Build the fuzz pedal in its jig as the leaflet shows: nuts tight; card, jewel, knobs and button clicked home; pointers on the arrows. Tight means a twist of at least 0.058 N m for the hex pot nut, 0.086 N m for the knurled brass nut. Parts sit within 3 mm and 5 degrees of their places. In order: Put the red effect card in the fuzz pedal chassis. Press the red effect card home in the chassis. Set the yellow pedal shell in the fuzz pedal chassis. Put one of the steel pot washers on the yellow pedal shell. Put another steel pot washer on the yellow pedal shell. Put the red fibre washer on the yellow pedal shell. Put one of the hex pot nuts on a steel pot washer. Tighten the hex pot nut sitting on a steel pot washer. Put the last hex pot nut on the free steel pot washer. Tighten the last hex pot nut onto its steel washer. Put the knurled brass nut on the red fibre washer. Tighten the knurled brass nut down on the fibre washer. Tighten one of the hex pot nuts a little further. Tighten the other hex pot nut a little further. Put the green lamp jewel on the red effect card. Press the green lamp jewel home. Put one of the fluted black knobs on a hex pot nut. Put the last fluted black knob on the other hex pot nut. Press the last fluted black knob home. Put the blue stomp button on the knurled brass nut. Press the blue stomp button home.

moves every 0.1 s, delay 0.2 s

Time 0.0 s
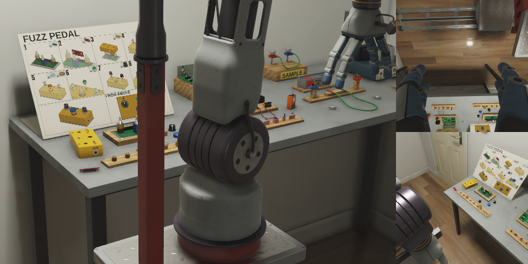C522 R590601595501600500417500445126t518426647i518574647m482574647r482426647e525509533

hold
B500495500
B500483500
B500467500
B500453500
B500444500
B500442500
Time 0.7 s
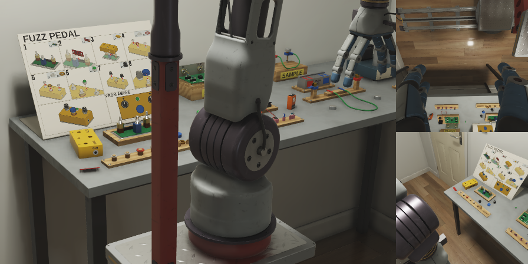C522 R599601601501600500417501445126t518426647i518574647m482574647r482426647e535509540

B501446500
B501455500
B500469500
B499486500
hold
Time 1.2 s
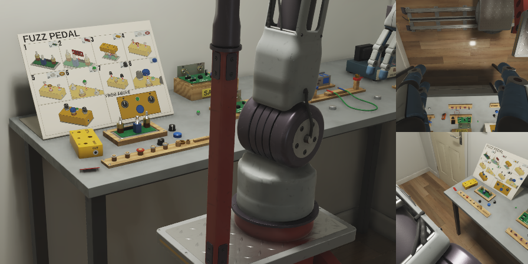C522 R620601616500600500417500445126t518426647i518574647m482574647r482426647e556509554

hold
hold
hold
hold
hold
hold
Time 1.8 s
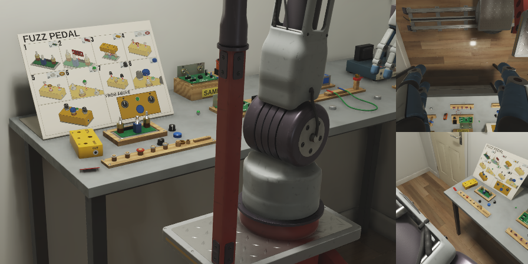C522 R621601616501600500417500445126t518426647i518574647m482574647r482426647e556509554

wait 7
R490503499t500501500i500499500m500499500r500501500
R478507499500501500500t500505500i500495500m500495500r500505500
R464512498500502500500t500508500i500492500m500492500r500508500
R456515498500502500500t500510500i500490500m500490500r500510500
R450516497500502500500t500510500i500490500m500490500r500510500
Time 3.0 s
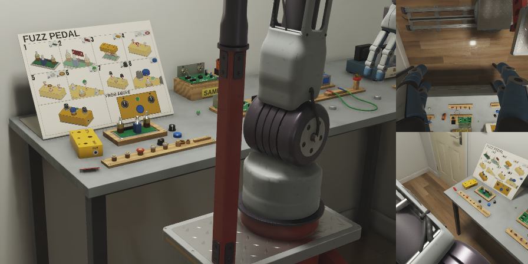C522 R615603616501600500416501445125t518429647i518570647m482570647r482430647e554508553

R449517497500502500500t500508500i500490500m500490500r500510500
R448518497500502501500t500506500i500489500m500489500r500511500
R447518497500503501500t500505500i500489500m500489500r500511500
R447517498t500506500i500489500m500489500r500511500
R448517497500502501500t500507500i500489500m500489500r500511500
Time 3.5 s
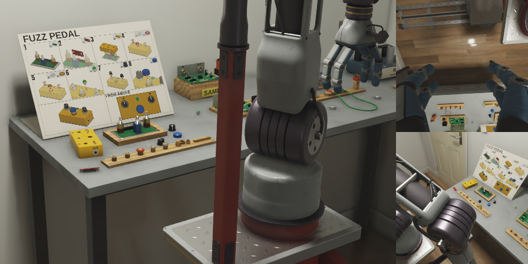C522 R589612616501600500414501449096t518443647i518554647m482554647r482446647e546508544

R448518497500502501500t500508500i500489500m500489500r500511500
R448518497500503501500t500508500i500490500m500490500r500510500
R448518498500503501500t500508500i500496500m500496500r500504500
R448517498t500508500i500496500m500496500r500504500
R447517498500502501500t500508500
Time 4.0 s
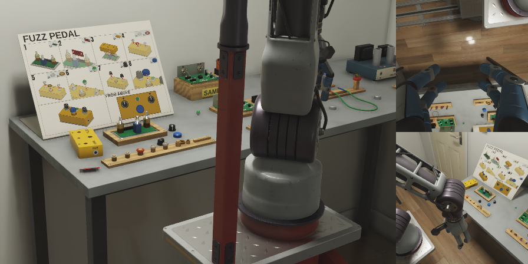C522 R562621615501600500412501453069t518454647i518539647m482539647r482461647e544508539

R447518497500503501500t500508499i500483497m500483497r500517497
R447518498500503501500t500501500i500499500m500499500r500501500
R448518498500502501500t500502500i500500499m500500499r500500499
R448518498500502501500t500499500i500508501m500508501r500492501
R447518498500502501500t500501500i500504500m500504500r500496500
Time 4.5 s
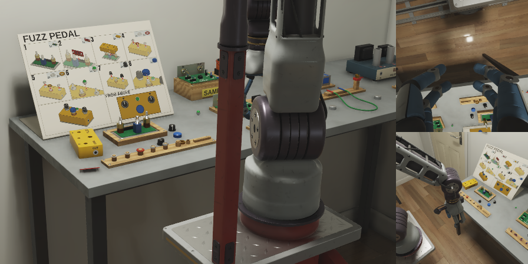C522 R535630615501600500410501457052t518463647i518531646m482531646r482469646e546508543

R447518498500502501500
R447518498500503501500
R447518498500503501500
R447518499500502501500
R447519499500502501500
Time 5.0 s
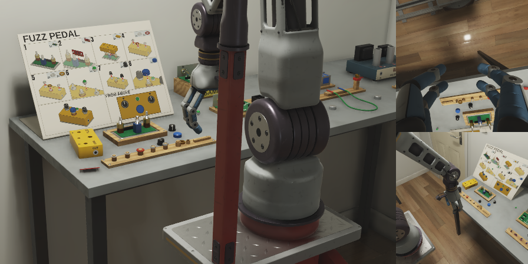C522 R508640615501600500408501461057t518464647i518536646m482536646r482464646e540509557

R447519499500503501500
R447518498
R448518498500502501500
R448518498500502501500
R448519498500503501500
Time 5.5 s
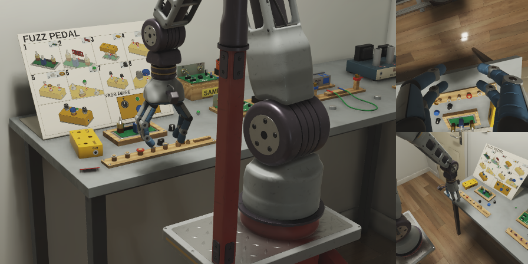C522 R481649615501600500407501464057t518464647i518536646m482536646r482464646e523513570

R447518498500503501500
R448518498
R450517498500502501500
R454517498500502501500
R463513498500502501500
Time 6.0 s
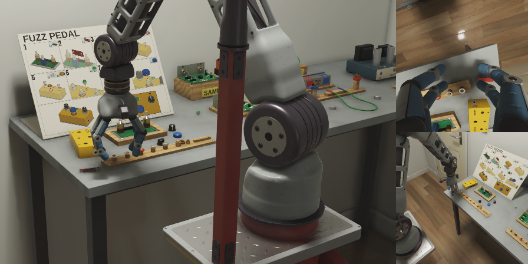C522 R454658615501600500405501468057t518464647i518536646m482536646r482464646e503523578

R473509499
R485504499
R495502500500500500500
hold
hold
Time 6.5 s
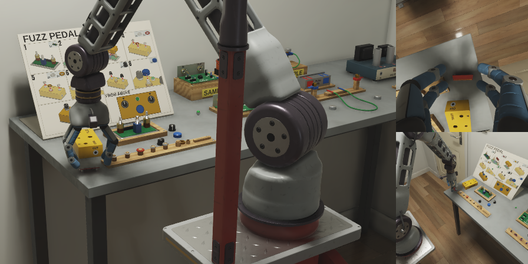C522 R439663615500600500404500470057t518464647i518536646m482536646r482464646e491531581

R501506498
R501512496
R501514496
R501512497
R500508498
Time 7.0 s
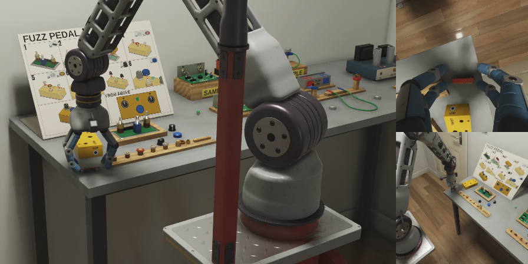C522 R439666614500600500404500470057t518464647i518536646m482536646r482464646e490531582

hold
R500500500
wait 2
R500502500
R500503500
R500504500
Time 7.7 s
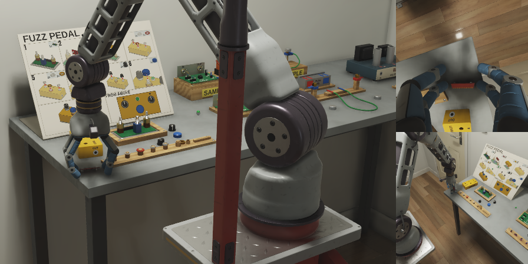C522 R439669614500600500404500470057t518464647i518536646m482536646r482464646e488533582

R500503500
R500500500
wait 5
R499500500t500503500i500497500m500497500r500503500
Rt500505500i500495500m500495500r500505500
Rt500505500
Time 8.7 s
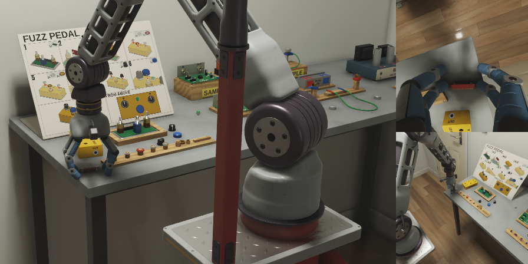C522 R439670614500600500404500470057t518464647i518536646m482536646r482464646e488533582

Rt500505500i500495500m500495500r500505500
Rt500505500i500495500m500495500r500505500
Rt500505500i500495500r500505500
Rt500505500i500495500m500501500r500499500
Rt500505500i500495500m500501500r500499500
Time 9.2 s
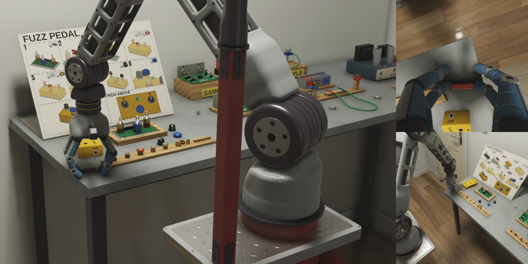C522 R439670614500600500404500470042t518472647i518530646m482531646r482469646e488533582

Rt500505500i500495500
Rt500505500i500495500
Rt500505500i500495500
Rt500505500i500495500
Rt500505500i500495500
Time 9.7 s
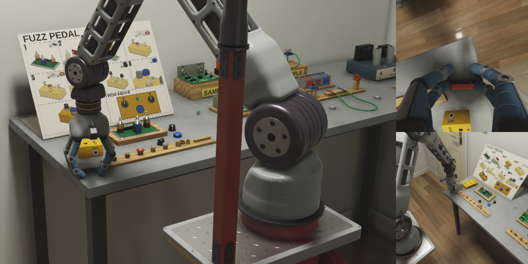C522 R439670614500600500404500470027t518479647i518522646m482532647r482468647e488533582

Rt500505500i500495500
Rt500505500i500495500
Rt500505500i500495500
Rt500505500i500495500
Rt500505500i500495500
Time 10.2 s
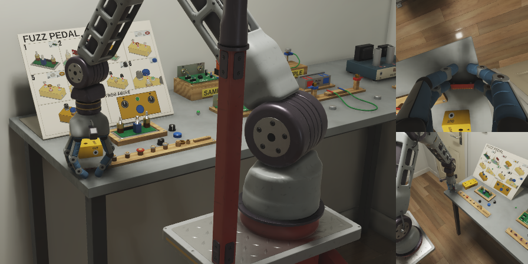C522 R439670614500600500404500470013t518487647i518515647m482532647r482468647e488533582

Rt500505500i500495500
Rt500505500i500495500
Ri500495500
Ri500495500
Rt500504498i500495498m500495499r500506499
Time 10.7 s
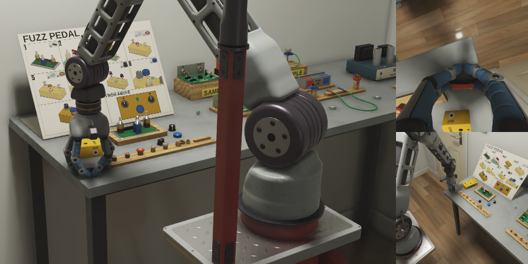C522 R439670614500600500404500470000t518494647i518509647m482532647r482468647e488533582

Rt500505498i500494497m500493499r500507499
hold
hold
hold
hold
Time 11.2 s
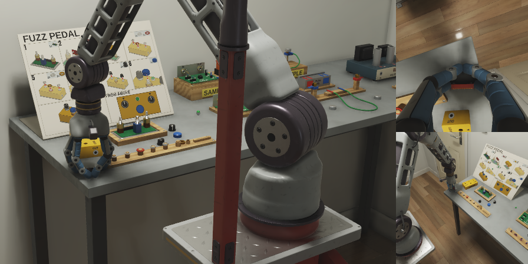C522 R439670614500600500404500470000t518495647i518508647m482531646r482470646e488533582

R500500500
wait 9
R500488500499500499500t500503498i500495498
R501476501498499498500
R505468506494498496500
R513469513490496494500i500496498
R526478525487496492500
R537490533487496491500
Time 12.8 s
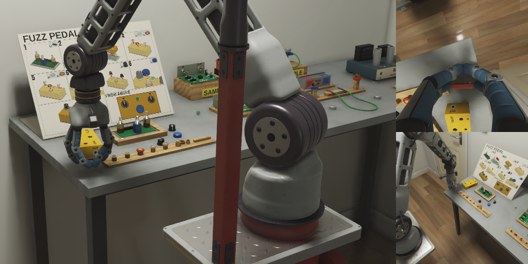C522 R440662614503600496405502469000t518495646i518508647m482530646r482470646e491530581

R542499538486495491500
R544499538486495491500
R544499539486495491500
R544499538486496492500
R543500538486496492500t500502498i500496498
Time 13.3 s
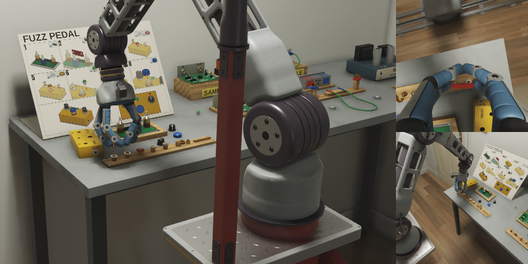C522 R459655629517595473408506461000t518495646i518508646m482530646r482470646e497534595

R543500538486496492500
R543500538485495492500t500502499
R544500539485496492500
R543500539485496492500
R543501538486496492500
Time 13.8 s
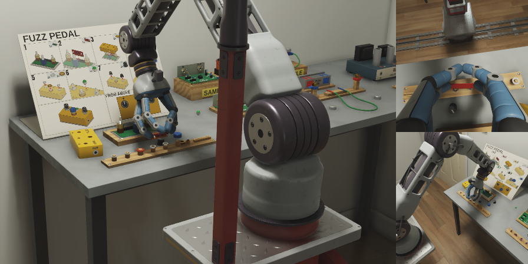C522 R483654647531582451412505452000t518495646i518507646m482530646r482470646e503546615

R540502535486496493500
R536505531486497494500
R523511521489498495500i500497499
R511516511492498496500
R503512503
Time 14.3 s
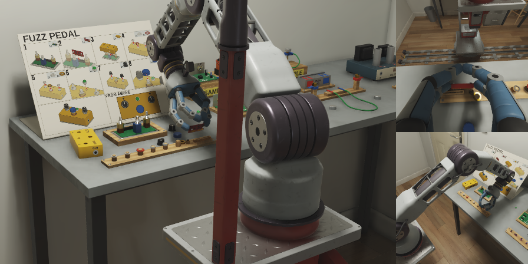C522 R506654665543562434416501446000t518495646i518508646m482530646r482470646e510566632

hold
hold
hold
hold
hold
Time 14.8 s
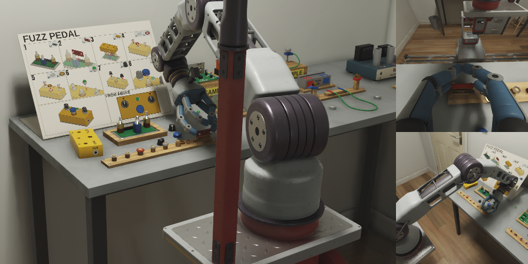C522 R509659667546556431417500445000t518495646i518508646m482530646r482470646e510574636

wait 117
R499502503498501502500
R499504506497501504500
R500503505497501504500
hold
hold
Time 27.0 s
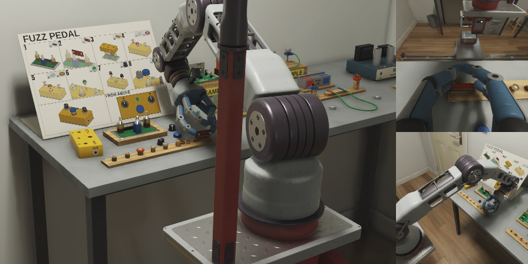C522 R508659669543556429416496446000t518495646i518508646m482530646r482470646e510576638

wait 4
R500501500
R500502500
R500503500
R500503500
hold
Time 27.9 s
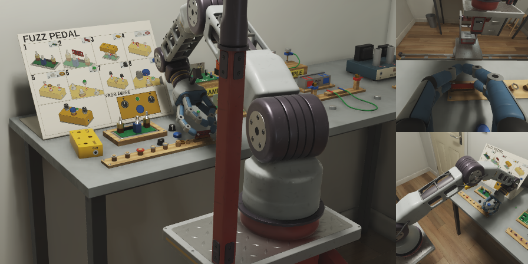C522 R508660669542556428416494446000t518495646i518508646m482530646r482470646e511577638

R500502500
hold
hold
R500500500
hold
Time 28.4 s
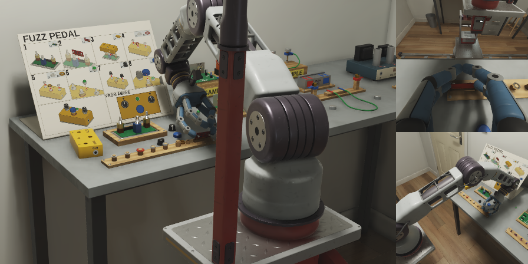C522 R508661669542556428416494446000t518495646i518508646m482531646r482470646e511578638

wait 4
Rt500500499i500499499m500495499r500505499
Rt500489501i500510501m500499500r500501500
Rt500474501i500524501m500504500r500496500
Rt500469501i500529501m500506500r500494500
Rr500493500
Rt500490499r500496500
hold
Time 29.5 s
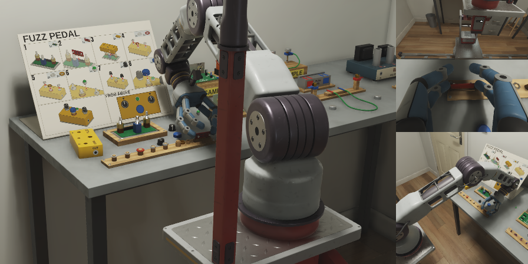C522 R508661669542556428416494446047t518468647i518530647m482534646r482466646e511578638

Ri500501499
hold
Rt500501500
Ri500499500
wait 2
R500492500502501499500t500503500i500498500m500497500r500503500
R500484500505503498500t500506500i500494500m500494500r500506500
R500484499514509495500t500509500i500491500m500491500r500509500
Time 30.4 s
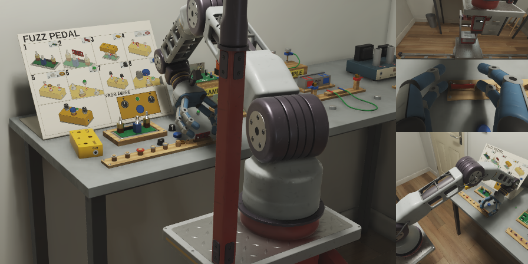C522 R508660669542556429416495446057t518464646i518536646m482536646r482464646e511577638

R500492499523515492500t500510500i500489500m500489500r500511500
R500496499529521491500t500511500i500488500m500488500r500512500
R500498499530524492500t500503499i500496499m500496499r500504499
R501498499530527493500t500504499i500495499m500495499r500505499
R501499498529529495500t500502500i500499500m500499500r500501500
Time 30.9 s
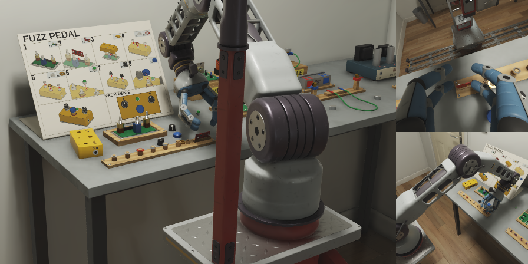C522 R508656669533575444406524476030t518477646i518523646m482523646r482477646e515559630

R501499498528530497500t500500501
R500499498527531499500t500502500i500496500m500496500r500504500
R500500498525532501500t500501500i500498500m500498500r500502500
R501500498523533502500t500503499i500497499m500497499r500503499
R502500498521533504500t500503499i500496499m500497499r500504499
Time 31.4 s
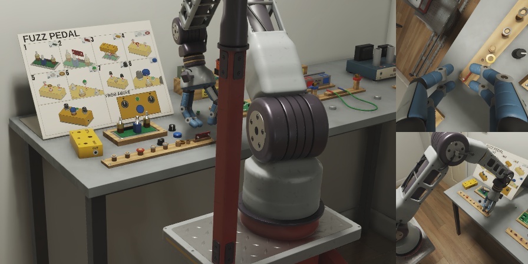C522 R508657668518593469410528534026t518478646i518521646m482520646r482480646e520542619

R501500498519531506500t500499500i500500501m500501500r500500501
R501500499515525506500t500501500i500497500m500497500r500503500
R500500499511518505500t500501500m500497500
R500500500506510503500t500500501i500502500m500502501r500498500
Rm500503501
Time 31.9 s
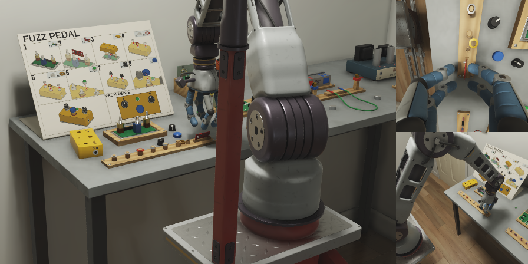C522 R508657668502600497440504580022t518480646i518518646m482518646r482483646e527530607

Ri500503501
hold
R500502500
R499509501
R498517502
R498522502
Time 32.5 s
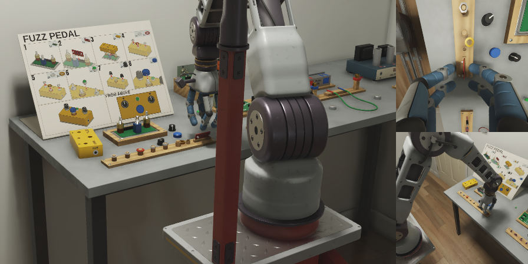C522 R508657668500600500445500583025t518480647i518520647m482520646r482480646e527528605

R499521501
R499514500
hold
hold
hold
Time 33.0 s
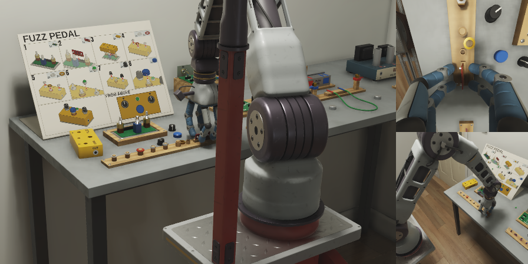C522 R507666669501600500445500583024t518480647i518520647m482520646r482480646e525533610

Rt500504500i500496500m500497500r500503500
Rt500505500i500495500m500495500r500504500
Rt500505500i500494500r500504500
Rt500505500i500494500m500495500r500504500
Rt500505500i500494500m500495500r500504500
Rt500505500i500494500m500495500r500504500
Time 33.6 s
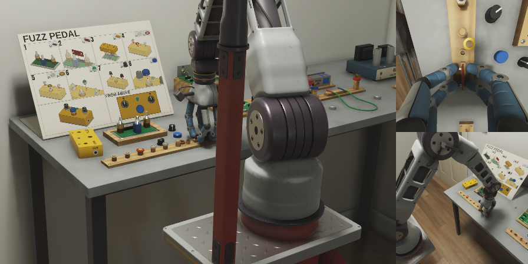C522 R507666669500600500445500583014t518485647i518515647m482515647r482484646e525533610

Rt500505500i500494500m500495500r500504500
Rt500505500i500494500m500495500r500504500
Rt500500499i500499499m500495500r500504500
Rt500500499m500500499r500504500
Rt500504499i500494498m500497499r500502500
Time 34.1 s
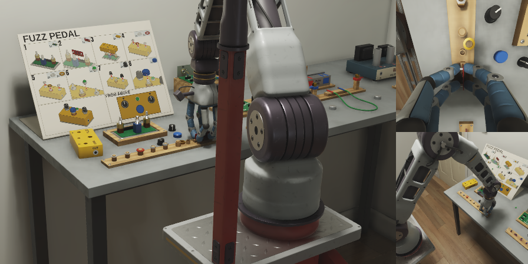C522 R507666669500600500445500583004t518490648i518510648m482510647r482489646e525533610

Rt500508497i500489496m500492496r500506497
Rt500510497i500486495m500487495r500509496
Rm500488495
hold
hold
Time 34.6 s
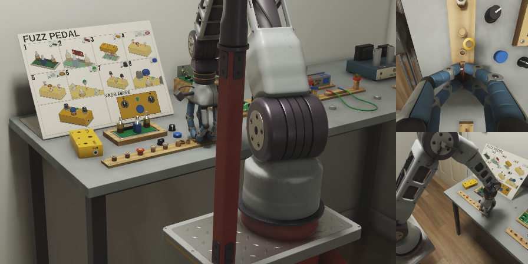C522 R507666669500600500445500583002t518491647i518509647m482509647r482491646e525533610

R500490500r500509496
R500478500
R498465501
R493461502
R480468505
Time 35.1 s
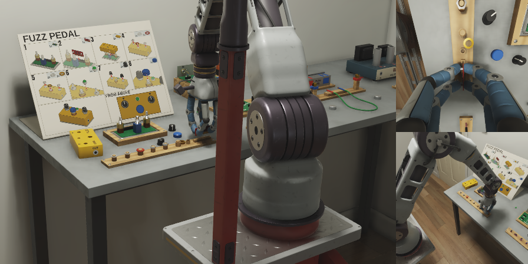C522 R507660669500600500445500583002t518491647i518509647m482509647r482491646e526531608

R466482509
R454494511
R449498512
R447500513
R447500513
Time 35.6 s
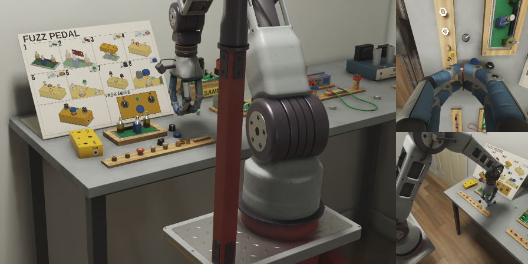C522 R489649674501600500445501583002t518491647i518509647m482509647r482491646e519531605

R446501513
R448502512
R455506511
R465511509
R479518505
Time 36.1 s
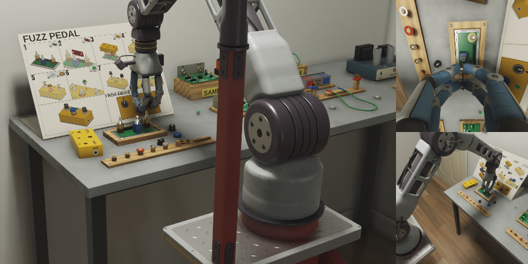C522 R465649681501600500445501583002t518491647i518509647m482509647r482491646e508540611

R491519502
R498513500
hold
R500500500500500501500
hold
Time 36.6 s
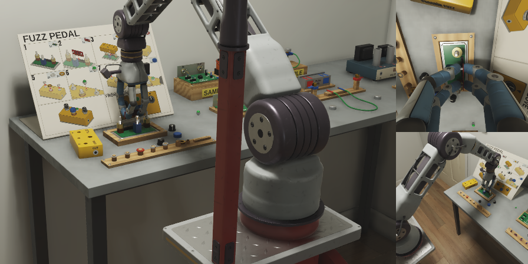C522 R458657683501600500445501583002t518491647i518509647m482509647r482491646e501548615

hold
R500506499501499500500
R500512498501498500500
R500515498
R500514499
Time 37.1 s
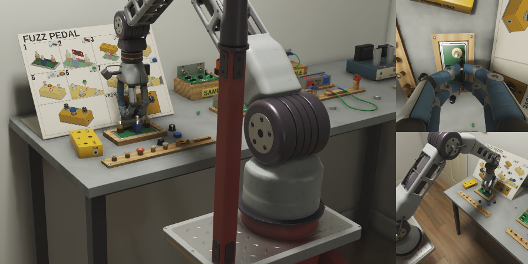C522 R458658683500600501444500583002t518491647i518509647m482509647r482491646e501548615

R500509499
hold
hold
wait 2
R500501500
R500502500
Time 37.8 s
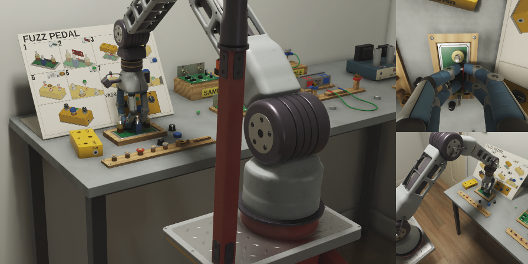C522 R457663683500600501443499582002t518491647i518509647m482509647r482491646e500550616

R500503500
hold
Rt500509496i500488495m500490496
hold
hold
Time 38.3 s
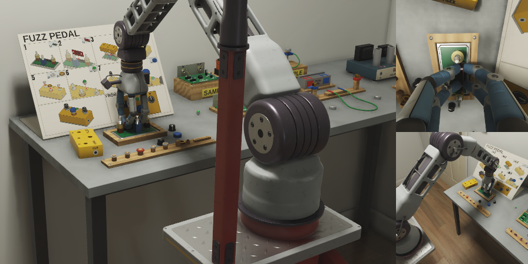C522 R457664683500600501443499582002t518491647i518509647m482509647r482491646e500550616

Rt500504498i500494498m500495498r500505498
Rt500499500i500499500m500499500r500500501
Ri500501500m500501500r500499500
hold
Rt500500499i500501499m500501499r500499499
Rt500499500i500501500m500501500
Rt500494500i500505500m500505500r500495500
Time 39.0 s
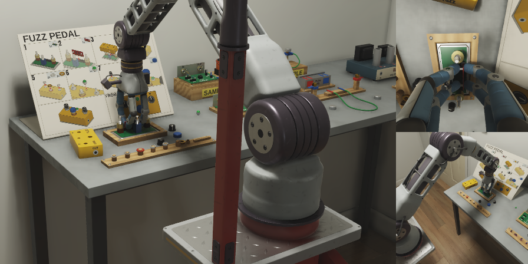C522 R457664683500600501443499582005t518490647i518511648m482510647r482489647e500550616

Rt500494500i500505499m500505500r500495500
Rt500496499i500504499m500504500
Rt500500499i500501499m500501500r500499500
R500500501
hold
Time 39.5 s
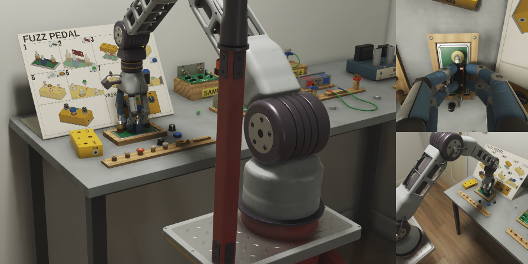C522 R457664683500600501443499582016t518484647i518515647m482515647r482484646e500550616

R499500501
R499499501
R499497501
R500495501
R500493501
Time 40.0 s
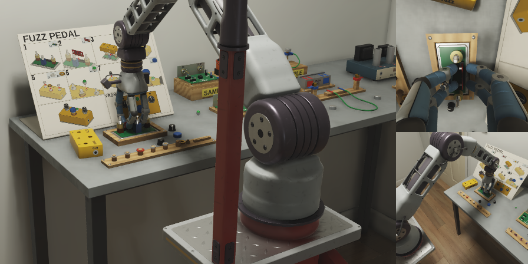C522 R457663683500600501443499582015t518485646i518515646m482515647r482485646e500550616

R500491500
R500492500
hold
hold
hold
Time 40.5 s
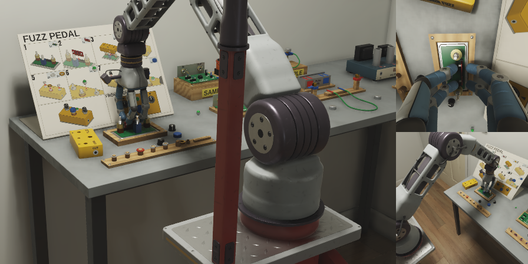C522 R457660683500600501443499582015t518485646i518515646m482515647r482485646e501549615

R498499502500501500500t500503500i500497500m500496500r500503500
R497498504499501500500t500504500i500495500m500495500r500504500
R498498504499501500500t500504500m500495500r500504500
Rt500504500i500495500m500494500r500504500
R500500500t500504500i500495500m500494500r500504500
Rt500504500i500495500m500494500r500504500
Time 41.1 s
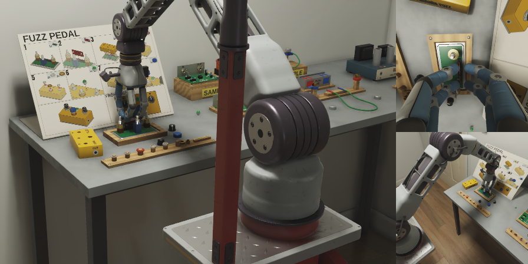C522 R456659685500600500444500583007t518489646i518512647m482511647r482488646e501550616

Rt500504500i500495500r500505500
Rt500504500r500505500
R500501500t500503499i500495498m500494497r500505498
R500504500t500505498i500491496m500491496r500508497
R500508500t500504498i500493497m500493497r500506497
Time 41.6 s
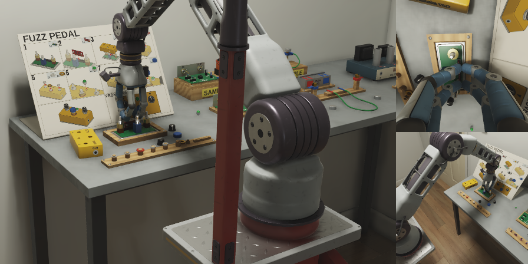C522 R456659685500600500445500583000t518493647i518507647m482506648r482492647e501550616

R500509500
R500510500t500507497i500488495m500489495r500510496
R500512500t500515492i500477487m500477487r500521489
R500513500t500522487i500467479m500468478r500531482
hold
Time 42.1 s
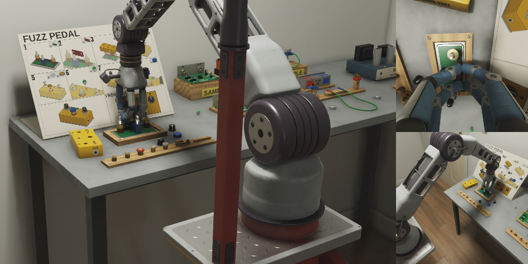C522 R457660685500600500445500583000t518494646i518506647m482505647r482493645e500551617

Rm500469479
R499512501r500529483
hold
R499510501t500520489i500469480m500470480r500528484
R499501501t500505496i500485491m500486491r500513494
R498489500500499500500t500476503i500518501m500519502r500481504
R495475496500495500500t500461503i500542501m500543501r500458503
R491466490501489501500t500458501i500545501m500545501r500456502
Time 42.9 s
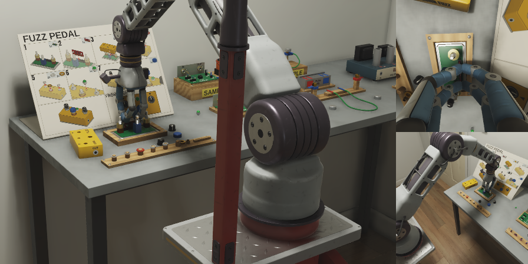C522 R457660685500600500445501583000t518494646i518505646m482505646r482494644e500551617

R482473480500479501500m500533499
R475485470500469500500
R468495463500463500500
R467498460500460500500i500502500
R466500459500459500500
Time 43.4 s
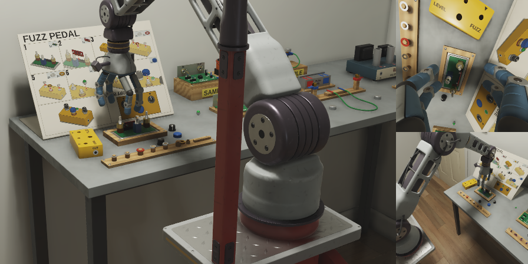C522 R448649675500600500419500559084t518450647i518549647m482550647r482450647e499544610

R467502460500458500500
R473509468500460500500
R480517477499463500500
R489522487499470500500
R496521494500478501500
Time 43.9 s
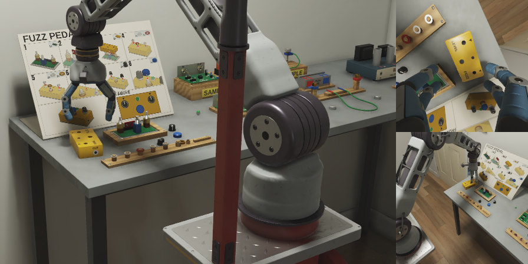C522 R431651657500600501400500490085t518450647i518550647m482551647r482450647e490542600

R500513499500488501500
R500506500
hold
R500500500500500500500
hold
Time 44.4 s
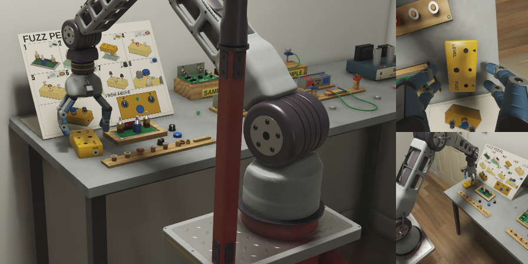C522 R429658655500600500407500464085t518450647i518550647m482551647r482450647e487545601

R500501500
R501508498
R501517497
R501521498
R501520499
R501512500
R500505500
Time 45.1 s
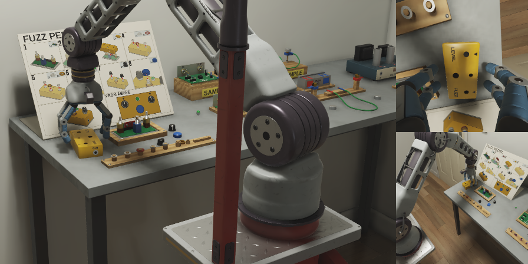C522 R429664654500600500407500464085t518450647i518550647m482551647r482450647e485548602

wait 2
Rt500503500i500498500m500499500r500502500
Rt500506500i500495500m500495500r500505500
hold
Rt500503500i500495500m500495500r500505500
Ri500495500m500495500r500505500
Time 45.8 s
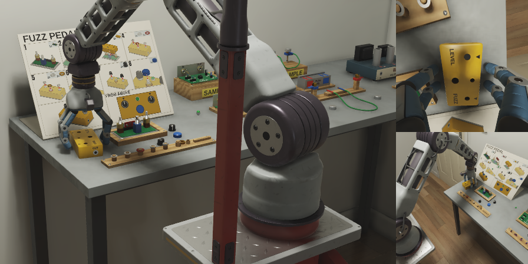C522 R429666654500600500407500464081t518452647i518549647m482550647r482451647e485549602

Ri500495500m500495500r500505500
Rt500501500i500495500m500495500r500505500
Rt500504500i500495500m500495500r500505500
Rt500505500i500495500m500495500r500505500
Rt500505500i500495500m500495500r500505500
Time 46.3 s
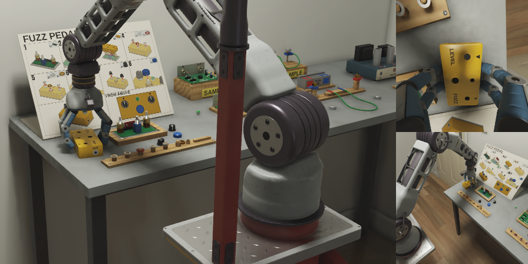C522 R429666654500600500407500464071t518455647i518542647m482542647r482458647e485549602

Rt500505500i500495500m500495500r500501500
Rt500505500i500501500m500500499
Rt500502500i500497500m500497500r500504500
Rt500506499i500490498m500490498r500512498
Rt500510498i500481497m500482497r500518497
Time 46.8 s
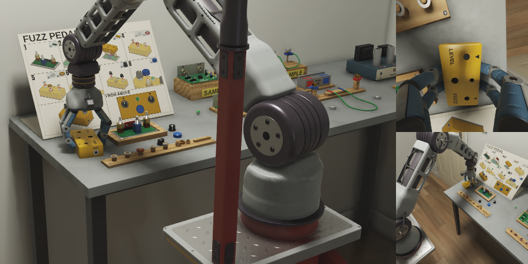C522 R429666654500600500407500464062t518461647i518539647m482539647r482461647e485549602

Rt500512498i500480496m500480496r500518496
Rm500481497r500518497
Ri500482497m500482497
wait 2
R500488500500503500500
R500475500500508500500
R502462502500520500500
R506461506500532500500
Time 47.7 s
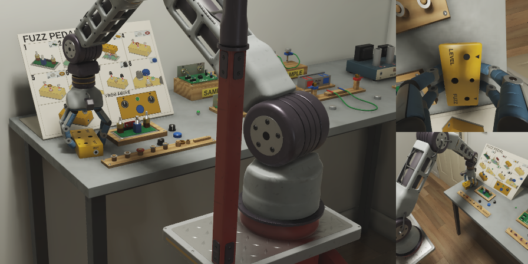C522 R429664654500600500406500467059t518462646i518537646m482537646r482462646e486546601

R518469517500540500500
R530484528499542499500
R538495536499542499500
R540498537500541500500
R540499537500540500500
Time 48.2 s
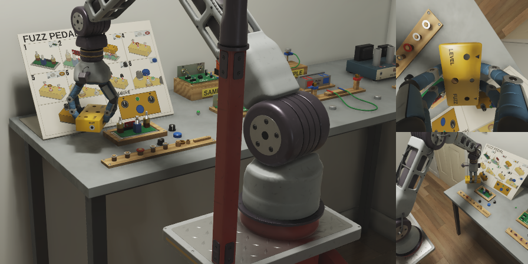C522 R436650660500600500402500520059t518462646i518537646m482537646r482462646e493541601

R538499535500538500500
R531500529500531500500
R523500521500523500500
R512500511500512499500
hold
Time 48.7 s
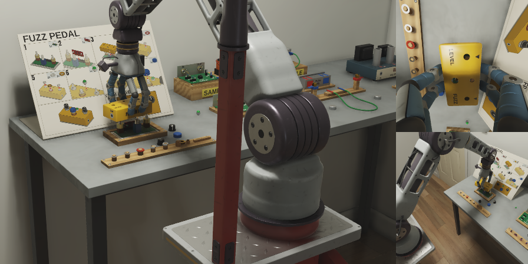C522 R458649678499600499439500580059t518462646i518537646m482537646r482462646e504542610

hold
R500500500500500500500
R500501500
R500509500
R500517500500500499500
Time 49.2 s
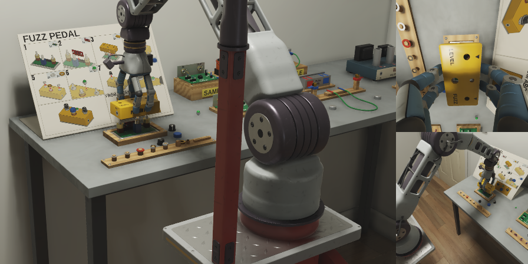C522 R460649680500600499445500584059t518462646i518537646m482537646r482462646e504542611

R500521500
R500519499
R500512499
hold
hold
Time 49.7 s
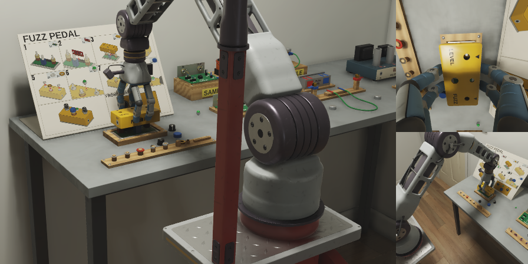C522 R460658680500600499445501584059t518462646i518537646m482537646r482462646e502546613

hold
hold
R500502500
R500504500
R500506500
R500506500
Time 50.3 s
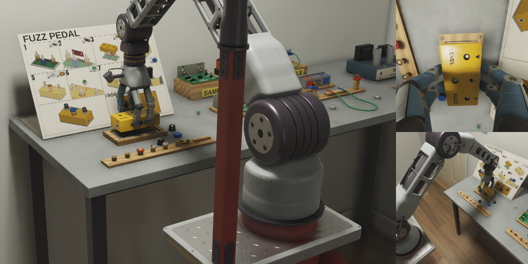C522 R460659680500600499445501584059t518462646i518537646m482537646r482462646e502546613

R500506500
R500505500
R500506500
R500506500
R500506500
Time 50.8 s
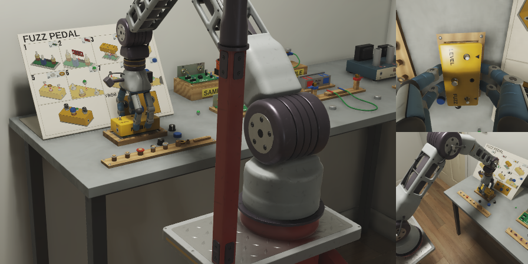C522 R460662680500600499445501584059t518462646i518537646m482537646r482462646e502547614

R500505500
hold
R500499500
hold
R500500500
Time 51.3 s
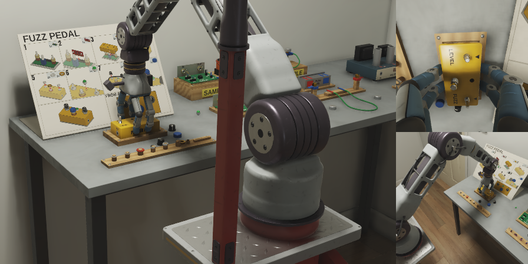C522 R460664680500600500445501584059t518462646i518537646m482537646r482462646e501548615

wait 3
Rt500511498m500483497
Rt500505501i500489500m500489500r500512500
Rt500491504i500504503m500505504r500496503
Rt500477503i500524503m500519503r500477503
Rt500469500i500533500m500534500r500468500
Rt500474497m500530497r500474498
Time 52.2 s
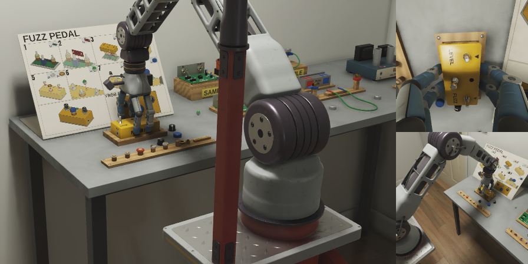C522 R460663680500600500445501584066t518457649i518539648m482539649r482460649e501548615

Ri500518496m500520496r500483496
hold
Rt500497499
hold
Rt500504499i500498500m500498500r500501500
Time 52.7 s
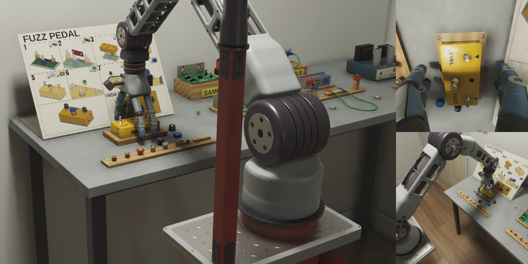C522 R460664680500600499445501584126t518427647i518573647m482573647r482428647e501548615

R500494500t500509500i500495500m500494500r500505500
R500487500t500511500i500491500m500491500r500509500
R499481497t500511500i500490500m500490500r500510500
R498479493t500508500i500490500m500490500r500511500
R497480486t500506500i500490500m500490500r500511500
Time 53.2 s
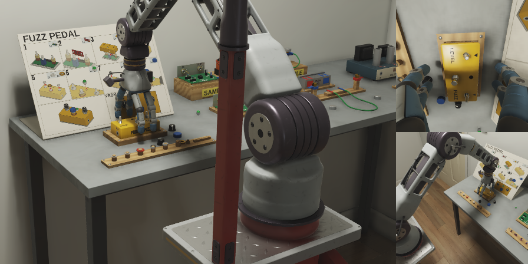C522 R460660680500600499445501584115t518436647i518566647m482566647r482434647e502547614

R496484479500501500500t500504500i500489500m500489500r500511500
R494491471t500505500i500488500m500488500r500511500
R492496465t500506500i500488500m500488499r500511499
R492499461t500507500i500488495m500488495r500512495
R492499461t500508500i500489490m500489490r500512490
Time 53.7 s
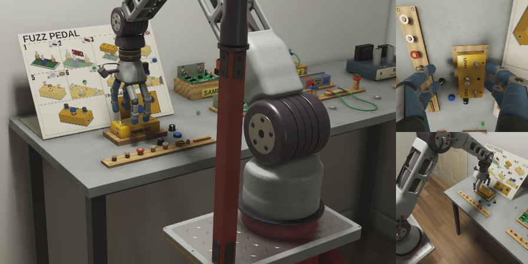C522 R457653669500600500446500584089t518446647i518550647m482550647r482450647e503539607

R491500461t500508498i500489486m500489486r500511486
R491500461500501500500t500508495i500490489m500490489r500510489
R491499461t500509491i500490493m500490493r500510493
R492500461t500509488i500490497m500490497r500510497
R492502462t500510489i500491499m500494499r500506499
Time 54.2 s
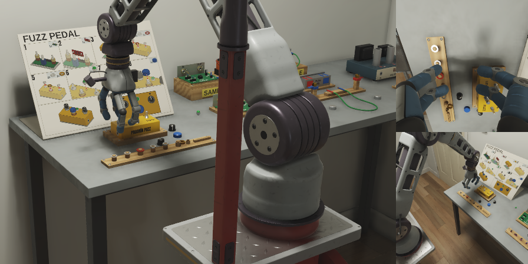C522 R452653649500600500447500585058t518458644i518532633m482531632r482469632e501532596

R493505465t500510493m500495500r500505500
R494511472499501500500t500508496m500497500r500503500
R496517479t500507499
R498522487t500505500
R499524493500500500500t500504500
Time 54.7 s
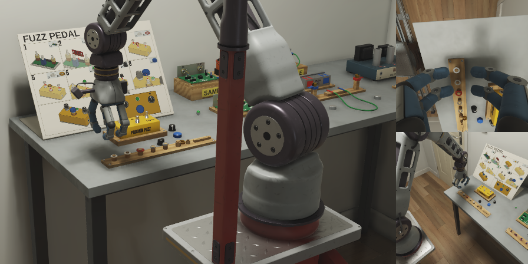C522 R447656632500600500447500585033t518473631i518522631m482523631r482478631e499529587

R499522498t500503500
R500518499
R500510500
hold
hold
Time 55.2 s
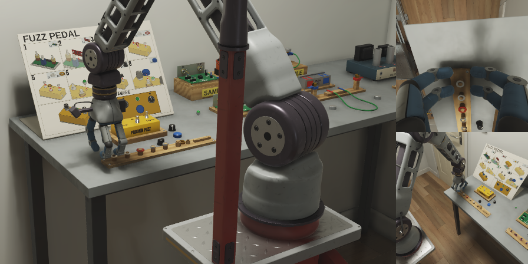C522 R446666630500600500447500585027t518478631i518521631m482522630r482478631e494533589

R502505499
R503510497
R503509498
R501503499
hold
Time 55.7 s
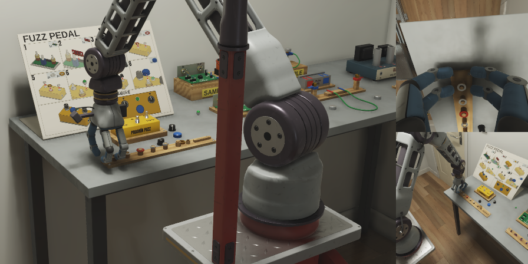C522 R447669629500600500447501585027t518479631i518521631m482522630r482478631e493534590

hold
Rt500503500i500496500m500497500r500504500
Rt500504500i500495500m500495500r500505500
Rt500504500i500495500r500505500
Rt500503500i500495500m500495500r500505500
Rt500503500i500495500m500495500r500505500
Rt500503500i500495500m500495500r500505500
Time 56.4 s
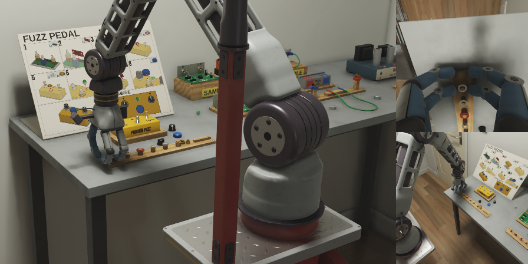C522 R447669629500600500447500585020t518482631i518517631m482518630r482482631e492534591

Rt500504500i500495500m500495500r500505500
Rt500504500i500495500m500500499r500501500
Rt500504500i500495500m500500499r500500499
Rt500504499i500495499r500500499
Rt500504500i500495500
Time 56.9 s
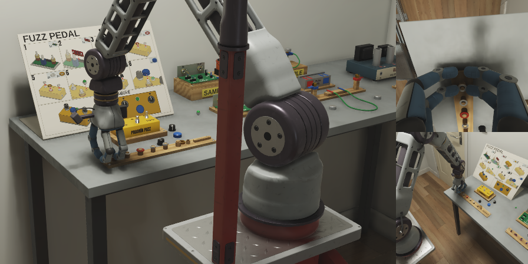C522 R447669629500600500447500585008t518487631i518510631m482514631r482486631e493534590

Rt500504500m500500501
Rt500504500i500498500
Rt500504499
Rt500501498i500496498m500497499r500503499
Ri500495497
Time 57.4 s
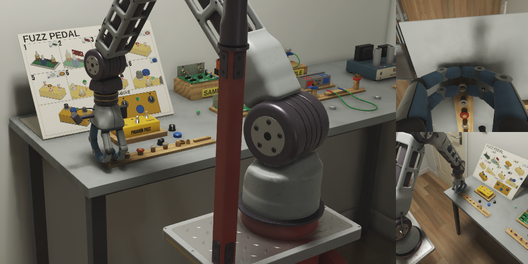C522 R447669629500600500447500585000t518492631i518506631m482514630r482486630e493534591

Rt500501498m500496498r500504498
Rm500497499r500504499
Ri500496498
hold
hold
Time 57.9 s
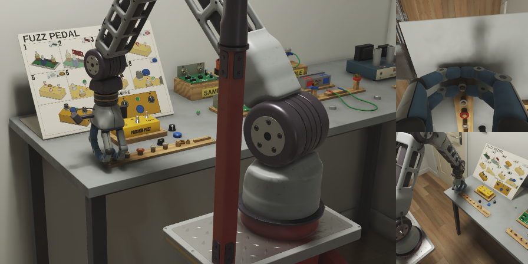C522 R447669629500600500447500585000t518492630i518504631m482514630r482487630e493534590

R500490500
R499478501t500502499i500497498
R499466503
R499463509
R499470523t500501499
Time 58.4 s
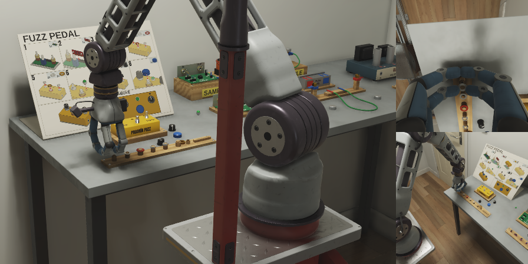C522 R447663629500600500447500585000t518492630i518504630m482514631r482487631e494532589

R497484538
R496495549
R496499553
R496501555
R496501554
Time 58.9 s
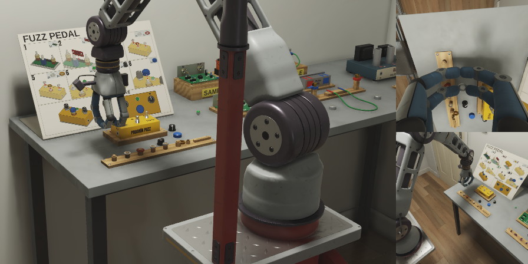C522 R447653646500600499447501585000t518491630i518504630m482514631r482487631e499531592

R496502551
R497505545
R498511529i500498498
R499516513
R499512503501500501500
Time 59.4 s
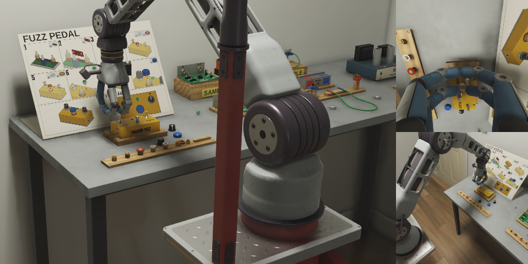C522 R446654672500600499448501585000t518491630i518504630m482514631r482487631e496544607

Ri500498499
hold
R500500500
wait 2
R501502500
R501504500
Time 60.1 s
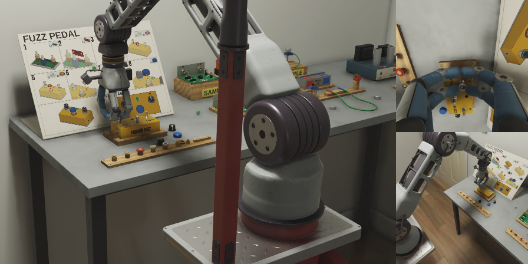C522 R446658673500600500448500585000t518491630i518505630m482514631r482487631e496547610

R501506500
R501506500
R501506500
R500505500
R500505500
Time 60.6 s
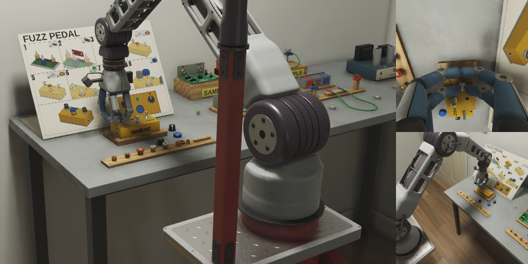C522 R447660673500600500447500585000t518491630i518505630m482514631r482487631e495548611

R500505500
R500505500
R500504500
hold
R500502500
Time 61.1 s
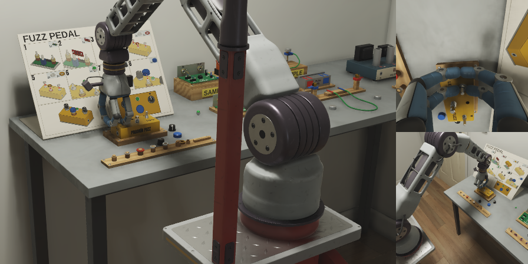C522 R446663673500600500448500585000t518491630i518505630m482514631r482487631e495549611

hold
hold
R500500500i500497499
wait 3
Rt500501500i500499499r500502499
R500501500t500496500i500505500m500501499r500499499
R500502500t500489500i500514500m500506500r500494500
Rt500486501i500517500m500508500r500491500
Rt500490500m500508501r500491501
Rm500507501r500492501
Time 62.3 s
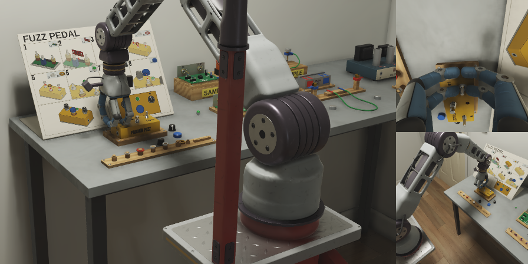C522 R446663674500600500448500585006t518487630i518509630m482514630r482487630e495549611

Rm500506501r500494501
Rr500495501
Rt500501500m500503502
Rr500497502
Ri500499500
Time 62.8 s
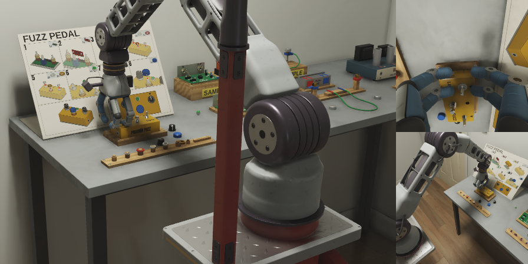C522 R446663674500600500448500585029t518477630i518522630m482523630r482477630e495549611

R500501500
R500498499m500501502r500499502
R500489499
R502481496500497500500m500500501r500501501
R505476490500492500500m500498499r500503499
R510480481500485500500
R515487470500477500500m500498499
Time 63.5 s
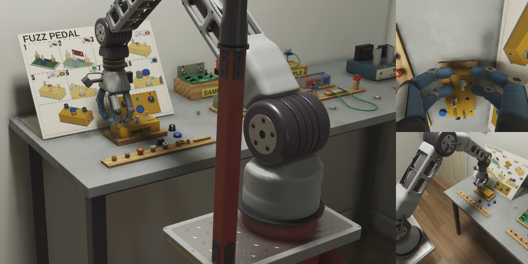C522 R447659673500600500446500584027t518478630i518521630m482524632r482476632e496547610

R518495462500470500500
R520499457500467500500
R519501458500467500500
R517505460500467499500
R514512467499468499500
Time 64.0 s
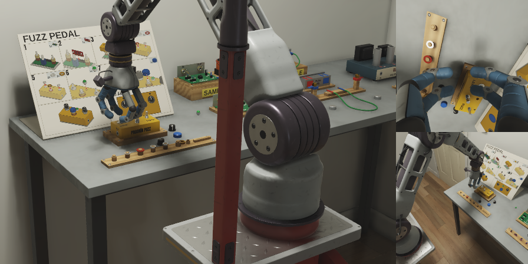C522 R454653657499600501416499555027t518478630i518521630m482522631r482478631e502534599

R509521477499469500500
R504527486499473500500
R500527493500479500500
R499520498500485500500
R499511500
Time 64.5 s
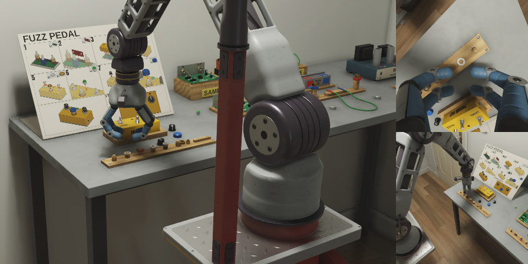C522 R459661642500600500400500502027t518478630i518521630m482522631r482478631e502530594

hold
hold
R500505500
R499510500
R499509500
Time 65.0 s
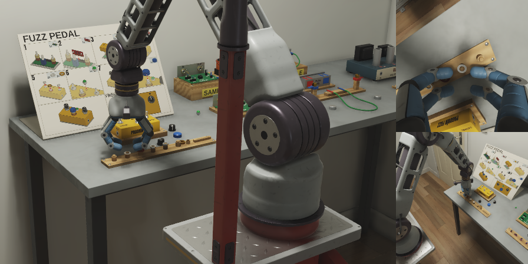C522 R458667641500600500401500489027t518478630i518521630m482522631r482478631e500533596

hold
hold
Rt500501500i500498500m500498500r500502500
Rt500504500i500495500m500495500r500505500
Rm500495500r500505500
Rt500504500i500495500m500495500r500505500
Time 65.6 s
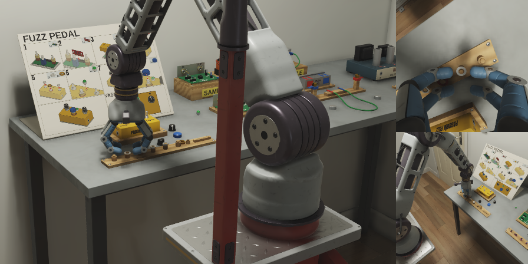C522 R458669641500600500401500489026t518479630i518520630m482521631r482479631e499534597

Rt500503500i500495500m500495500r500505500
Rt500503500i500495500m500495500r500505500
Rt500503500i500495500m500495500r500505500
Rt500504500i500495500m500495500r500505500
Rt500499500i500501500m500495500r500505500
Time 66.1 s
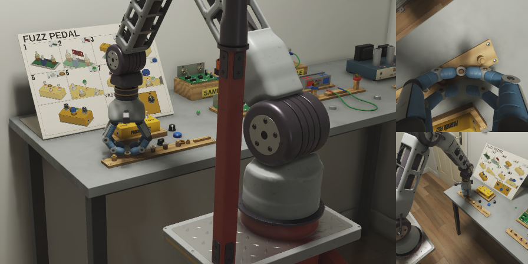C522 R458669641500600500401500489013t518484631i518513630m482513631r482486631e499534597

Ri500500499m500495500r500505500
Rm500494500r500505500
Rt500502499i500497499m500498498r500502498
Rt500505498i500494498m500496497r500504497
Rt500506498i500493497m500496496r500505496
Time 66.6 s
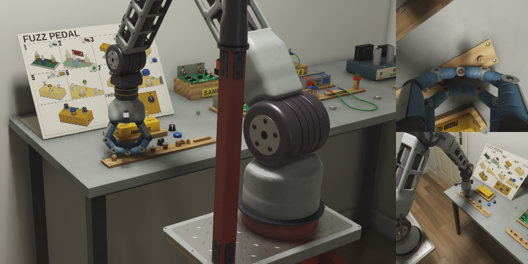C522 R458669641500600500401500489013t518484631i518512630m482507631r482493631e499534597

hold
Rr500504498
hold
hold
R500490500
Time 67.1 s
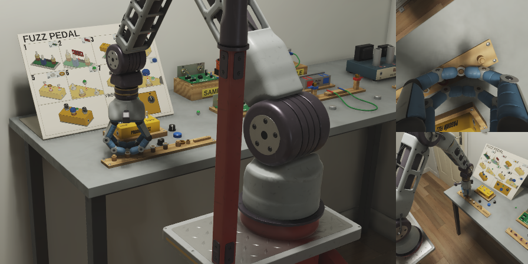C522 R458669641500600500401500489010t518486630i518512630m482506629r482494629e499534597

R500478501
R501467506500499500500
R501467515
R503477531500499500500
R505490546500499500500
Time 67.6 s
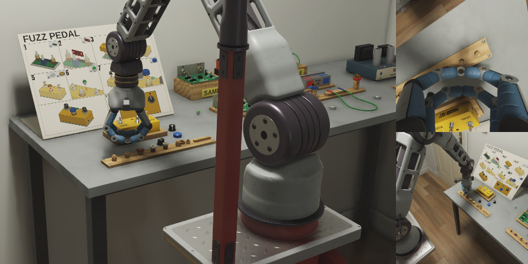C522 R458660643500600500401500488010t518486631i518512630m482506629r482494629e502531594

R507499554
R507500556500498500500
R506501556
R506501556
R506501554501499500500
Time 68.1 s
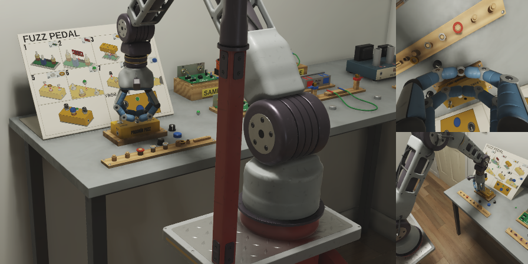C522 R462655667500600500401500486010t518486631i518512630m482506629r482494629e505536604

R506501550
R504505536
R502509521
R501507508
R500503503501499500500
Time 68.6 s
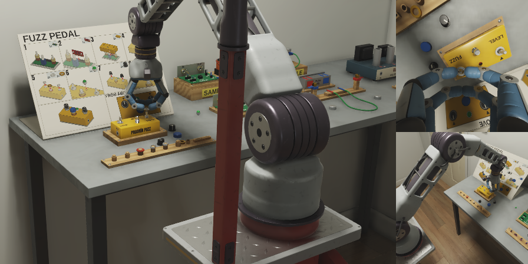C522 R466657690500600500401500485010t518486631i518512630m482506629r482494629e506548618

hold
hold
R500500499
R499502499
R499504499
R499506500
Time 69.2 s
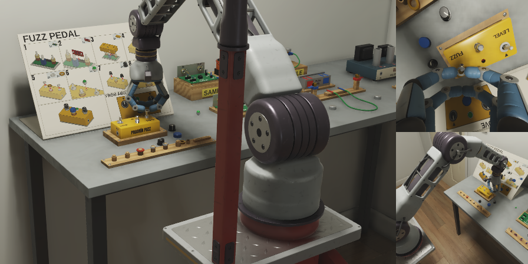C522 R467658692500600501401500484010t518486631i518512630m482506629r482494629e506550619

R500505500
R500505500
R500505500
R500506500
R500505500
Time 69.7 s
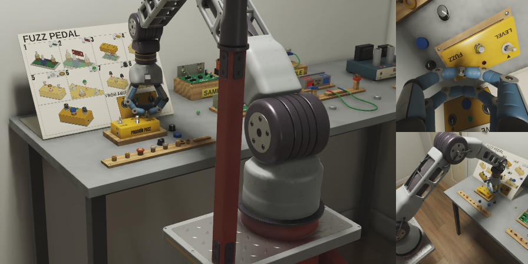C522 R466661692500600501401500484010t518486631i518512630m482506629r482494629e505551620

R500504500
R500504500
R500503500
hold
hold
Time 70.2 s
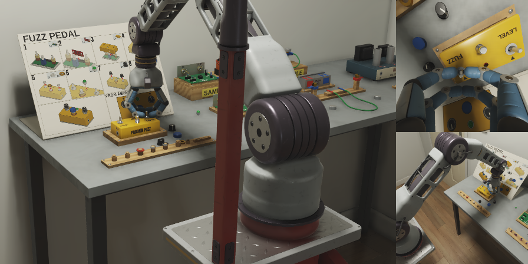C522 R466663692500600501401500484010t518486631i518512630m482506629r482494629e505552621

Rt500502499i500496498m500498499r500502499
Rt500500501i500499500m500499500r500501500
Rt500499500i500501500m500501500r500499500
hold
Rt500498500i500502500m500501500r500499500
R500501500t500497500m500501499r500498499
Rt500493501i500507501m500505500r500495500
Rt500490501i500512501m500512501r500488501
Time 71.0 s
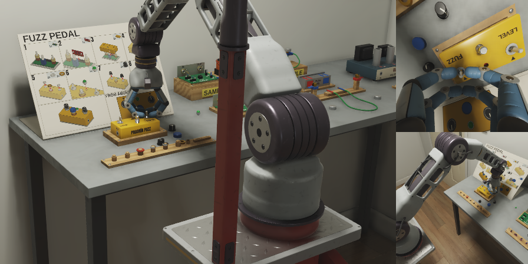C522 R466663692500600501401500484012t518485630i518512630m482508630r482492630e505552621

Rt500486501i500516501m500515501r500486501
Rt500488501i500515500r500488501
Rt500491501i500511500m500507500
Rt500490502i500503500
Rt500499500i500497501
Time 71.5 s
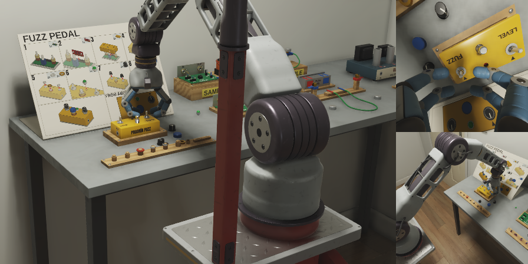C522 R466663692500600500401500484043t518470630i518529630m482523630r482477631e505552621

Rt500504500
Ri500496501
Rt500504500i500497501
Rt500499500i500499500m500498499r500502499
Rt500501500i500497499m500495498r500506498
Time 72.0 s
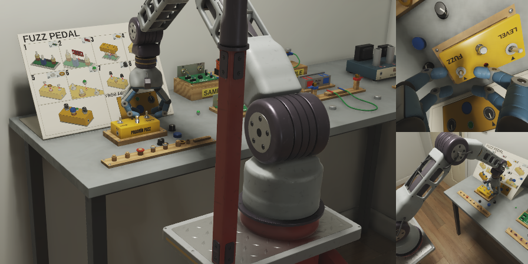C522 R466663692500600500401500484041t518470631i518526630m482524630r482476631e505552621

Ri500497499m500494498
Rt500502499i500497499m500496499
Rt500502498i500497500m500497500r500503499
Rt500502498m500498500
R500495499t500505499i500496500m500496500r500504500
R500486498
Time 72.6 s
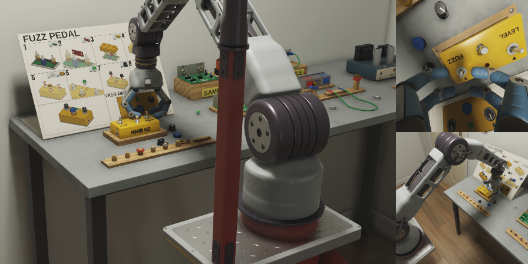C522 R466663692500600501401500484036t518471631i518522629m482518629r482482629e505552621

R500481491500501500500t500505501i500503502m500507502r500493502
R501482480t500502501i500505502
R502488466499501500500
R503494456499502500500
R504499450
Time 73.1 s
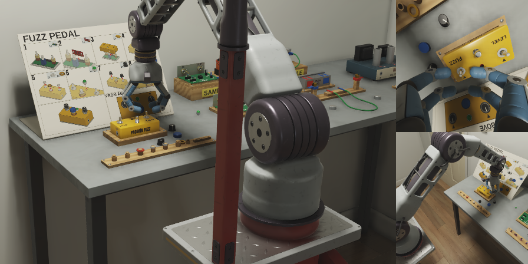C522 R466657688500600501401500485030t518476631i518522630m482520630r482480630e506547617

R503499447500502499500
R504499447500502499500
R503500447500502500500
R504501449499502500500
R503502450499503500500
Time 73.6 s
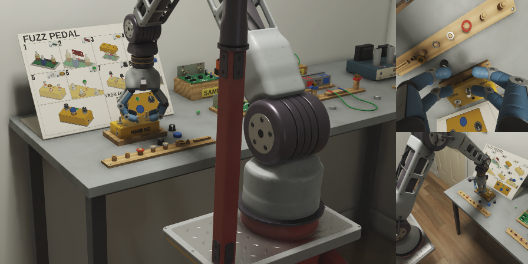C522 R467656660500600501401500488032t518476631i518524631m482524631r482477630e507531599

R503507458
R502516469500502500500
R501523482
R500524491499501500500
R501518498
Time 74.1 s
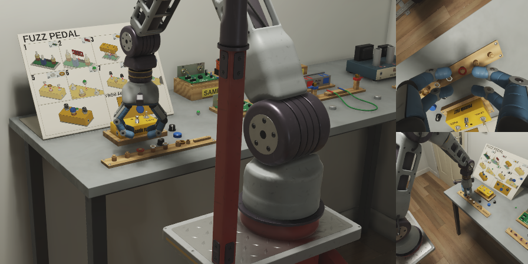C522 R467659640500600501400500492032t518476631i518524631m482524631r482477630e507527591

R500509500
R500502500
hold
hold
R500505501
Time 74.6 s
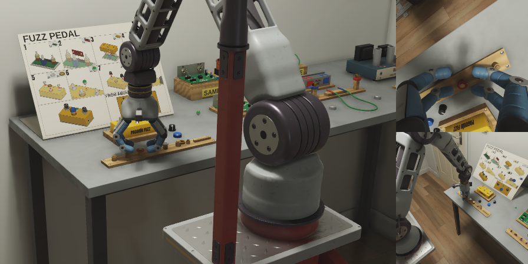C522 R467666637500600500400500493032t518476631i518524631m482524631r482477630e504530594

R500510501
R500509501
hold
hold
hold
Rt500505500i500496500m500497500r500503500
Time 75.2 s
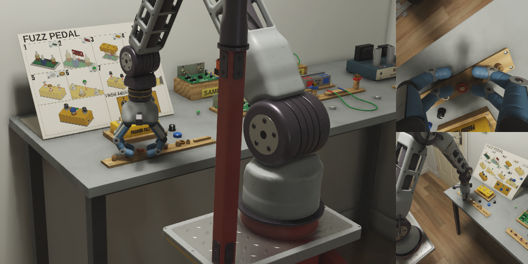C522 R467669638500600500400500493032t518476631i518524631m482524631r482477630e503531596

Rt500507500i500495500m500495500r500505500
Ri500495500
Ri500495500m500495500r500505500
Ri500495500m500495500r500505500
Rt500501500i500495500m500495500r500505500
Rt500502500i500495500m500495500r500505500
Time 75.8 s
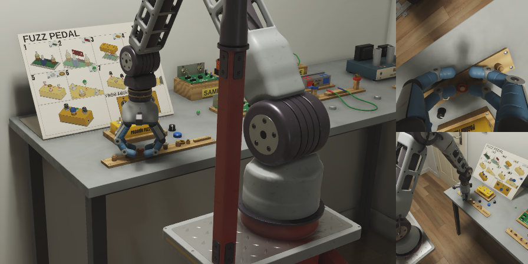C522 R467669638500600500400500493019t518483631i518518631m482518631r482482630e503531596

Rt500503500i500495500m500499500r500500501
Rt500504500i500495500m500500499r500500499
Rt500504500i500495500r500500499
Rt500504500i500495500
Rt500504500i500495500
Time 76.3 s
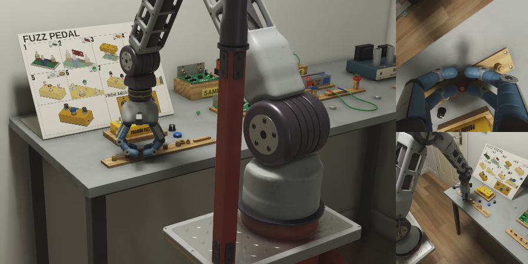C522 R467669638500600500400500493008t518487631i518511631m482516631r482484631e503531595

Rt500504500i500495500
Rt500504500
Rt500504500
Rt500504499
Rt500500498i500496497m500498499r500502499
Rt500500498i500495497m500497499r500503499
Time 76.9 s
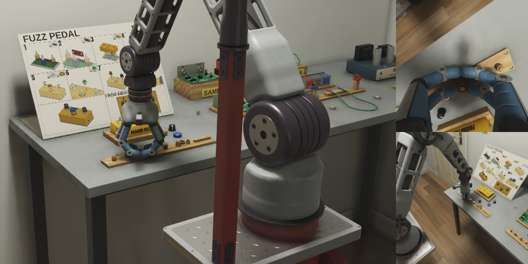C522 R467669638500600500400500493000t518493632i518506632m482516630r482484630e503531596

Rt500501498m500496499r500504499
hold
Ri500496498
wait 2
R500489500500499500500
R500477500500497500500
R500464504501493500500t500502499i500497498
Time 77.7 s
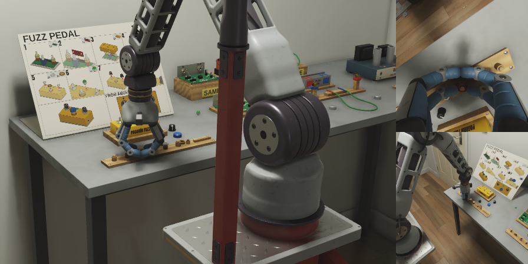C522 R467669638500600500400500493000t518492630i518504631m482516631r482484631e504530595

R499462511500488500500
R497471526500486500500
R494486541500486500500
R492496552500486500500
R491499555500485500500t500501499
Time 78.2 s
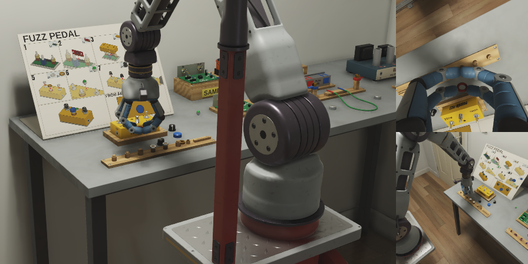C522 R467654643500600500402500478000t518492631i518504630m482516631r482484631e509525591

R491503554500486500500
R492505548500487500500
R495511532501489500500i500498498
R498515515501492500500
R500512504501496500500
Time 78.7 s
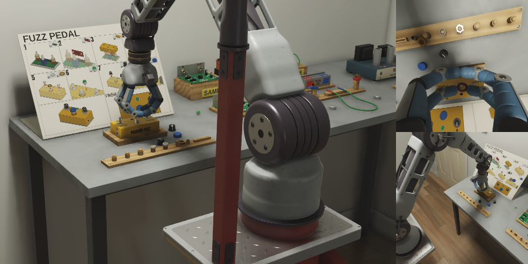C522 R464654671500600499412500453000t518491630i518504630m482516631r482484631e505539608

R500505501
hold
hold
hold
R500502500
R499504501
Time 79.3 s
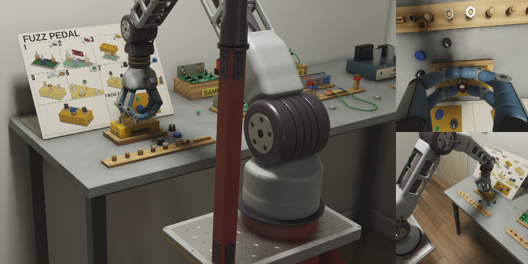C522 R464658673500600500415500448000t518491630i518504630m482516631r482484631e505540609

R499506501
R500506500
R500505500
R500505500
R500505500
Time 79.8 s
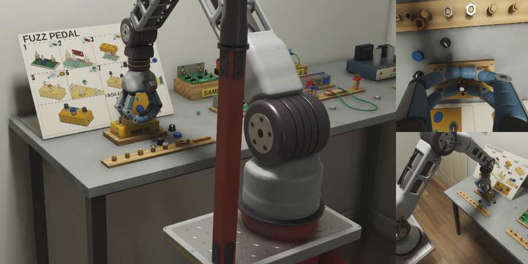C522 R463660674500600501415500448000t518491630i518504630m482516631r482484631e504541610

R500505500
R500505500
R500505500
hold
hold
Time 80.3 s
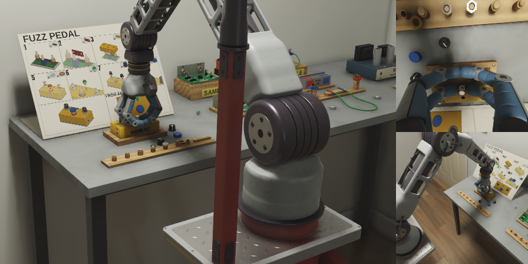C522 R463662674500600501415500448000t518491630i518504630m482515631r482484631e504542611

R500501500
hold
Rt500501499i500498499
Rt500497500i500503500m500499499r500501499
Rt500491501i500512501m500503500r500497500
Rt500487501i500518501m500506500r500494500
Rm500507500r500493500
Ri500509500m500506501r500494501
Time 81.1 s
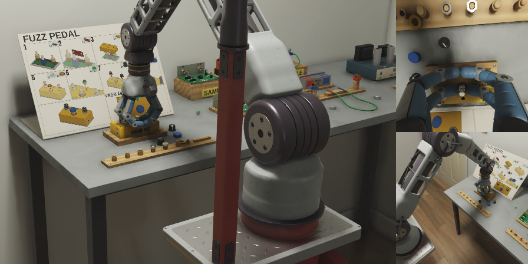C522 R463663674500600501415500448003t518488630i518507630m482516630r482485630e503543611

Rm500505501r500495501
hold
Rt500501500
hold
R500500500i500499500
Rm500501501
R500498500r500499501
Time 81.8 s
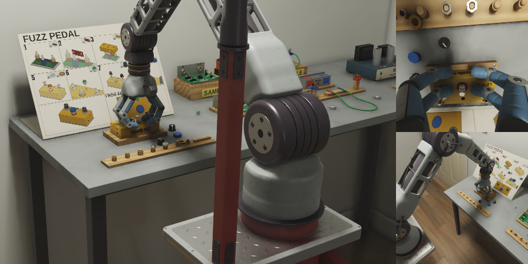C522 R463663674500600501415500448028t518479631i518522631m482523630r482477630e503543611

R500491500m500500501r500500501
R500482500m500499500r500501500
R500476500m500498500r500502500
R500477500r500502499
R500486500
hold
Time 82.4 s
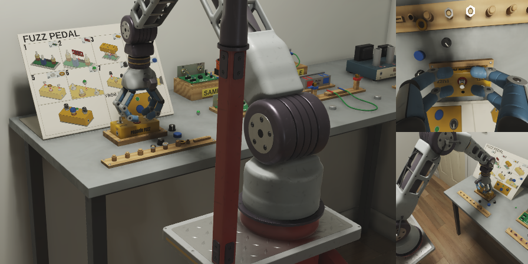C522 R463657674500600501415500448027t518479631i518521631m482523631r482477631e505540609

hold
Rt500499500i500501500
Rt500494505i500506506m500506505r500494506
Rt500478515i500522515m500522515r500478515
Rt500460516i500540516m500540516r500460516
Rt500458510i500545510m500545510r500455510
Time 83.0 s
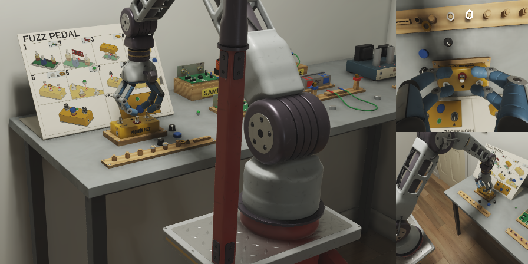C522 R463653674500600501415500448034t518475634i518525634m482525634r482475634e506539608

Rt500471502i500532502m500532502
Rt500485498i500516498
Rm500504499r500496499
Rt500497499
Rt500504500i500499500m500498500r500501500
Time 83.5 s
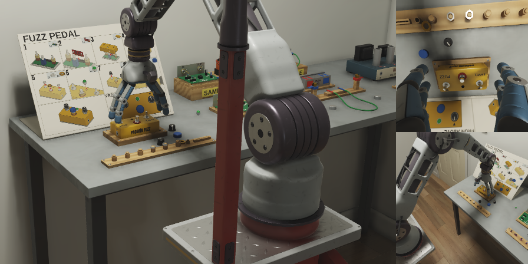C522 R463653674500600501415500448126t518428647i518573647m482574647r482427647e506539608

R501500498500499500500t500508500i500495500m500495499r500505499
R501501497500498500500t500511500i500492500m500492500r500508500
R502502495500498500500t500510500i500490500m500491500r500510500
R502503494500497500500t500508500i500489500m500490500r500510500
R503502492500497500500t500506500i500489500m500490500r500511500
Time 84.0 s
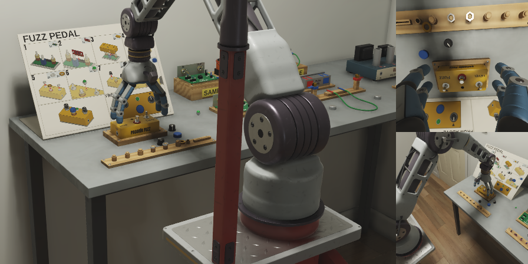C522 R464653673500600501416500446115t518436647i518567647m482567647r482433647e506538607

R503503491499497500500t500504500i500489500m500490500r500510500
R504503490499496500500t500504500i500489500m500490500r500511500
R504504490500496500500t500505500i500489500m500490500r500511500
R504504489500495500500t500507500i500489500m500490500r500511500
R505505488500495500500t500508500i500489500m500489500r500511500
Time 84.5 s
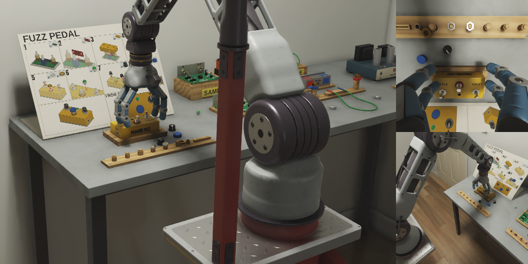C522 R465655668500600500419500441090t518445647i518551647m482552647r482449647e506537606

R505505487500494500500t500508500i500488500m500489500r500511500
R505505486500494500500t500508500i500488500m500489500r500511500
R505505486500494500500t500508500i500488500m500489500r500512500
R505504486500495500500t500508500i500488500m500488500r500512500
R505504487500495500500t500509500i500488500m500488500r500512500
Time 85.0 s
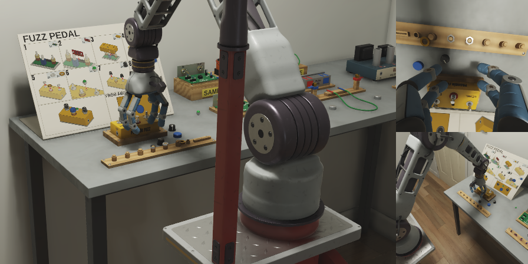C522 R467658662500600500425500434061t518457647i518534647m482536647r482465647e507534603

R505505487500495500500t500510500i500494500m500488500r500506500
R505504488500495500500t500511500i500494500m500494500r500506500
R504503490500496500500t500511500m500495500r500504500
R504503491500496500500t500505499i500498499m500497499r500502499
R503503492500496500500t500504499i500492498m500492498r500508498
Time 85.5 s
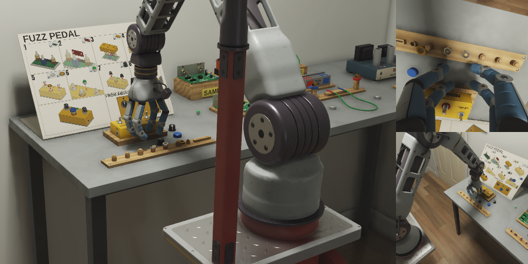C522 R470660655500600500431500427034t518472647i518521647m482522647r482478647e508532600

R503503493500497500500t500502500i500499500m500499500r500501500
R503503494499498500500
R502502494499498500500t500503499i500497499m500497499r500503499
R502501495500498500500t500503500i500502500m500502500r500499500
hold
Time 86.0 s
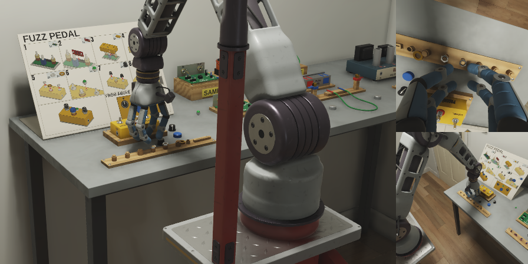C522 R471661651500600500435500424024t518478647i518518647m482518647r482481647e508531599

hold
hold
hold
R499505501
R498510501
R498513501
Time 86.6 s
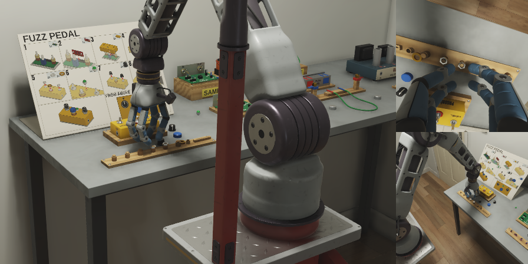C522 R471662650500600500437500423023t518481647i518519646m482519647r482481646e508530598

R500511500
R500507500
R500502500
hold
hold
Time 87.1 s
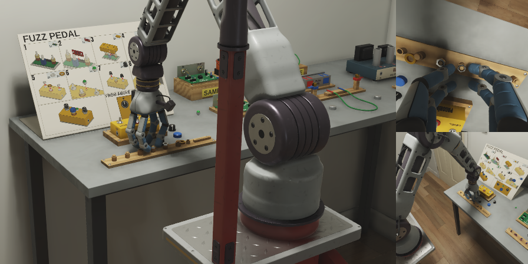C522 R471666650500600500437500423023t518481647i518519646m482519647r482481646e506533601

Rt500503500i500497500m500497500r500503500
Rt500505500i500496500m500495500r500505500
Rt500505500i500496500
Rt500505500i500496500m500495500r500505500
Rt500505500i500496500m500495500r500505500
Rt500503500i500495500m500495500r500505500
Rt500499500i500501500m500495500r500505500
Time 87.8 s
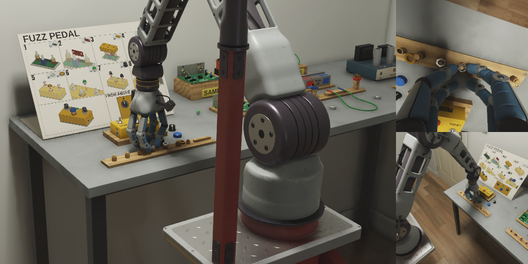C522 R471666650500600500437500423014t518486647i518516646m482515647r482486646e506533601

Ri500501500m500495500r500505500
Rm500495500r500505500
Rt500502500i500499500m500497500r500502500
Rt500506498i500493498m500495498r500504498
Rt500509497i500488496m500490495r500510495
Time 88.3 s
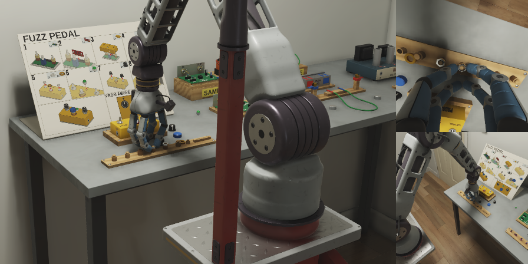C522 R471666650500600500437500423014t518486647i518516647m482508647r482493647e506533601

hold
Rt500508497i500489496
hold
hold
R500489500500499500500
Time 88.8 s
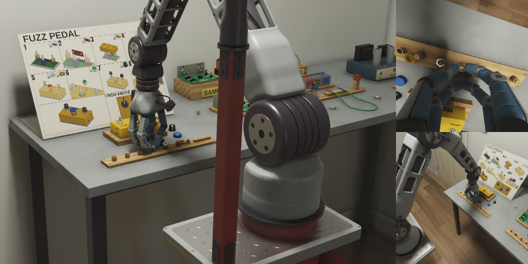C522 R471666651500600500437500423010t518488647i518513647m482506646r482494646e506533601

R499477501500497500500
R498467506500493500500
R495467513500490500500
R492477529500488500500
R488491544500487500500
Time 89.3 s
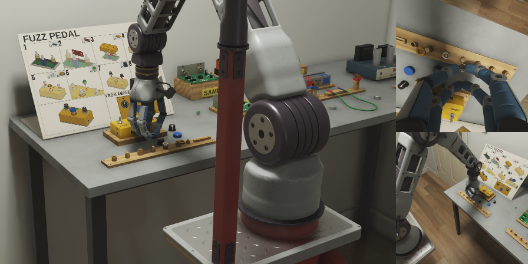C522 R470657652500600500442500419010t518488647i518514647m482506646r482494646e509529597

R486501553499487500500
R486500553500487500500
R487501552500487500500
R487501548501488500500
R491506535501491500500
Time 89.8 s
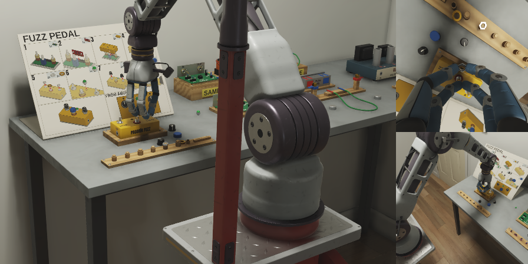C522 R465652678500600499464499407010t518488647i518514647m482506646r482494646e506541610

R495509520501493500500
R498507508
hold
hold
hold
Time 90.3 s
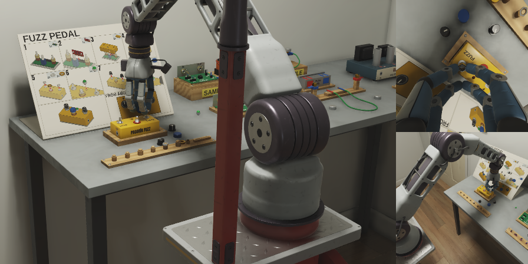C522 R462655689500600500474500403010t518488647i518514647m482506646r482494646e504549617

hold
R499502500
R499504501
R500505501
R500504500
R500505500
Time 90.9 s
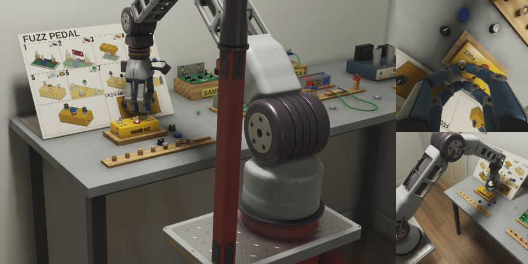C522 R462656689500600500474500403010t518488647i518514647m482506646r482494646e504549617

R500505500
R500505500
R500504500
R500503500
R500500500
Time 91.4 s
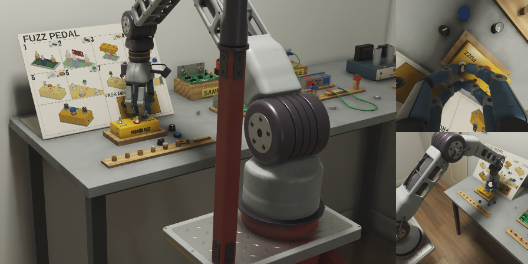C522 R462658689500600500474500403010t518488647i518513647m482506646r482494646e503550618

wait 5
R500500499500499500500t500506498i500491497m500493497r500507497
R501500499t500503499i500496499m500497499r500503499
Rt500499500i500501500m500501500r500499500
R501500499500499500500
Rt500499500i500501500m500501500r500499500
R500500500500499500500t500499500i500501500r500499500
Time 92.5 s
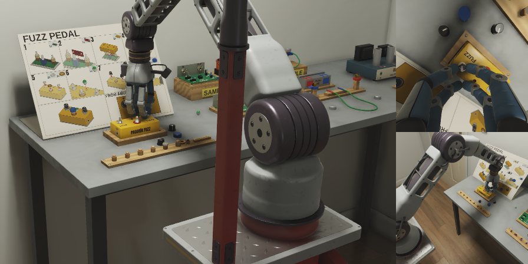C522 R462658689500600500475500403013t518487647i518515647m482507646r482493646e504550618

Rt500498500i500502500m500502500r500498500
Rt500495500i500506500m500507500r500493500
Rm500509500r500491500
Rt500497500i500503500
Rt500503499i500497499m500498500r500502500
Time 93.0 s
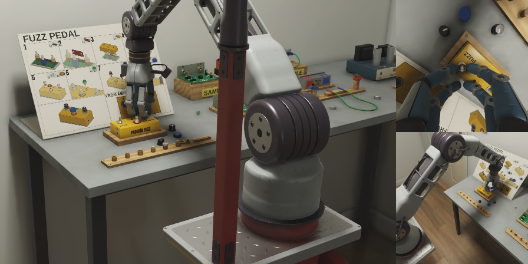C522 R463658689500600500476500403019t518483647i518518647m482511646r482489646e504550618

R500501500t500506499i500494499
Rt500506500i500495500r500504500
R500502500500501500500t500504500i500496500m500495500r500504500
R500502500500504500500t500499500i500496500m500496500r500504500
R501503501499514500500i500495500m500495500r500504500
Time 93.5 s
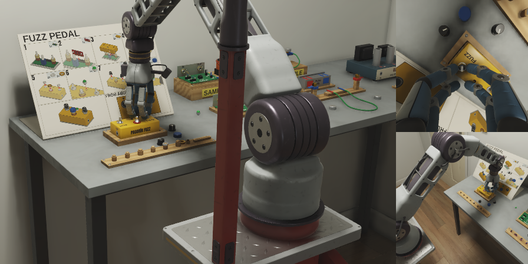C522 R462658689500600500476500403013t518487647i518515646m482511646r482489646e504550618

R502503503499527500500i500501500m500495500r500505500
R504503506500543500500i500502500r500505500
R505503507500554500500t500504499i500496498m500497498r500504498
R507503506500560500500t500507497i500489496m500492495r500508495
R508503505500562500500t500507498r500508495
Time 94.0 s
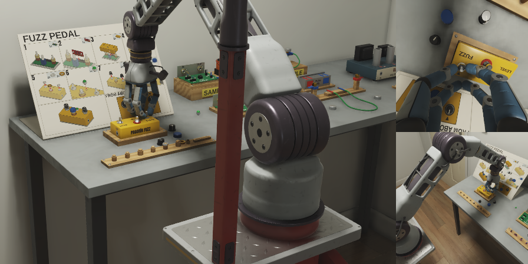C522 R463659690500600500436500423013t518485646i518514646m482507647r482493647e504550619

R509502502500562500500m500492496
R510502500500562500500i500491497
R509502498500562500500
R509502497500562500500
R508502495500562500500
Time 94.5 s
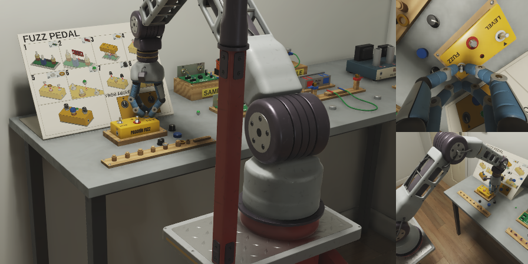C522 R468659692500600500405500531010t518487646i518512646m482506645r482494645e507550620

R507502493500562500500
R505502492500562500500
R503502491500562500500
R501502490499562499500
R499502490499562499500
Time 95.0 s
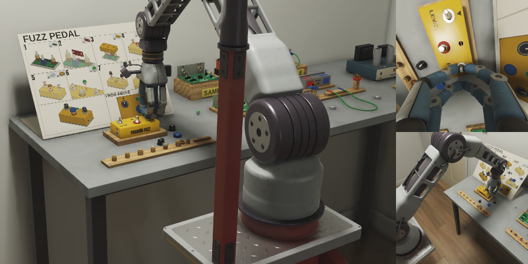C522 R471659689500600500473500596010t518487646i518512646m482506645r482494645e508547618

R497502491500562499500
R495502491500562499500
R493502492500561500500
R493502494500557500500
R495502496500538499500
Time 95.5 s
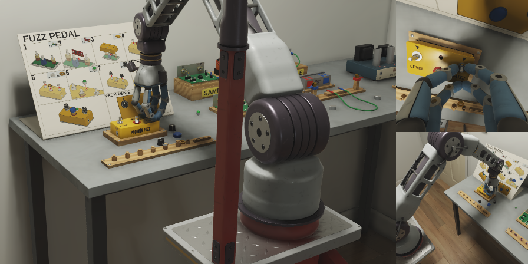C522 R470659684500600500573500569010t518487646i518513646m482506645r482494645e508545616

hold
hold
hold
R500501500t500503499i500495498m500496498r500504498
R500500500500498500500t499500500i500499500m500499500r500501500
R501499501500487500500t500499500i500501500m500501500r500499500
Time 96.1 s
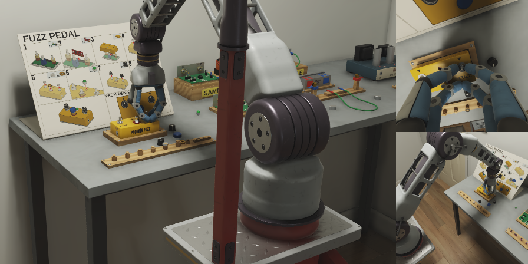C522 R468659683500600500595500532010t518487646i518513646m482506645r482494645e507544615

R503499502500474500500t500499500
R505499504499458500500t500499500i500500499m500501500r500499500
R506499506499445500500t500498500i500501500m500501500r500499500
R505500508500439501500m500502500r500498500
R503500509500438501500i500501500
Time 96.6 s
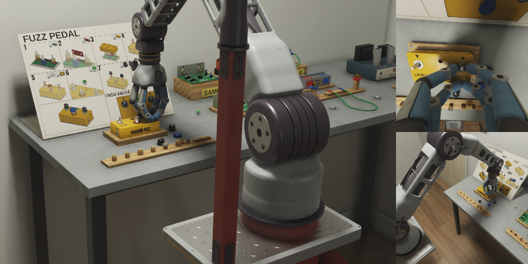C522 R470658684500600500572500570013t518486646i518515646m482507646r482492646e507544615

R501501509500437501500t500501500
R500501509500437500500m500505500r500495500
R498500509501437500500t501500500m500506500r500495500
R496500509500437500500i500499500
R493500507500437501500m500503501r500497501
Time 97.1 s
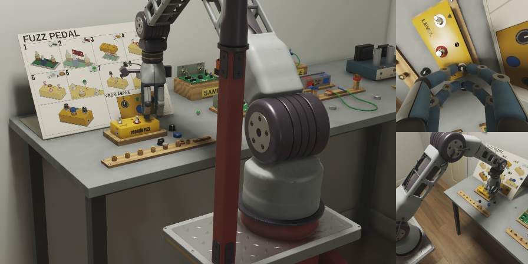C522 R471658689500600500459500591015t518485646i518516646m482512646r482488646e508547618

R492500506500438501500
R491499503500438500500
R491500501500437500500
R490500499500437501500
R491500498500438501500
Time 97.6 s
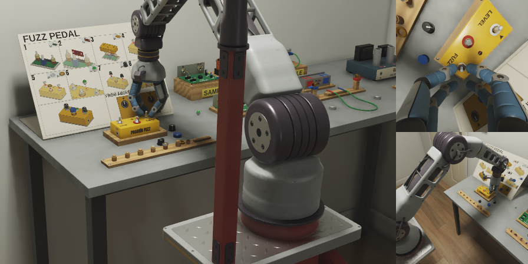C522 R468658692500600500401500515015t519485646i518515646m482515647r482485647e506550620

R492501495500438500500
R493500493501437500500
R494500492501437501500
R496500492500441501500
R498500495500462500500
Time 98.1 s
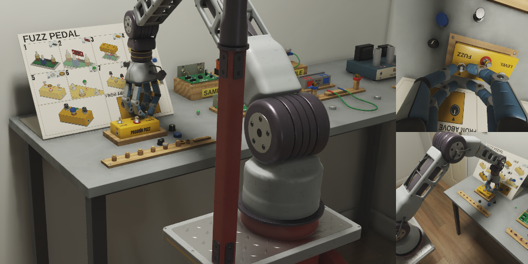C522 R463658689500600500453500412015t519484646i518515646m482515647r482485647e504550618

R500500498500485500500
hold
hold
Rt500501501m500498500r500502500
R500501500t500504501i500496501m500495500r500505500
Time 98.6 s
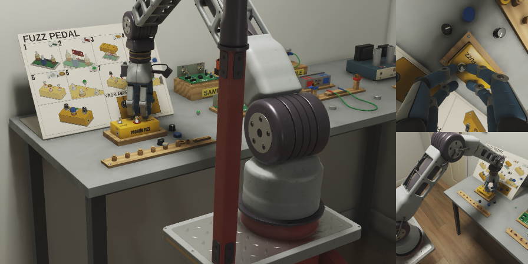C522 R462658688500600500485500401015t519485646i518515646m482515647r482485647e504549618

R500502500500501500500t500505500m500495500r500505500
R500503501500504500500t500506500i500496500m500495500r500505500
R500504502500514499500t500501500i500500499m500494500r500505500
R501504504500527499500m500494500r500505500
R502504505500543500500t500503499i500497499m500499499r500501499
R505504506500556501500t500507497i500491497m500495497r500505497
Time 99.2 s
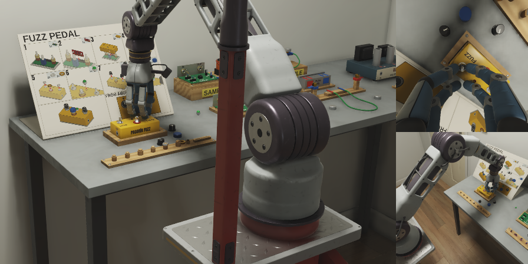C522 R463658689501600500472501404011t518488647i518515647m482508647r482491647e504550618

R507504506499562500500t500510497i500487496m500491495r500509495
R508504505499564500500
R508504503500564500500
R509504500500563500500m500493497
R509504498500563500500t501509496
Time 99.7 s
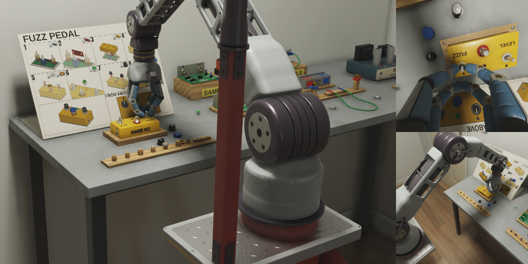C522 R466658692501600500404501471009t518489647i518513647m482506645r482494645e505551620

R509504497500564500500
R507504495500564500500
R506504493500563500500
R505504492500563500500
R503504491500564500500
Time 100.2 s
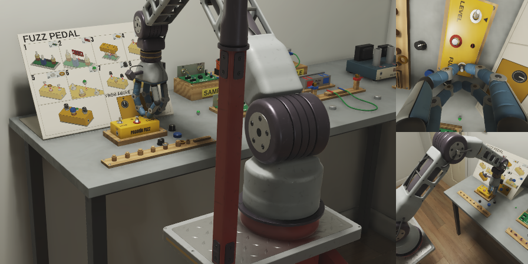C522 R470658690500600500431501573009t518488647i518513647m482506646r482494645e507549619

R501504490500564499500
R499503490500563499500
R497503491500563499500
R495504492500563499500
R493504493500563499500
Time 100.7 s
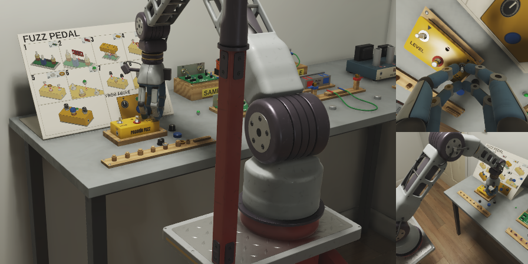C522 R471658686500600500534500594009t518488647i518513647m482506646r482494645e508545617

R492503494500560499500
R495503496500539500500
R498504499500516500500
hold
hold
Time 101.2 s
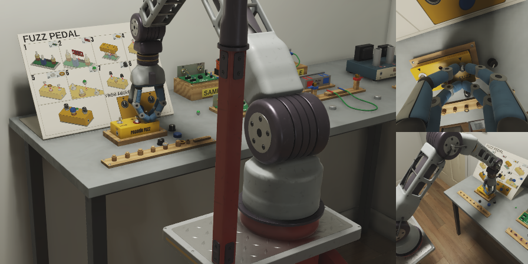C522 R468658683500600501595500532009t519489647i518513647m482506646r482494645e507544615

R500502500t500506498i500492498m500494498r500506498
R500501500499498500500t500502499i500497499m500498499r500502499
R502500501499487500500t500499500i500501500m500501500r500499500
R504500502500474500500
R505499504500458500500t500499500i500501500m500501500r500499500
R505499506500446500500m500501500r500499500
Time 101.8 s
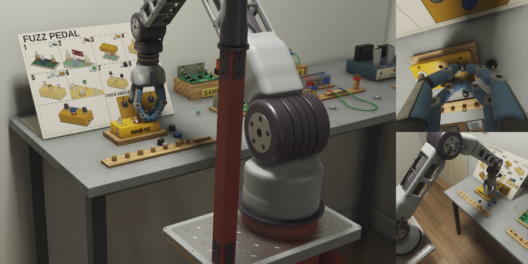C522 R469658683500600500588500548012t519487647i518515647m482507646r482492646e507544615

R505500508500439500500t500497500i500503500m500503500r500497500
R504501509500437500500t500496500
R501501510500437500500
R499500510500437500500t500500499i500500499m500505500r500496500
R497500509500437501500r500496500
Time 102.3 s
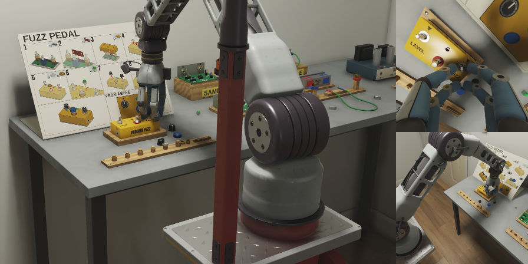C522 R471658687500600500514500599018t519484647i518517647m482510646r482490646e508545616

R496500508500438501500t500501500i500498500m500504501r500496501
R494500507500438500500
R492500505500437500500m500502500
R491500503500437500500m500501500r500499500
R491500501500437501500
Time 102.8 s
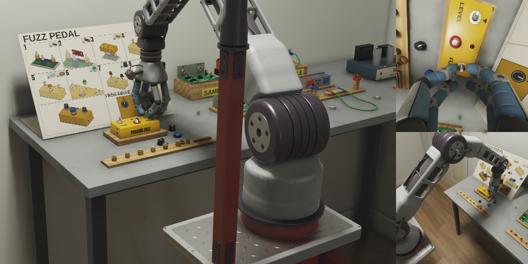C522 R469658691500600500417500556016t519484647i518516647m482514647r482485647e507548619

R490500500500438501500
R491501498500438500500
R492500495501437500500
R493500493500437501500
R494500492500437501500
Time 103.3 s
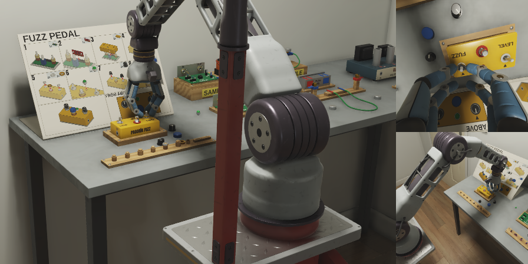C522 R465658691500600500413500450016t519484647i518516647m482515647r482485646e505551620

R496501492500442500500
R498499495500462500500
R500500498500485500500
R500500500
hold
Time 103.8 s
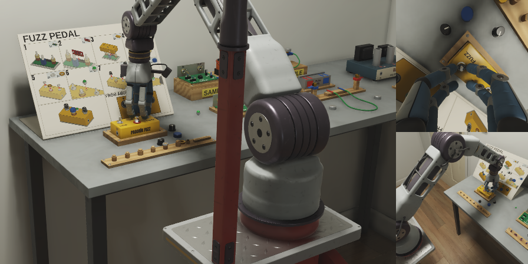C522 R462658688500600500484500401016t519484647i518516647m482515647r482485646e504550618

Rt500502500i500498500m500498500r500501500
R500501500t500506500i500495500m500495500r500505500
R500502500i500495500
R500502500500501500500t500501500i500494500m500495500r500505500
R500503500500504500500i500499499m500495500r500505500
R501504502500514500500m500495500r500505500
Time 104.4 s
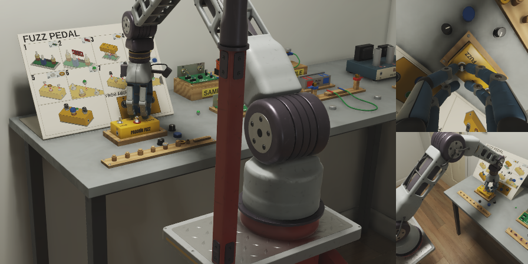C522 R462658688500600500484500401011t519487647i518514647m482511647r482489647e504550618

R501505504500527500500m500495500r500505500
R503505506500543500500t500503499i500496499m500498499r500502499
R505504507500556500500t500506498i500490497m500494497r500506497
R507504506499562500500t500508497i500487496m500491495r500509495
R508504505499563500500i500488496
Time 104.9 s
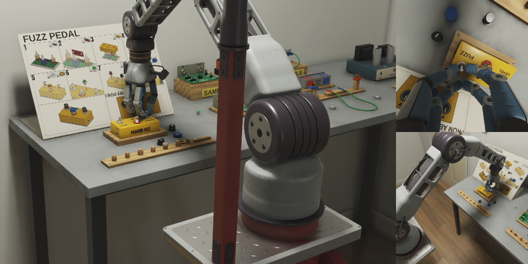C522 R463658690500600501442501418010t518487647i518513646m482507647r482493647e504550619

R509504503500563500500
R510504501500563500500i500490496
R510504498500564500500
R509504496500564500500
R508504494500563500500
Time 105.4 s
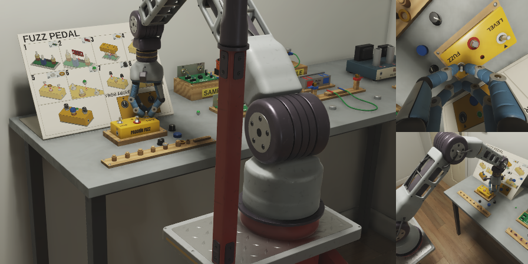C522 R468658692500600500401500515009t518488646i518512646m482506646r482494646e506550620

R507504493500563500500t501506498i500492497m500494497r500506497
R505504492500564499500
R503504491500564499500
R501504490500563500500
R499504489500563500500
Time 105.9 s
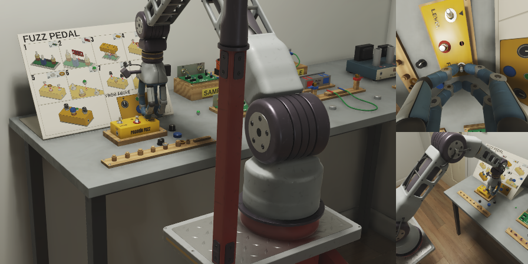C522 R471659689500600500470500595009t518487646i518512646m482506646r482494646e508547618

R497504490500563499500
R495504491500563499500
R493504492500563499500
R492504494499560500500
R495504496499539500500
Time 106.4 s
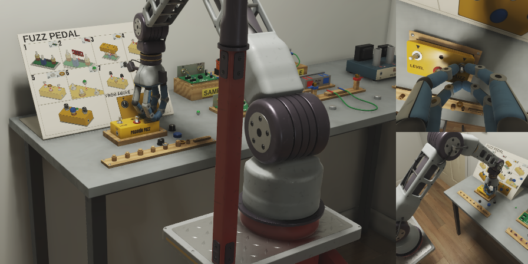C522 R470659684500600501571500570009t518488646i518512646m482506646r482494646e508545616

R498504498
R499504499500503499500
hold
hold
R500502500499500500500t500504499i499493498m500495498r500504498
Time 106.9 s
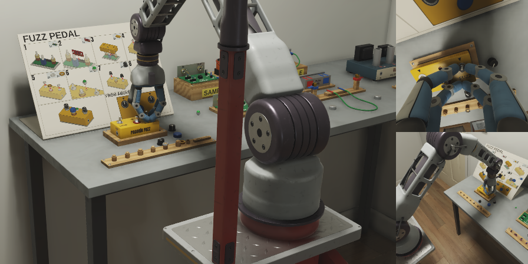C522 R468659683500600501595500531009t518488646i518513646m482506646r482494645e507544615

R500501500499497500500t500501499i500498499m500498499r500501499
R502500501499487500500t500499500i500501500m500501500r500499500
R503499502500474500500
R505499504500458500500t500499500m500501500
R506499506500446500500t500499500i500501500m500501500r500499500
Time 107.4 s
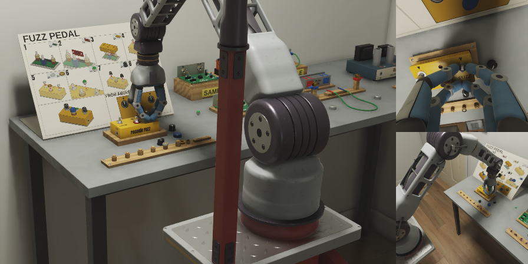C522 R469658683500600500590500543011t518487646i518514646m482507646r482493646e507544615

R505500508500439500500t500497500i500502500m500503500r500497500
R503500509500437500500
R501501509500437500500m500504500r500496500
R500501509500438500500i500500499m500505500r500495500
R497500509500438501500i500499500m500505501r500495501
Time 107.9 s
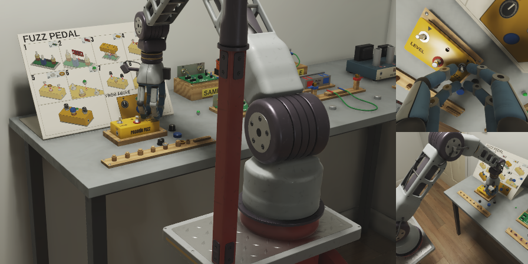C522 R471658687500600500502500600016t518484646i518517647m482510646r482490646e508546617

R496499509500437500500
R494500507500437500500
R492501505500437500500m500501500
R491500503500438500500
R491500501500438500500
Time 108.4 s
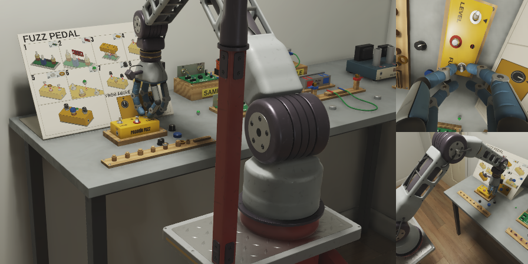C522 R469658691500600500417500556016t518484646i518516647m482515647r482485646e507548619

R490500499500437501500
R490501498500437501500
R492500495500437500500
R493500494500437500500
R495499492500438500500
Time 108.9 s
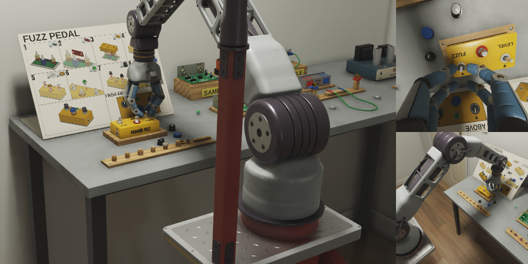C522 R464658691500600500413500450016t518484646i518516647m482515647r482485647e505550619

R497500492500442500500
R498500494500462500500
hold
R500500500500497500500
hold
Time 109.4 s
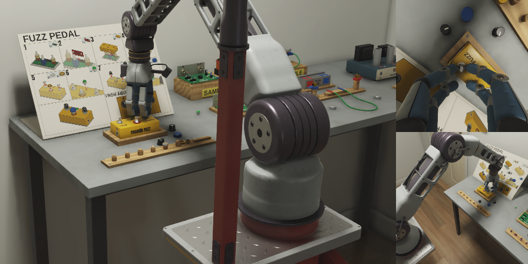C522 R462658688500600500484500401016t518484646i518516647m482515647r482485647e504549618

hold
R500501500t500501500i500498500m500498500r500502500
R500502500500501500500t500504500i500495500m500495500r500505500
R500503500500502500500
R500503501500504500500t500504500i500495500m500495500r500505500
R500504503500514500500t500499500i500500499m500495500r500505500
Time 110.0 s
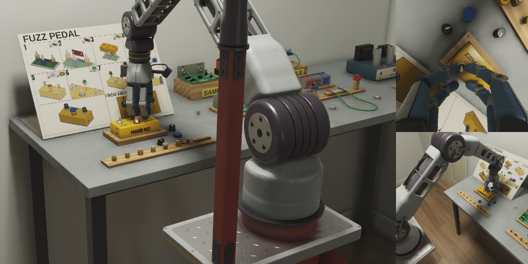C522 R462658688500600500485500401013t518485646i518514647m482514647r482487647e503550618

R501505504500527500500m500495500r500505500
R503505506500543500500m500495500r500505500
R505505507500555500500t500502500i500497500m500498499r500502499
R507504507500562500500t500506498i500492497m500494496r500507496
R509504505500564500500t500507498i500489497m500492495r500509495
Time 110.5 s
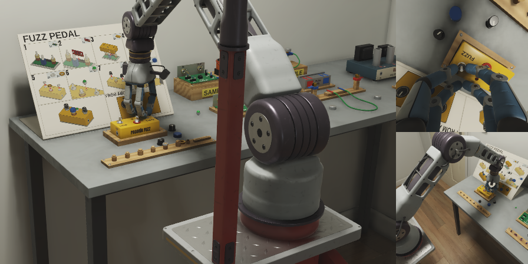C522 R463659690500600500442500418012t518486646i518514646m482507647r482493647e504551619

R510504503500564500500t500506499i500492498m500494497r500507497
R510504501500563500500r500506497
R509504499500563500500t501505498
R509505497500563500500
R508505495500563500500
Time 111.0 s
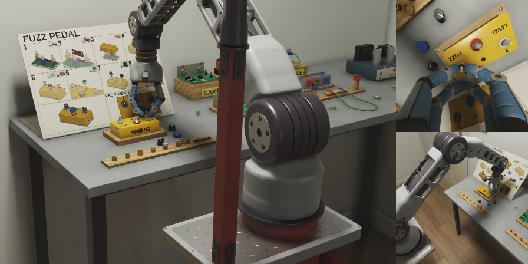C522 R467658692500600500400500504009t518488646i518512646m482506646r482494646e506550620

R507504493500563500500
R506504491500564500500
R504504491500564499500
R502504490500563499500
R499504490500563499500
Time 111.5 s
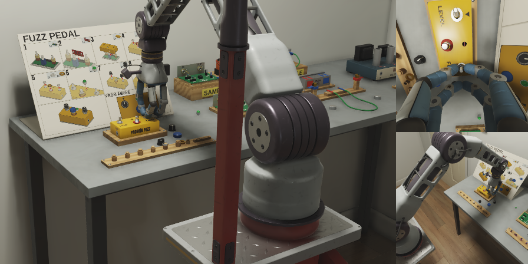C522 R471659689500600500459500591009t518487646i518511646m482506646r482494646e508547618

R497504490500563499500
R495504491499563499500
R494504492499563500500
R493504493500559500500
R495504496500539499500
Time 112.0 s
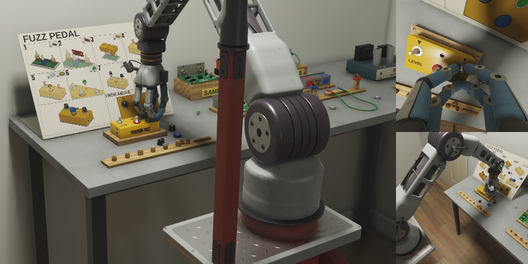C522 R470659685500600500572500570008t518488646i518511646m482506646r482494646e508545616

R497504498499516499500
hold
hold
hold
hold
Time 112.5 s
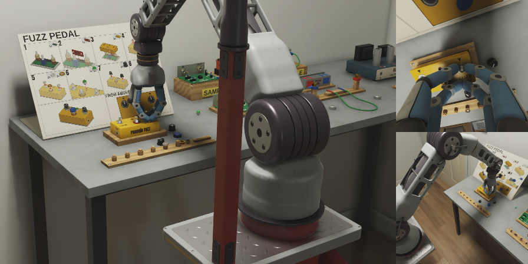C522 R468659683500600500595500531008t519488646i518512646m482506646r482494646e507545615

R500503499t500503499i500494498m500495498r500505498
R500501500499497500500t500501499i500498499m500498499r500502499
R502500501499487500500t500499500i500501500m500501500r500499500
R503499502500474500500
R505499504500458500500t500499500m500501500r500499500
R506499506500446500500t500499500i500501500m500501500r500499500
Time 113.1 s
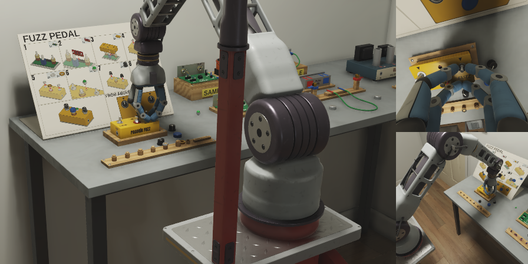C522 R469658684500600500590500543011t519487646i518513646m482507646r482493646e507545615

R505500508500439500500t500498500i500502500m500502500r500498500
R503500508500437501500
R501500509500437501500i500501500m500503500r500497500
R500500510500438500500m500505500r500494500
R497500510500437500500t500500501m500505501
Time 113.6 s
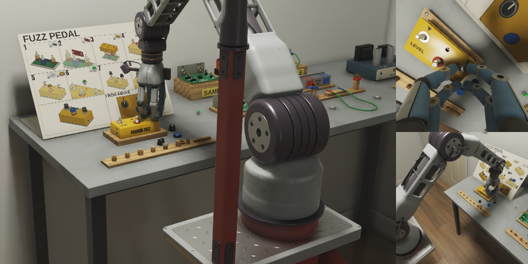C522 R471658687500600500514500599015t519485646i518515646m482509646r482491646e508545616

R496500508500437500500m500504501r500495501
R494500507500437500500
R492501505500438500500
R491500503500438501500m500501500
R491500501500437501500
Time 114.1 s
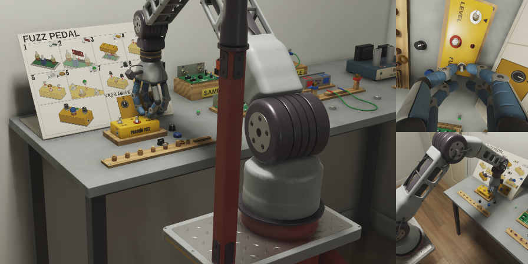C522 R469658691500600500417500556015t519485647i518516646m482515647r482485647e507549619

R490500500500437500500
R490501498500437500500
R492500495500438501500
R493500493500438501500
R495499492501437500500
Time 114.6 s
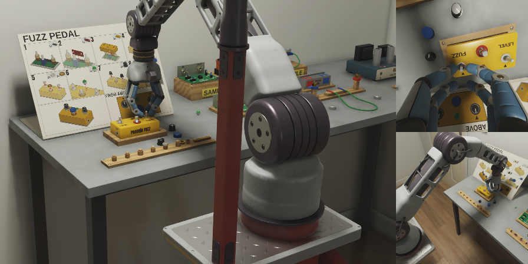C522 R465658691500600500413500450015t519485647i518516646m482515647r482485647e505551620

R496500492501441500500
R498500495500462500500
hold
hold
R500500500500500500500
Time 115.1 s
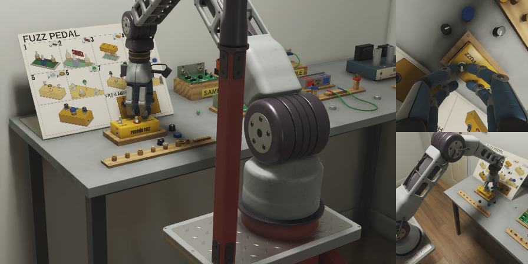C522 R462658688500600500484500401015t519485647i518516646m482515647r482485647e504550618

hold
Rt500502500i500499500m500498500r500502500
R500501500t500505500i500496500m500495500r500505500
R500502500t500505500
R500503500500501500500t500503500i500496500m500495500r500506500
R500504500500504500500t500499500i500501500m500495500r500506500
R500505501500514500500m500495500r500506500
R501506503499527500500m500495500
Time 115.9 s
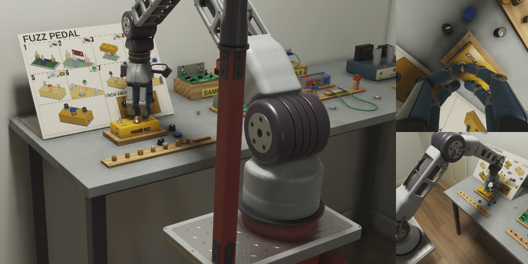C522 R462658688500600500484500401010t519488647i518514647m482511647r482489647e503550618

R503506506499543500500t500504499i500495499m500498499r500504498
R506506507499556500500t500507498i500490497m500493496r500508496
R508505506500562500500
R509505504500563500500r500507496
R509505502500563500500
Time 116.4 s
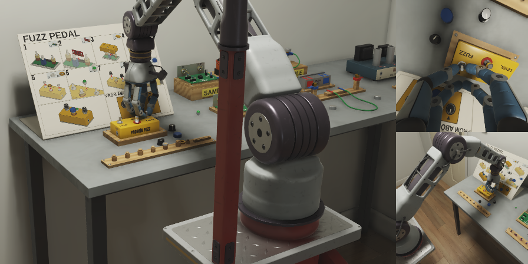C522 R463659691500600500434500425009t518489646i518513646m482507646r482494647e504551619

R509505500500564500500
R509505498500564500500
R509505496500563500500
R508505494500563500500
R507505493500564500500
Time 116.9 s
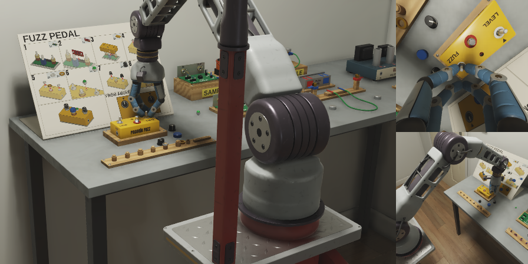C522 R468658692500600500403500526008t518488646i518512646m482507646r482495646e506550620

R505505491500564500500
R503505491500563500500
R500505490500563500500i499494498
R499505490500563499500
R497505491500563499500
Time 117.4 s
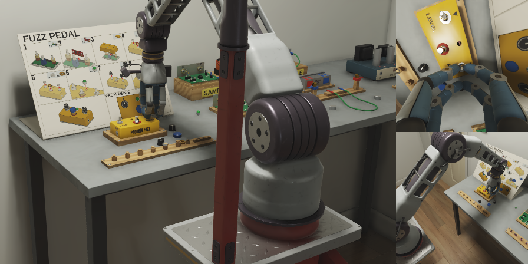C522 R471659688499600500480500598008t518489646i518512646m482507646r482495646e508547618

R495505492500563499500
R493505493500564499500
R492505494500560499500t501506498i499493498
R495505496499539499500i499493498
Ri499492497
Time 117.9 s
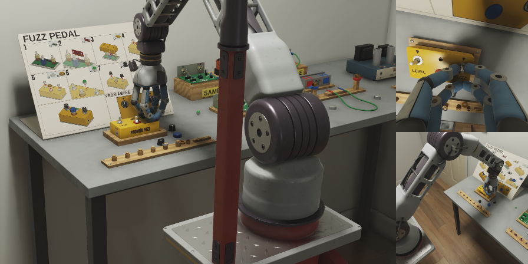C522 R469659684499600500579500561007t518489646i518512646m482507646r482495646e508544615

R500505500i499492497
Ri498492497
Rt500504499i499494499m500495498r500505498
R500503500t500501500i500498500m500498500r500502500
R501502500500498499500t500499500i500501500m500501500r500499500
R502500501500487500500
R504499502500474500500t500499500i500501500
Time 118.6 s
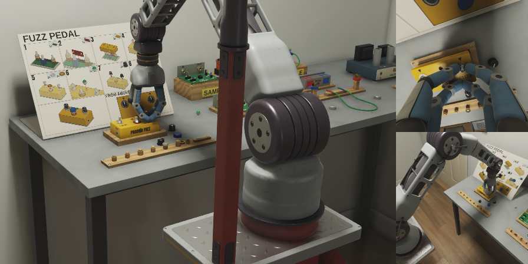C522 R468659683499600500595500532008t518489646i518513646m482507646r482494646e507544615

R505499505500458500500t500499500i500501500m500501500r500499500
R506499506500446500500t500497500i500503500m500503500r500497500
R505500508500439500500m500503500
R504500509500437500500i500502500
R501501509500437500500m500504500r500495500
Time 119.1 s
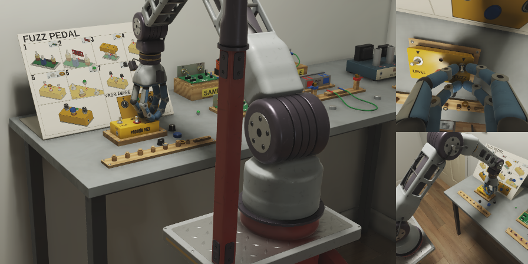C522 R470658685500600500564500577012t518487646i518515646m482509646r482492646e508544615

R500500509500438500500i500499500m500504500r500494500
R497500509500438500500
R496500509500437500500
R493500507500437501500m500502500
R492500505500437501500t500499500
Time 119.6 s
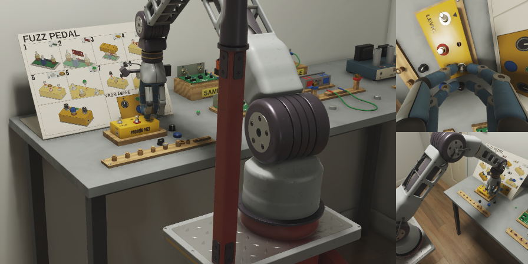C522 R471658689500600500460500592016t518485646i518516646m482514646r482486646e508547618

R491500503500437500500
R491501502501437500500
R490500500500438501500
R491500497500438500500
R492500495500437500500
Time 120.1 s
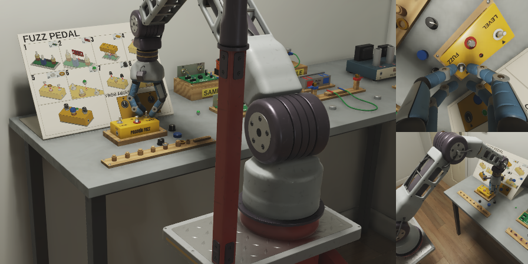C522 R467658692500600500400500503016t518484646i518516646m482516646r482485646e506550620

R493500493500437501500
R495500492500438501500
R496500492501442500500
R498500495501462500500
R499500498500484500500
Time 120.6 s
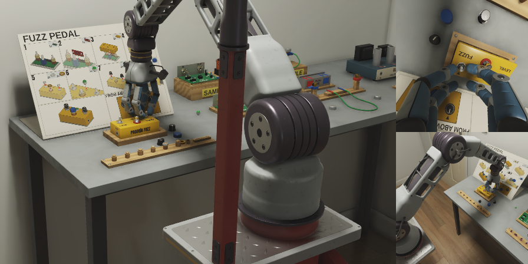C522 R463658689500600500452499412016t518484646i518516646m482516646r482485646e504550619

hold
hold
R500501500500501500500t500501500r500501500
R500503500t500505500i500496500m500496500r500504500
R500503500500502500500
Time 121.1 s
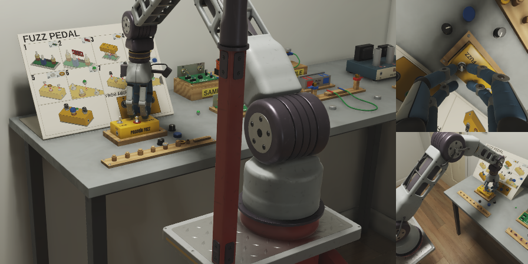C522 R462658688500600500485500401016t518484646i518516646m482516646r482485646e504549618

R500504500500504500500t500504500r500504500
R501505501500514500500t501500500i500501500m500496500r500504500
R502506503499527500500t500499500m500496500r500504500
R503506505499543500500r500504500
R505506507499556500500m500496500r500504500
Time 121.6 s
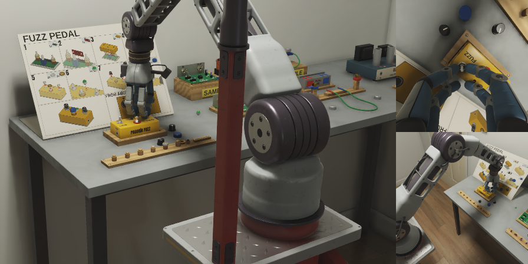C522 R462659689500600501472501404010t518488646i518514646m482511646r482490646e503550618

R507506506499562500500i500501501m500496501r500504501
R509506504499563500500
R510506502500563500500t501500500i500499500m500498499r500502499
R510506500500564500500t501504499i500494498m500494496r500507496
R509506498500564500500i500493497m500493495r500508495
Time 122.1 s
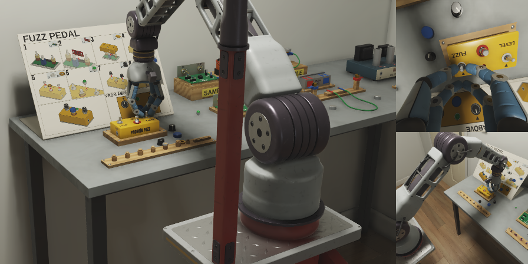C522 R466659692500600500404500471011t518487646i518514646m482507648r482493648e505551620

R509505496500564500500t501505499i500494498m500493496
R508505494500563500500m500493497
R507505493500563500500
R505505492500564500500
R503505491500564500500
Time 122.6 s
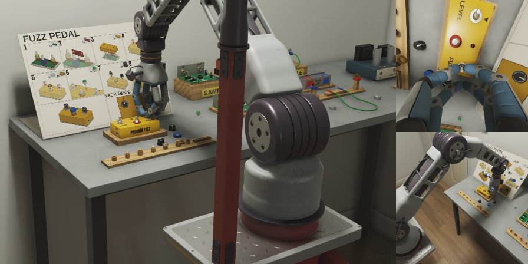C522 R470659691500600500431500573008t518489645i518512645m482507646r482495646e507549619

R501505490500563499500
R499505490500563499500
R496505491500564499500
R495505491500564499500
R493505493500563499500
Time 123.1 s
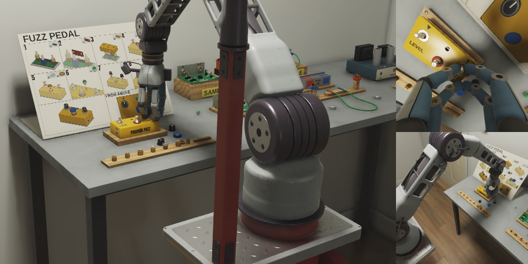C522 R471659686499600500535500594007t518489645i518512645m482507646r482496645e508546617

R492505493500559499500t500503499i500497500m500487495
R494506494499539500500i501501501m500482493r500501500
R497507494498517500500t500504498i500497499m500477492r500501499
Rm500473491r500502499
Ri500496498
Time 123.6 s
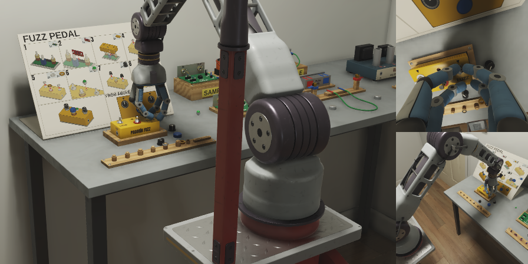C522 R469658685500600501594499533004t518490645i518509645m482525650r482501643e507544615

R498508495499502501500t500503499r500501500
hold
hold
R500500500500500500500
hold
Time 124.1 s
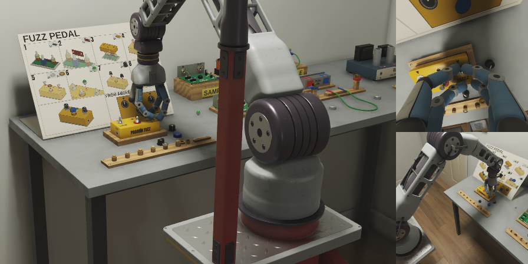C522 R469658685501600501594498533000t519490645i518506643m482525650r482503642e507545615

hold
hold
hold
hold
hold
hold
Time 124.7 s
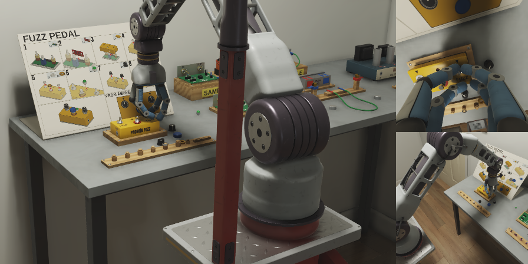C522 R469658685502600502594498534000t519489645i518505643m482523650r482503642e507545615

R497501498498501502500
R497501496498498503500t500503499i500502501m500478492r500497501
R498501496498488502500t500499500i500506502m500485494r500489503
R499502496499476501500t499496501i500509503m500491496r500483504
R501502499499463501500t499495501i500509503m500492496r500485503
R503501503500453501500t499495501m500492496
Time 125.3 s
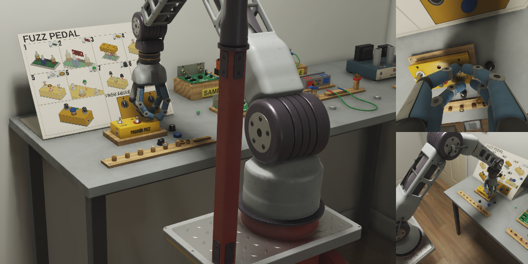C522 R469658684500600500589500545004t519489645i518509644m482523650r482497644e507544615

R503501506500448501500t500498501i500504502
R503501507500447501500m500499499
R502501508500447501500m500501501
R501500508500447501500i500499500
R499500508501447501500
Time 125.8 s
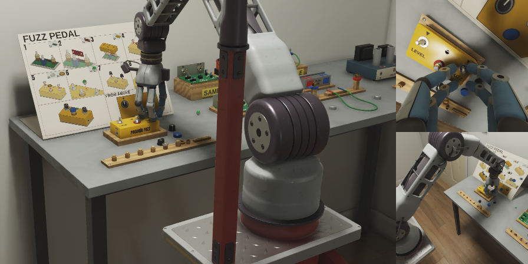C522 R470658686499600499525501597017t518484647i518517647m482514646r482485646e508545616

R498500508501447501500
R497500507501447500500
R496501506500451500500
R496500503500468500500
hold
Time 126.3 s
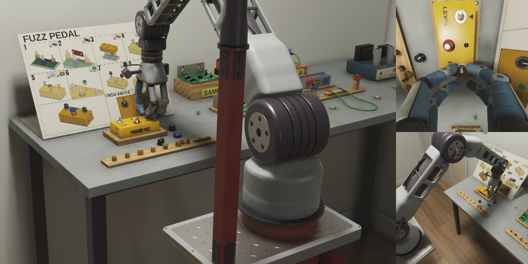C522 R470658690499600500437500577016t518484647i518516647m482516647r482485646e508548619

hold
R500500500500500500500
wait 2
R501502501t500503500i500498500m500498500r500501500
R501504501501501500500t500506500i500494500m500495500r500504500
R501505501m500495500
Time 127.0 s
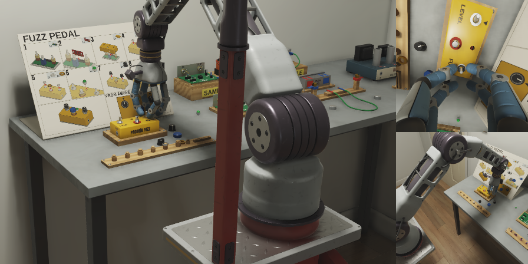C522 R469658691499600499423500564015t518484647i518516647m482516647r482485646e507549619

R501507500500504500500t500501500i500494500m500495500r500504500
R502509500500514499500i500500499m500495500r500504500
R504510498500527499500m500495500r500504500
R505510495500543499500i500501500m500495500r500505500
R504510492500556499500m500496499r500505500
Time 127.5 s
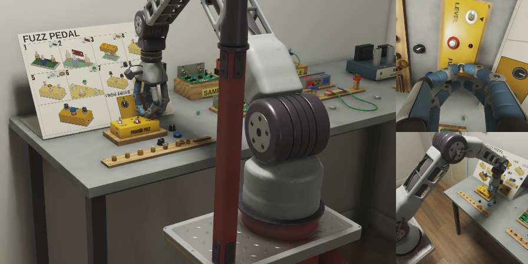C522 R470659691499600500432500573009t518487647i518511646m482509647r482490646e508549619

R502510490500562499500t501500500m500498499r500501499
R499510489500563499500t501504499i500495498m500494497r500505497
R497509490500563499500t501506498i500493497m500491496r500507496
R496509490500563498500i500493498
R495509491499563498500
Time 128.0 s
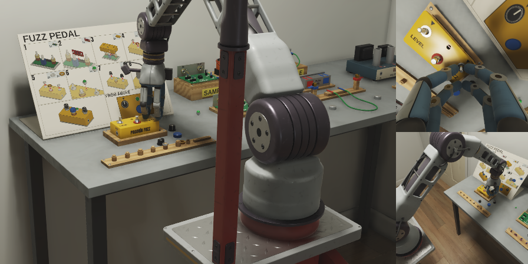C522 R471659687499600500524501597008t518488646i518511645m482506646r482494645e509546617

R493509492499559499500t501504499
R495509494499539499500
R497511494499517499500t501504499i500497499m500480493
R498511495i500498499m500477492r500502500
Rr500502499
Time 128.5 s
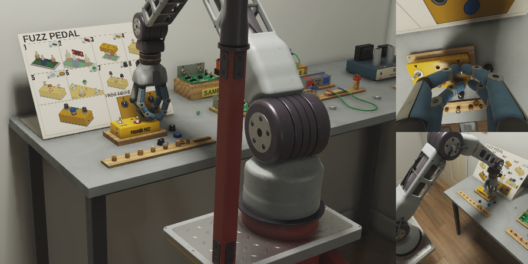C522 R470658685500600501590499544000t518489645i518505644m482520650r482499643e508545616

hold
R499507494498500501500t500502499i500501500m500481493r500496501
R499503494498498501500t500498501i500507502m500489496r500489503
R499501495t500495501i500510502m500495496r500484504
R499500496499500501500t499494501i500509502m500495496
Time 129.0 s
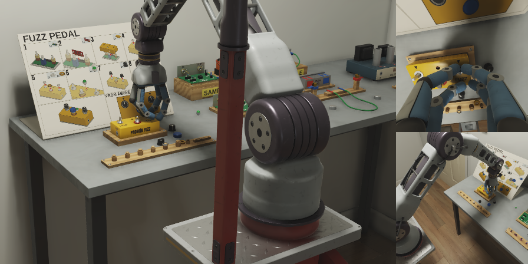C522 R469658685501600501589499545000t519490645i518506644m482520650r482499643e507545615

Rt499494502m500493496r500492502
Rt500497501m500491496r500496501
Rt500499500m500489496
Rt500501500m500488496
R498498498t500499500i500503501m500490496r500497500
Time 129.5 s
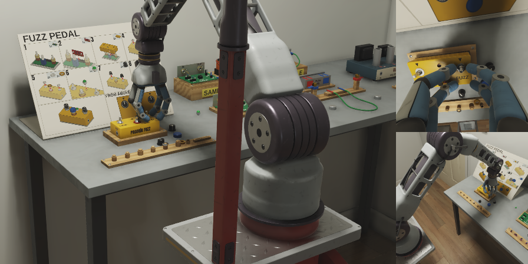C522 R469658684500600501589500546017t518483647i518516646m482523648r482485647e507544615

R498490498499499500500t500497500i500504501r500496500
R499482497499496500500m500490496
R500482493500487501500i500502500m500497499
R502487487500476501500m500504502
R503494482500467500500m500506502
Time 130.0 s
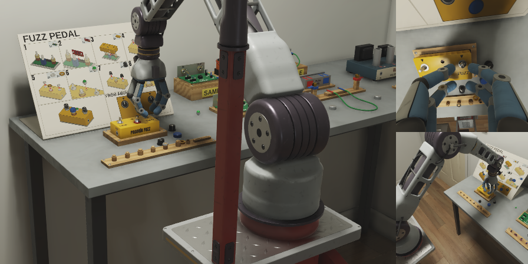C522 R469653682500600500585500553023t518480647i518519647m482513644r482481647e508541613

R504498479500462500500
R504500478500460500500
R505499477500460500500
R506500477500460500500
R508500476500459500500
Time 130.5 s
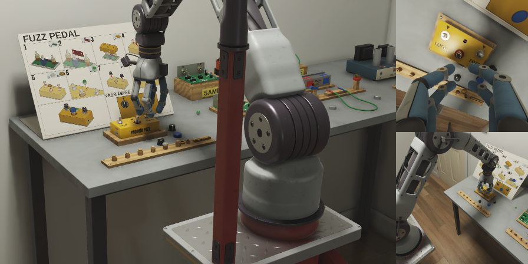C522 R470651673500600500541500591023t518480647i518519647m482519646r482480647e510536607

R508500476500459500500
R509499477500460500500
R510500477500460500500
R511500477500459500500
R511500478500459500500
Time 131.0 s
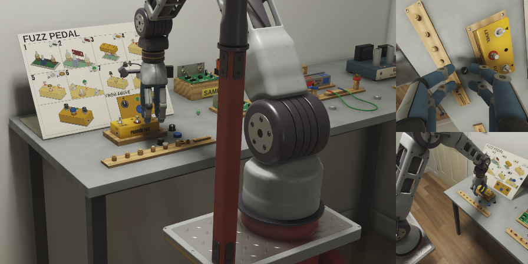C522 R474651661500600500470500595023t518480647i518519647m482519646r482480647e512530600

R512500479499460500500
R511503482499460500500
R510507486500459500500
R509512491500459500500
R508515495500460500500
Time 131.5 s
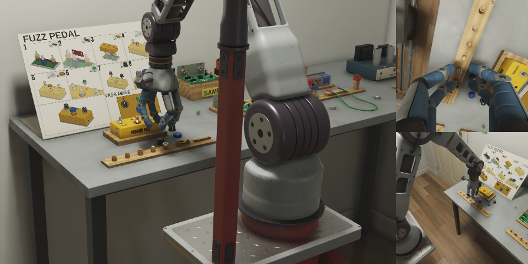C522 R479652650500600500414500552023t518480647i518519647m482519646r482480647e515524593

R506518499500461500500
R506517500500463500500
R505514501500470500500
R503509501500479500500
R501505500500489500500
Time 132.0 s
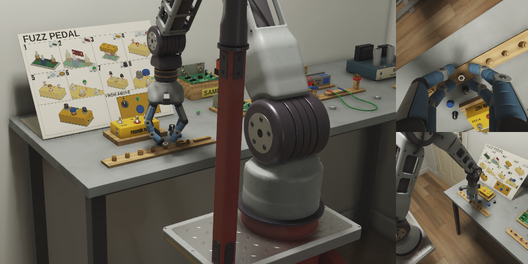C522 R483660648500600500401500485023t518480647i518519647m482519646r482480647e515526596

R501502500
hold
R500500500500500500500
R500501500
R500505500
R500510501
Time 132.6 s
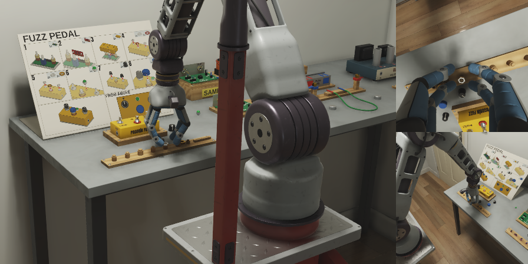C522 R483662648500600500404500471023t518480647i518519647m482519646r482480647e515527597

R500512501
R500510500
R500506499
hold
hold
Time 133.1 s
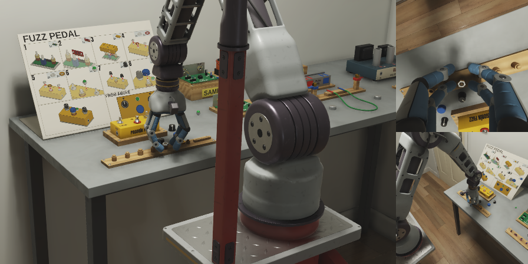C522 R483666648500600500404500471023t518480647i518519647m482519646r482480647e513529600

hold
Rt500504500i500496500m500498501r500504500
Rt500505500i500495500m500496501r500505500
Rt500505500i500495500m500496500r500505500
Rt500505500i500495500m500494500r500506500
Rt500505500i500495500m500494500r500506500
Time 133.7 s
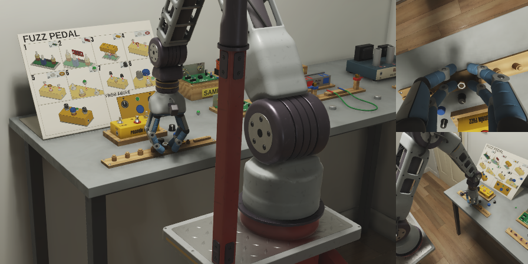C522 R483667648500600500404500471016t518484647i518516647m482517647r482484647e513529600

Rt500505500i500495500m500495500r500501500
Rt500505500i500494500m500499500r500500499
Rt500505500i500494500m500500499
Rt500505500i500494500
Rt500502499i500497498m500493498r500507498
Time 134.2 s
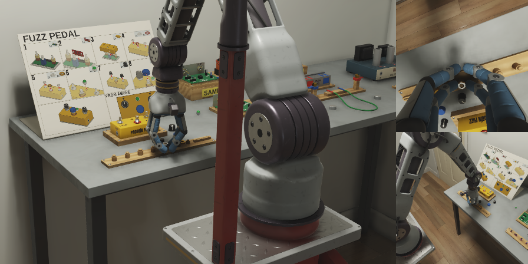C522 R483666648500600500404500471002t518492647i518509647m482513647r482485647e513529600

Rt500504497i500492495m500488496r500512496
Rt500502498i500496497m500492498r500507498
Ri500497498
hold
hold
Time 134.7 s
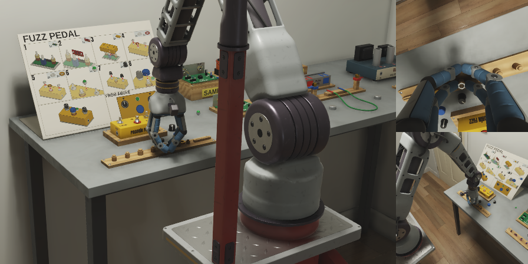C522 R483667648500600500404500471000t518493646i518506646m482512647r482486647e513529600

R500490500
R499480501500499500500i500497499
R494472504500498500500
R486474510500498500500
R473482517500497500500
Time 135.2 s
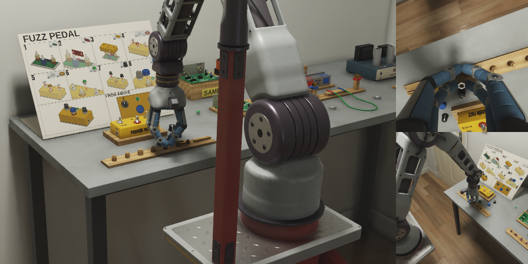C522 R483661649500600500404500471000t518493646i518507646m482512647r482486647e514527598

R462494524500497500500
R456500528500497500500
R456501528500497500500
R457500527
R461501524500498501500
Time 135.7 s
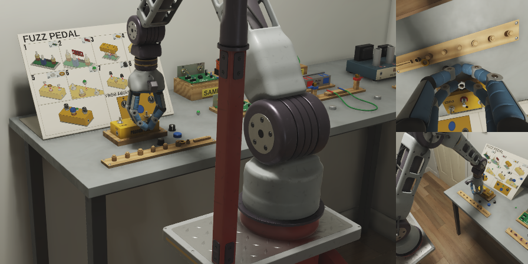C522 R467655660500600500406500466000t518493646i518507646m482512647r482486647e509531600

R469501520501498501500
R477501514501498500500
R488500507
hold
hold
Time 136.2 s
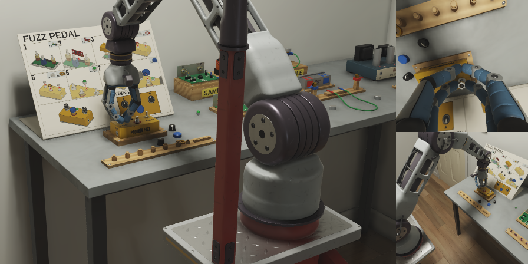C522 R451655671500600500407500463000t518493646i518507646m482512647r482486647e499542607

R500500500
hold
R500502500
R501503500
R501505500
R501505500
R500505500
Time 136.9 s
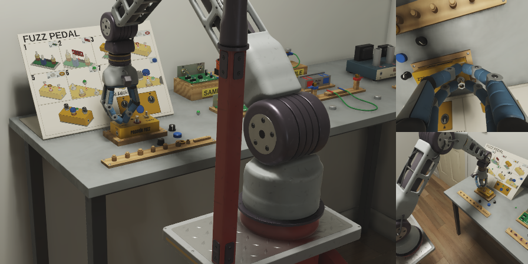C522 R451656671500600500407500463000t518493646i518507646m482512647r482486647e499543608

R500504500
R500504500
R500504500
hold
hold
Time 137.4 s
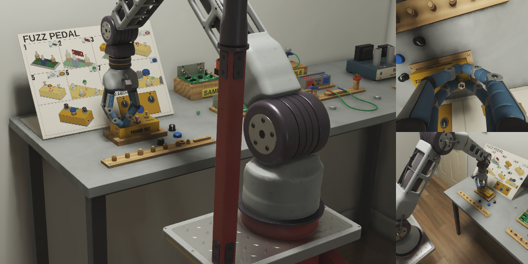C522 R451658671500600500407500463000t518493646i518507646m482512647r482486647e498544609

Rt500500499i500498499m500495498r500506498
R501501501499499500500t500496500i500503500m500499499r500502499
Rt500491501i500509501m500504500r500498500
R501500501500499500500t500490501i500511501m500505500r500497500
Rm500505500r500496500
R500500500500499500500t500497500m500504500
Rm500502500r500499500
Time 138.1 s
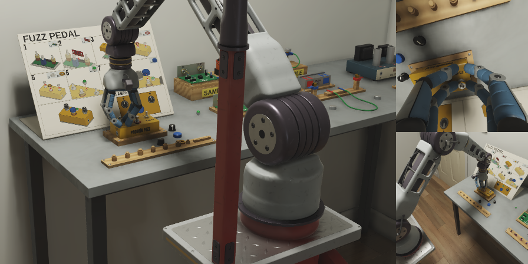C522 R451658672500600500408500462012t518486647i518513646m482515647r482485647e498544609

hold
hold
Rt500504500i500496500m500496500r500503500
R500501501t500505500i500495500m500495500r500505500
R500502501500501500500t500505500i500495500m500495500r500505500
R500502500500504500500t500505500i500494500m500495500r500505500
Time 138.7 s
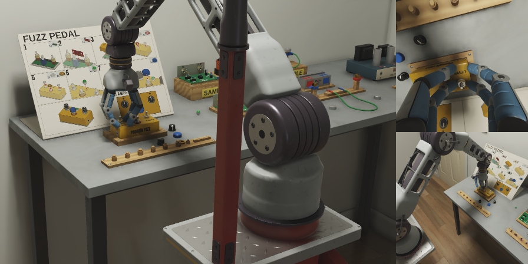C522 R451658672500600500408500461014t518486647i518515647m482516647r482484647e498544609

R498502499500514500500t500505500i500499500m500495500r500500499
R496503499500527500500t500505500m500499500r500499500
R494503500500542500500t500505500
R492503501499554500500t500501499i500496499m500496499r500504499
R491503502499559500500t500503498i500490497m500491497r500509497
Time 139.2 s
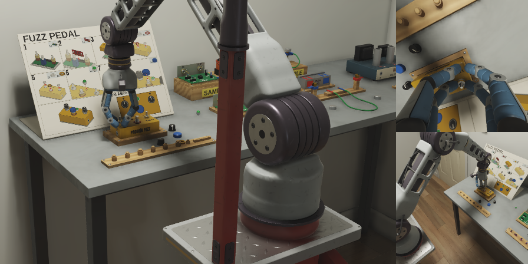C522 R450658672499600501401500486005t518492647i518513647m482513647r482485647e498544609

R492503503499560499500t500504497i500488495m500488495r500511496
R493503504499561499500i500491496m500489496r500511496
R493503506500559500500
R496502504500539500500
hold
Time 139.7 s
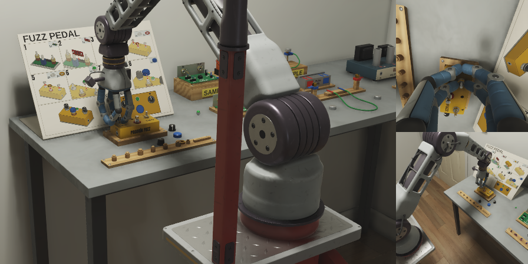C522 R446659674500600500438500578000t518495645i518507645m482511646r482486646e496547610

hold
Rt500503499i500495498m500491497r500510497
R500500500t501500500i500499499m500495498r500505498
Rt501500500
Rt500501500i500499500
Rt499501500
hold
R499501500500505500500t500503498i500494497m500491496r500509497
R498502502500520500500t500504498i500493497m500489496r500511497
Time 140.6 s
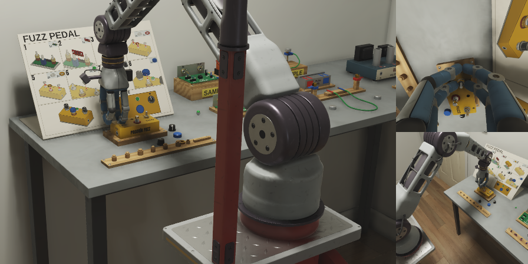C522 R446658674500600500458500591000t518494646i518508646m482512646r482485646e495548611

R497503504500535499500i500494498m500490497r500510497
R498503506500546499500t500501500i500499500m500495499r500505499
R499503507500551500500t501500500
R501503508500553500500t500500499
R503503507500553500500t500501499
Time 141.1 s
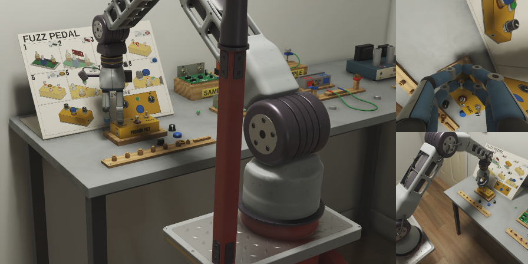C522 R445659676501600500499500600000t518494645i518507645m482511646r482486646e495549612

R504503507500553500500i500498499m500494498r500506498
R505503506500553500500t500505498i500493497m500489496r500511496
R506503505501553500500
R507503504501553500500t500501500i500499499m500495498r500505498
R507503502501554500500
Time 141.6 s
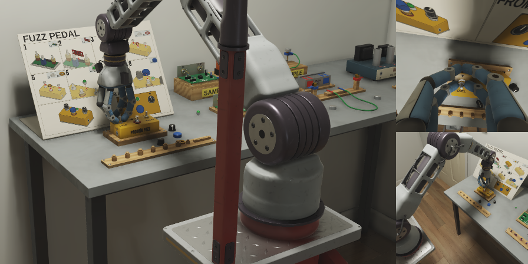C522 R447659680501600499580500561000t518494645i518507645m482511646r482486646e495551614

R507503501500554500500
R508503499500553500500r500505499
R507502499501547500500t500503499i500495498m500490497r500507498
R504502499501529500500t500504498i500493497m500488496r500510497
Ri500494498m500489497r500508498
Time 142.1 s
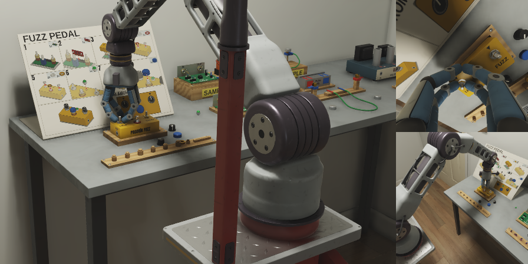C522 R451659680500600499596499472000t518494645i518508645m482513646r482487646e498550614

Rt500501500i500499500m500494499r500504499
hold
Rt500499500
R500502501t500497500i500502500m500497499r500502499
R499501501500495500500t500493501i500506501m500501500r500499500
R497500502500484500500t500492501i500508501m500503500r500498500
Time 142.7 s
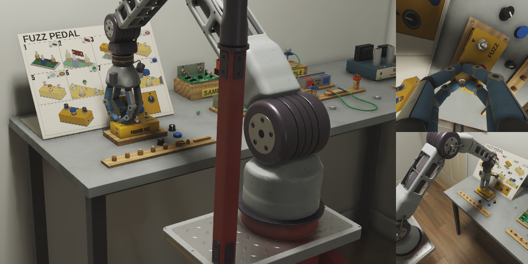C522 R452659680500600500586500449000t518493646i518508645m482513646r482487646e498549613

R495499502500471500500r500498501
R493499502500455500500m500502500
R492500500500444500500
R491500499500439501500
R491500496500438501500
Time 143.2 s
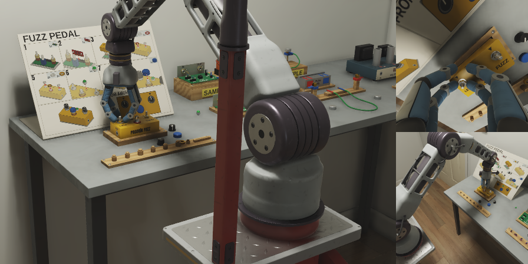C522 R450658680501600500600499496015t518485647i518515646m482516646r482485647e497550614

R492500495500437501500m500499500
R494500493500437500500
R496500492500437500500
R497500491500437500500
R499500491500438501500r500500499
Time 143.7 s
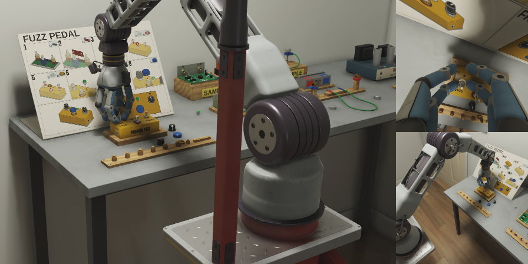C522 R446658678501600500548500588015t518485647i518516647m482515646r482484647e495550613

R501500491499438501500
R504500491499437500500
R505500492500437500500
R507500494500437500500r500501500
R508500496500438500500
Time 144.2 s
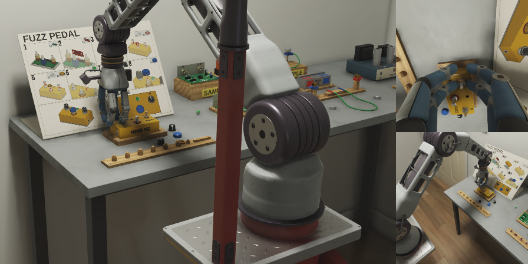C522 R446658673500600500442500582015t518485647i518516647m482515646r482484646e495548610

R509500497500438500500
R509499499500437500500
R510500501499437500500
R508500503499445500500
R505500502500467500500
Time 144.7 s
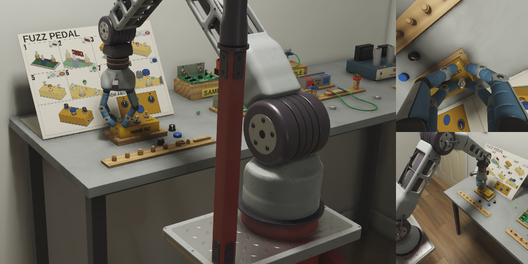C522 R450658672500600501401500484015t518485647i518516647m482515646r482484646e497545609

R502500501500488500500
hold
hold
R500501500t500502500i500498500m500498500r500502500
R499502500t500505500i500495500m500496500r500505500
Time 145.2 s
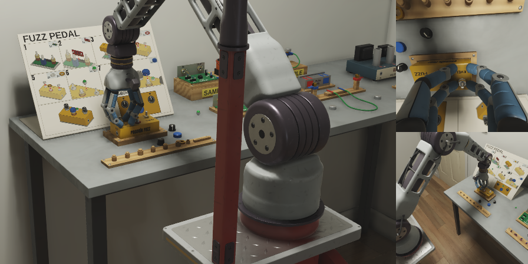C522 R452658672500600500415500447015t518485647i518516647m482515646r482484646e499544609

R499502500500501500500m500495500
R499502499500504500500t500505500i500495500m500501500r500502500
R498503499500514500500t500505500i500495500r500499500
R496504498500527500500t500505500i500495500
R494504498500543500500t500505500i500495500r500499500
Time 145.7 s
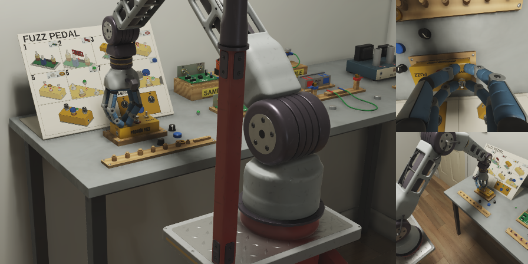C522 R452658672500600500413500451004t518491647i518510647m482514647r482487647e498544609

R492504498499556500500t500501499i500498499m500497499r500503499
R490504499499562500500t500504498i500494497m500492498r500508498
R490504501500563500500t500506496i500491495m500489496r500511496
R491503503500563500500t500506497m500491497
R491503505500563500500
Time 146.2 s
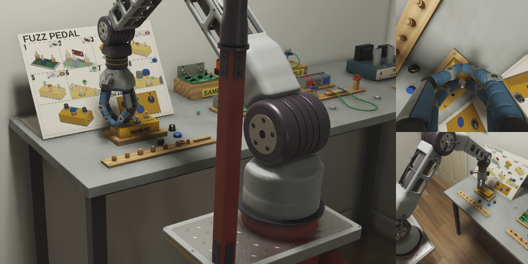C522 R448659672500600500406500534000t518494646i518506646m482513646r482487646e497546609

R492503507500563500500
R494503506500552500500
R497503504500528501500
hold
hold
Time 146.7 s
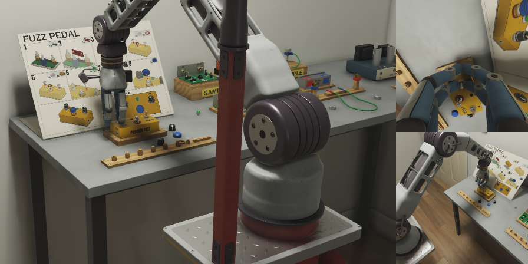C522 R445659675501600500477500597000t518494646i518506646m482512646r482487646e495549611

R500500500500500500500t500502499i500498499m500498499r500505499
Rt500501499
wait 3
R498502503500517500500
R498504506500534501500
R499504508500547501500i500497499
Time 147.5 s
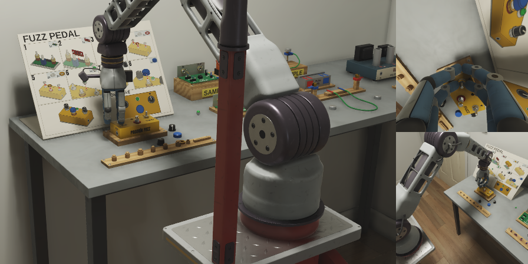C522 R446659675501600500480500598000t518493646i518507646m482513646r482487646e495549611

R501504509500553500500
R502503509500556500500
R504503509500557500500
R506503507501557500500
R507503506501557500500
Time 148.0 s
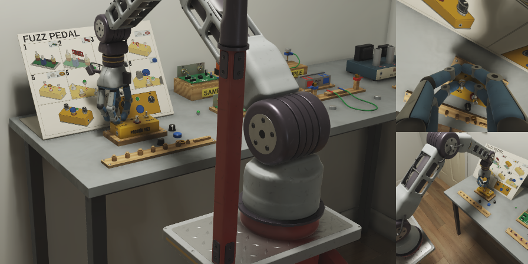C522 R446659678500600499556500583000t518493646i518507646m482513646r482487646e495551613

R508503504500557500500
R509503502500558500500
R509503500500558499500
R508503499500553499500
R506503499500535500500t500503499
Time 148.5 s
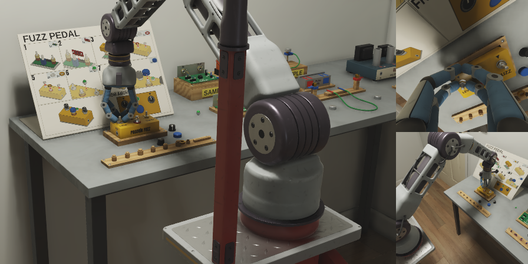C522 R449659680499600500600501497000t518493646i518507646m482514646r482488646e497550614

hold
hold
hold
R500502500t500502499i500499499r500503499
R500501500500497499500t500497500i500503500m500498500r500500499
R498500501500487499500t500493501i500508501m500500501r500497501
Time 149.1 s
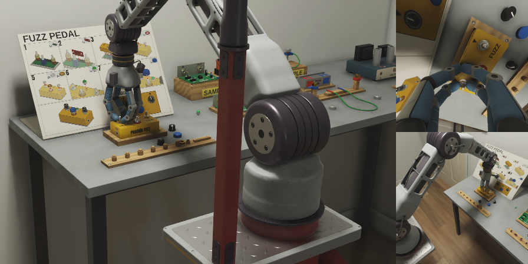C522 R452659680499600500586501449000t518493646i518506645m482514646r482488646e498549614

R496499502500474500500t500492501i500509501m500501501r500497501
R494499502500458501500i500507501r500497501
R492500501500446501500
R491500499501439500500
R491500497501437500500
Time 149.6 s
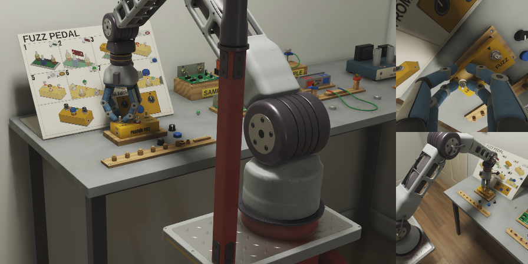C522 R450658681500600500600500492014t518485647i518515646m482516647r482485647e498550614

R492500494500437500500
R493501493500438501500
R495500492500438501500
R497500491500437500500
R499500491500437500500
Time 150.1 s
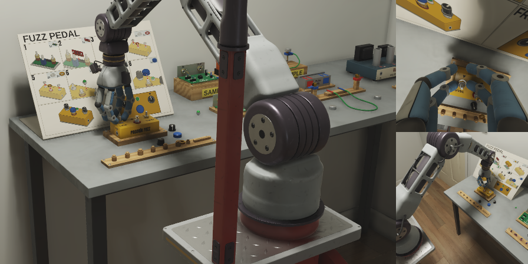C522 R446658678500600500552500585015t518485647i518515647m482515647r482484647e495550613

R501500491500438501500r500501500
R504500491500438501500
R505500492500437500500
R507500494500437500500
R507500495500437500500
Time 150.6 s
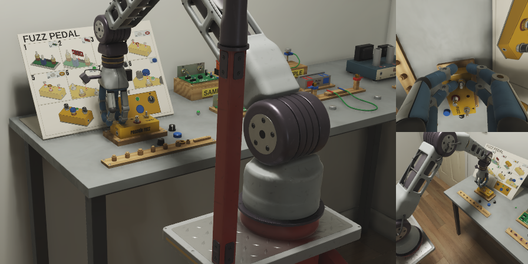C522 R446658674499600500447500585015t518485647i518515647m482515647r482484647e495548610

R509500497500437500500
R509500499500437500500
R509500501500438501500
R508500502500442501500
R506500502500462500500
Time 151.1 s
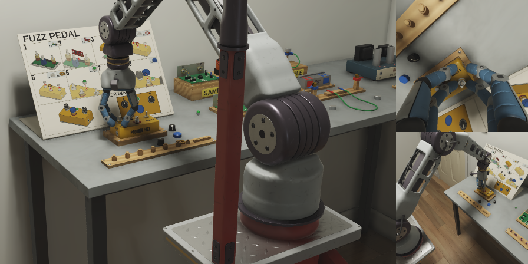C522 R450658672500600500401500489015t518485647i518515647m482515647r482484647e497545609

hold
hold
R500500500500500500500
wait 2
R500501500t500502500i500498500m500498500r500502500
R500502500t500505500i500495500m500495500r500506500
R500502500500501500500t500505500m500495500
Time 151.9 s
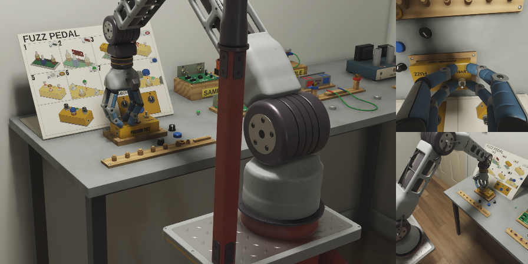C522 R452658672500600500415500447015t518485647i518515647m482515647r482485647e499544609

R499503500500504500500t500505500i500495500m500499500r500506500
R498504499500514499500t500505500i500495500r500500499
R496505498500527499500t500505500i500495500r500500499
R493505497499543500500t500504500i500495500
R492505498499556500500t500502499i500497499m500496499r500506499
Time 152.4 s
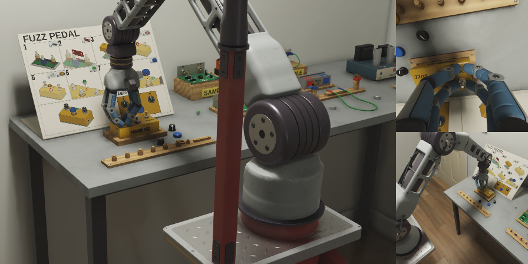C522 R451658672500600501409500459000t518492647i518509647m482514647r482487647e498544609

R491505500500562500500t500505497i500493496m500490496r500511496
R490505501500563500500t500506497i500491495m500489496r500513496
R490504503499563500500
R491504504499563500500i500492496r500511496
R492504506500563500500
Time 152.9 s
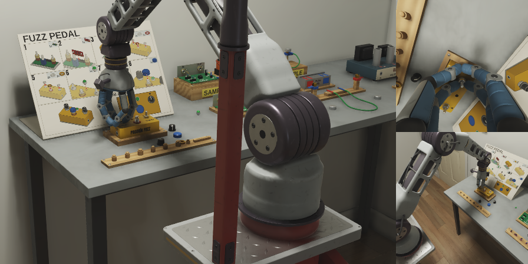C522 R448659673500600501416500554000t518494646i518506646m482511646r482488646e496546610

R493504507500563500500t500505497
R495504509500563501500
R497504510500563501500
R499504510500563501500
R500504510501563501500t500502499i500497498m500496498r500508498
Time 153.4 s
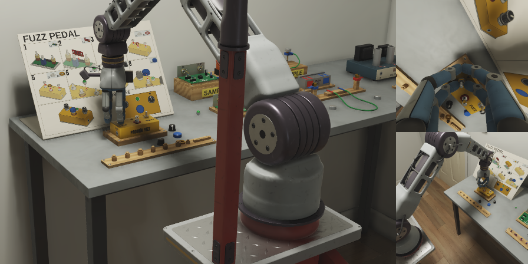C522 R446659676501600500511500599000t518494646i518506646m482511646r482487646e495549612

R503504509501563501500i500498499m500497499r500506499
R505504508501563500500t500501499i500498499
R507504506501563500500
R507505504501563500500
R509504502501563500500m500495499
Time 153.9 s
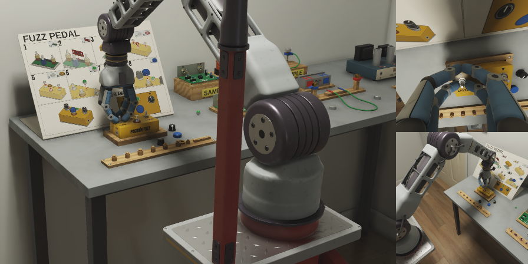C522 R448658680501600499594500535000t518494646i518507646m482513646r482488646e496551614

R508504502501559500500
R506504501501539500500t500503500i500497499
hold
hold
Rt500503499i500495498m500492498r500507498
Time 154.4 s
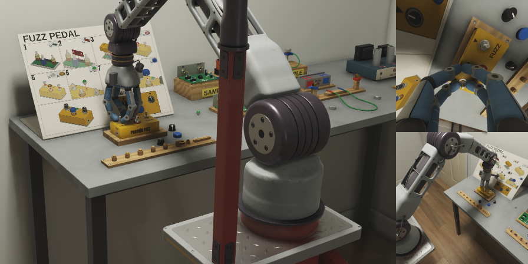C522 R452659680500600500586500449000t518494646i518507646m482514646r482489646e498549614

Rt500504498i500493497m500491497r500509497
R501503501t500501499i500497498m500493498r500506498
R500502501500498500500t500495500i500504500m500498499r500500499
R499500502500487500500t500491501i500508501m500502500r500496500
R496499502501474500500i500508501r500496500
R494499502501458500500r500496501
R491500500500445500500t500498500r500498501
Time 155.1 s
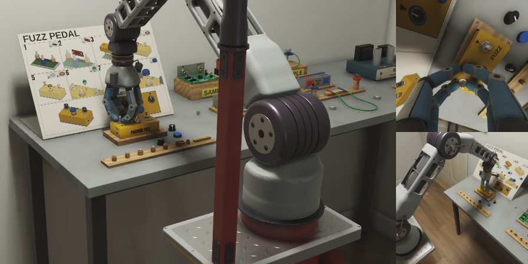C522 R451658680500600500594500465010t518487647i518513646m482515646r482486646e498549614

R491500499500439500500
R491500497500438501500
R492500495500438501500
R493501493500437500500r500501499
R495500492500437500500
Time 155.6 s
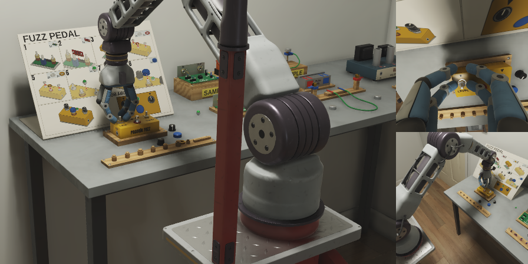C522 R447658680500600500584500554015t518485647i518515646m482516646r482484647e496550614

R497500491500437500500
R499500491500438501500
R501500491500438501500
R503500491500437500500
R505499492500437500500
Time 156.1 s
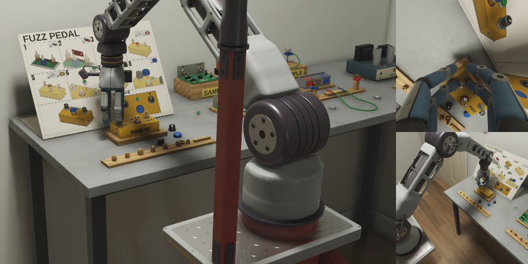C522 R445658675500600500477500597015t518485647i518515646m482516646r482484646e495548611

R507500494500437500500r500501500
R508500495500438500500
R508500497500438500500
R509500499500437500500
R510501501500437500500
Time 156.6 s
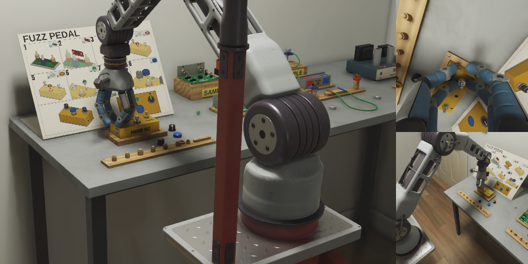C522 R448658672500600500406500533015t518485647i518515646m482516646r482484646e496546609

R509500502500441500500
R505500502500462500500
R502500501
hold
R500500500500500500500
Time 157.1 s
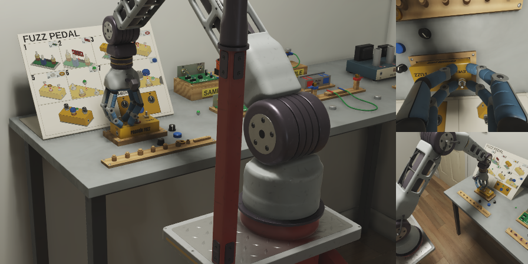C522 R452658672500600500415500447015t518485647i518515646m482516646r482485646e499544609

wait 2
R500501500t500502500i500499500m500499500r500501500
R500502500499501500500t500505500i500495500m500496500r500504500
R500502500t500505500
R500503500500504500500t500505500i500495500m500496500r500505500
R498504499500514500500t500505500i500495500m500501500r500499500
R496505498500527500500t500505500i500495500
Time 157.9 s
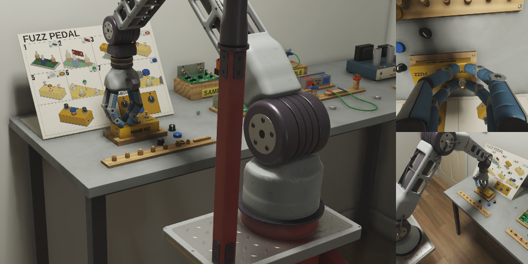C522 R452658672500600500415500448006t518489647i518511647m482514647r482486647e499544610

R493505497500543499500t500505500i500495500
R491505498499555499500t500501499i500498499m500497499r500503499
R490505500499562500500t500504498i500494497m500491498r500508498
R490505502500563500500t500506496i500491495m500489496r500511496
R491504503500563500500
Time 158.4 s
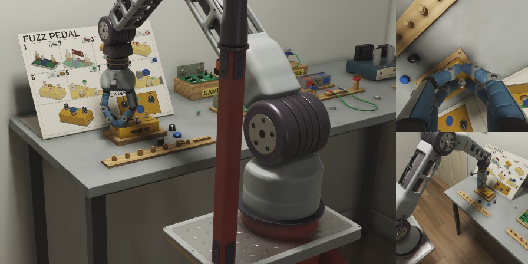C522 R449659672500600500403500523000t518493646i518507646m482512646r482487646e497546610

R492504504500563500500
R493504506500563500500t500504498i500494497m500495498r500508498
R493504507500561500500
R495504505500540501500
R497504502500517501500
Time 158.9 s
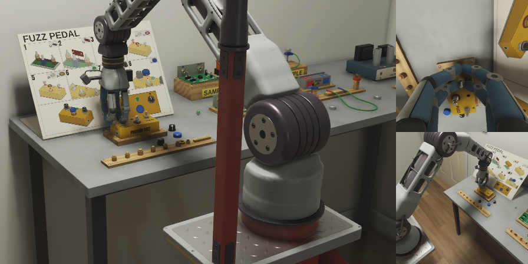C522 R446659675501600500476500597000t518494646i518506646m482511645r482487646e495549611

Rm500494498
R497504500t500503499i500495498m500495499r500507498
R500500500500500500500t500502499i500497499m500498499r500505499
Rt500501499i500498499
R499501500m500497499
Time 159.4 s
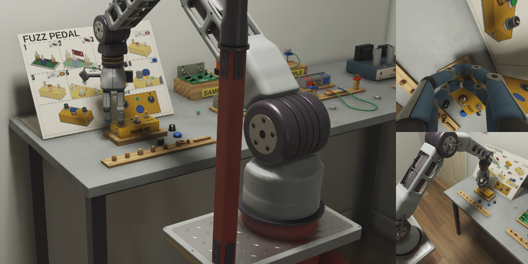C522 R446659676501600500491501600000t518494646i518506646m482511646r482487646e495549612

hold
hold
R497503503500517501500
R496505506501534501500t500503500i500497499
R497505507501546501500
R499505508501551501500
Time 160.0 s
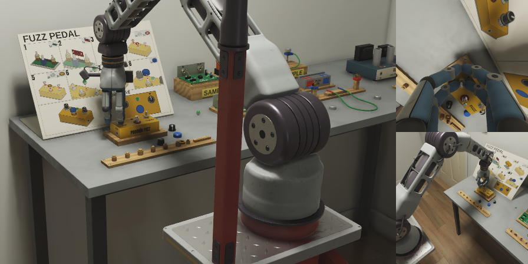C522 R446659677501600500514500599000t518493646i518506646m482511646r482487646e495550612

R501505508500553501500t500502499
R503505508500554500500
R506505506500554500500
R507505505501554500500
R507505503501554500500
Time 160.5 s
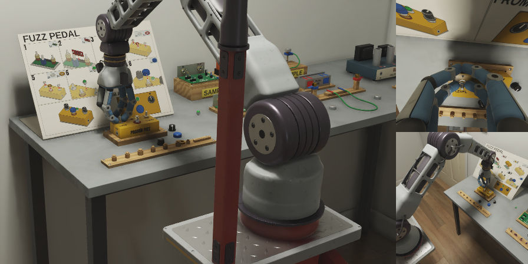C522 R447659680500600500582500557000t518494646i518507646m482512645r482487646e495551614

R508505501500554500500
R508505500500554500500
R507504499500551500500
R505505498500533500500
R502505499500514500500
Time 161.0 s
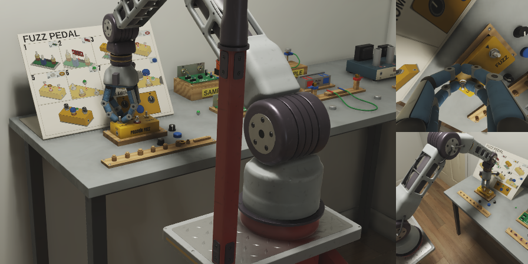C522 R451659680500600500595500467000t518493646i518506645m482514646r482488646e497550614

hold
Rt500505498i500495498m500491498r500507498
R500504500t500504498i500496498m500493498r500505498
R500503500t500501500i500499500m500498500r500502500
R500502500501498500500t500499500i500501500m500501500r500499500
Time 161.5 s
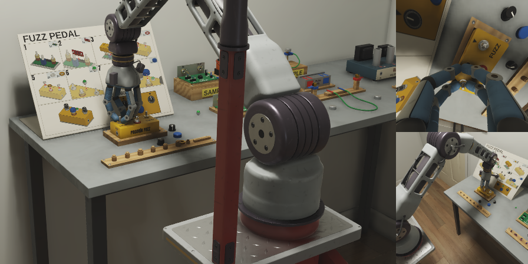C522 R452659680499600500586500449000t518493646i518506645m482514646r482489646e498549614

R498500501501487500500
R496499502501474500500t500499500i500501500m500501500r500498500
R493499502500458500500t500499500i500501500m500501500
R492499500500446500500t500497500i500503500m500503500r500497500
R491501498500439500500t500496500i500504500m500504500
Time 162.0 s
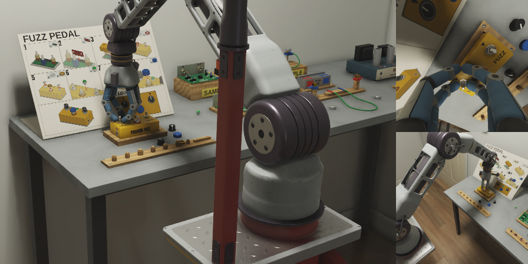C522 R451658680500600500596501472000t518491646i518507646m482515646r482487646e498549614

R491500497501437500500i500503500m500503500
R492501495500437500500t500496500i500505500
R493500493500438501500t500497500i500504501
R495500492500438501500i500504501m500499501r500500501
R497499492500437501500
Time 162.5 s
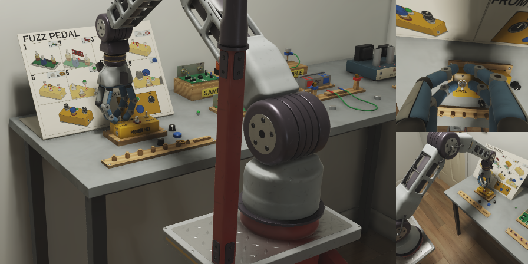C522 R446659679500600500561500579011t518486647i518513646m482519646r482485646e495550613

R499500491500437500500m500498500
R501500491500437500500i500501500m500498500
R503500491500438500500m500498500
R505500492500438500500m500498500
R507500493500437501500
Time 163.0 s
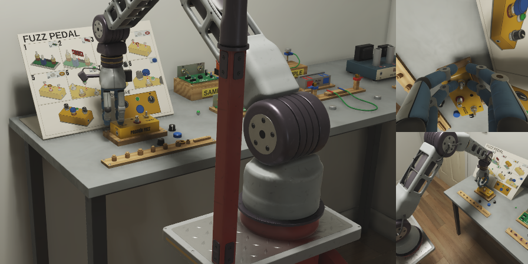C522 R445658675500600500466500594014t518485647i518515646m482517646r482484647e495549611

R508500495500437501500r500501499
R509500498500437500500
R509500499501437500500
R509501501500438500500
R508500502500442500500
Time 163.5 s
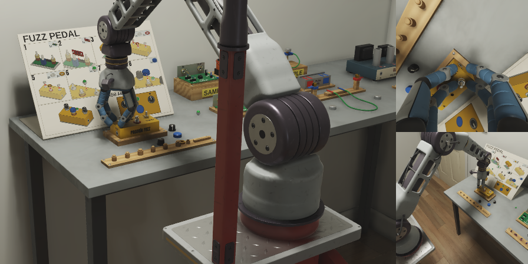C522 R449658672500600500401500511014t518485647i518515646m482516646r482484646e497545609

R505501503500462500500
R503500501500484500500
hold
Rt500499500
Rt500501500i500499500m500499500
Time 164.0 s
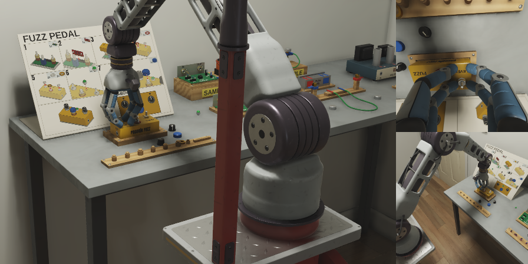C522 R452658672500600500416500446014t518485646i518515646m482516646r482485646e499544609

R500501500500501500500t500505500i500496500m500495500r500504500
R500502500
R500503499500501500500t500505500i500496500m500495500
R500504499500504500500t500505500i500495500m500501500r500499500
R498505498500514499500m500501500
R497505498500527499500t500504500i500495500
R494505498500543500500t500499500i500496500
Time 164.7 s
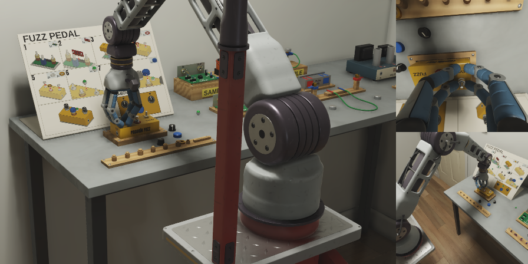C522 R452659672499600500413500451002t518492646i518510646m482513647r482486646e498544609

R492505498499556500500t500502499i500498499m500496499r500504499
R490506500499562500500t500505498i500494497m500491497r500508497
R490505501500563500500t500506498
R491505503500563500500i500494497
R492505505500563500500
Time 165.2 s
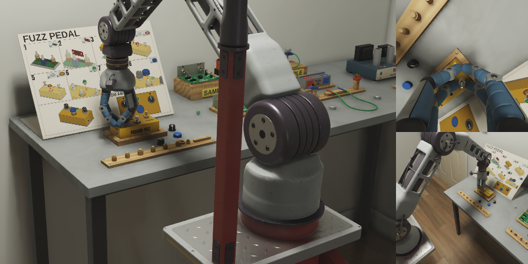C522 R449659672500600500403500523000t518493646i518506646m482512646r482487646e497546609

R493505507499563500500
R495504506499552500500
R497504503500529501500
hold
hold
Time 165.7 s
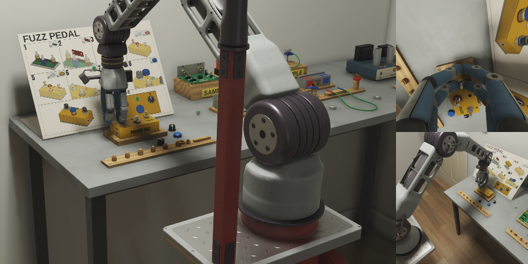C522 R446659675501600500472500596000t518494646i518506646m482511645r482486645e495549611

R500500500500500500500t500502499i500498499m500498500r500504500
hold
Ri500497499
Rm500497499
hold
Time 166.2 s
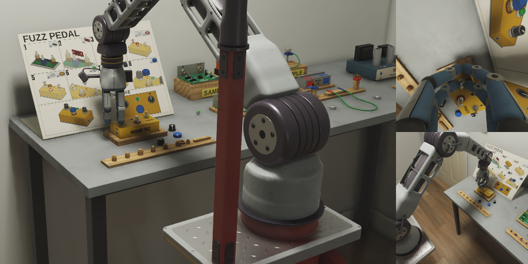C522 R445659675501600500480500598000t518494646i518507646m482512646r482487646e495548611

hold
R499503502500512500500
R498506505500528501500
R498506507500543501500
R500506508499552501500
R502506508499556500500
R504506508500557500500
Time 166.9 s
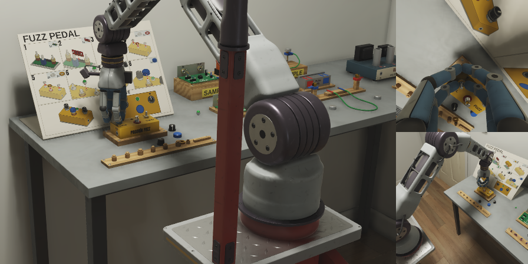C522 R445659677500600500523500597000t518494646i518507646m482511646r482487646e495550612

R505506507501557500500
R507506505500557500500
R508506504500558500500
R508506502500558500500
R508506500501557500500
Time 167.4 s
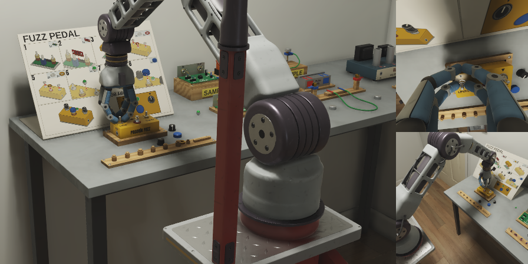C522 R448659680500600499594500533000t518494646i518507646m482512645r482487645e496551614

R508506499501556500500
R507506498500542500500
R503506499500521500500
Rt500502499i500499499
Rt500505498i500496498m500492498r500505498
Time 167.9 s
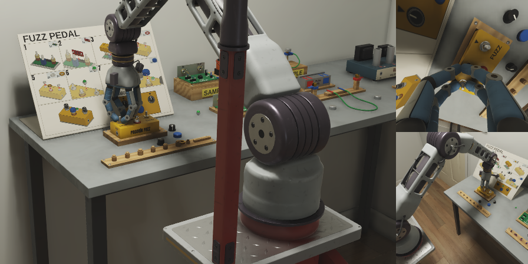C522 R452659680499600500586501449000t518493646i518505645m482513645r482488646e498549614

Rm500493498
R500505500500500500500t500502499i500498499m500497499r500502499
R500503500500499500500t500499500i500500501m500500501r500499500
R499501500500491500500i500501500m500501500
R497500501501479500500t500499500r500499500
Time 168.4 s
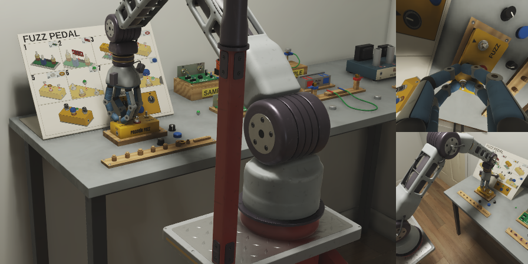C522 R452659680499600500586500449000t518492646i518505645m482513645r482489645e498549614

R494500502501462500500t500499500i500501500m500502500r500499500
R491499501500448500500t500498500i500502500m500503500r500498500
R490500499500440500500t500496500i500504500m500505500r500496500
R491500497500438500500r500497500
R492500496500438501500t500495500i500506501m500502501
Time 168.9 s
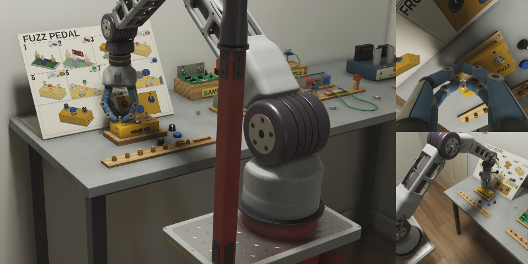C522 R449658680500600500600500507002t518490647i518507645m482516646r482486646e497550614

R493500494500437501500i500505501r500499501
R495500493501437501500i500504501m500499501r500500501
R496500491501437500500r500501501
R498500491500438500500m500499500r500502500
R500501490500438500500i500501500m500499500
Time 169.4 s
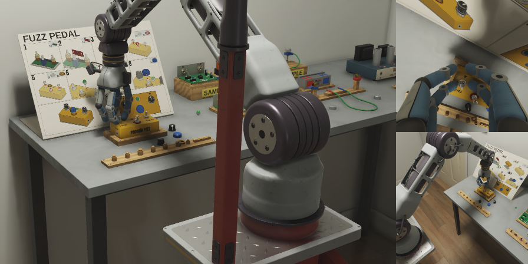C522 R445658678499600500538500592014t518484647i518514646m482518646r482483646e495550613

R503500491500438500500
R504500492500437500500
R506501493500437500500
R508500494500437500500m500499500
R509500497500437500500
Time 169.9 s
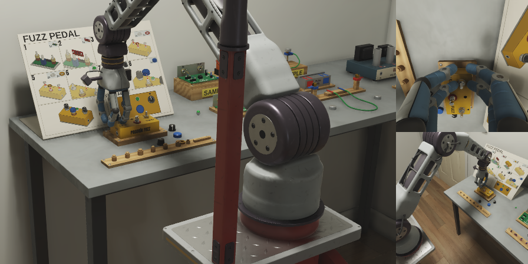C522 R446658673500600501426500567015t518484647i518515646m482517646r482484646e496547610

R509500499500438500500
R509501500500438500500m500499500
R509500502500438500500m500499500
R507500503500455500500
R503500502500479500500
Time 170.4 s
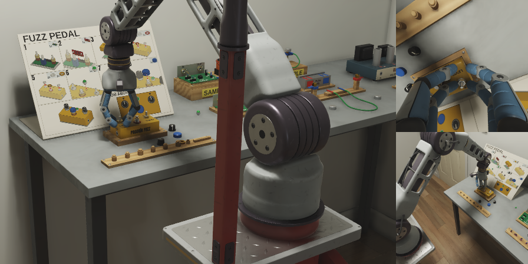C522 R451658672500600501407500464015t518485646i518515646m482516646r482485646e498544609

hold
hold
R500501499
R500502499t500504500i500497500m500497500r500503500
R500503499499501500500i500496500m500496500r500504500
R500504500499504500500t500505500m500496500r500504500
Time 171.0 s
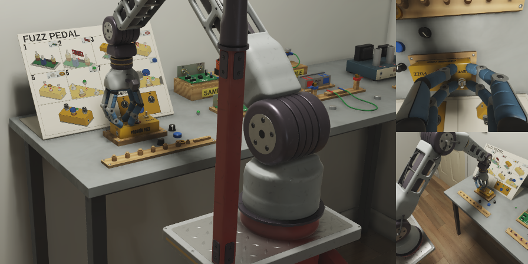C522 R452659672500600501415500447015t518485646i518515646m482516646r482485646e499544609

R498505499500514500500t500504500i500496500m500496500r500499500
R496506498500527500500t500504500i500496500m500501500
R494506497499543500500t500504500i500496500m500501500
R492506498499556499500t500504500i500496500
R491506500499562499500t500504501i500496501
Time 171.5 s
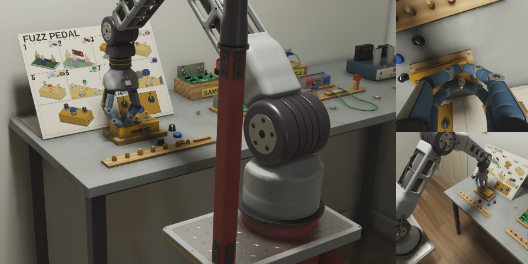C522 R451659672499600500404500471002t518491646i518509646m482513646r482486646e498544609

R490506502500563500500t500501500i500498499m500497500r500502500
R491506503500563500500t500503498i500493496m500492498r500508498
R492506505500563500500
R494506507499564500500m500494498r500507498
R495505508499562500500
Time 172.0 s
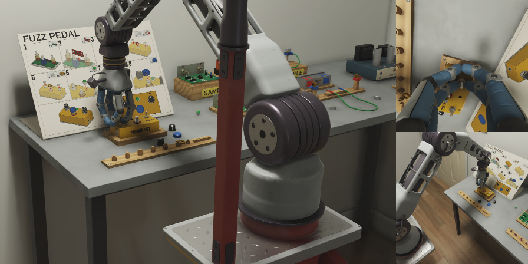C522 R447659673500600500429500571000t518494646i518506646m482511645r482487645e496547610

R497505505499541500500
hold
R499505500500503501500
Ri500495498m500496499r500505499
Rt500501499i500498499m500499500r500503500
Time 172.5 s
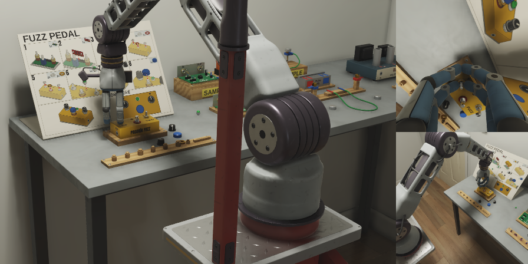C522 R445659676500600500491500600000t518493646i518506645m482511645r482487645e495549612

R500500500500500500500
hold
hold
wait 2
R499504503500517501500
R498506506500534501500
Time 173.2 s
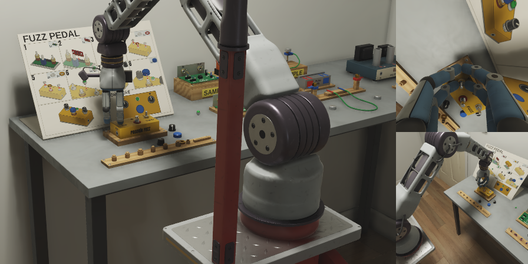C522 R445659676501600500491500600000t518493646i518506646m482512646r482486646e495549611

R499506507500546500500
R501506508500551500500
R503506508500554500500
R505506507500554500500
R506506505501554500500
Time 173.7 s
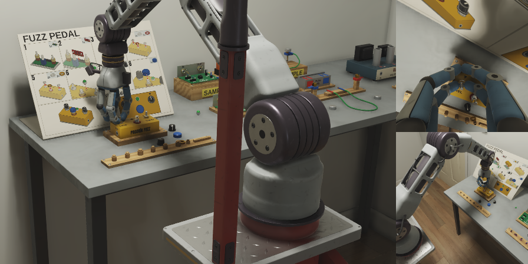C522 R446659678500600500555500584000t518493646i518506646m482511645r482487645e495551613

R507506504501554500500
R507506503500555500500
R508506502500555500500
R508506500501555500500
R508505498501551500500
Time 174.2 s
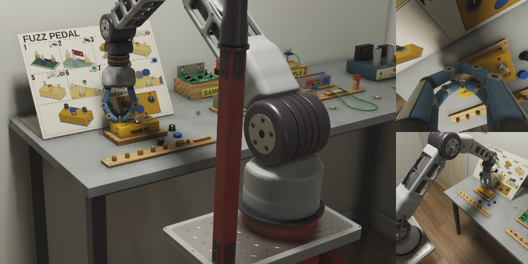C522 R449659681500600499600500504000t518493646i518506646m482512645r482488645e496551614

R505506498500533500500
R502506499500514500500
hold
Rt500505498i500495498m500493498r500505498
Rt500504499i500496499m500494499r500504499
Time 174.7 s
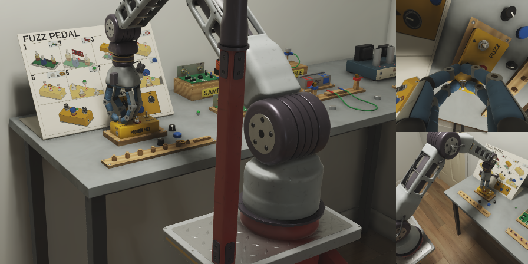C522 R452659680499600500586501449000t518492646i518505645m482513645r482488645e498549614

R500504500t500501500i500499500m500498500r500501500
R499502500500497500500t500499500i500501500m500501500r500499500
R498501501500487500500
R496499502501474500500t500499500i500501500m500501500r500499500
R493499502501458500500t500499500i500502500m500501500r500498500
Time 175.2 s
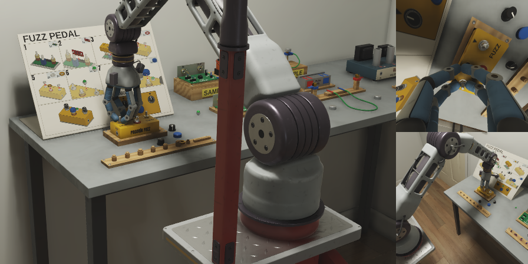C522 R452659680499600500588500452000t518491646i518506645m482514645r482488645e498549614

R491499501500445500500t500497500i500503500m500503500r500497500
R491500499500439500500r500498500
R491500497500438501500r500499500
R492500495500438501500t500497500i500505501m500501501r500500501
R493501493501437500500t500497500i500505501
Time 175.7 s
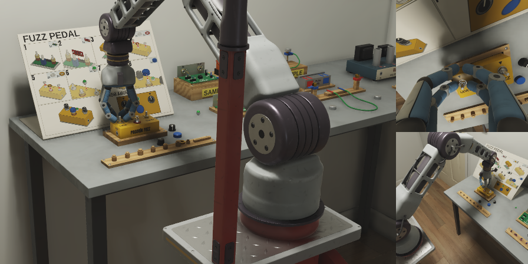C522 R448658680500600500594500535005t518488646i518509645m482517645r482485645e496550614

R495500492501437500500i500505501m500500501r500500501
R497500491500438500500m500499501
R499500491500438500500
R501500491500437501500m500499500
R503500491500437500500
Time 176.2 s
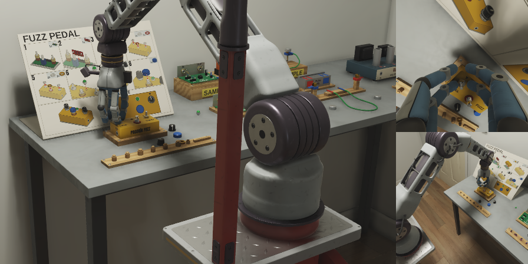C522 R445658676500600500500500600013t518485646i518514646m482517647r482485647e495549611

R505500492500437500500
R506501493500437500500m500499500
R508500496500438500500
R509500497500438500500
R509500499500437500500
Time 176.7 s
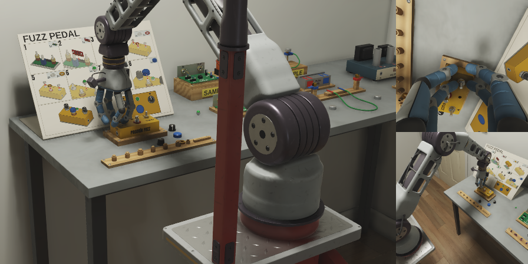C522 R447658672500600500415500553013t518485646i518514646m482516646r482485646e496546610

R509501501500437500500
R509500503500441500500
R506500502500462500500
R502500501500485500500
Ri500501500
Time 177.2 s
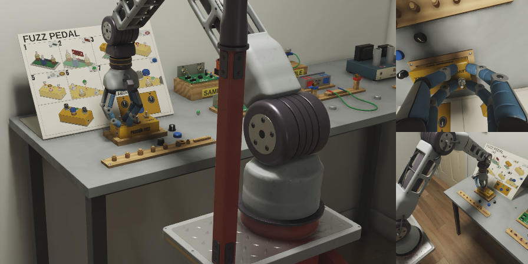C522 R452658672500600500412500452013t518485646i518514646m482515646r482485646e498544609

hold
Ri500499500m500499500r500501500
R500502500t500504500i500496500m500495500r500505500
R500503500
R500504499499501500500i500496500m500495500
R500505499499504500500t500504501i500496501m500501500r500499500
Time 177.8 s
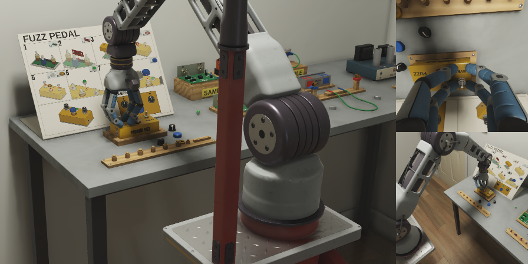C522 R452659672500600501415500447010t518487646i518513646m482513647r482487646e498544609

R499507498499515499500i500496501m500501500
R497508497500527499500t500504500i500495500r500499500
R494508497500543499500t500505500i500495500
R492508498499555500500t500503498i500497498m500495498r500505498
R490508500499562500500t500505498i500494497m500491497r500509497
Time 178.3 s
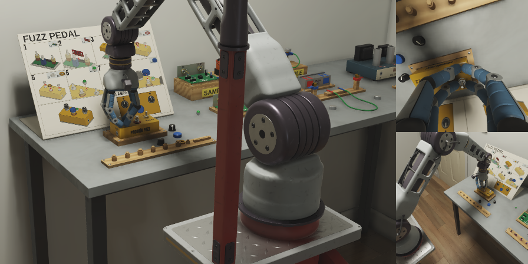C522 R451659672500600501404500471000t518492646i518506646m482514646r482487646e498544609

R490508501500563500500
R490507503500564500500m500492498
R491507505500564500500
R493507506499563500500i500494497m500494498
R494507507500561501500
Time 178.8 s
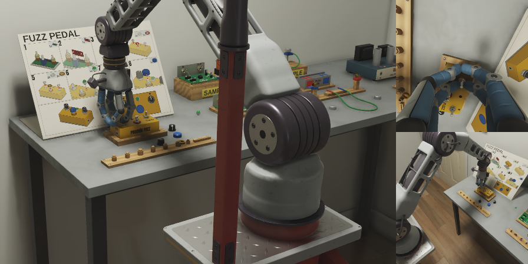C522 R447659673500600500430500571000t518493646i518506646m482510645r482488645e496547610

R496507505500540501500
R496506502500516501500
hold
Ri500495498m500496499r500507499
R500501500500500500500t500502499i500497499m500498500r500505500
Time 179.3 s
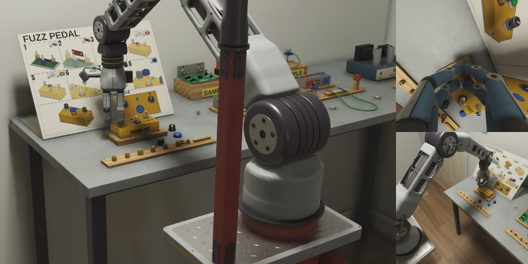C522 R446659676501600500491500600000t518493646i518506646m482509645r482488645e495549612

hold
Ri500497499r500505499
Rt500502499
hold
R498503501500505501500
R497506504500520501500
R496508506500535502500
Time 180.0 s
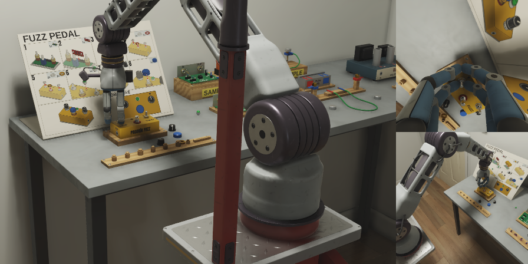C522 R446659676501600500491500600000t518493646i518506646m482510646r482488646e495549611

R497508507501546501500
R499508508501552501500
R502508508500554501500
R505507507500554501500
R506507505500554500500
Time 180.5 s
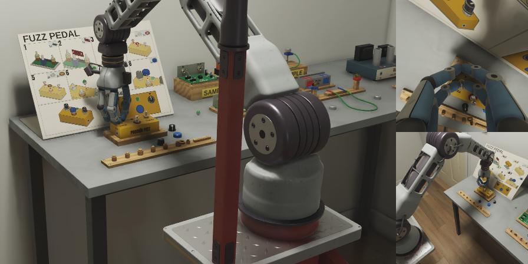C522 R446659679500600500558500582000t518493646i518506646m482511645r482488645e495551613

R507507504500555500500
R507507503500555500500
R508507501501554500500
R508507499501554500500
R507507498501548500500
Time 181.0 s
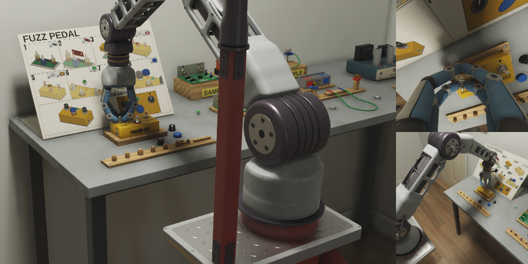C522 R449659681500600499600500510000t518493646i518506646m482511645r482489645e497551614

R504508498500530500500
Ri500499499
hold
hold
R499505500500499500500t500502499i500499500
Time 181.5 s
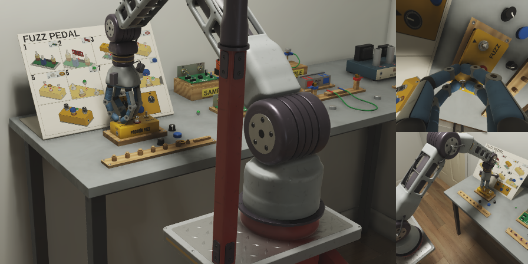C522 R452659680499600500586501449000t518492646i518504645m482512645r482489645e498549614

R499502500500497500500t500498499i500503500m500498500r500501500
R499500501501497500500t500493500i500508501m500502501r500497501
R499499501t500491501i500510501m500503501r500495501
Rm500503501r500495501
Rt500497501
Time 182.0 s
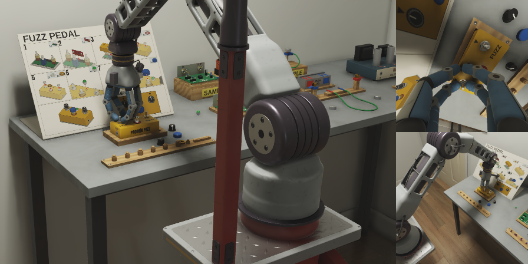C522 R451658680499600500588501452009t518487646i518511646m482514646r482487646e498549614

R500500500m500502500
hold
R500499500
R500495500m500499500
R500491500m500499500
R500489500
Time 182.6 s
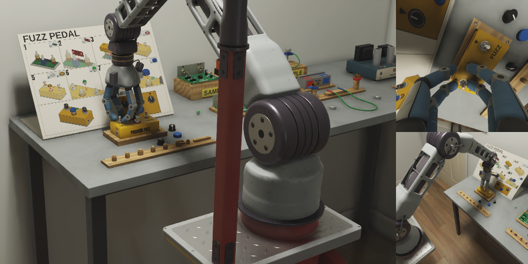C522 R451658680499600500588501452017t518484647i518516646m482517647r482484647e498548613

R500490500
R500493500
hold
hold
hold
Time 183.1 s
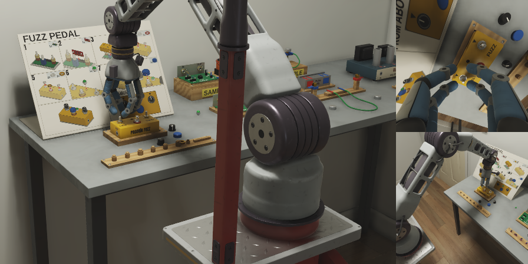C522 R451654680499600500588501452017t518484647i518516646m482516647r482484647e499546612

Rt500498500i500503501m500503501r500497501
Rt500484504i500517504m500517504r500483504
Rt500465505i500537505m500537505r500463505
Rt500454501i500550500m500550500r500450500
Rt500460496i500543496m500543496r500457496
Rt500474494
hold
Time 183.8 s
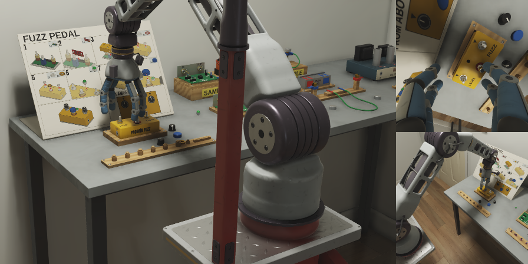C522 R451654680499600500588501452096t518444651i518556651m482556651r482444652e499546612

hold
hold
hold
hold
R500496500500494500500t500507501i500497500m500497500r500503500
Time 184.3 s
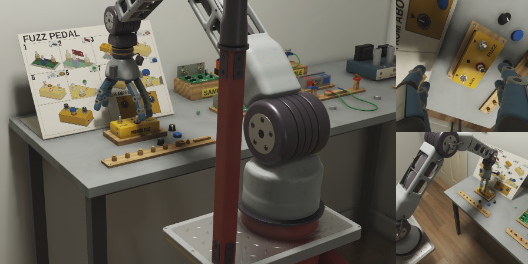C522 R451654680499600500588501452126t518425646i518574647m482574647r482426647e499546612

R502492500500486500500t500510501i500493500m500493500r500507500
R510492498500478500500t500512500i500490500m500490500r500510500
R518496496500473500500t500509499i500490499m500490499r500510499
R523499494500469500500t500507499i500490499m500490499r500510499
R525500493500467500500t500505500i500490500m500490500r500510500
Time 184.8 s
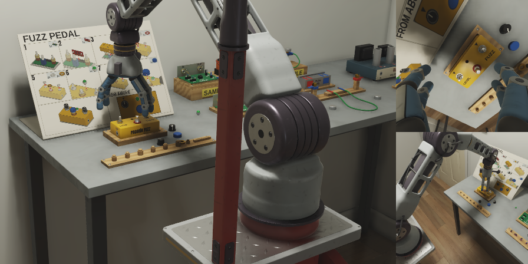C522 R454651679499600500596501473112t518437647i518565647m482565647r482435647e500545611

R527500492500466500500t500505500i500489500m500490500r500510500
R527500491500466500500t500505500i500489500m500489500r500511500
R526500490500465499500t500507500i500488498m500489499r500511499
R527499490500465499500t500507500i500488493m500489494r500511494
R528499490500466500500t500508500i500488489m500489490r500511490
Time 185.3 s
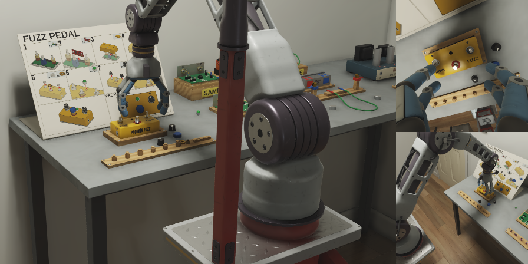C522 R467651675499600500595501531087t518446647i518549646m482549647r482451647e507538608

R528500489500466500500t500508498i500489486m500489487r500511487
R528500488500465500500t500508494i500490490m500490489r500510489
R527501488500465500500t500509491i500490495m500490493r500510493
R524504489500466500500t500509488i500496498m500495497r500505497
R520510490500466500500t500510489i500496499
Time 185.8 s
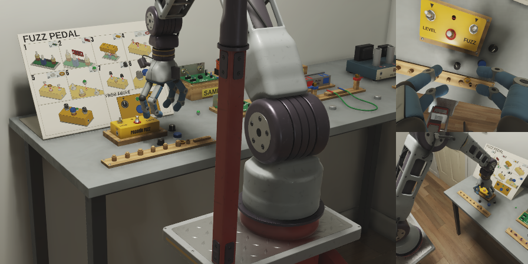C522 R481651668500600500559500581056t518459643i518531631m482531632r482469632e515531604

R513518491500465500500t500509493i500497500m500496500r500504500
R508524493500465500500t500508497
R503528494500468499500t500501503i500499500m500498500r500502500
R502526495500471499500t500497502i500495498m500495498r500505498
R500522497500477500500t500496499i500499500m500499500r500501500
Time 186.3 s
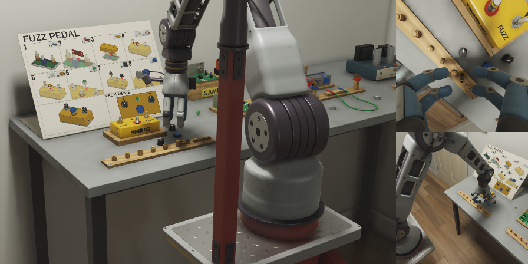C522 R489659663500600500501500600036t518473631i518525631m482525631r482475631e518530603

R501515498500483500500t500501497i500501500
R500508498500491500500t500502498i500502501m500502501r500498501
R500503499
Rt500504500m500501500r500499500
hold
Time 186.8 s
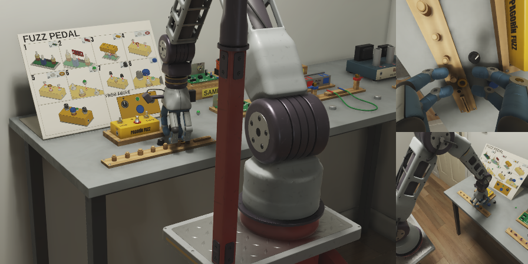C522 R489668662500600500470500595037t518472630i518524630m482524631r482476631e515534607

hold
R500501501
R501503501500499500500
R501505501
R501506500
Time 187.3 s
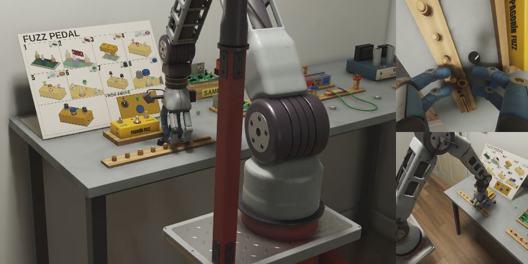C522 R489668662500600500470500596033t518475630i518524631m482525631r482475631e515534607

R500506500
R500506500
R500506500
R500505500
R500504500
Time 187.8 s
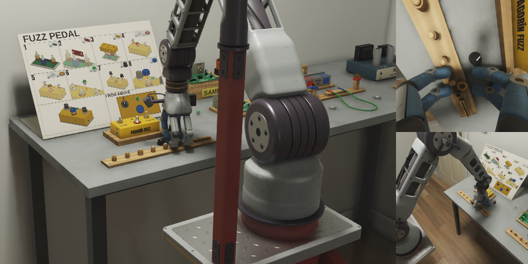C522 R489671662500600500470500595033t518475630i518524631m482525631r482475631e515536609

R500504500
R500500500
hold
hold
hold
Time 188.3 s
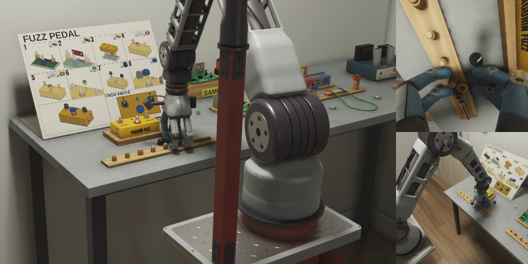C522 R489672662500600500470500595033t518475630i518524631m482525631r482475630e515536610

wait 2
Rt500501500i500499500m500499500r500501500
Rt500505500i500495500m500495500r500505500
R500499500
Ri500495500m500495500r500505500
Rt500502500i500495500m500495500r500505500
Rt500502500i500495500m500495500r500505500
Rt500503500i500495500m500495500r500505500
Rt500503500i500495500m500495500r500505500
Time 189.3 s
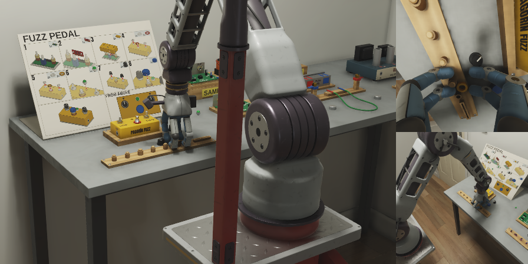C522 R489672662500600500470500595023t518480630i518519631m482519631r482481630e515536610

Rt500504500i500495500m500499500r500500501
Rt500504500i500495500r500499500
R500501500t500504500i500495500m500500499
Rt500504500i500495500
Rt500504500i500495500
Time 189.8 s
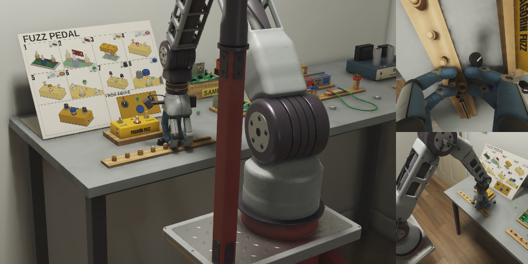C522 R489672662500600500470500595011t518485630i518511631m482516631r482484631e515536610

Rt500504500i500495500
Rt500504500i500497500
Rt500504500
hold
Rt500504499
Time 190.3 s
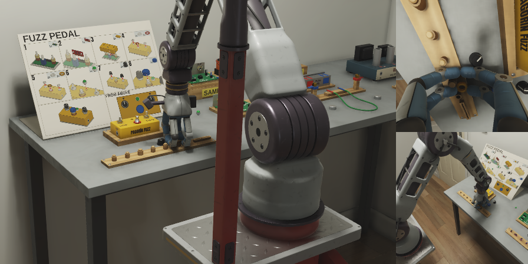C522 R489672662500600500470500595000t518491631i518505631m482516630r482483631e515536610

Rt500500499i500497498m500498499r500502499
Rt500500498i500495497m500497498r500503498
Rt500501498m500496499r500504499
hold
hold
Rr500503499
hold
hold
hold
hold
hold
Rt500502499
hold
Rt500501499i500497498
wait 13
Ri500498499
hold
hold
hold
hold
hold
hold
R500491500500498500500
R500481499500494500500
R501471498500482501500
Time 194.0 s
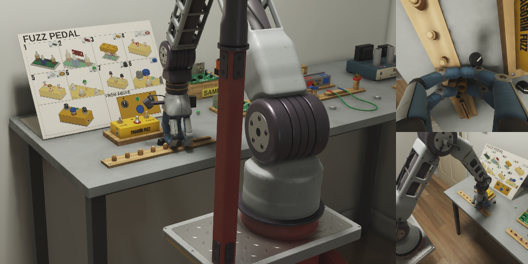C522 R489672662500600500470500595000t518491630i518504630m482515630r482484630e515536610

R500469498499471500500
R496470499500464500500
R490477502500461500500
R482486505500460500500
R475495509499460500500
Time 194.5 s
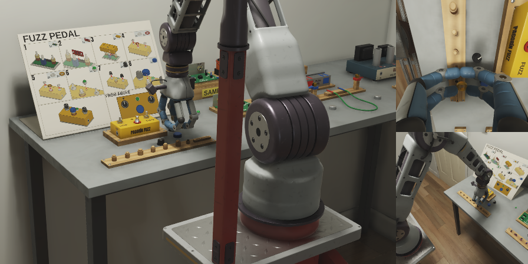C522 R489659662500600500437500578000t518491630i518504630m482514630r482485630e518529602

R471499510500461500500
R471500512500461501500
R470500512500460500500
R470501514500461500500
R471500514500462501500t500501500
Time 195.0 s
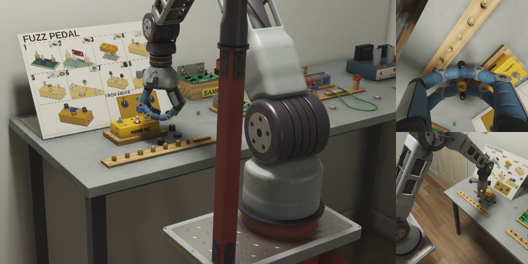C522 R477655666500600500402500518000t518491630i518504630m482514630r482485630e512532604

R474502513500465501500
R483505509500471500500
R492509505500479500500t500501499
R498506503501489501500
hold
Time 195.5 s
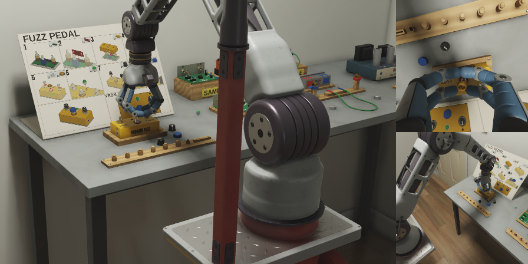C522 R464656673500600499410500456000t518491630i518504630m482514630r482485630e505540609

R500500499500500500500
hold
R500500500
hold
hold
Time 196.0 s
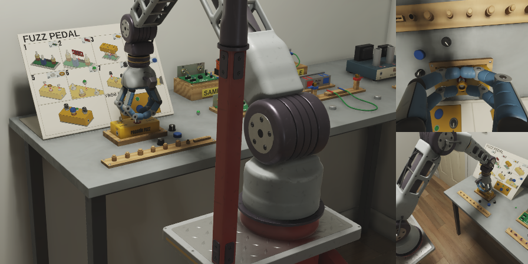C522 R463657674500600500415500448000t518491630i518504630m482514630r482485630e505541610

hold
R500501500
R499503500
R499504500
R500505500
R500505500
R500505500
R500504500
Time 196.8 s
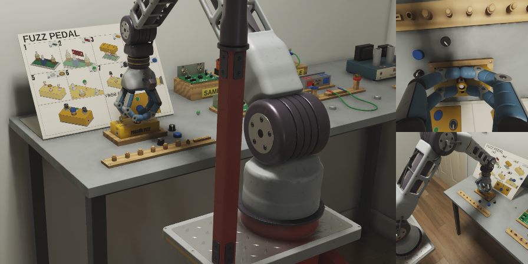C522 R463659674500600500415500448000t518491630i518504630m482514630r482485630e504541610

R500505500
hold
hold
hold
Rt500500499i500499499m500499499r500502499
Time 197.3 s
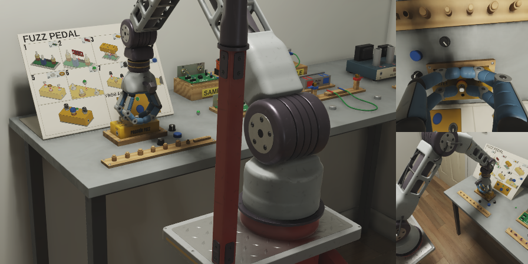C522 R463661674500600500415500448000t518491630i518504630m482514630r482484630e504542611

Rt500494500i500507500m500502500r500499500
R500501500t500488501i500516500m500506500r500495500
Rt500487501i500518500m500508500r500494500
Rr500494500
Rt500497500r500497501
Ri500502501
hold
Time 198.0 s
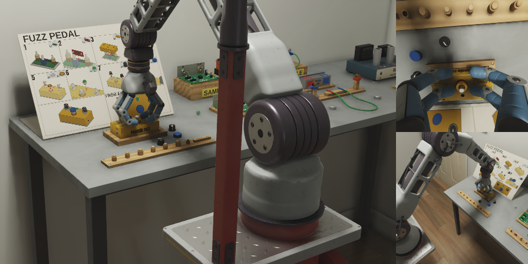C522 R463661674500600500415500448029t518477631i518522630m482522630r482478630e504542611

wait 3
R500499500
R500496500
R500490500
R500485501
R500483501
R500487500
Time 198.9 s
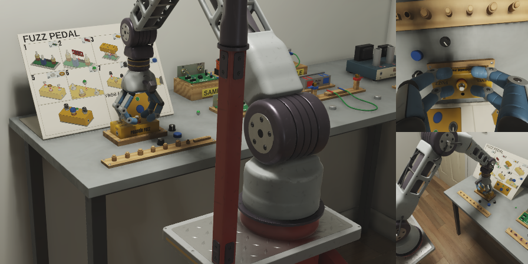C522 R463659674500600500415500448029t518478631i518522631m482522630r482478631e504542610

hold
hold
R500500500
hold
Rt500498502i500502502m500502503r500498502
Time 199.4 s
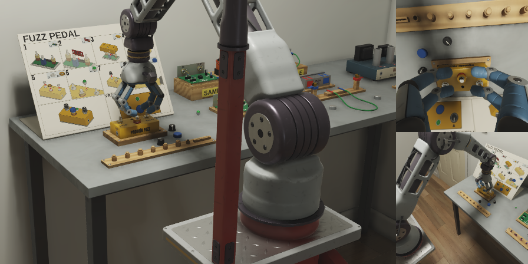C522 R463654674500600500415500448029t518478631i518522631m482522630r482478631e505540609

Rt500488510i500512510m500513511r500487510
Rt500471516i500531516m500531517r500469516
Rt501458514i500540514m500539514r500460514
Rt501461505i500535506m500535506r500465506
Ri500524500m500524500r500476500
Rt500490498i500512498
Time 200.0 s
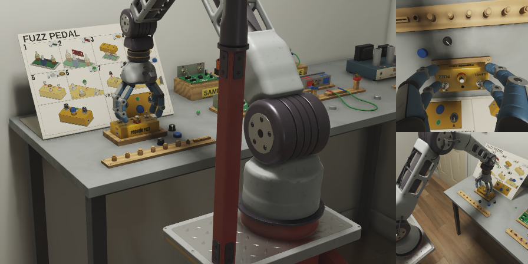C522 R463654674500600500415500448099t518442648i518557648m482556648r482444648e505540609

Rr500494499
hold
hold
R501499500500504500500t500509500i500496500m500497500r500503500
R501498501500508500500t500512500i500493500m500493500r500507500
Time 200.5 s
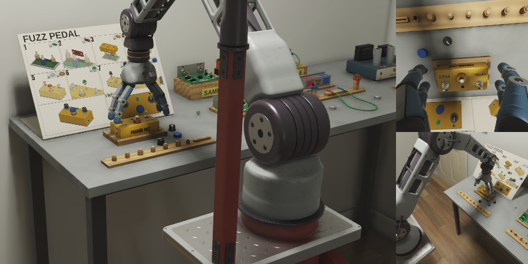C522 R463654674500600500415500448126t519426646i518574646m482574647r482426647e505540609

R502497501500513500500t500512500i500490500m500491500r500510500
R502496501500516500500t500509500i500490500m500490500r500510500
R503495501500520500500t500507500i500489500m500490499r500510499
R503495502500523500500i500489500m500490500r500511500
R503495502500524500500t500504500i500489500m500490500r500511500
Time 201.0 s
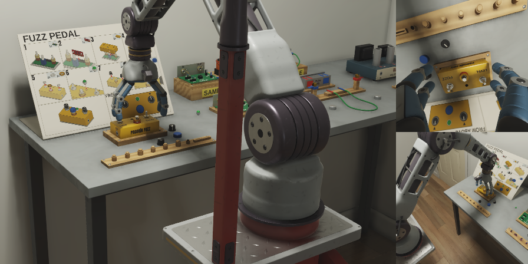C522 R464653674500600500406500466105t519441647i518562647m482562647r482438647e506539608

R502496503500525500500t500504500i500489500m500490500r500511500
R502497503500525500500t500506500i500488500m500489500r500511500
R501499504500525500500t500507500i500488500m500489500r500511500
R501499504500525499500t500508500i500488500m500489500r500512500
R501500505500525499500t500508500i500488500m500489500r500512500
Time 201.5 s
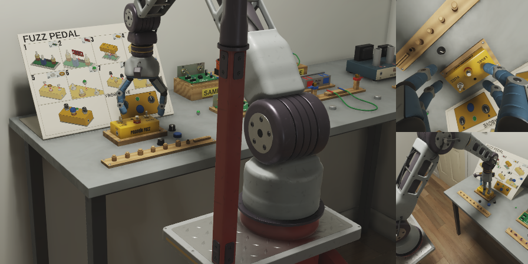C522 R465651676500600500400500509080t519449647i518545647m482547647r482454647e507538608

R500500504500525500500t500508500i500488500m500488500r500512500
R500500504500525500500t500508500i500488500m500488500r500512500
R500500503500525500500t500509500i500488500m500488500r500512500
R500500503500525500500t500510500i500488500m500488500r500512500
R500500503500525500500t500511500i500489500m500488500r500512500
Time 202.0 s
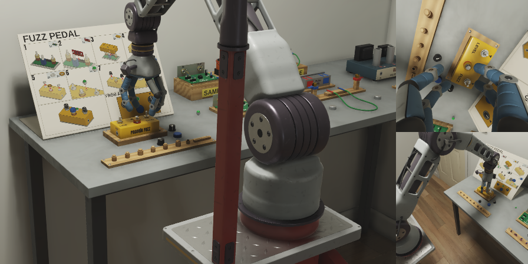C522 R466651678500600500417500556048t518463647i518526647m482529647r482473647e507539610

R500501503500525500500t500511500i500494500m500494500r500506500
R500501502500525500500t500511500i500496500m500494500r500505500
R499502500500525500500t500511500m500496500
R500503499500524500500t500501500i500496499m500496499r500504499
R500504498500523500500t500504498i500491497m500490497r500509497
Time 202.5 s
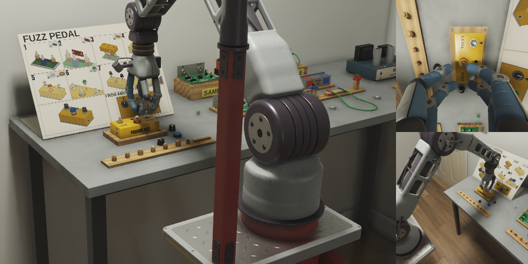C522 R466651679500600500446500584022t518478647i518516647m482518647r482484647e507540610

R501504498500520500500t500502500i500499500m500499500r500501500
R501503498500517499500t500501500i500501500m500499500r500501500
R501503498500514499500t500504500i500497499m500496499r500503499
R500502498500510500500t500501501i500503501m500502501r500497501
R500501499500506500500t500501500i500501500m500501500r500499500
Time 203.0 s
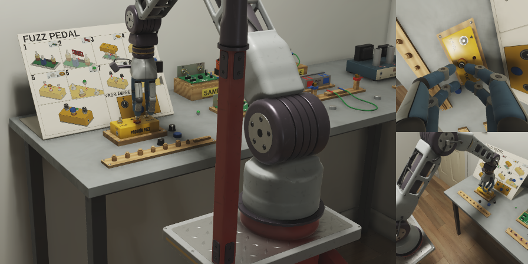C522 R466653678500600500480500598015t518482646i518512646m482513646r482488646e507540610

R500500500500502500500t500501500i500504501m500504501r500496501
hold
hold
R501507500
R501513500t500502499i500497499m500496499r500504499
R501511500t500506498i500491497m500490497r500510497
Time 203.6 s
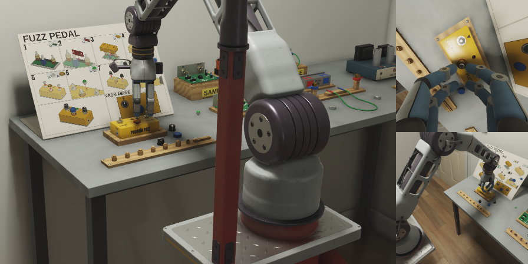C522 R466653678500600500487500599014t518485646i518514646m482514646r482486646e507540610

R500504500t500501500i500499500m500498500r500501500
Rt500499501i500502501m500503501r500497501
R500502500r500494502
Rt500498501i500504502m500504501
Ri500504502
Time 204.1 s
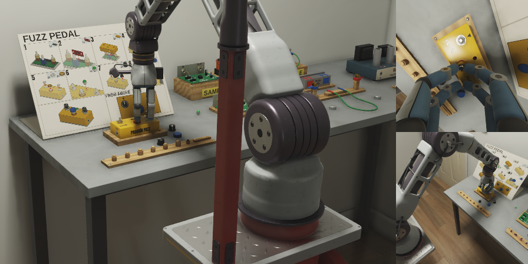C522 R466657678500600500487500599009t518487646i518512645m482510646r482489646e506542612

Ri500505502
hold
R500502499500504500500i500505502
R500504496500525500500t500501500
R499506493500547500500
R497506492500559499500t500501500
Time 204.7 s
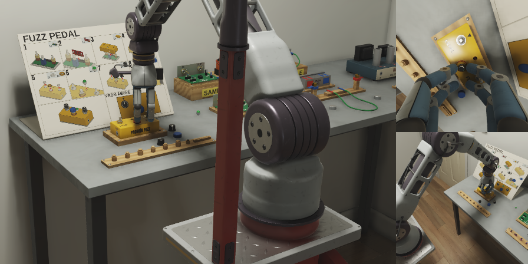C522 R466657678500600500489500599015t519485647i518516647m482514647r482486647e506542612

R496503492500562499500i500498500
R495502492500563499500i500498500
R494502493500563500500t500503499
R492502495500563500500i500498500
R491501497499563500500t500504499
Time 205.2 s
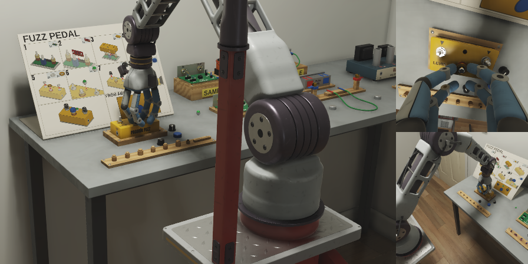C522 R464658674500600500576500565017t518484647i518516647m482514647r482486647e505541610

R490498500499563499500
R492495501499555499500t500504498i500497499
R498493500500514500500t500504498
R505492499500468501500t500504498i500495498
R509495500500443501500
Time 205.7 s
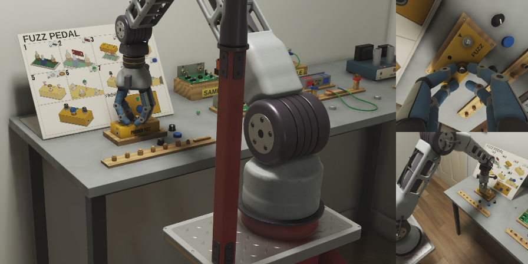C522 R460658673500600500593500464017t518485647i518517648m482514647r482486647e503542609

R510499501500438500500t500499501i500499500
R509501503500437500500t500498501i500501500
R508500505500437500500
R506500507500437500500
R505500508500437501500t500499500
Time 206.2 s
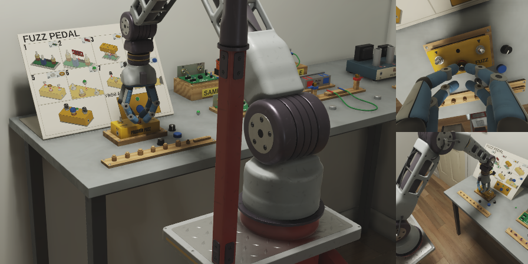C522 R463656673500600500589500545010t518487646i518513646m482514647r482486647e505540609

R503503509500437501500
R502506508500445500500
R500508502500487500500
R499507495500532500500
R498506491500558499500i500500501
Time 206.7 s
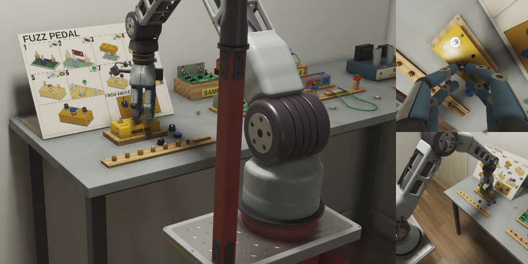C522 R466657677500600500502500600012t518486646i518514646m482514647r482486647e506541611

R497505491500563499500i500500501
R494502492500564499500t500503500i500498500
R493502493500564500500i500498500
R491502495500564500500
R491501497499564500500t501503499i500497500
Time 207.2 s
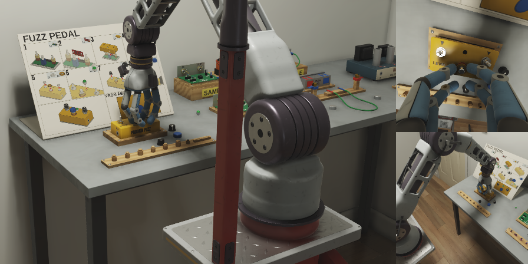C522 R464658674500600500576500565017t518484647i518516647m482514647r482486647e505541610

R491499499499564499500t501504499
R492496500499556499500i500496499
R497493499500514500500
R504492499500468501500t500504498i500495498
R509494499500443501500i500495498
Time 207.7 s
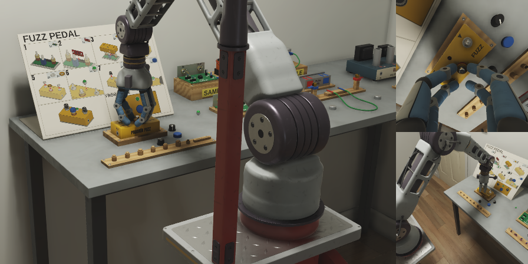C522 R460658673500600500593500463016t519485647i518517648m482514647r482486647e503542610

R510499501500437500500t499500500i500499500
R509500503500437500500t499498501i500501501
R508500506500437500500
R507500507500437500500t500498500i500501500
R505501508500437501500
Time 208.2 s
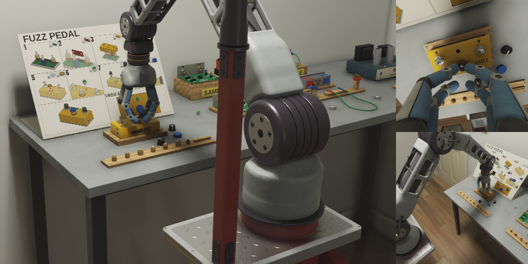C522 R463656673500600500589500545010t518487646i518513646m482514647r482486647e505540609

R502503509500437501500
R501506508500445500500
R500508502500487500500
R500507495500532500500
R499506491500558500500
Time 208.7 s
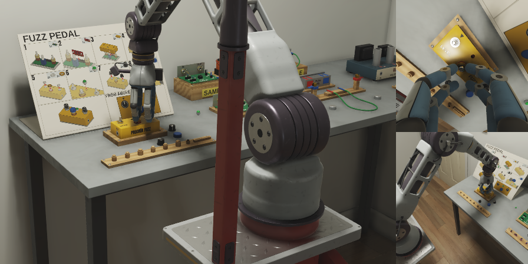C522 R466657677500600500502500600013t518486646i518514647m482514647r482486647e506541611

R496504491500563499500t500502500
R494502492500564499500t500503500
R493502493500564499500t500504500i500498500
R492502495500564500500
R491502497499564500500i500497500
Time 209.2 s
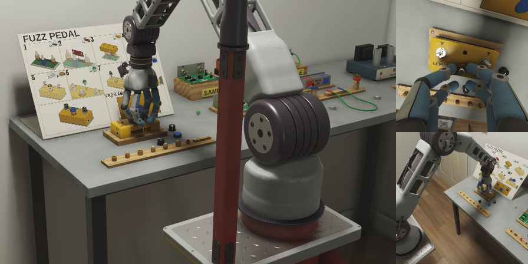C522 R464658674500600500575500566016t518484647i518516647m482514647r482486647e505541610

R491499499499564500500t501503499i500496499
R492496500499556499500t501504498
R498493500500514499500i500495499
R504493499500468500500t500504498
R508495499500443501500
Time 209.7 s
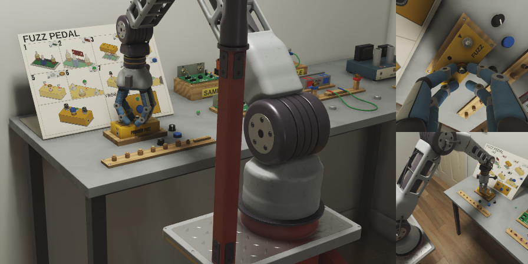C522 R460658673500600500593500464016t519485648i518517647m482514647r482486647e503541609

R509499501500438500500t499499500i500500499
R509500503500437500500t499498501i500501500
R508500505500437500500
R507500507500437501500
R505500508500437501500t500499500i500501500
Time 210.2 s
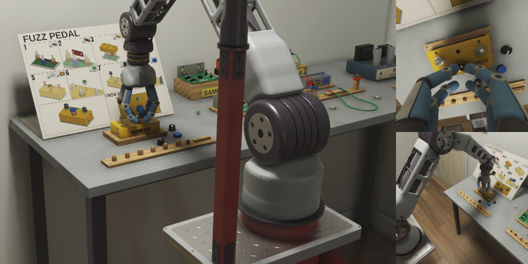C522 R463656673500600500589500546010t518487646i518513646m482514647r482486647e505540609

R503503509500437500500
R501506508500446500500
R500508502500487500500
R500507495500532500500
R498506491500557499500
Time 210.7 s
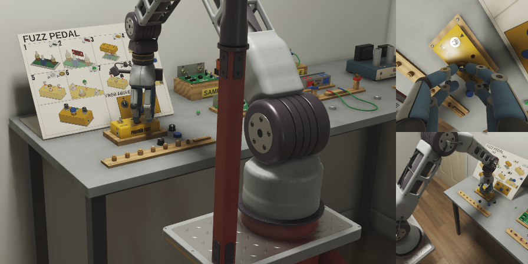C522 R466657677500600500502500600013t518486646i518514646m482514647r482486647e506541611

R497504491500563499500
R494502492500564499500t501503500i500498500
R493502494500565500500
R491502495500564500500t501504499i500497500
R491502497500564500500
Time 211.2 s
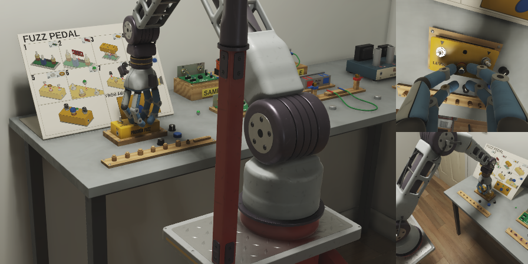C522 R464658674500600500575500566017t518483647i518516647m482514647r482486647e505541610

R490499499499564499500t500504499
R491496500499560499500i500496500
R494496501500539500500t500504499i500495499
R498498500500516500500
hold
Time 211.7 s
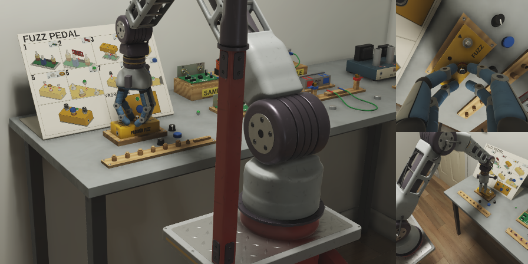C522 R460658673500600500593500462016t519485647i518517648m482514647r482486647e503542610

Rt500504498i500494498
R500499500500496500500i500494497
R503497499500479500500
R505495498500460501500i500494497
R507496499500450501500t499501499
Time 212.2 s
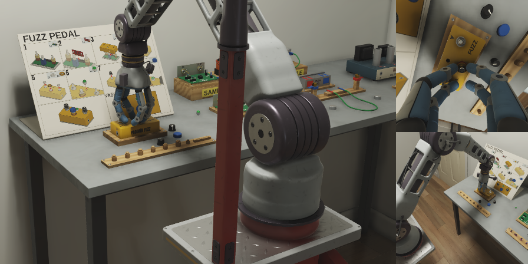C522 R459657673500600500587500451014t519486647i518516647m482514647r482486647e503542609

R508498500500448500500t499500500i500499500
R508500502500448500500t500498501
R508500503500448500500t500497501
R507500505500448500500i500500501
R506500505500448500500i500502501
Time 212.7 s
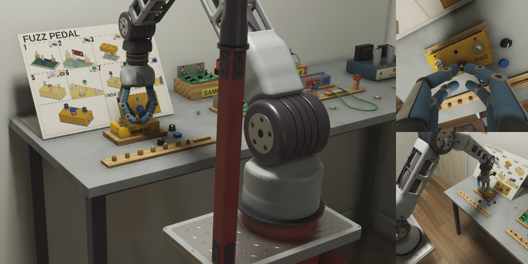C522 R463656673500600500595500530008t518488646i518512646m482514647r482486647e505540609

R504501506500448501500
R503501507500448501500i500502500
R502503508500447500500
R501506507500455500500
R500508501500493500500
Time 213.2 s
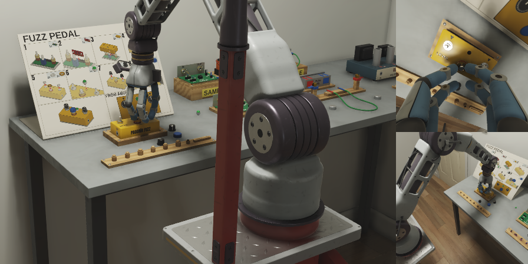C522 R466656676500600500533500594012t518486646i518513647m482514647r482486647e506540610

R499507495500535500500
R498506491500558499500
R496504491500563499500
R494502492500564499500t500505498i500494498m500494498r500506498
R493502494500564500500t500510497i500487495m500487495r500513495
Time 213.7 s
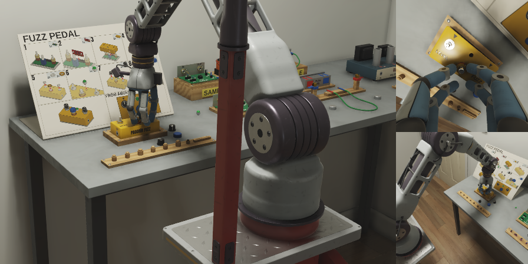C522 R465658675500600500550500587017t518483647i518516647m482514647r482486647e505541610

R492502495500564500500t500514494i500480491m500481491r500519491
R491501497500564500500
R490498499499565499500t501512496i500483494m500491496r500509496
R491495500499556499500t501509497i500485495m500493498r500507498
R498493499500514500500t500507498i500489496m500497499r500503499
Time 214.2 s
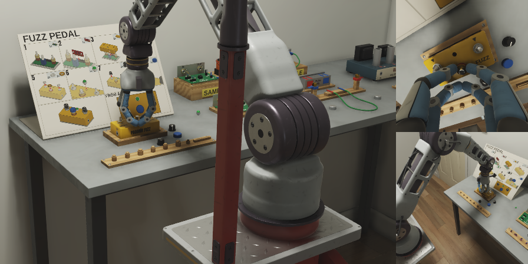C522 R462659673500600501600500505014t518485646i518515646m482506643r482494643e504541609

R505493498500468501500t500504499i500491497m500498500r500502500
R508496499500443501500i500495499m500499500r500501500
R509497501500437500500t500501500i500497500m500500501r500500501
R509499503500437500500t500498501i500502501m500504502r500496502
R508500505500437500500
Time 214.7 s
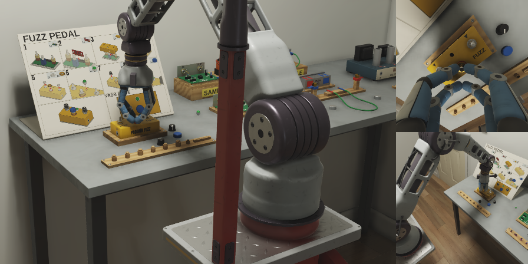C522 R462656673500600500600500502007t519488646i518511645m482507645r482493645e504540609

R506500507500437500500
R505501508500437500500m500504500r500496500
R503503509500437501500i500501500m500504500
R501506508500445501500t500499500i500502500r500497500
R500508502500487500500
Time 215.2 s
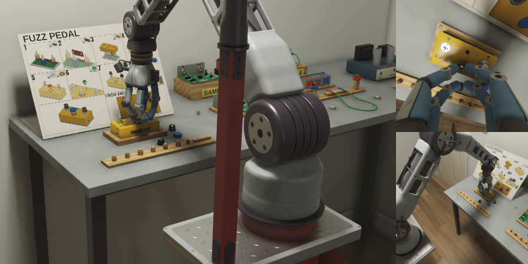C522 R465656675500600500541500591010t519487647i518513646m482511646r482489646e506540610

R500508495500532500500
R498507492500558499500r500499500
R496505491500564499500
R494503492500564499500
R493503493500564500500t500503499i500498500
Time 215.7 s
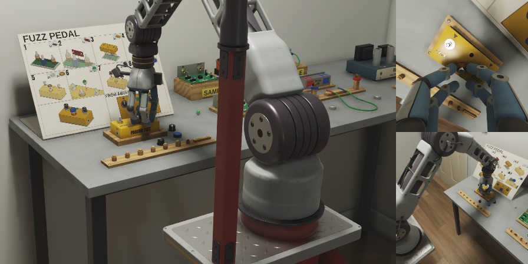C522 R465658676500600500540500592017t518484647i518516647m482514646r482486646e506541611

R492503495500564499500
R491502497499564499500i500497500
R491499499499564500500t500504499
R492496500499556500500t500505498i500494498m500495498r500505498
R498493499500514500500t500509497i500487495m500488496r500512496
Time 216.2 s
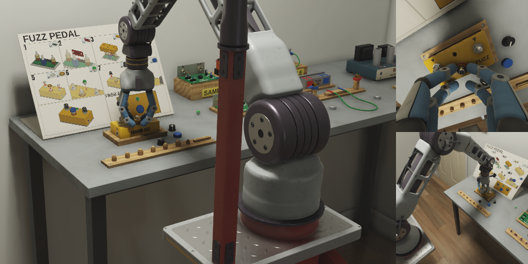C522 R462659673500600500600500505016t518484647i518516647m482514646r482486646e504541609

R504493499500468500500t500511496i500482493m500485494r500515494
R508495499500443500500t500505498i500490496m500494498r500506498
R509499501500438500500t500502500i500497499m500500501r500500501
R509499503500437500500t500497501i500503501m500505502r500495502
R508500505500437500500
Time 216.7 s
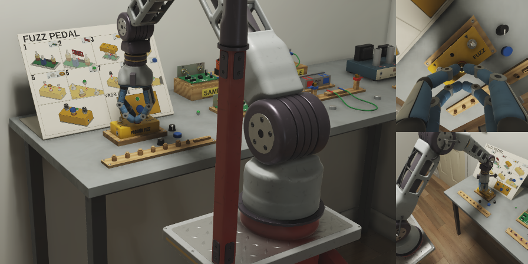C522 R461656673500600500600500503005t518490645i518510645m482506644r482494644e504540609

R507500507500437500500
R505501508500437501500m500504501r500497501
R503503509500437501500t500499501i500502501m500504501r500496501
R501506508500446500500
R500508502500487500500
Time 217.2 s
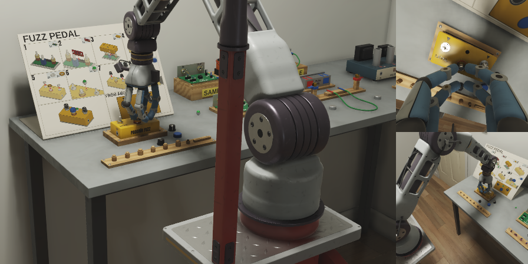C522 R465656675500600500541500591010t518487646i518513646m482511646r482489646e506540610

R500508495500532500500
R498507492500557499500
R496504491500563499500t500502499i500499500
R494503492500565499500i500498500
R493503494500565499500t500503499
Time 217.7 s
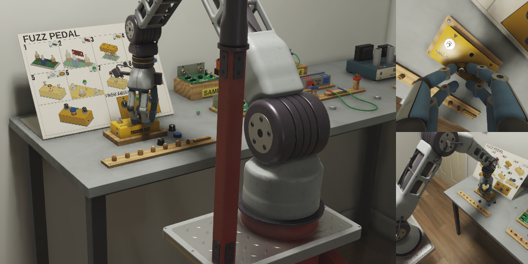C522 R465658676500600500539500592016t518484647i518516647m482514646r482486646e506541611

R492503495500564499500i500497499
R491502497499564500500
R491500499499564500500t501504498
R491497501499560500500i500496499
R494496500500540499500
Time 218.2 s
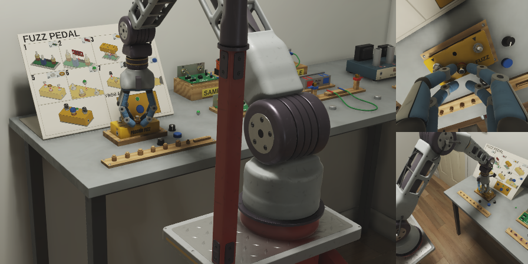C522 R461658673499600500600501494016t518484647i518516647m482514646r482486646e503541610

Rt500504499i500495499
R499499500500503500500t500502500m500498500r500502500
Rt500505499i500491497m500492497r500509497
R500500500500496500500
R503498499500475500500i500491497m500492497r500508497
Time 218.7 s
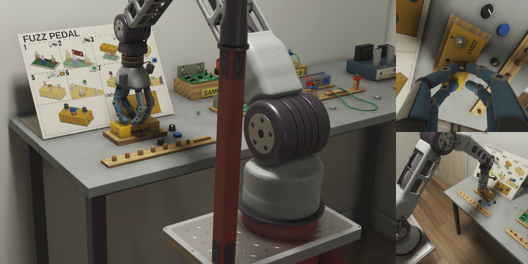C522 R459657673500600500586500449012t519487646i518515647m482513646r482487646e503542609

R507496498500452500500t499504498i500491497
R509496500500440501500t499502499i500494498m500498500r500501500
R509498501500438501500t500499500i500499500m500503502r500496502
R509500503500437500500t500498501i500501501m500504502
R508500505500437500500
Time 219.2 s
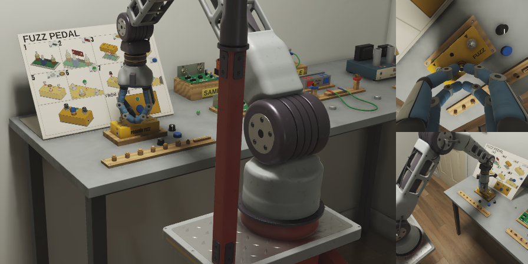C522 R462656673500600500599500513006t518489645i518511646m482507644r482493644e505540609

R507500507500437500500
R505501508500437500500i500501499m500503500r500497500
R503504509500437500500t500499500i500502500m500504501r500496501
R501506508500445501500
R500506503500477501500
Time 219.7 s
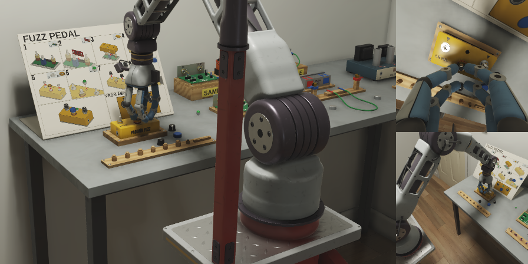C522 R465656676500600500531500595010t518487646i518512646m482511646r482489646e506541611

R500503500500499500500m500501500r500499500
hold
Ri500501501
R500500500500500500500
hold
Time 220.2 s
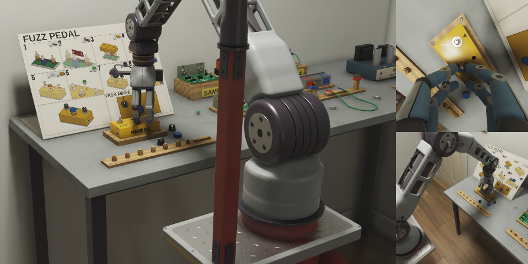C522 R466657677500600500500500600012t519486646i518514646m482514647r482486647e506542611

Ri500501500
Rt500499501
hold
R500501500500498500500
R500501501500491499500i500499500
R501503501500495499500
R500506497500520499500t500501500
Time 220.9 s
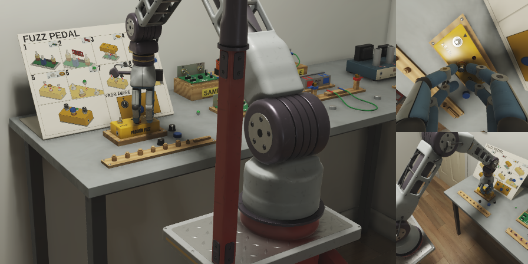C522 R466657677499600500499500600014t519485647i518515647m482514647r482486647e506541611

R500507493500547500500
R497506491500561500500
R496504491500564499500i500498499
R494504492500564499500t500503499
R493504494500564499500i500497499
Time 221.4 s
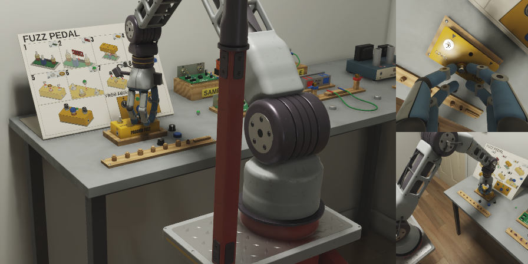C522 R465658675499600500544500590016t518484647i518516647m482514647r482486647e506541611

R491504496500564499500t500503499
R491503498500564499500i500496499
R491500500500564499500t501503499
R493497501499549500500t501504499i500495499
R499494500499505500500
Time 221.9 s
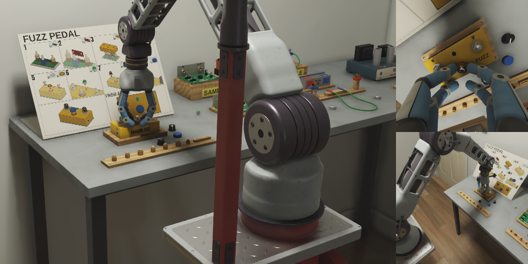C522 R461658673500600501599500488016t518484647i518516647m482514647r482486647e503541609

R506493499500462500500i500494499
R509496500500441500500
R509499501500437500500t500499500i500500501
R509500503500437500500i500502500
R508500505500437500500i500502500
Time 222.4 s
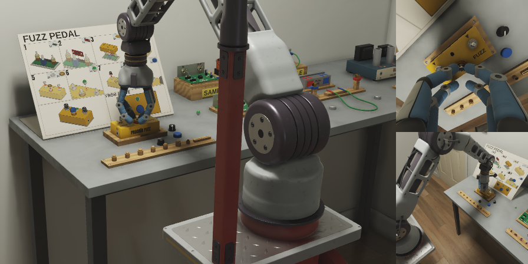C522 R462656673500600500600500507008t519488646i518512646m482514647r482486647e504540609

R506501508500437500500t500499500
R504501508499437500500
R502503509499438500500
R501506507500452500500
R500508501500496501500
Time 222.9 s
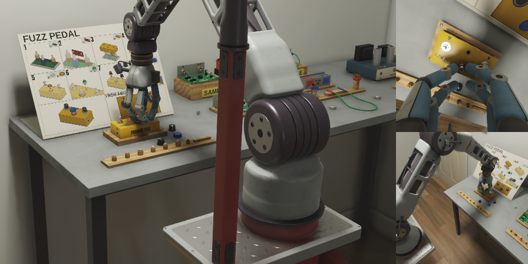C522 R465656676501600500538500593012t519486646i518514646m482514647r482486647e506540610

R500508494500539500500
R498507491500560499500
R497504490500564499500t499501500i500500501
R494504492500564500500t500505498i500492497m500493497r500507497
R493504493500564500500t500510496i500485494m500485494r500515494
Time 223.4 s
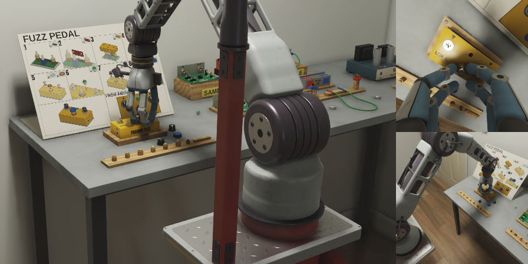C522 R465659675500600500544500590016t519484647i518516646m482514646r482486647e505541611

R491504495499564499500t500515494i500479491m500480491r500520491
R491503497499564499500t500515494i500478491
R490499500499564499500t500513495i500480492m500489495r500511495
R493496500500550500500t501511496i500482493m500491496r500509496
R499494499500505500500t501507498i500488496m500497499r500504499
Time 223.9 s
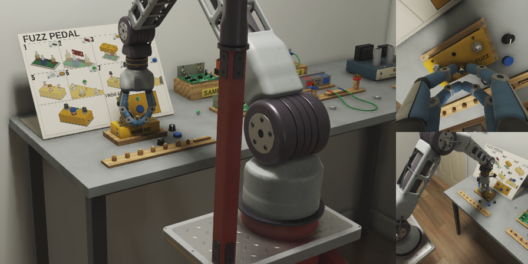C522 R461659673500600500599500489014t518485646i518515646m482505643r482494643e503542610

R505495498500463500500t500502499i500495498m500500501r500500501
R508497500500442500500t500499500i500498499m500501500r500499500
R509498501500438500500i500499500m500502501r500498501
R509499504500437500500t500499501i500502501m500504502r500496502
R508499505500437500500
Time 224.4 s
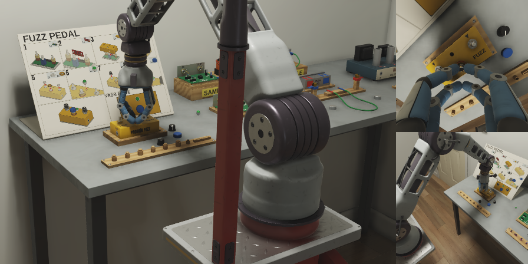C522 R462657673500600500600500506007t519488645i518511645m482507644r482493645e504540609

R507500507499437500500
R505501508499437500500m500503500r500497500
R502504509500437500500
R501507507500452500500t500499500i500502500m500503500r500497500
R500508501500496500500i500501501
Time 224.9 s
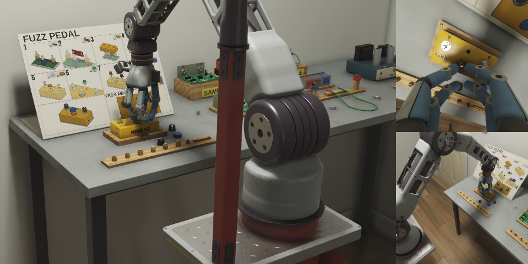C522 R466656676500600500538500592010t519487646i518513646m482511646r482489646e506540610

R499509494500539500500i500502502
R498508490500559500500i500503502
R496508490499564499500t500499500i500505502
R494504492499564499500t500505499i500492498m500494498r500507498
R493504494500564499500t500508497i500488495m500490496r500510496
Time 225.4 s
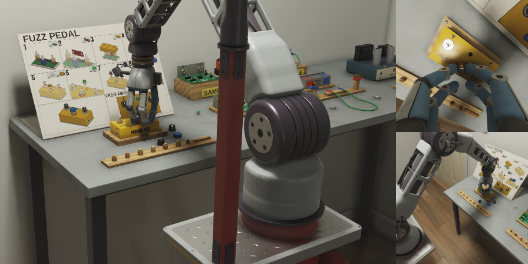C522 R465659675500600501544500590016t518484647i518515646m482514646r482486646e505541611

R492504495500564499500i500487495m500489496r500511496
R491503497499564499500t500509497i500486495m500492497r500508497
R490500500499565500500t500509497i500485494m500493497r500507497
R491498501500557500500t500510497i500483494m500493497r500507497
R495498501500535499500t500511496m500492496r500508496
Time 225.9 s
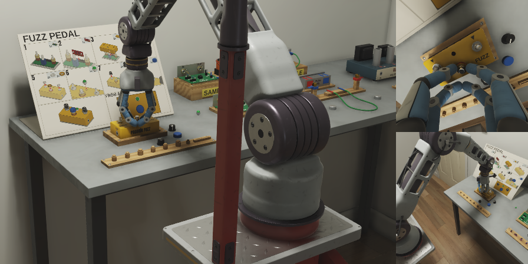C522 R461659673500600500600500500015t518485646i518515646m482506644r482494644e503541609

Rt500507497i500488495m500496498r500504498
Rt500503499i500494498m500499500r500501500
Rt500501499i500496498m500501500r500499500
R500501499500493500500t501500500i500499499m500503501r500497501
R504498498500471501500t500499501i500500499m500503501r500497501
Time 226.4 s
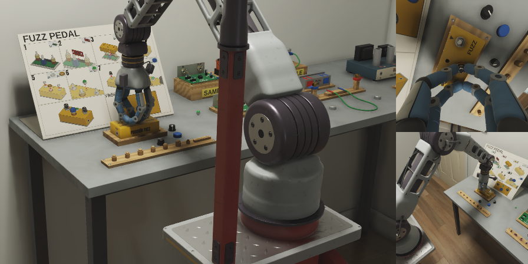C522 R459658674501600500586500450007t518488645i518511645m482506644r482494644e502542609

R507496498499450501500t500500501i500499500m500501501r500499501
R509496499499440500500t500504499i500494498m500496499r500504499
R509499501500437500500t500501500i500498500m500499500r500501500
R509500503500437500500t500501500
R508500506500437500500i500499500m500502501r500498501
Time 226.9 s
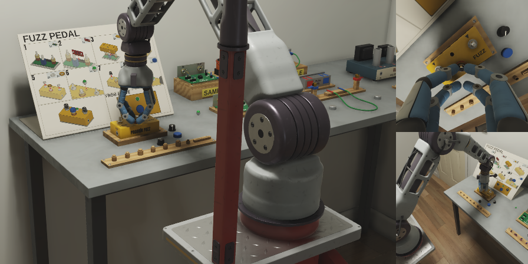C522 R462657673500600500600500506008t518488646i518511645m482508645r482492645e504540609

R506500507500437500500m500502501r500498501
R505501508500437501500
R503504509499438500500t500501500i500500501m500502501r500498501
R501506507500452500500
R500508500500496500500t500499500
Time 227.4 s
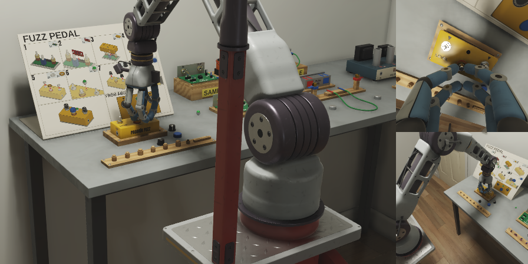C522 R466657676500600500527500596008t518488646i518512645m482509645r482491646e506541611

R499509493500539500500
R498509490499560499500i500501501
R496509490499564499500t500501500
R494509491499564499500
R492508493499564499500
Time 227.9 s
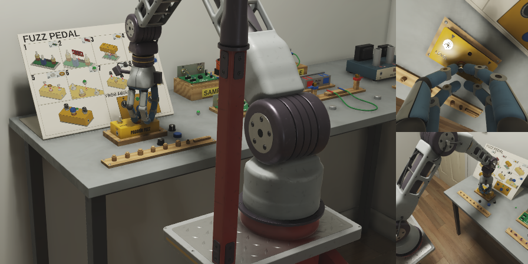C522 R465658676499600501545500590009t518486646i518511645m482510646r482490646e506541610

R491508495499564499500i500502502m500503500r500497500
R490507497499564499500
R490504499499564499500
R492501500498549499500
R499498499499505500500t500501500i500499501m500497500r500503500
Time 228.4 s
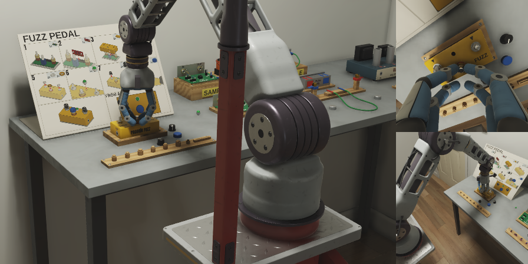C522 R461658673500600501600500499009t518487646i518512645m482512646r482488646e504541609

R506497498499462500500
R509497500499442500500t501500500i500500501m500499500r500501500
R509499502499438500500
R509500503500437501500m500500501r500499500
R508500505500437501500t500499500i500501500m500502500r500498500
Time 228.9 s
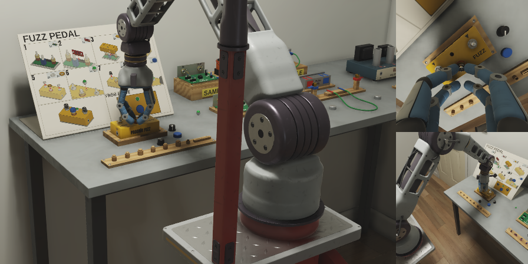C522 R462657673501600500600499506009t518487646i518512646m482511646r482489646e504540609

R506500507500437500500
R504501508500437500500
R502504509500437500500i500501500m500502500r500498500
R501506508500452500500i500501500
R500506503500482500500
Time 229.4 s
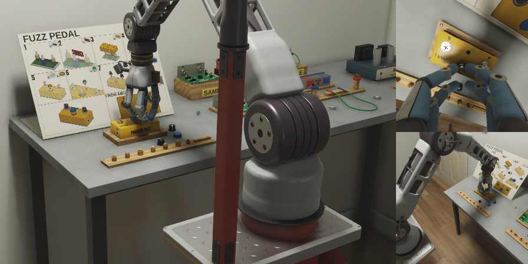C522 R465657676500600500538500592011t519486646i518513647m482513646r482487646e506540610

Ri500501500
hold
R500500500500499500500
hold
Rt499500500
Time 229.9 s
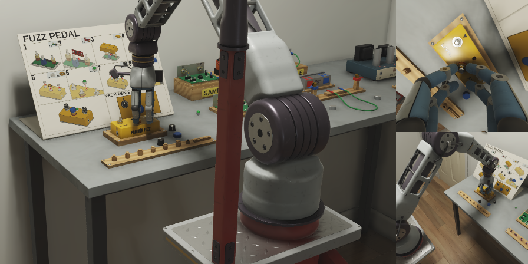C522 R466658677500600500500500600013t519486646i518515646m482514646r482486646e506542611

Rt499500501
hold
R500501501500497500500
R501501502500491499500
R501503501500500499500
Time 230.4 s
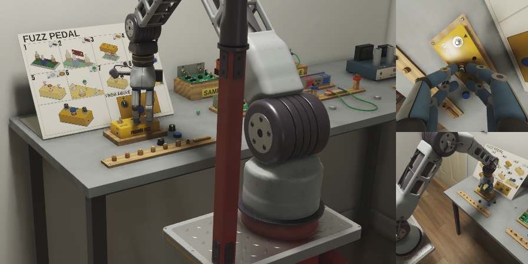C522 R466658677500600500499500600014t518485647i518515646m482514646r482486646e506542611

R500506496500527500500i500499501
R499507492500551500500
R498506491500562499500
R496505492500564499500t500503499i500498500
R494505493500564499500t501503499i500498500
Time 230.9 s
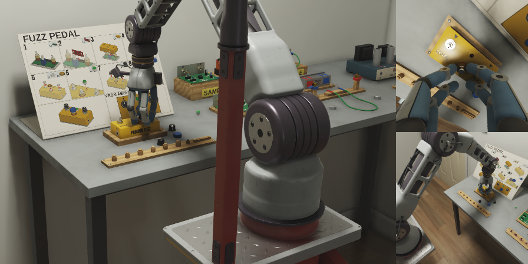C522 R465658676500600500538500593016t518484647i518515647m482514646r482486646e506541611

R493505494500564499500
R492505495499564499500t501504499i500498500
R491504497499564499500i500497500
R490500500499564499500
R494497500499542500500
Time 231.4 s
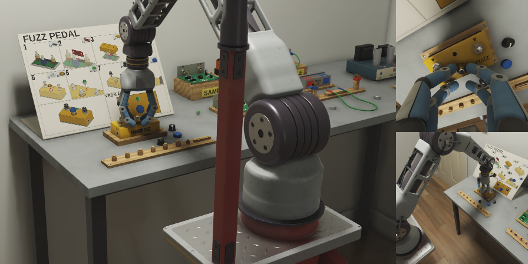C522 R462658673500600501600500507015t518484647i518515647m482514646r482486646e504541609

R501495499500495500500t500504499i500496499
R506495498500456500500
R508497500500440500500i500497498
R509499502499438500500t500499500i500500499
R509499504499437500500t500498500i500501499
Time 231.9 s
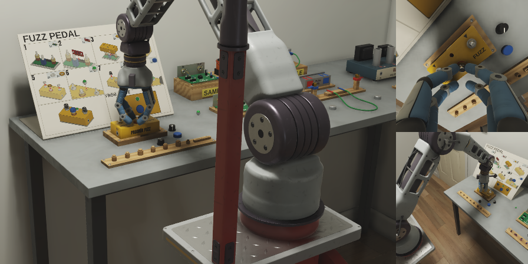C522 R461657673500600500600500500009t518488646i518513647m482514646r482486646e503541609

R508500506500437501500t500498500i500502500
R506500508500437501500
R504502508500437500500
R502504509500437500500
R501506506500460500500
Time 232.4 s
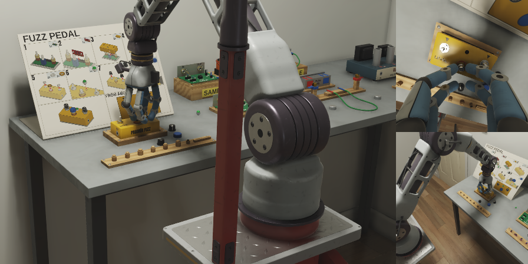C522 R465657676500600500544500590012t518486646i518514646m482514646r482486646e506540610

R500508499500506500500
R499508493500545500500
R498506491500561500500m500499500
R496505492500564499500t500507498i500490497m500491497r500509497
R494505493500564499500t500508497i500489496m500489496r500511496
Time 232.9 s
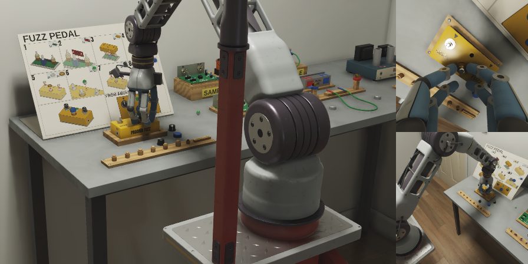C522 R465659676500600500538500592016t518484647i518516646m482514646r482486646e505542611

R492505494500564499500t500509497i500488496m500490496r500511496
R491504496500564499500t501510496i500487495m500493497r500507497
R490503498499564499500t501510496i500486494m500494497r500506497
R490500500499565499500t501511496i500485494m500493497r500507497
R494497501500542499500
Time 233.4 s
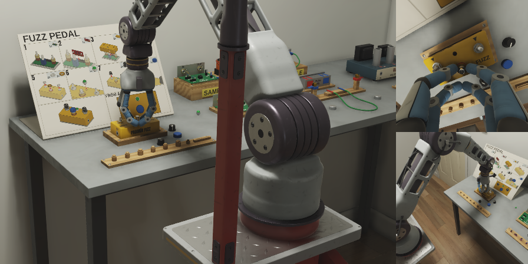C522 R462659673500600501600500507014t518485646i518515646m482506644r482494644e504541609

R501495499500495500500t500508497i500487495m500495498r500505498
R506495498499456500500i500490496m500496498r500504498
R509496500499440500500t499504499i500492497m500497499r500503499
R509498502500438500500t499502500i500495499m500499500r500501500
R509499504500437501500t499501500i500498500m500501501r500499501
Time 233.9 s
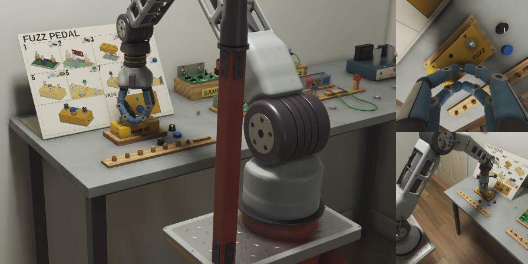C522 R461657673501600500600499500006t519489645i518511645m482506643r482494643e503541609

R507499506500437501500t500499501i500502501m500505502r500495502
R506500507500437500500t500498501i500503501m500506502r500494502
R505501508500437500500
R503504509499437500500
R501507506499460500500t500498500i500501501m500503501r500498501
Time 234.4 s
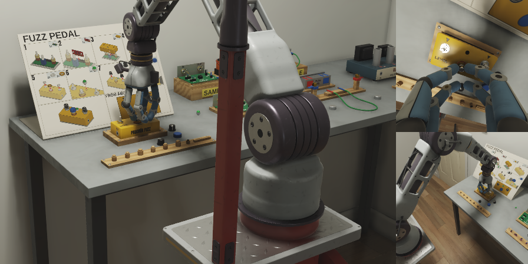C522 R465657675501600500544499590009t518487646i518513646m482511646r482489646e506540610

R500508499500506500500r500498501
R499508493501545500500i500501501
R497507491500561500500i500501501r500499500
R495505491500564499500
R494505492500564499500t500502500
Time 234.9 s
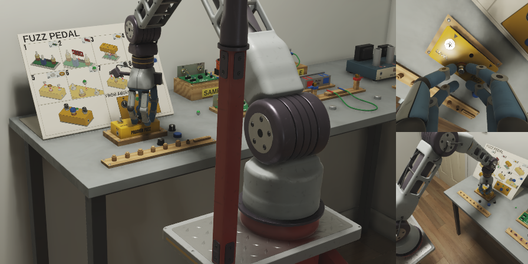C522 R465659676500600500538500593016t518483647i518515647m482514647r482486647e506542611

R492505493500564499500t500503500
R491505495499564499500t500504499i500495498m500495498r500505498
R491504497499565499500t500508497i500487495m500488495r500512495
R491501500499565500500t500510496i500483494m500484494r500515494
R492499500500553500500t501508497i500484494m500489496r500511496
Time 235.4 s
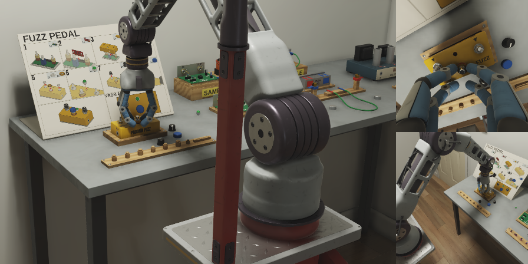C522 R462659673500600500600500507015t518485647i518516646m482512646r482488646e504541609

R495499500499529500500t501505498i500491497m500498500r500502500
R497501499499510500500t500501499i500495498m500501500r500500501
Rt500499500i500497499m500502500r500498500
Rt500498501i500498500m500503501r500497501
R500500498500489500500t500498501i500499500m500503501r500496501
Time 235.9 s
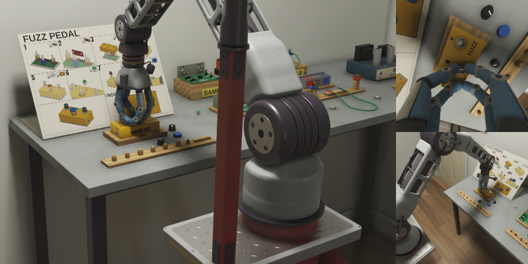C522 R460658674500600500586500450007t519489645i518512645m482507644r482493645e503542610

R504498498500466500500m500502501r500498501
R507496498500447500500t500500501
R509497500500439501500
R509499502499437501500t500499501i500503501m500504501r500496501
R509500504499438500500
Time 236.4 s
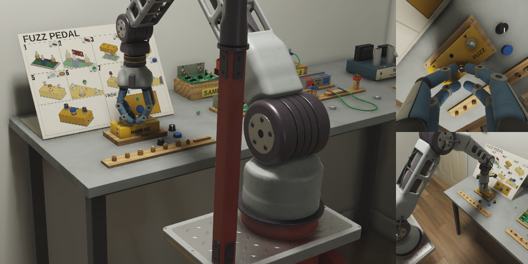C522 R461657673501600500600499500009t519487646i518512646m482510645r482490645e503541609

R505500503500457500500m500504501
hold
R500500500i500500501
R500500500500500500500i500499500
Ri500499500
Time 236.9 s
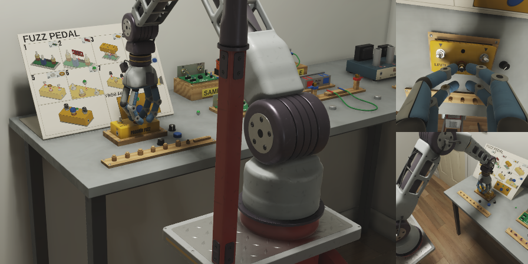C522 R464657674500600500576500565013t519486647i518515647m482514646r482486646e505540609

R500500500
R501500501500489500500
R503500503500471500500
R504500505500458500500
R503500507500454500500
R502502507500454501500
R501505507500454501500
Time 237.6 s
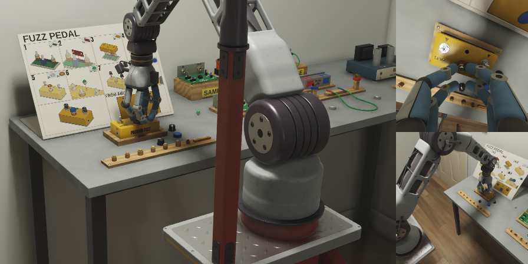C522 R465657675500600500549500587012t519486647i518514647m482514646r482486646e506540610

R500506503500481500500
R500508497500522499500
R499507492500552499500
R497506491500562500500
R495505491500564500500
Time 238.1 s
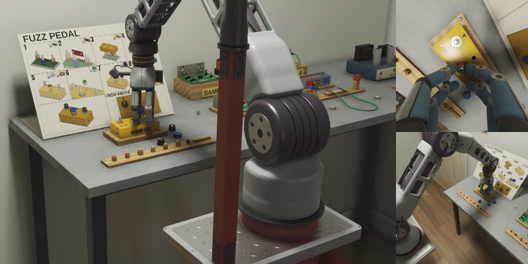C522 R466658677500600500511500599015t519484647i518515647m482514646r482486646e506542611

R494505493499565499500t500503499
R492505494499565499500i500499500
R491505496499564499500
R491503498499564499500t500503499
R491500500499564499500i500498500
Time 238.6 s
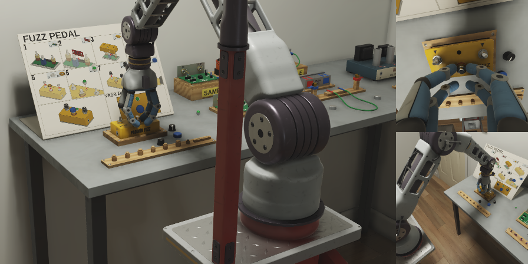C522 R462659673499600501597501524015t518484647i518515646m482514646r482486646e504541609

R495497500499533499500t500505498i500493498m500494498r500506498
R502494499500485500500t500509496i500486494m500487495r500513495
R507494499500451501500t500507497i500488495m500489496r500511496
R509497500500439501500t500503499i500494498m500496499r500504499
R509499502500437500500t500499501i500501501m500504502r500496502
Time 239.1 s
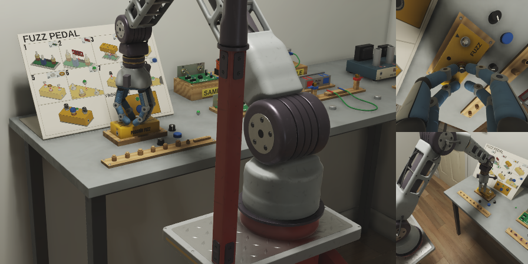C522 R460657673500600500596500473008t518488645i518512645m482509645r482491645e503541609

R509499505500437500500i500501501
R507500506500437500500i500501501m500504502r500496502
R506500508500437500500m500502501r500498501
R504502508500437500500
R502505509500438501500
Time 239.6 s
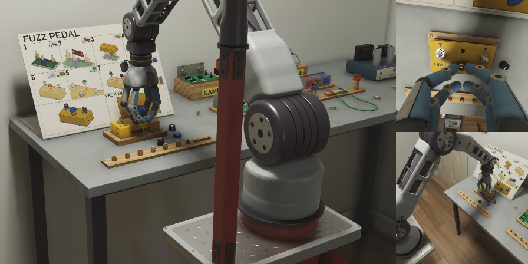C522 R465657674500600500568500574009t518487646i518512646m482510645r482490645e506540610

R500508505500468501500t500498501i500502501m500504501r500496501
R500508498500516500500
R498508492500550499500i500503501
R497507490500562499500i500503501m500501500
R496506491499564499500t501501500
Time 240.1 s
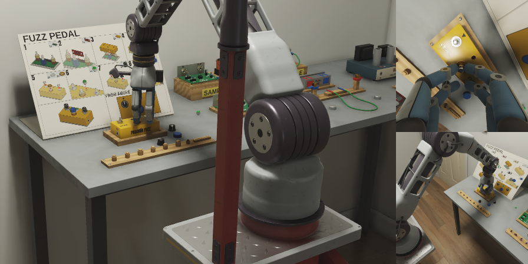C522 R466658677499600500521500598013t518485647i518513646m482514647r482487647e506541611

R494505492499565499500t501501500
R492505494499565499500t501502500
R491505496499564499500
R491503498499564499500i500499501
R491500500499564499500
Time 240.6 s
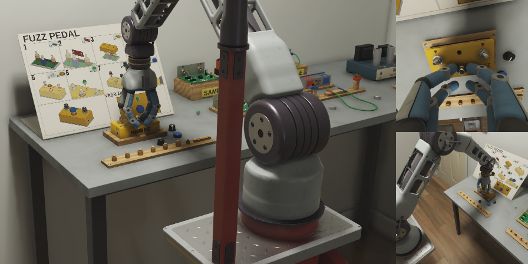C522 R463659673499600500594501535015t518485647i518516646m482514647r482486647e504541610

R495497500499533499500i500498500
R502495498500485500500t500502499
R507495498500451500500i500497499
R509497500500439500500
R509500503500437500500t500499500i500499500
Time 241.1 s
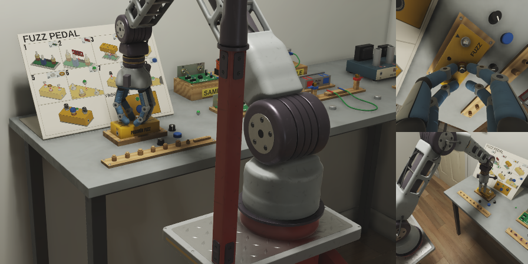C522 R461657673500600500599500483013t519486647i518515647m482514647r482486647e504541609

R509499505500437501500
R507500506500437501500
R506500507500437500500
R504502508500437500500
R502505509500438500500
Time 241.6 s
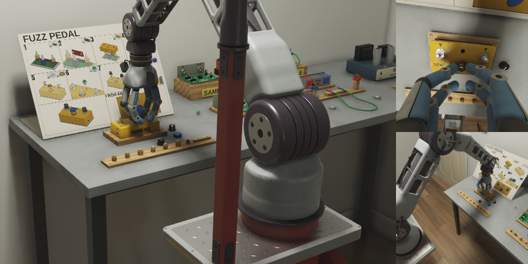C522 R465657674500600500567500574013t519486646i518514647m482514647r482486647e506540609

R500509505500469500500
R500513498500516500500
R499513492500550500500
R498512490499562499500t500502500
R496512490499564499500t500502500i500497500m500498500r500503499
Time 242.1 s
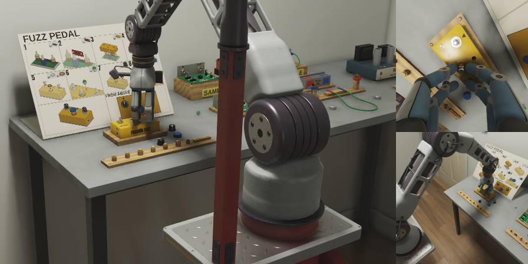C522 R466659677500600500511500599015t519484647i518514646m482514646r482486647e506542612

R494512492499565499500t500506498i500491497m500492497r500509496
R492512493499565498500
R492511494498564498500i500492498
R492511496498564499500
R491511498498564499500m500499500r500502500
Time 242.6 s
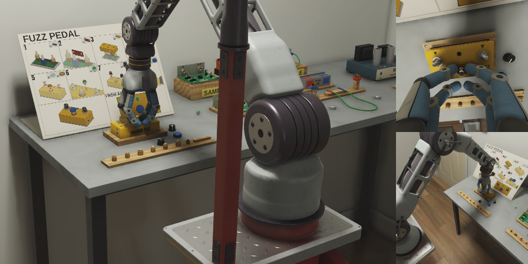C522 R463659674499600501594501535012t518485645i518513645m482508644r482492644e504541610

R493511498498549499500
R496510496497525499500
hold
R498511496498502500500
hold
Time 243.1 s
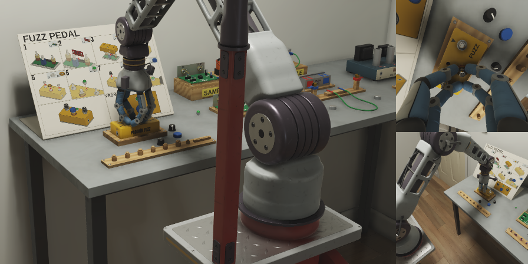C522 R460659675500600502587501451011t518487645i518513645m482508644r482494644e502542610

hold
hold
hold
R499509496498497500500
R502501495498476500500
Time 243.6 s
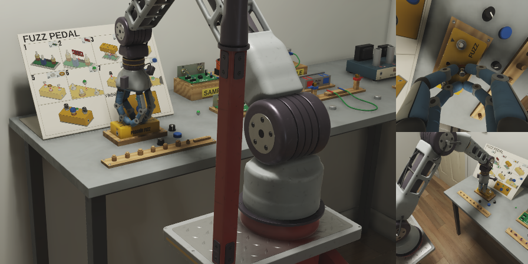C522 R460659674500600502587501450011t518487645i518514645m482508644r482494644e502542610

R505493494498453500500
R508492496498441500500
R509496500499438500500t500503499i500493498m500497499r500502499
R508499504499437501500t500497502i500501501m500505502r500495502
R507499505500437501500
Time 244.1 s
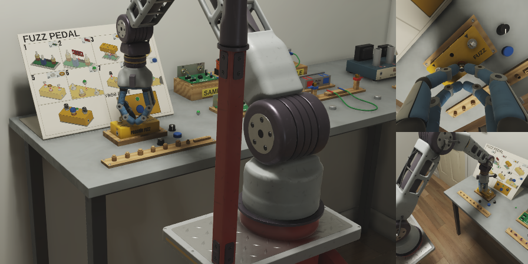C522 R461657673500600500600500502007t518488645i518511646m482508644r482494644e504540609

R506500506500437500500
R505500507500437500500t501500500i500501500r500496501
R503503509500437500500t501500500i500502500m500502501r500496501
R502506509500444501500t501500500
R501506505500468500500t499500500
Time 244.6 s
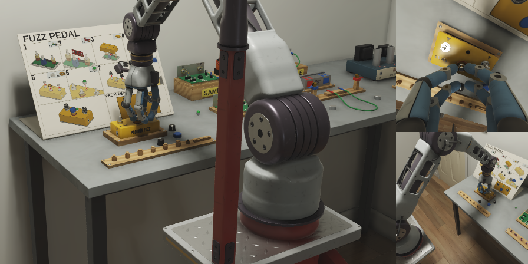C522 R465657675500600500542500591011t518486647i518512647m482512646r482489646e506540610

Rt499500500m500501500
hold
hold
R500500500500500500500
hold
hold
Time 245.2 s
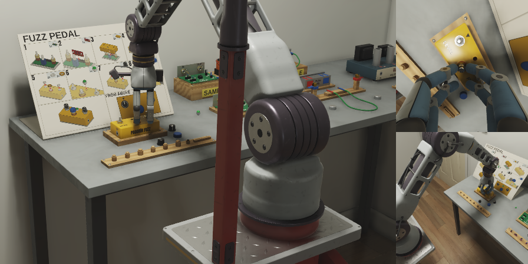C522 R466658678500600500492500600013t518485647i518514646m482514647r482486647e506542612

hold
hold
R500501501500497500500
R500503500500499500500
R500509497500521499500i500501501
R500514493500546499500
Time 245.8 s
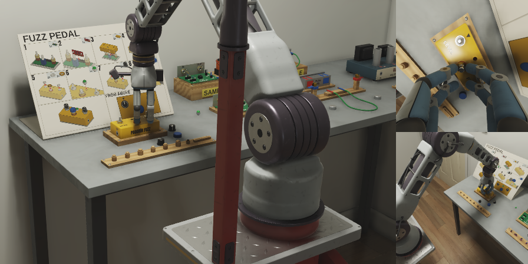C522 R466658678500600500490500599013t518485647i518514646m482514647r482486647e506542612

R498513491500560499500
R497513490500563499500t501503500
R495513492499564499500t501505498i500494498m500494498r500506497
R494513493499564499500t501506498i500491497m500492497r500509497
R492512494499564498500
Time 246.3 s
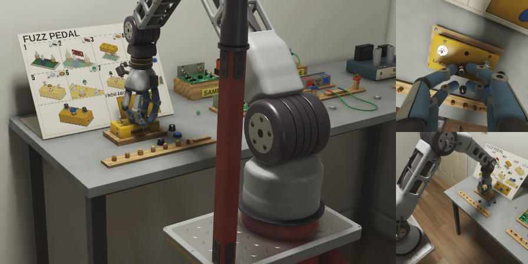C522 R464659674499600501568500574015t517484646i518515646m482514647r482486647e505541610

R492512495498564498500t501505499
R492511497498565499500
R492511498498560499500
R495511497498539499500i500493499
R497511496498517499500
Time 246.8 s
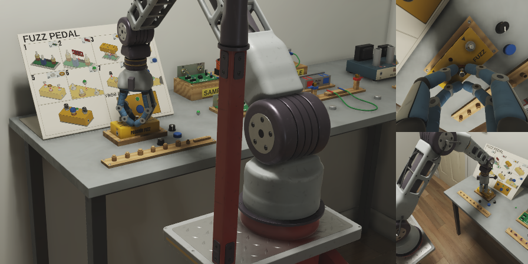C522 R460659674499600502596501471010t518487645i518513645m482508644r482494644e503542610

hold
hold
hold
hold
hold
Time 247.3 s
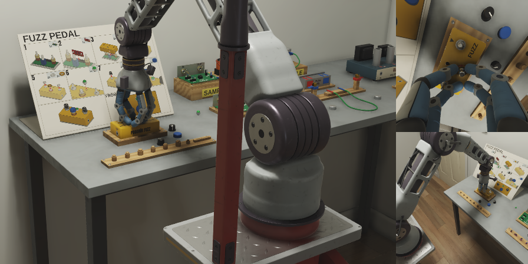C522 R460659674501600502586501450011t518486645i518513645m482511645r482495644e502542610

hold
hold
R498506496498498500500i500494499
R498501496498496500500t500501500i500497500m500498500
R498499496t499500500i500499500m500501500
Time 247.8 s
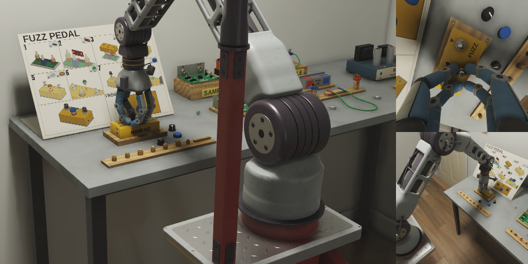C522 R460659674501600502586500450011t518486645i518513645m482511645r482495644e502542610

R498498497t500500499i500499499
R499499498i500499499
hold
hold
hold
R500494500i500499500
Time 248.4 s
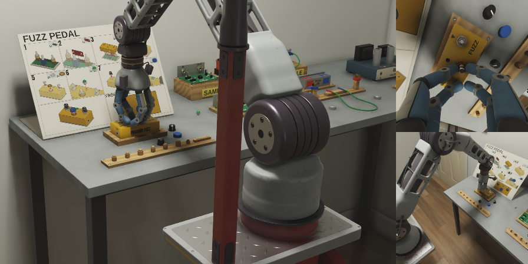C522 R459658673501600501588500453013t519486645i518514645m482511645r482495644e502542609

R500488500t500500501
R499485500m500502501r500497501
R499487500t500499501i500501501m500503501r500492502
R500492500t500499501i500502501m500504501r500491502
Rm500503501r500492502
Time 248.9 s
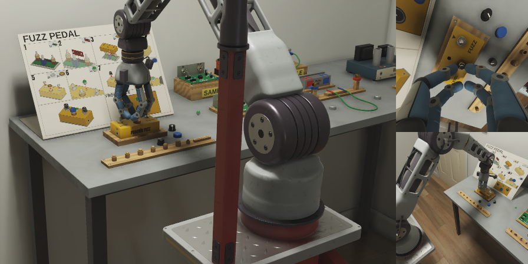C522 R459654673500600501588500453012t519486645i518513645m482512645r482494644e503540608

Rt500499501
hold
Ri500501501m500501501r500498501
Rt500491503i500509503m500509503r500491503
Rt500473505i500528505m500527505r500473505
Rt500457503i500546502m500546502r500454502
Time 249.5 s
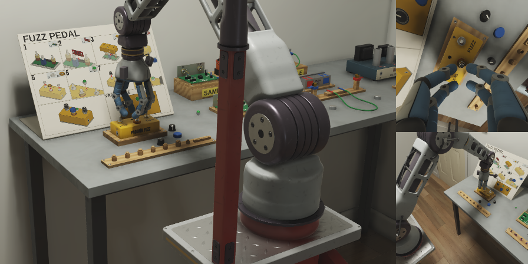C522 R459652673501600500588500453016t519484647i518516647m482516647r482484647e504539608

Rt500453497i500549497m500549497r500451497
Ri500535495m500535495r500465495
Rt500483496
hold
hold
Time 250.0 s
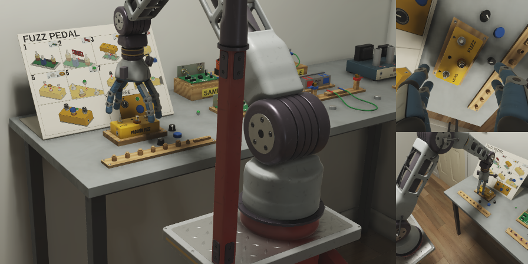C522 R459652673501600500588500453126t519428647i518572647m482572647r482428647e504539608

hold
R500498500500497500500t500505500i500498500m500499500r500501500
R500497500500494500500t500510500i500495500m500495500r500505500
R501495500500492500500t500512500i500492500m500492500r500508500
R502494499499491500500t500510500i500490500m500490500r500510500
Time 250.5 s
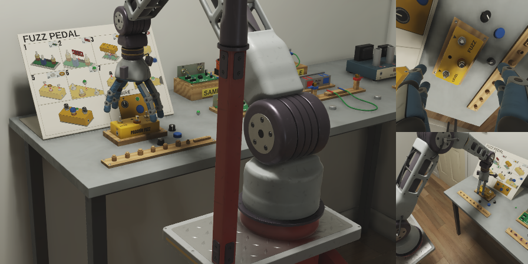C522 R459652673501600501589500455126t519429647i518572647m482573647r482427647e504539607

R502493499499489501500t500507499i500489499m500490499r500510499
R502492500500488501500t500505500i500489500m500490500r500511500
R502491500500486500500t500504500i500489500m500490500r500511500
R502491500500484500500t500504500i500489500m500489500r500511500
R502493500500483500500t500506500i500489500m500489500r500511500
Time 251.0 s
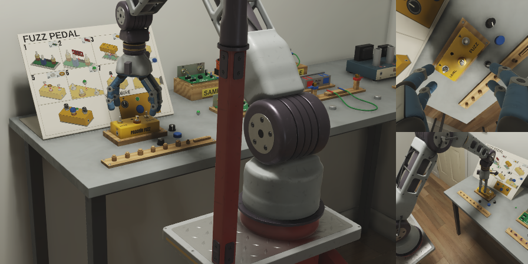C522 R460648673500600500596500472098t519443647i518557647m482557647r482443647e505538606

R503495499500482500500t500507500i500489495m500489497r500511496
R503501500500481500500t500508499i500488490m500489492r500511491
R503507500500481500500t500508499i500489487m500489488r500511487
R503512501500481500500t500508495i500490488m500490486r500510487
R503512501500481500500t500508492i500490493m500490491r500510492
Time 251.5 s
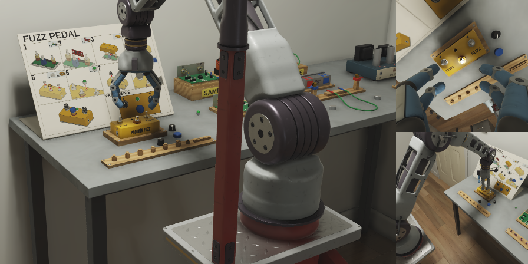C522 R462646673500600500600500504069t519453646i518538640m482540642r482461641e506536605

R503512501500481500500t500509489i500490497m500490495r500510496
R503511500500481500500t500509488i500490499m500489499r500510499
R503511501500483500500t500510492i500494500m500495500r500505500
R503510501500484500500t500509496i500495500m500495500r500505500
R502509501500486500500t500507499i500497500m500496500r500504500
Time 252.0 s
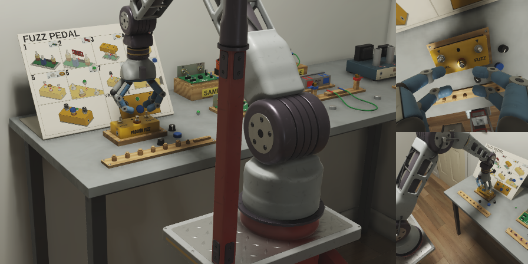C522 R463652673500600500593500538040t519467633i518523631m482524631r482476631e506538607

R501507501500487501500t500506500
R501506501500489501500t500506500
R501506501500491500500t500503499i500496498m500497498r500503498
R501505501500493500500t500509496i500486493m500487493r500513493
R501504501500494500500t500501500i500500501m500500501r500500501
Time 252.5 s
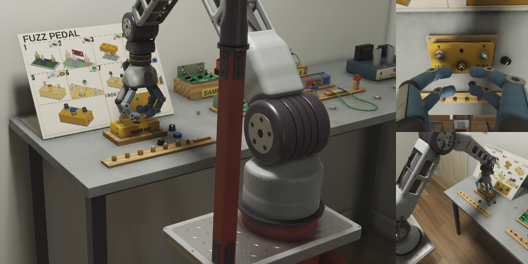C522 R464657674500600500581500559025t519479631i518519631m482519630r482481630e505540609

Rt500503499i500498499m500497499r500503499
Rt500498502i500507503m500507503r500493503
hold
Rm500504502r500496502
Ri500502501
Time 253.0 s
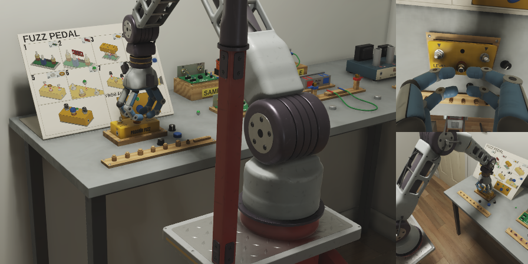C522 R464658674500600500577500563018t519482630i518516629m482516629r482484629e505540610

R500503499
R500506499
R500508499
R500507499
R500507499500499500500
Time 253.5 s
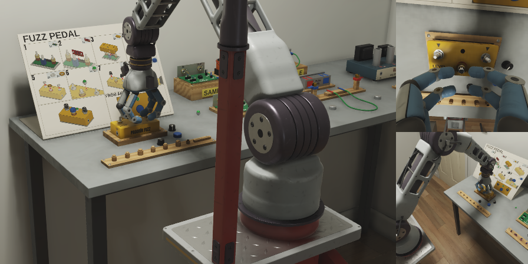C522 R464659674500600500577500563022t519481631i518519630m482519631r482481631e505541610

R500507500
R500505500
hold
hold
hold
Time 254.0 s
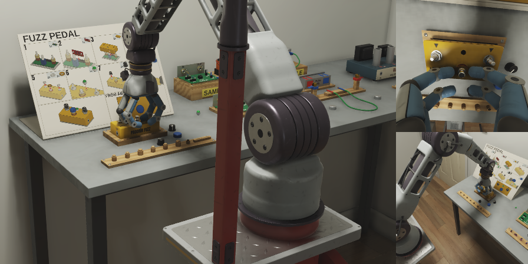C522 R464662673500600500577500564022t519481631i518519630m482519631r482481631e504542611

R500500501500497500500t500504500i500497500m500496500r500504500
R500500501500494500500t500506500i500495500m500495500r500505500
R501500501500492500500m500495500r500505500
R501499501500492500500t500501500i500499500m500495500r500505500
R501500501500492500500t500498500m500495500r500505500
R501500501500493500500m500495500r500505500
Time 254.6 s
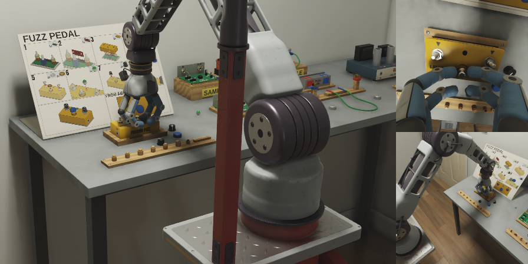C522 R464662674500600500571500570016t519485631i518516631m482514631r482486631e504542611

R501500500500495500500m500495500r500505500
Rm500495500r500505500
Rm500495500r500505500
Rt500505498i500494497m500495497r500505497
hold
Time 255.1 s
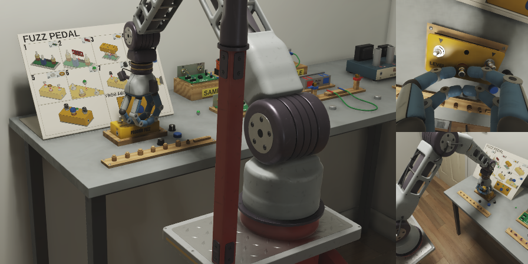C522 R465662674500600500565500576018t519483631i518516631m482508631r482493631e505542611

Rt500506498i500493497m500495496r500505496
hold
Rm500496498r500504498
R500500500t500504498i500493497
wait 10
R500500500500501500500
R499501500500505500500
R499501499500509500500
R499501499500511500500
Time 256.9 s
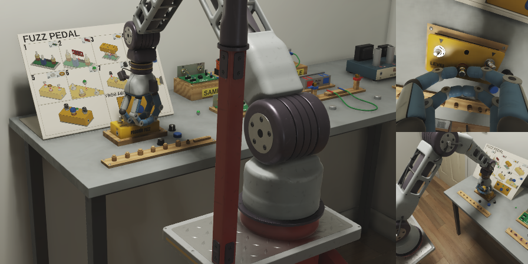C522 R465662674500600500566500575014t519486630i518516631m482506630r482494630e505542611

R499501499500512500500i500492496m500495497
R498501499500512499500t500504498i500491496r500505497
R498501499500511499500t500505498m500494497r500506497
R499501499500509500500t500506497i500490495m500493496r500507496
R500501499500506500500m500492495r500508495
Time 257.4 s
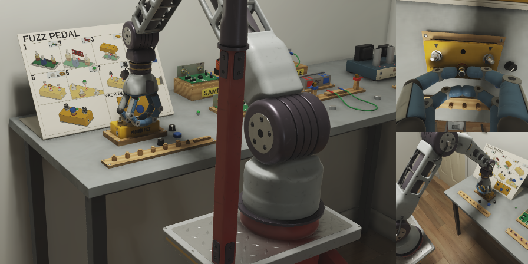C522 R464662673500600500579500561014t519486630i518515631m482506630r482494630e504542611

R500501500t500507497i500488494
Rm500491495r500509495
Rt500508496i500487493m500490494r500510494
Ri500486492m500489493r500511493
R500501500500501500500
R499501499500505500500t500509495i500484491m500488492r500512492
R499501499499508500500
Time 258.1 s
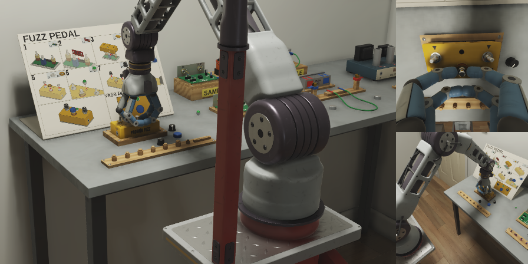C522 R464662673500600500583500555014t519486630i518515631m482506630r482494630e504542611

R499501499499511500500t500510494i500483490m500486491r500514491
R499501499500512500500
R498501499500512500500t500512493i500481489m500485490r500515490
R499501499500511500500
R499501500500508500500i500480488m500483489r500516489
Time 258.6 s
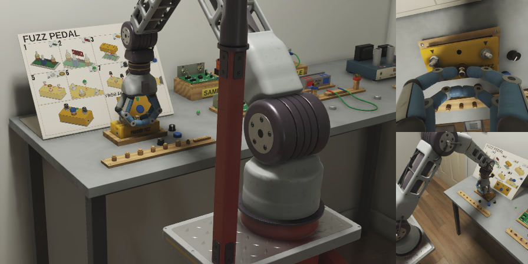C522 R463662673500600500591500542014t519486630i518515631m482506630r482494630e504542611

R499501500500505499500t500513492i500479487m500483488r500517488
hold
R500501500500502500500t500514492i500478486m500482487r500518487
Rt500514491i500477485m500481486r500519486
hold
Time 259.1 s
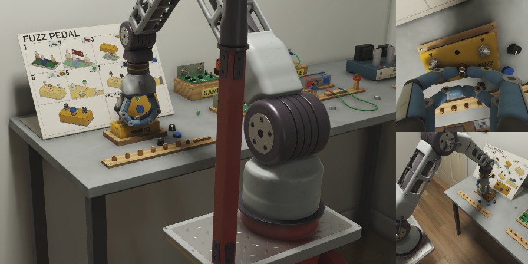C522 R463662673500600500594500533014t519486630i518515631m482506630r482494630e503542610

Rt500512493i500481489m500484489r500516489
R500501500499499500500t500504498i500493497m500494497r500506497
Rt500499500i500500501m500500501r500500501
R500501500500498500500i500501500m500501500r500499500
R501501500500497500500t500498500
R502501501500491500500i500502500m500501499r500499499
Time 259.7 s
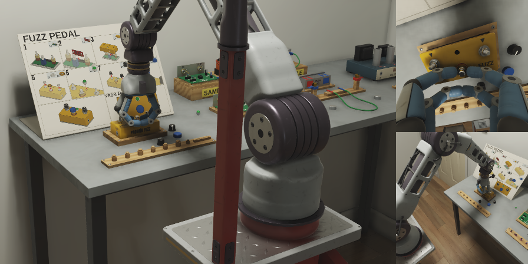C522 R463662673500600500594500533014t519486630i518515631m482506631r482494630e504542611

R502501501500486500500t500496500i500504500m500503499r500497499
R501500501500488500500t500494500i500508500m500508500r500491500
Rt500496500i500505500m500511501r500489501
Rt500499500i500502500m500509501
Rt500501500i500499500
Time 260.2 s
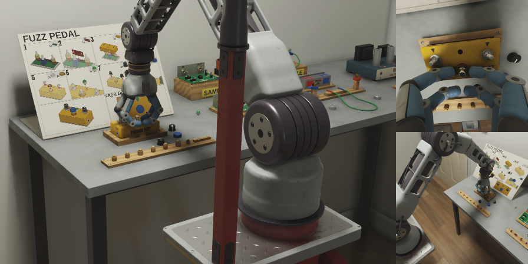C522 R463662673500600500588500548027t519479631i518522631m482513630r482486630e504542611

R500499500t500503500i500496500m500501500r500499500
R500492500500499500500i500496500r500501500
R501484501500496500500r500501500
R503482504500485500500
R505486508500472500500
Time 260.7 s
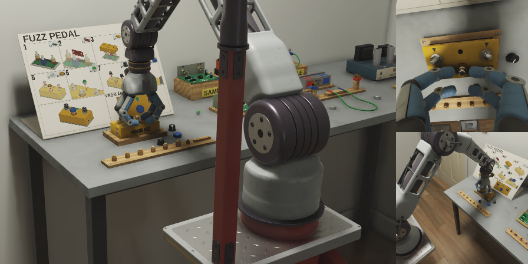C522 R463660673500600500587500549021t519482631i518519631m482518631r482482631e504542610

R507493511500460500500
R508497513500453500500
R507500515500450500500
R506500516500449500500
R504500516500449501500
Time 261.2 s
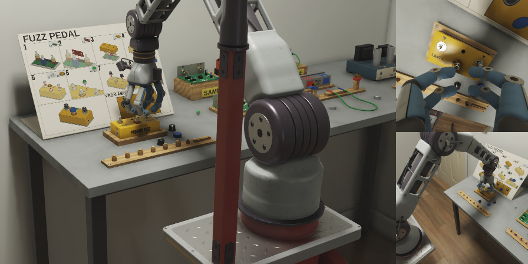C522 R467655678500600500543500590020t519482630i518518631m482518631r482482631e507540610

R503500515500449501500
R502501515500449500500
R500501515500449500500
R499500514500449500500
R498500513500449501500
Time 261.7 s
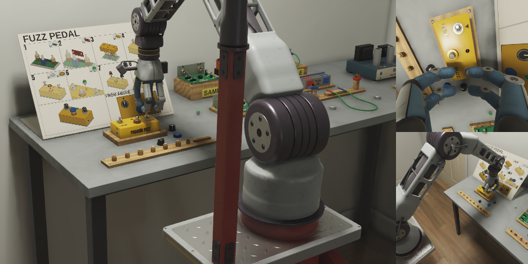C522 R469655686500600500455501589020t519482630i518518631m482518631r482482631e508544615

R497501511500449501500
R495503509501449501500
R494505505501451500500
R494505502500455500500
R495505500500464500500
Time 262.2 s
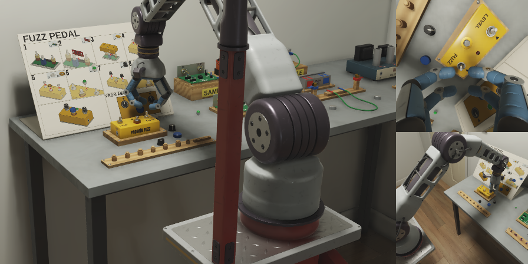C522 R468656691500600500402500520020t519482630i518518631m482518631r482482631e507548619

R497504499500474500500
R498503499500486500500
R499501500500495500500
hold
hold
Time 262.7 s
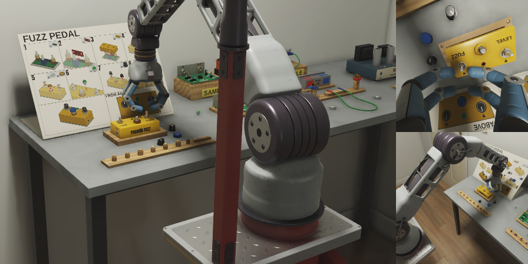C522 R466658692500600500404500472020t519482630i518518631m482518631r482482631e505550620

R501503501500510500500
R503506501500519500500
R504508501500524500500
R504507500500524500500
R504508500500524500500
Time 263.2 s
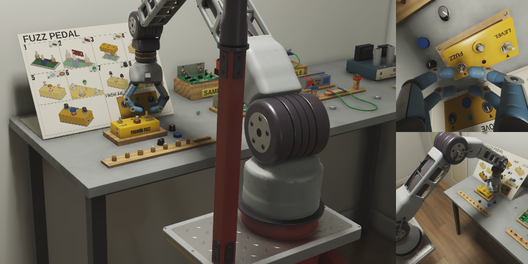C522 R466659692500600500401500488020t519482630i518518631m482518631r482482631e505551620

R504507500500522500500
R502505500500514500500
R501502500500506500500
R500500500
hold
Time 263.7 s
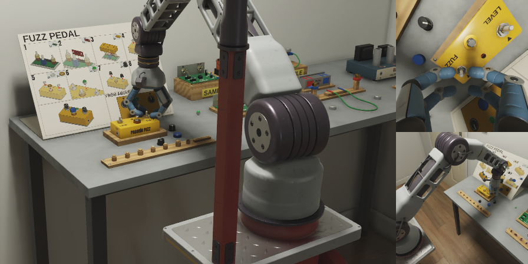C522 R468663692500600500403500522020t519482630i518518631m482518631r482482631e506552621

Rt500501500i500498500m500498500r500502500
Rt500504500i500495500m500495500r500505500
Rr500505500
Rt500504500i500495500m500495500r500505500
Rt500503500i500495500m500495500r500505500
R500499500500501500500t500498500i500499500m500495500r500505500
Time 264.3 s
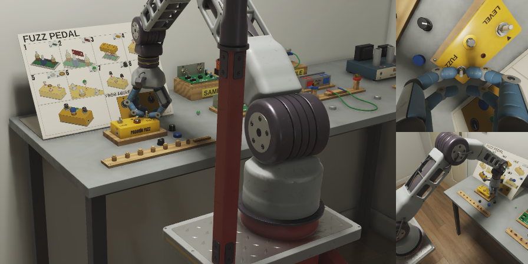C522 R468663692500600500403500523012t519486631i518514631m482514631r482487631e506552621

Rm500495500r500505500
Ri500500499m500495500r500505500
Rt500501500i500499499m500497500r500502500
Rt500508496i500488494m500491494r500509494
R501500500500501500500t500516491i500478486m500482485r500519485
Ri500478486m500481485r500519485
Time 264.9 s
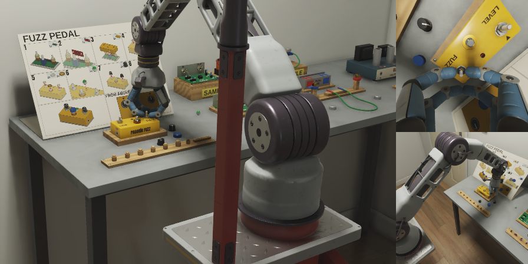C522 R468662692500600500403500524013t519484631i518513631m482507631r482493631e506552621

R501500500500503500500t500515491i500478485m500481486r500519486
R502501500500513500500i500477484m500481487r500519486
R504501499500525500500i500476483m500481486r500520486
R505501498500532500500t499515490i500475482m500480486r500520485
R505501497500533499500
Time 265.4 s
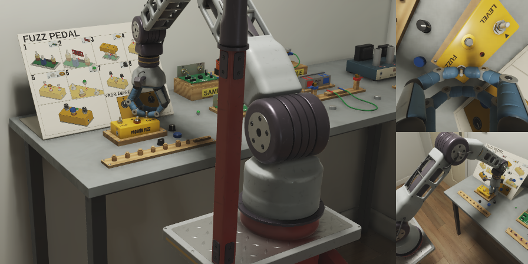C522 R468662692500600500405500531009t519487630i518512631m482505629r482495629e506551621

R503501498500526499500t500516489i500474481m500479484r500522484
R502501499500516500500
R501501499500509500500t500517488i500473479m500478483r500523482
R501501499500505500500t500518487i500472478m500477482r500523481
hold
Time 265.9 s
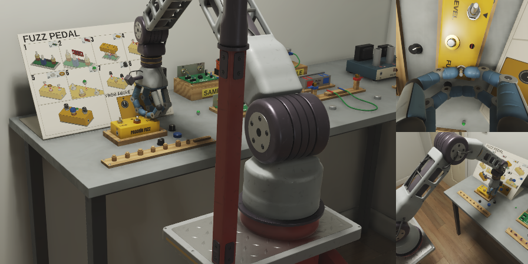C522 R470662691500600500430500571008t519487630i518512631m482505629r482495629e507550620

R500501500500501500500
hold
hold
R501501498500513500500
R503501496500527500500
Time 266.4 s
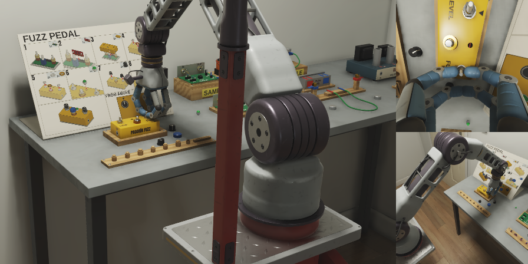C522 R470662691500600500433500575009t520487630i518512631m482505629r482495629e507550620

R503501495500534500500
R502501495500533499500
R501501496500526499500
R500501497500517500500
R500501498500509500500
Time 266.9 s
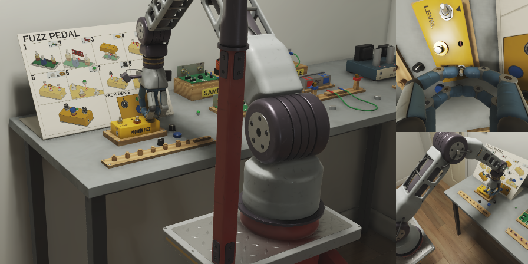C522 R472662689500600500474500596009t520487630i518512631m482505629r482495629e508548619

R500501499500505500500
hold
hold
R500501500500504499500
R500501499500507499500
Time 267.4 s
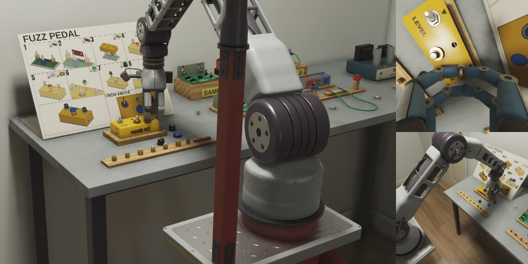C522 R472662688499600500486500599009t520487630i518512631m482505629r482495629e508548619

R500501499500509500500
R500501499500510500500
R500501499500508500500
R499501499500505500500
R499501500500503500500
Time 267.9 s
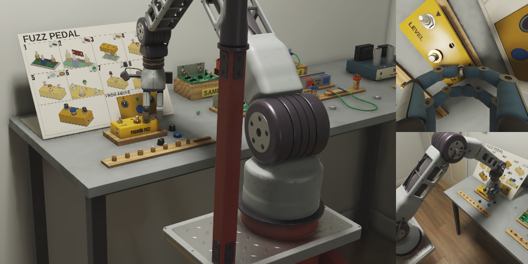C522 R472662688500600500497500600009t520487630i518512631m482505629r482495629e508548619

hold
hold
R500500500500500500500t498518488i501472478
Ri501472478
Rt499518488i501472477
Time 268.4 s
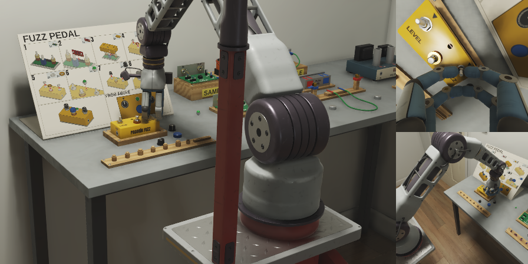C522 R472662688500600500502500600009t520487630i518512631m482505629r482495629e508548618

Ri501472477
R500500500
hold
hold
Rm500478482r500522481
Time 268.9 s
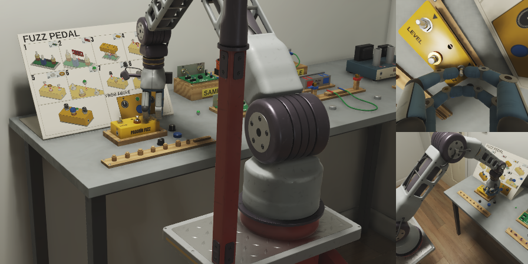C522 R472662687500600500501500600008t518488631i518512631m482505629r482495629e508547618

Rt501517488i500473478m500479483r500521482
Rt500508495i500485491m500490493r500510493
R500501500t499500500i500499500m500502500r500498500
Rt500499500i500501500m500503500r500497500
R500502500t500499500m500504500r500496500
Rt500498500i500502500m500503500r500497500
Rt500498500i500503500
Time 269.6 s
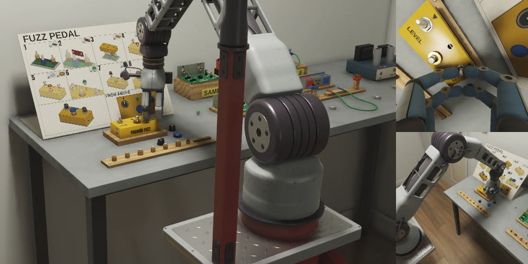C522 R472662688499600500502500600009t518487631i518512631m482508629r482492629e508547618

Rt500494500i500506500m500505500r500495500
Ri500506500m500509501r500491501
Rt501497500i500503500
Rt501501500
Rm500502501
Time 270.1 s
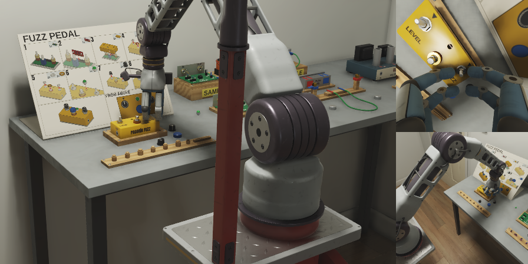C522 R472662688500600500502500600021t518481631i518518631m482516630r482484630e508548619

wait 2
Rm500499500r500501500
R500499500
hold
R500494500500499500500
R499485500500498500500
R497481500500487500500
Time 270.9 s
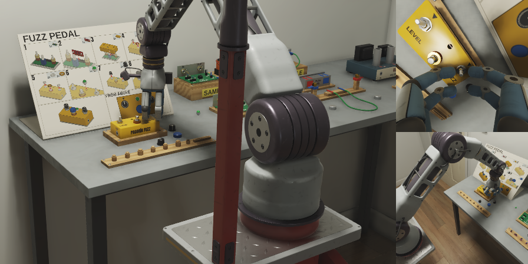C522 R472662688500600500502500600020t519483631i518518631m482518631r482483630e508547618

R493484500500471500500
R489491500500458500500
R486497500500450500500
R484500499500445500500
R482500497500443500500
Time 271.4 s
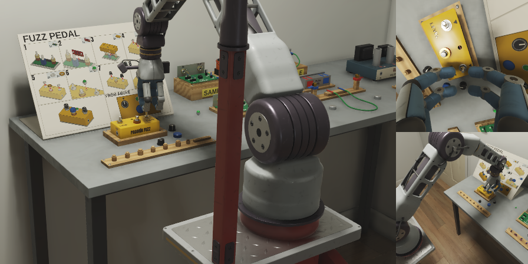C522 R469655688500600500466500594020t519483631i518518631m482518631r482483630e508545616

R481500495500444500500
R481501495500444500500
R481500493500444501500
R480500491500444501500
R480500489500444500500
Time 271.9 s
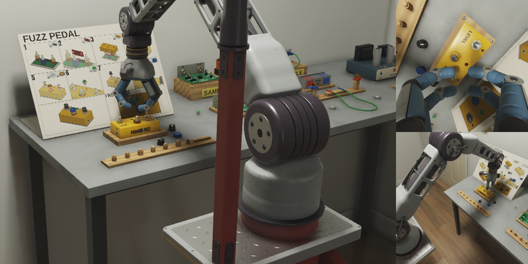C522 R459655686500600500401500513020t519483631i518518631m482518631r482483630e502548616

R481500488500444500500
R483500487500444500500
R483500485500444501500
R486502485500445501500
R490504487500447500500
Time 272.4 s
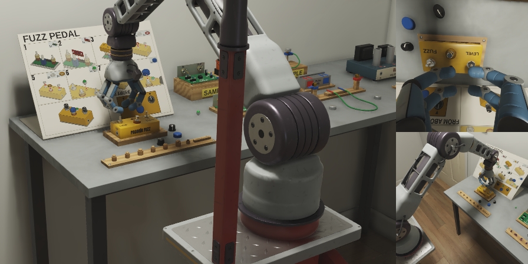C522 R450655681500600500428500431020t519483631i518518631m482518631r482483630e498549614

R495506490500454500500
R498506493500464500500
R500504496500478500500
R500502498500491500500
hold
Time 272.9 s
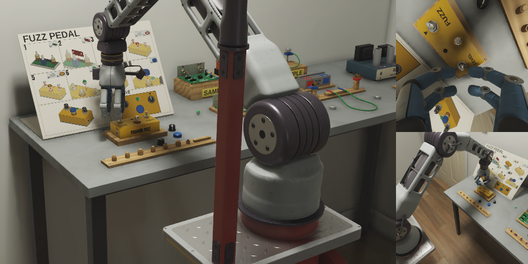C522 R445657676500600500505500400020t519483631i518518631m482518631r482483630e495548611

hold
R500503500
R500506500500501500500
R500509500500502500500
R500508500500502500500
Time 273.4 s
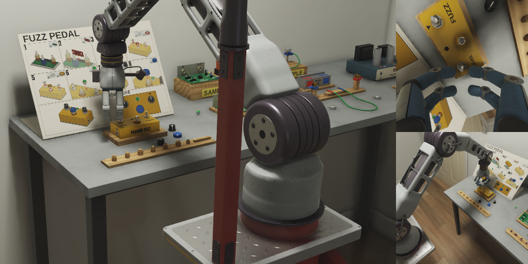C522 R445658675500600500513500401020t519483631i518518631m482518631r482483630e495548611

R500508500500502500500
R500507500500502500500
R500505500
hold
hold
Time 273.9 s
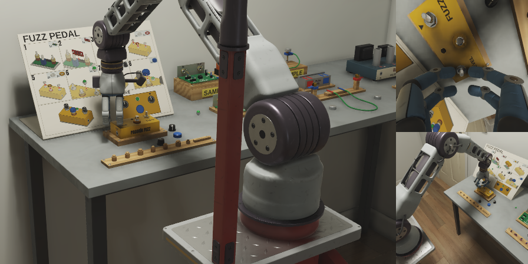C522 R445662675500600500509500400020t519483631i518518631m482518631r482483630e494550612

Rt500502500i500498500m500498500r500501500
Rt500505500i500494500m500495500r500505500
hold
R499500500500501500500t500504500i500494500m500495500r500505500
Rt500499499i500499499m500495500r500505500
R500500500t500498499m500495500r500505500
Rm500495500r500505500
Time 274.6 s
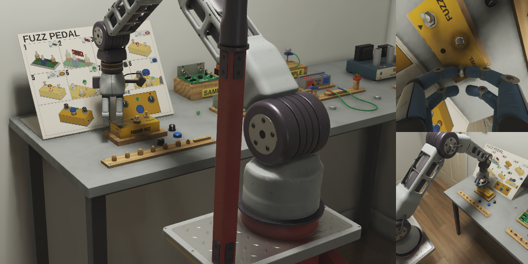C522 R445663675500600500509500400011t519486631i518513632m482513631r482487630e494551612

Rm500495500r500505500
R500500500500501500500t500501500m500499500r500501500
Rt500508497i500489495m500491494r500509494
R500499501t500515492i500479487m500481486r500519486
R500499501500502500500t500515491i500478485m500479484r500521484
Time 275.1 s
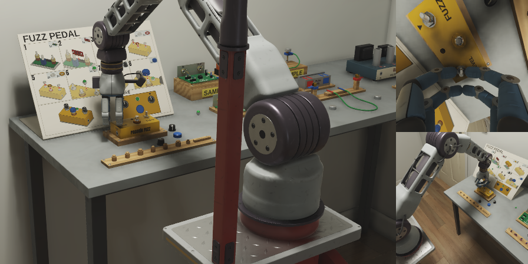C522 R445663675500600500508500400012t519485630i518513630m482507631r482493631e494550612

R500500502500513500500m500481486r500519486
R500501504500525500500t500515490i500476484m500480485r500520486
R500501505500532500500t499516490i500476483m500479485r500520485
R501501505500535500500i500475482m500479484r500521484
R502501505500536500500t500517489m500478484
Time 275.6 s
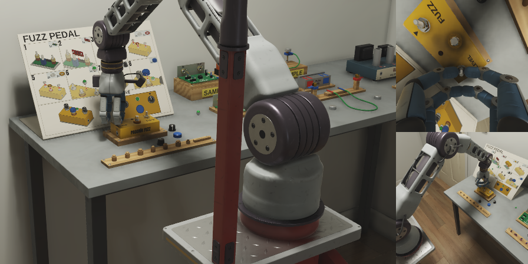C522 R445662676500600500490500401009t519488630i518512630m482505629r482495629e494551613

R502501505500534500500i500474480m500477482r500522483
R502501504500526500500
R502501502500516500500t500518487i500473479m500476481r500523481
R501501501500509500500
R501501500500505500500
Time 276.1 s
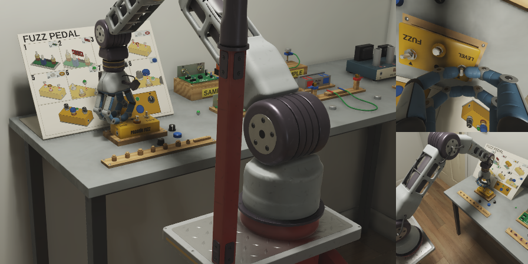C522 R446662679500600500437500422009t519488630i518512631m482505629r482495629e494552614

hold
hold
hold
R501501501500511500500
R502501502500521500500
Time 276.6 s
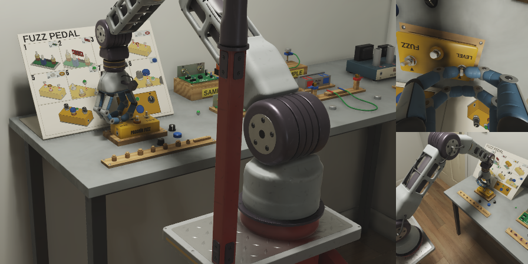C522 R446662679500600500431500428009t520488630i518512631m482505629r482495629e494552614

R502501502500521500500
R502501502500515500500
R501501501500509500500
R501501500500505500500
R500501500
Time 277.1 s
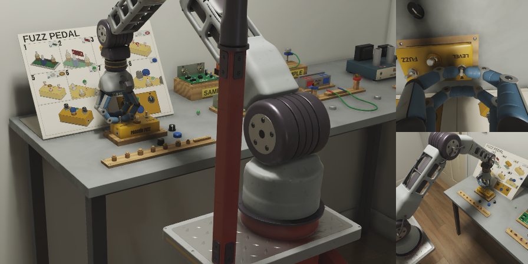C522 R447662680500600500414500449009t520488630i518512631m482505629r482495629e495552614

hold
hold
Rt499510495i500484491m500487492r500513492
R500501500500498500500t499500500i500499500m500499500r500501500
Rt500499500i500501500m500500501r500500501
R499501500500498501500m500501500r500499500
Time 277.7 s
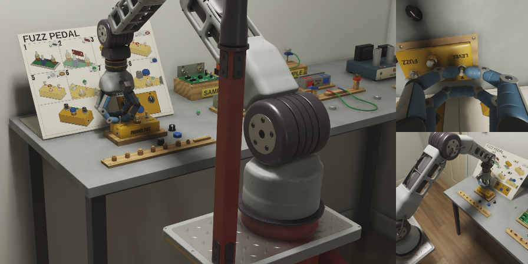C522 R447662680500600500412500452009t519488630i518512631m482505629r482495629e495552615

Rt500498500i500502500
R500501500500499500500t500498500m500501499r500499499
Rt500494500i500505500m500504499r500496499
Rt500494500i500506500m500509500r500491500
Rt500497500i500506500m500509500r500491500
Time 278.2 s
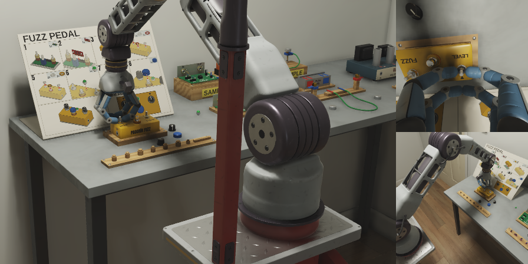C522 R447662680500600500414500450012t519486630i518513631m482507630r482493630e495552615

Rt499500500i500502500m500507501r500493501
R499499499500496500500t499502500i500499500
R498499498500480500500
R496500496500462500500
R495501494500452501500
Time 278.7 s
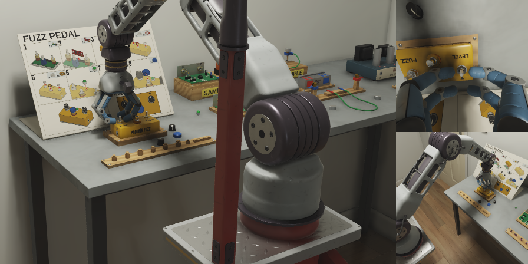C522 R447662679500600500415500448021t518482630i518519631m482517630r482483630e495552615

R496500493500450501500
R498500493501450500500
R499500493501450500500
R500500492500450500500
R501500493500453500500
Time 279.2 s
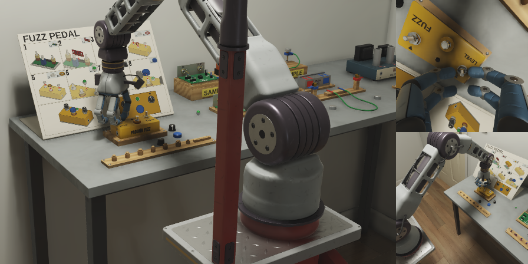C522 R445663677500600500477500403019t518483630i518517631m482517630r482483630e494551613

R501500495500469500500
hold
R500500500
hold
R500500501500502500500
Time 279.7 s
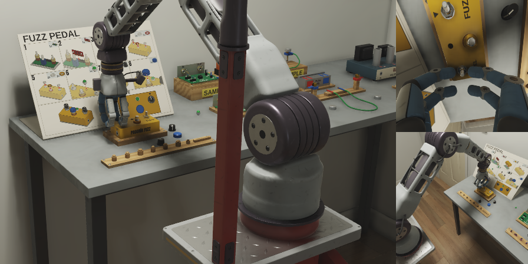C522 R445663674500600500539500408019t518483630i518517631m482517630r482483630e494550611

R500500501500511500500
R499500502500521500500
R499500503500527500500
R499501504500526500500
R500501503500517500500
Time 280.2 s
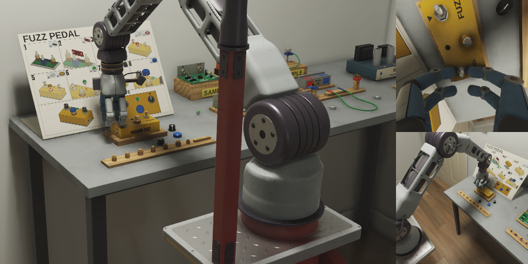C522 R445663674500600500524500403019t518483630i518517631m482517630r482483630e494550612

R500500501
hold
hold
Rt500502500i500498500m500498500r500501500
Rt500505500i500495500m500495500r500504500
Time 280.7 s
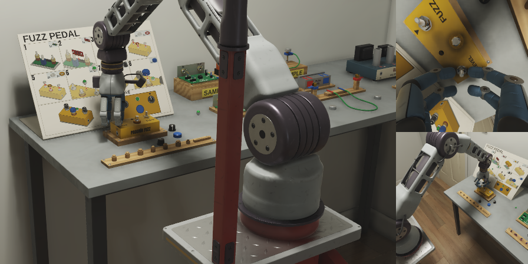C522 R445663675500600500500500400019t518483630i518517631m482517630r482483630e494551612

R500500500499501500500
Rt500504500i500495500m500495500r500504500
R500500500t500498500i500498500m500495500r500504500
Ri500500499m500495500r500504501
R500500500i500500499m500495500r500504500
Rm500495500r500505500
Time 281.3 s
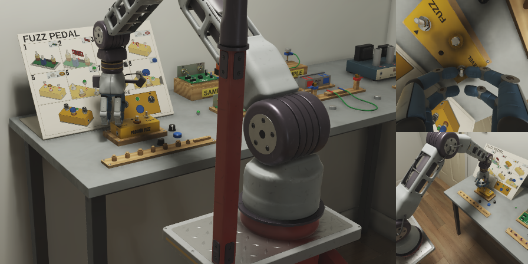C522 R445663675500600499499499400012t518485631i518513631m482510631r482489630e494551612

R500500500501501500500m500496500r500505500
Rr500505500
R500499500t500508497i500490495m500490494r500509494
R500499501499502500500t500515492i500480488m500481485r500518486
R500500502500511500500t500518489i500475483m500475479r500523480
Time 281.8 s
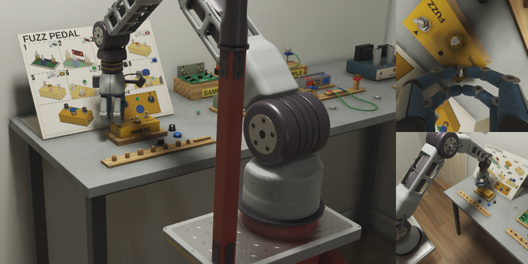C522 R445662675500600500498500400013t518485630i518513630m482506631r482493631e494550612

R500501503500520500500i500475482
R501501504500526500500t501518488i500473481m500475480r500524481
R501501504500528500500i500473480
R501501503500522500500
R501502502500515500500
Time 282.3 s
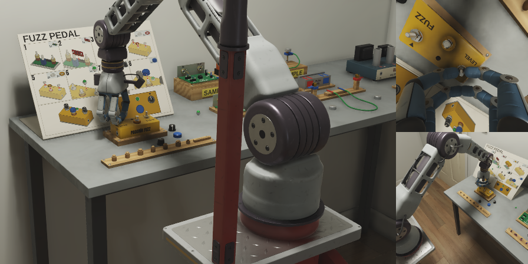C522 R445662677500600500469500405009t519488630i518512630m482504630r482494629e494551613

R501502501500509500500
R501502500500506500500
hold
hold
R501502502500512500500
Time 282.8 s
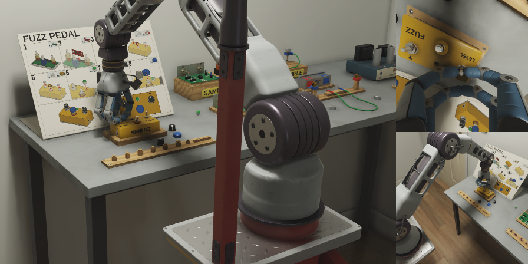C522 R445662678500600500450500414009t520488630i518512631m482504630r482494629e494551613

R502502503500524500500
R503502504500530500500
R504502503500530500500
R503502502500524500500
R502502501500516500500
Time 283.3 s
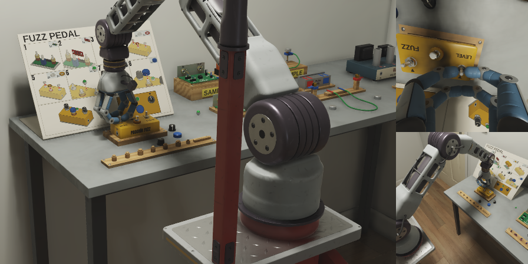C522 R447662679500600500422500438009t520488630i518512631m482504630r482494629e495552614

R501502500500509500500
R501502500500505500500
Ri501473479
hold
hold
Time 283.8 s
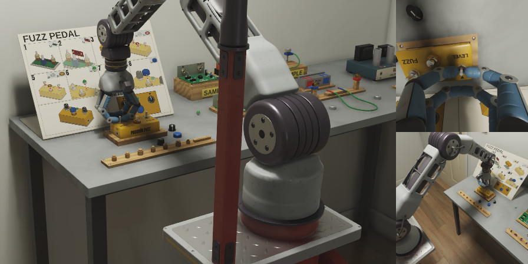C522 R447662680500600500413500452009t520488630i518512631m482504630r482494629e495552614

R500500500t499518488i501473479
Ri501473479
Ri502473479
Ri502473478
Rt499511493i501482488m500484489r500516490
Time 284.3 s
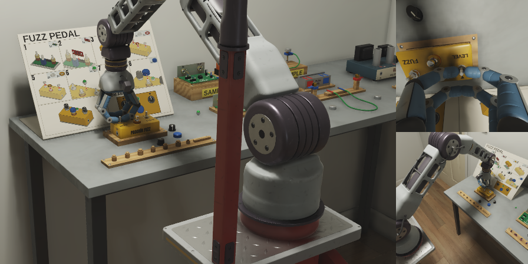C522 R447662680500600500412500452008t519488631i518512631m482504630r482494629e495552614

R500501500500499500500t500502499i500496499m500496499r500503499
R499502500500498501500t500499500i500501500m500501500r500499500
Rm500502500r500498500
R500502500500499500500t500499500i500502500
R500501500500499500500t500498500i500502500m500501499r500499499
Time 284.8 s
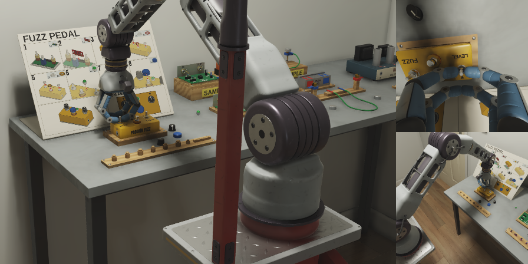C522 R447662679500600500413500450009t519487630i518512631m482505631r482492630e495552614

R500501500500499500500t500495500i500505500m500504499r500497499
R500500500500499500500t500492500i500507500m500510500r500491500
Rt500495500i500504500m500511501
Rt500499500i500501500m500508501r500494501
Rt500502500
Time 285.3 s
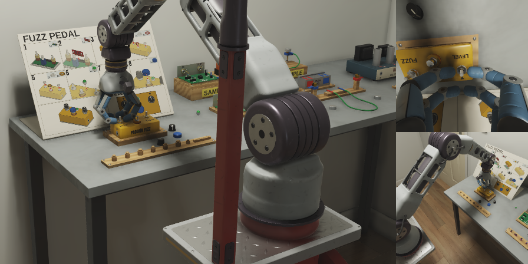C522 R447662679500600500414500449023t519480630i518518631m482514630r482485630e495552614

R499500499500493500500
R497500497500475500500
R496501495500458500500
R496501494500451501500
R497500493500450501500
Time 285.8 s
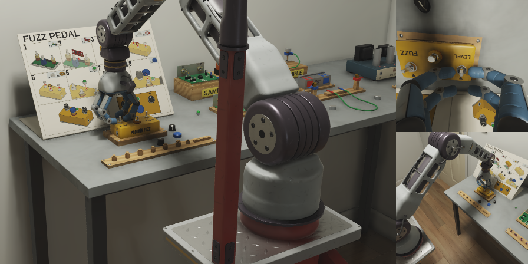C522 R446662679500600500428500431020t519482630i518518631m482518631r482483630e495552614

R498499493500450500500
R499500492500450500500
R500501492500450500500
R501500493500457500500
R501500496500475500500
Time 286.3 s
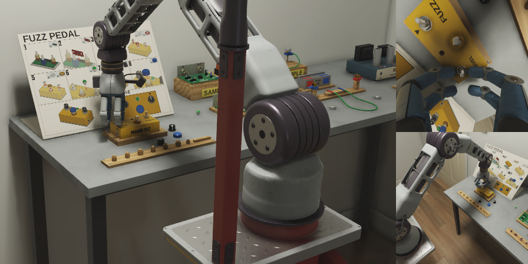C522 R445663675500600500508500400020t519482630i518518631m482518631r482483630e494551613

hold
hold
R499500502500512500500
R499500503500523500500
R499501504500528500500
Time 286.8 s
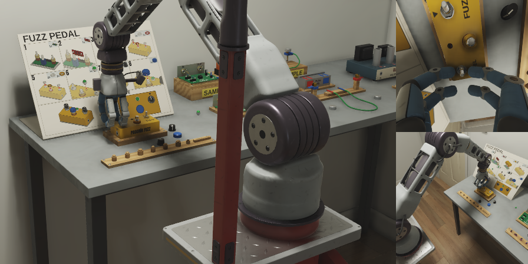C522 R445663674500600500537500407020t519482630i518518631m482518631r482483630e494550611

R500500504500527500500
R500500503500517500500
R500500501500507500500
hold
hold
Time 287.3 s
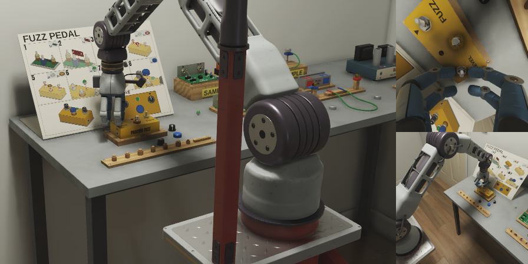C522 R445663675500600500499500400020t519482630i518518631m482518631r482483630e494551612

Rt500502500i500498500m500498500r500501500
Rt500506500i500495500m500495500r500504500
hold
R500499500i500495500m500495500r500504500
R500499500500501500500t500498500i500495500m500495500r500505500
Ri500500499m500495500
Ri500500499m500495500r500505500
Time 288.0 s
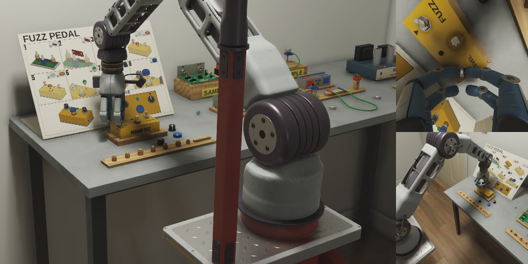C522 R445663675500600500498500400012t519486631i518514631m482513631r482487630e494551612

Rm500495500r500505501
Rm500495500r500505500
R500500500500501500500t500504498i500495498m500496497r500504498
Rt500512494i500484491m500486490r500514490
R500500501500502500500t500504500i500498500m500498499r500503499
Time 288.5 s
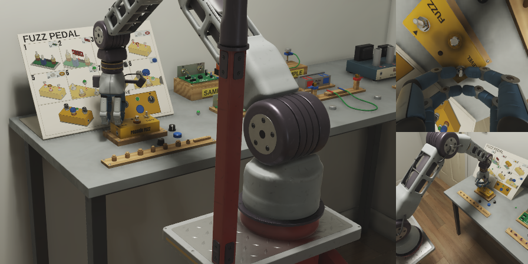C522 R445662675500600500497500400013t519484631i518513630m482507631r482493631e494551612

R500500502500511500500t500503499i500496498m500494497r500505497
R500501503500521500500t499503498i500494497r500506497
R501501504500526500500t500505498i500492496m500492496r500508496
R501501504500527500500m500491496
R501501503500522500500t500506497i500491495m500491495r500509495
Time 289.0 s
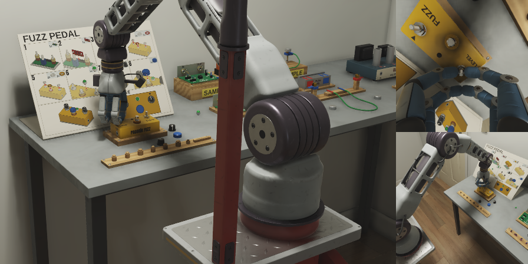C522 R445662676500600500477500403009t518486630i518512630m482506630r482494630e494551613

R501501502500515500500t500507497i500490495m500490494r500510494
R501501501500509500500
R500501500500506500500t500508496i500488494m500489493r500512493
R500501500i500487493m500488492
Rt500509495i500487492m500487492r500513492
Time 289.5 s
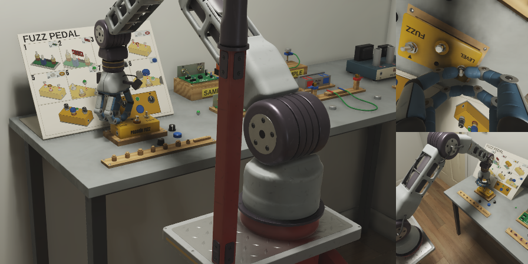C522 R445662678500600500451500413009t519487631i518512630m482505631r482494631e494551613

hold
Rt500510494i500485491m500485490r500515490
R500501500500501500500
R501501501500509500500t500511493i500484490m500484489r500516489
R502501502500518500500
R502501503500523500500t500512493i500482489m500483488r500518488
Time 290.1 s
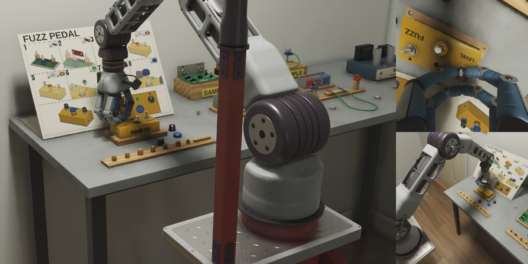C522 R446662678500600500447500415009t519487631i518512631m482505631r482494631e494552613

R502501503500523500500t500512492i500482488m500482487
R502501502500519500500t500513492i500481488r500519487
R502501501500514500500i500480487m500481486r500519486
R501501500500509500500t500514491i500479486m500480485r500520485
R501501500500505500500
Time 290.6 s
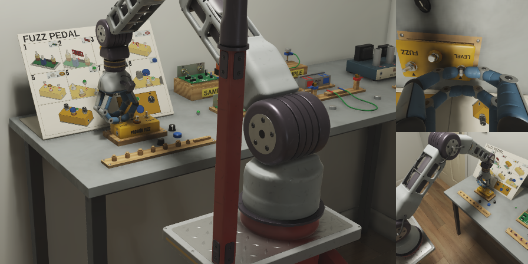C522 R447662679500600500421500439009t519487631i518512631m482505630r482495630e495552614

Rt500515490i500478485m500479484r500520485
R500501500500501501500i500478484r500521484
Rt500516489i500477483m500478483
Ri500476483m500477482r500522483
Rt500513492i500481488m500482487r500518488
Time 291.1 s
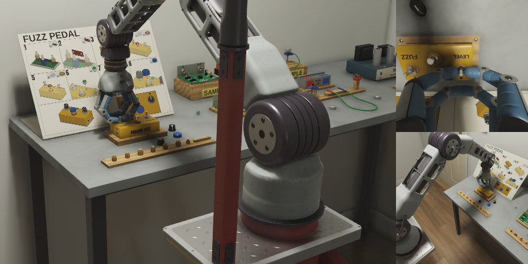C522 R447662679500600500417500444009t519487631i518512631m482505630r482495630e495552614

Rt500504497i500493496m500493496r500507496
Rt500499500i500500501m500500501r500501500
Ri500501500m500501500r500499500
Rt500499500
Rt500498500i500502500m500500499r500500499
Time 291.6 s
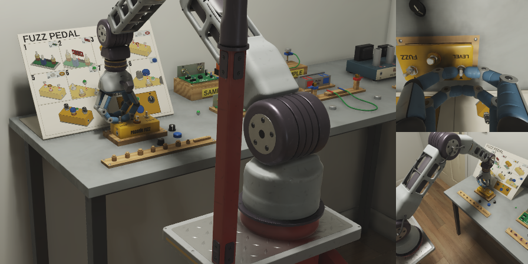C522 R447662679500600500417500444009t519486631i518511631m482506631r482494631e495552614

Rt500496500i500504500m500502499r500498499
R500500500t500493500i500507500m500508499r500492499
Rt500495500m500511500r500490500
Rt500499500i500503500
R500500500t500502500
hold
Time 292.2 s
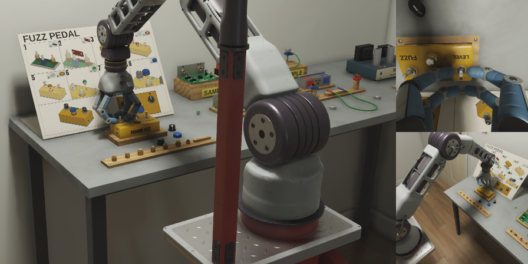C522 R447662679500600500417500444022t519480631i518518631m482513630r482487630e495552614

Rr500499500
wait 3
R500498500
R501491501
R503484503
R511482511500497500500
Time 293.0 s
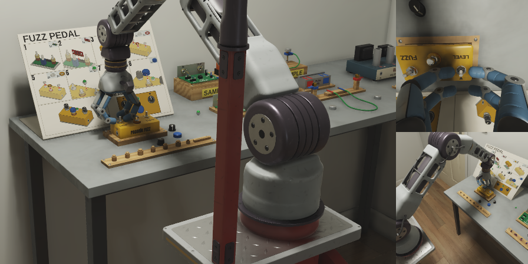C522 R447662679500600500417500444021t519482631i518519631m482518631r482482631e495552614

R519486520500494499500
R528493529500491500500
R533498534500490500500
R536500536500490500500
R536500536500490500500
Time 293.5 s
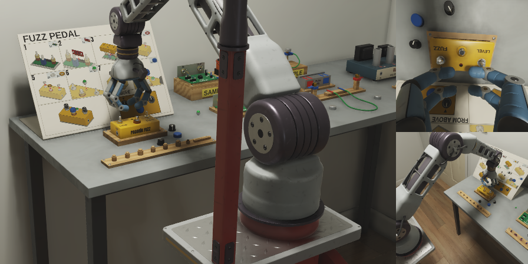C522 R458655690500600500424500435021t519482631i518519631m482518631r482482631e502551618

R536500536500489500500
R536501537500489500500
R536501536500489500500
R536500536501490500500
R536500536501490500500
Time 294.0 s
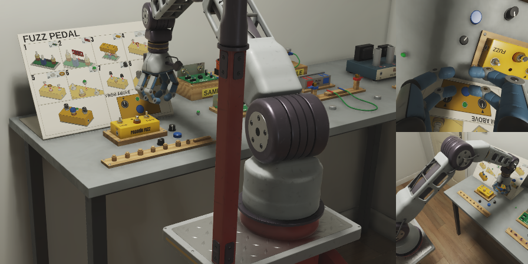C522 R476655706500600500436499423021t519482631i518519631m482518631r482482631e510556626

R536501536500490500500
R534504534500489500500
R530509529500489499500
R522518521501490499500
R513527513501491500500
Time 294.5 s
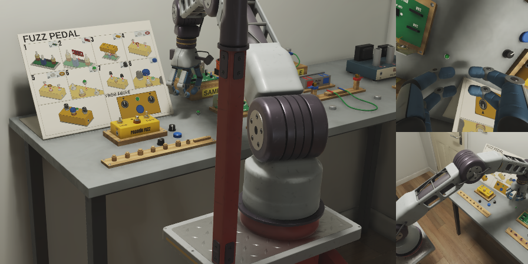C522 R495656723499600500452499412021t519482631i518519631m482518631r482482631e519566636

R506528506500493500500
R502523502500495500500
R500513499
R500505499
hold
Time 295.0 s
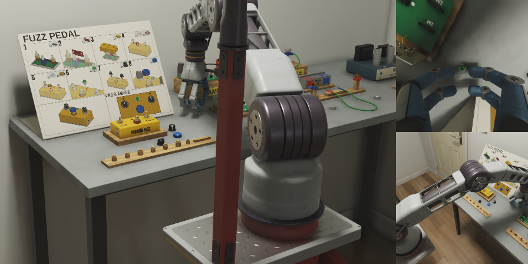C522 R500668728500600500464500407021t519482631i518519631m482518631r482482631e522576641

hold
R498505500
R497511500
R497514500
R499512500
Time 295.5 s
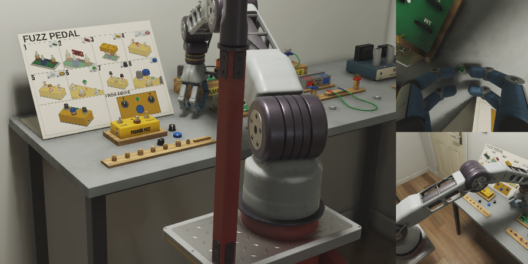C522 R500671728500600500464500407021t519482631i518519631m482518631r482482631e522578642

R500508500
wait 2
Rt500503500i500497500m500496500r500503500
Rt500505500i500495500m500495500r500505500
Rm500495500
Rt500503500i500495500m500495500r500505500
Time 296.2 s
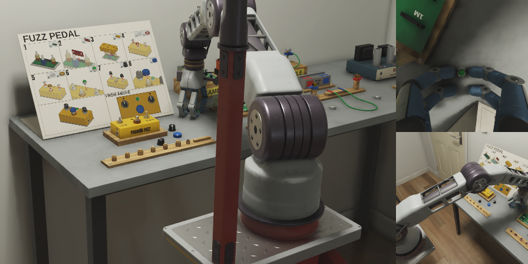C522 R499674728500600500464500407018t519483630i518517630m482517631r482483630e521579642

Rt500503500i500495500m500495500r500505500
Rt500500501i500498500m500495500
Rt500498500i500501500m500495500r500505500
Rm500495500r500505500
Rm500495500
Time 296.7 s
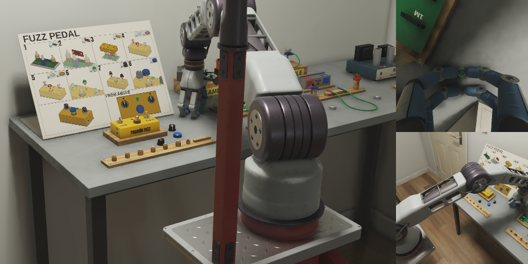C522 R499674728500600500464500407010t519487631i518513631m482509630r482490630e521579642

Rt500502500i500497499m500499499r500501499
Rt500505498i500494497m500496497r500504497
Rt500506498i500492497m500495497r500505497
Rm500495497
hold
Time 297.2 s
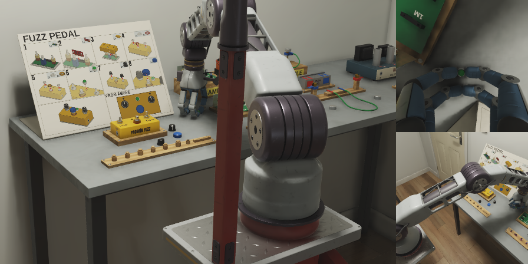C522 R499674728500600500464500407010t519487630i518512630m482506630r482493630e521579642

hold
R500491500
R500480500500499500500
R499466500
R496462497
R488467488
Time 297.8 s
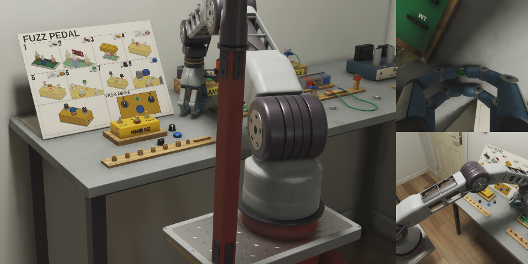C522 R499670728500600500464500407008t519487630i518512630m482506630r482494630e522578641

R479479478500499500500
R470489470
R465496465500499500500
R463499463
R463500463
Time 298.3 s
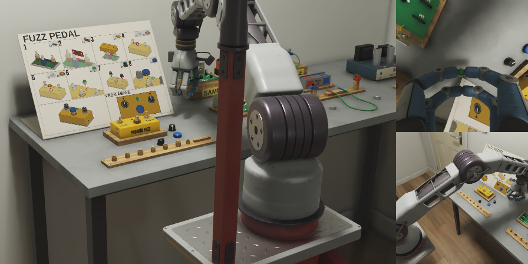C522 R491657720500600500466500406008t519487630i518512630m482506630r482494630e518565635

R463500463499499500500
R463500463
R463500463500499500500
R464500463
R465500464500499500500
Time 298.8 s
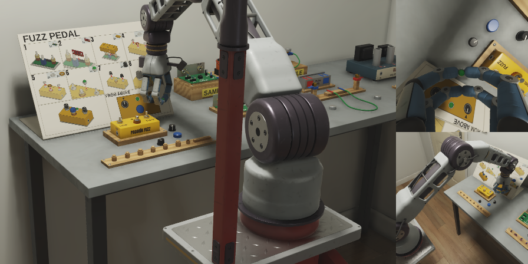C522 R471656702500600500467500406008t519487630i518512630m482506630r482494630e508555625

R469500468
R478505477
R488508488
R495508495
hold
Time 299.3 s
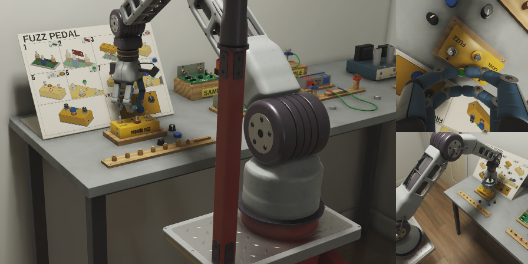C522 R454657686500600501468501405008t519487630i518512630m482506630r482494630e499551616

hold
hold
R501503500
R501506500500499501500
R500508500
R500507499
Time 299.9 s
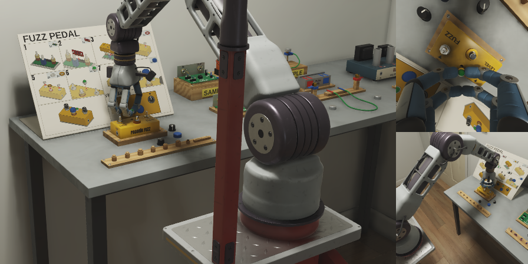C522 R453659685500600500468500405008t519487630i518512630m482506630r482494630e498552616

hold
hold
hold
R500500501
hold
hold
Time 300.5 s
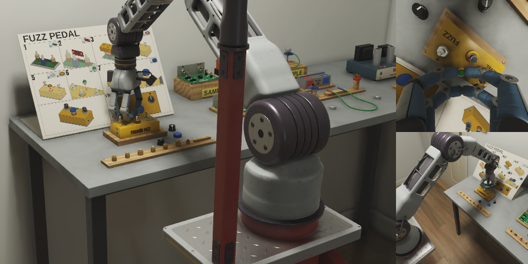C522 R453662684499600500469500405008t519487630i518512630m482506630r482494630e498552617

hold
R500502500
hold
R500503499
R500503499
R500503500
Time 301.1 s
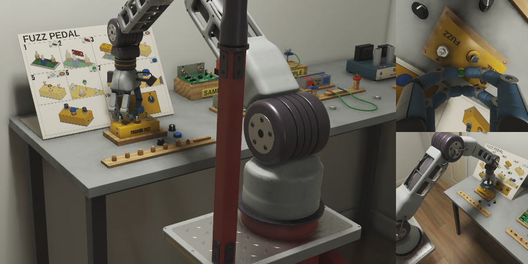C522 R453663685499600500469500405008t519487630i518512630m482506630r482494630e498553617

hold
hold
R500500500
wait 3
Rt500502499i500496498m500497498r500503498
R500501500t500501500i500499500m500499500r500501500
R500502500t500499500i500501500m500501500r500499500
hold
Rt500498500i500501500m500501500r500499500
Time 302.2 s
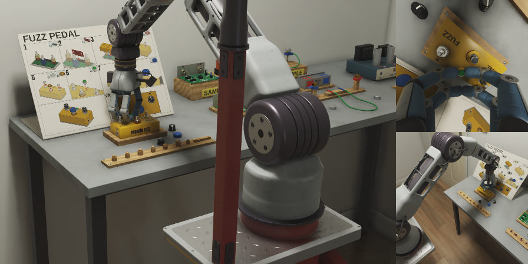C522 R453663685500600500469500405009t519487630i518512630m482506630r482494630e498553617

Ri500502500m500501499r500499499
Rt500495501i500505501m500504500r500496500
Rt500494501i500506501m500508500r500492500
Rt500494501i500507501m500508501
Rt500495501r500495501
Rt500497502i500505502
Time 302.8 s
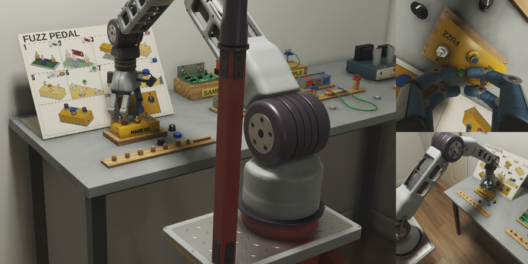C522 R453663685500600500469500405019t519482630i518517630m482513630r482486630e498553617

Rr500499501
hold
R500501500t500500501r500499500
R500500500t500501501i500500501
R500497500t500503499i500497499m500497499r500503498
R500494500t500505498i500493497m500494497r500507497
R500492500t500505498r500506497
R500493500t500500501i500499501m500503501r500497501
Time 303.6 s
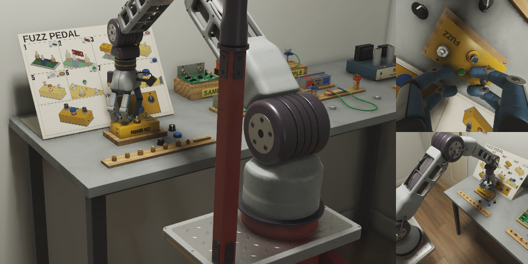C522 R453662685500600500469500405022t519482631i518519631m482516630r482484630e498553617

R500495500
R500498500
hold
hold
R500501500t500503500i500497500m500497500r500502500
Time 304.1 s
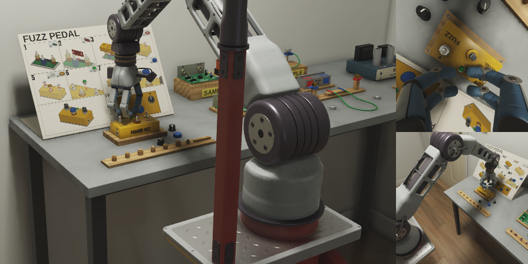C522 R453660685499600500469500405017t519483631i518516630m482516630r482484630e499551616

Rt500505500i500495500m500495500r500504500
Rt500505500
Rt500504500i500495500m500495500r500504500
Rt500503500i500495500m500495500r500504500
Rt500503500i500495500m500495500r500504500
Rt500503500i500495500m500495500r500504500
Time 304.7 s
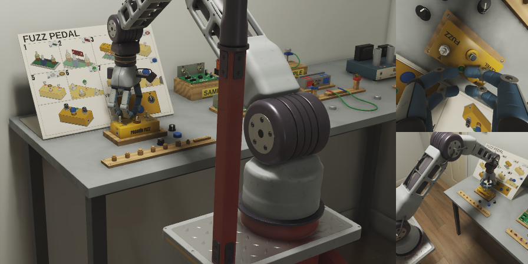C522 R453660685499600500469500405007t519489631i518511631m482512630r482487630e499551616

Rt500504500i500496500m500495500r500504500
Rt500504500r500504500
Rt500500499m500499499r500501500
Rt500504497i500492495m500493496r500507496
R500504501500501499500t500509493i500485490m500486490r500514491
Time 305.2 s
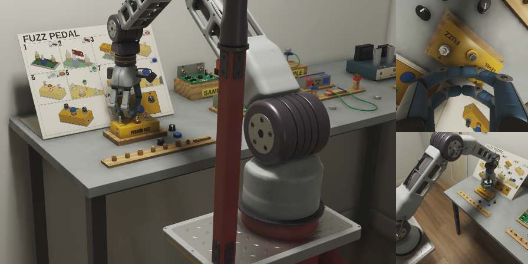C522 R453660685499600500469500405000t519493631i518506631m482506631r482492631e499551616

R500509500t500514491i500479485m500480485r500520486
R500511500i500480486
R500513500
R500515500t500512493i500481488
R500517500m500481487
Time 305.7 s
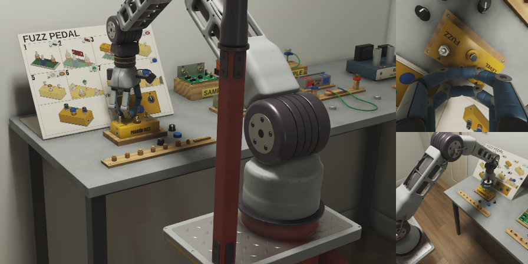C522 R453661685500600500468501405000t519494629i518504629m482504630r482494629e498552617

hold
Rt500511495
R500515499i500480490
hold
R500501501500500500500
hold
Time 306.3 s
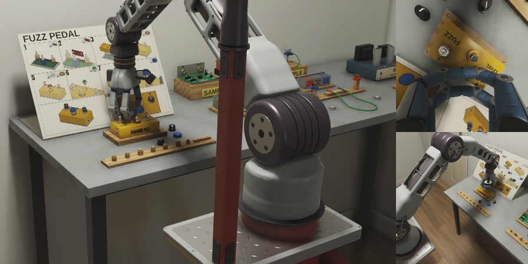C522 R453661685501600500468501405000t519495627i518505627m482504630r482494629e498553617

hold
Rt500511492i500481487
R500500500500500500500
hold
Rm500482486r500518487
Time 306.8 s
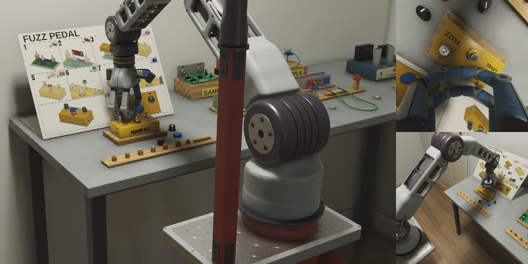C522 R453661685502600500468501405000t519494629i518504629m482504630r482494629e498553617

Rt499510492i500482487r500517487
Ri500483487m500483486r500516487
R500506500t500507494i500486490m500487489r500513490
R501514499500499502500t500499498i500497496m500497495r500503496
R501516498t500491501i500509501m500509500r500493500
Rt500489504i500513504m500513502r500489502
Ri500515508
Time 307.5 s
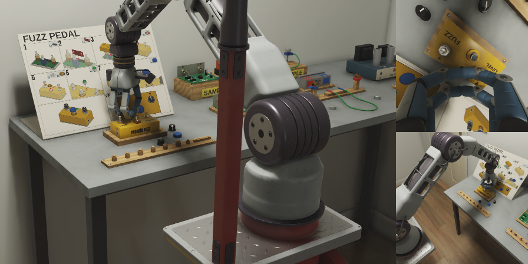C522 R453661685501600501468501405000t518493627i518504627m482504629r482494628e498553617

Rt500490508i500516510m500506502r500494502
R501507500t500490510r500499501
R501499500t500501501i500506507m500496497r500504498
R501490499t500505498i500502506m500494497r500506497
R500482499t500507496i500499503m500493497r500506497
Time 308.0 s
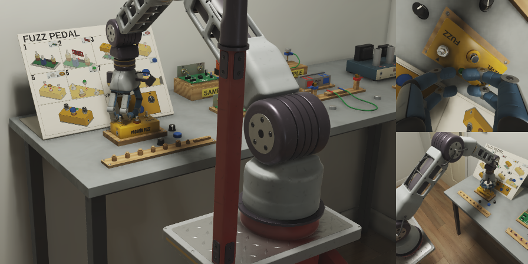C522 R453663685501600500469501405010t518483631i518509623m482516631r482484630e498553617

R499477500t500505497i500495498m500494498r500505498
R499480501t500504498i500494497m500495498r500505498
R500487500t500497502i500504502m500504503r500496503
Rt500496503
Ri500506504
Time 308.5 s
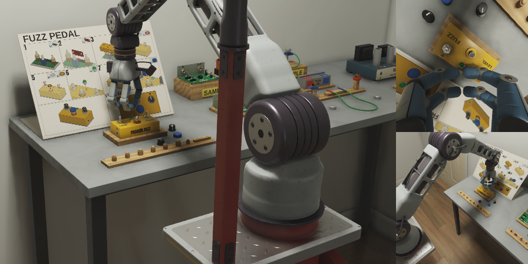C522 R453655685500600500468500405003t518490628i518508627m482508627r482491627e499549615

Rt500499501r500498501
hold
Rt500497503i500503503m500503503r500497503
Rt500486511i500517512m500517513r500484513
Rt500464517i500539518m500539518r500461518
Rt500449513i500552513m500553513r500448513
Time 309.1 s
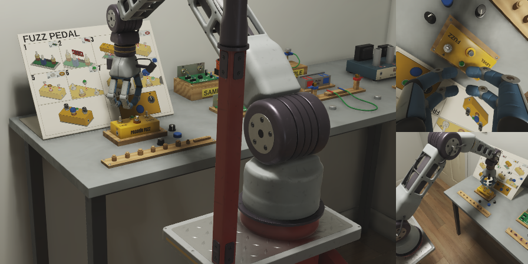C522 R453653685500600500468500405015t518485632i518515632m482515632r482485632e500549615

Rt500456505m500540504
Rt500476499i500525498m500525498r500475498
Rt500489498i500511497m500511497r500489497
Rt500496499
Rr500497499
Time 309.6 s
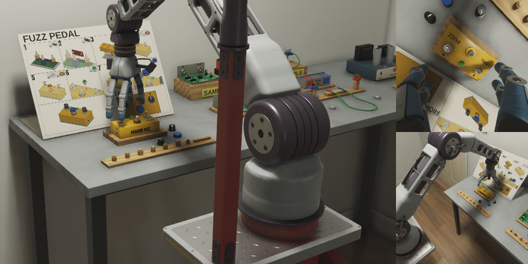C522 R453653685500600500468500405125t518429647i518570648m482570648r482430648e499549615

Rm500501500
Rt500501500i500499500m500499500r500501500
R500498501500502500500t500507500i500496500m500495500r500505500
R501495501500506500500t500510500i500492500m500492500r500509500
R504493503500510500500t500511500i500490500m500490500r500510500
R509494505500513500500t500509500i500489500m500490500r500511500
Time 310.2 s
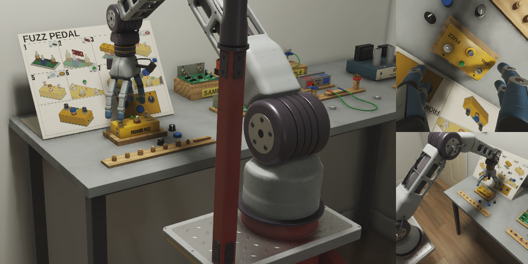C522 R453653685500600500468500405126t518428647i518572647m482572647r482428646e500549615

R515497508499517500500t500507500i500489500m500489500r500511500
R520499510499520500500t500505500i500489500m500489500r500511500
R523500511500522500500t500505500i500489500m500489500r500511500
R524500511500522500500t500506500i500489500m500489500r500511500
R525500511500523500500t500507500i500489500m500488500r500511500
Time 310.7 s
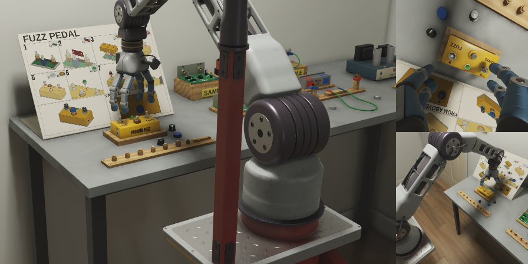C522 R459651688500600500444500417097t518443647i518556647m482556647r482445646e503548616

R526500512500523499500t500508500i500488500m500488500r500512500
R526500511500523499500t500508500i500488500m500488500r500512500
R526500511500523500500t500508500i500488500m500488500r500512500
R524501510500523500500t500508500i500488500m500488500r500512500
R523503509500523500500t500508500i500488500m500488500r500512500
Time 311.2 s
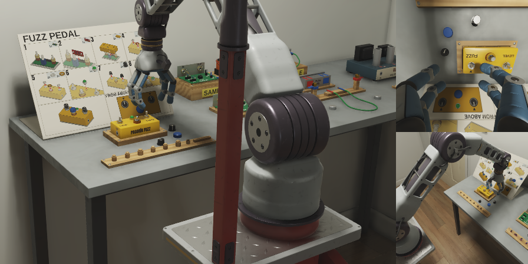C522 R472651693500600500416500446070t518453647i518539647m482539647r482461646e509546618

R519508507500523500500t500509500i500490500m500494500r500506500
R517511506500523500500t500510500i500495500m500495500r500505500
R512515504500522499500t500511500i500497500m500496500r500504500
R509517502500522499500t500512500
R505518501500520500500t500504499i500493499m500493499r500507499
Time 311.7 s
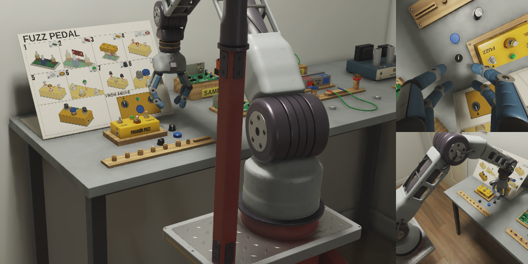C522 R483653697500600500401499485042t518466647i518524647m482526647r482475647e515546621

R503517500500517500500t500510496i500483494m500483494r500517494
R502514500500513500500t500502500i500501500m500501500r500499500
R501511500500510500500i500505501m500505501
R501507500500506500500r500491503
hold
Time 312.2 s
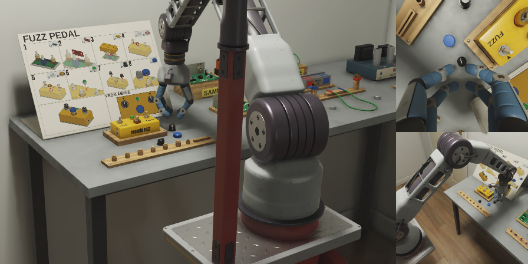C522 R486662697500600500402500518017t518480645i518513644m482513644r482487644e515550623

hold
R500501500
R500506499
R500512499
R500515499
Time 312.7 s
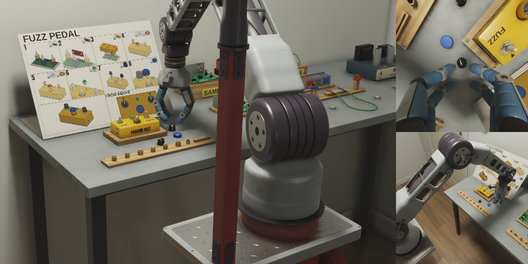C522 R486664697500600500403500523028t518478647i518522646m482522646r482479646e515550624

R500513500
R500508500501501500500
hold
R500501500500500500500
hold
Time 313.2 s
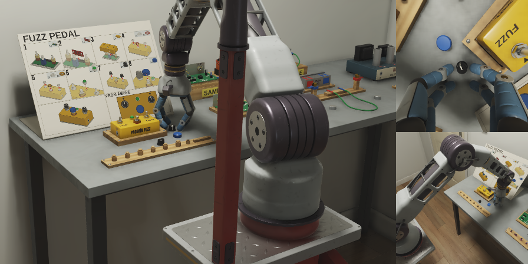C522 R486669697500600500403500524028t518478647i518522646m482522646r482479646e514553626

hold
Rt500502500i500499500m500499500r500501500
Rt500505500i500496500m500496500r500504500
hold
Rt500505500i500496500m500496500r500504500
Rt500505500i500496500m500496500r500504500
Rt500505500i500496500m500496500r500504500
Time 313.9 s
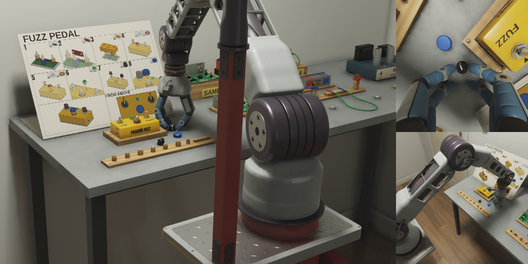C522 R486669697500600500403500523022t518482647i518519646m482519646r482481646e514553626

Rt500506500i500496500m500496500r500504500
Rt500501499i500501500m500496500r500504500
Rt500500499i500501500m500496500r500504500
Rm500496500r500504500
Rm500496500r500504500
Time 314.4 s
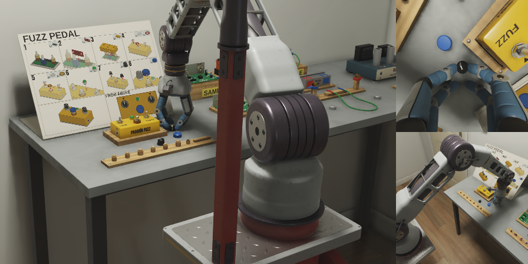C522 R486669697500600500403500523016t518485647i518517647m482513646r482487646e514553626

Rm500496500r500504500
Rm500496500r500504500
Rm500496500r500505500
Rm500496500
Rt500508497i500488496m500489495r500511495
Rt500518492i500474488m500476486r500523486
Rt500525487i500465480m500468477r500532477
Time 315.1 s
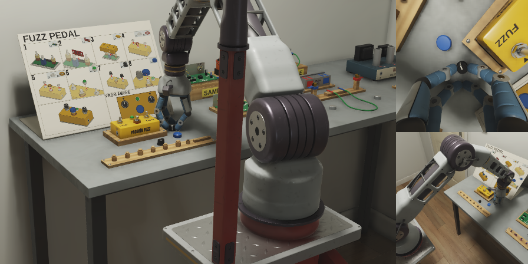C522 R486669697500600500403500523017t518485646i518517647m482507647r482493647e514553626

Ri500467482m500469479r500531479
hold
Ri500467482
hold
hold
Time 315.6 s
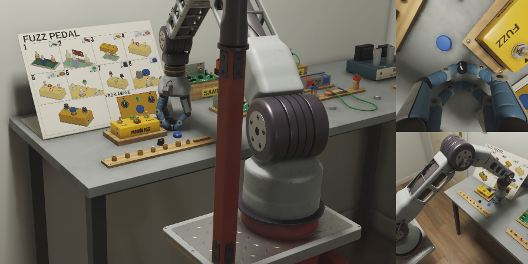C522 R486670697500600500403500523011t518488646i518514646m482505645r482495645e514553626

R500492500500503500500
R501483500500509500500
R503475499500520500500
R504473498500530500500
R505472497500536500500
R504472496500538499500
R499476493499539499500
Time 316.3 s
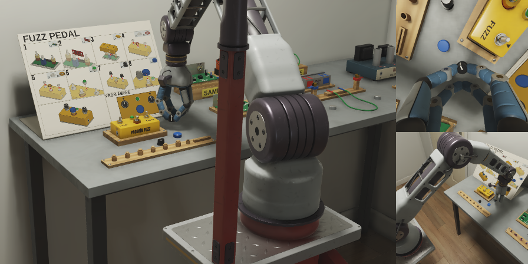C522 R487661696500600500412500548011t518488646i518514646m482505645r482495645e516548623

R493482490500539500500
R486490486500540500500
R480495483500540500500
R476499481499540500500
R475499480500539500500
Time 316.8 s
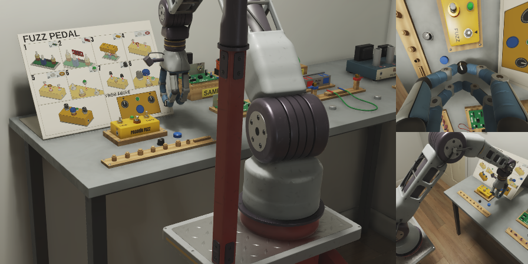C522 R485650692500600500463500593011t518488646i518514646m482505645r482495645e516541617

R474500480500539500500
R472500480500539500500
R472501480500540500500
R471500480500540500500
R470500481500540500500
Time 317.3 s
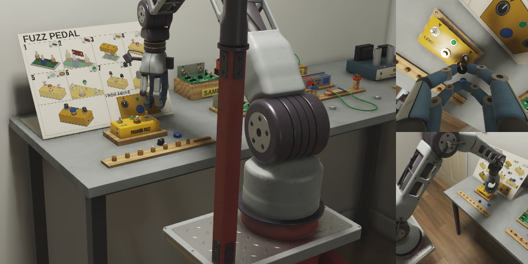C522 R470650682500600500538500592011t518488646i518514646m482505645r482495645e509539611

R470500482500539500500
R471501484500538500500
R474502486500535500500
R482506490499528500500
R491508495499521500500
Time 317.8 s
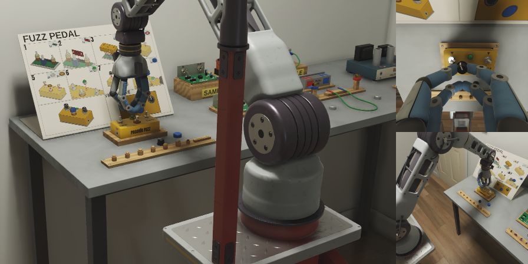C522 R456650674500600500585500552011t518488646i518514646m482505645r482495645e502540607

R497506499500512500500
hold
hold
hold
R500501500500499500500
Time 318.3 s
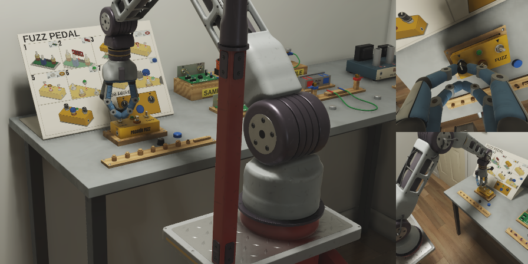C522 R451652671500600500597500523011t518488646i518514646m482505645r482495645e499542607

R500502499
R500503499
R500503500
R500504500
R500504500
R500505500
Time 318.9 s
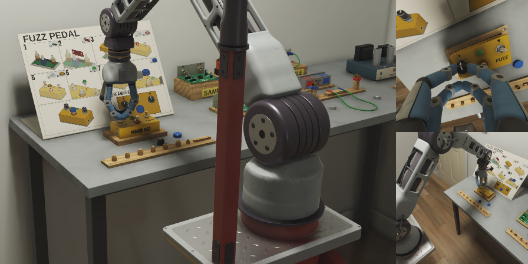C522 R451653671500600500597500524011t518488646i518514646m482505645r482495645e499542607

R500505500
R500505500
R500504500
R500503500
hold
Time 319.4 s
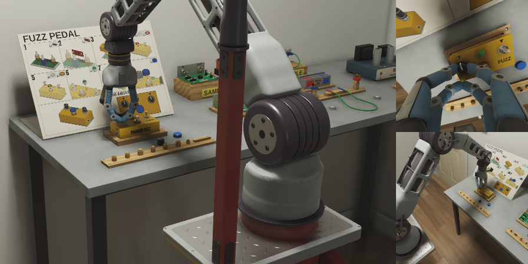C522 R451656671500600500597500524011t518488646i518514646m482505645r482495645e498543608

hold
R500502500
R500505500
R500508500
R500511500
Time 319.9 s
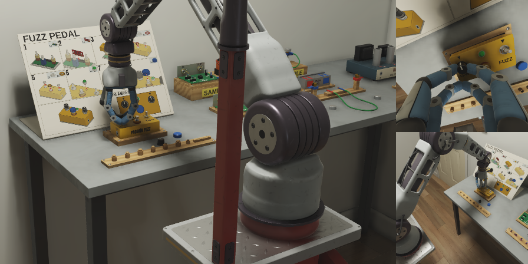C522 R451657671500600500597500524009t518488645i518513646m482505645r482495645e498543608

R501514500
R501516500
hold
R500515500
hold
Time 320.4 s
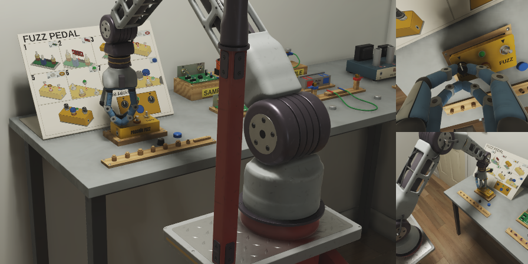C522 R451657671500600502597499524010t518488645i518513645m482505645r482495645e498543608

hold
R500510500
R500506500
R500502501
R500500501
R500500500
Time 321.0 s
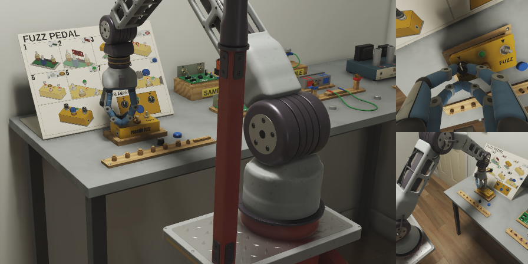C522 R451657671501600502597499523010t518488645i518514645m482505645r482495645e498543608

R500500500
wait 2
Rt500511495i500483492m500483491r500516491
Rt500501500i500499500m500499500r500501500
Rt500499500i500501500m500501500r500499500
hold
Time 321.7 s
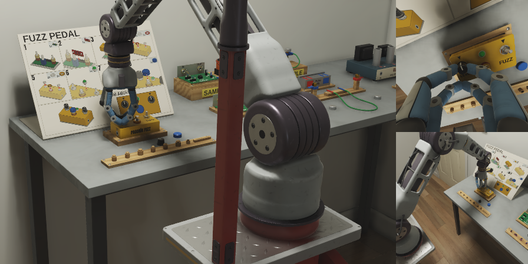C522 R451657671501600500597499524010t518488645i518513645m482505645r482495645e498544608

Rt500500499i500500499m500500499r500500499
Rt500500499m500500499r500500499
Rt500496500i500504500m500504500r500496500
Rt500490501i500509501m500512501r500488501
Ri500510501m500513501r500487501
Rt500495501i500505501r500489501
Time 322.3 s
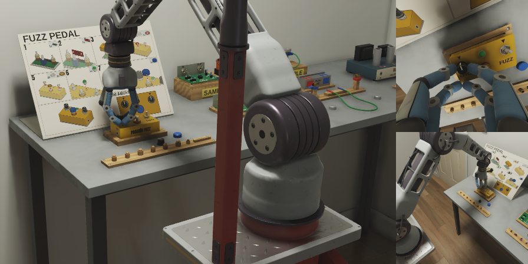C522 R451657671500600500597500524019t518483646i518518646m482509645r482491645e498544608

Rt501500500i500500501m500506500
Rt500502500i500497500
hold
Rr500499500
R500499500
hold
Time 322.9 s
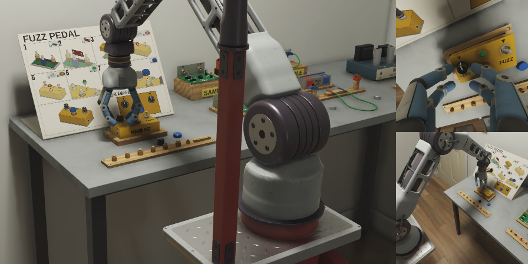C522 R451657671500600500597500524029t518478646i518522647m482522646r482479646e498544608

R501494500500499500500
R502486500
R509479498499495499500
R521478495498488496500
R536483492497479494500
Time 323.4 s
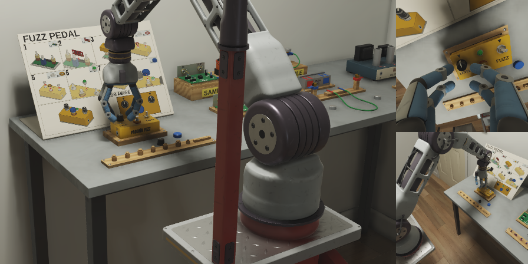C522 R451653671500600500597500525028t518478646i518522647m482522646r482478647e499542607

R548491489495472492500
R552499489493468491500
R549506490492467491500
R539516493491467492500
R525527497491469492500
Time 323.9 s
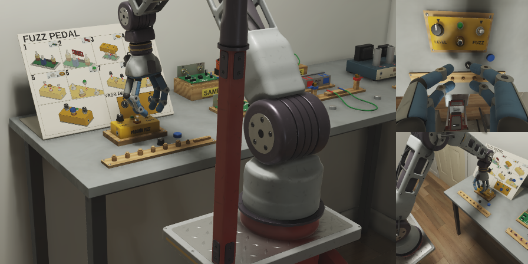C522 R473648665513599494576493564028t518478646i518522647m482522646r482478647e507535604

R513533500491473493500
R504531501492479495500
R501521502495487497500
R499510501
R500502500
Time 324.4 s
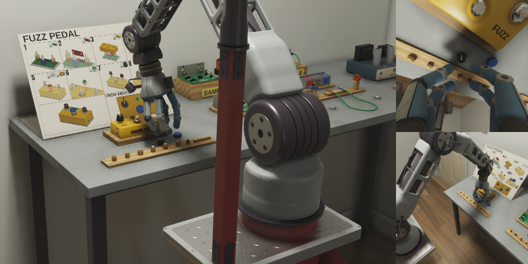C522 R482661664528595489538500592028t518478646i518522647m482522646r482478647e505540609

R500500500500500500500
hold
hold
R500506500
R501511500
R501514500
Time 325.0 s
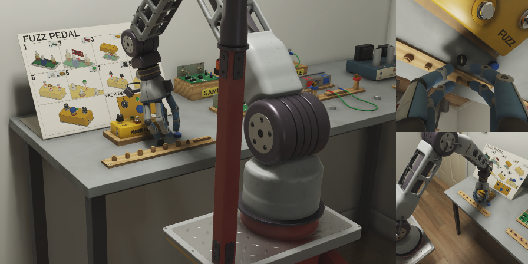C522 R482662664529595489536500593028t518478646i518522647m482522646r482478647e503542611

R500512500
R500508500
hold
hold
hold
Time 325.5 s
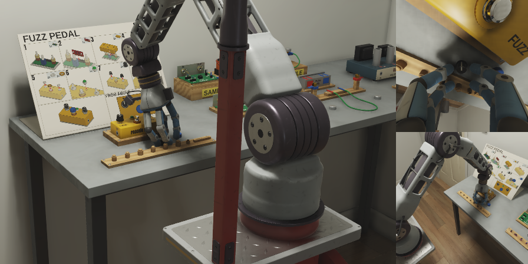C522 R483668664529595489536500593028t518478646i518522646m482522646r482478647e502545613

Rt500503500i500497500m500498500r500503500
Rt500505500i500496500m500496500r500505500
Ri500496500
Rt500505500i500496500m500496500r500505500
Rt500505500i500496500m500496500r500505500
Ri500496500m500496500r500505500
Rt501500500i500500501m500496500r500505500
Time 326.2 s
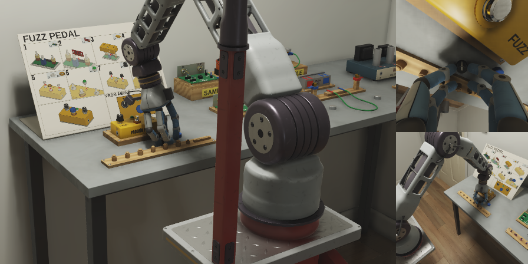C522 R483668664529595489536500593018t518484646i518518646m482518646r482483647e502545613

Rt500499500m500496500r500505500
Rm500496501r500505500
Rm500496501r500505500
R500501500m500495500r500505500
Rm500494500r500505500
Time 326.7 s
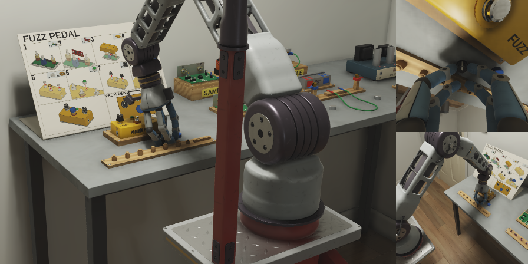C522 R482668664529595489536500593017t518484647i518517647m482512647r482491647e502545613

Rm500494500
Rt500506498i500491497m500493497r500507497
Rt500515493i500478490m500480488r500520488
Rt500523488i500467482m500470479r500531479
Rt500521489i500469483m500472481r500529480
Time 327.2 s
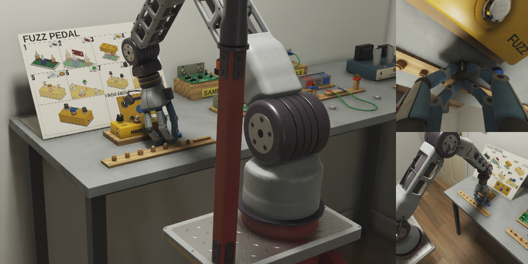C522 R482668664529595489536500593014t518486646i518516647m482507647r482495647e502545613

Rt500514494i500479490m500481489r500520488
Rt500509497i500484494m500487493r500514493
hold
Rt500510496
R500495500i500485494
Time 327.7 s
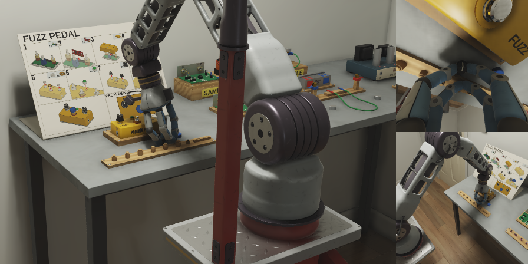C522 R482668664529595489536500593013t518486646i518514646m482507646r482496646e502545613

R500486500500502500500
R499475499500506500500
R499466499500511501500
R497463503501516501500
R493467510500519501500
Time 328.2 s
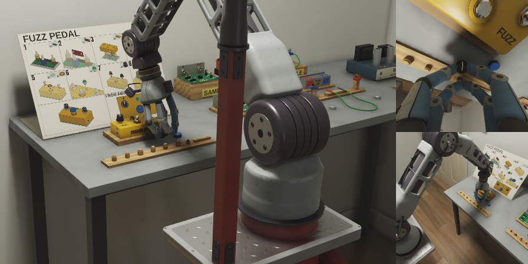C522 R482661664528595487541500591013t518486646i518514646m482507646r482496646e504543611

R486477520500519500500
R480488531499519500500t500512495i500483493m500484492r500516492
R477497536499519499500t500511496i500485494m500486493r500514493
R477501537499518499500t500512495i500483493m500484492r500516492
R481503529500514499500t500515494i500480491m500480490r500519489
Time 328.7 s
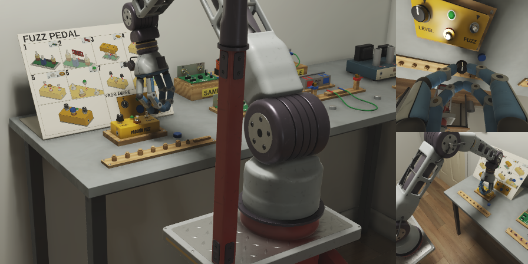C522 R476648673521595479568501573012t518486646i518514646m482507646r482496646e506543613

R488508518500511500500t500517492i500476489m500477487r500522487
R495508508500507500500t500519490i500473486m500474484r500525484
R498505503t500513494i500481492m500482491r500517490
Rt500510496i500485494m500486493r500514493
hold
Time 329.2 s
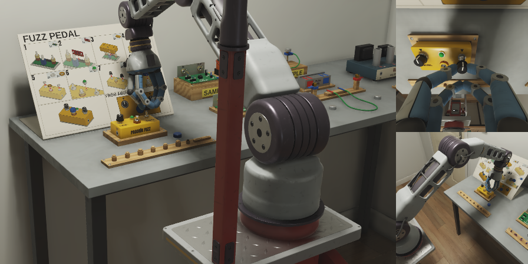C522 R470651684518595474582500557012t518487646i518515646m482506645r482496645e502558624

hold
R501502500500491500500
R501503501500483500500
R501504501500486500500
R501503500
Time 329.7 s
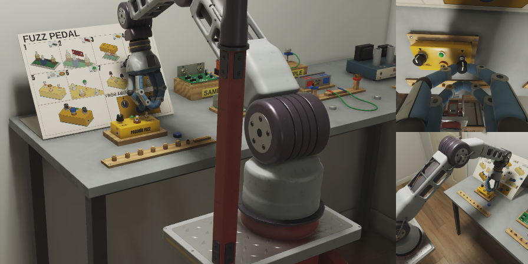C522 R470651684520595476577500564012t518487646i518515646m482507646r482496646e502558623

R500504500
R499504500
R500505500
R500504499
R500505500
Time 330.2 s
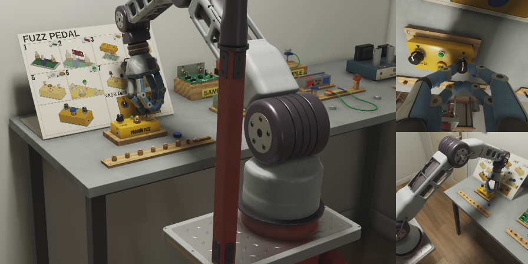C522 R470653685522595478571500570012t518487646i518515646m482507646r482496646e501559623

R500505500
hold
hold
Rt500513494i500481491m500482491r500518490
Rt500511495i500482493m500484492r500516492
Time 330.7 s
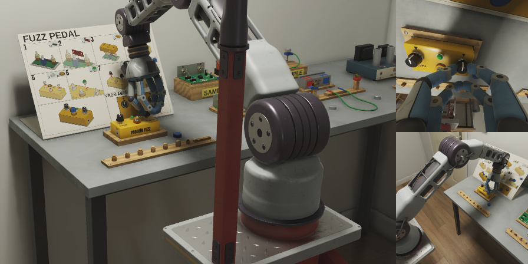C522 R470655684522595478572500570012t518487646i518515646m482507646r482496646e500559624

Rt500510496i500485494m500487494r500513493
R500498500t500503499i500495499m500495498r500505498
R500496500t500499500i500501500m500501500r500499500
R500496500
Rt500499500i500501500m500501500r500499500
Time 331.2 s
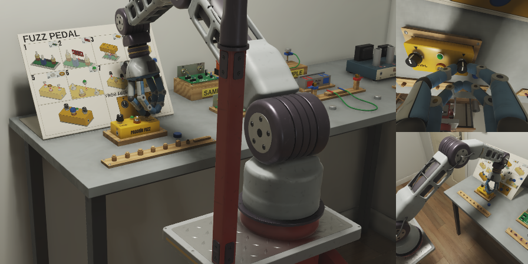C522 R470654684522595478572500570014t518486646i518515647m482507646r482495646e500559623

R500499500
R500498500t500497500i500503500m500502500r500498500
R500499500t500493500i500507500m500508500r500492500
Rt500492500i500508500m500512500r500486500
R500497500t500495500i500505500r500487501
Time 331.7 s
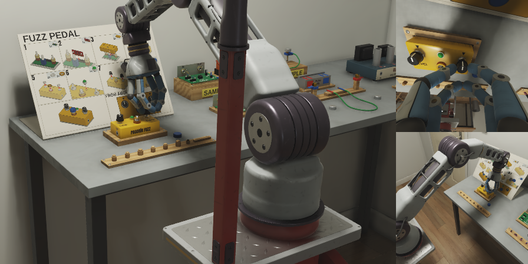C522 R470653684521595478572500570022t518482647i518519647m482511646r482492646e501559623

R500492500t500499500i500501500m500507501
R500493500t500501500i500498500r500495500
hold
Rm500501500
hold
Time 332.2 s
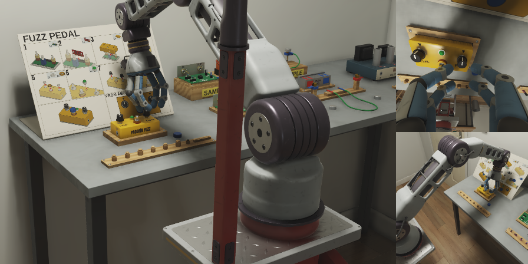C522 R470651684522595478572500570030t518478647i518523647m482521647r482479647e501558623

R500500500501500501500t500502500i500498500m500497500r500501500
R501500499505500505500t500505500i500494500m500495500r500504500
R502499498509500510500m500495500
R503499498512500513500t500505500i500494500m500494500r500504500
R503501498512500513500t500505500i500494500m500494500r500504500
R502501498510500510500t500505500i500494500m500494500r500504500
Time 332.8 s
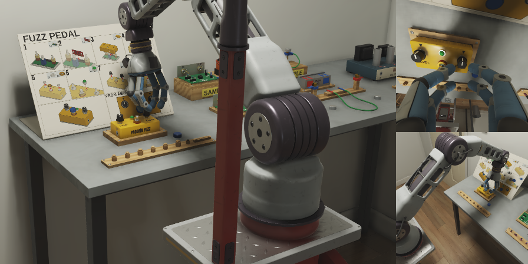C522 R470651684515598484571500570021t518482647i518518647m482518647r482481646e503552620

R501501499507500507500t500505500i500494500m500494500r500504500
R501501500504500504500t500505500i500494500m500494500r500505500
R501500500t500505500i500494500m500494500
Rt500505500i500494499m500494499r500505500
Rt500505500r500505500
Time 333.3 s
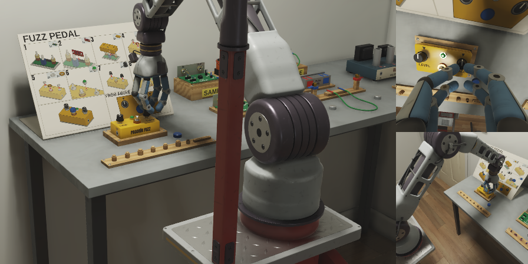C522 R471652684500600500571500570005t518489647i518510647m482510647r482486646e509541613

Ri500497500m500498500r500505500
R499504500r500505500
R499508500i500497499m500499499r500501499
R500511499t500505498i500493497m500493497r500506497
R500514499t500513494i500482491m500482491r500516492
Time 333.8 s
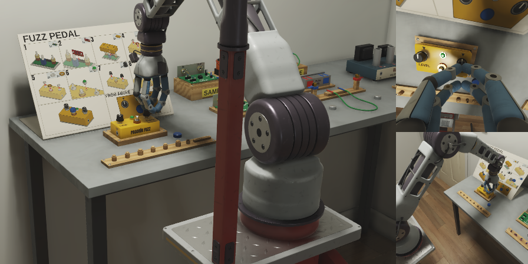C522 R471652684500600501571500570000t518494647i518506647m482506647r482492647e509541613

R500517499t500520488i500471483m500472483r500527484
R501518499t500523487i500468480m500469480r500531481
Rm500470480
R501517499
hold
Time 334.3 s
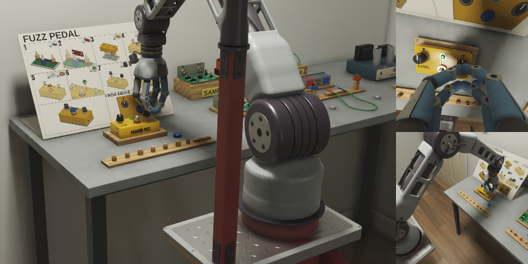C522 R470653684499600502571500570000t518496645i518505646m482503646r482493646e509541613

hold
R503507499t501518490i500472484m500474483r500526484
R507498498498501498500t501503496i500490493m500492493r500510493
R520492494498504498500t501486501i500511500m500514500r500490500
R533489491499506499500t500481501i500519501m500521501r500483501
R543495488499508499500r500483502
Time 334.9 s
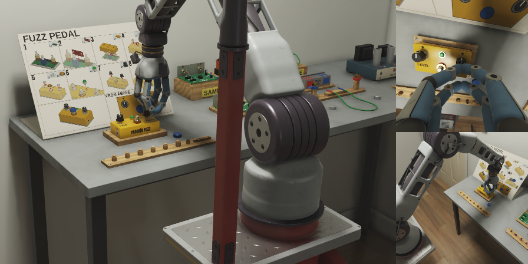C522 R472652683499600501572500569000t518494645i518505645m482504645r482493645e510541613

R543506487499509499500
R533520490500510500500t500497500
R520531494500509500500m500502500
R509534497500507499500
R503528498500505499500
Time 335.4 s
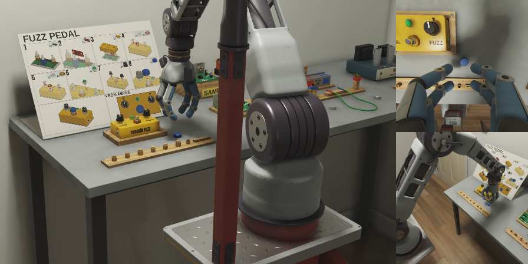C522 R490656677499600500582500557032t518476647i518524647m482524647r482476647e519534609

R500516499500503500500
hold
hold
hold
R500505500
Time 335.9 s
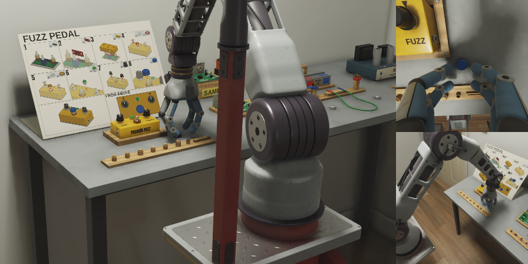C522 R492665676500600500585500552032t518476647i518524647m482524647r482475647e518538614

R500510500
R500512499
R500510499
R500507500
hold
hold
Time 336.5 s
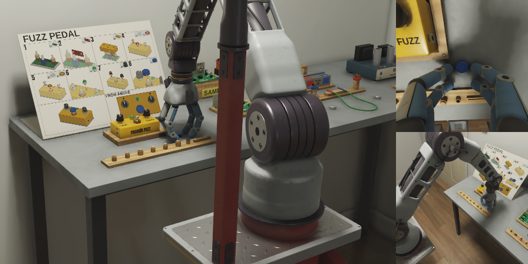C522 R492669676500600500585500552033t518476647i518524647m482524647r482475647e517540615

Rt500503500i500497500m500497500r500503500
Rt500505500i500496500m500495500r500505500
Rt500505500
Rt500505500i500496500m500495500r500505500
Rt500505500i500496500m500495500r500505500
Rt500505500i500496500r500505500
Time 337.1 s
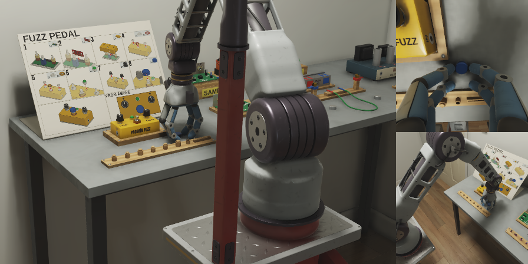C522 R492670676500600500585500552024t518480647i518521646m482520646r482479647e517540616

Rt500500499i500501500m500495500r500505500
Rt500499500m500495500r500505500
Rr500505500
Rm500495500r500505500
Rm500495500r500505500
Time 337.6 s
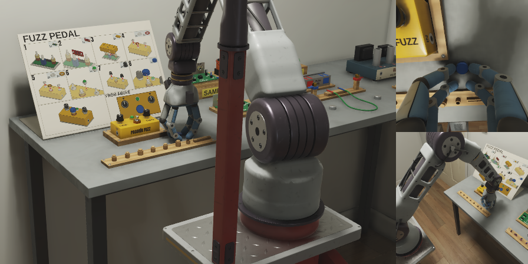C522 R492670676500600500585500552023t518482647i518520646m482514646r482486647e517540616

Rm500495500r500505500
Rm500495500r500505500
Rm500495500r500505500
Rt500503499i500497499m500497499r500503499
Rt500507497i500491497m500493496r500508496
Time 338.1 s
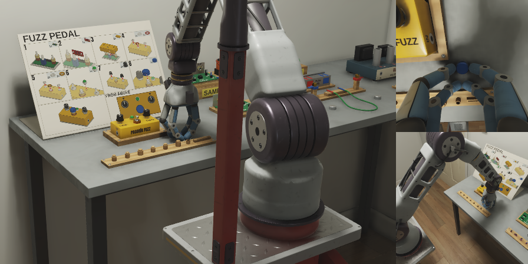C522 R492670676500600500585500552023t518482647i518521646m482507647r482492647e517540616

Rt500511496i500486495m500488493r500513493
Ri500486496m500488494
hold
hold
R500491500
R500480500
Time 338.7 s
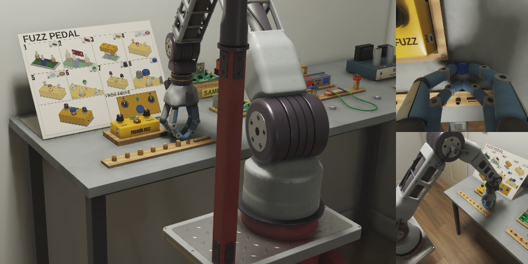C522 R492670676500600500585500552019t518484646i518519646m482506645r482494646e517540616

R499466500t500507498i500489497m500491496r500509496
R497461500t500504499i500493498m500495498r500505498
R488463498t500503499i500495498m500496498r500504498
R477473497t500504499
R463485494m500496498
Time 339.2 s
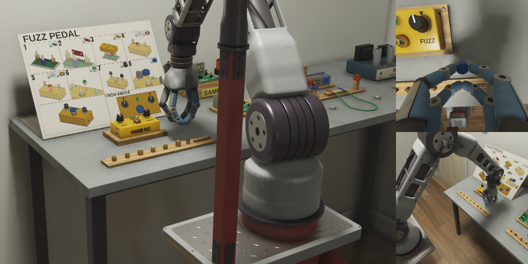C522 R491656676500600500585500552020t518484646i518519646m482506646r482494646e519535610

R455494493
R452500492
R457501493
R469505495
R482508497
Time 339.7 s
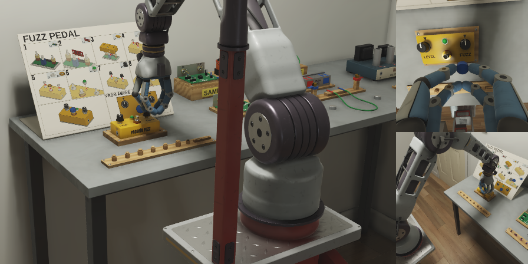C522 R471650674500600500585500552020t518484647i518519646m482506646r482494646e511535607

R493507499
hold
hold
hold
R500501500
R499503500
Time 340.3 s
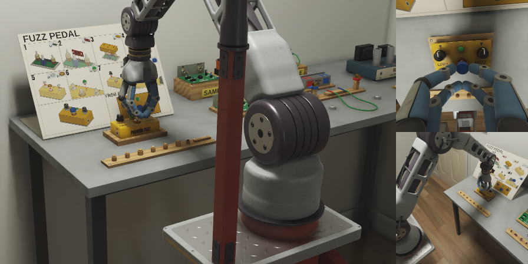C522 R464653673500600500585500552020t518484647i518519646m482506646r482494646e506538608

R499504500
R499504500
R500503500
R500504500
hold
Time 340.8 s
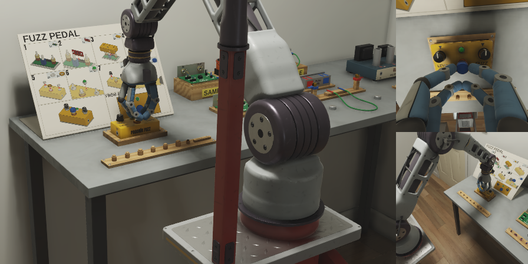C522 R463654673500600500585500552020t518484647i518519646m482506646r482494646e506539608

hold
Rt500505498i500493498m500494498r500506498
Rt500506498i500491498m500493497r500507497
Rt500505498i500493498m500494497r500506497
Rt500501499i500498499m500498499r500502499
Rt500499500i500501500m500501500r500499500
hold
Rt500499500i500501500m500501500r500499500
Rt500499500i500501500m500501500r500499500
Rt500497500i500503500m500503500r500497500
Rt500494500i500506500m500509500r500491500
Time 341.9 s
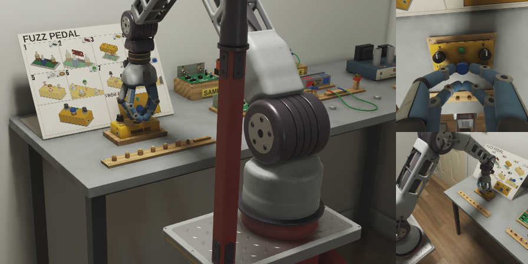C522 R464655673500600500585500552023t518482647i518521646m482508646r482492646e505539608

Rt500495500m500512500r500488500
Rt500498500m500511501r500489501
Rt500501500i500501501
Ri500499501
Ri500498500m500502500r500498500
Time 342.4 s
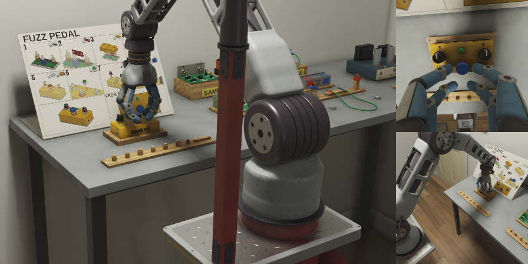C522 R464655673500600500585500552034t518477647i518526646m482518646r482482646e505539608

R500499500i500497500
R500498500i500497500
R500496500i500497500
R500495500
R500493500
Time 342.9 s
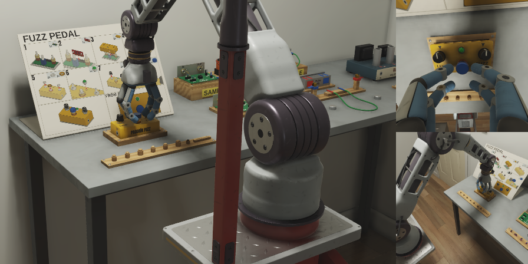C522 R464655673500600500585500552030t518478647i518524647m482522646r482478647e505539608

R500492500
hold
hold
hold
R500500500
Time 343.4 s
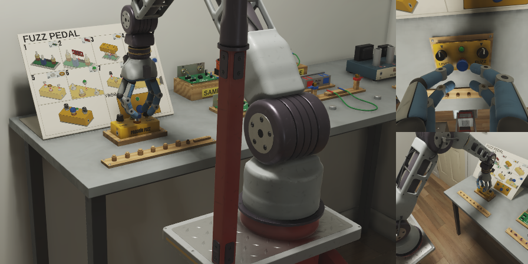C522 R464652673500600500585500552029t518478647i518522647m482522646r482478647e506538607

Rt500502500i500498500m500499500r500502500
R501500500t500505500i500495500m500495500r500505500
R502501501
Rt500505500i500495500m500495500r500505500
R500500500t500505500i500495500m500495500r500505500
Rt500505500i500495500m500495500r500505500
Rt500505500i500495500m500495500r500505500
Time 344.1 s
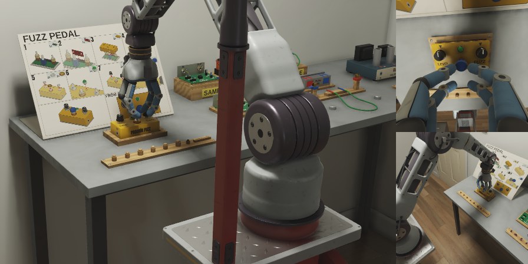C522 R464652673500600500585500552019t518483647i518518647m482517646r482483647e506538607

Rt500505500i500495500m500495500r500505500
Rt500505500i500495500m500495500r500505500
Rt500505500i500495500m500495500r500505500
Rt500505500i500495500m500495500r500505500
Ri500495500m500495500r500505500
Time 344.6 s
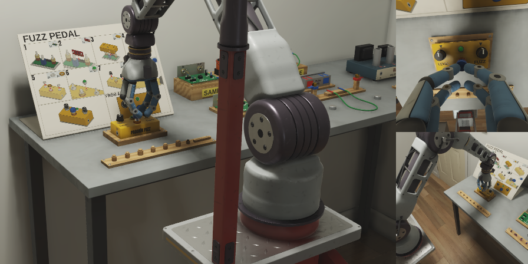C522 R464652673500600500585500552003t519492647i518510647m482510647r482490647e506538607

R500504500t500505498i500492497m500492497r500508497
R500508500t500513493i500480490m500481490r500519490
R500511500t500508497i500488495m500489495r500512495
R501513499t500514493i500480489m500480489r500520489
R501516499t500521488i500470482m500470481r500530481
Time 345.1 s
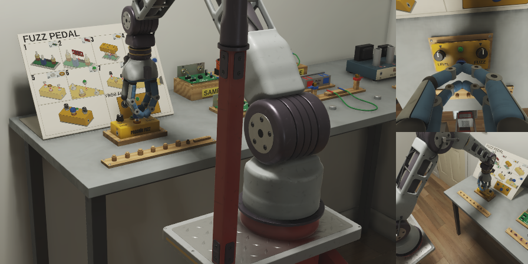C522 R464652674500600500585500552000t518495646i518506646m482506646r482494647e506538607

R501517499t500522487i500469480m500469480r500531479
R501517499i500469481r500531480
hold
hold
R501505499t500516491i500474485m500475484r500525484
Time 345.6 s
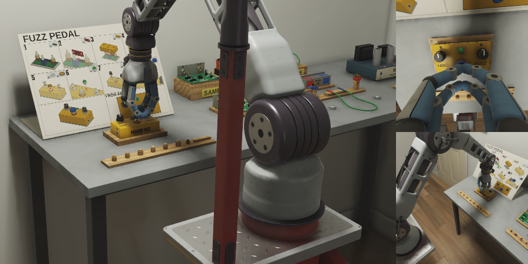C522 R464653674498600502585500552000t518497645i518506645m482505646r482495646e506538607

R501493500t500494500i500499498m500500497r500500497
R501475500t500470502i500528502m500529501r500470501
R500459500t500464502i500540501m500540501r500460501
R500460500t500466501
R500470500
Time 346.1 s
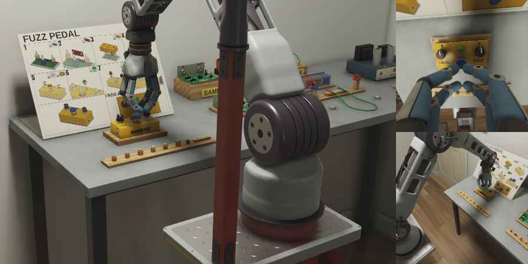C522 R464646674500600500585500552021t518480647i518516646m482517646r482483646e507537606

R500484500
R500494500
hold
hold
hold
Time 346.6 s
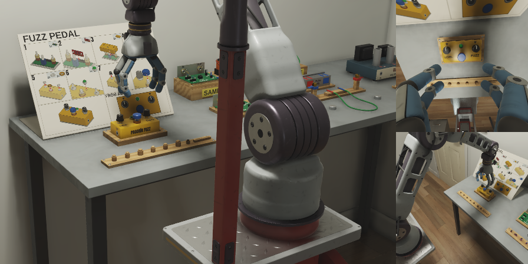C522 R464636673500600500585500552075t518454647i518545646m482545647r482455647e510532602

hold
hold
hold
hold
hold
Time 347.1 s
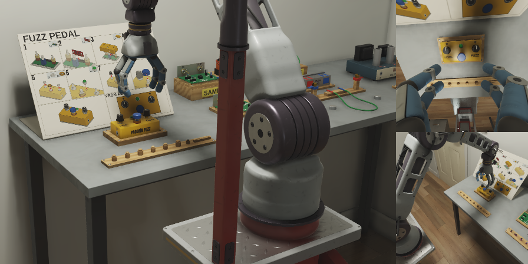C522 R464636673500600500585500552075t518454647i518545646m482545647r482455647e510532602

hold
hold
hold
hold
hold
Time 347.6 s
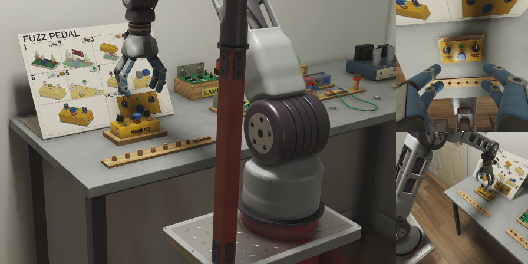C522 R464636673500600500585500552075t518454647i518545646m482545647r482455647e510532602

done
